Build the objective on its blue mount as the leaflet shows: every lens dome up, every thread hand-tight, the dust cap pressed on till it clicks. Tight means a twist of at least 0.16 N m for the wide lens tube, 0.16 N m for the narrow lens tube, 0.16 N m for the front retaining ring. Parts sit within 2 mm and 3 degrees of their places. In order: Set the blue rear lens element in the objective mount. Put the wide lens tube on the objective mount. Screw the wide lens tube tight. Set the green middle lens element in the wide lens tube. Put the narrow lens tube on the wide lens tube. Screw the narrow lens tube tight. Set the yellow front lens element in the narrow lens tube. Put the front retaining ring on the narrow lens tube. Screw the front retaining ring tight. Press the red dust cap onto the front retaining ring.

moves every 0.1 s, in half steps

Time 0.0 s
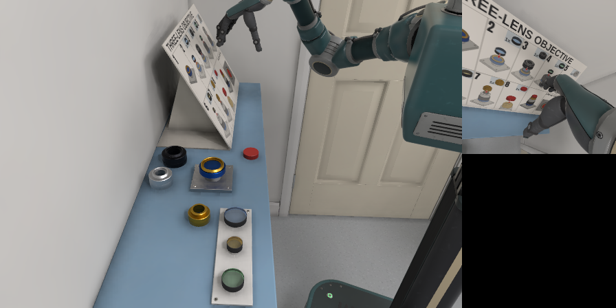C535 R508575492500600500408500540096t515488623i521606624m504606625r487607622l472604602e577588507

R502498498
hold
Ri501500500r500489501l500498501
Ri502500500m501500500r500458494l502476507
Ri502500500m502500500r502437467l506446496
Rm502500500r503450448l507439468
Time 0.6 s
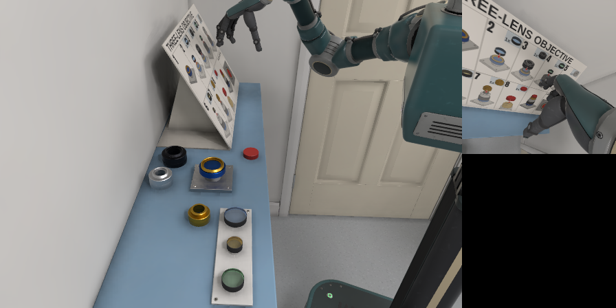C535 R508575492500600500408500540096t515488623i523605624m505606625r488562613l474576609e577588507

Rl505462455
Rl501489465
Rl500500486
Rr500501495l501500495
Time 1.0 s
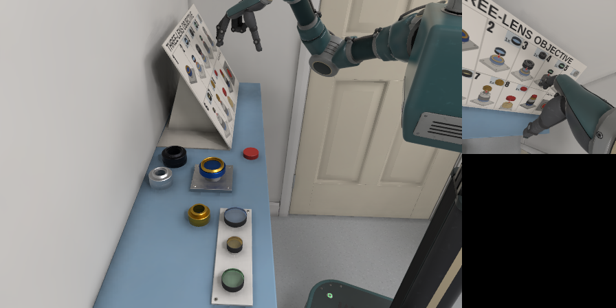C535 R508575492500600500408500540096t515488623i523606624m506606625r490539571l478538563e577588507

Rl501501497 B497504500
Rr500500498l501500499 B491514500
Rr500500499l500501499 B482528500
B474540500
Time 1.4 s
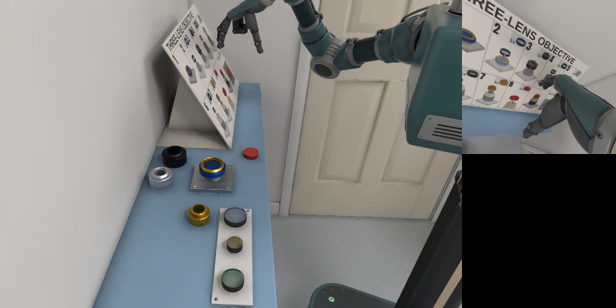C535 R508576489500600499409501540096t515488623i523606624m506606625r490540567l479538561e578588501

B469547500
B469548500
R500502502 B472543499
B478534499
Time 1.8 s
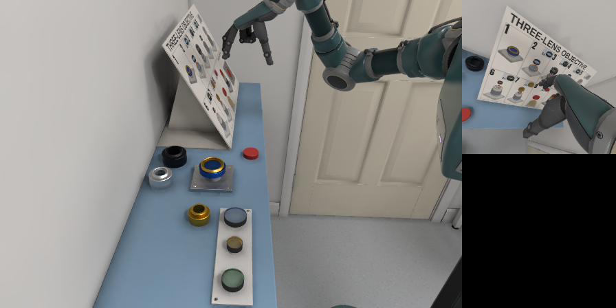C535 R513575464500600500408500540096t515488623i523606624m506606625r490540566l479539560e582588478

B486521500
hold
hold
hold
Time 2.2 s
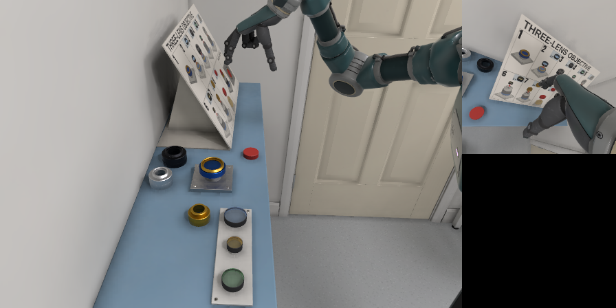C535 R514576456500600500409500540096t515488623i523606624m506606625r490540566l479539560e584589472

hold
hold
hold
hold
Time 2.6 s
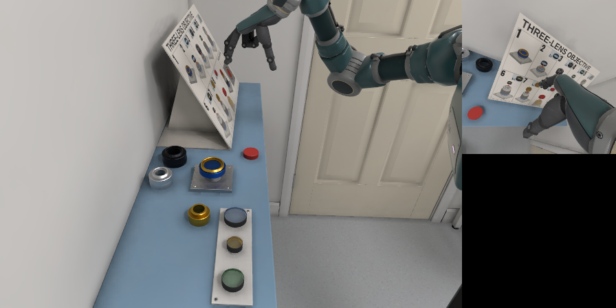C535 R514575457500600500408500540096t515488623i523606624m506606625r490540566l479539560e584588472

hold
R499506476500502500500t500501500i500497501m500499500e498498500
R498512450500504500500t500506501i500490501m500493500e494496499
R496520424500506500500t500512501i500486501m500488500e488490497
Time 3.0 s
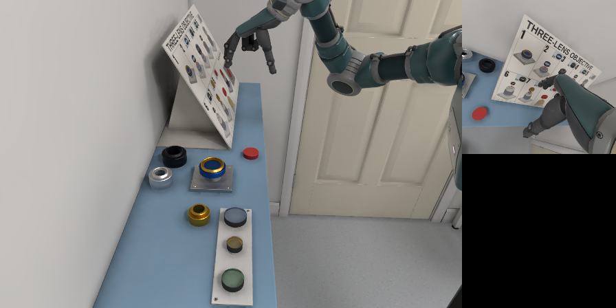C535 R514577452500600500409500542096t515489623i523601625m506604625r490540566l479539560e583588472

R494526408500506500500t500514501i501488500m500488500e482482498
R492532390500508500500t500510500i501496500m500490500e469474493
R491536380500510500500t500503500i500498500m500495500e456466487
R490540372500510500500t500502500i500498500m500499500e445458480
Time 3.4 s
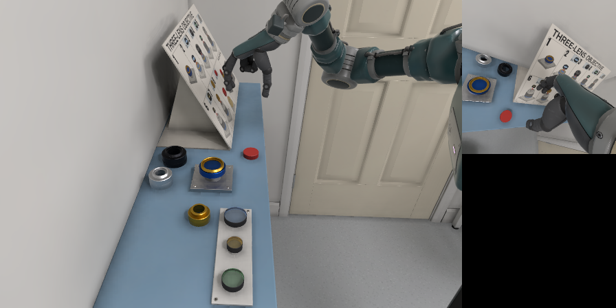C535 R512582434500600500411500546073t515503624i524591626m506591625r490540566l479539560e576583470

R492542372500510500500t500508500i500494500m500496500r500500498l500500498e438456471
R492544374500510500500t500503500i500501500m500499500r500500499l500500499e433458457
R492544374500510500500t500499500i500501500r500500501e429462443
R490546376498510500500r500500501l500500501e430468431
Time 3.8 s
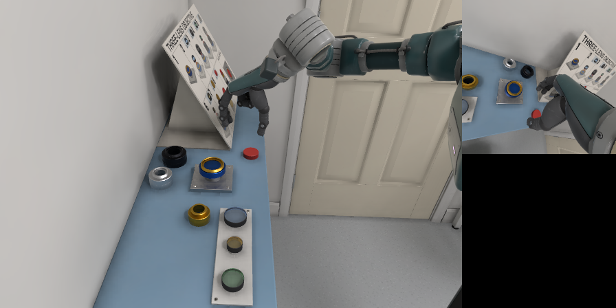C535 R509593404500600501415500553067t515507624i524589626m506589625r490540566l479539559e561574461

R490548376498508500500e433468423
R493552380500508500500e437456421
R494552388500508500500e443444420
R494552408500508500500e456452428
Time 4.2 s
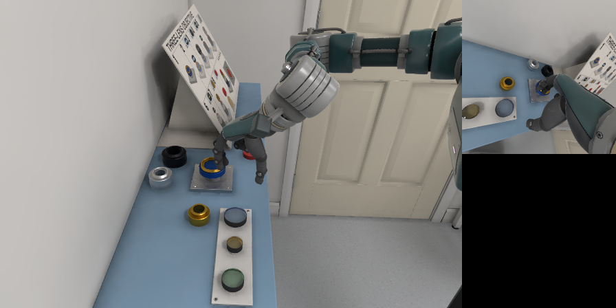C535 R506604380500600501419500558070t515505624i524589626m506589625r490540566l479539560e547564444

R496548430498508500500e469464439
R499540454498506500500e481474458
R499530474e489480475
R501518490e495486489
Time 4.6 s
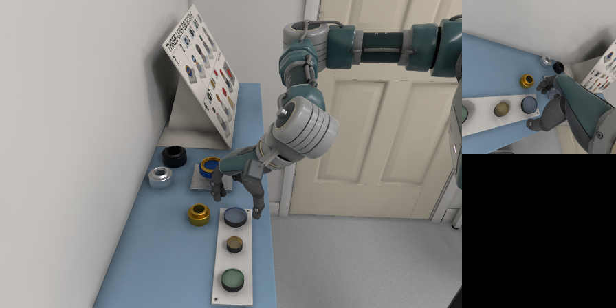C535 R505613369500600500421500562070t515505624i524589626m506589625r490540566l479539560e542558434

R502506498500500500500
hold
hold
hold
hold
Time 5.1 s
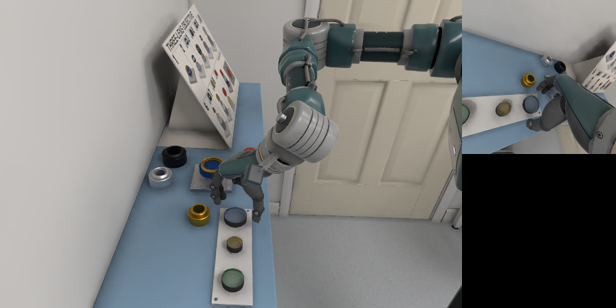C535 R505613369500600500421500562070t515505624i524589626m506589625r490540566l479539560e542557433

R500512498t500506500i500495500m500494500
R498524496t500511500i500490500m500489500
R500522496t500512500i500489500m500488500
R500514498t500511500i500489500m500489500
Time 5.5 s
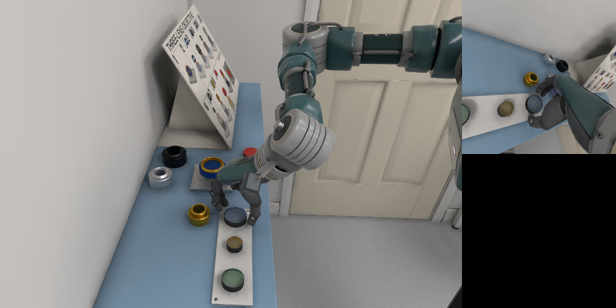C535 R505617368500600500421500562051t515514625i524580626m506579625r490540566l479539560e542559433

Rt500503500i500498500m500498500
Rt501515497i499492499m500492498r500500498l500501498
Rt500501500i500497500m500497500r499500500l501500500
Rt500505499i500496499m500497499
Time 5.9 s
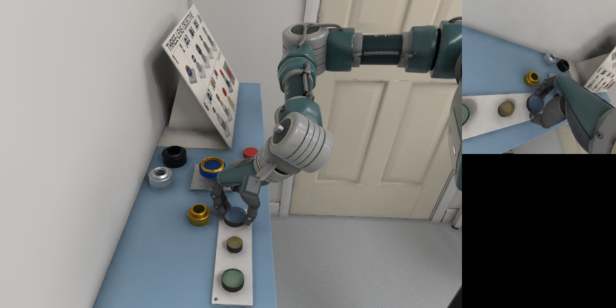C535 R504618369500600500421500562039t515521624i524575625m506574625r490540565l478539559e542560433

Rt501516497i499490498m500492498r500500498l500500499
Rt502526493i499487497m500489496l500500497
Rt502522494i499489498m500491497r500500497l501500497
R502498498t502520495i499488498m500490497r500500497l501501497
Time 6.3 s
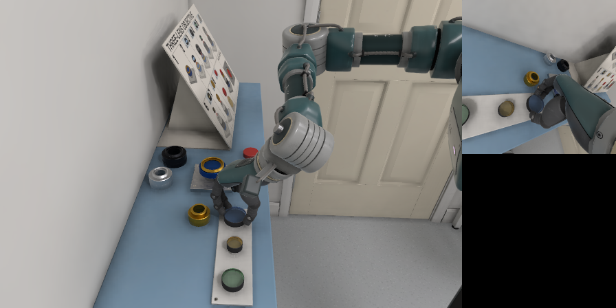C535 R504618369500600500421500562037t515521624i524573625m506573625r490540564l479539557e542560433

R502492498t501517496i498489498m500491498r500500497
R502484500t501515497i498491498m500492498r500500497l500500498
R499470508500504500500t501512498i499492499m500494499r500500497l500500498
R494456519500506500500t501510498i499493499m500495499l500500498e502458514
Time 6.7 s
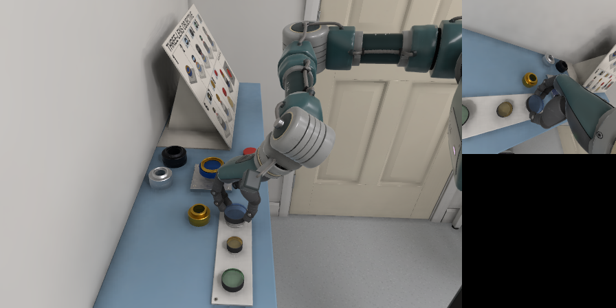C535 R504615369500600500422500562038t515521624i524573625m506573625r490540560l479540554e542558433

R483450544500508500500t501509498i499494499m500496499r500501497l500501498e508438531
R474450569500512500500t501508499i499495499
R466460592500514500500t500508499m500497499l500501499
R461474603500514500500t501510499m500496499r500501499l500501499e531482565
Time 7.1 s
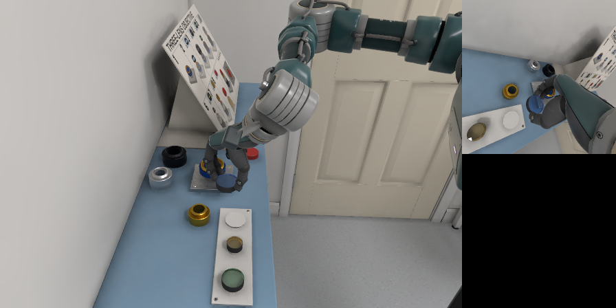C535 R500606380500600500426500567038t515520624i524573625m506573625r490541557l478541552e546549443

R464488595500512500500t501511498e531486557
R472500578500510500500r500502499
R481512550502508502500t501510498
R489520529502506502500
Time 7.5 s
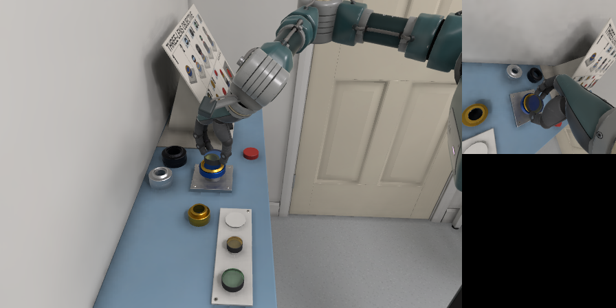C535 R493604399500600500432501573038t515520624i524573625m506573625r490542556l478542551e551548452

R495516509
hold
R502500498500500500500
R502498498
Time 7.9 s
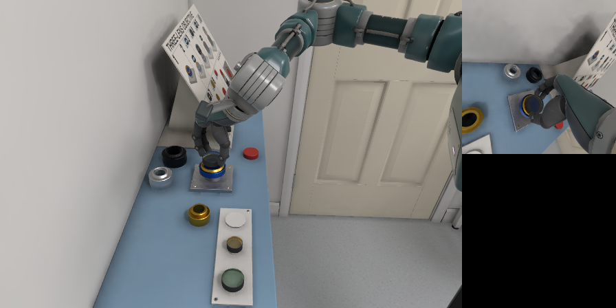C535 R492607401500600500433500575038t515520624i524573625m506573625r490543556l478542551e551549453

Rt500511498i499494499
R500500500
R500502500m500495499
R500506500
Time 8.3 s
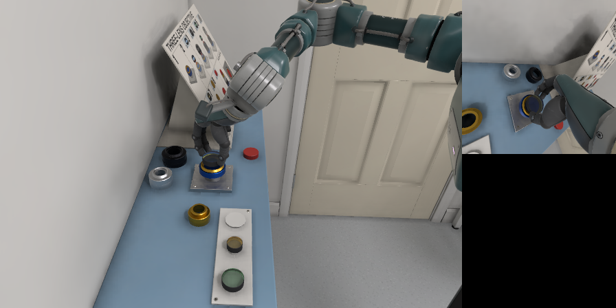C535 R492607402500600500433500575038t515520624i524573625m506573625r490543556l478542551e552549453

R502508498
R502508498
R502508498t501510499
R502508498
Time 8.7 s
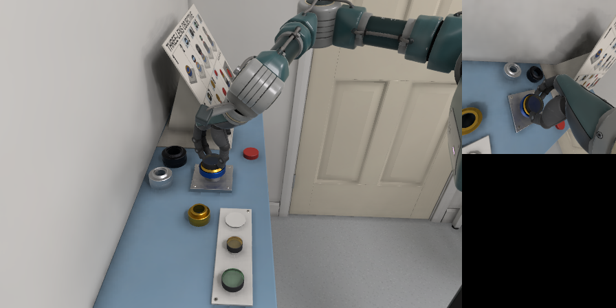C535 R492609402500600500433500575038t515520624i524573625m506572625r490543556l478542551e552550453

R502506498
Rt500509498m500497499
Rt500508498i500495499
Rt500507499i500496500m500498500
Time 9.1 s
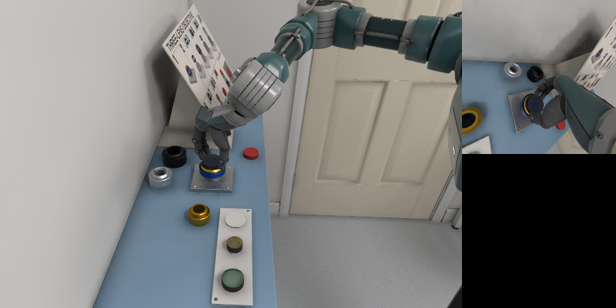C535 R492609402500600500433500575038t515519624i524573625m506572625r490543556l478542551e552550453

Rt500510499m500497500
R502502498t500509499
Rt500503500i500498500m500499500
Rt500499500i500500499m500501500
R502500498t500498500i500501500
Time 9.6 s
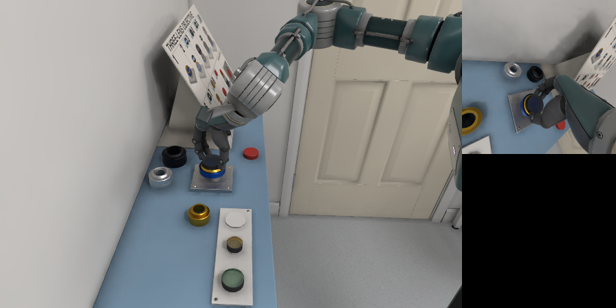C535 R492609402500600500433500575040t515518625i524573626m506572625r490543556l478542551e552550453

R502496498t500498500i500502500m500503500
R502484498t500498500i500503500m500503500
R500472498t500495500i500506500m500506500r500499501l500499501
R494464501500492500500t500490500i499511500m500511500r500497503
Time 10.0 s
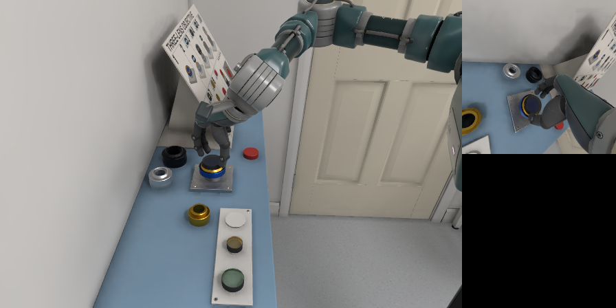C535 R492608402500600500433500575045t515516625i524576626m506576625r490543556l478542551e552549454

R483464510500482500500t500485500i499515500m500515500r500498506l501498505e512472515
R463474526500472500500t500484500i499516500m500516501r500499504l501499504
R442488541500466500500m500511500r500500503l501498504
R429508548500464500500r500500502l501499503
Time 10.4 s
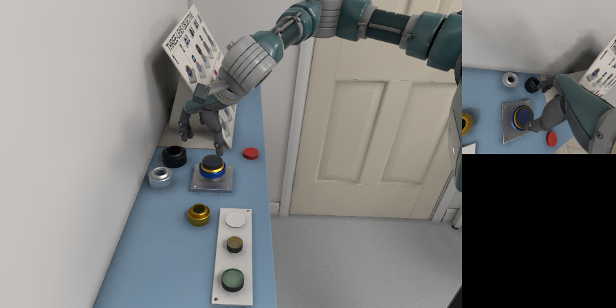C535 R485602407501600500421500561083t515498625i523596626m506595626r490540562l479539556e555546458

R427524550500466500500
R437534545500478502500r500500502l500500502e505520508
R452538536r500500502
R468532520500498502500r500500502
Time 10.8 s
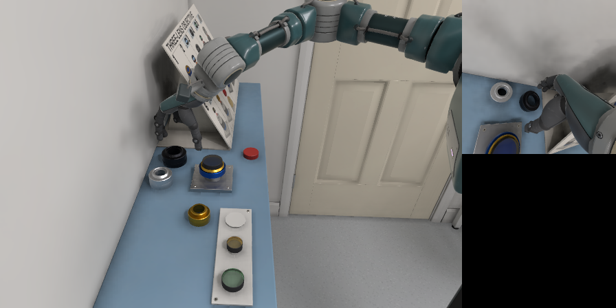C535 R473607417501600500412501548085t515496625i523597626m506596625r491540564l479538558e556549460

R483528508r500500502l500501501
R494516501
R500506500
hold
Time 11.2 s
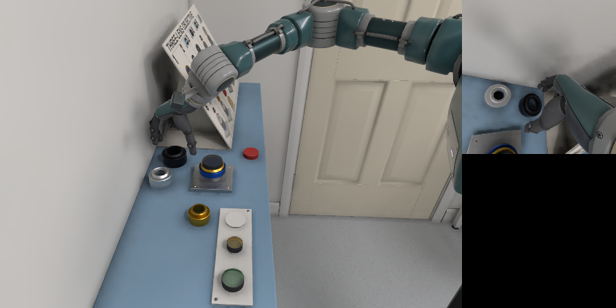C535 R469612419500600500412500547085t515496625i523597626m506596625r491540566l479539559e556552459

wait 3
R502498496
R503498494
hold
hold
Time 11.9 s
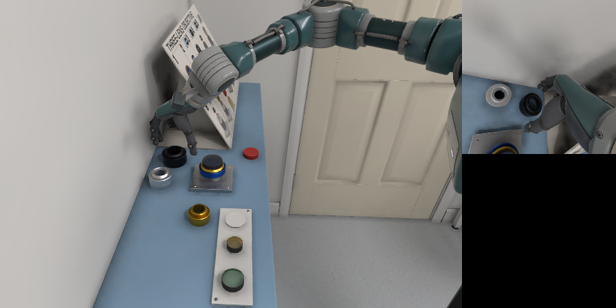C535 R469612419500600500412500547085t515496625i523597626m506596625r491540566l479539559e556552459

hold
R500496500500512500500
R500494500500526500500
R498492498500538500500
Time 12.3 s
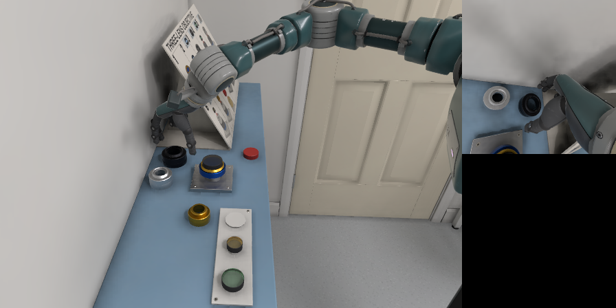C535 R469611419500600500416500555085t515496625i523597626m506596625r491540566l479539559e555552457

R496494498500546500500
R498500498500548500500
R500504498502542500500
R502506498502532500500e481502470
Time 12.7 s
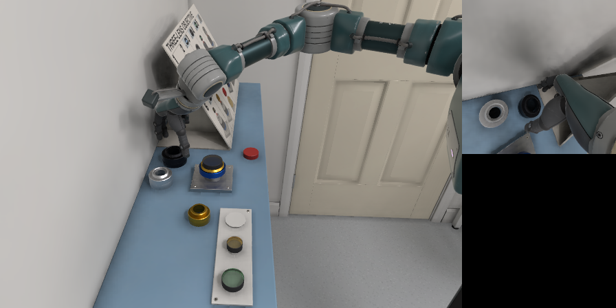C535 R468611419500600499436501577085t515496625i523597626m506596625r491540566l479539559e550553450

R502504498500524500500
R502502498
R502502498500504500500
hold
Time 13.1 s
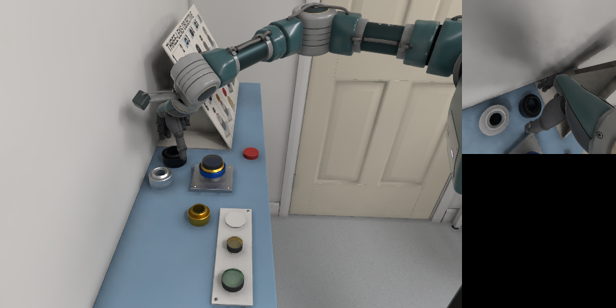C535 R468612419500600499447501585085t515496625i523597626m506596625r491540566l479539559e548553448

hold
R502516496t500502500i500499500m500497500
R502534496t500507500i500493500m500491500
R502536498t500511500i500490500m500488501
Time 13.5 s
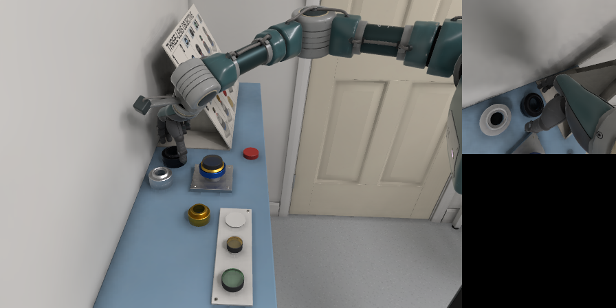C535 R469615419500600499447501585080t515499625i523594626m506593625r491540566l479539559e548555447

R500522498t500510499i500490499m500488500
R502510498t500510500i500490500m500495500
Rt500504500i500496500m500495500
Rt500504500i500495500m500496500
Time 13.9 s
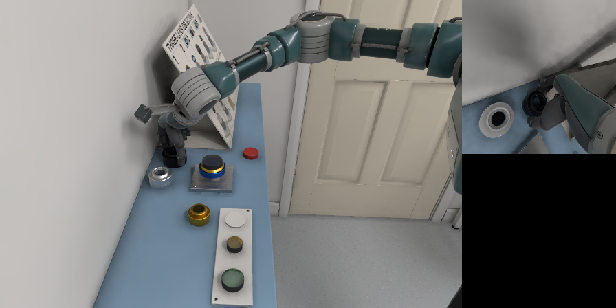C535 R469619419500600500447500585056t515511625i523582626m506582626r491540566l479539559e548557447

Rt500503500
Rt500505500i500498500m500497499
Rt501520497i500492499m500491497r500500498l500500498
Rt502533493i499485498m500485496r500500497
Rm500485496l501500497
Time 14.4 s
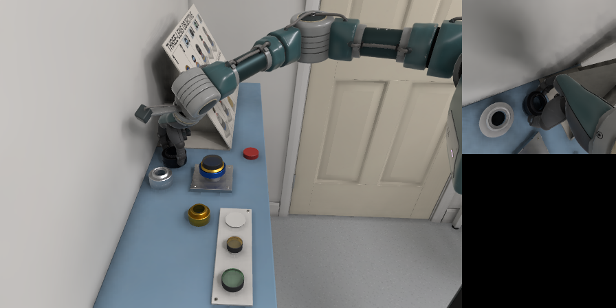C535 R469619419500600500447500585052t515513624i524580625m506580625r491540564l479539558e548557447

R502492498t501528494i499485498m500484497r500500497
R502486496502498500500t501523496i499487499m500487498r500500497l501501498
R502480496502486500500t501518497i499490499m500489498l500500498
R504478496500472500500t501514498i499493499m500492498r499500497l500500498
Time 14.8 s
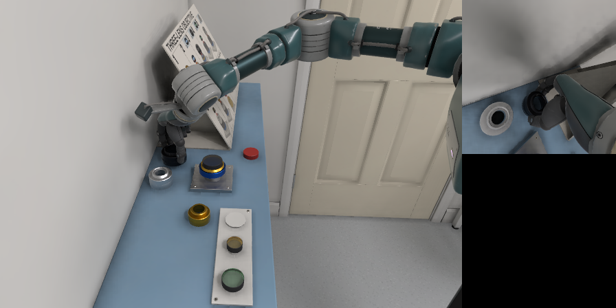C535 R468617419500600500446500584052t515513624i524580626m506580625r491540561l479540556e548556448

R508474495500458500500t501510499i499494499m500493499l500500498e522480538
R513470492500444500500t500508499i499496499m500495499r500501497l500501498e527476547
R519464488500432500500t500508500i500496500r500501498l500501498
R524464483498424500500t500510499
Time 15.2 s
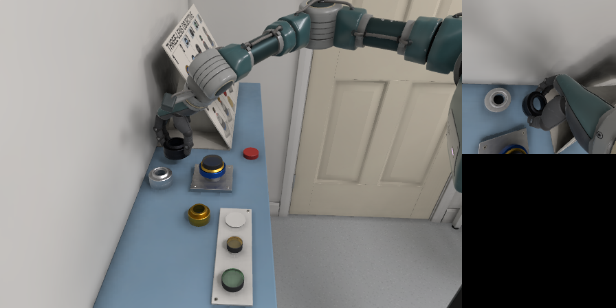C535 R470611418500600500421500561053t515512624i523580625m506579625r490540558l479540553e555551457

R528466479498418500500t500513499i500495500m500494499r500501499l500501499e544486553
R532466476500416500500t501515498i499493499m500493498l500501499e541486546
R533468474500416500500r500501499e541492542
R535472472498416500500r499501499e536496534
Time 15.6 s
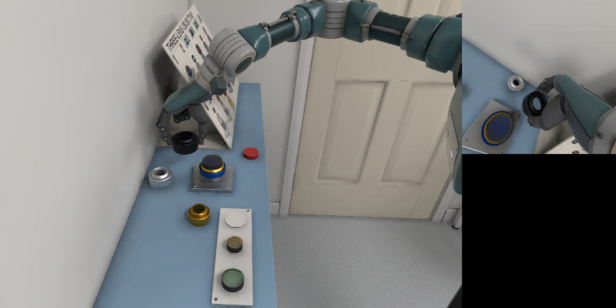C535 R477604413500600501400500499053t516512624i524580625m506579625r490542557l478542551e564548468

R535476472498416500500m500493499
R537480472498416498500
R537482470498416498500t500513499i499494500r500501499
R539490470498416500500
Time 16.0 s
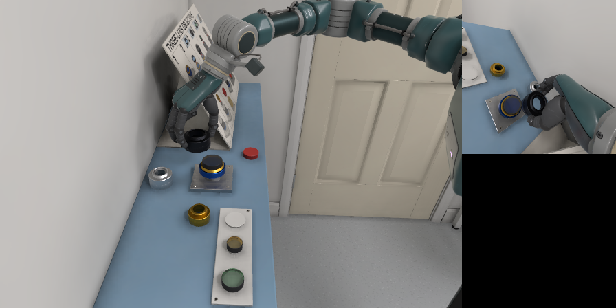C535 R484599408500600500419500442053t516512624i524580625m506579625r490542556l478542551e568550472

R539496470498420500500
R535504474500426498500e487528487
R528512477500436498500m500494499e482524482
R518518484500446498500t500512499
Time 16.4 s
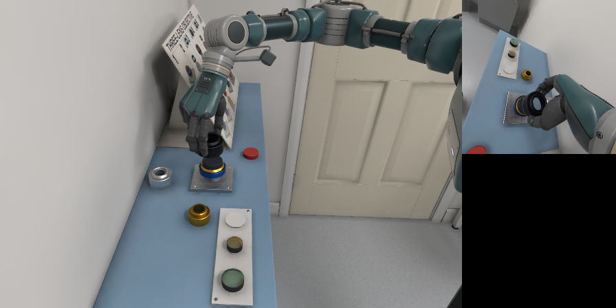C535 R491600403500600500459500409053t515512624i523580626m506579625r490543556l478542551e566556470

R511520491500460498500
R504512496500474500500
R502506496500486500500
hold
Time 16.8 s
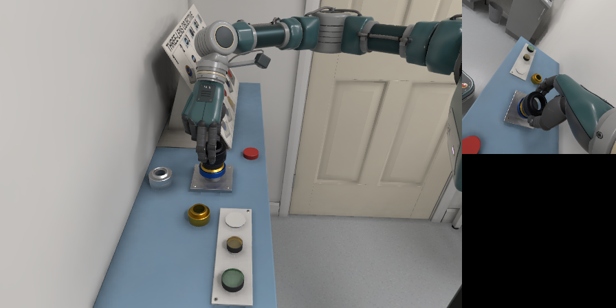C535 R492603402500600500480500402053t515512624i523580626m506579625r490543556l478542551e563559467

hold
R500502498
R500506496
R500512496
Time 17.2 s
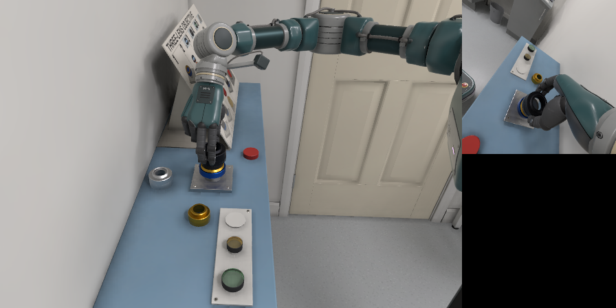C535 R492604402500600500480500402053t515512624i523580626m506579625r490543556l478542551e563560467

R502514496
R502514498
R502510498
R502508498
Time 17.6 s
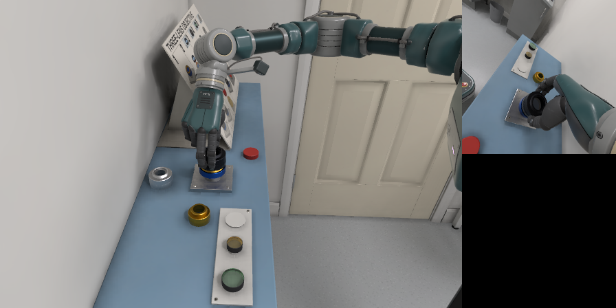C535 R492607402500600500480500402053t515512624i523580626m506579625r490543556l478542551e563561466

R502506498
R502504498
R502502498
hold
hold
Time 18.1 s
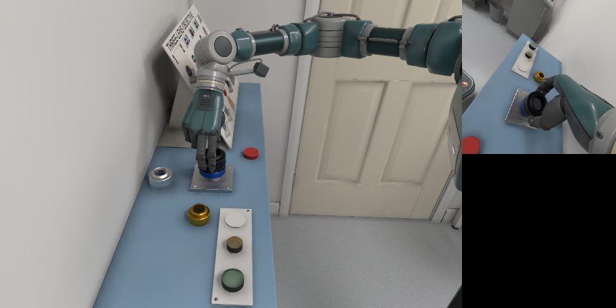C535 R492608402500600500480500402053t515512624i523580626m506579626r490543556l478542551e563562466

R502502498500514500500t501516498i500493499m500492498
R502502498500532500500t501517498i500492499m500491498e514486517
R502502498500556500500
R502502498502574500500t502517498e527462529
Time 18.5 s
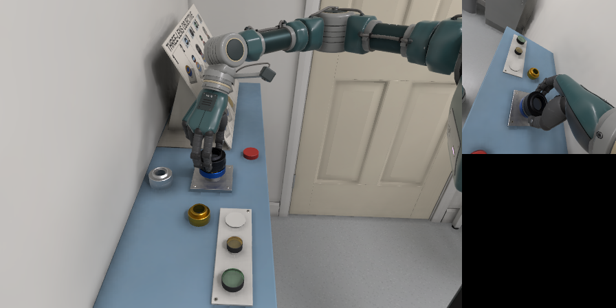C535 R492608402500600500459500409052t515512624i524579625m506579625r490543556l478542551e566559470

R502502500502582500500
R502502500500582500500
R502502498500580500500
R502502498500580500500t502516498i499493499m500492498
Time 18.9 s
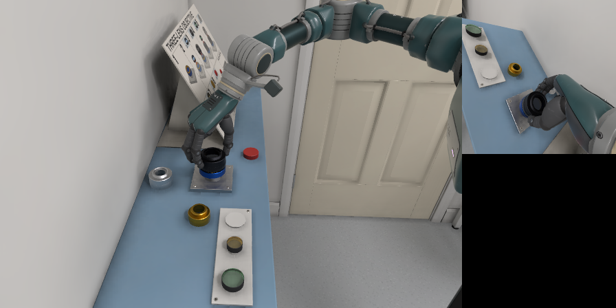C535 R492608402501600500412500452052t515512624i524580625m506579625r490543556l478542551e570551473

R502504498502588500500
R502504498502596500500
R502502498502604500500
R502502498502614500500t502517498i499492499m500491499
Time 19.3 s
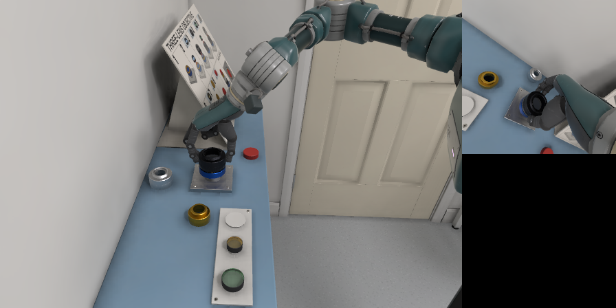C535 R492608402501600499402501520052t516512624i524580625m506579625r490543556l478542551e564550468

R502502498502622500500
R502502498502624500500t501518498e434542413
R502502498502624500500t501517498e435502405
R502504498504624498500m500492498
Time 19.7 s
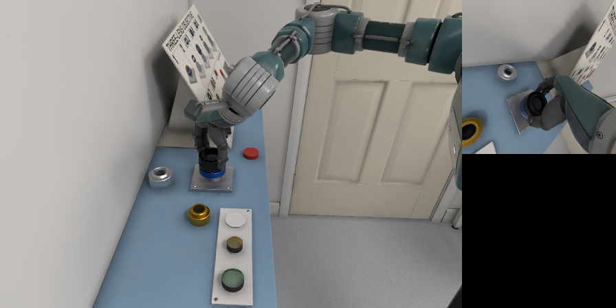C535 R492608402500600499454501589052t515512624i524579625m506578625r490543556l478542551e550553451

R504502498504626498500
R502502498502626500500
R502500498502602500500t502516499i499494500m500493499
R502500498502556500500t503517498e487448457
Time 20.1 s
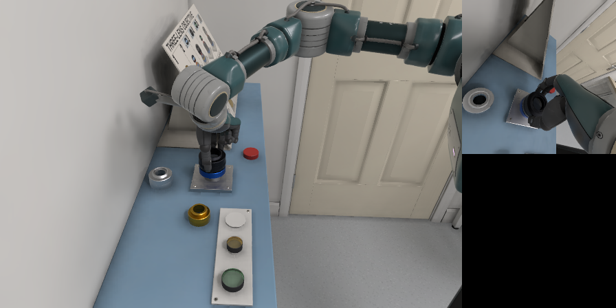C535 R492608402500600500524500597052t514512624i524579625m506579625r490543556l478542551e542549435

hold
Ri499493499
hold
Rt501509499i500496499m500496499
Rt500501500i500500501m500499500
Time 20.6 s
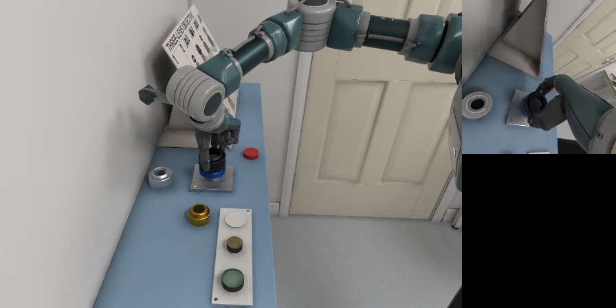C535 R492608402500600500532500595053t515511624i524580625m506579625r490543556l478542551e542545433

R500500498500492500500t500499500i500501500m500501500
R502500498500478500500t500499500i500502500m500502500e502482504
R502500498500452500500t500499500i500502500m500503500
R502500500500416500500t500498500i500503500m500503500
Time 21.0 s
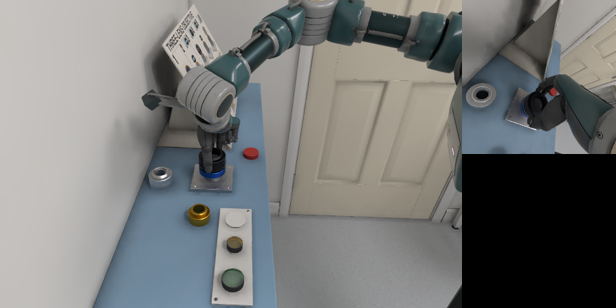C535 R492608402500600500507500600058t515510624i524582625m506582625r490543556l478542551e543542434

R502500500500388498500t500495500i500506500m500507500r500499502l500499501e529464559
R502498500500378498500t500496500r500498506l500500503
R502498500500378500500m500504500r500499505l500499504e550472585
R502500500498378500500m500501500r500499503l501497504
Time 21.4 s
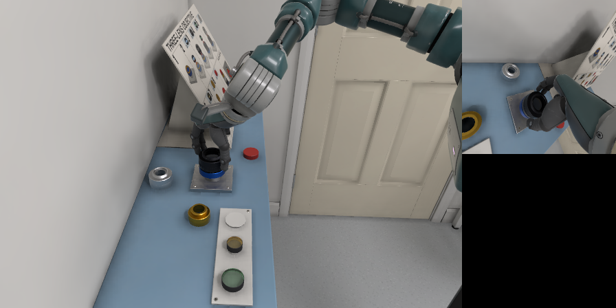C535 R492608402501600500428500570067t515506624i524588625m506588625r490541561l478541555e551535449

R502500498498378500500r500500502l501498505e564492589
R502500498498376500500r500500502
R500498496498386500500r500500502e560502568
R500498498498404502500r500500502l500500501
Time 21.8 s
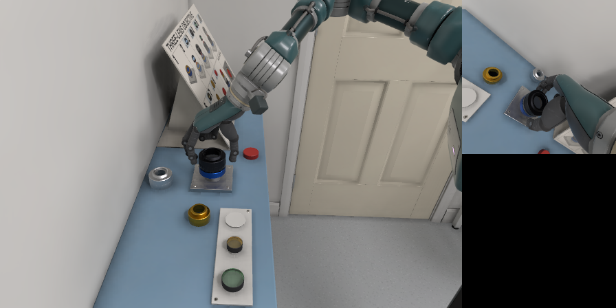C535 R492608402501600501400501492068t515505624i524588625m506588625r490541563l479539559e564534465

R498498496498420500500r500500502
R500500498498426500500r500500502
R498498498498430500500
R498496498498434500500t500501500r500499501
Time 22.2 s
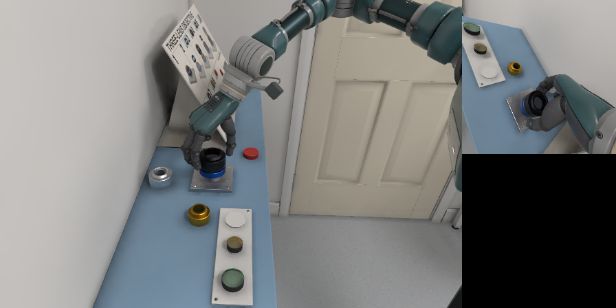C535 R492608402500600501418501443068t515505624i524588625m506588625r490541565l478539559e568536470

R498498496498436500500e499558510
R500500496498432500500e497594508
R502500496500420500500
R502498498500412500500
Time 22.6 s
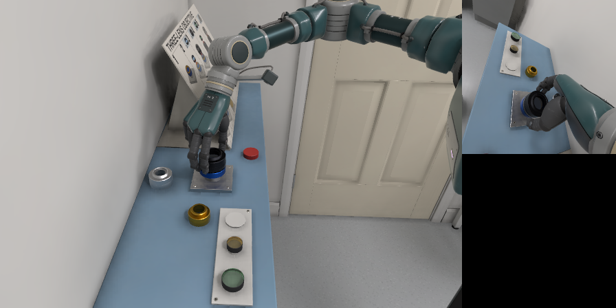C535 R492608402500600500458500409067t515506624i524588625m506588625r490540566l478539559e567551471

R500496496498430502500e472586467
R502500496498466500500
hold
hold
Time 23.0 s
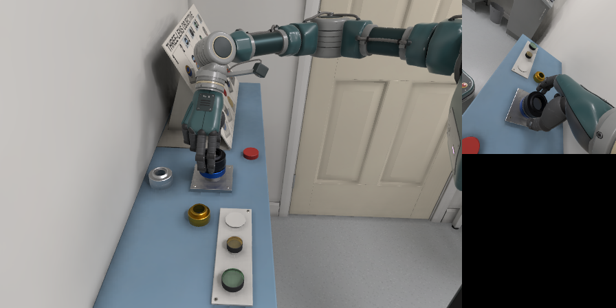C535 R492608402500600499480499402067t515506624i524588625m506588625r490540566l478539559e563562467

R502500496t500501500i500499500m500499500
Rt500506500i500495500m500495500
hold
R500500498502502500500t500505500i500495500m500495500
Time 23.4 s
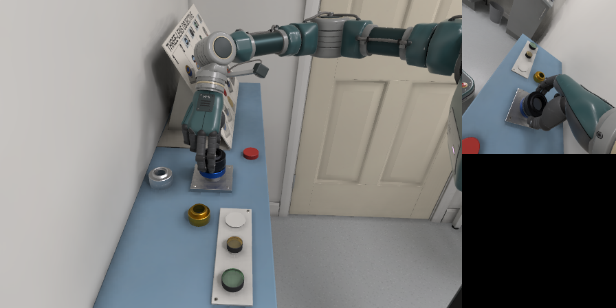C535 R492608402500600499480500402058t515510624i524583625m506584625r490540566l478539559e563562466

Rt500499500i500495500m500495500
Rt500501500i500499500m500499500
R502498498500504502500t500515499i500494500m500494499r500500499l501500499
R502498498500516502500t502530495i499487499m500488497r500500497l501500497
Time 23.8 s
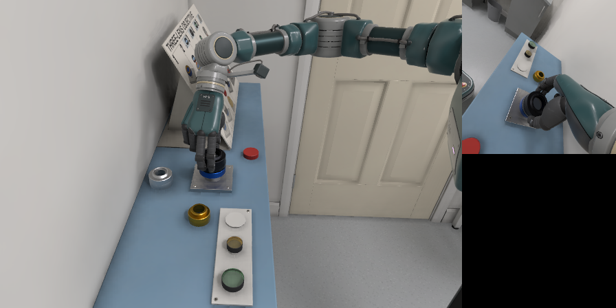C535 R492608402500600500477500403053t515513624i524581626m506580625r490540565l479539559e563562467

R502498498500532500500t503538491i498482497m500484495
R502500498500554500500t503532492i498484497m500486496r500500497l501500497e523472526
R502500498500572500500t503530493i498483497m500485496r500500497l501501498
R502500498500580500500t503525495i499487498m500488498l501501498
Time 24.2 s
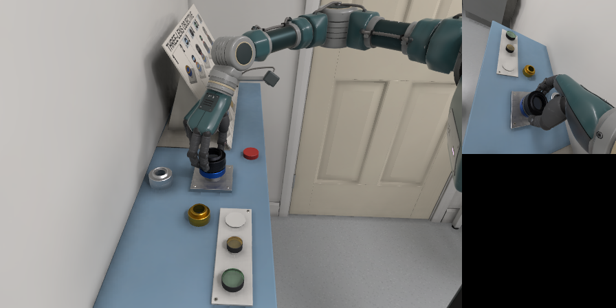C535 R492608402500600500439500420051t514514624i524580625m506579625r490540561l479540555e568557471

R502500498500580500500t503520497i499489499m500490498r500500497l500500498
R502500498500580500500t502515498i499491499m500493499l500500498
R502500498500582500500t502510499i499494499m500495499r500501497l500500498
R502500496500588500500t502508500i499495500m500496500l500501498
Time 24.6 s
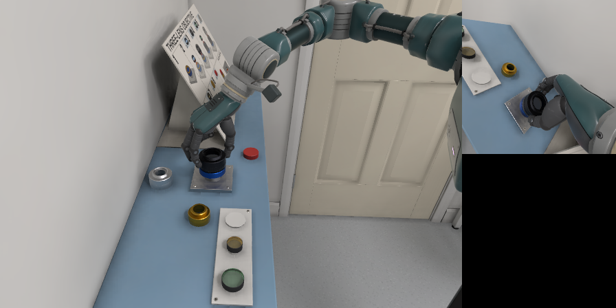C535 R492608402500600500406500467053t515513624i524581625m506580625r490540558l479540552e569551473

R502500496502594500500t502509499i499494499
R502500496502602500500t502513499i499492500m500494499r500501499l500501499
R502500498502614500500t502518498i499490499m500492498
R502500498500622500500i499490499m500492498r499501499l500501499e433538421
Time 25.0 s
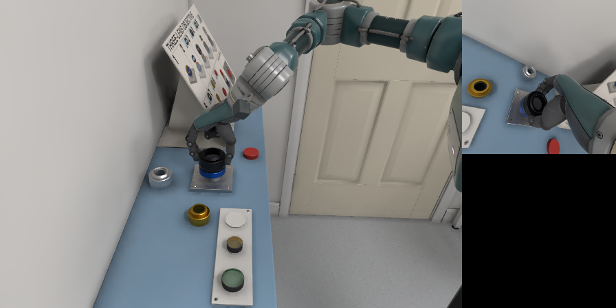C535 R492608402500600499405500531052t515513624i524580625m506579625r490541557l479541551e560552464

R502500496502624500500r499501499e431532409
R502500496502624498500i499491499e435482405
R502500496502624498500
R502500498502626498500t504517498i499492499m500494499r500501499
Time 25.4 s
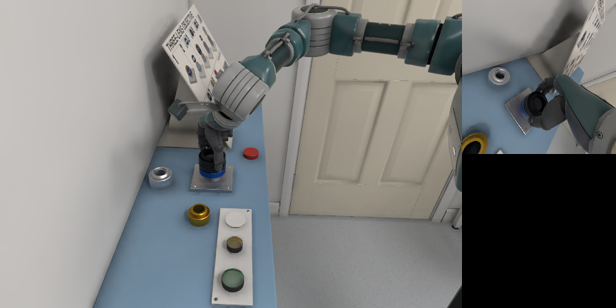C535 R492608402499600499475501597052t513513624i524580625m506579625r490542556l478542551e547553446

R502500498502626498500
R502498498502602498500t505516498
R502498498502556500500e485460457
R502498498500518498500t505516498
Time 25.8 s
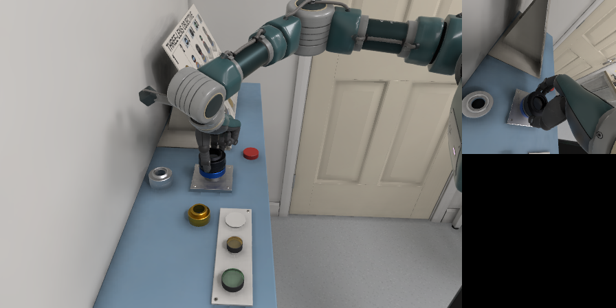C535 R492608402499600501532500595052t514513624i524580625m506579625r490543556l478542550e542548433

hold
hold
Rt503509499i500495499m500496499
R502498498500496498500t500501500i500499500m500499500
R502498498500484498500t500499500i500501500m500501500e502482502
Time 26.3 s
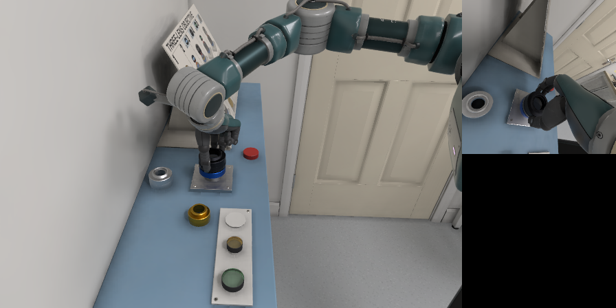C535 R492608402500600500531500595053t514512624i524580625m506580625r490543556l478542550e542547433

R502498498500466498500t500499500i500502500m500502500
R502500500500430498500t500498500i500502500m500502500
R502500500498396498500t500498500i500503500m500503500e527468559
R504498500498380500500t500494500i500506500m500506500r500499502l500499501
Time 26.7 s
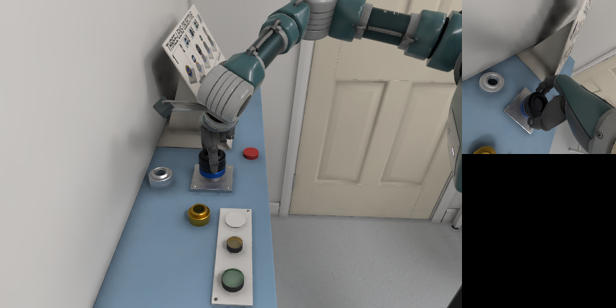C535 R492609402500600500484500599059t514509624i524583625m506582625r490543556l478542550e545541440

R504500500500378500500t500496500i500505500r500498506l500498505e545468579
R502502498500378500500t501498500r500499504l500499504
R502500498500376498500r500498504l500500504e562486590
R502500498500376498500r500499505l501499504
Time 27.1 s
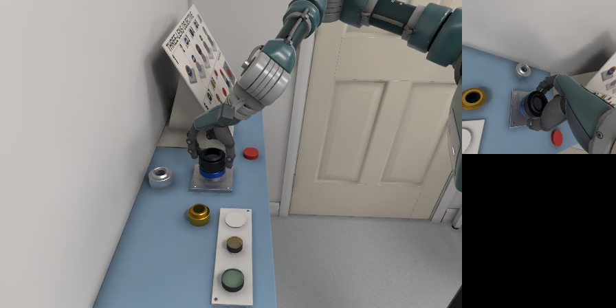C535 R492609402501600500413501550067t515506624i524588625m506588625r490541561l478540555e556536457

R502498498498380500500l501499504e565502575
R500498498498398500500r500501503l501499503
R500498498498414500500
R500500496498424500500r500500501e525506525
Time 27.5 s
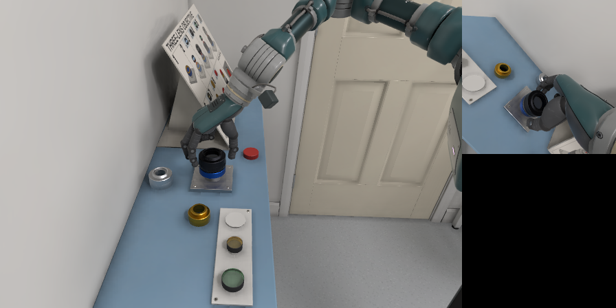C535 R492609402501600501405501469067t515506624i524588625m506588625r490540565l479539559e566536468

R498500498496428500500
R498498498496432500500
R498498496498434500500e501550510
R500498496500432500500e495586507
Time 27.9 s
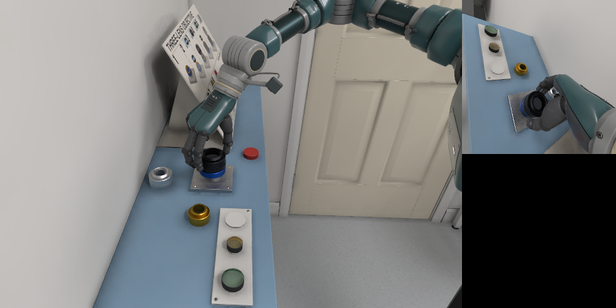C535 R492608402500600501431500428067t515506624i524588625m506588625r490540566l479539559e568541471

R500500496500424500500e487612495
R502500498498414500500e477616476
R502500496498422500500e468582463
R502498496500454500500
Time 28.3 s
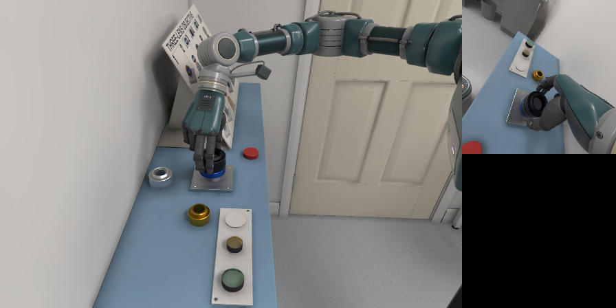C535 R492608402500600499478499403067t515506624i524588625m506588625r490540566l479539559e564561468

hold
hold
hold
hold
hold
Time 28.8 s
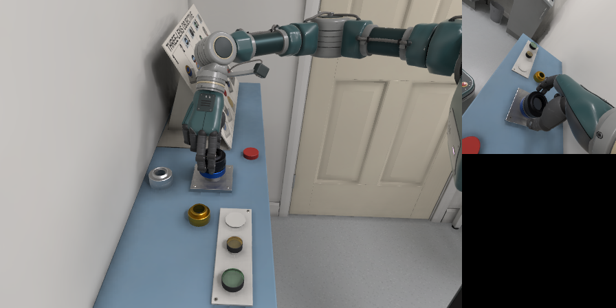C535 R492608402500600500480500402067t515506624i524588625m506588625r490540566l479539559e563562466

R500502498
hold
hold
hold
Rt500504500i500495500m500496500
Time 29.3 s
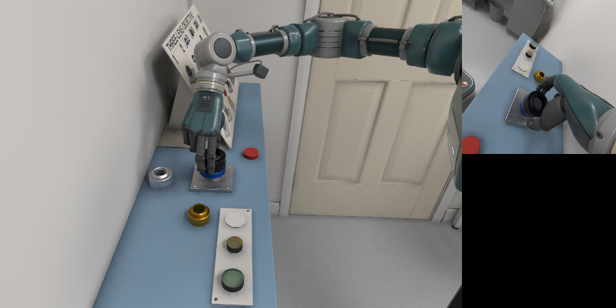C535 R492609402500600500480500402067t515506624i524588625m506588625r490540566l479539559e563562466

Rt500505500m500495500
R502498496500502500500t500505500i500495500m500495500
Rt500504500i500495500m500495500
R502500498500502500500t500504500i500495500m500495500
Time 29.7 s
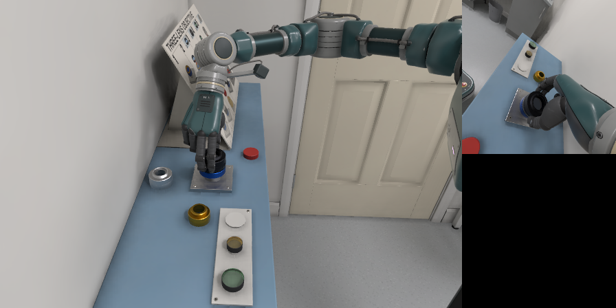C535 R492609402500600500479500402056t515510624i524582625m506582625r490540566l479539559e563562466

R502500498500504500500t500506500i500497500m500497499
R502500498500516500500t501521497i499491499m500492498r500501498l500501498
R500500498500532500500t503535492i498484498m500486496r500500497l501500497
R500500498502554500500m500486496r500500497l501500497e525478525
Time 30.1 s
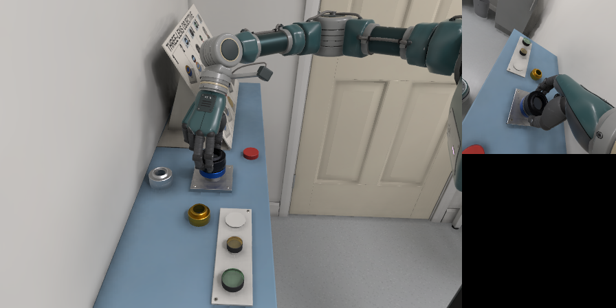C535 R492609402501600500463500407051t515514624i524580625m506579625r490540564l479539557e565562468

R500500498502572500500t503532493i498483497m500484496r500500497l501501498
R502500498500580500500t502527495i499485498m500487497r500500497l501500498
R502500498500582500500t502522496i499488498m500490498r500500497l500500498e516484514
R502500498500582500500t502517498i499491499m500492499r500500497l500500498
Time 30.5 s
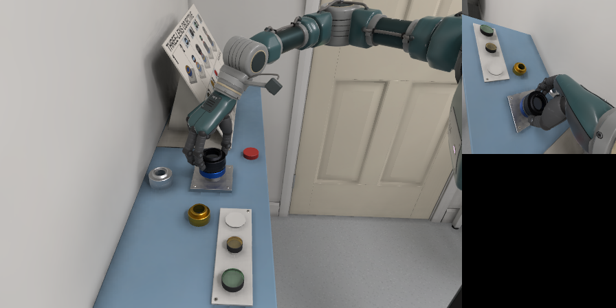C535 R492609402501600500419500441051t515513624i524580625m506579625r490540560l479540554e570556473

R502500498500584500500t502513499i499493500m500494500l500500498
R502500498502590500500t501510499i499494500m500495500r500501497l500501498
R502500498502596500500t501509499m500496499l500501498
R502500498502604500500m500495499
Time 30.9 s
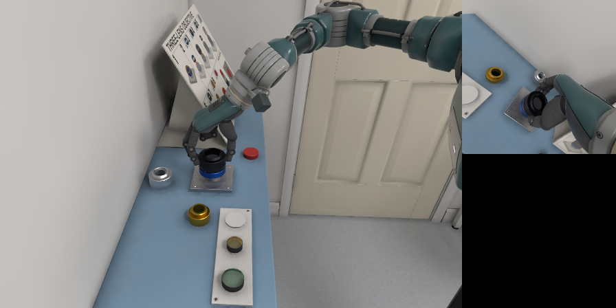C535 R492609402500600500400500503053t515512624i524580626m506580625r490541557l479541552e566555470

R502500498502614500500t501512499i499493499m500494499r499501499l500501499
R500500498502622500500t501515499i499492499m500493499
R502500496502624500500t502516498r500502499e429504407
R502500496502624498500t502517498e433462403
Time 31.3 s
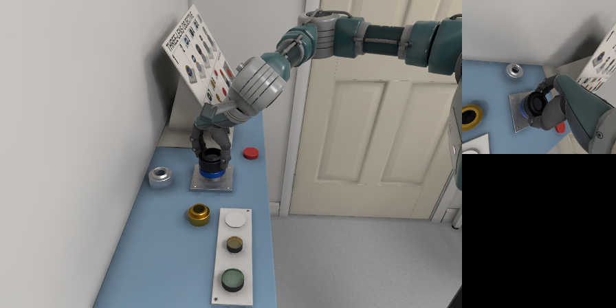C535 R492609402499600499437500578052t514512624i524579625m506579625r490542556l478541551e553558455

R502500498502624498500t503518498r500501499
R502500498502624498500t503517498
R502498498500624498500t504516498
R502498498502598498500
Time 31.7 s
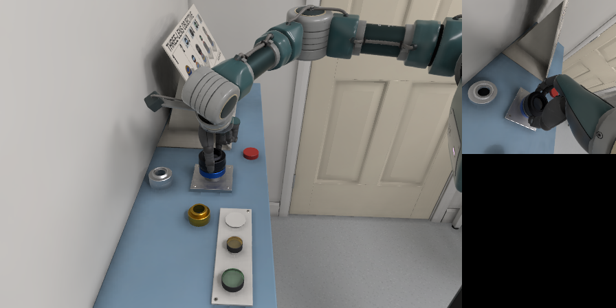C535 R492609402499600500519500598052t514512624i524579625m506579625r490543556l478541551e543552437

R502498498502552498500e488462461
Rt504515499
hold
R500498498t504514499m501494499
hold
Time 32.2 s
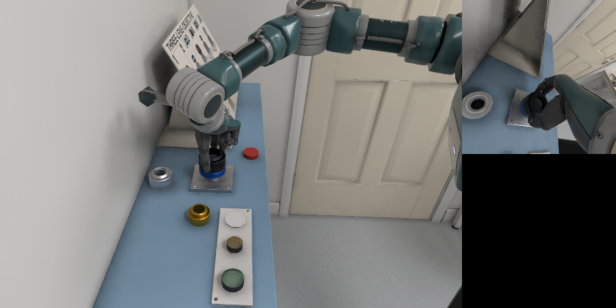C535 R492609402500600501532499595052t514512625i524579625m506579626r490543556l478541551e542547433

Rt504516498i498492499
Rt502508500i499496500m500497500
Rt499500500i501500500m499500500
R500498498498492500500t500499500i501501500m500501500e502490504
R502500498498478500500t501499500i500502500m500502500e505478509
R504500500500448498500t501498500i500502500m500502500
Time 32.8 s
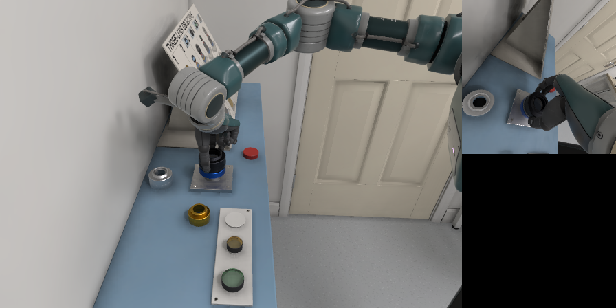C535 R492609402499600500525500597056t514510625i525581625m506581626r490543556l478541551e542545434

R502498500500410498500t500497500i500503500m500502500
R502500500500386498500t500494500i500506500m500506500r500499504l500500502e531464565
R502498500500378500500t500496500l500499503
R504500498500378500500t501498500m501504500r500498507l501498506e550472583
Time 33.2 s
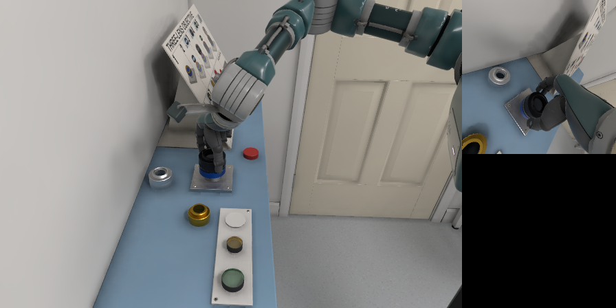C535 R492609402500600500453500588066t514505625i524586626m505586626r490542559l478541553e548538446

R502500498500378500500
R502500498498378500500t500501500r500500503l500500503e564492587
R502500498498378498500r500500502l500500502
R500498498498388500500i499500500r500500502l500500502
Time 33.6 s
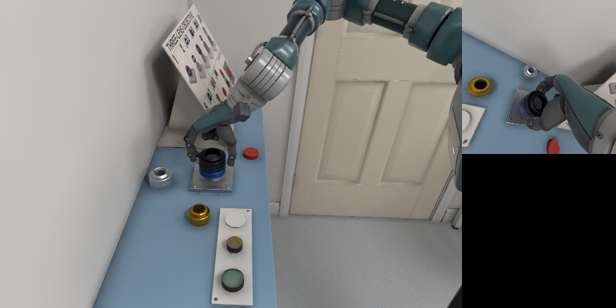C535 R492609402501600501402501519067t515506625i524587625m506588626r490541564l478540558e561536463

R500498498498406500500e543506545
R500500498498420500500r500500502
R498498498498426500500
R498498498498430500500
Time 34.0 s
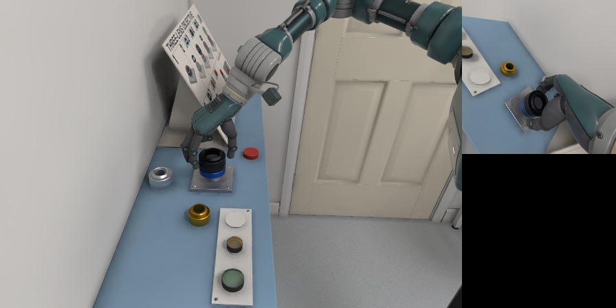C535 R492609402500600501410501457067t515506625i523587625m506588626r490541566l478540559e568536470

R498498496496434500500
R500498496498434500500e499568510
R500500496500428500500e492600503
R500500498500418500500e480616484
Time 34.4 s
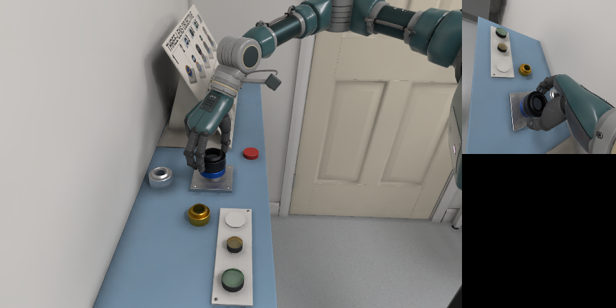C535 R492609402500600501441500420067t515506625i523587625m506588626r490541566l478540559e568549471

R502500496498412500500e468602465
R502498496498438500500
R502500496500472500500
hold
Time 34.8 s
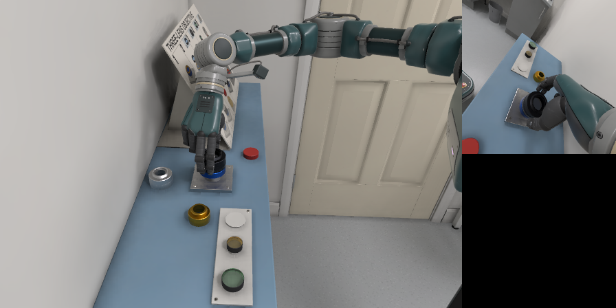C535 R492609402500600499480499402067t515506625i523587625m506588626r490541566l478540559e563562466

hold
Rt500501500i500499500m500498500
R500500498502502500500t500506500i500495500m500495500
Rt500509500
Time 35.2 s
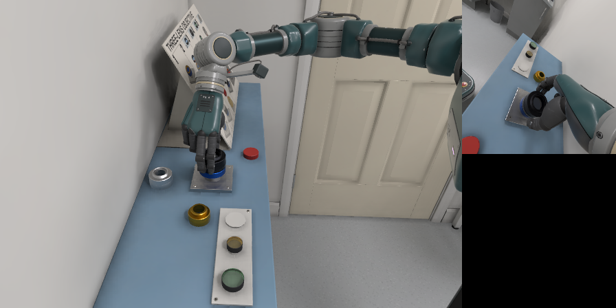C535 R492609402500600500480500402063t515507625i523586625m506586626r490541566l478540559e563562466

R502500496500502500500t500504500i500495500m500495500
Rt500499500i500495500m500495500
R502500498500504500500t501505500i500497500m500497499r500500499
R502500498500516500500t502521497i500491499m500491497r500500497l501500498
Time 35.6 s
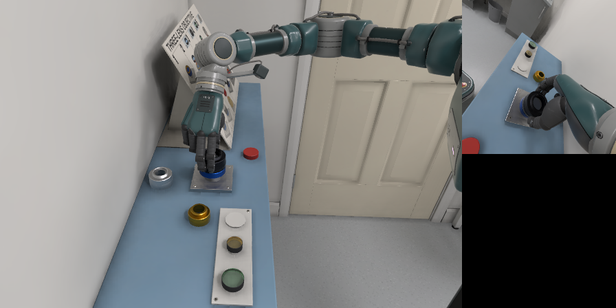C535 R492609402500600500478500402056t515510625i523581626m506581626r490541566l478540559e563562467

R502500498500532500500t503536492i499485498m499485496
R502500498500554500500t503537490i498483497m499484495r500500497l501500497
R502500498502572500500t503534491i498482497m500483496r500500497e527468527
R502500498502580500500t503529494i498485498m500486497r500500497l500500498
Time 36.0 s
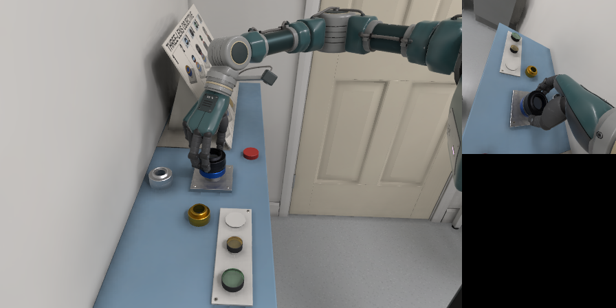C535 R492609402501600500445501416051t515514624i524580625m506580625r490540562l479540556e568558471

R502500496500580500500t502523496i499487499m500488498r500500497l500500498e516482514
R502500498500580500500t502518497i499491499m500491498r500500497l500500498e504502504
R502500498500582500500t502512498i499494499m501494499l500501498
R502500498502588500500t502508499i499495499m501496499r500501497l500501498
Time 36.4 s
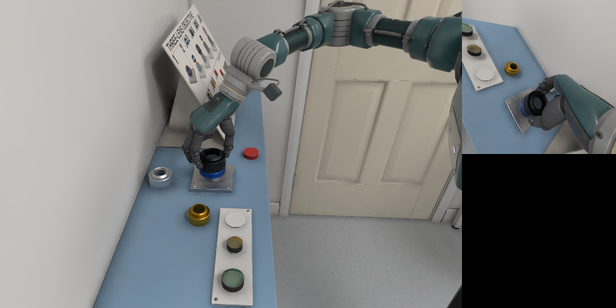C535 R492609402500600500408500460052t515513624i524580625m506580625r490540559l479540554e570556473

R502500496502594500500t501507500i499496500m500496500l500501498
R502500496502602500500t501511500i499494500m500495500
R502500498500614500500t502517498i499492499m500493499r499501499l500501499e439506436
R500500498502622500500t503521497i499490499m500491498
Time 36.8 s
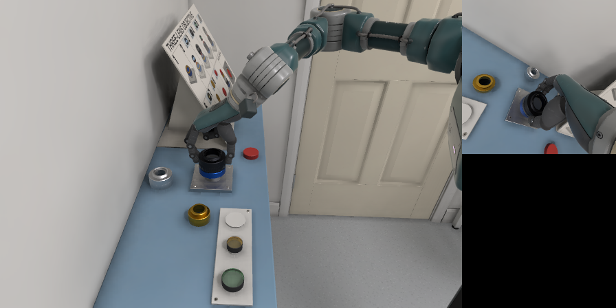C535 R492609402500600499405500531053t514512625i524580625m506580626r490541557l478541552e561557464

R500500498502624498500r500502499e429504409
R502500496502624498500t503520497e433468403
R502500496502624498500i499492499
R502500498504624498500t504518498m500493499
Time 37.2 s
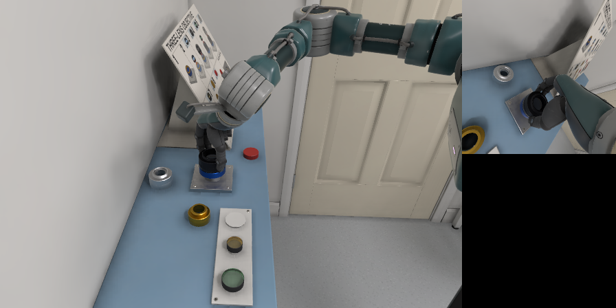C535 R492609402499600499464501593052t513512624i524579625m506579625r490543556l478542551e547555446

R502498498502626498500
R500498498502604500500t504517498i499493499
R500496498500556500500t504516498m500493499e485462459
Rt505516498
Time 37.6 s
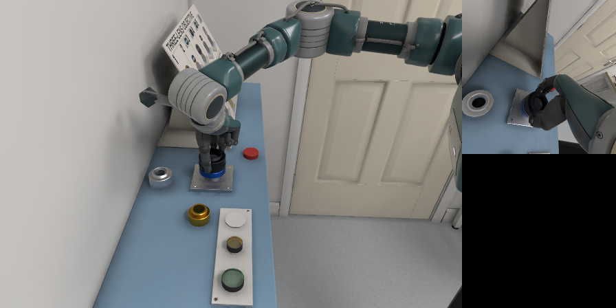C535 R492609402499600500531500595052t513513624i524580625m506580626r490543556l478542551e542548433

R502498500500502498500
Rt505515498
Rt503509500i499496500m500496500
Rt500501500i500499500m500499500
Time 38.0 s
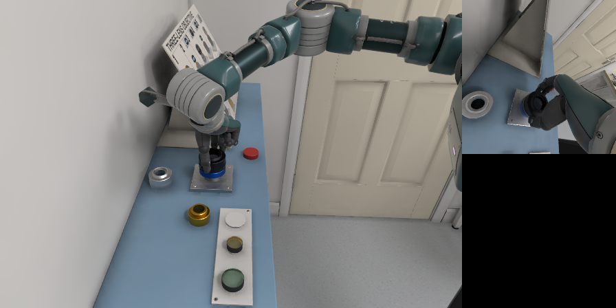C535 R492609402500600501532500595053t514512624i524580625m506580626r490543556l478542551e542547433

R500498498498492498500t499499500i500501500m500501500e500492500
R500498498500478498500t500499500i500502500m500502500e502482504
R502498500500452500500t500499500i500503500m500502500
R502500500500416500500t500498500i500503500m500503500e519466542
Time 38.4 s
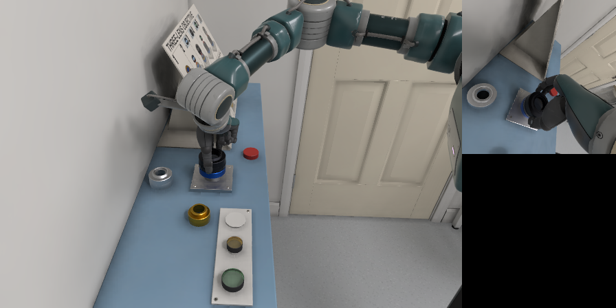C535 R491609402499600500507500600058t513510624i524583625m505582626r490543556l478542551e543544435

R504500500500390498500t500494500i500506500m500506500r500499502l500499501
R504500500500378498500t501496500r500500504l500500503e541464576
R502500500498376498500m501503499r500499504l500499503
R502500500498378500500t501500500r500498506l501497504e558482590
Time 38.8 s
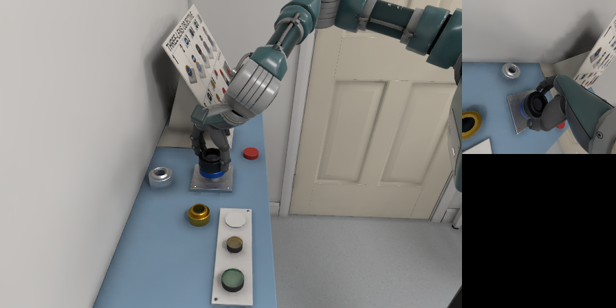C535 R492609402501600500428501569067t514506624i524588625m506587625r490542560l478541554e551537450

R502498498498378500500t501500500l501498505
R502498498500378500500r500499504e565498581
R500498498500386500500
R500498496498404500500r500500502l500500501e546502547
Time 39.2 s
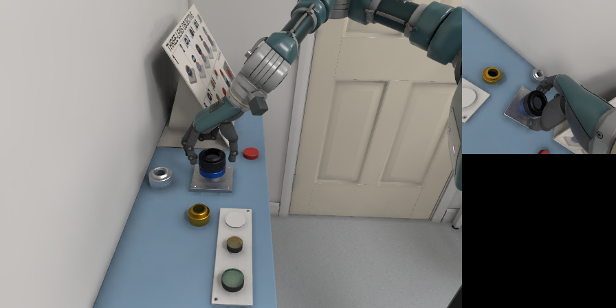C535 R492609402501600501400501492067t515505624i524588625m506587625r490541565l479539559e563536466

R500500498496420500500l500500501
R498500498498426500500
R498500498498430500500
R498498496498434500500
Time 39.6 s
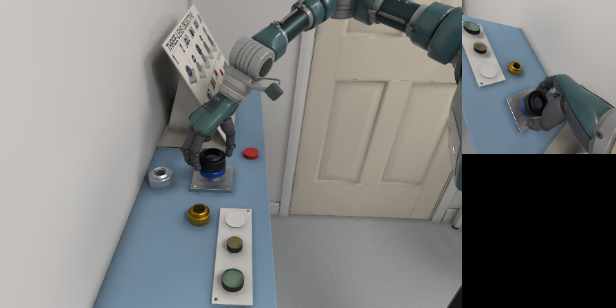C535 R492609402500600501418501442067t515505624i524588625m506587625r490540566l479539559e568537470

R498498496498434500500e499566510
R500498496498428500500e492602505
R502500498500418500500e480616486
R502500498500412500500e468604465
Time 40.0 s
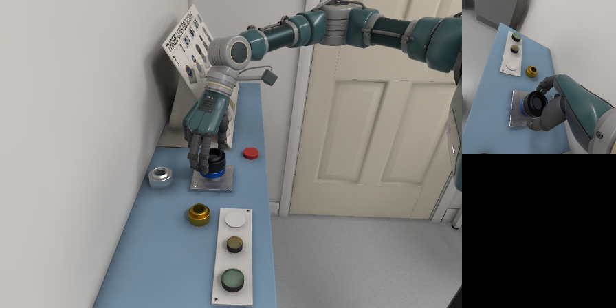C535 R492609402500600500460500408067t515505624i524588625m506587625r490540566l479539559e567554470

R502498496498434500500
R502500496500470500500
hold
hold
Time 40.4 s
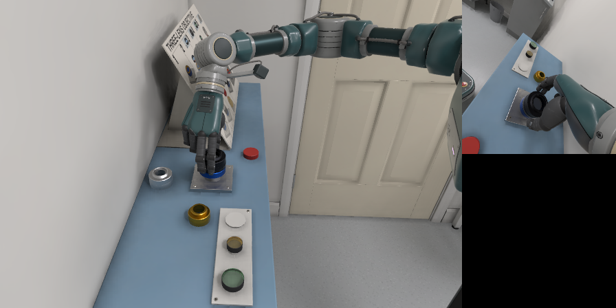C535 R492609402500600500480500402067t515505624i524588625m506587625r490540566l479539559e563562466

Rt500501500i500499500m500499500
Rt500506500i500495500m500495500
R500500496500502500500t500510500
Rt500504500i500495500m500495500
Rt500499500i500495500m500495500
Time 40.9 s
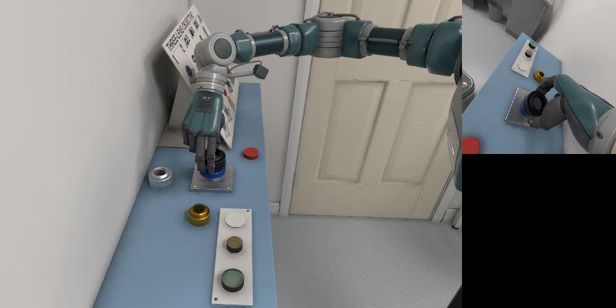C535 R492609402500600500479500402057t515511625i524583625m506583625r490540566l479539559e563562466

R502498498500504500500t500502500i500499500m500499500
R502498498500516500500t501518498i499493500m500494499r500500498l500500498
R502500498500532500500t503532494i499486498m500487497r500500497
R502500498500554500500t504538490i499482497m499483495l501500497e525480525
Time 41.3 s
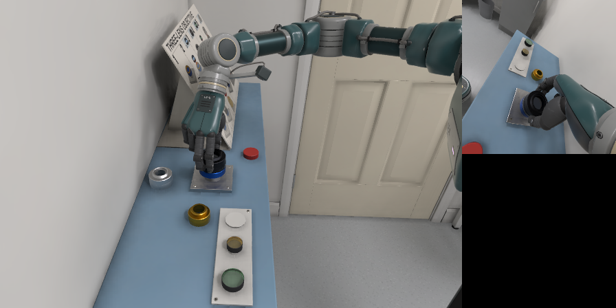C535 R492609402500600500468500405053t514513624i524581625m506580625r490541564l478539558e565561468

R502500498502572500500t504533492i499484497m499485496r500500497
R502500498502580500500t503531493i498483497m499484496r500500497l501501497
R504500496500580500500t503525495i498487498m500488497e516486514
R502500496500580500500t502520497i499489499m500490499r499500497l500500498
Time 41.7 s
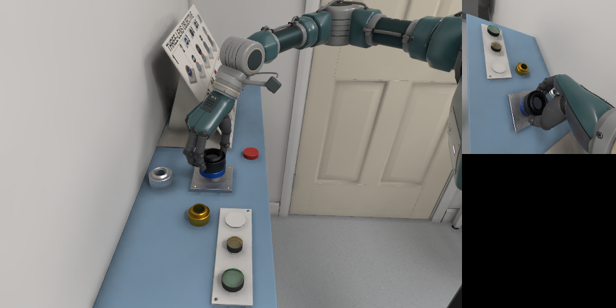C535 R492609402501600500424501435052t514513624i524580625m506580625r491540561l479540555e570555473

R502500496500580500500t502514498i499493499m501493499l500500498e496504496
R502500496502586500500t502510499i500495500m501495500r500501497l500500498
R502500498502594500500t502509500m500496500l500501498
R502500498502604500500t502510499i499494500m500495499r500501498
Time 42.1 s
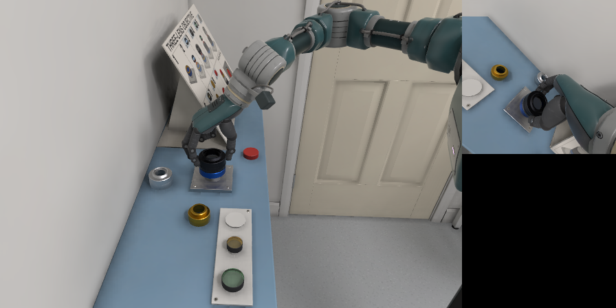C535 R492609402500600500401500483053t514512624i524580625m507580625r490541558l479540553e567556470

R502500496502614500500t502515498i499492499m500493498r499501499l500501499e439508436
R500500496502622500500t502519497i499490499m500491498l500501499
R500500496502624500500t503521497i499490499m500491498r500501499e429508407
R502500496502624498500r500501499e433472403
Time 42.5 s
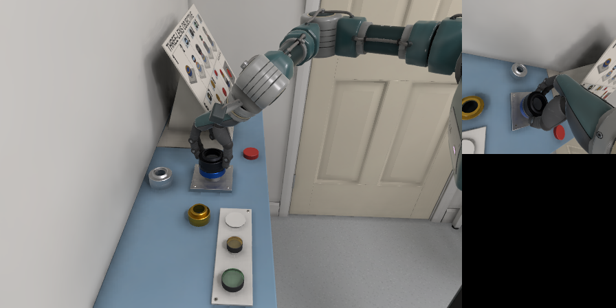C535 R492609402500600499428501569053t513512624i524579625m506579625r490542557l478541551e554558456

R502500498502624498500i499492499r500501499
R502500498504626498500
R502498498502626498500t505520498m500492499
R500498498502602500500
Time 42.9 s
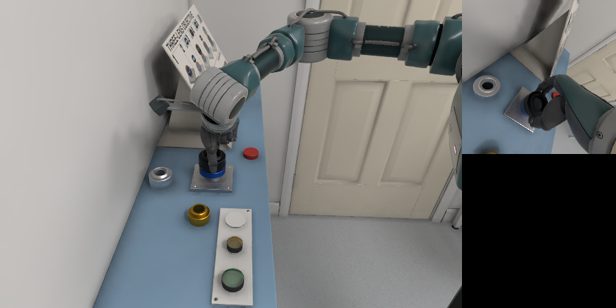C535 R492609402500600500508500600053t513512624i524579625m506579625r490543556l478542551e543552438

R500498498502556500500e485462457
R500498498500518498500t505518498i499492499
Rt505517498
Rt505516498i499492499m500492498
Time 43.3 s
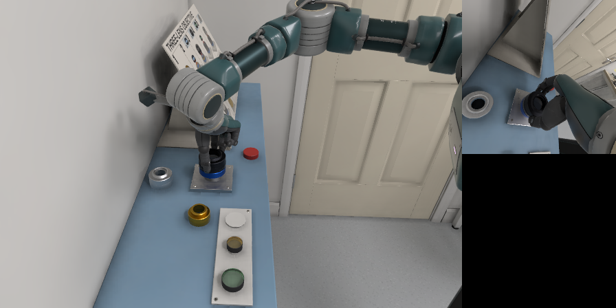C535 R492609402500600500532500595053t514512624i523580625m506580625r490543556l478542551e542547433

Rt503509499i500496499m500496499
Rt500501500i500499500m500499500
R500498500500492500500t500499500i500501500m500501500
R502498500500478498500t500499500i500502500m500502500e503482506
R502498500500452498500t500499500i500502500m500502500
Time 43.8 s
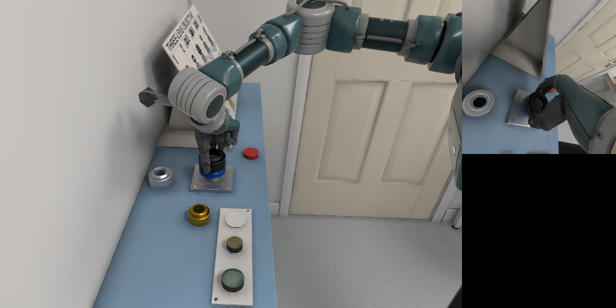C535 R492609402500600500525500597056t514510624i523581625m506581625r490543556l478542551e542546434

R504500500500416498500t500498500i500503500m500503500e519466542
R504500500500388500500t500494500i500506500m500506500r500499502l500499501
R504498500500378500500t501496500r500498506l501498505e541464576
R502500500500378500500r500500505l500499504
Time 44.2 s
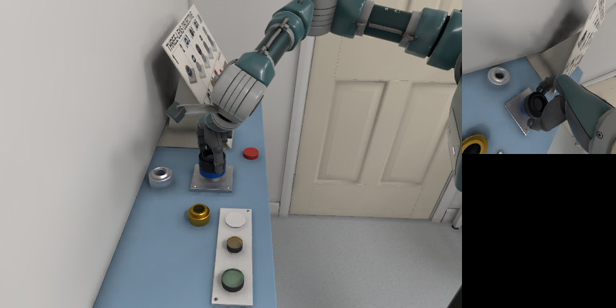C535 R492609402500600500455500589066t514506624i523587625m506587625r490541558l478540553e548539445

R502500498500378498500t501500500r500499503l500499503e556482586
R502500498498376498500r500500502l500500502
R500500498498376500500r500500502e568500585
R500500498498386500500r500500502l501500502
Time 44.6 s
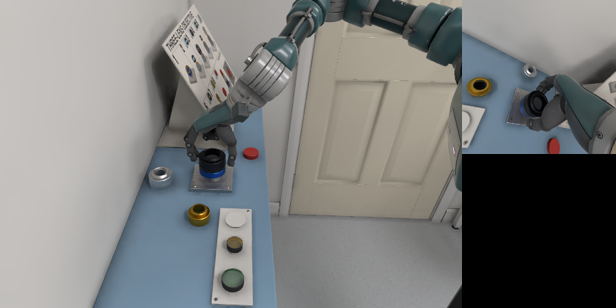C535 R492609402501600500402501521067t515506624i523588625m506588625r490541562l478540556e561536463

R500496496498404502500r500500502e545498545
R500498496498420500500r500500502l500500502
R498498498498426500500r500500502l500500502
R498500498498430500500
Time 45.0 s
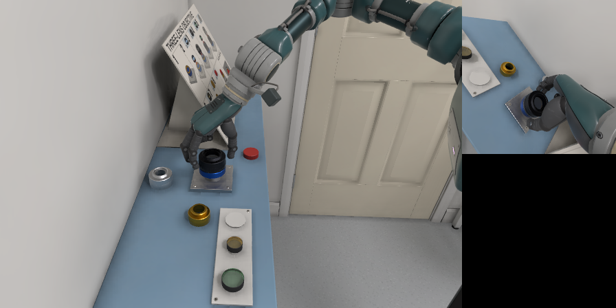C535 R492609402501600501407501464067t515506624i523588625m506588625r490541564l478540558e568536469

R498498498498434500500r500499501
R500498496498434500500e499566510
R500498496498428500500e495602507
R500500498500420500500e483622488
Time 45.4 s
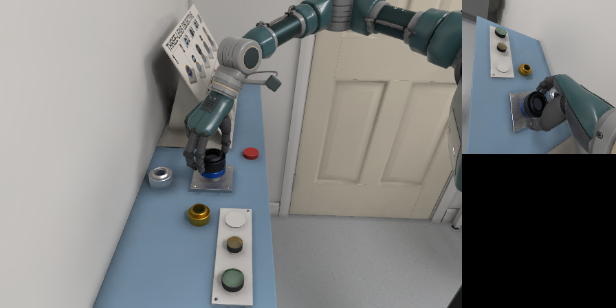C535 R492609402500600500440500420067t515506624i523588625m506588625r490540566l478539559e568548471

R500500498500412500500e468606465
R502500496498434500500
R502500496498470500500
hold
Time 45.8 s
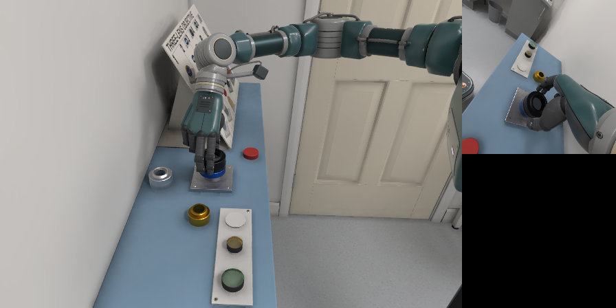C535 R491609402500600499480499402067t515506624i523588625m506588625r490540566l478539559e563562467

R504500498502500500500
R502500498t500501500i500498500m500499500
Rt500507500i500493500m500493500
Rt500512500i500489500m500488500
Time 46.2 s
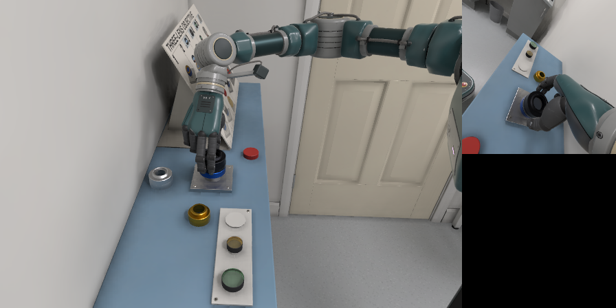C535 R492609402500600500480500402066t515506624i523587625m506587625r490540566l478539559e563562466

Rt501507500i500496500m500497500
R500500498500502500500t501519497i499491499m500493498r500500497l501500498
Rt503533493i499485498m500487496
R502498496500502500500t503538490i499481497m500483495r500500497l501500497
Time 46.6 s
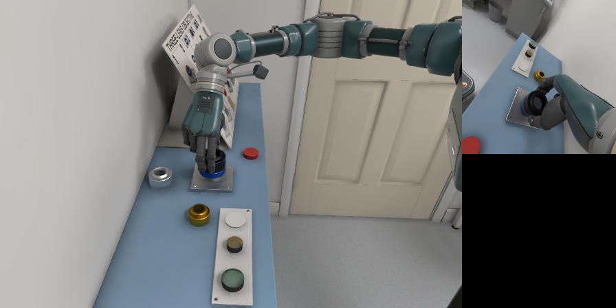C535 R492609402500600500479500402052t515513624i524581625m506580625r490540564l479540558e563562467

R502498496500512500500t504538489i498478496m500481495r500500497
R502498496500526500500l500500498
R502498498502548500500t504535491i498481497m499483496r500500497l500500498e523482524
R502500498502568500500t503532493i498483498m499485497l500500498
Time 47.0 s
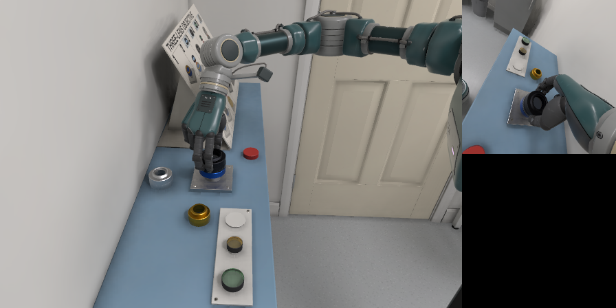C535 R492609402501600500461500408051t514514624i524580625m507579625r490540561l479540555e566560469

R502500498500578502500t503527494i498485498m499488497r500501497l500501498
R502500498500580502500t503523496i498488499m500490498l500501498
R502500498500580500500t502519497i499490499m500492499r500501498l500501498e507492505
R502500498500580500500t502517498i499491499m500493499r500501498l500501498
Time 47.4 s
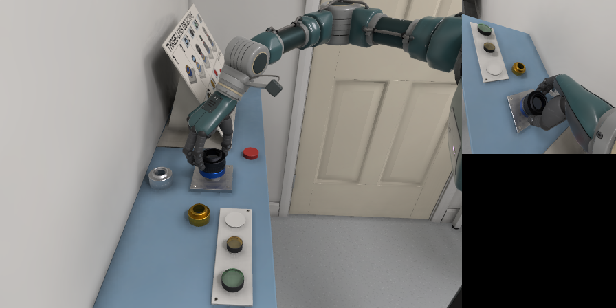C535 R492609402500600500418500443052t515513624i524580626m506580625r490541558l478541553e570555473

R502500498500586500500t501516498i499490499
R502500496502594500500t502519497i499489498m500491498r499501499l500501499
R500502498502600498500t502524495i499487498m500489497r499501499
R500500498500610500500t503528494i499485498m500488497
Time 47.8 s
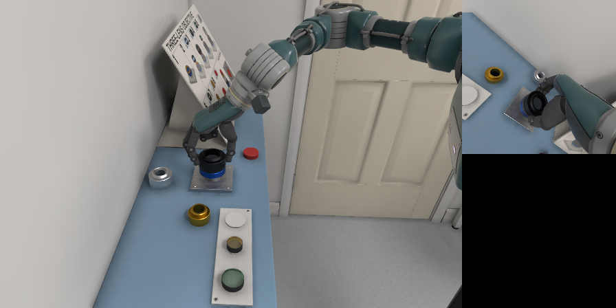C535 R492609402500600500400500505052t515513624i524580625m506579625r490542556l478542551e565556468

R500500498500620500500t503530494m500488497r500501500e433508427
R500500496502624500500i498485498r500501500
R502500496502624498500e431478405
R502500498502624498500t504529494i498487498e437440404
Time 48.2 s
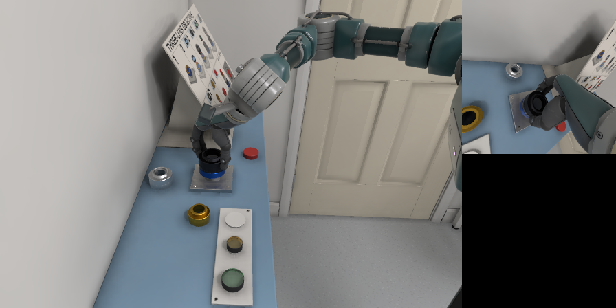C535 R492609402500600499439501579051t513513624i524579625m506579625r490543556l478542551e551557452

R502500498504624498500t505527495m500490498
R500498498502626498500t506526495i498488498
R502498500500614498500t509525496
R504498500500572498500t513524497i498489499e482458450
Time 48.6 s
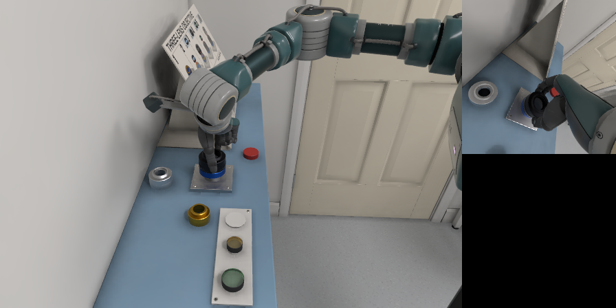C535 R492609402499600500520500598051t506514624i525579625m507580625r490543556l478542551e542550435

R504496498500530498500t516523497m499489498
Rt517521497m499490498
Rt518520497i497489498
R500498500t512514499i498492499m499493499
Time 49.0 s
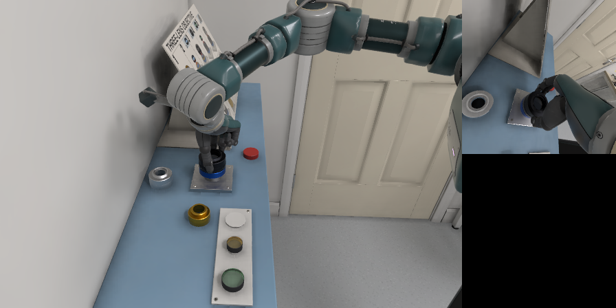C535 R492609402500600500531500595051t508514624i525579626m507580625r490543556l478542551e542547433

Rt502504500i500498500m500498500
Rt498500500i500501500m500501500
Rt498500500i500502500m500502500
R502498498500504498500t500499500i500502500m500502500
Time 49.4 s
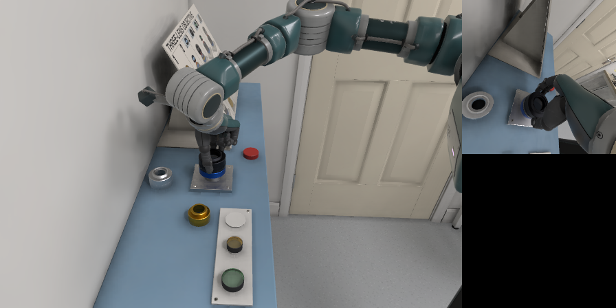C535 R492609402500600500532500595055t506511624i524581626m507582626r490543556l478542551e542547433

R504490498500502500500t500499500i500503500m500503500
R504480498500500500500t502494500i500506500m500506500r500499502l500499501
R502468498500498500500t505494500r500497503l501498503e502472498
R502460496500496500500t506496500m500503500r500498506l501498506e502464496
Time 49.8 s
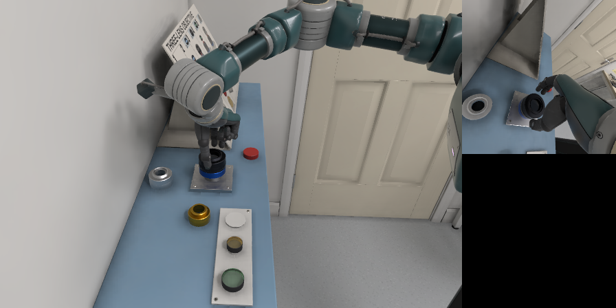C535 R492605402500600500532500595065t509507624i524586626m507587626r490542558l478541552e542544433

R504458485500484500500t505499501i499501500r500500504l500499504e504462498
R507460471500468500500r500500503l500500502
R512468446500450500500t502501500r500500502l500500502
R515478422500436498500r500500502
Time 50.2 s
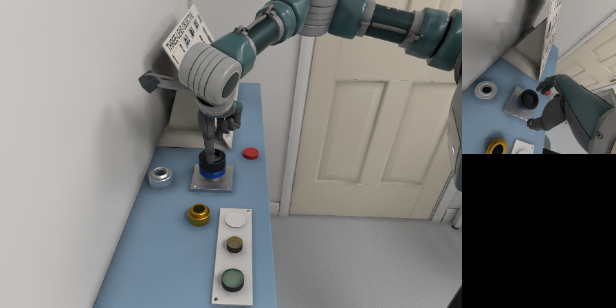C535 R493597394500600500505500600066t514506625i524587626m507587626r490541563l478540557e543537432

R519492397500424498500r500500502
R521504385500418500500r500500502l501500501
R525514379500412500500r500500502l501500501e490510465
R523520381500412500500e488528469
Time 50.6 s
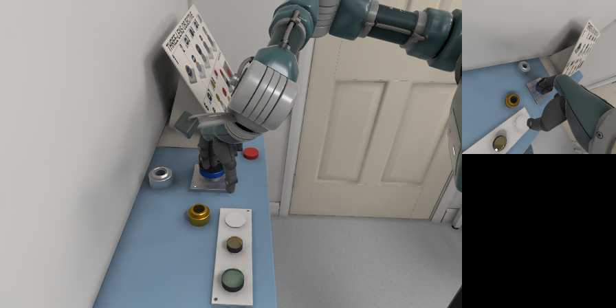C535 R497598370501600501447500585066t514507624i524587626m507587626r490541565l479540559e541535424

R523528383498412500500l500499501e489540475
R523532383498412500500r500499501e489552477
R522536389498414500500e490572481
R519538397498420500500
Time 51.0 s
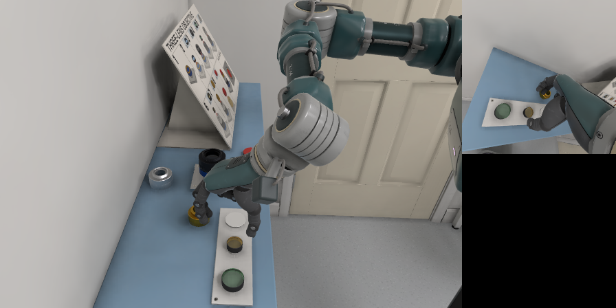C535 R501605346501600500407500537066t514506624i524587626m507587626r490540566l478539560e538546418

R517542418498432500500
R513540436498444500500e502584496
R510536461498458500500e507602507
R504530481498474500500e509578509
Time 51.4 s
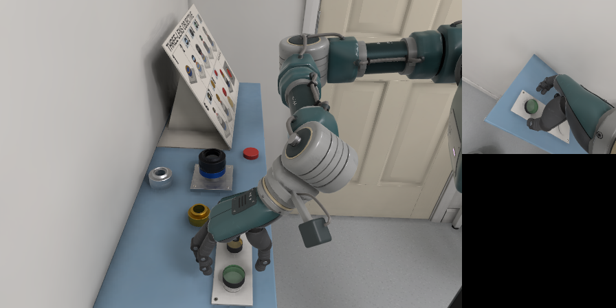C535 R503612334500600501400500500066t514506624i524587626m507587626r490540566l478539560e538561416

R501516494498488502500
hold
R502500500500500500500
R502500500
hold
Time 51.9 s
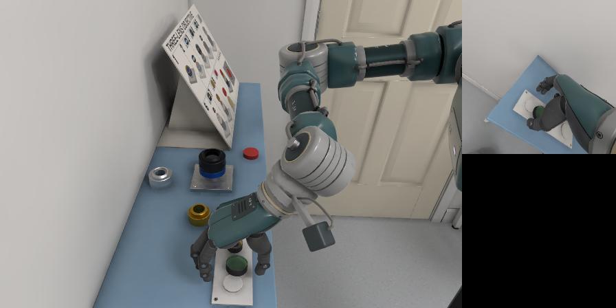C535 R503614334500600500400500497066t514506624i524587626m507587626r490540566l478539560e539565417

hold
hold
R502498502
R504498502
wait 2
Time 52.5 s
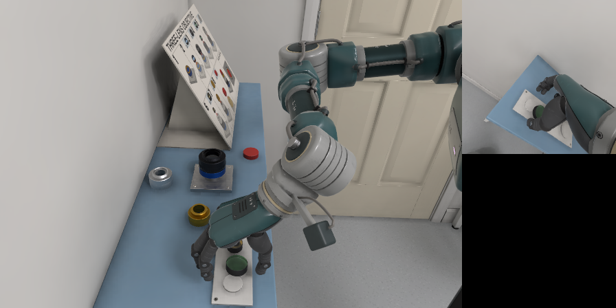C535 R503614334500600500400500497066t514506624i524587626m507587626r490540566l478539560e539565417

R502498504500498500500
R504492520500494500500
R508488533500490500500
R510496535500488500500
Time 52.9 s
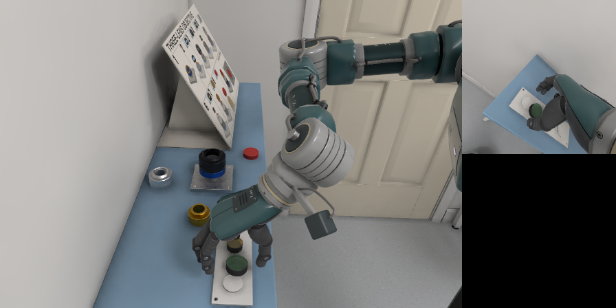C535 R504612338500600500400500493066t514506624i524587626m507587626r490540566l478539560e540564422

R509508525500488500500
R506510513
hold
hold
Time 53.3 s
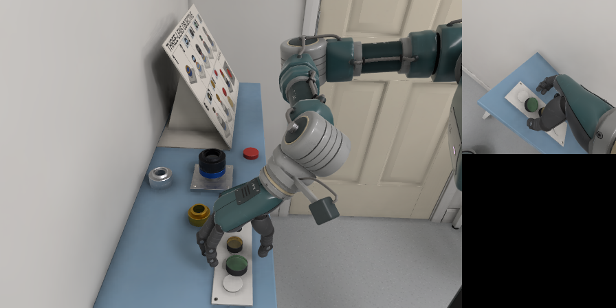C535 R505614341500600500401500488066t514506624i524587626m507587626r490540566l478539560e541565427

hold
hold
R500512500488516499500t501503500i500498500m500497500
R500522502476532499500t501509500i500492500m500491500
R500522504478530498500t500512500i500489500m500488500
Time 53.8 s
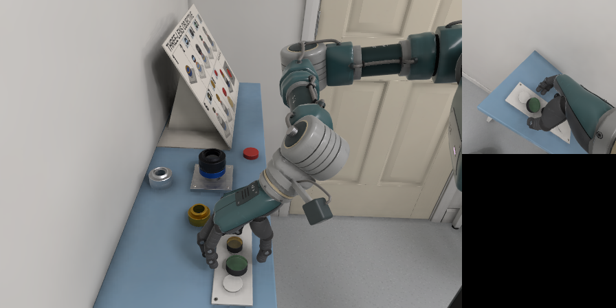C535 R505616341500600492400500499060t515510624i524584626m507584626r490540566l478539560e542569428

R500516502488518501500t500512500i500489500m500488500
Rt500510500i500488500m500489500
Rt500508500i500494500m500494500
R502500498500500500500t500502500i500495500m500496500
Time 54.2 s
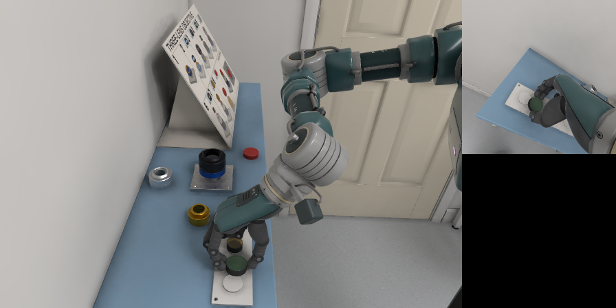C535 R504618341499599486400500507034t515522624i524571626m507571626r490540566l478539560e543572428

R502500500t500502499i500497499m499497499
Rt501513497i499492498m499492497r500500498l501501498
Rt502523494i499488497m499489496r500500497
Rt502521494i499490497r500500497l501500497
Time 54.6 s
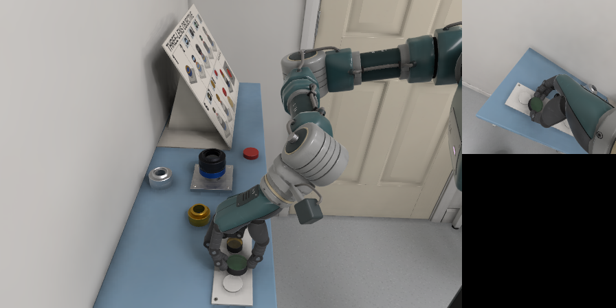C535 R504618341499599486400500507029t515524624i524568625m506568625r490540565l479539558e543572428

R502498498i499489498m500489497r500500497l501500497
R502492498t501517496i499491498m500491497r500500497
R502484498t501515497r500500497l500500498
R502474498506500499500t501512497i499493498m500493497r500500497l500500498e491476493
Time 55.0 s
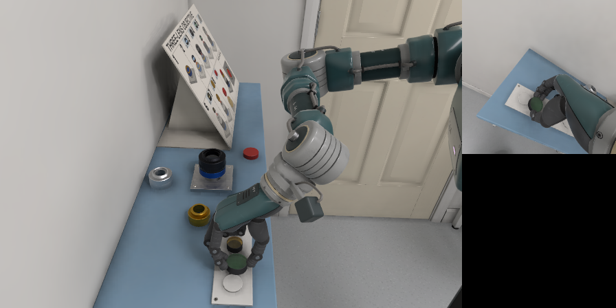C535 R504617341499599486400500507029t515524624i524568625m506568625r490540561l479539555e543572428

R502468500512500499500t501509498i499495499m500495498l500500498e488466483
R501458506514504498500t501508499i499496499m500496499r500501497l500501498e488462485
R498452518514508498500t501507499i499497499l500501498
R491450545512512499500
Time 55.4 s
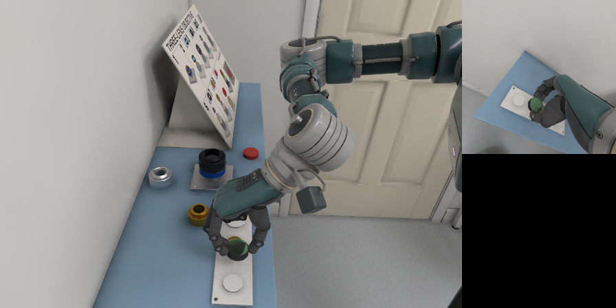C535 R504610342500600494400500509030t515523624i524567625m506568625r490540558l479540553e541564425

R484450570510516499500m500497499r500501499l500501499e504448540
R479454597506520499500t500508498r500502499e513436565
R476460613504522500500e523448578
R474468624502522500500t500509498i499496499m500496499
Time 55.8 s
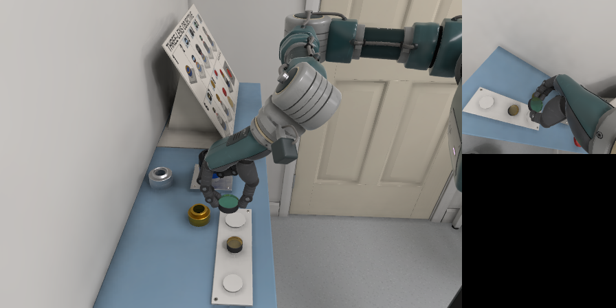C535 R500599362500600500403500523030t515523624i524568625m506568625r490542557l478541551e543553437

R474474626500522500500t501511498i499494499m500494499r499501499
R473484622500522500500t501513497i499493499m500493498
R475494616502522500500
R479504597502520500500t501512498i499494499m500494498e536500554
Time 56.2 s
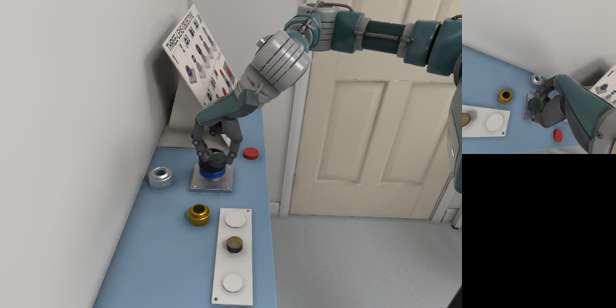C535 R495596388500600500408500538030t515523624i524567626m506568626r490543556l478541551e552553454

R483512578500516500500t500510498m500495498e531500543
R488520552500510500500t500509499i499495499
R493522529502508500500t500507499i500496499m500496499
R497514510t501506499i500497499m500497499
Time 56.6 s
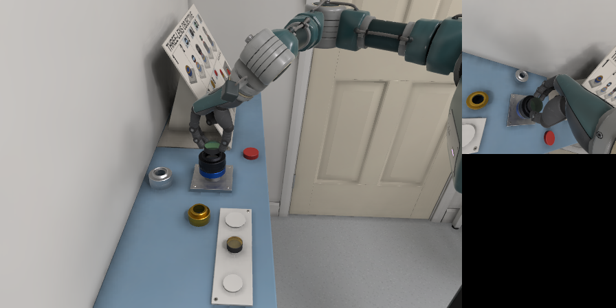C535 R492599401501600499411501546030t515523624i523567626m506568625r490543556l478541551e557554461

Rt501506499i500498499m500498499r500500501l500500501
Rt501505499r500499502
Rt500505499r500499502l501499502
Rt500508498i499496499m500497499
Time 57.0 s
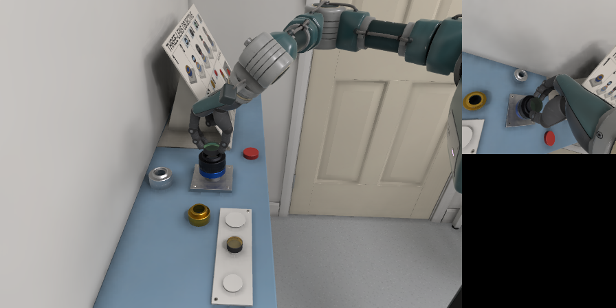C535 R492600402501600500412500547031t515522624i524568625m506568625r490542558l478541552e557554461

Rt501511498i499495499m500496499r500501500l501500500
R502498496t501512498m500495499r500501499l500501499
R501498494t501512498i499494499m500494499r500501498
Rm500494498l500501499
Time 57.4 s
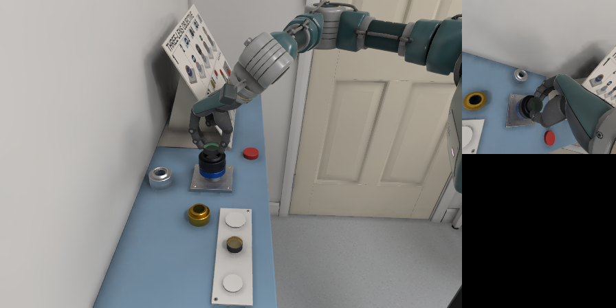C535 R492600401501600500412500547030t515524624i524568625m506568626r490543557l478541552e557554460

Rt501510498
Rt501508498i499495499m500495498l500500499
Rt500506499i499496499m500497499
R502500498t500505499i499497499l501499500
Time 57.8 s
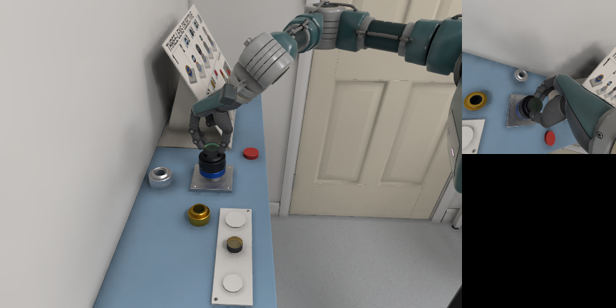C535 R492600401501600500412500547030t515523624i524568625m506568625r490543556l478542551e557554460

R502502500r500500501l501499501
R502504500t500507499
R502506498t501509498i500496499l500500501
R502508496t501510498m501496499r500500499l500501500
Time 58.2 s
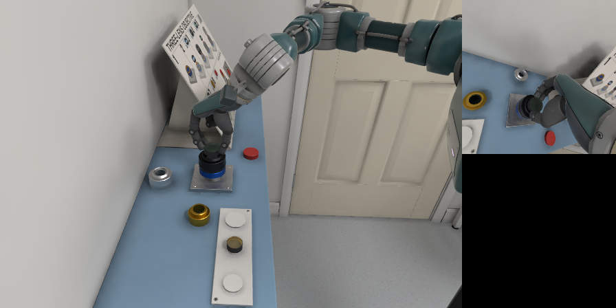C535 R492601402501600500412500547031t515522624i523568625m506568625r490543557l478541552e557555461

R502510496l500501499
R502508498i499495499
R502506498
hold
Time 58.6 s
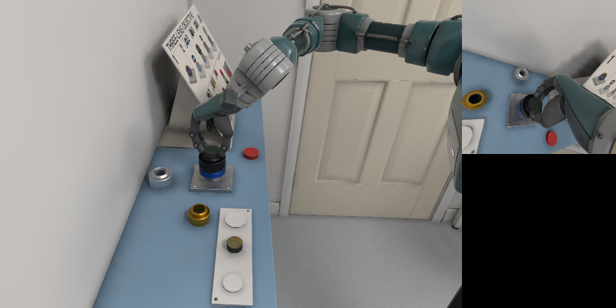C535 R492603402500600500412500547030t515523624i524568625m507568626r490543556l478542551e557556461

R502504496
hold
hold
Rt501507499i499496499m500496499
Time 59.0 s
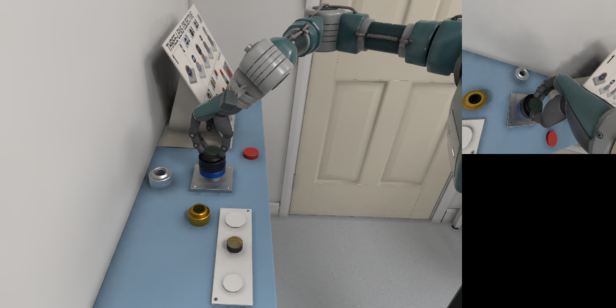C535 R492603402500600500412500547030t515523624i524568625m507568625r490543556l478542551e557556460

Rt500502500i500499500m500499500
R502500498t500499500i500501500m500501500
R502496498t500499500i500502500m500502500
R502486498t500499500i500502500m500503500
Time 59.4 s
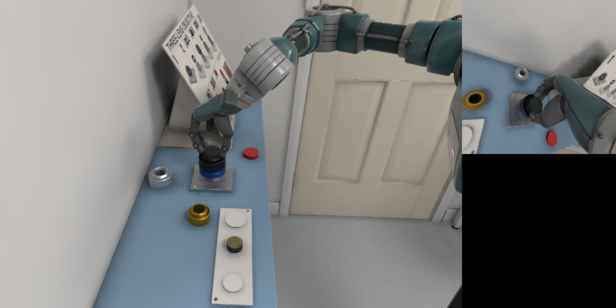C535 R492603402501600500412500547033t515521624i524569625m507569625r490543556l478542551e557556460

R500474496500502500500t500498500i500502500m500503500
R491466495500512502500t500495500i500507500m500507500r500499501l500499501
R477468493500524500500t500489500i500512500m500511500r500499504l500500503
R451486491500538500500t500485500i500516500m500515500r500499504l500499504
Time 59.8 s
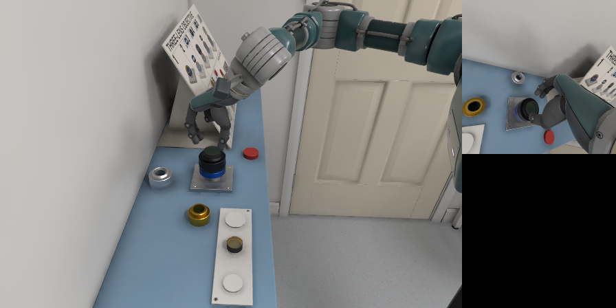C535 R490597401500600500416500555046t515516624i524577626m507577625r490542558l478541552e555553458

R426508488500548500500t500484500i500516500m500516500
R416532485500554500500t500490500r500499505l501497504e450512409
R416548485500550502500m499505500r500499505l501498503e453514403
R430552488502532502500l501499503e469522421
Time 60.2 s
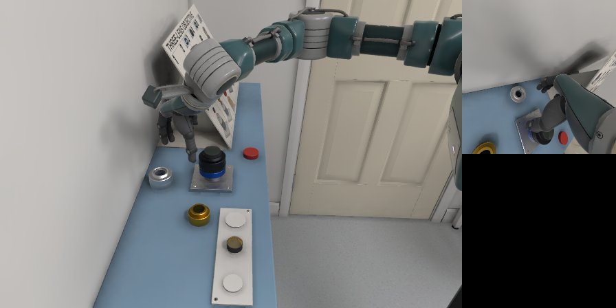C535 R475601399501600499438501578076t515501624i524592626m507592625r490541563l478539557e544554440

R447550492r500500502e482528444
R467540496l500500501e492520469
R482532498
R494516499l500500501
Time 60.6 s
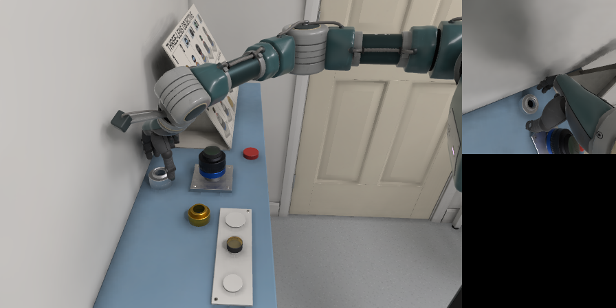C535 R464611398501600500445500584077t515501624i524592626m506593626r490540566l479539559e541559431

R500506498
hold
hold
R502520500t500505500i500495500m500495500
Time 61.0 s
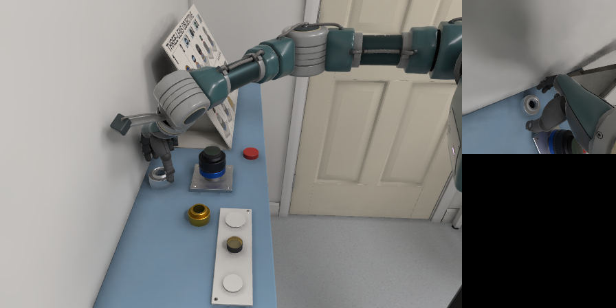C535 R464612398500600500445500583077t515501624i524592626m506592626r490540566l478539560e541559431

R502536502t500511500i500489500m500489500
R502538502t500512500i500489500m500488500
R502522500t500511500i500489500m500488500
R502510498t500509500i500495500m500495500
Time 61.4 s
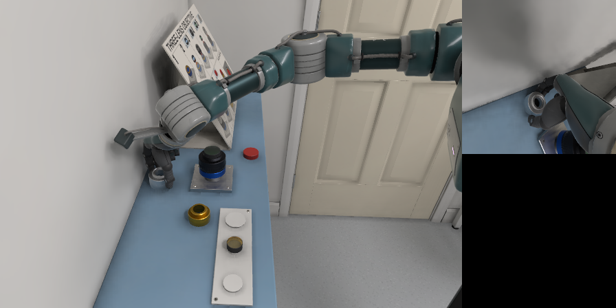C535 R464619399501600500445500583049t515514624i524579626m506578626r490540566l478539560e542563431

R502502498t500503500i500495500m500495500
Rt500498500i500499500m500499500
Rt501512498i499492499m500493498r500500499l500501499
Rt502527494i498486497m500487496r500500497l501500497
Rt503532492i498483497m500485495l501501497
Rt502527493i499486497m500487496r500500497
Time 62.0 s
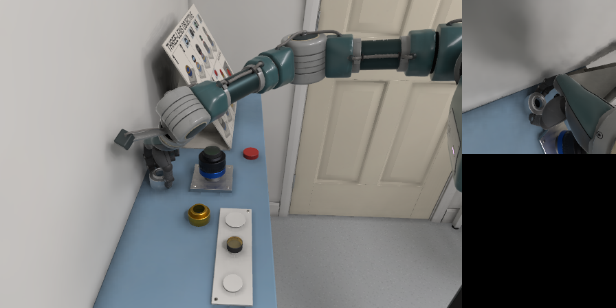C535 R464619399500600500445500583044t515517624i524576625m506575625r490540564l479539558e542563431

Rt502524495m500487497r500500497l501500498
R502492498t502520496i499488498m500489497l500500498
R502484498500498500500t501516497i498490498m500491498r500500497l500500498
R504478500500486500500t501512498i498493499m500494498l500500498
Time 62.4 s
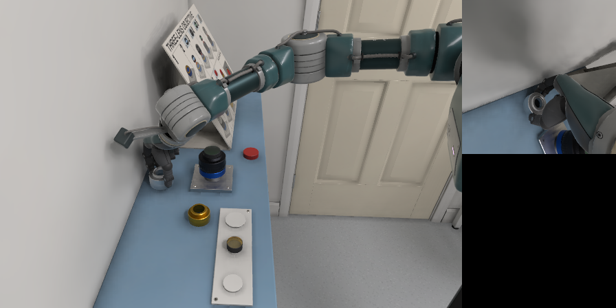C535 R464618398500600500444500583044t515517624i524576625m506574625r490540560l479540555e542563431

R508474501500472500500t501509499i499494499m500495499r500501497l500501498
R514468500500458500500t501508499i499495499m500496499l500501498
R518462502500446500500t501509499l500501498e523474564
R525456503500434500500t500511498m500495499r499501498e533470577
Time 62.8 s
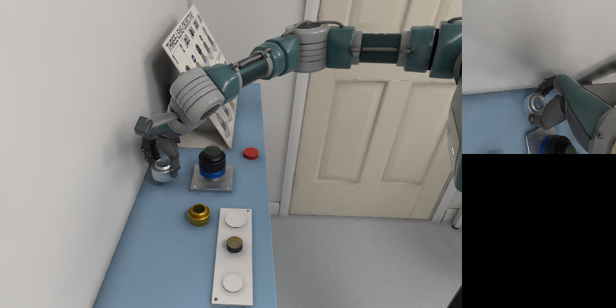C535 R466611399500600500423500564045t515515624i524576625m506574625r490541558l479541552e545559441

R530450503498424500500t500513498i499493499m500494499l500501499e539474580
R534448502498418500500t500514498e545476579
R537448504500416500500t501515498i499492499m500493498r500502499
R537448504500416500500
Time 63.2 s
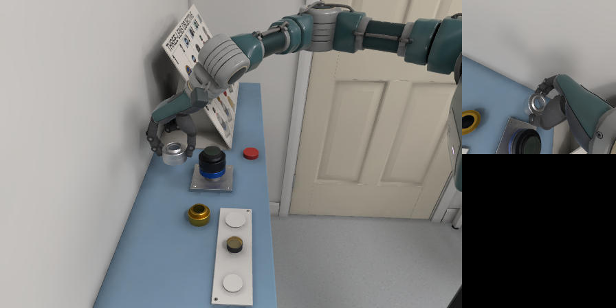C535 R472603400500600500402500520044t514516624i524576625m506574625r490542556l478542551e555553457

R538450502498416498500
R540452502498416498500t501514498
R545454503498416500500
R549462505498416500500
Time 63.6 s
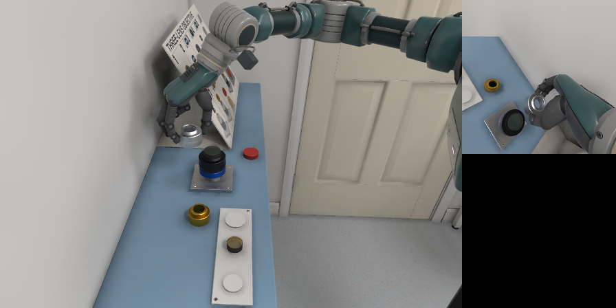C535 R481591401500600500412500453044t515516624i524575625m506574625r490543556l478542551e563552467

R551474504500416498500
R545500503500420498500t501513499i500493500m500494499
R536524500498426498500e500530498
R524536499498436498500i499494499
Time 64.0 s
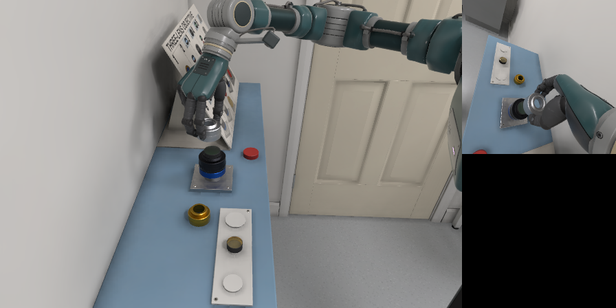C535 R490589402499600501446500416044t515516624i524575626m506574625r490543556l478542551e566557469

R512534499500448498500t501511499m500495499
R504528498500460500500t501508499i499496499m500496499
R502520496500472500500t500507499i500497499m500497499r500499501
R502510498500486500500l501500501
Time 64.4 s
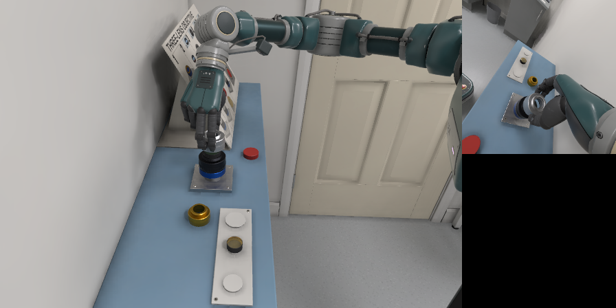C535 R492596402500600500478500402045t515515625i524576625m506574626r490543556l478542551e563562466

R502502498t500509499i499496500
Rt501513499i499494500m500495499
Rt501514498i499493499m500494498
Rt501513498r500501499l500500499
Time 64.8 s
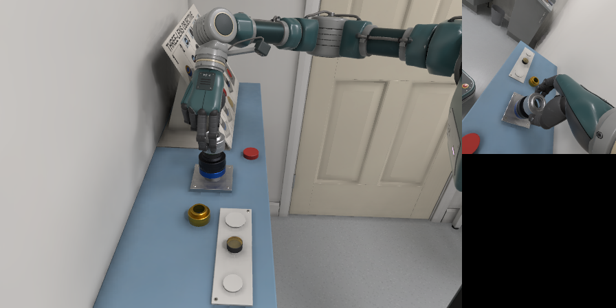C535 R492597402500600500482500402045t515516625i524576626m506575625r490542557l479542552e563562466

R500502496t501511499i499494499m500495499
R497504494t501510498i499495499
R499510494
R500514496t501509499
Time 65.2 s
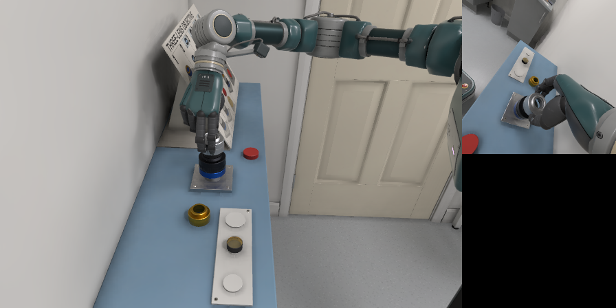C535 R492598402500600500481500402045t515516624i524576625m506574625r490543556l478542551e562562465

R502514498t501511499
R502510498t501513498i499493499m500494498
R502508498
R500506498
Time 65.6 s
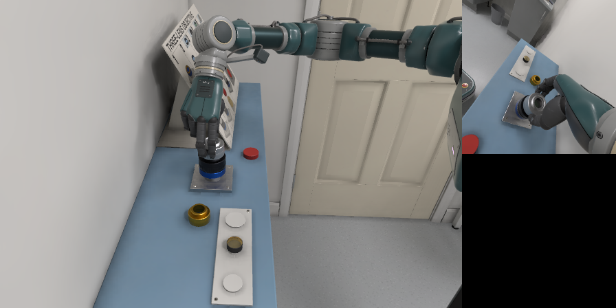C535 R492601402500600500481500402044t515516624i524576625m506574625r490543556l478542551e562564465

R500504498t500513498
R502502496
hold
hold
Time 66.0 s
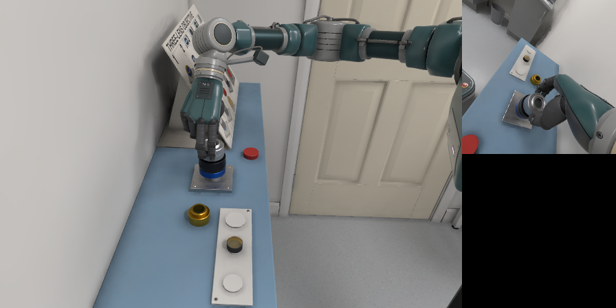C535 R492602402500600500481500402044t515516624i524576625m506574625r490543556l478542551e562564465

R502500498500514500500t501517498i499491499m500492499
R502500498500532500500t501517497m500492498
R502500498502558500500t501518497e527484529
R502502498502580500500t501516498
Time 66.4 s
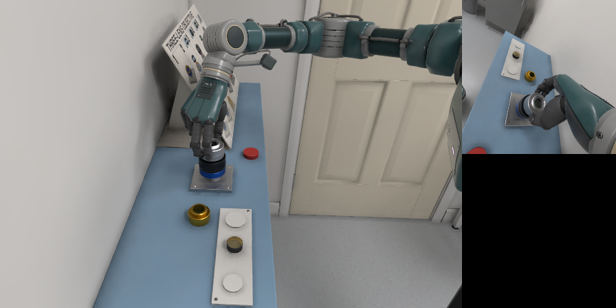C535 R492602402500600501453501412044t514516624i524575626m506574625r490543556l478542551e566563469

R502502500500590500500t502514498i499493499m500494499
R502502500500590500500t502513498e518492516
R502502498500592500500
R502502498500596500500t502512498i499493499
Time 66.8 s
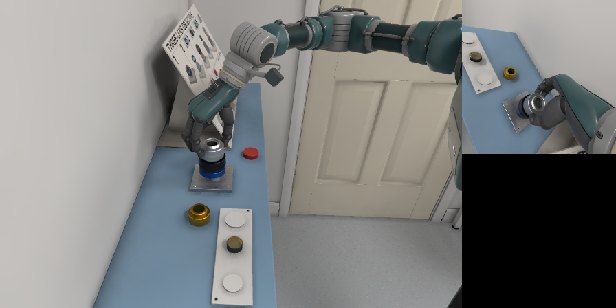C535 R492602402500600500413500451044t514516624i524575626m506574625r490543556l478542551e570560472

R502502498500600500500
R502502498502604498500
R502502498502614498500t501513498
R502502498502622500500e431498425
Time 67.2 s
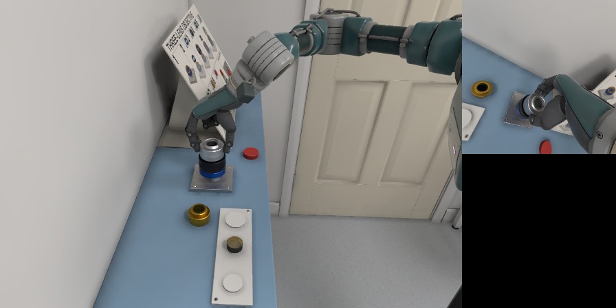C535 R492602402500600499403500524044t514516624i524575625m506574625r490543556l478542551e562559465

R504502498502624500500e430480417
R504502498502624498500e431444409
R504502498502626496500
R504502498502626498500t503514498
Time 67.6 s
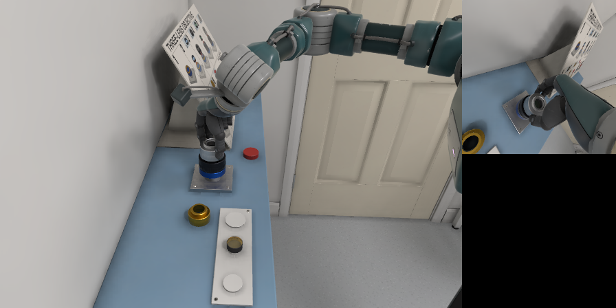C535 R492602402499600499458501591044t513515624i524575625m506574625r490543556l478542551e548553448

R504502498502626498500
R504500498502610498500e472398413
R502498498502566498500t504515498
R502498498500524498500
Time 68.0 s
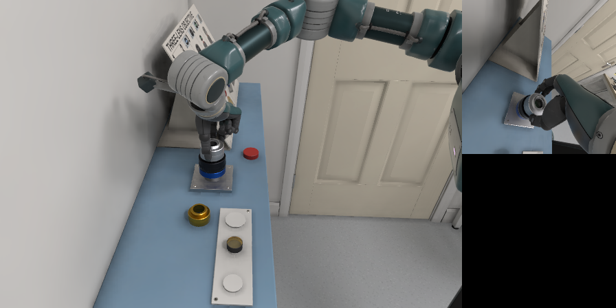C535 R492602402499600501530499595044t513516624i524575625m505574626r490543556l478542551e543539433

hold
hold
R502500498t503509499i499496499m500496499
R502500496500498498500t500502500i500499500m500499500
R502500496500484498500t500499500i500501500m500501500e502484498
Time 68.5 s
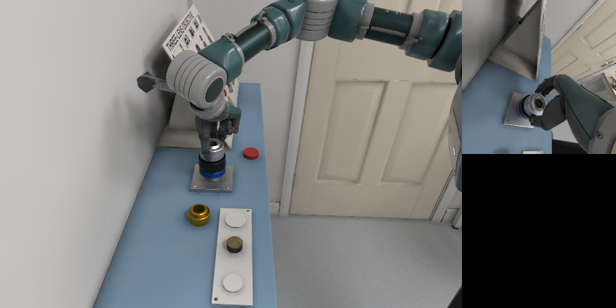C535 R492602402500600501529499596046t513515624i524576625m505575626r490543556l478542551e542539432

R502500498500466500500t500499500i500501500m500502500
R502498500498430500500t500498500i500502500m500502500
R502500500498396498500t500498500i500503500m500502500e529468557
R502498500500380498500t500494500i500507500m500508500r500499502l500499501
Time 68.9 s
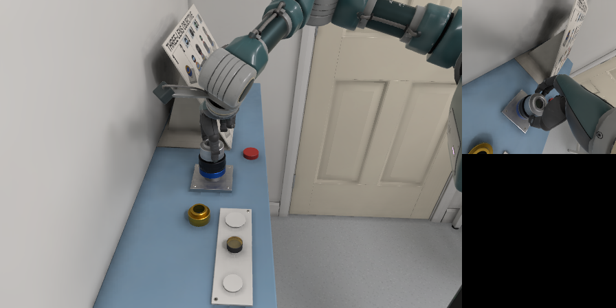C535 R492602402500600500472500596051t514512624i524579626m505578626r490543556l478542551e546533439

R502498500500378500500t501496500r500500504l501497503e547474579
R502500500500378500500t501498500m501505499r500499505l500498505
R502500500500378500500r500499503e562496590
R500500498498378500500r500497504l500500502
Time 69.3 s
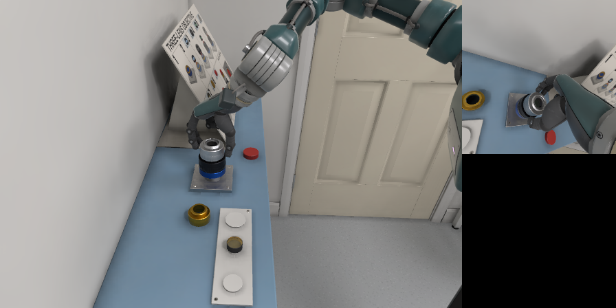C535 R492602402501600501413500549060t514509624i524584625m506584625r490542561l478539556e557529456

R500498496498382500500l501500502e563510576
R500498498498398500500r500499503
R498498496498416500500r500500502l500500502
R498500496498424500500r500500502l500500502
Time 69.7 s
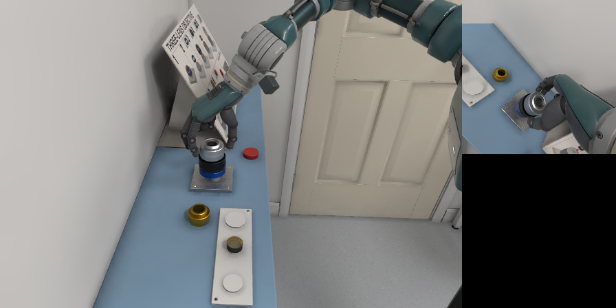C535 R492602402501600501405501470060t515509624i524584625m506584625r490540565l479539558e568532468

R498500496498426500500
R500498498498428500500
R500498496498430500500l500500501e497560510
R500498496498428500500e491588505
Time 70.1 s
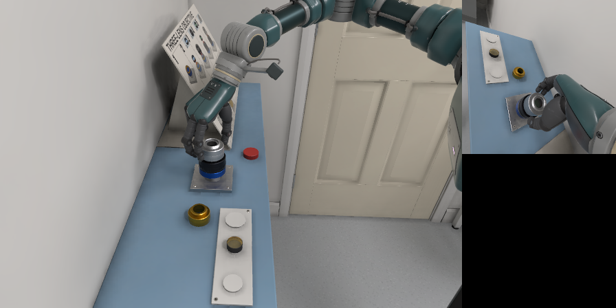C535 R492602402500600500432500426060t515509624i524584625m506584625r490540566l479539559e569539471

R500500496500416500500
R500500496500406500500
R501498494498426500500
R504500496498464500500e481576476
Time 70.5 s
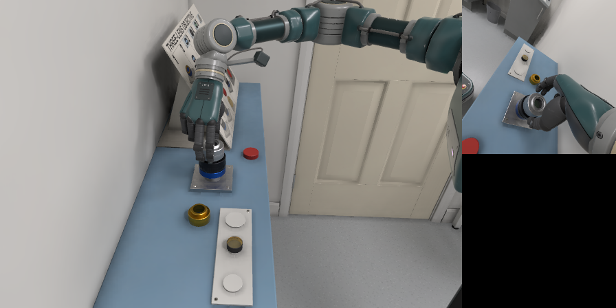C535 R491602401500600499478500403060t515509624i524584625m506584625r490540566l478539560e563553467

hold
R502502502502500500500
R500498498
hold
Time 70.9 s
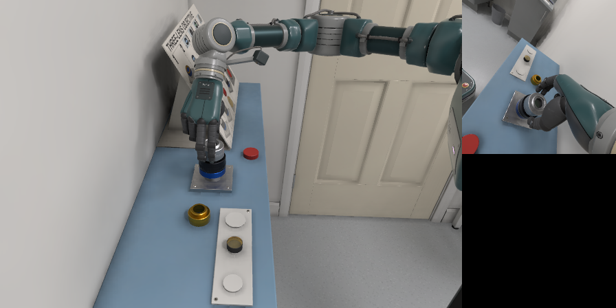C535 R492602402500600500482500402060t515509624i524584625m506584625r490540566l478539560e562561466

hold
Rt500504500i500497500m500497500
R502500498500502500500t500506500i500495500m500491500
Rm500495500
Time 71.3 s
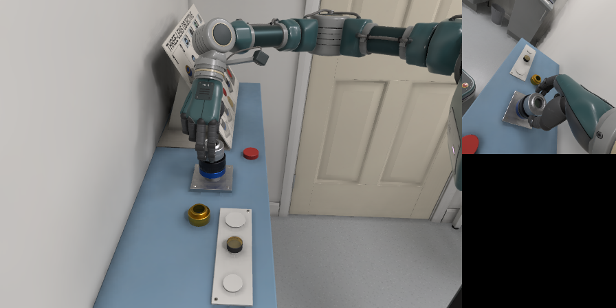C535 R492602402500600500481500402051t515513624i524580625m506579625r490540566l478539560e563561466

Rt500505500i500495500m500495500
R502500498500502500500t500504500i500495500m500497500
R502500498500504500500t501504500i499498500m500498500
R502500496500516500500t502518498i499493499m500492498r500501498l501500498
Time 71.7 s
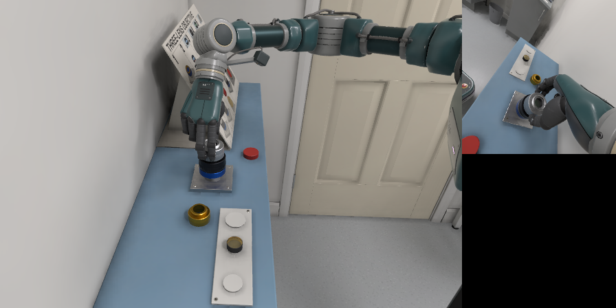C535 R492602402500600500480500402047t514515624i524577626m506577625r490540566l478539560e563561466

R500500498500532500500t503531492i498486497m500486495r500500497e514484517
R502500498502556500500t503534490i498485496m499485495l501500497
R502500498502576500500t503532491i498484497m499484496r500500497
R502500498500584502500t502527494i499486498m500486497r500500497l501500497e527464525
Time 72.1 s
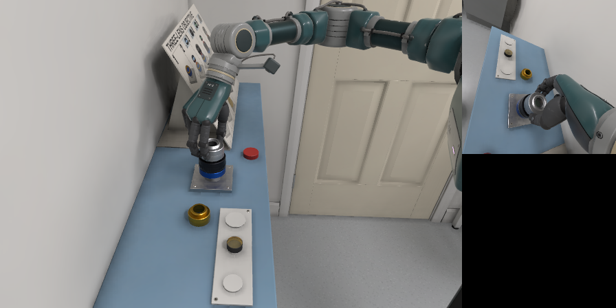C535 R492602402501600500439501421043t515518624i524576625m505575625r490540562l479539556e568556471

R500498498500584502500t502524495i499488498m500488497r500500497e518452516
R502500498500582500500t502519496i499490498m500490497r500500497l500500498
R502500498500582500500t501513498i499494499m500494498r500500497l500500498
R502500498500586500500t501509499i499495499m500495499l500500498e482476484
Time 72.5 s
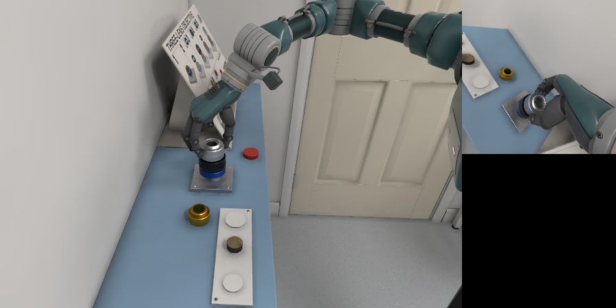C535 R492602402500600500405500468044t514517624i524576625m506575625r491540559l479539553e569548473

R502500498500592500500t501508499i499496499m500496499r499501498l500501498
R502500498500602500500t502512498i499494499m500494499
R502500498500614500500t502516497i499492499m500492498l500501499
R502500498502622500500t502519497i499490499m500491498r500502499l500501499e431498421
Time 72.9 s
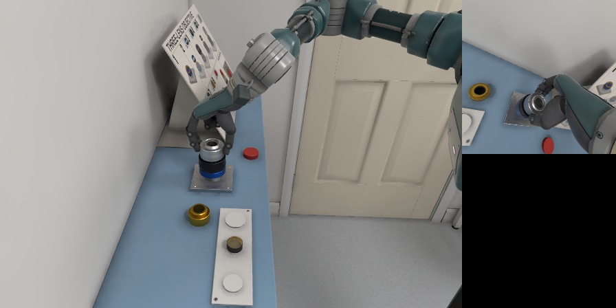C535 R492602402500600499409500542044t515516624i524576625m506575625r490540557l479540552e560546464

R502500498502624500500t502520497m500490498
R502500498502624498500m500491498l500501499e437480402
R504500496502624498500t502519497i499492499m500492498r500502499e446442393
R502498498502624498500t502517497i499493499m500493498e456446398
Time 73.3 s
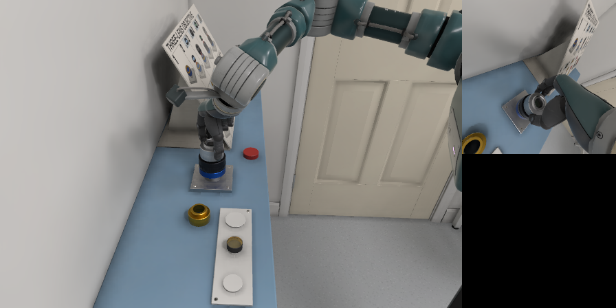C535 R492602402500600500475500597044t514516624i524575625m506575625r490543556l478542551e548541445

R502498496500624500500t502516498i499494499m500494499
R502498496500598500500t503514498e475522442
R502498498500550498500i499495499
R502498498500516498500t504512498m500494498
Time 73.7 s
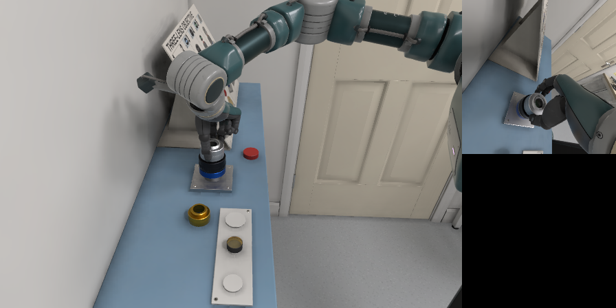C535 R492602402500600501530500595044t513516624i524576625m506575626r490543556l478542551e542541433

hold
hold
Rt501506500i499497500m500497500
R502498498498496500500t499500500i500499500m500500501
R502498498500484500500t500499500i500501500m500501500e504482504
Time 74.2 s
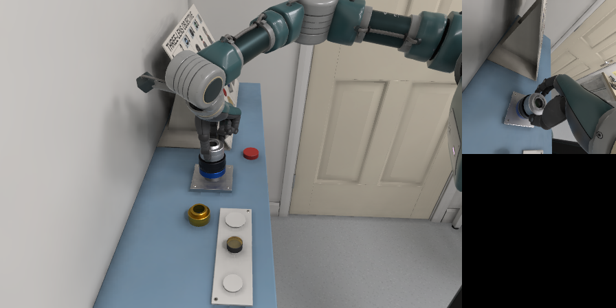C535 R492602402500600500530500595046t514515624i524576626m506576626r490543556l478542551e542541433

R502500500500466500500t500499500i500502500m500502500
R502500500500430500500t500498500i500502500m500502500e516472532
R502500502500396500500t500498500i500503500m500503500
R502498502500380500500t500495500i500506500m500507500r500498504l500499503e538466570
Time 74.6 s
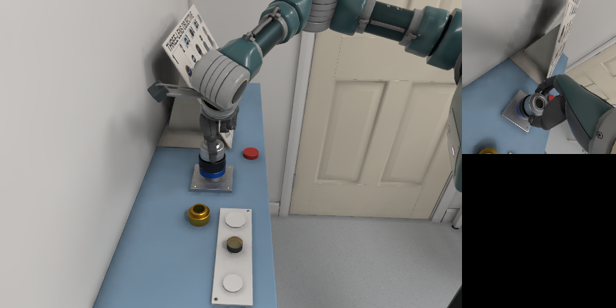C535 R492602402500600500483500599051t514513624i524579626m506578626r490543556l478542551e546535440

R502500500500378498500t501496500m500506499
R502500498500376498500t501498500r500498507l501498506e556484588
R500500498498376500500r500500504l500499504
R500500498498380500500r500500504l500500503e566506587
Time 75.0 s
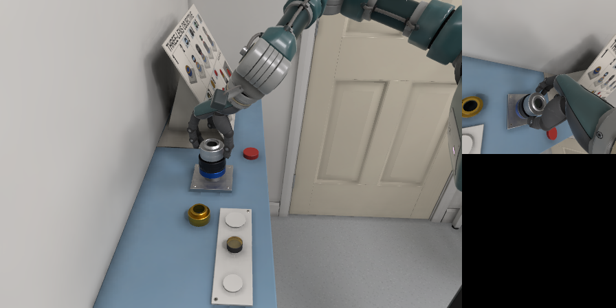C535 R492602402501600501418500558059t515510624i524584626m506584625r490541562l478540556e557532457

R500500498498384500500l500500502
R500498496498398500500r500500502e550512555
R500498496498412500500
R500498496498422500500r500499501l501500501
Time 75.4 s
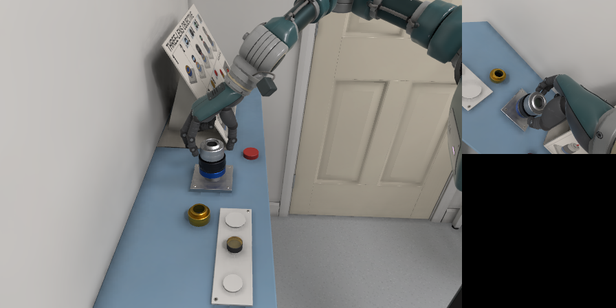C535 R492602402501600501403501475059t515510624i524584626m506584625r490541565l478539558e568533469

R498500498496426500500
R498500498498428500500r500499501
R498498496498428500500l500500501e495562507
R499498494498422500500e486596500
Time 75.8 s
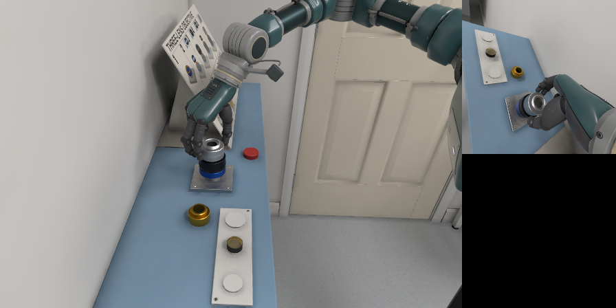C535 R492602402500600501429500430059t515510624i524584626m506584625r490540566l479539559e569541472

R502500496500412500500
R502500496500408500500e461610460
R501498494498434500500
R502504498500470498500
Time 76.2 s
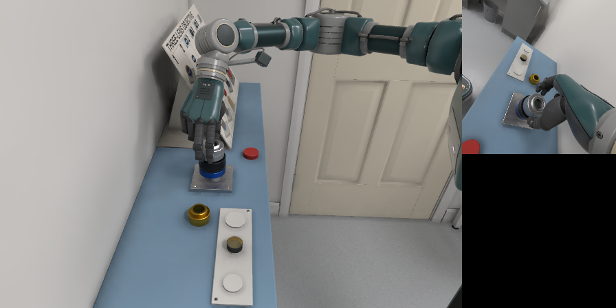C535 R492602401500600499475500403059t515510624i524584626m506584625r490540566l479539560e563561466

hold
hold
R502500498
hold
hold
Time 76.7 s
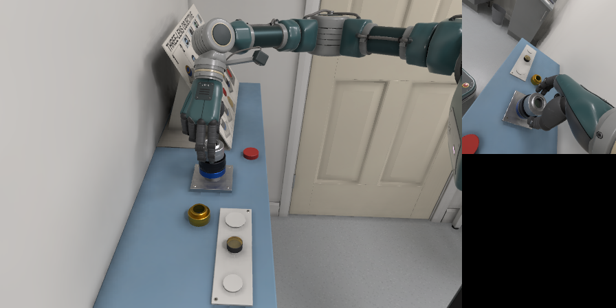C535 R492602402501600500482500402059t515510624i524584626m506584625r490540566l479539560e562561466

R500502498
hold
R502500498
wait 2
Rt500504500i500496500m500496500
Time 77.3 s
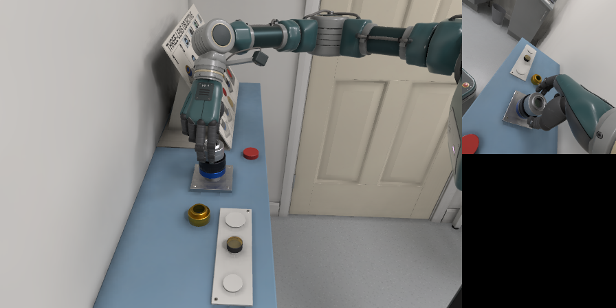C535 R492602402501600500482500402059t515510624i524584626m506584625r490540566l479539560e562561466

Rt500505500i500495500m500490500
R502500498500502500500t500505500m500495500
Rt500504500i500495500m500495500
R502500498500502500500t500504500i500495500m500497500
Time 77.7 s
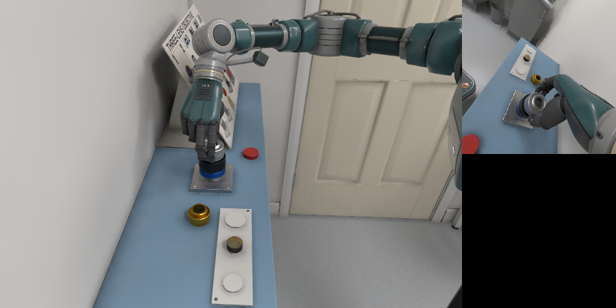C535 R492602402501600500481500402049t515514624i524578626m506577625r490540566l479539560e563561466

R500498496500504502500t500505500i499497500m500497500
R500500498500516502500t501520497i499491499m500491498r500500498l500500498
R502500498500532500500t503533491i498485496m500486495r500500497
R502500498500558500500t503533491m500486495l501500497
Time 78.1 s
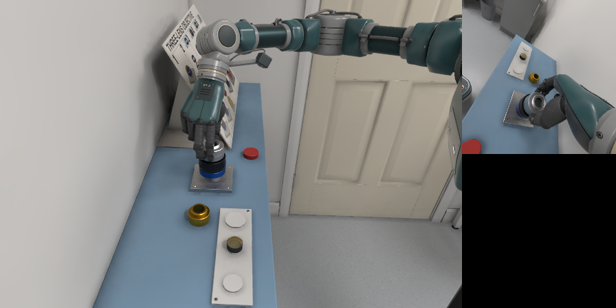C535 R492602402500600500469500405044t514517624i524576626m506575625r490540564l479539558e565561468

R502500498502578500500t503530492i498484497m500485496r500500497
R502498498500588500500t503524494i498487498m500488497r500500497l501501498
R502500498500590500500t502520496i498489499m500490498l500500498
R502500498500590500500t502516497i499491498m500492498r500500497l500500498e505486506
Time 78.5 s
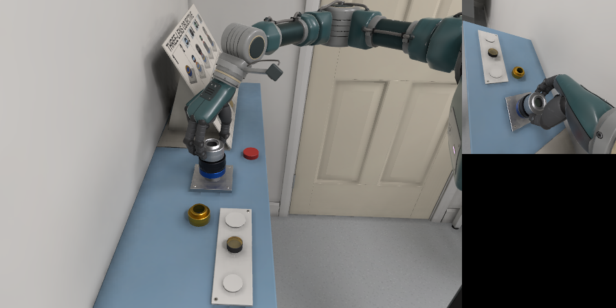C535 R492602402500600500421501438044t514517624i524576625m506575625r491540561l479540555e570556473

R502500498500590500500t502513498i499493499m500493499l500500498
R502500498500594500500t502511499i499494499m500494499r500501497l500501498
R502500498500600500500t502510499l500501498
R502500496502610500500t502512498i499493499l500501498
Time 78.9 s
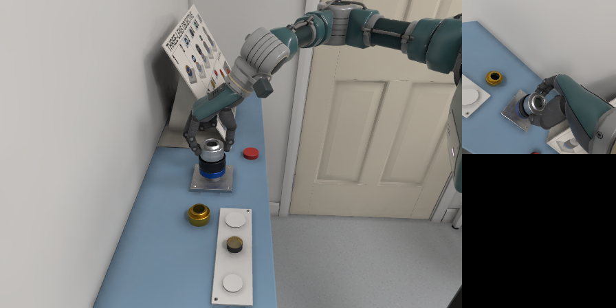C535 R492602402500600499400500492045t514516624i524576625m506575625r491540558l479540553e566555469

R502500496502618500500t502514498r499501499
R502500496502624500500t502515498i499492499m500493498r499501499l500501499e428496413
R502500496502624498500t503517497l500501499
R502500496502624498500r500501499
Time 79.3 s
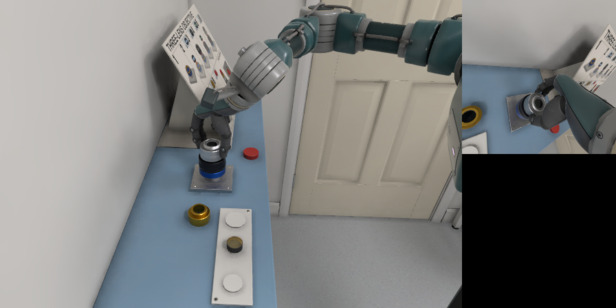C535 R492602402499600499436500577044t514516624i524575625m506574625r490542557l478542551e552555453

R504500498502624498500
R502500498502626498500t505516498r500501499
R502498498502618498500e469380407
R502496498502576498500
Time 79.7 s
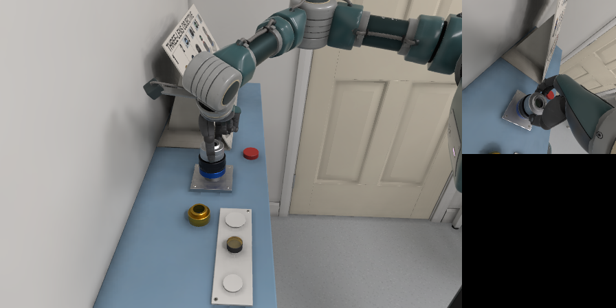C535 R492603402500600500517500599044t514516624i524575625m506574625r490543556l478542551e543542435

R500496498500530500500
hold
hold
Rt503512499i499495499m500495499
R500498498500498498500t501504500i500498500m500498500
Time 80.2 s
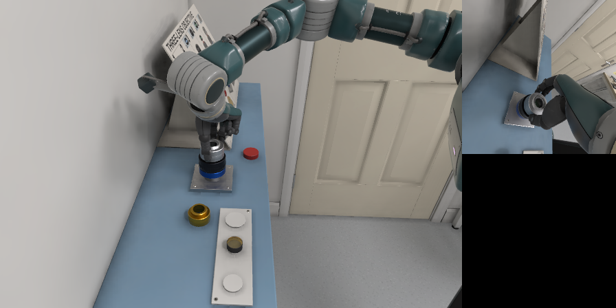C535 R492602402499600500530500595044t514516624i524575625m506575625r490543556l478542551e542539432

R500498498500486498500t500499500i500501500m500501500e502488500
R500498500500466498500t500499500i500502500m500501500
R502500500500430498500t500499500i500502500m500502500
R502500500498396498500t500498500i500503500m500502500e529468557
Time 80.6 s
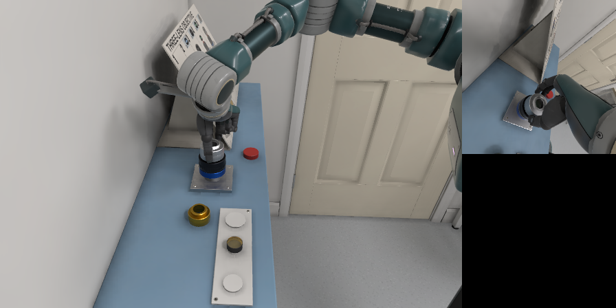C535 R492602402500600501513500599048t514513625i524577626m506576625r490543556l478542551e544536436

R504500500498380498500t500495500i500506500m500506500r500499502l500499501
R504498502500378500500i500506500m500506500r500497503l500500503e549468581
R502500500500376500500t501498500r500498506l500499503
R500498498500376500500r500499504l501498505
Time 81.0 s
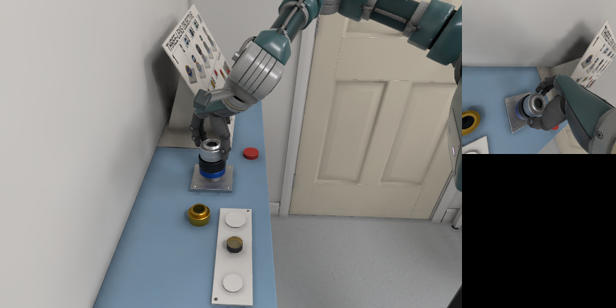C535 R492602402500600500434500575059t514509625i524583626m506582625r490540558l478542553e554530452

R500500498498380498500e564508585
R500500496498384498500i499500500r500501504l500500503
R500498496498398500500l500500502e551512557
R500498496498414502500l500500502
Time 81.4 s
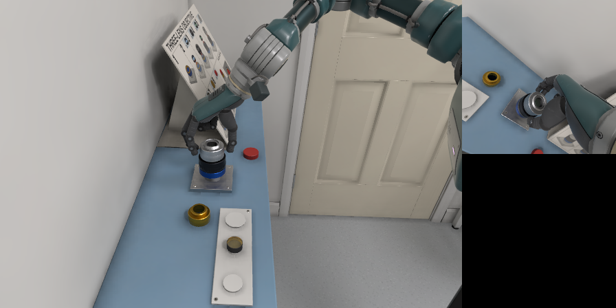C535 R492602402501600501400501491059t515509625i524584626m506583625r490541564l478540558e566531467

R498498496498424500500r500500502
R498500498498426500500
R498500498496428500500l501499501
R500498496498430500500e499558512
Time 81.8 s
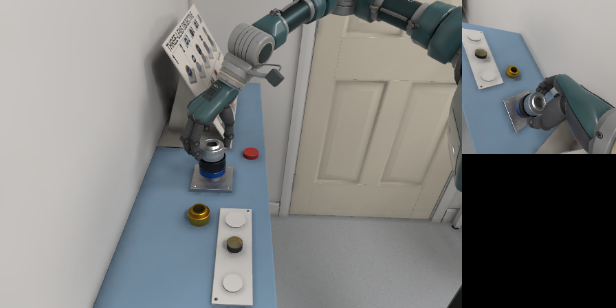C535 R492602402500600501420500440059t515509625i523584626m506583625r490541566l478540559e569536471

R499498494498428500500e488588503
R501500494500416500500
R502502496500406500500
R500498496500426500500e466592462
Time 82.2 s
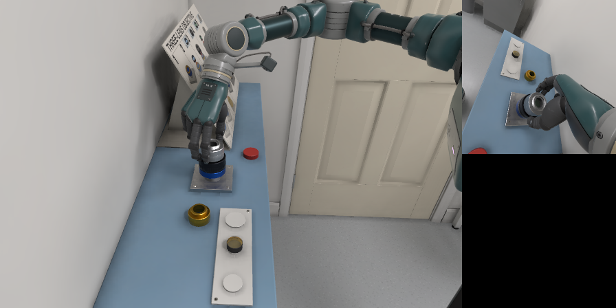C535 R491602402500600500466500406059t515509625i523584626m506583625r490541566l479539560e565552469

R502498496500464500500
hold
hold
R502500498500500500500
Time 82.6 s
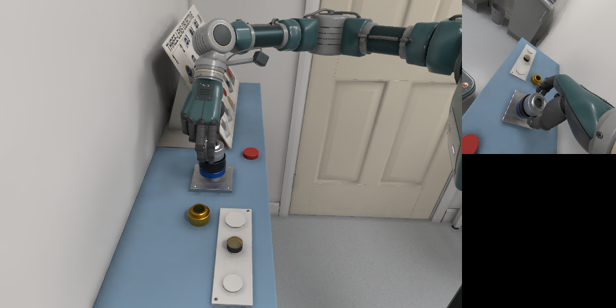C535 R492602402500600500482500402059t515509625i523584626m506583625r490541566l479539560e563560466

hold
Rt500503500i500497500m501497500
Rt500508500i500495500m501495500
Rt500509500m500495500
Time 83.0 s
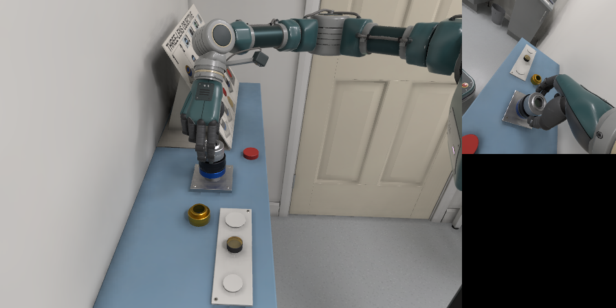C535 R492602402500600500482500402054t515512625i523581626m507581625r490541566l479539560e563561466

R502500498502502500500t500504500i500495500m500495500
Rt500498500i500495500m500495500
R502498496500502500500t500507499m500496499
R502500496500506500500t502523495i499491498m500491497r500500497l500500498
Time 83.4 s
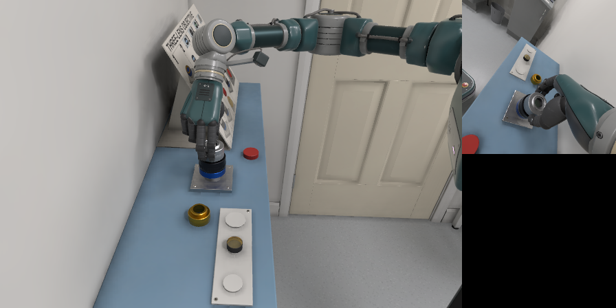C535 R492602402500600500481500402047t515514625i523576626m506576626r490541566l479539560e563560466

R502500498500518500500t503537489i499485497m499485495
R502498498500534500500t503535490r500500497l501500497e516488518
R500498498500558500500t503532492i499485497r500500497
R500498498500578500500t503528493i498486497m500487496r500500497l501501497e532466531
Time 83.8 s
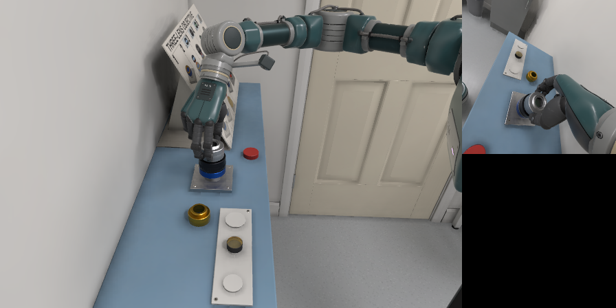C535 R492603402501600500457500410043t514518624i524576625m506575625r490540562l479539557e566558470

R502500498500584502500t503521496i498489499m500490498r500500497
R502500498500584502500t503516497i498492499m500493499r500500497l500500498e518452516
R502500498500582500500t502513498i499494499m500495499l500500498
R502500498500582498500t502509499i499496499m501496499r500501497l500500498
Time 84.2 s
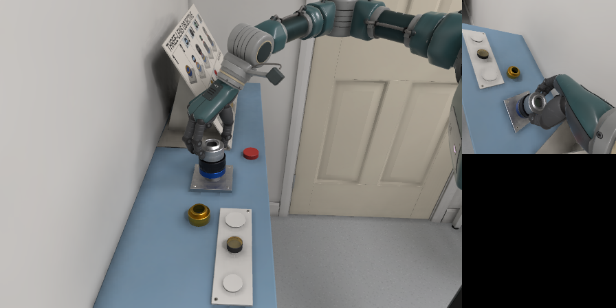C535 R492602402500600500414500449044t515517624i524577626m506576625r490540559l479540554e570549473

R502500498500586500500i499495499l500501498
R502500498502592500500t502512498i499494499m500495499e466486470
R502500498502602500500t502517497i499492499m500493498r499501499l500501499
R502500498502614500500t502519497i499491499m500492498l500501499e436492433
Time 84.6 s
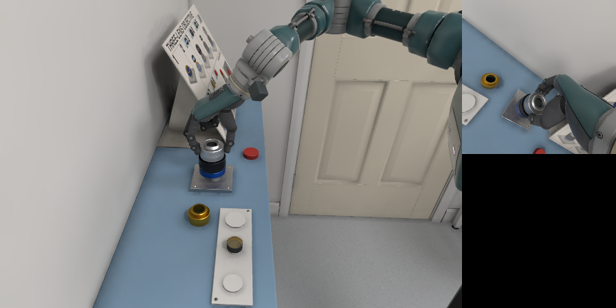C535 R492602402500600500401500513045t515516624i524576625m506575625r490541557l479541552e564546467

R500500498502622500500t502520496m500491498r499501499
R500500498502626500500r500501499e429504407
R502500498502626498500m500492498e437478400
R502500498502624498500t503519497i499493499m500493498e448444397
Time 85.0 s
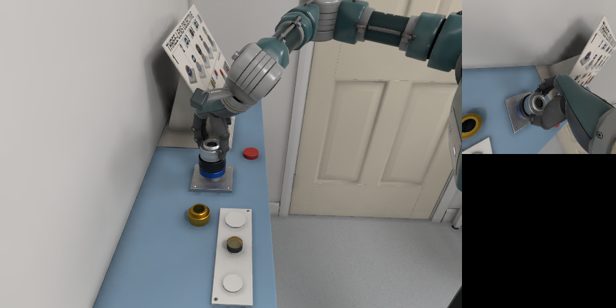C535 R492603402499600499438500578044t514516624i524575625m506575625r490542556l478541551e550545450

R502498498502626500500t504518497e456452398
R502498498502626500500m500494499
R502498498500594498500t505517498i499494499
R502498498500546498500t505516498
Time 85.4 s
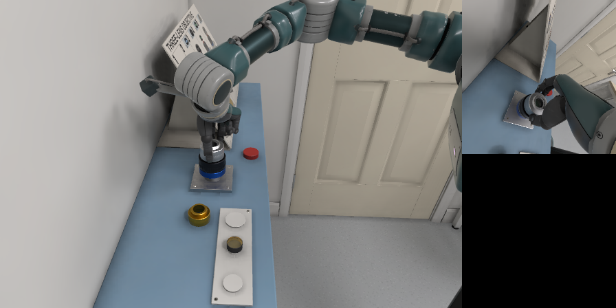C535 R492603402499600500520500598044t513516624i524576625m506575625r490543556l478541551e543542434

Rm500493498e497496488
Rt505515498
Rm500494498
Rt504514498i499494499
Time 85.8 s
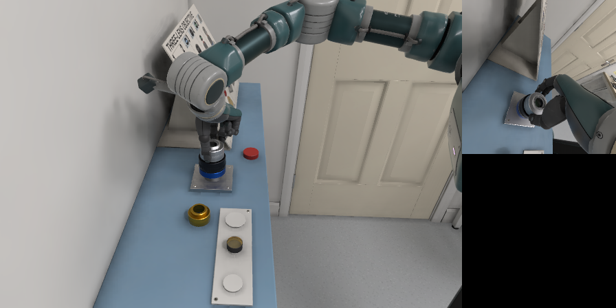C535 R492603402499600500530500595045t514516624i524576625m506575625r490543556l478541551e542541433

Rt502507499i499497499m500497499
Rt499500500i500501500m500500501
R500498500500490498500t500499500m500501500e502482498
R502498500500476498500t500499500i500502500m500502500e506462501
R502498500500444498500t501499500i500502500m500502500e516446514
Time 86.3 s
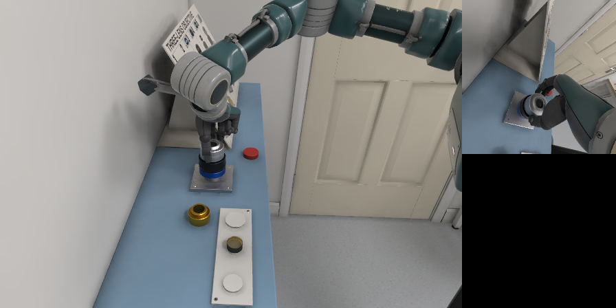C535 R492602402500600500518500598049t514514625i524578625m506577625r490543556l478541551e543537433

R502500500500408498500t500497500i500504500m500503500
R504500502500384498500t501495500i500506500m500506500r500498503l501498502
R504500502498378498500r500498506l500498505
R502498500498378498500t501498500m501503500r500498506l500499504
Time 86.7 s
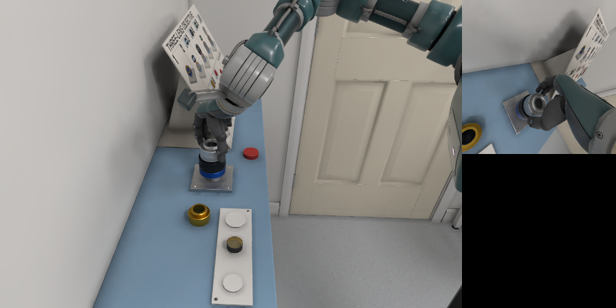C535 R492603402501600500440501580059t515509625i524584625m506583626r490540560l478539554e550530445

R500498498500378500500r500500503l500500503e558492590
R500500496498378500500r500500502
R500500496498380500500t500501500r500500502l500500502e563510581
R500500498498392500500r500500502
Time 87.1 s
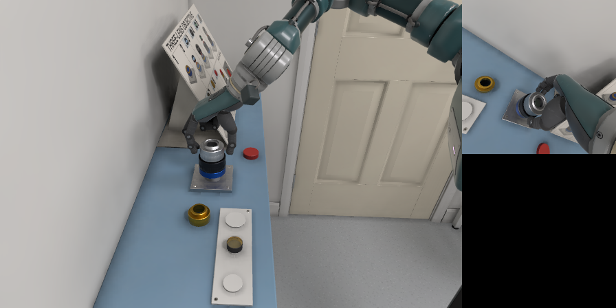C535 R492603402501600500401501516059t515509625i524584625m507583626r490540563l478540556e562529463

R500498498498408502500r500500502l500500502
R498498496498420500500r500500502
R498498496498426500500r500500502l501500502e516514518
R498498496498430500500
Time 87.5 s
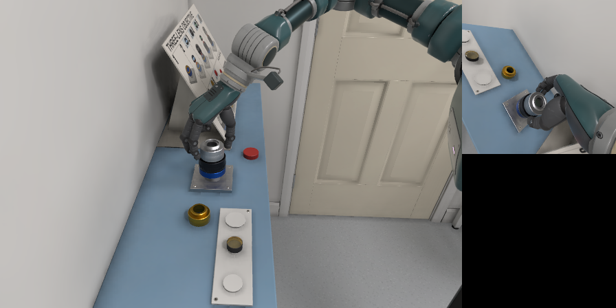C535 R492603402500600501413501450059t515510625i524584625m507583626r490540566l479539559e569532469

R500498496498430500500e502560516
R500498496498428500500e493598513
R500500498498420500500
R500500496500410500500
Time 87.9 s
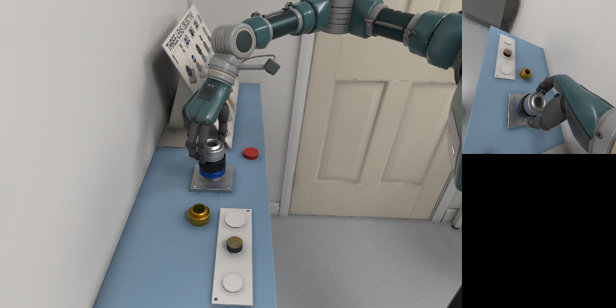C535 R491602402500600500452500412059t515510625i524584625m507583626r490540566l479539559e568547471

R501500494500414500500
R501500494498448500500e475578471
hold
hold
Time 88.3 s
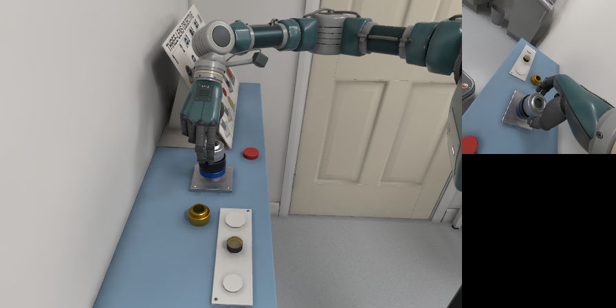C535 R491603401500600499482499402059t515510625i524584625m507583626r490540566l479539559e563560466

R502498500502500500500
hold
hold
Rt500504500i500496500m500496500
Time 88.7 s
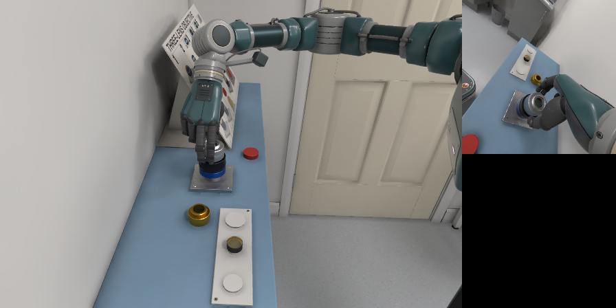C535 R491603402500600500482500402059t515510625i524584625m507583626r490540566l479539559e563560466

Rt500505500i500495500m500495500
R502498498502502500500i500495500m500495500
Rt500504500i500495500m500494500
R502500498500502502500t500504500i500495500
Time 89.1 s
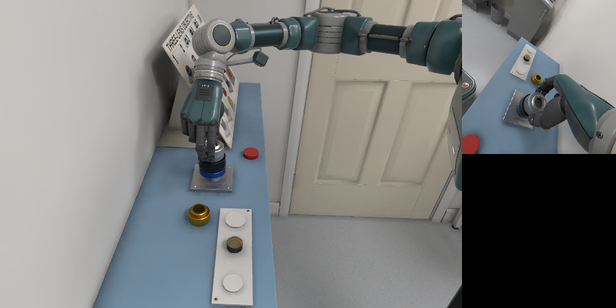C535 R492602402501600500481500402049t515514625i524578625m507577626r490540566l479539559e562559466

R502500496500504502500t500499500i500499500m500499500
R502500498500516500500t501514498i499495499m500494498r500500499l500500499
R500500498500532500500t502528494i499488498m499487496r500500497l500500497
R502500500500554500500t503536490i499484497m499484495e523474526
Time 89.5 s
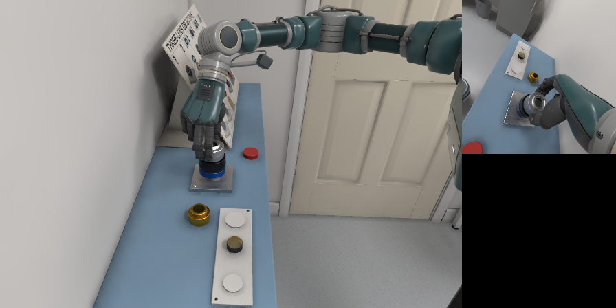C535 R491603402500600500465500406044t515517624i524576625m506575625r490540564l479540558e564559468

R502500498500574500500t503531491i499486497m499485495r500500497l501500497
R502500498500584500500t503529493i498485498m500485496r500500497l501501498
R502500498500584500500t503525495i498487498m500487497r500500497l501501498
R502500498500582500500t503521496i499489498m500489497r500500497l500500498e505490506
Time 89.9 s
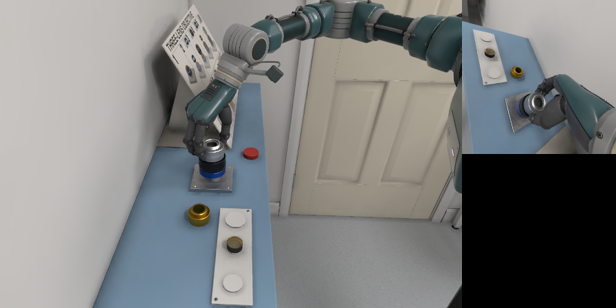C535 R492602402500600500419500441044t515517624i524576625m506575625r490540561l479540555e570551473

R502500498500584500500t502516497i499492499m500491498r500500497l500500498
R502500498500590500500t502512498i499494499m500493498l500500498
R502500498502596500500t502510499i499495500m500495499r500501498l500501498
R502500498502606500500t501509499i499495499
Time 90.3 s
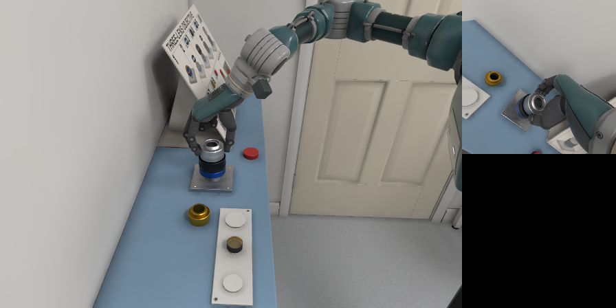C535 R492602402500600500400500503045t515516624i524576626m506575625r490541558l479541552e566550470

R502500498502616500500t501512498i499494499m500494498r500501498l500501499
R502500496502622500500t501514498m500493498r499501499l500501499e428502417
R502500496502624498500t502516497i499493499r499501499
R504500496502624498500t503519497i499492499m500492498r499501499
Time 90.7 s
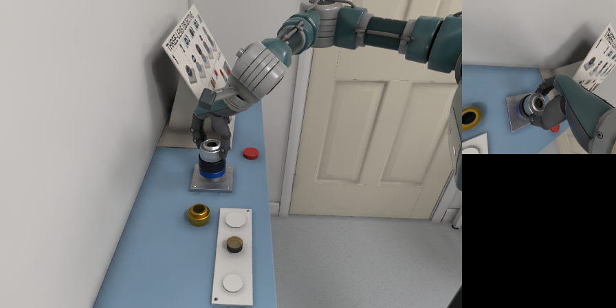C535 R492603402500600499438501578045t514515624i523575625m506575625r490542557l478542551e553551455

R504500496502624498500t503520497r500502499
R502498498502624498500
R502498498502626498500e465388401
R502498496502596500500t504518497
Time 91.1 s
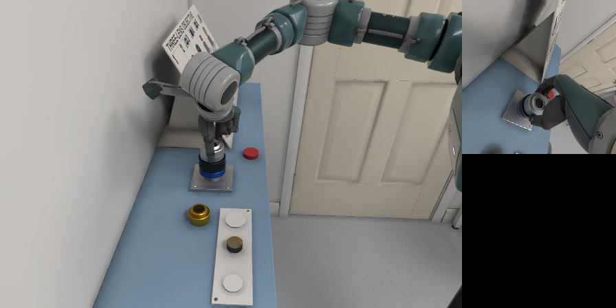C535 R492603402499600500520500598044t513516624i523575625m506575625r490543556l478542551e543543437

R502496498502548500500
Rt505516498i499492499
Ri500493499m500492498
Rt504515498m500493498
Rt502507499i500497499m500497499
R500498498t499500500i499500500m500501500
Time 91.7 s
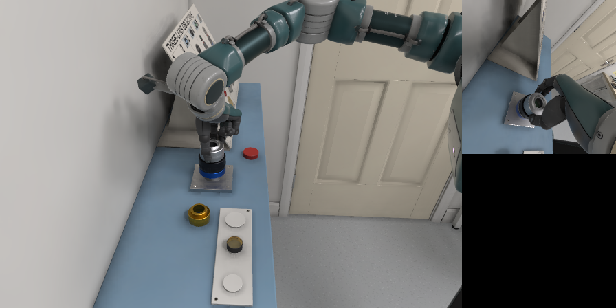C535 R492603402499600501530499595045t514515624i524575625m506575625r490543556l478542551e542541433

R500498498498490498500t500499500i499501500e502488502
R502498498498474498500t500499500i500502500m500502500
R502498500500444498500t501498500i500502500m500502500e513472525
R502500500500408498500t500497500i500504500m500503500
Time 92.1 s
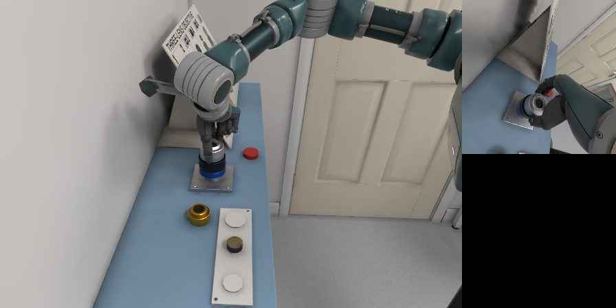C535 R492603402500600500511500599049t514513624i523578625m506577625r490543556l478542551e544537435

R502500500500386500500t501495500i500506500m500507500r500499502l500500502e536464566
R504500500500378500500r500498506l501498505
R502498500500376500500t501499500r500498504l500499503e554480587
R502500498498376498500m500501500r500497504l501498505
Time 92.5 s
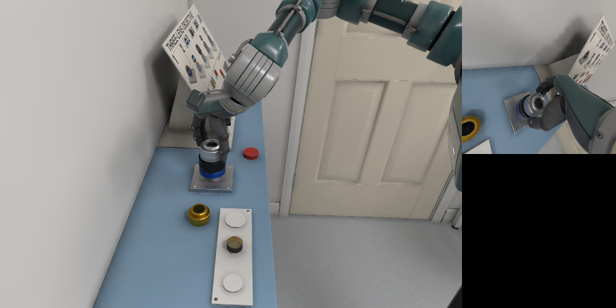C535 R492603402500600500432500573060t514509624i523583625m506584625r490541560l479541555e553531450

R502500498498378498500r500498504l500499504e564502587
R500500498498382500500
R498498498498392502500l500500502e555512562
R500498496498408500500r500501501
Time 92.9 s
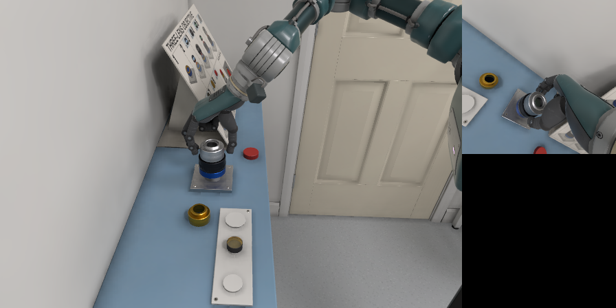C535 R492603402501600501400501497059t515510624i523583625m506584625r490539564l478539559e565532466

R498498496498422500500r500501501
R498498496498426500500r500501501
R498498498498428500500r500500501
R500498498498430500500r500500501
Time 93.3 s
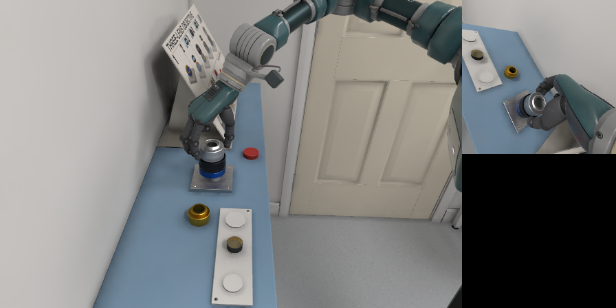C535 R492603402500600501414501450059t515510624i523583625m506584625r490540565l478540559e569536471

R500500496498430500500e493576507
R499500494498422500500e481610496
R500500496500410500500e465622472
R502500496500414500500e461596458
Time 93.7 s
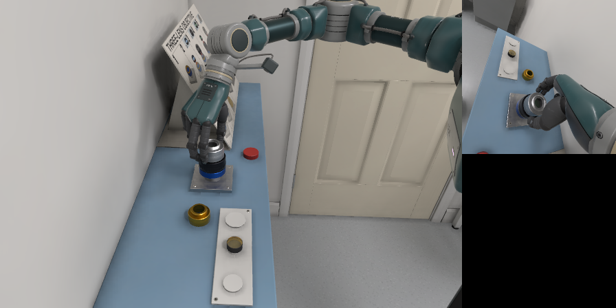C535 R491603402500600500459500409059t515510624i523583625m506584625r490540566l478539559e566555470

R504500496500446500500
R504500496
hold
hold
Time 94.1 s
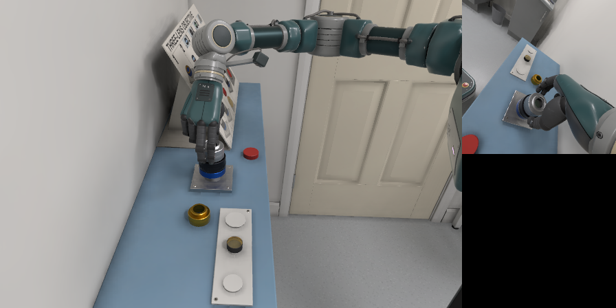C535 R492603402500600500482500402059t515510624i523583625m506584625r490540566l478539559e563561466

Rt500504500i501496500m500496500
R500500498500502500500t500510500i501491500m500490500
Rt500504500i500498500m500498500
Rt501516498i499493499m500493498r500500498l501500499
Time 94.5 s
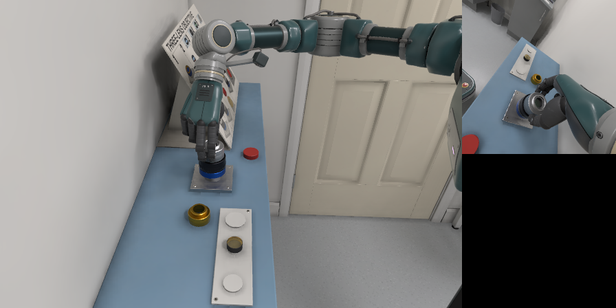C535 R492603402500600500481500402048t515515625i524578625m506578626r490540566l478539559e563561466

R502500496500502500500t502528494i498487498m500489497r500500497l501500497
R502500496500504500500t504537489i498482497m499483495r500500497
R502498496500516500500r500500497l500500497
R502498496500532500500t505538487i499479496m499482495r500500497e514486517
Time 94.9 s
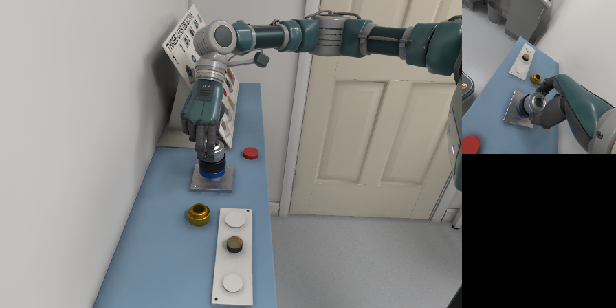C535 R492603402500600500476500403043t514518624i523577625m506575625r490540563l479540556e563561467

R502498496502556500500i499480496m500483495r500500497l500500498
R502500498502576500500t504535489i498481496m500484496r500500497l501501498e532468531
R502500498500586502500t503530492i498484497m500487497l501501498
R502500498500586502500t503526493i498487497m500489497r500501497l500501498
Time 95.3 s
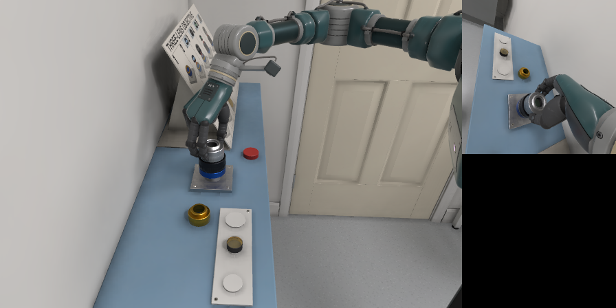C535 R492603402500600500433501426043t514518625i524576625m506575625r490540559l479540554e569555472

R502500498500586500500t503522495i499489498m500491498l500500498e505500506
R502500498500588500500t503518496i499491498m500493498l500501498
R502500498502594500500t503517497i499491499r499501499l500501499
R502500498502598500500t503519496i499490498m500492498
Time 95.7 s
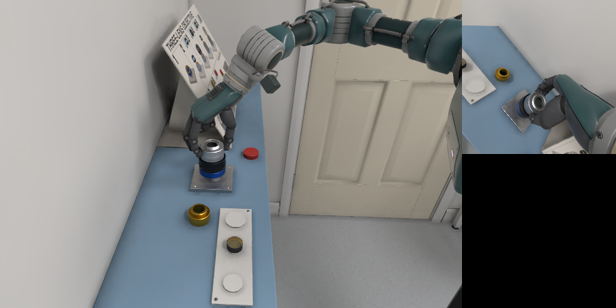C535 R492603402500600499404500471044t514518624i524577625m506576625r490541557l479541551e568554472

R500500498502606500500t503524495i499487498m500490498r500502499
R502500498502616500500t503529493i498485498m500488497e432496433
R500500498502624500500t504530492i498485497m499487496
R502500496502626498500
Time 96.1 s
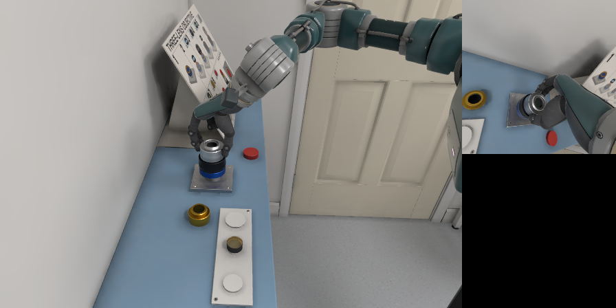C535 R492603402500600499418500557043t514517624i524575626m506575625r490543556l478542551e556553459

R502500498502624498500t505529493i499487497m500489497r499501500
R502500498504624498500t505528493
R502500498504626498500m500490497
R502498498502622498500t507526494i498489498e469378407
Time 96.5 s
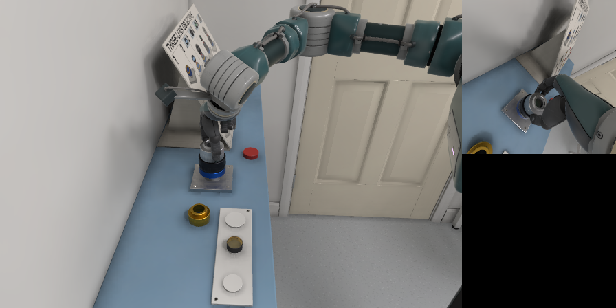C535 R492603402500600499481501598043t511517624i524575625m507575625r490543556l478542551e545549440

R504496498502586500500
R502496500502540500500t512524495
Rt516522496
Rt518522496m499491498
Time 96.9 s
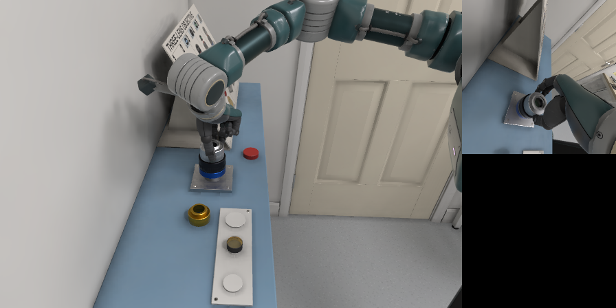C535 R493603402500600501530500596042t506519623i524576625m506575625r490543556l478542551e542540432

Rt514519497i498491498m500493498
Rt506508499i499496499m500497499
Rt499500500i500501500m500501500
R498498500500504500500t499499500m500501500
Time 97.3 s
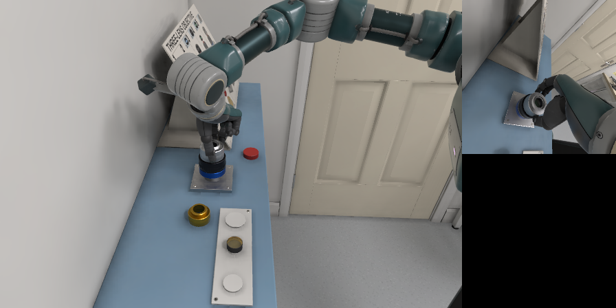C535 R492603402500600501530499595044t505517623i524577625m506575625r490543556l478542551e542540432

Rt500499500i500502500m500502500
R502490498t502499500i500503500m500503500
R502480498t502496500i500505500m500505500
R504470498500498500500t507493500i500506500m500506500r500500503l500498504
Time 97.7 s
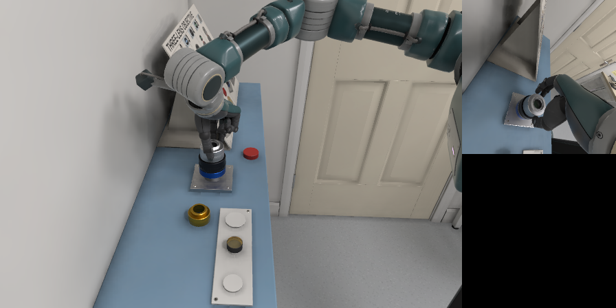C535 R492600402500600500531500595052t506514623i524581625m506580625r490543556l478542551e542539432

R504462498t508494500i500503500r500498506l500499503e504476500
R505456493500488500500t506498500r501496505l501497504e508458497
R504454485500474500500t503501501r500498505l501499504e510454499
R512464460500456498500t502501501r500499504l501499504e507462493
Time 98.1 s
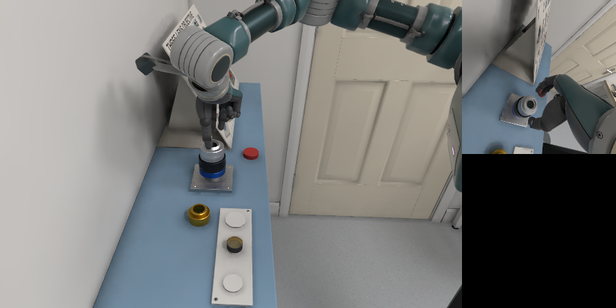C535 R493591400500600500518500598058t513510624i524583625m506583625r490540563l479539557e544531432

R517476432500442498500
R524500407500430500500r500500502l500500502
R528522392500420500500e491510477
R530540388500414500500e484542480
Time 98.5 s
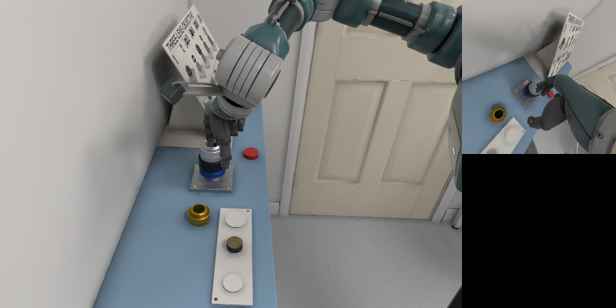C535 R496592383500600500473500596058t515510624i524583625m506583625r490540566l479539559e543528428

R530552390500414500500e482558482
R527558398498416500500e482570484
R526560405498420500500e485590490
R521558421498430500500e490598497
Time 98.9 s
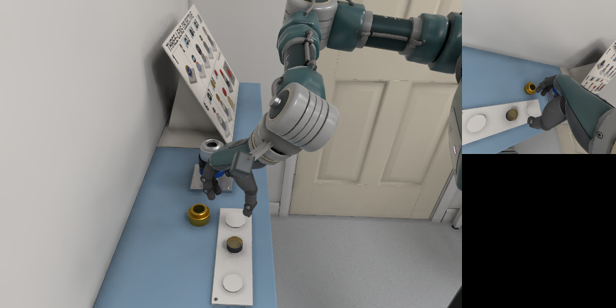C535 R502605359500600500419500558058t515510624i524583625m506583625r490540566l478539560e540543425

R517554440498442500500
R512544460498456500500e503572506
R507536477500468500500e505570509
R505522491500484500500e505548509
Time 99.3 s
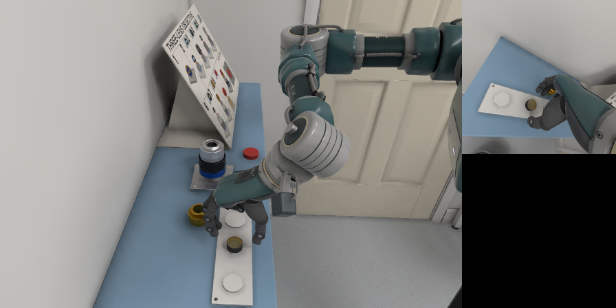C535 R504613352501600501405500532058t515510624i524583625m506583625r490540566l478539560e540559425

R502508498e502516504
R502502500498500500500e503508506
hold
hold
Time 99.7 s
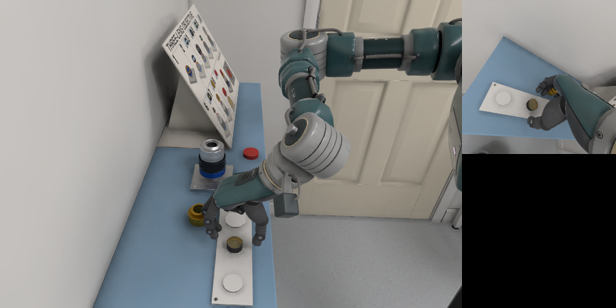C535 R504614352500600500405500531058t515510624i524583625m506583625r490540566l478539560e540561426

hold
hold
hold
R502498500
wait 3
R502510500t500504500i500495500m500496501
R500518498t500510500i500489500m500490501e504528502
R500520498t500512500i500488500m500488500e504532498
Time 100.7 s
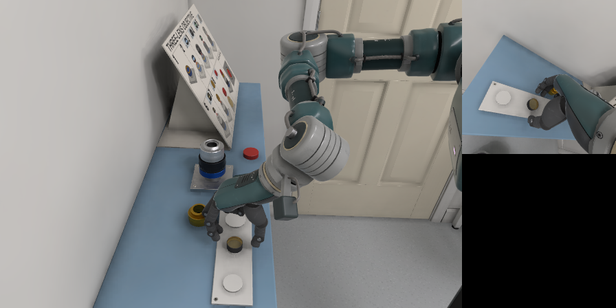C535 R504616352500600500405501531049t515514625i524578625m506579626r490540566l478539560e541563426

R502514498t500511500i500488500m500488500e504528500
Rt500510500i500495500m500494500e502514498
Rt500503500i500495500m500495500
Rt500504500i500496500m500496500
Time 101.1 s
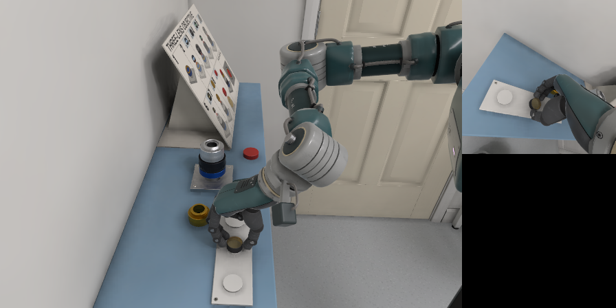C535 R504617352500600500405501531026t515526625i524567625m506568626r490540566l478539560e541567426

Rt500503499i499498500m500497499
Rt501514496i499494498m500494497r500500498l500501498
Rt502522493i498490497m500490496r500500497l501500497
Ri499489497r500500497l501501497
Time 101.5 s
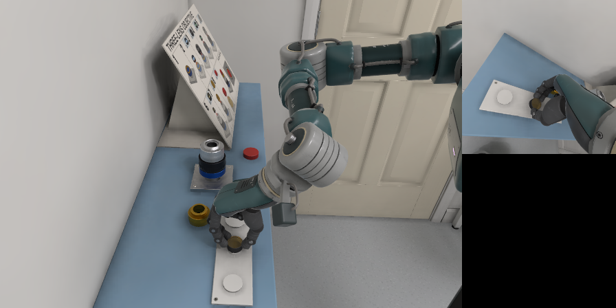C535 R504618352500600500405500531021t515529624i524565625m506564624r490540564l478539558e541567426

Rr500500497l501501497
R502492500t502519494r500500497
R500484502500498500500t502517495i498491497m499492497r500500497l500500498
R499472510500492500500t502515496i498492498m499493498r500500497l500500498
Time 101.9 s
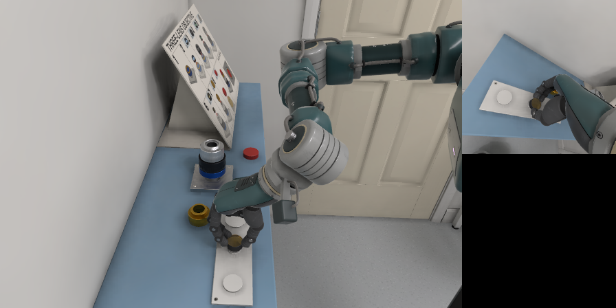C535 R504616352501600500405501531020t515529624i524564625m506564625r490540561l479540555e541566426

R496462521500486500500t501514496i498493498m500494498l500500498
R492452539500480500500t501513497r500501497l500501498
R486446558500474500500t501511497i499494498m500495498l500501498
R481440579500468500500
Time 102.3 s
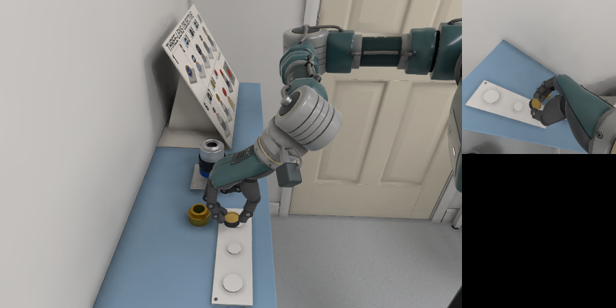C535 R502608358500600500402500520021t515528624i524565625m506564625r490541558l478541552e543560437

R478438593500464500500t501510497m500496498r500501499l500501499
R477440601500462500500i499495499e561468612
R475446603500460500500t501511497r499502499e568470605
R475456601500462500500t501514496i499493498m500494498
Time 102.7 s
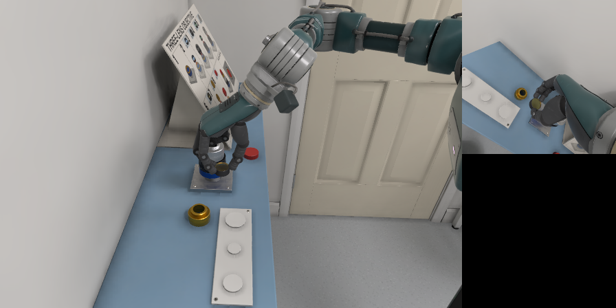C535 R497595381500600500400500490021t515529624i524565625m506564625r490542556l478542551e555554459

R474464595498464500500t501515496i499492498
R477482583500470500500i499491498m500493498
R483498566500476500500
R491514541500482500500
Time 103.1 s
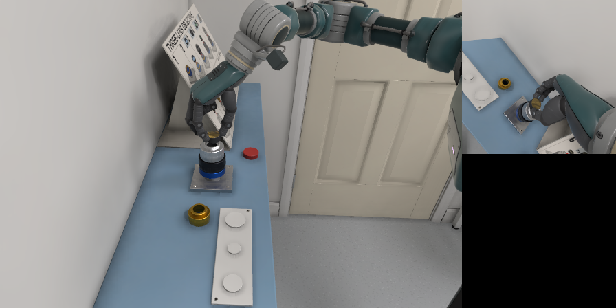C535 R493590399500600500405500468021t515529624i524565626m506564625r490543556l478542551e567554471

R494522521500488500500t501513497i499493498
R499518506t501511497i499494498m499494498
R500506500500498500500t501510498m499495498
Rt501509498i499495499m500496499
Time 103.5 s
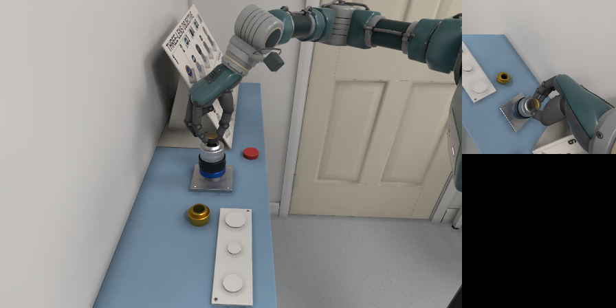C535 R492594402500600500407500463021t515528624i524564625m506564625r490543556l478542551e569556472

hold
R502500496t501509498i499496499m500497499
Rt501508498
Rt501507499m500497499
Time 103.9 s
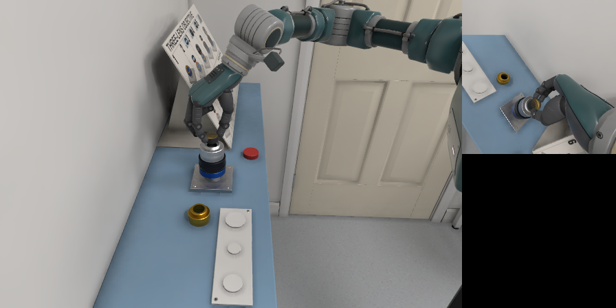C535 R492593402500600500407500463022t515528624i524565626m506564625r490543556l478542551e569556472

R504502496t501506499r500500501
R504506496l501499501
R502508496i500497499
R500508496m500498499
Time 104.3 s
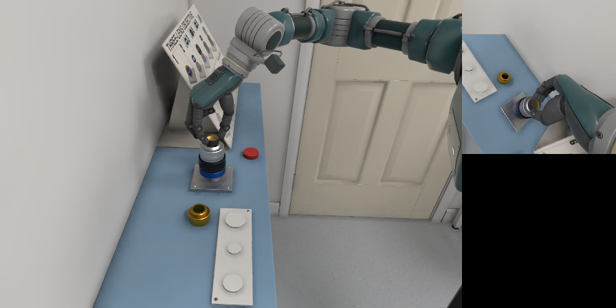C535 R492595402500600500407500463022t515528624i524565625m506564625r490543557l478541552e569557472

R502508496
R502508498
R502506498
R502506496t501508498i499496499m500497499
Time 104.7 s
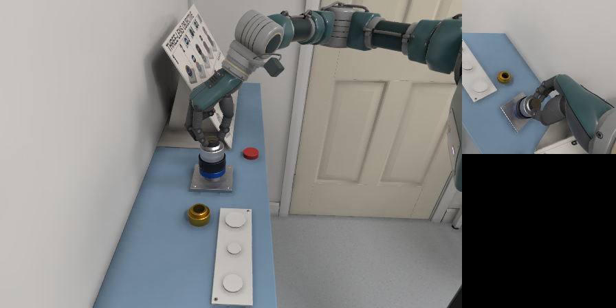C535 R492596402500600500407500463022t515528624i524565625m506564625r490543557l479541552e569557472

R502504496t501509498m500496499
Rt501510498i499495499m500496499r500500499l500501499
Ri499494499
hold
Rt500505499i500497499m500498499
Rt500500499i500501500m500501500r500500501l500499501
Rt500499500
R502498496t500499500i500502500m500502500
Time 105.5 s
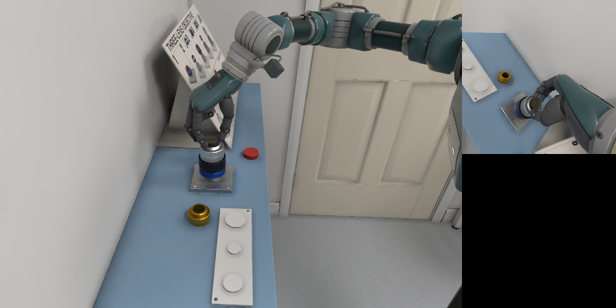C535 R492596402500600500407500463024t514527624i524565626m506565625r490542557l478541552e569558472

R502490496t500498500i500503500m500503500
R502478498t500497500i500503500m500504500
R501470492502494500500t501492500i500508500m500509500r500499502l501499502
R498466484502486500500t501488500i500513500m500513501r500499505l501498503e489478491
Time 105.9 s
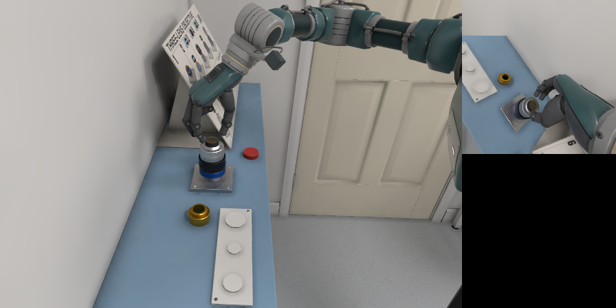C535 R492593401500600500408500462032t514523624i524570626m506570625r490542558l478541552e568556472

R496476464500478500500t501484500i500516500m500516501r500499504l501498503e482484486
R492496443500470500500t500486500i500514500m500514500l500499505
R490524425500462500500r500500502
R488540411500456502500r500500502
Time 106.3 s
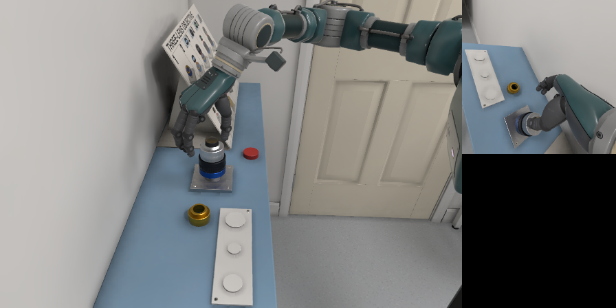C535 R490593389500600500420500440068t515505624i524588626m506588625r490541563l478539558e562555466

R490558413500454500500t500499500r500500502l501500502
R491564422498454500500r500500502
R491562439498460500500
R495558454500466502500e482534464
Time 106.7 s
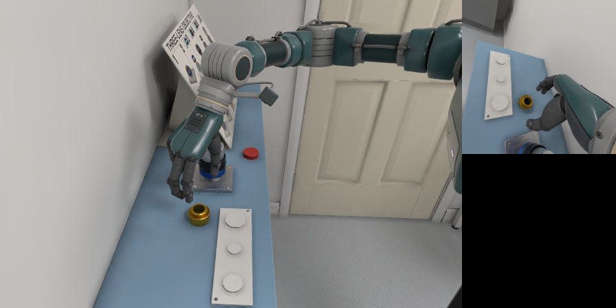C535 R487606374501600500442500418069t515505624i524588626m506589625r490541565l479539560e554564456

R497548470500474502500r500499501e487524471
R500538482500482500500
R501526492500488500500
hold
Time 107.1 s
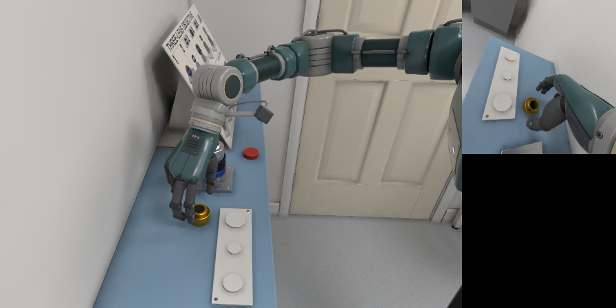C535 R487613371500600500453500412069t515505624i524588626m506589625r490540566l479539560e552568452

hold
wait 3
R502500496
hold
hold
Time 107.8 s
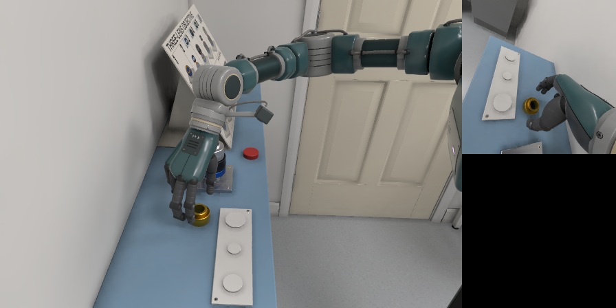C535 R487613371500600500453500412069t515505624i524588626m506589625r490540566l479539560e552568451

hold
R500516498t500505500i499495500m500494500
R498532498t500511500i499490500m500489500
R500534498t500512500i500489500m500488500
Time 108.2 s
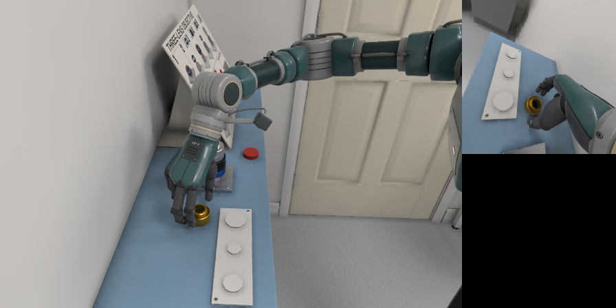C535 R486617371500600500453500412054t515512625i523581626m506581625r490540566l479539560e553570451

R500522498t500511500i500489500m500488500
R502510498t500509500i500495500m500495500
Rt500502500i500494500m500495500
Rt500503499i500496499m500497499
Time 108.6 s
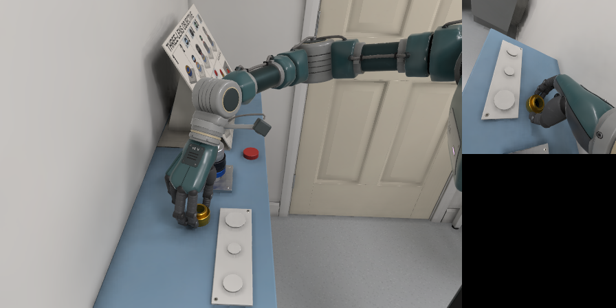C535 R486619371500600500453500412039t515519625i524573626m506573625r490540566l479539560e553572451

Rt502518496i499490498m500490497r500500498l500501498
R502500498t503531491i498485496m500486495r500500497l501500497
Rt503531490r500500497l501500497
Rt502529491i498484496m499485495r500500497l501500497
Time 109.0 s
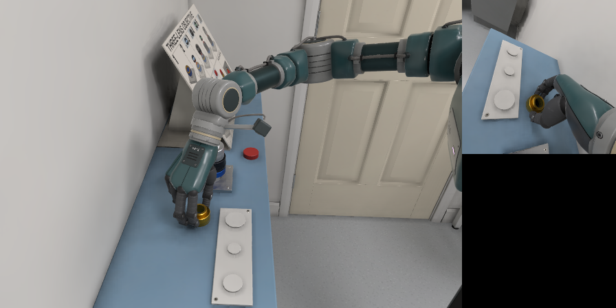C535 R486620371500600500453500412035t515522624i524572625m506572625r490540563l479539557e553572451

Rt502525493i499485497m499486496r500500497
R502492498t502522494i499487497m500488496r500500497l500500498
R502484498t502518496i499489498m500490498r500500497l500500498
R502466500500496500500t501514497i498492498m500493498l500501498
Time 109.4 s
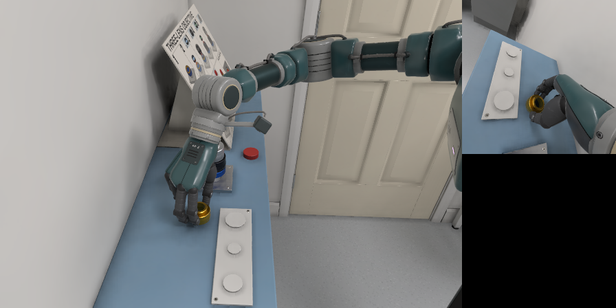C535 R487617371500600500453500412036t515521624i524571625m506571625r490540559l479539554e553571451

R503450506500492500500t501510498i499493499m500494499r500501497l500501498
R504432520500490500500t501508499i499495499m500495499l500501498
R506418534500488500500t501508499m500496499e504462520
R510408553500484500500r500501499l500501499e511458529
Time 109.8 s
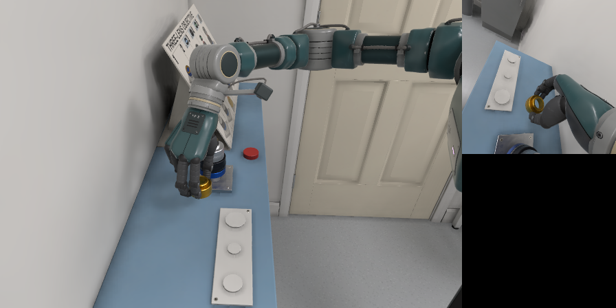C535 R487605375500600500459500409037t515519624i524571625m506571626r490541557l478540552e553566454

R512404569500480500500t501511498m500495498e516456532
R513414583500480500500t501512498r499502499l500501499e522464536
R514430587500482498500i499494499e524474534
R515466581500484498500t501514498m500494499e526492531
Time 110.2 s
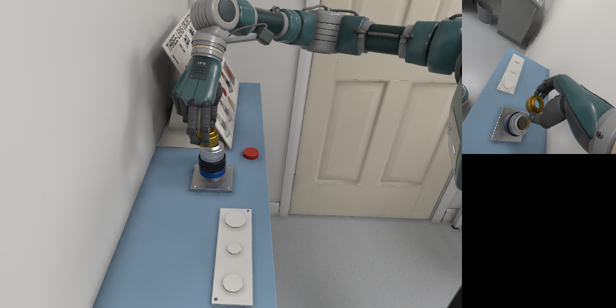C535 R490586394500600499474499404037t515520624i524571625m506571625r490543556l478542551e558558461

R511498565502486500500t501514497m500494498e523502526
R506522540502490500500i499493498
R504528516t501512498i499493499
R502520500500498498500
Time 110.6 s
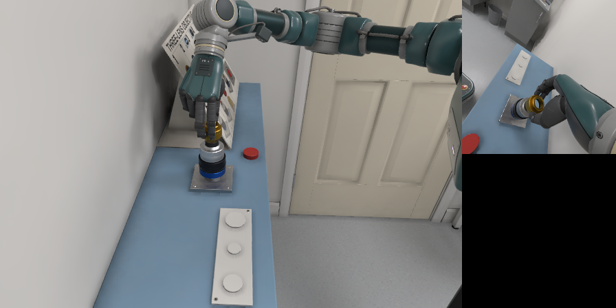C535 R492591402500600500479500402036t515520624i524571626m506571625r490543556l478542551e562560465

Rt501514497
hold
Rt501513498
R502500498
R502502498t501511498
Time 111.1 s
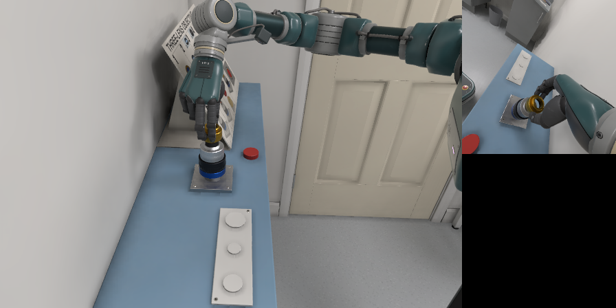C535 R492591402500600500480500402037t515520624i524571626m506571625r490543556l478542551e562560465

R502504496i499494499m500495499
R500508496
R502512496
R502514498t500510498
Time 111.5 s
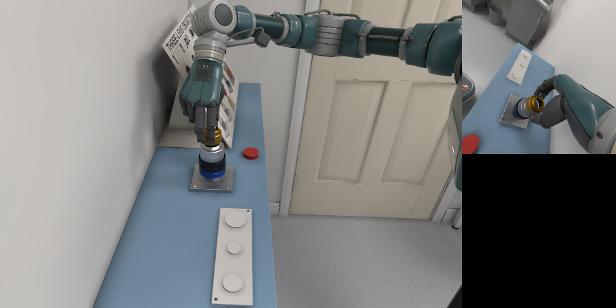C535 R492593402500600500480500402037t515520624i524572626m506571625r490543556l478542551e562561465

R502512498
R502510498
R502506496
R502504496t501512498
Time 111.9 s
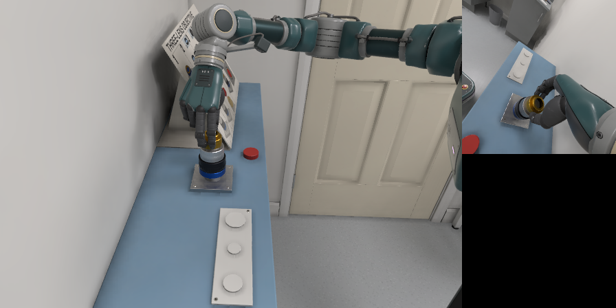C535 R492595402501600500480500402037t515520624i524571626m506571625r490543556l478542551e562563465

R502502498
hold
hold
R500500498500514500500t502515497i499493498m500493498
R500502498500534500500t502516497i499492498
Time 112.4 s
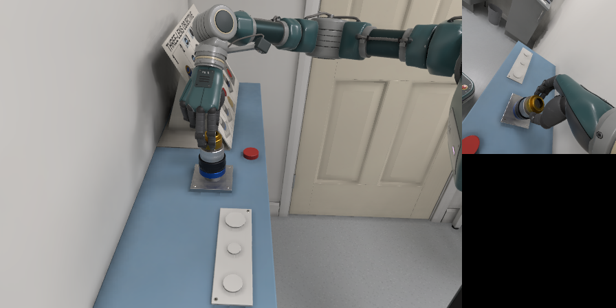C535 R492596402501600500476500403036t515520624i524571626m506571625r490543556l478542551e563563465

R502502498502560502500
R502502498502582500500t501517496m500492497
R502502498500592500500t501518496i499491498
R502502498500594500500
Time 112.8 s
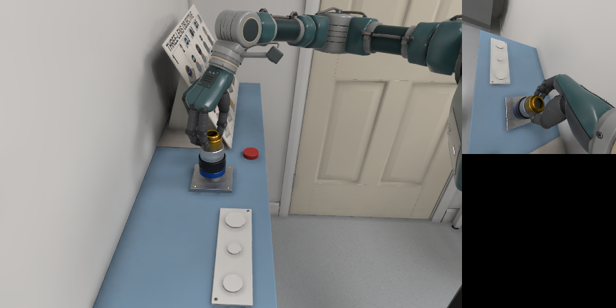C535 R492596402500600500430500428036t514520624i524571625m506571625r490543556l478542551e569560471

R502502498502596500500t502518496
R500502498502600500500t503518496
R500502498500604500500
R500502498500610500500
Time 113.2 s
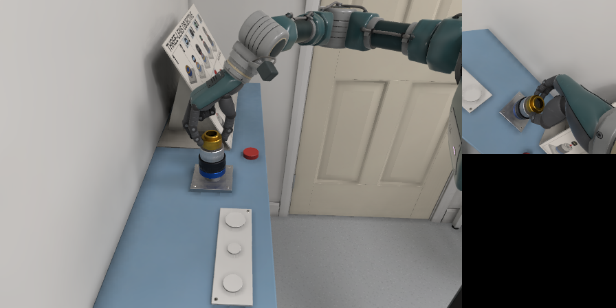C535 R492596402500600499400500491036t514520624i524571625m506571625r490543556l478542551e566557470

R500502496502618500500
R500502496504624500500e428496417
R502502496502626498500e430458413
R502502496502626498500t504520496m500491498
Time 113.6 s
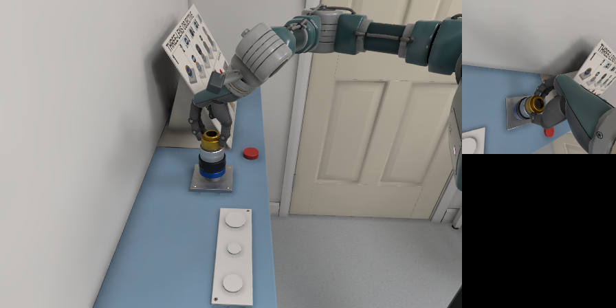C535 R492596402500600498429501570036t513520624i524570625m506571625r490543556l478542551e553554455

R502502498504624498500t505521496i498491498
R502502498504624498500e463374400
R502500498502626500500t506519496e473378402
R502498498502600500500
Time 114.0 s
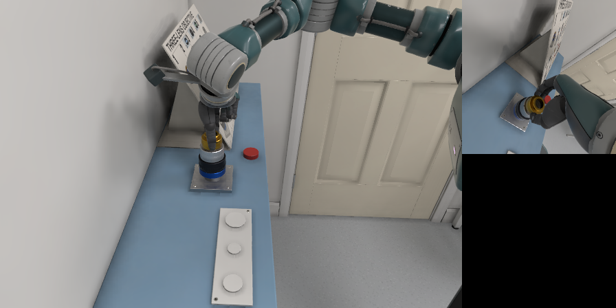C535 R492596402500600500499500600036t513520624i523570625m506570625r490543556l478542551e544535436

R500500498500550498500t505517496i499492498m500492497
Rt505516497
Ri499493498
Rt506518497
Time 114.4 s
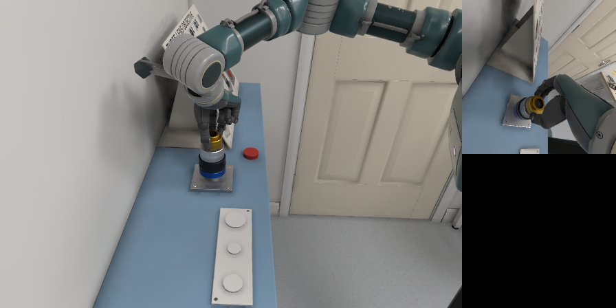C535 R492596402500600500532500595036t514519624i523570625m506570625r490543556l478542551e543536432

Rt503509499i500496500m500496499
Rt499500500i500499500m500499500
R500500496500492498500t500499500i500501500m500501500
R500500496500478498500t500499500i500502500m500502500e504482502
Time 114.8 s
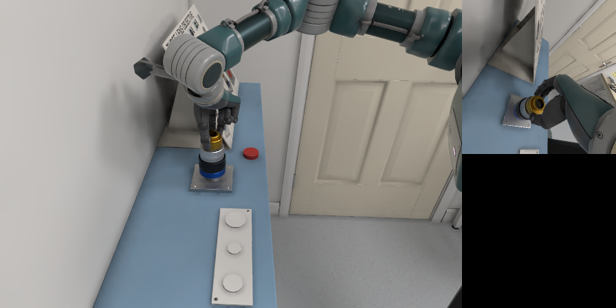C535 R492596402500600501530500595039t513518624i523571625m506572625r490543556l478542551e543536432

R502500496498448500500t500498500i500502500m500502500e514466521
R502498498498412500500t500497500i500503500m500502500
R504498500500386498500t501495500i500506500m500507500r500499504l500499503e535466564
R504500500500378498500t501497500i500506500
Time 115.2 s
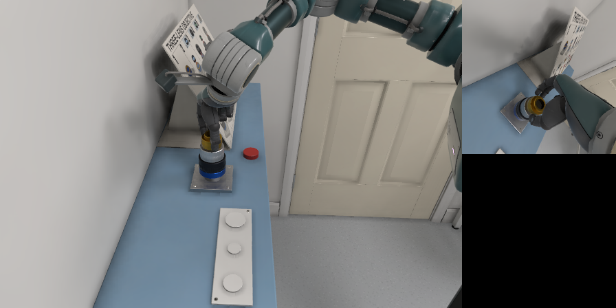C535 R491596402500600500463500593048t514514624i524577625m506578625r490542558l478541552e548529440

R504500498500378500500t501499500m500504500r500498507l501498506e552484587
R502500498500378500500l501499504
R502498498500378500500r500501503l500500503e565506591
R502500498498380500500r500500502l500500502
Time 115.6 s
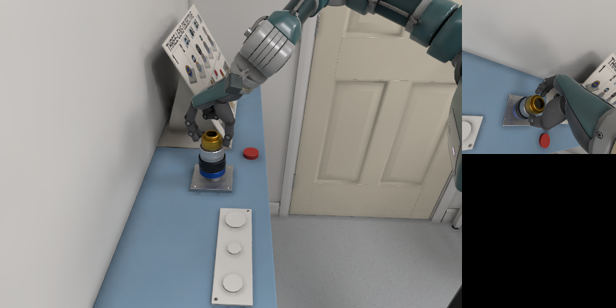C535 R492596402501600501409500540051t514514624i523579625m506580625r490541563l478540557e560527458

R502498498498388500500r500500502e558522572
R500498496498404500500r500499502
R498498496498416500500l501500501
R498500496498422498500
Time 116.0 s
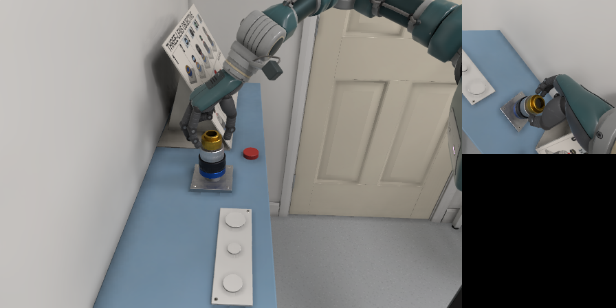C535 R492596402500600501407501463051t515514624i523579625m506580625r490540565l479540559e569532469

R498500498498424498500r500500501
R500498498498424500500
R500498496498420500500e486592504
R500498496498412500500
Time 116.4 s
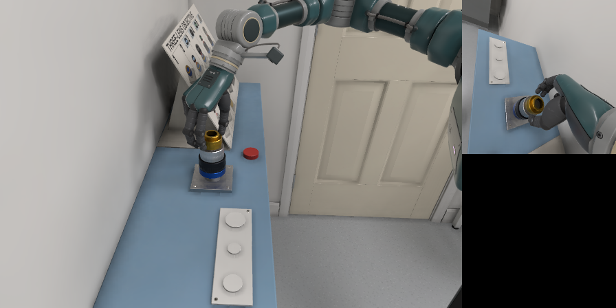C535 R492595402500600501436501424051t515514624i523579625m506580625r490540566l479540559e569543472

R502502498498406500500
R502498496498426500500e464586462
R504500496500462500500
hold
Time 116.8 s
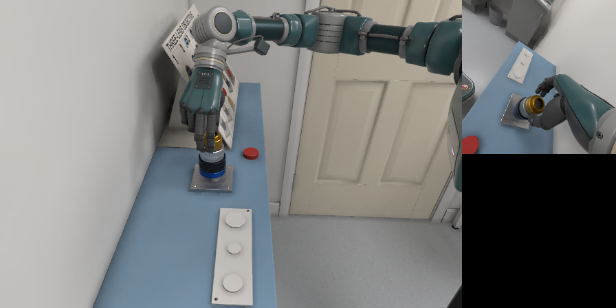C535 R492596401501600499480499402051t515514624i523579625m506580625r490540566l479540559e562559466

hold
hold
R500500496
hold
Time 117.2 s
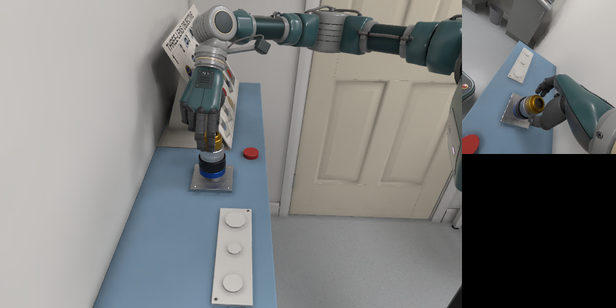C535 R492596402500600500480500402051t515514624i523579625m506580625r490540566l479540559e562559466

R500500496
R500500496
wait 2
Rt500501500
Rt500505500i500495500m500495500
R502500498500502500500
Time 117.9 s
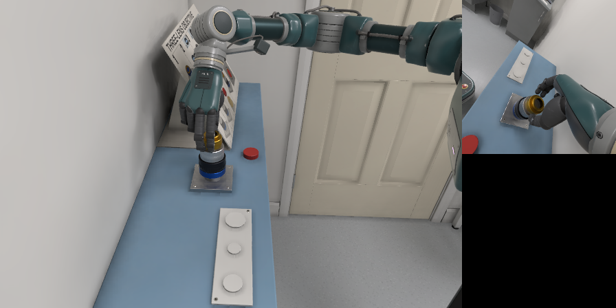C535 R491596401500600500480500402049t515515624i523578625m506579625r490540566l479540559e562559466

Rt500505500i500495500m500495500
Rt500499500i500495500m500495500
R502500496500502500500t501500500i500499500m501500500
R502500496500504500500t501509499i500497499m500497499r500500499
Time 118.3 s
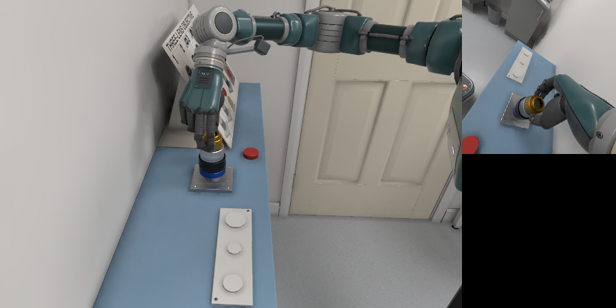C535 R491596401500600500478500402041t515517624i524572625m506573625r490540566l479540559e562559466

R502500498500516500500t502525495i499490498m500491497r500500497l500500498
R502498498500532500500t504537488i498484495m499484494
R502498496502558500500i498483496r500500497l501500497
R502498496502578500500i498481495m500485495r500500497
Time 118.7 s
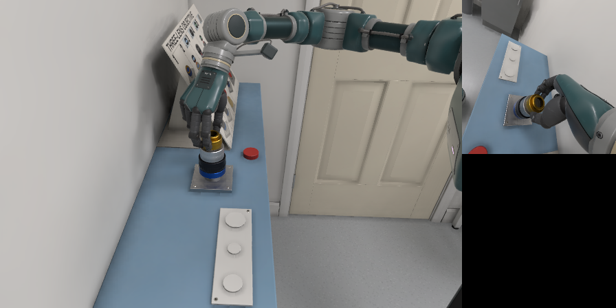C535 R491596402501600500457501410035t513521624i524571625m506570624r490540563l479540557e566558469

R501498494500588502500t505529491i498483496m500488496l501501498
R501498494500592502500t504526493i498486497m500489497r500500497l500500498
R501500494500592502500t504522495i498489498m500492498l500500498
R501500494500594500500t505517497i499492499m500494499r500501497l500500498
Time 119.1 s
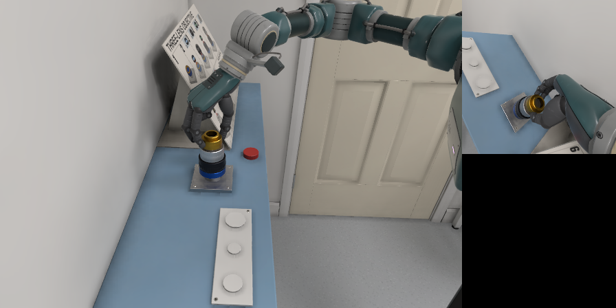C535 R492596402500600500408500462035t513520624i523571625m506570625r490540560l479540554e569552473

R499500494500598500500t505514498i499493499m500496499r500501497l500501498e469498475
R499500494502606500500t505510498i499495499m500497499l500501498
R499500494502614500500t505510498m500498499r500501498
R499500494502620500500m500498500l500501499
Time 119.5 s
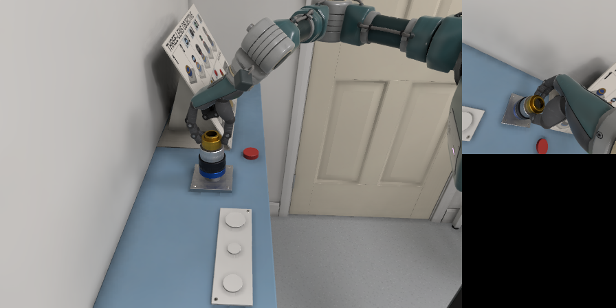C535 R492596402501600499407501537037t513519624i523571625m506570625r490542557l478541552e561551465

R499500494502624500500t505515498i500494499m500496500r500501499
R499500494504624500500t505522495i499491498m500493498r500501499
R502500496504624500500t505522495m500492497
R502500496502624500500i499490498m500491497
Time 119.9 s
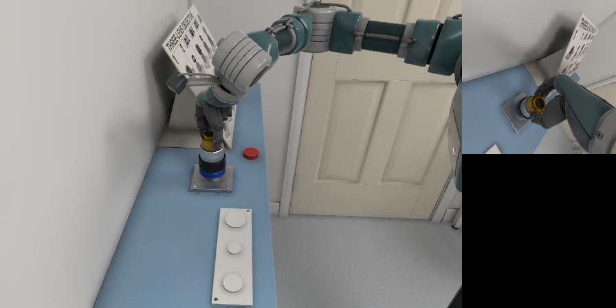C535 R492596402500600499470501595036t513521624i523571625m506571625r490542556l478542551e548552447

R500498498502626500500t505519496e474342392
R500496496502612500500e478408412
R498496496502570502500
Rt505516497
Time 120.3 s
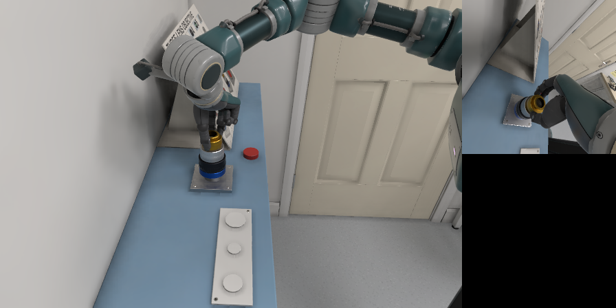C535 R492596402500600501532500595035t514522624i524571626m506572625r490543556l478542551e543535431

Rt505515497m500491497
Rt505514498i499490498
Rt503509499i499494499m500494499
Rt500502500i500499500m500499500
R500500498500496500500t500499500i500501500m500501500
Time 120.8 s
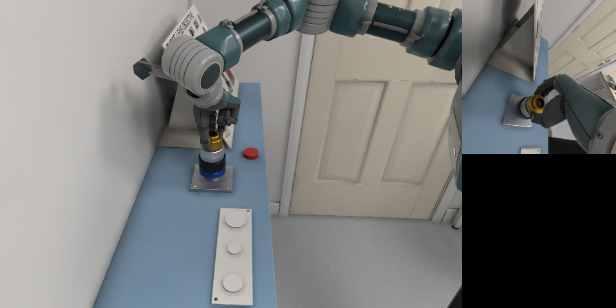C535 R492596402500600500532500595037t514520624i524572626m505573626r490543556l478542551e543536431

R500500498500482500500t500499500i500501500m500501500
R500500498500458498500t500498500i500502500m500502500e510478515
R502498498500422498500t500498500i500502500m500502500
R504498498500392500500t500494500i500507500m500506500r500499502l500499501e533462561
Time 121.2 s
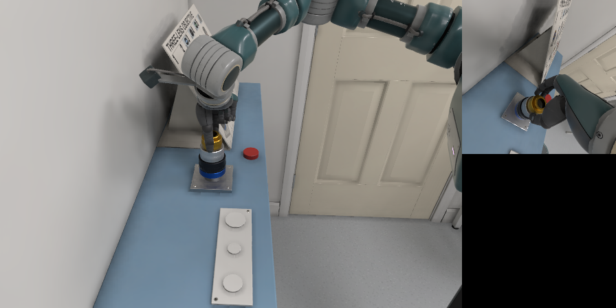C535 R491596401500600500491500600042t514518624i524575626m505576626r490542556l478542551e545532435

R504500500498380500500t501495500r500497503l500500503
R502500500500378500500t501497500m501503500r500498506l500499504e550480585
R500500500500376500500r500499504
R502498498500376500500r500500503l501498505e565500593
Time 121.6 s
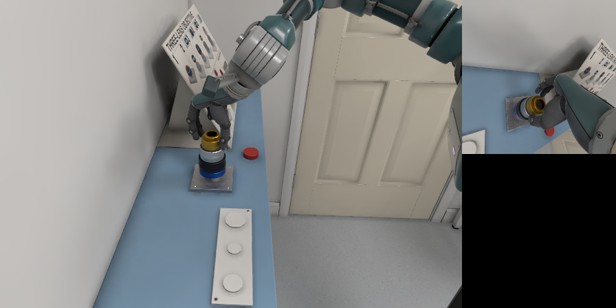C535 R491596402500600500417500555051t514514624i524580626m506580626r490540562l478541555e555527452

R502498498498380498500r500500502l501498503
R502498496498386500500i500499500r500500502l501499503
R500500496498400500500r500500502e547524557
R500500498498412500500r500500502
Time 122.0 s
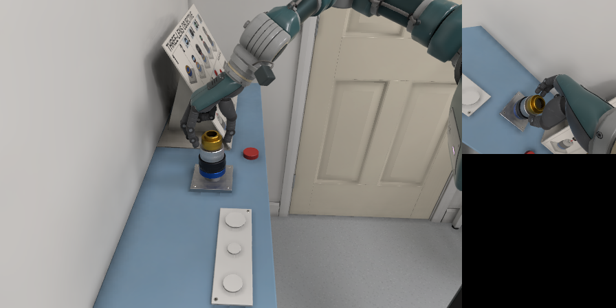C535 R492596401501600501402501481051t515514624i524579626m506580626r490540564l479539559e567530467

R500498498498420500500r500500502l500500501
R500500498498424500500
R498498498498424500500
R498500498498422500500e491582507
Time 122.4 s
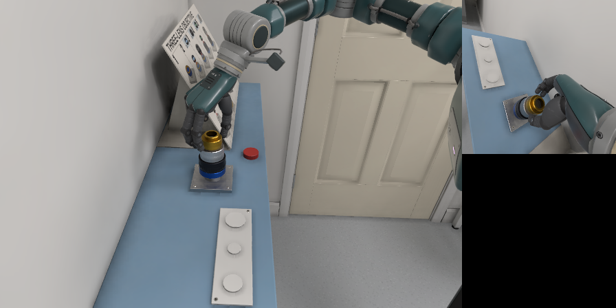C535 R491596401500600501427501432051t515514624i524579626m506580626r490540566l479539560e570537471

R500498496498416500500e475614493
R502500496500406500500e462622470
R502500496500416500500e459586458
R502500496498452500500
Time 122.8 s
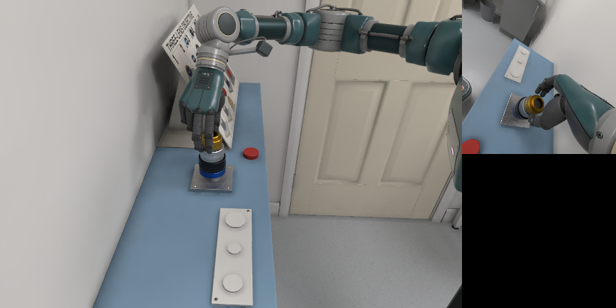C535 R491596401500600500477500403051t515514624i524579626m506580626r490540566l479539560e563558467

R504498498500484500500
hold
R502500498
Rt500505500i500495500m500495500
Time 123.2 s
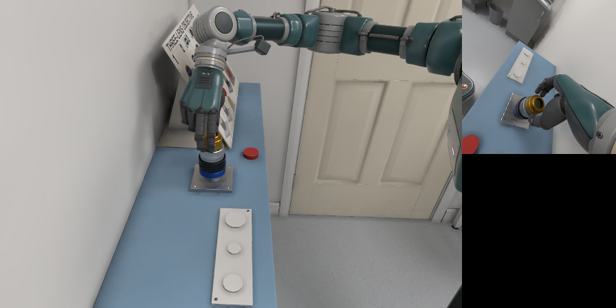C535 R492596401500600500480500402051t515514624i524579626m506580626r490540566l479539560e562559466

Ri500494500m500494500
Rt500505500i500494500m500494500
R502498498500502500500t501500500i500498500
Rt501508499i499496499m500497499l500500499
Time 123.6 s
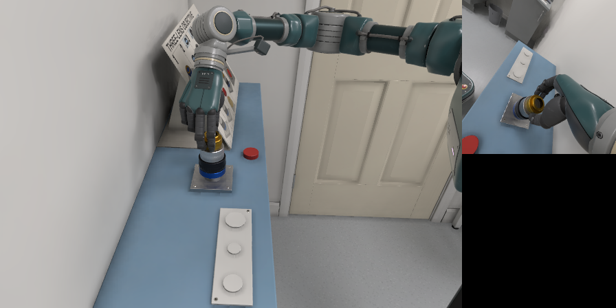C535 R491596402500600500479500402041t515517625i524573626m506573626r490540566l479539560e562559466

R502500498500502500500t502520496i499490498m500492497r500501498l500500498
R502500496500508500500t503532491i498485496m500486495r500500497l501500497
R502500496500520500500i498485496
R502498496502540500500t503530491i498483496m499487496r500500497l501501497
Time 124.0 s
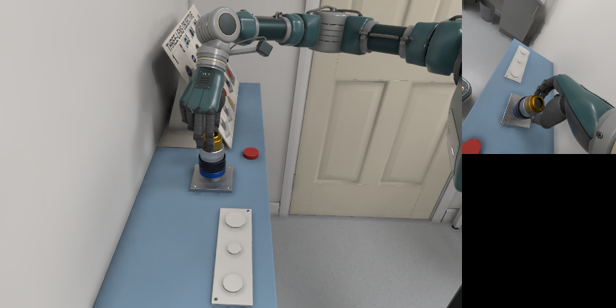C535 R491596402500600500469500405035t514520624i524571625m506570625r491540563l479539557e563559467

R502498496502564500500t504528492i498485496m499489496r500500497
R502500496500582500500t504524494i499487497m500490497l500500498
R502500496500590502500t504521495i499489498m500493498r499500497l500500498
R502500496500592500500t503518496i499491498m500494498l500500498
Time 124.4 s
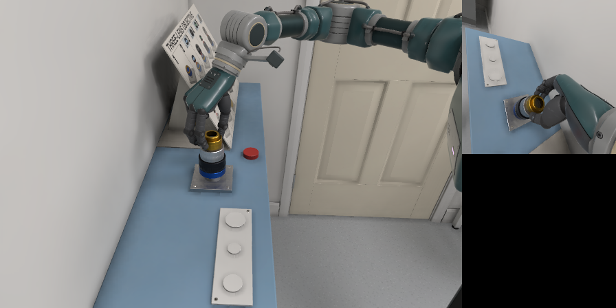C535 R491596402500600500427500431035t514520624i524570625m506570625r490540560l479540554e569555472

R502500496500592500500t503513498i499493499m500496499r500501497l500501498
R500500496502596500500t504511498i499494499m500497499r500501498l500501498
R500500496502600500500i499495499e464498470
R500500496502608500500r500501499l500501499
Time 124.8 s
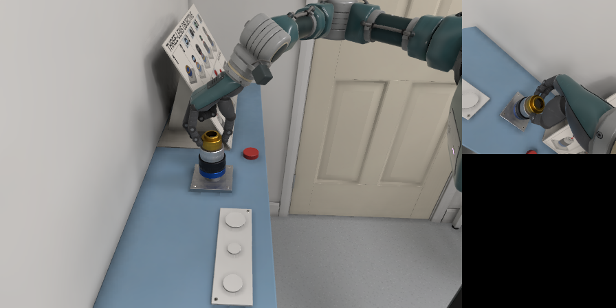C535 R491596402501600499400501503037t513519624i524570626m506570625r490541557l478541552e566551470

R500500496502616500500t504514498i499494499m500496499
R499500494502622500500t504516497i499492498m500495499r500501499e431494419
R499500494504624500500t505518497m500494499r499501499
R501500494504624500500
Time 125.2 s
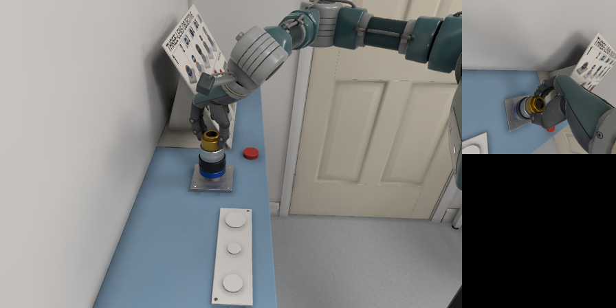C535 R492596402500600499438501578036t513519624i524570625m506570625r490542556l478542551e553551455

R502500496504624498500r500501499
R500500496502624498500e468340391
R498498496502624500500t506515497e474364396
R500494498502606502500t506512498m500492498e482458428
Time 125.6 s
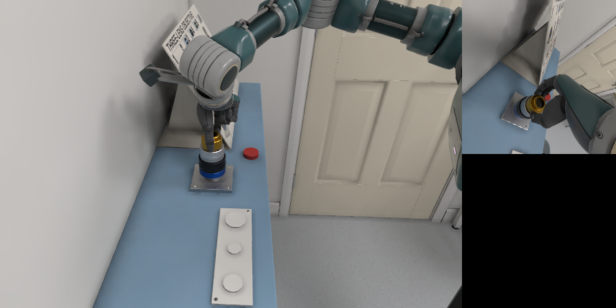C535 R492596401500600500519500598036t514521624i524571625m506572626r490543556l478542551e544534435

R498496498500556500500
R500498498t505511498
Rm500492497
hold
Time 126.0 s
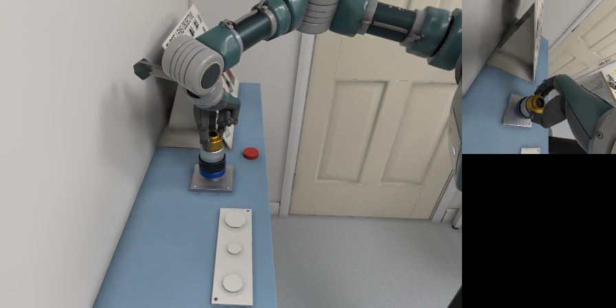C535 R492596402500600500532500595036t515521624i524571625m506572625r490543556l478542551e543535431

Rt502506499i499496499m500496499
Rt499500500i500499500m500500501
R500498498500490500500t500499500i500501500m500501500
R500498498500476500500t500498500i500501500m500502500
R500498498500448498500t500498500i500502500m500502500e512474519
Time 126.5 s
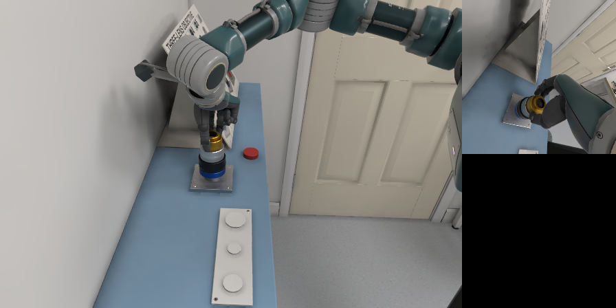C535 R491596402500600500525500597040t515519624i524573626m505574626r490543556l478542551e543535433

R502500498500412498500t500497500i500503500m500502500
R504500498500386500500t500495500i500506500m500506500r500500503l500499501
R504500500500378500500m501505499r500499503l501498505e543474578
R502498500500378500500m501503499r500498507l500499504
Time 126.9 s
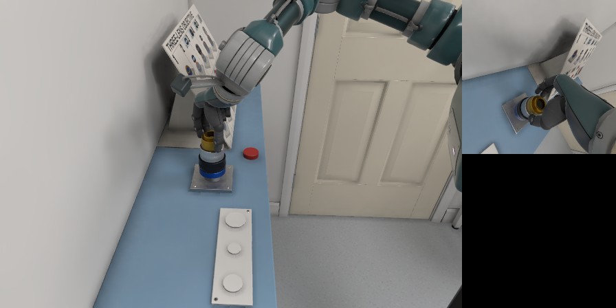C535 R491597401500600500453500588050t514515624i524578626m506580626r490542558l478540553e550528444

R502498498500378500500r500499504l500499503e559494592
R502500498500378500500l500500502
R502500498498380500500r500500502e564516583
R502500498498388500500l500500502
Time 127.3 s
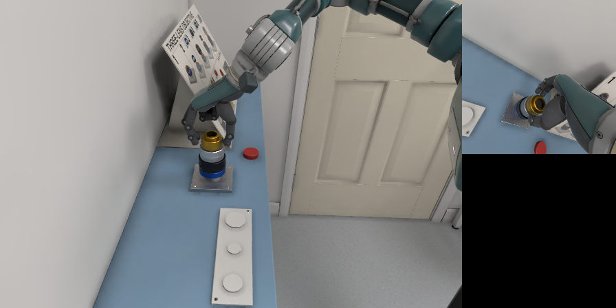C535 R492597401501600500400501510051t515514624i524579626m506580625r490541563l478540557e563528462

R500498498498404500500r500500502
R498498498498416500500r500500502l500500502
R498500498498422500500
R500500498498422500500l501500501
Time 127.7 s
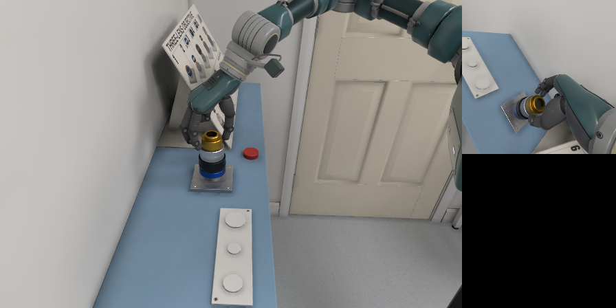C535 R492596401500600501413500450051t515514624i524579626m506580625r490541565l478540559e569534470

R500498498498424500500r500499501
R500498496498422500500l501499501e486586502
R500498496500412500500
R502500496500404500500
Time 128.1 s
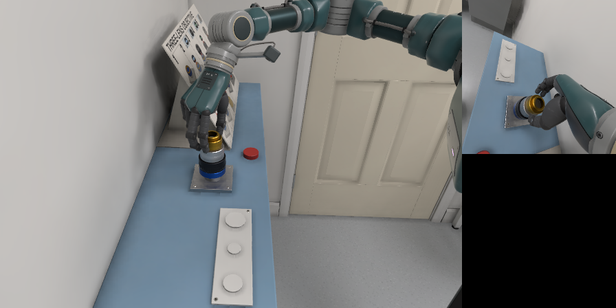C535 R491596402500600500456500410051t515514624i524579626m506580625r490540566l479539560e567548471

R502498496498426500500
R502500496500464500500
R502500500500490500500
hold
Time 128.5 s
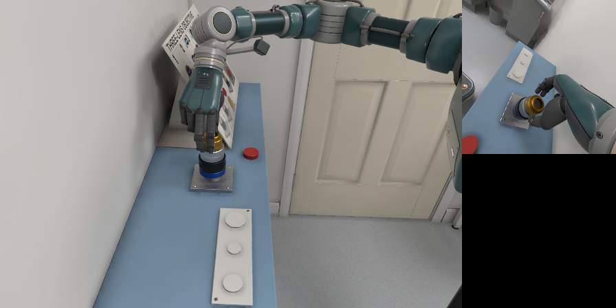C535 R491596401500600499480499402051t515514624i524579626m506580625r490540566l479539560e563553467

R502500498
hold
hold
hold
R502500498502500500500
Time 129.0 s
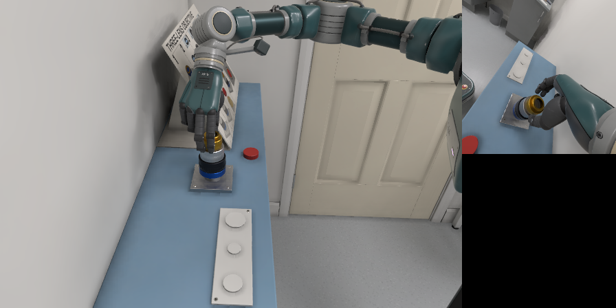C535 R491596401500600499480499402051t515514624i524579626m506580625r490540566l479539560e563553467

Re497556494
R502498498
hold
hold
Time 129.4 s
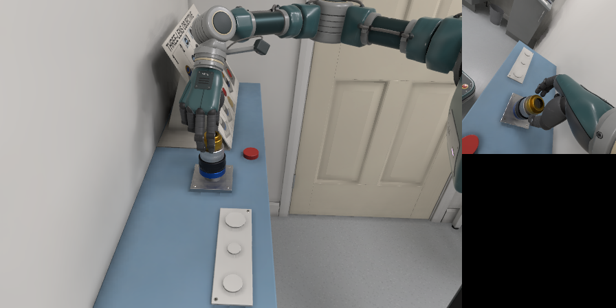C535 R492596401500600500480500402051t515514624i524579626m506580625r490540566l479539560e562552467

R502500498t500504500i500496500m500497500
R502500498500502500500t500505500i500495500m500495500
Rt500505500i500494500m500495500
Rt500504500i500494500m500495500
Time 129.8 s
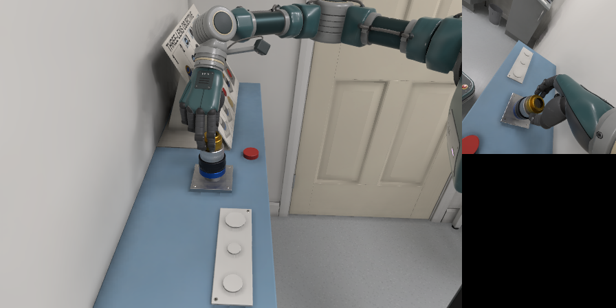C535 R492596402500600500479500402042t515518624i524574626m506575625r490540566l479539560e563552467

R502500498500502500500t500499500m500495500
R502500496500504500500t501505499i499497499m500498499
R502500498500516500500t502521496i499491498m500493498r500501498l500500498
R502498498500532500500t503534490i498485496m499487495r500500497l500500497
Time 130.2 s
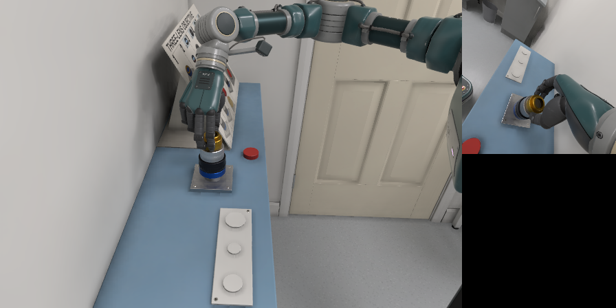C535 R492596402501600500471500404036t514520624i524571625m506571624r490540565l479539559e563552468

R502498498500554502500t504535488i498483495m499486495l501500497e527464523
R502500496502574502500t504533489i497482495m499485495r500500497l501501497
R500498496502582500500t504529491i498483496m500487496r500500497
R500498496500582500500t504525493i498485497m500488497l500500498
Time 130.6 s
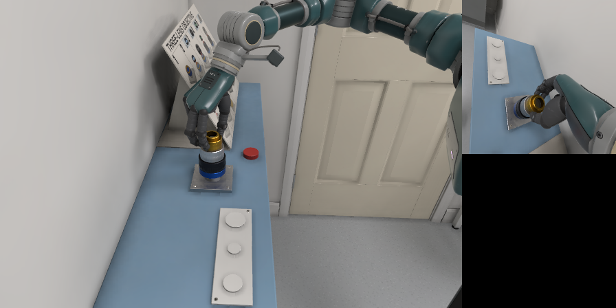C535 R492596402500600500428501431035t514521624i524570625m506570624r491540561l479540555e569543472

R500500498500582500500t504522495i498488498m500491498r500500497l500500498e506466501
R502500498500582500500t503516497i498491498m500495499l500500498e496488496
R502500496500586500500t502511498i499493498m500496499r499500497l500501498
R502500496500592500500t502509499i499494499m500498499r499501498l500501498
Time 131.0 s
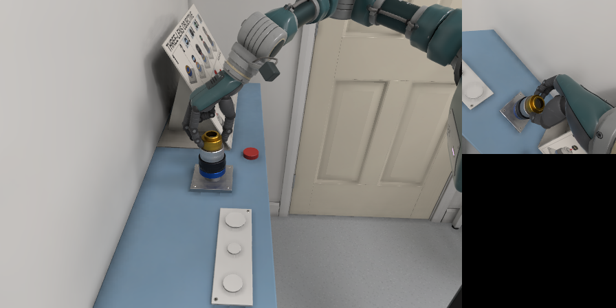C535 R492596402500600500401500484036t514520624i524571625m506571625r490540558l479540553e568538470

R502500496502600500500t502507499i499495499
R500500496502612500500t503511498i499494499m500497499r500502499l500501499e440482432
R500500498502622500500t503514498i499492499m500495499e435482419
R500500498502624500500t504517496i499491498m500494498
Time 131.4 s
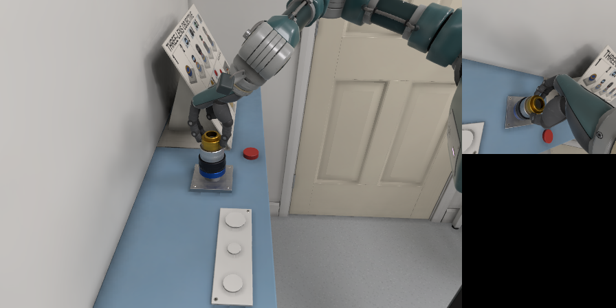C535 R492596402499600499420500561036t513519624i524570626m506570625r490542557l478541551e558534458

R502500496502624498500t504519496r500501499e437504404
R502500496502624498500t505517497i499493498e447488399
R502500496502626498500e458462390
R500498496502626500500
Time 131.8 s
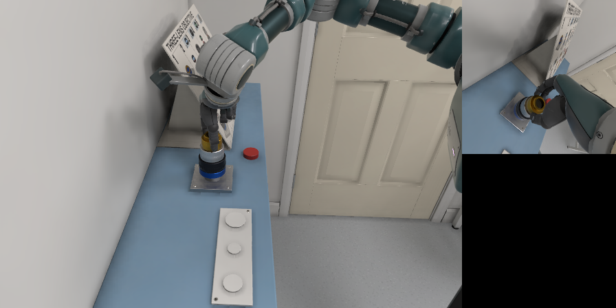C535 R492597402500600499486501599036t512520624i524570625m506571624r490543556l478541551e547531438

R500496496502602500500t506518496i499492498e471534443
R502498498500556498500
Rt506516497i498490498m500491498
hold
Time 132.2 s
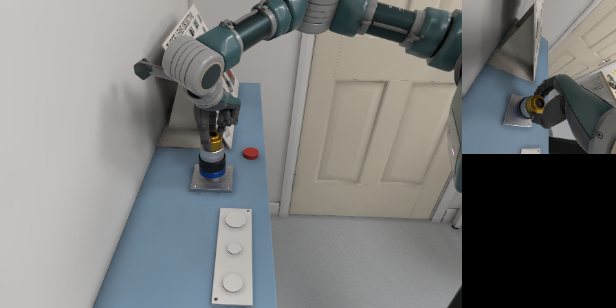C535 R492596402499600500532500595036t513521624i524571625m506572625r490543556l478541551e543535431

Rt506517497
Rt502510499i499494499m500495499
Rt499501500i500499500m500500499
R500498496500492498500t499500500i500501500m500501500
R500500496500478498500t500499500i500502500m500502500
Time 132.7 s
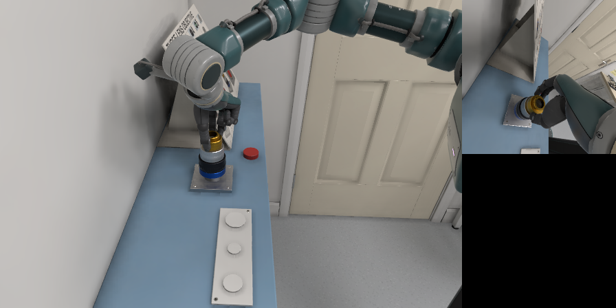C535 R492596402499600501530500595038t513519625i524572626m505573625r490543556l478541551e543535431

R502500498498452498500t500498500i500502500m500502500e512474519
R504500498498416498500t500497500i500502500m500502500
R504498500500388498500t501495500i500506500m501506500r500498502l500499502
R504500500500378500500m501505500r500499504l500499503e543474578
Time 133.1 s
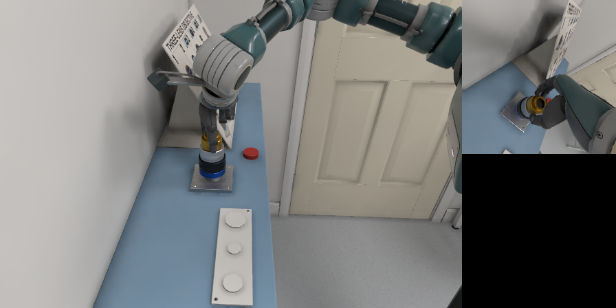C535 R491596401500600500476500597045t513516625i524575626m506576625r490542557l478541552e548529440

R502500500500378500500
R502500498500378500500r500499506l501499505e559494592
R502500498498378500500t501500500
R502500498498380498500r500499505l501499504e564518587
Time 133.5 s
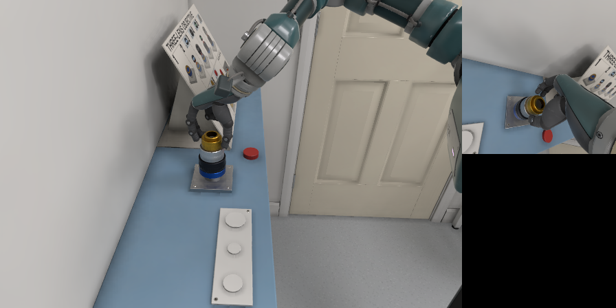C535 R491596402500600500409500542051t514514625i524579626m506580625r490540563l479539557e559528458

R502500498498388500500r500500502l500500502
R502500496498402500500r500500502
R500500496498414500500l500500501e532526539
R498498498498420500500
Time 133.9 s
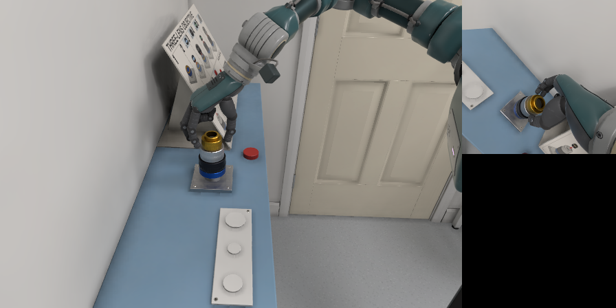C535 R492596401500600501403501478051t515514624i524579626m506580625r490540566l479539559e569532469

R498498498498424500500
R500498498498424500500
R500500496498422498500e486588504
R500500496498414498500
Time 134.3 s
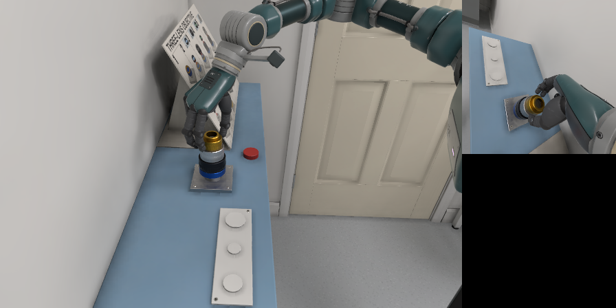C535 R491596401500600501434500424051t515514625i524579626m506580625r490540566l479539560e569543472

R502502498500406500500
R502498496498422502500
R504500496498458500500
hold
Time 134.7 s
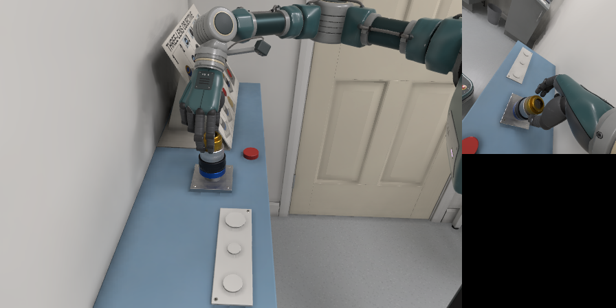C535 R491596401500600499479499402051t515514625i524579626m506580625r490540566l479539560e563553467

R502498500
hold
Rt500505500i500495500m500495500
R500500496502502500500
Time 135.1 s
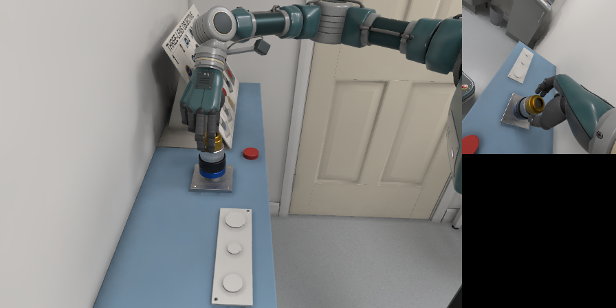C535 R492596402500600499480499402049t515515625i524578626m506579625r490540566l479539560e563553467

Rt500505500i500494500m500495500
Rt500504500i500494500m500495500
R502500498500502500500t500500499i500498500m500498500
Rt501510498i500495499m500496499r500500499l500500499
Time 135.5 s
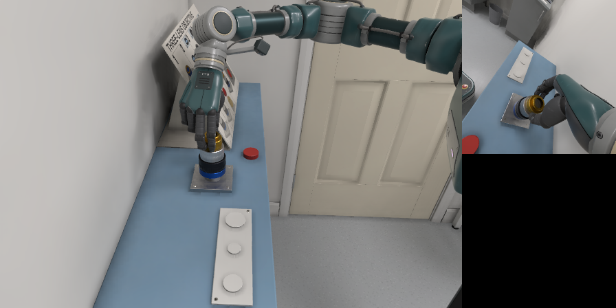C535 R492596402500600500480500402040t515518625i524572626m506573625r490540566l479539560e563553467

R502500496500510500500t502525494i499489497m500491497r500500497l500500497
R502498496500522500500t503535489i498483495m499486495l501500497
R502498496500544502500t503533490r500500497e520474520
R502498496502566502500i498483496m500487496r500500497l501501497
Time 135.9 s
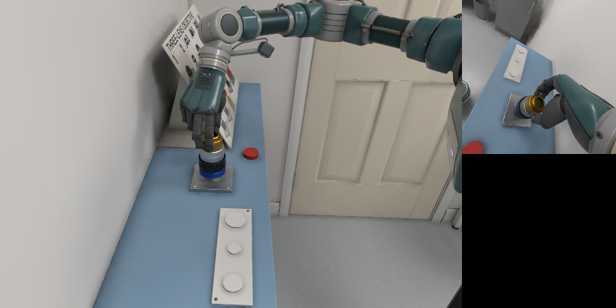C535 R492597402501600500468500405035t514521624i524571625m506570624r490540564l479539557e565550469

R502498498500580500500t504529492i498485496m500489496r500500497e531448523
R502500498500582500500t504526493i498487497m500490497r500500497l500500498
R500500498500582500500t505521495i498489497m500492498r500500497l500500498
R500500498500580500500t504517497i499491498m500494499l500500498e502474496
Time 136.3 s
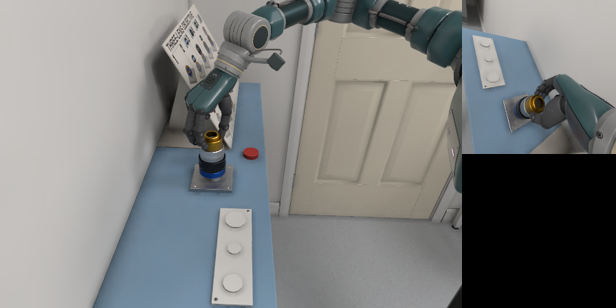C535 R492596402500600500418500442035t514520624i524570625m506570625r491540560l479540554e570539472

R502500496500584500500t504514498i499493499m500496499r500501497l500501498e489488487
R502500496500590500500t503512498i499494499m500496499
R502500496502596500500t503511498m500497499l500501499
R502500496502606500500r499501499l500501499
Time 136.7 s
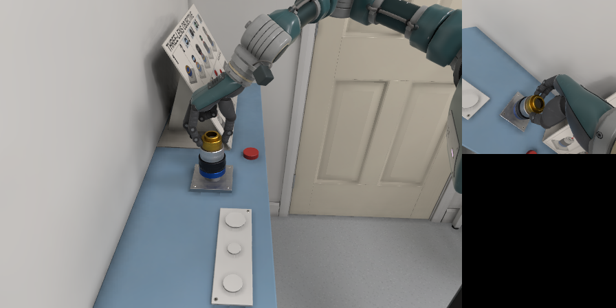C535 R492596402500600499400500502037t514520624i524571626m506571625r491541557l479541552e566536467

R500500496502616500500t504513498m500496499e435484423
R500500496502624500500t504516497i499492498m500494498r499502499
R500500496502626500500t504517497i499491498e433500405
R500500496502624498500e441504404
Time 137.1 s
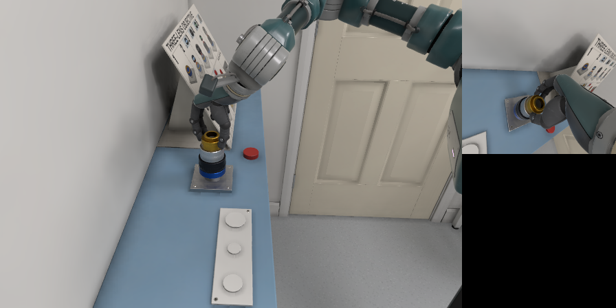C535 R492596402499600499436500577036t513519624i524570625m506571625r490542556l478542551e553534451

R502500496502624498500t506518496e455480400
R502500496502624498500e464466397
R500496496502620500500e467512421
R500496496500580500500
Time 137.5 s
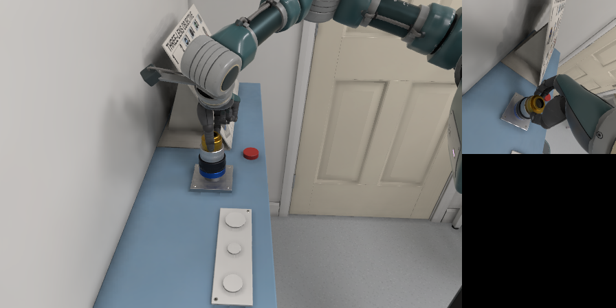C535 R492596402499600500507500600036t513520624i524571626m506571625r490543556l478542551e544532433

R502500498500534498500t506516497m500491497
hold
hold
Rt504513498i498492498m500493498
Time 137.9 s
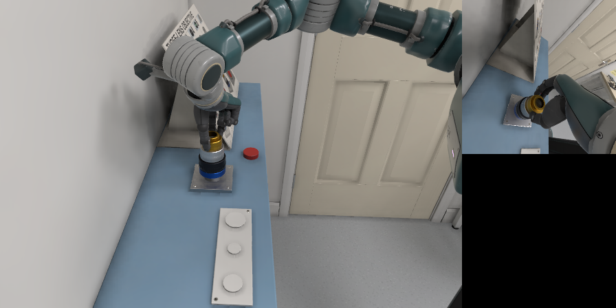C535 R492596402499600501532500595036t515521624i524571626m506572625r490543556l478542551e543535431

R500498498498498498500t501505499i499497499m500497499
R500498498498484498500t499500500i500501500m500501500
R500498498500466498500t500499500i501501500m500501500
R502500498500430498500t501498500i501502500m500502500e517472530
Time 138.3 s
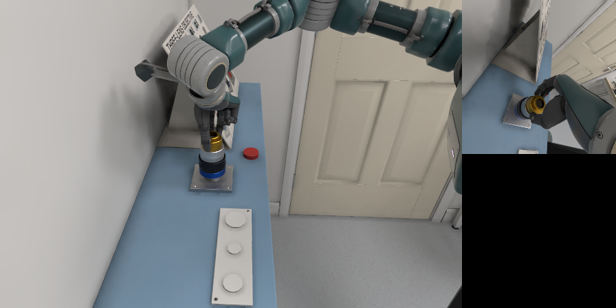C535 R491596402499600500520500598039t514519624i524572626m506574625r490543556l478542551e544534433

R504500498500396498500t501498500i500502500m500502500
R506500497500380498500t500495500i500506500m500505500r500500501l500500501
R504500500500378500500t500495500i500507500r500500503l500500503e548480583
R502500500498378500500t500497500i500505500r500499503l500499503
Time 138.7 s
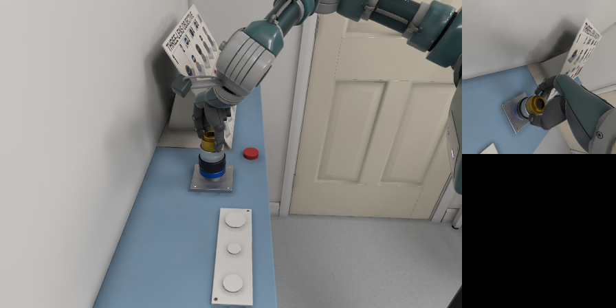C535 R491597401500600500453500588046t515516624i524576626m506577625r490542557l478542551e552527446

R502500498498378498500r500498507l501498505e563500594
R502500496500378498500l500499503
R502498496500382500500r500500504e561522580
R502498498498396500500m501501500r500500502l500500502
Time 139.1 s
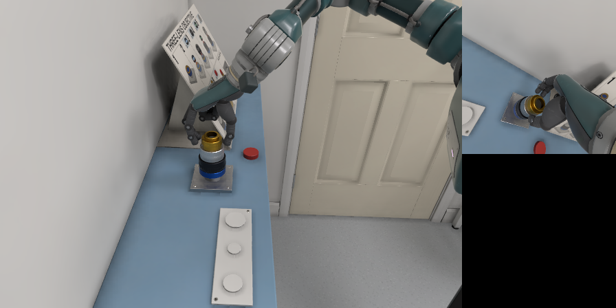C535 R492596401501600501400501509051t515514624i524580626m506579625r490541564l478540556e564529464

R500500498496412500500r500500502
R500500496496420500500e523526530
R500500498498422500500l501500501
R500498498498424500500
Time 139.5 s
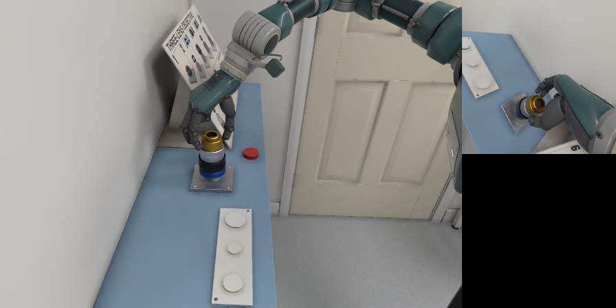C535 R492596401500600501413500450051t515514624i524580626m507580625r490541566l478540558e570534471

R500498496498424500500e491580509
R500498496498418500500l500499501e477610496
R500502496500408500500
R502500498500410500500
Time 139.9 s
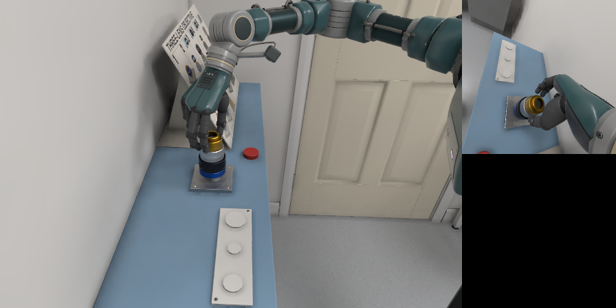C535 R492596401500600500448500414051t515514624i524580626m507580625r490540566l479539559e566552470

R502498496500444500500e468568465
R504500496500478500500
R502502500
hold
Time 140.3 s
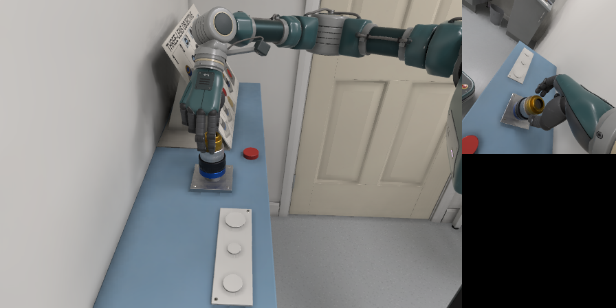C535 R492596401500600500481500402051t515514624i524580626m507580625r490540566l478539560e562560466

R502500498500502500500t500503500i499496500m500497500
R502500496t500509500i499491500m500491500
Rt500502500i500499500m500499500
R500498498502502500500t501512499i500495499m499495499r500500499l501500499
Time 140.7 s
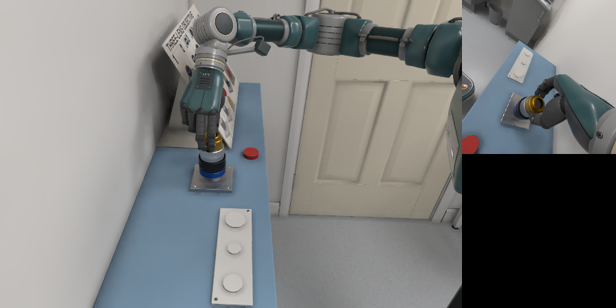C535 R492597402500600499480499402042t515518624i523574626m507574625r490540566l478539560e562560466

Rt502524495i499490498m499491497r500500497l501500497
R502500496t504536488i498483495m499484494
R501500494500504500500t503535487i498484496m500486495r500500497l501500497
R501498494500518500500t503537486i498481495m500484495r500500497l501501497
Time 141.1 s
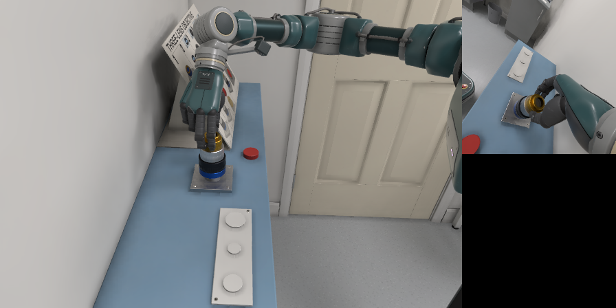C535 R492597402500600500478500402035t515522624i523572625m506571624r490540563l479539556e563560466

R501498494500534500500
R501498494500560502500r500500497l500500498
R500500496500580502500t505536487i498483496m500485495l500500498
R500500496500590500500t505532489i498485496m500487496r500501497e525466523
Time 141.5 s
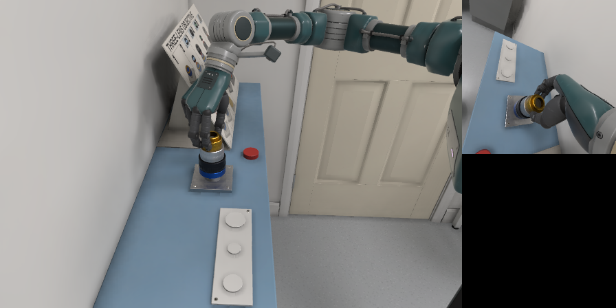C535 R492597402500600501442501418035t514522624i524571625m506571624r490540560l479540553e568558471

R500500496500592500500t505530491i498486497m500488497l500501498
R499500494500592502500t504527492i498488497m500490497r500501498
R499500494500596502500t504526492r500501498l500501499e485496490
R499500494500600500500t504525493i498489497m500491497l500501499
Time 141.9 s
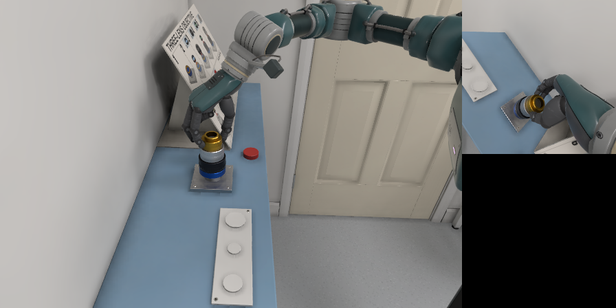C535 R492596402500600500404500472035t514521624i524571625m506571625r490541557l478541551e568552472

R500500496500606500500t505524494i499489498r499501499
R500500496502614500500t505528492i499488497m499490497r499502499e441486440
R500500496502620500500t506529491
R499500494502624500500i498488497
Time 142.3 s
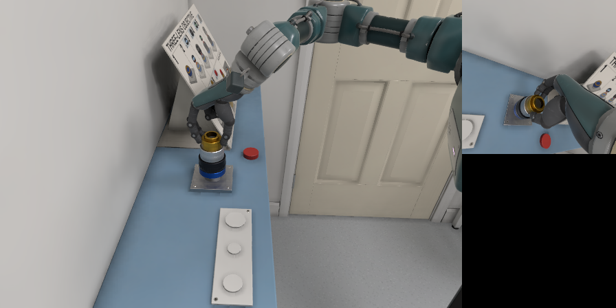C535 R492596402501600499408501539035t513521624i524571625m506571624r490543556l478541551e557551460

R500500496502624500500t506530491i498488497m500489497
R500500496504624500500
R500500498504624498500t507531491i498487497
R500498498502626500500t507530491m500488496e476346392
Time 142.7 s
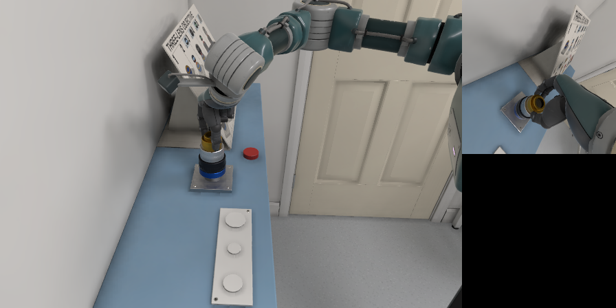C535 R492597402500600500483501599035t513522624i524571625m505571625r490543556l478541551e545546442

R500498498502608502500e483410415
R500496498500564502500t509528491
R502498500498522498500
Rt512526492
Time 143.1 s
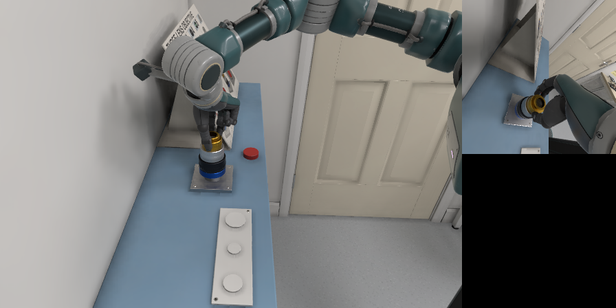C535 R491597401500600500531500595035t510523624i524571625m506573625r490543556l478541551e543535431

hold
Rt507516496i498492498m500492497
Rt500503500i500499500m500499500
R502500498500504500500t499500500i500501500m500501500
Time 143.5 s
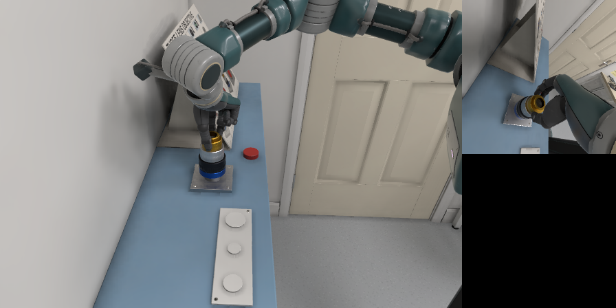C535 R492597402500600500531500595036t511522624i524572625m506573625r490543556l478541551e543535431

Rt499499500i500502500m500502500
R502496498t500499500i500502500m500502500
R502488498t501498500i500502500m500502500
R502478500500500500500t502492500i500507500m500507500r500498502l500499501
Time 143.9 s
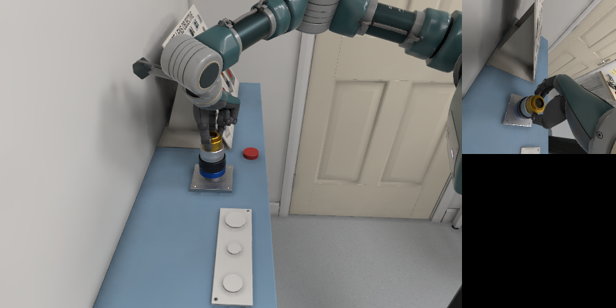C535 R491596401500600500533500595041t510520624i524574625m506576625r490543556l478541551e543535431

R502468500t503488500i499512500m500512500r500499504l500499503e504478496
R504462502500498500500t503489500r500498507l501498506e508468497
R508454503500494500500t503494500m500505500l500500504e512460503
R520460518500488500500r500500504l500500502e522450520
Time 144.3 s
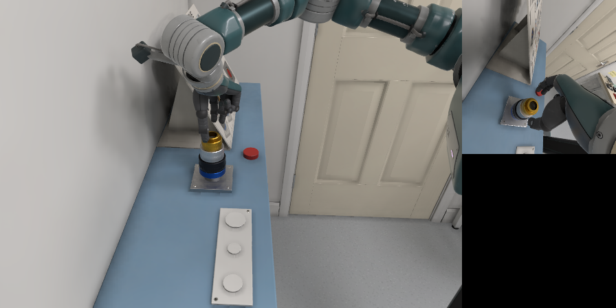C535 R492588402500600500531500595064t513508624i524586625m506587625r490541562l478540556e545528431

R541482542500484500500r500500502l500500502e537436540
R557514562500482500500r500500502e548434553
R567548573500480500500e550460567
R566574571500478498500r500500501l501500502e540498574
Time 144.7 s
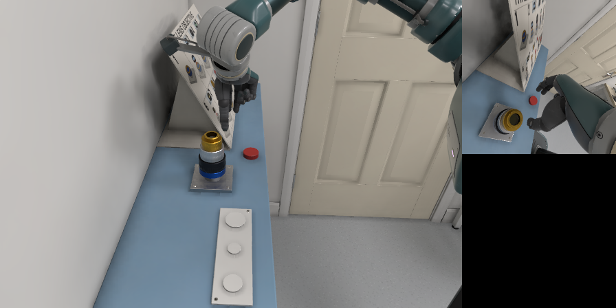C535 R501588411499600500520500598065t514507624i524586625m506587625r490541564l478540558e554516442

R559590562500476498500r500499501e528524569
R548592547500478500500e517542559
R536584530502482500500e507550544
R522570518502486500500
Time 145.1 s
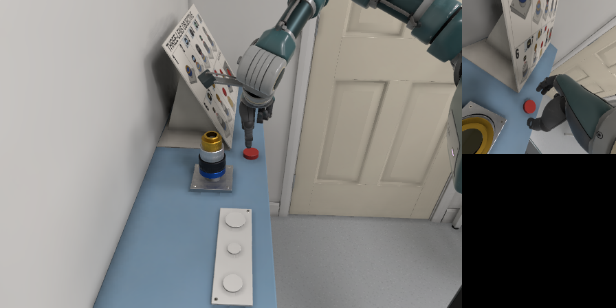C535 R513609424500600500502500600065t514507624i524586625m506587625r490540566l479540559e559524455

R511552509500490500500
R504534504500492500500
R504516500
hold
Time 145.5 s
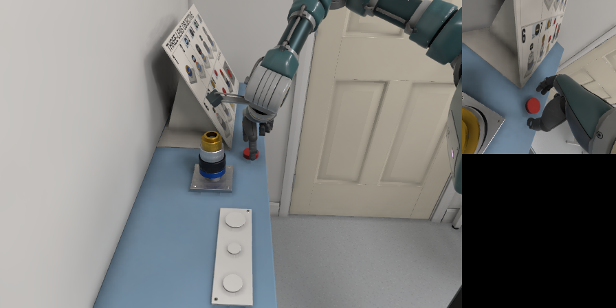C535 R515617426500600500496500600065t514507624i524586625m506587625r490540566l479540559e558528457

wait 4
R500498498
hold
hold
R502508498t501503500i500498500m500498500
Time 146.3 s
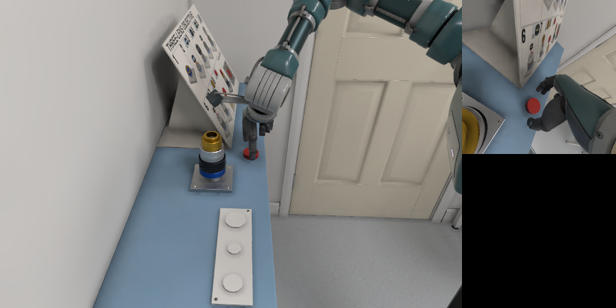C535 R514617426500600500496500600065t514507624i524586625m506587625r490540566l479540559e558528457

R504516496t501508500i500493500m500493500
R504518496t500513500i500488500m500488500
R502512496t500512500i500488500m500488500
R502506498t500510500i500489500m500488500
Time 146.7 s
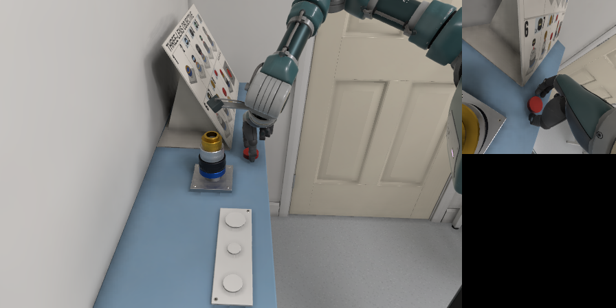C535 R515620425500600500496500600042t515519624i524575625m506576625r490540566l479540559e557530456

Rt500503500i500498500m500498500
Rt501514497i499493499m500494498r500500498l500500498
Rt502528491i499487496m500488495r500500497
Rt503534487i498482494m499483493l501500497
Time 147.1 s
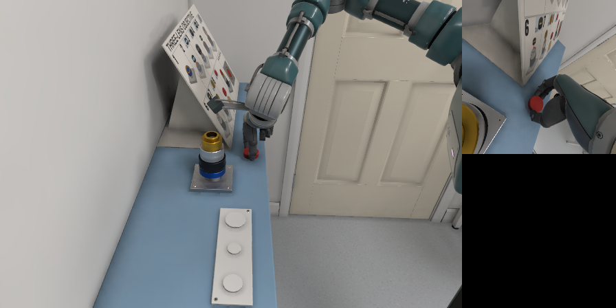C535 R515620426500600500496500600032t515524624i524571625m506572625r490540564l478540558e557530456

Rt503531489i498483495m499484494r500500497
Rt503531489i498482495m500483494r500500497l501501498
Rt503529490i498483496m500484495l500500498
R502492498t503527491i498485496m500486496r500500497l500500498
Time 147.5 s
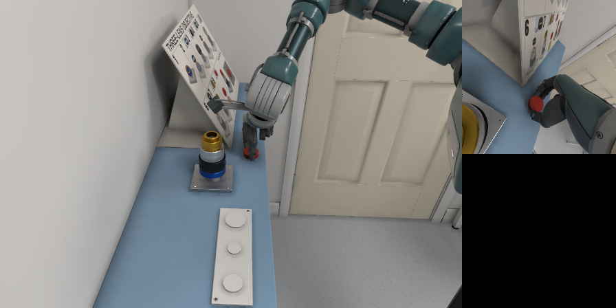C535 R515620426500600500496500600031t515524624i524570625m506571624r490540561l479540555e557530456

R502484498t502523493i498488497m500489497l500500498
R500470496t502520494i499489497m500490497r500501497l500501498
R497458492t501517496i499491498m500492498l500501498
R490444485t501515497r500501498l500501498e505466489
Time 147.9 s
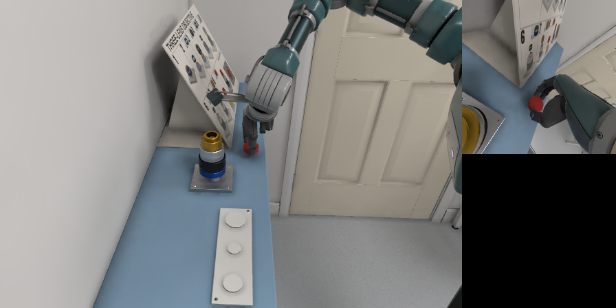C535 R514615425500600500496500600032t515524624i524570625m506571625r490541558l478541552e559527457

R483432478t501514497i499492498m500493498r500501499
R472420465l500501499
R463414456i499493499r500502499
R454412445t501516496i499492498
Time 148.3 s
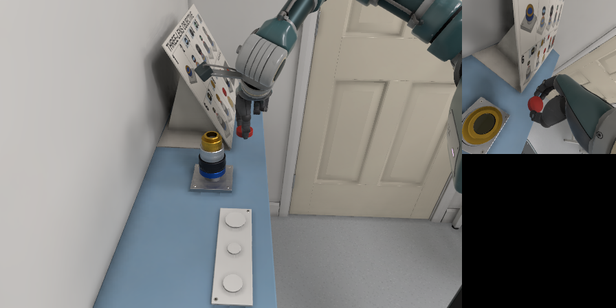C535 R509599419500600500497500600032t515523624i524570625m506571625r490542556l478542551e558519451

R449418439t501517496m500492498e479470440
R447432436e474478432
R447450438i498491498e472490433
R454482447
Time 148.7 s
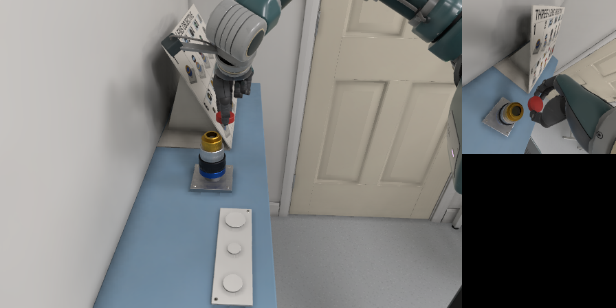C535 R499585408500600500496500600032t515523624i524570625m506571625r490543556l478542551e553515438

R465510458
R479524474
R493526489
R502516498
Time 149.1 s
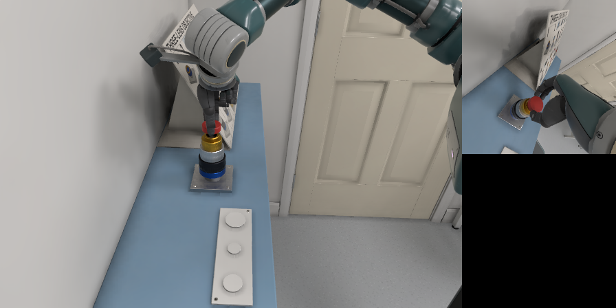C535 R492588401501600500497500600032t515523624i523570625m506571625r490543556l478542551e549518432

R504506500
hold
hold
R500502498t502521494i499489498m500490497
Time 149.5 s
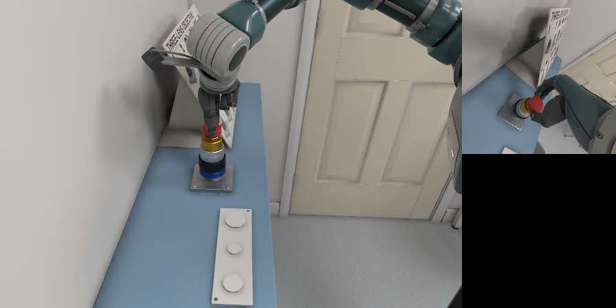C535 R492589401500600500496500600032t515523624i523570625m506571625r490543556l478542551e549519432

R498506498t503533488i498483495m500484494
R500510498t504535486i498482494m500483493
R502510500t504537486i498480494m500481493
R502510500
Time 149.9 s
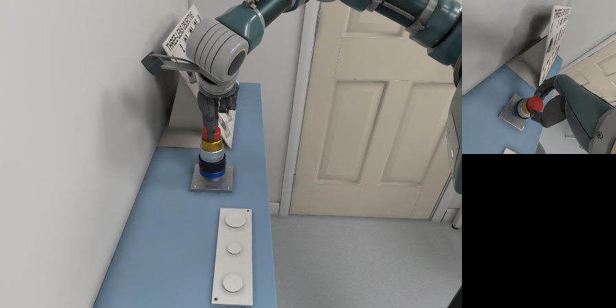C535 R492591401500600500496500600031t515524624i524569625m507570625r490543556l478542551e548520432

R502510498
R502510498
R502510498
R502510498
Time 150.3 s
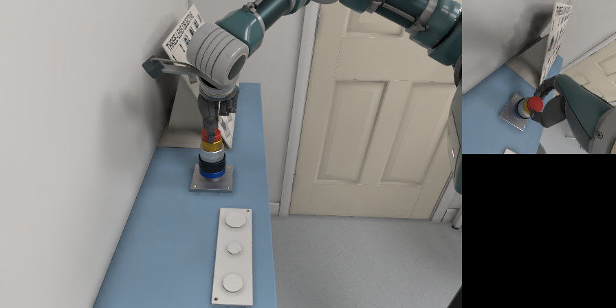C535 R492592401500600500497500600031t515524624i524569625m507570625r490543556l478542551e548521432

R502514498500502500500
R500514498
R500516498
hold
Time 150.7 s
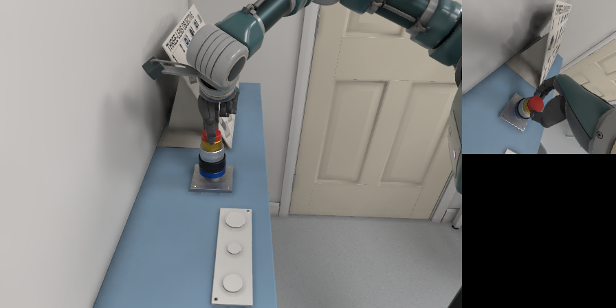C535 R492593401500600500497500600031t514524624i524569625m507570625r490543556l478542551e548521432

Rt505536486i497482495m499483494
R502508498
R502504498
hold
hold
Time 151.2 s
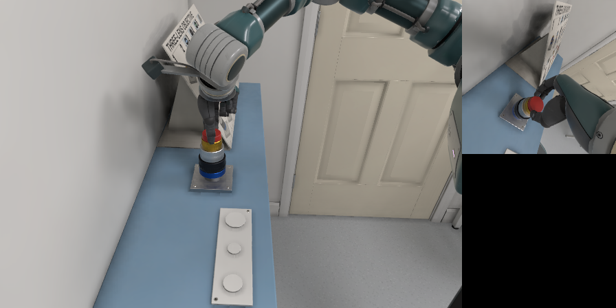C535 R492592401500600500497500600031t514524624i524569625m507570625r490543556l478542551e548521432

Rt503519495i499491498m499491497
Rt500499500i500499500m500499500
Ri500501500m500501500
R502504498500502500500t500499500i500502500m501502500
R502498498500500500500t500499500i500502500m500502500
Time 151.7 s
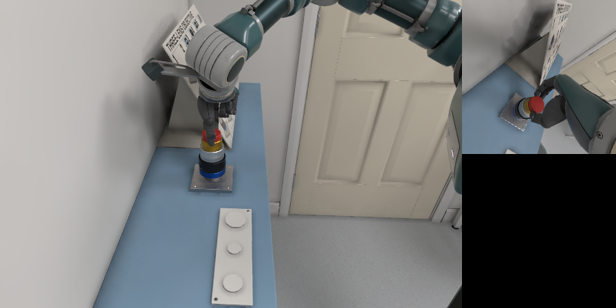C535 R492593401500600500498500600036t514521624i524571625m507572625r490543556l478542551e548521432

R502488498t500498500i500503500m500503500
R502480498t501492500i500508500m500508500r500500503l501498502
R504476498t501488500i500512500m500512500r500499504l500499503e506484497
R510466497t501491500m500509500r500498507l501498506
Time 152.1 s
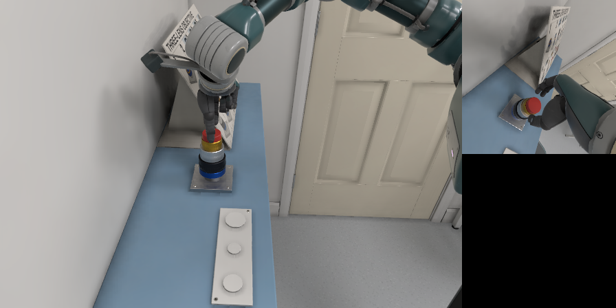C535 R492589401500600500497500600055t515512624i524581626m507582625r490542559l478541553e548519432

R520454498l500500504
R538440498r500500503l500500502
R556432496r500500502l500500502e534452518
R564436497r500500502e543436509
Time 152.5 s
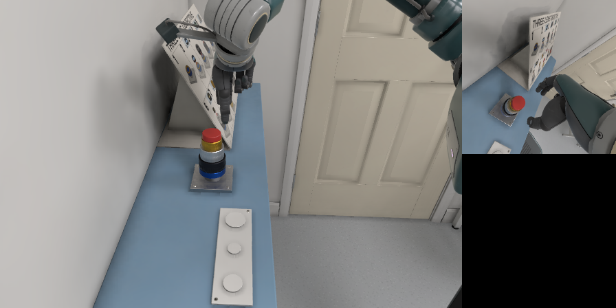C535 R499578401500600500497500600060t515509624i524584626m507584625r490541564l478540557e554511435

R562444495e543440505
R546458497r500499501l500500501e533458504
R530470497r500499501e524470499
R514484498e514482496
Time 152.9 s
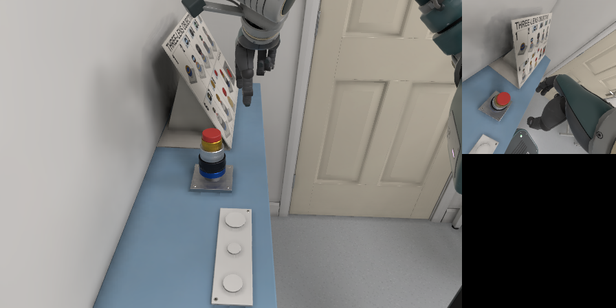C535 R509568401500600500497500600060t515509624i524584626m507584625r490540566l478540559e561501435

Rl501499501
hold
hold
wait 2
R504500496
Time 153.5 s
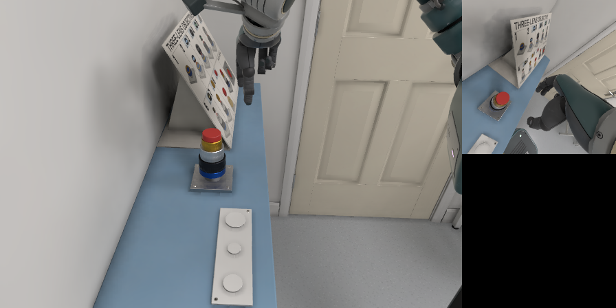C535 R509568401500600500497500600060t515509624i524584626m507584625r490540566l479539560e562500435

hold
hold
hold
hold
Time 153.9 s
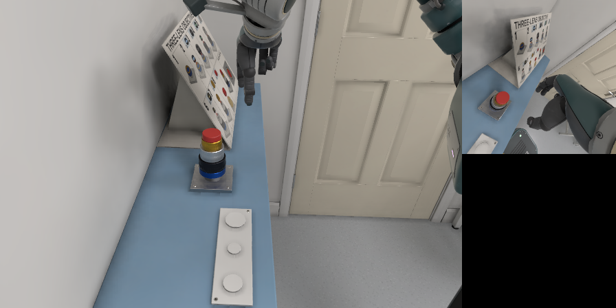C535 R509568400500600500497500600060t515509624i524584626m507584625r490540566l479539560e562500435

hold
hold
hold
hold
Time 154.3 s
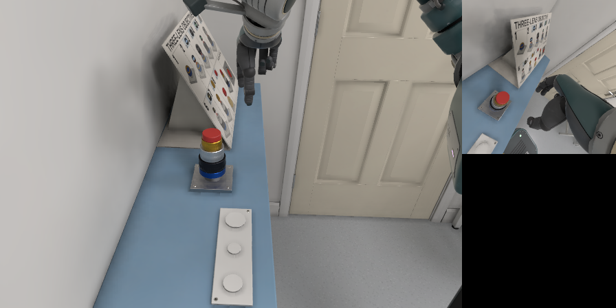C535 R509568400500600500497500600060t515509624i524584626m507584625r490540566l479539560e562500435

done
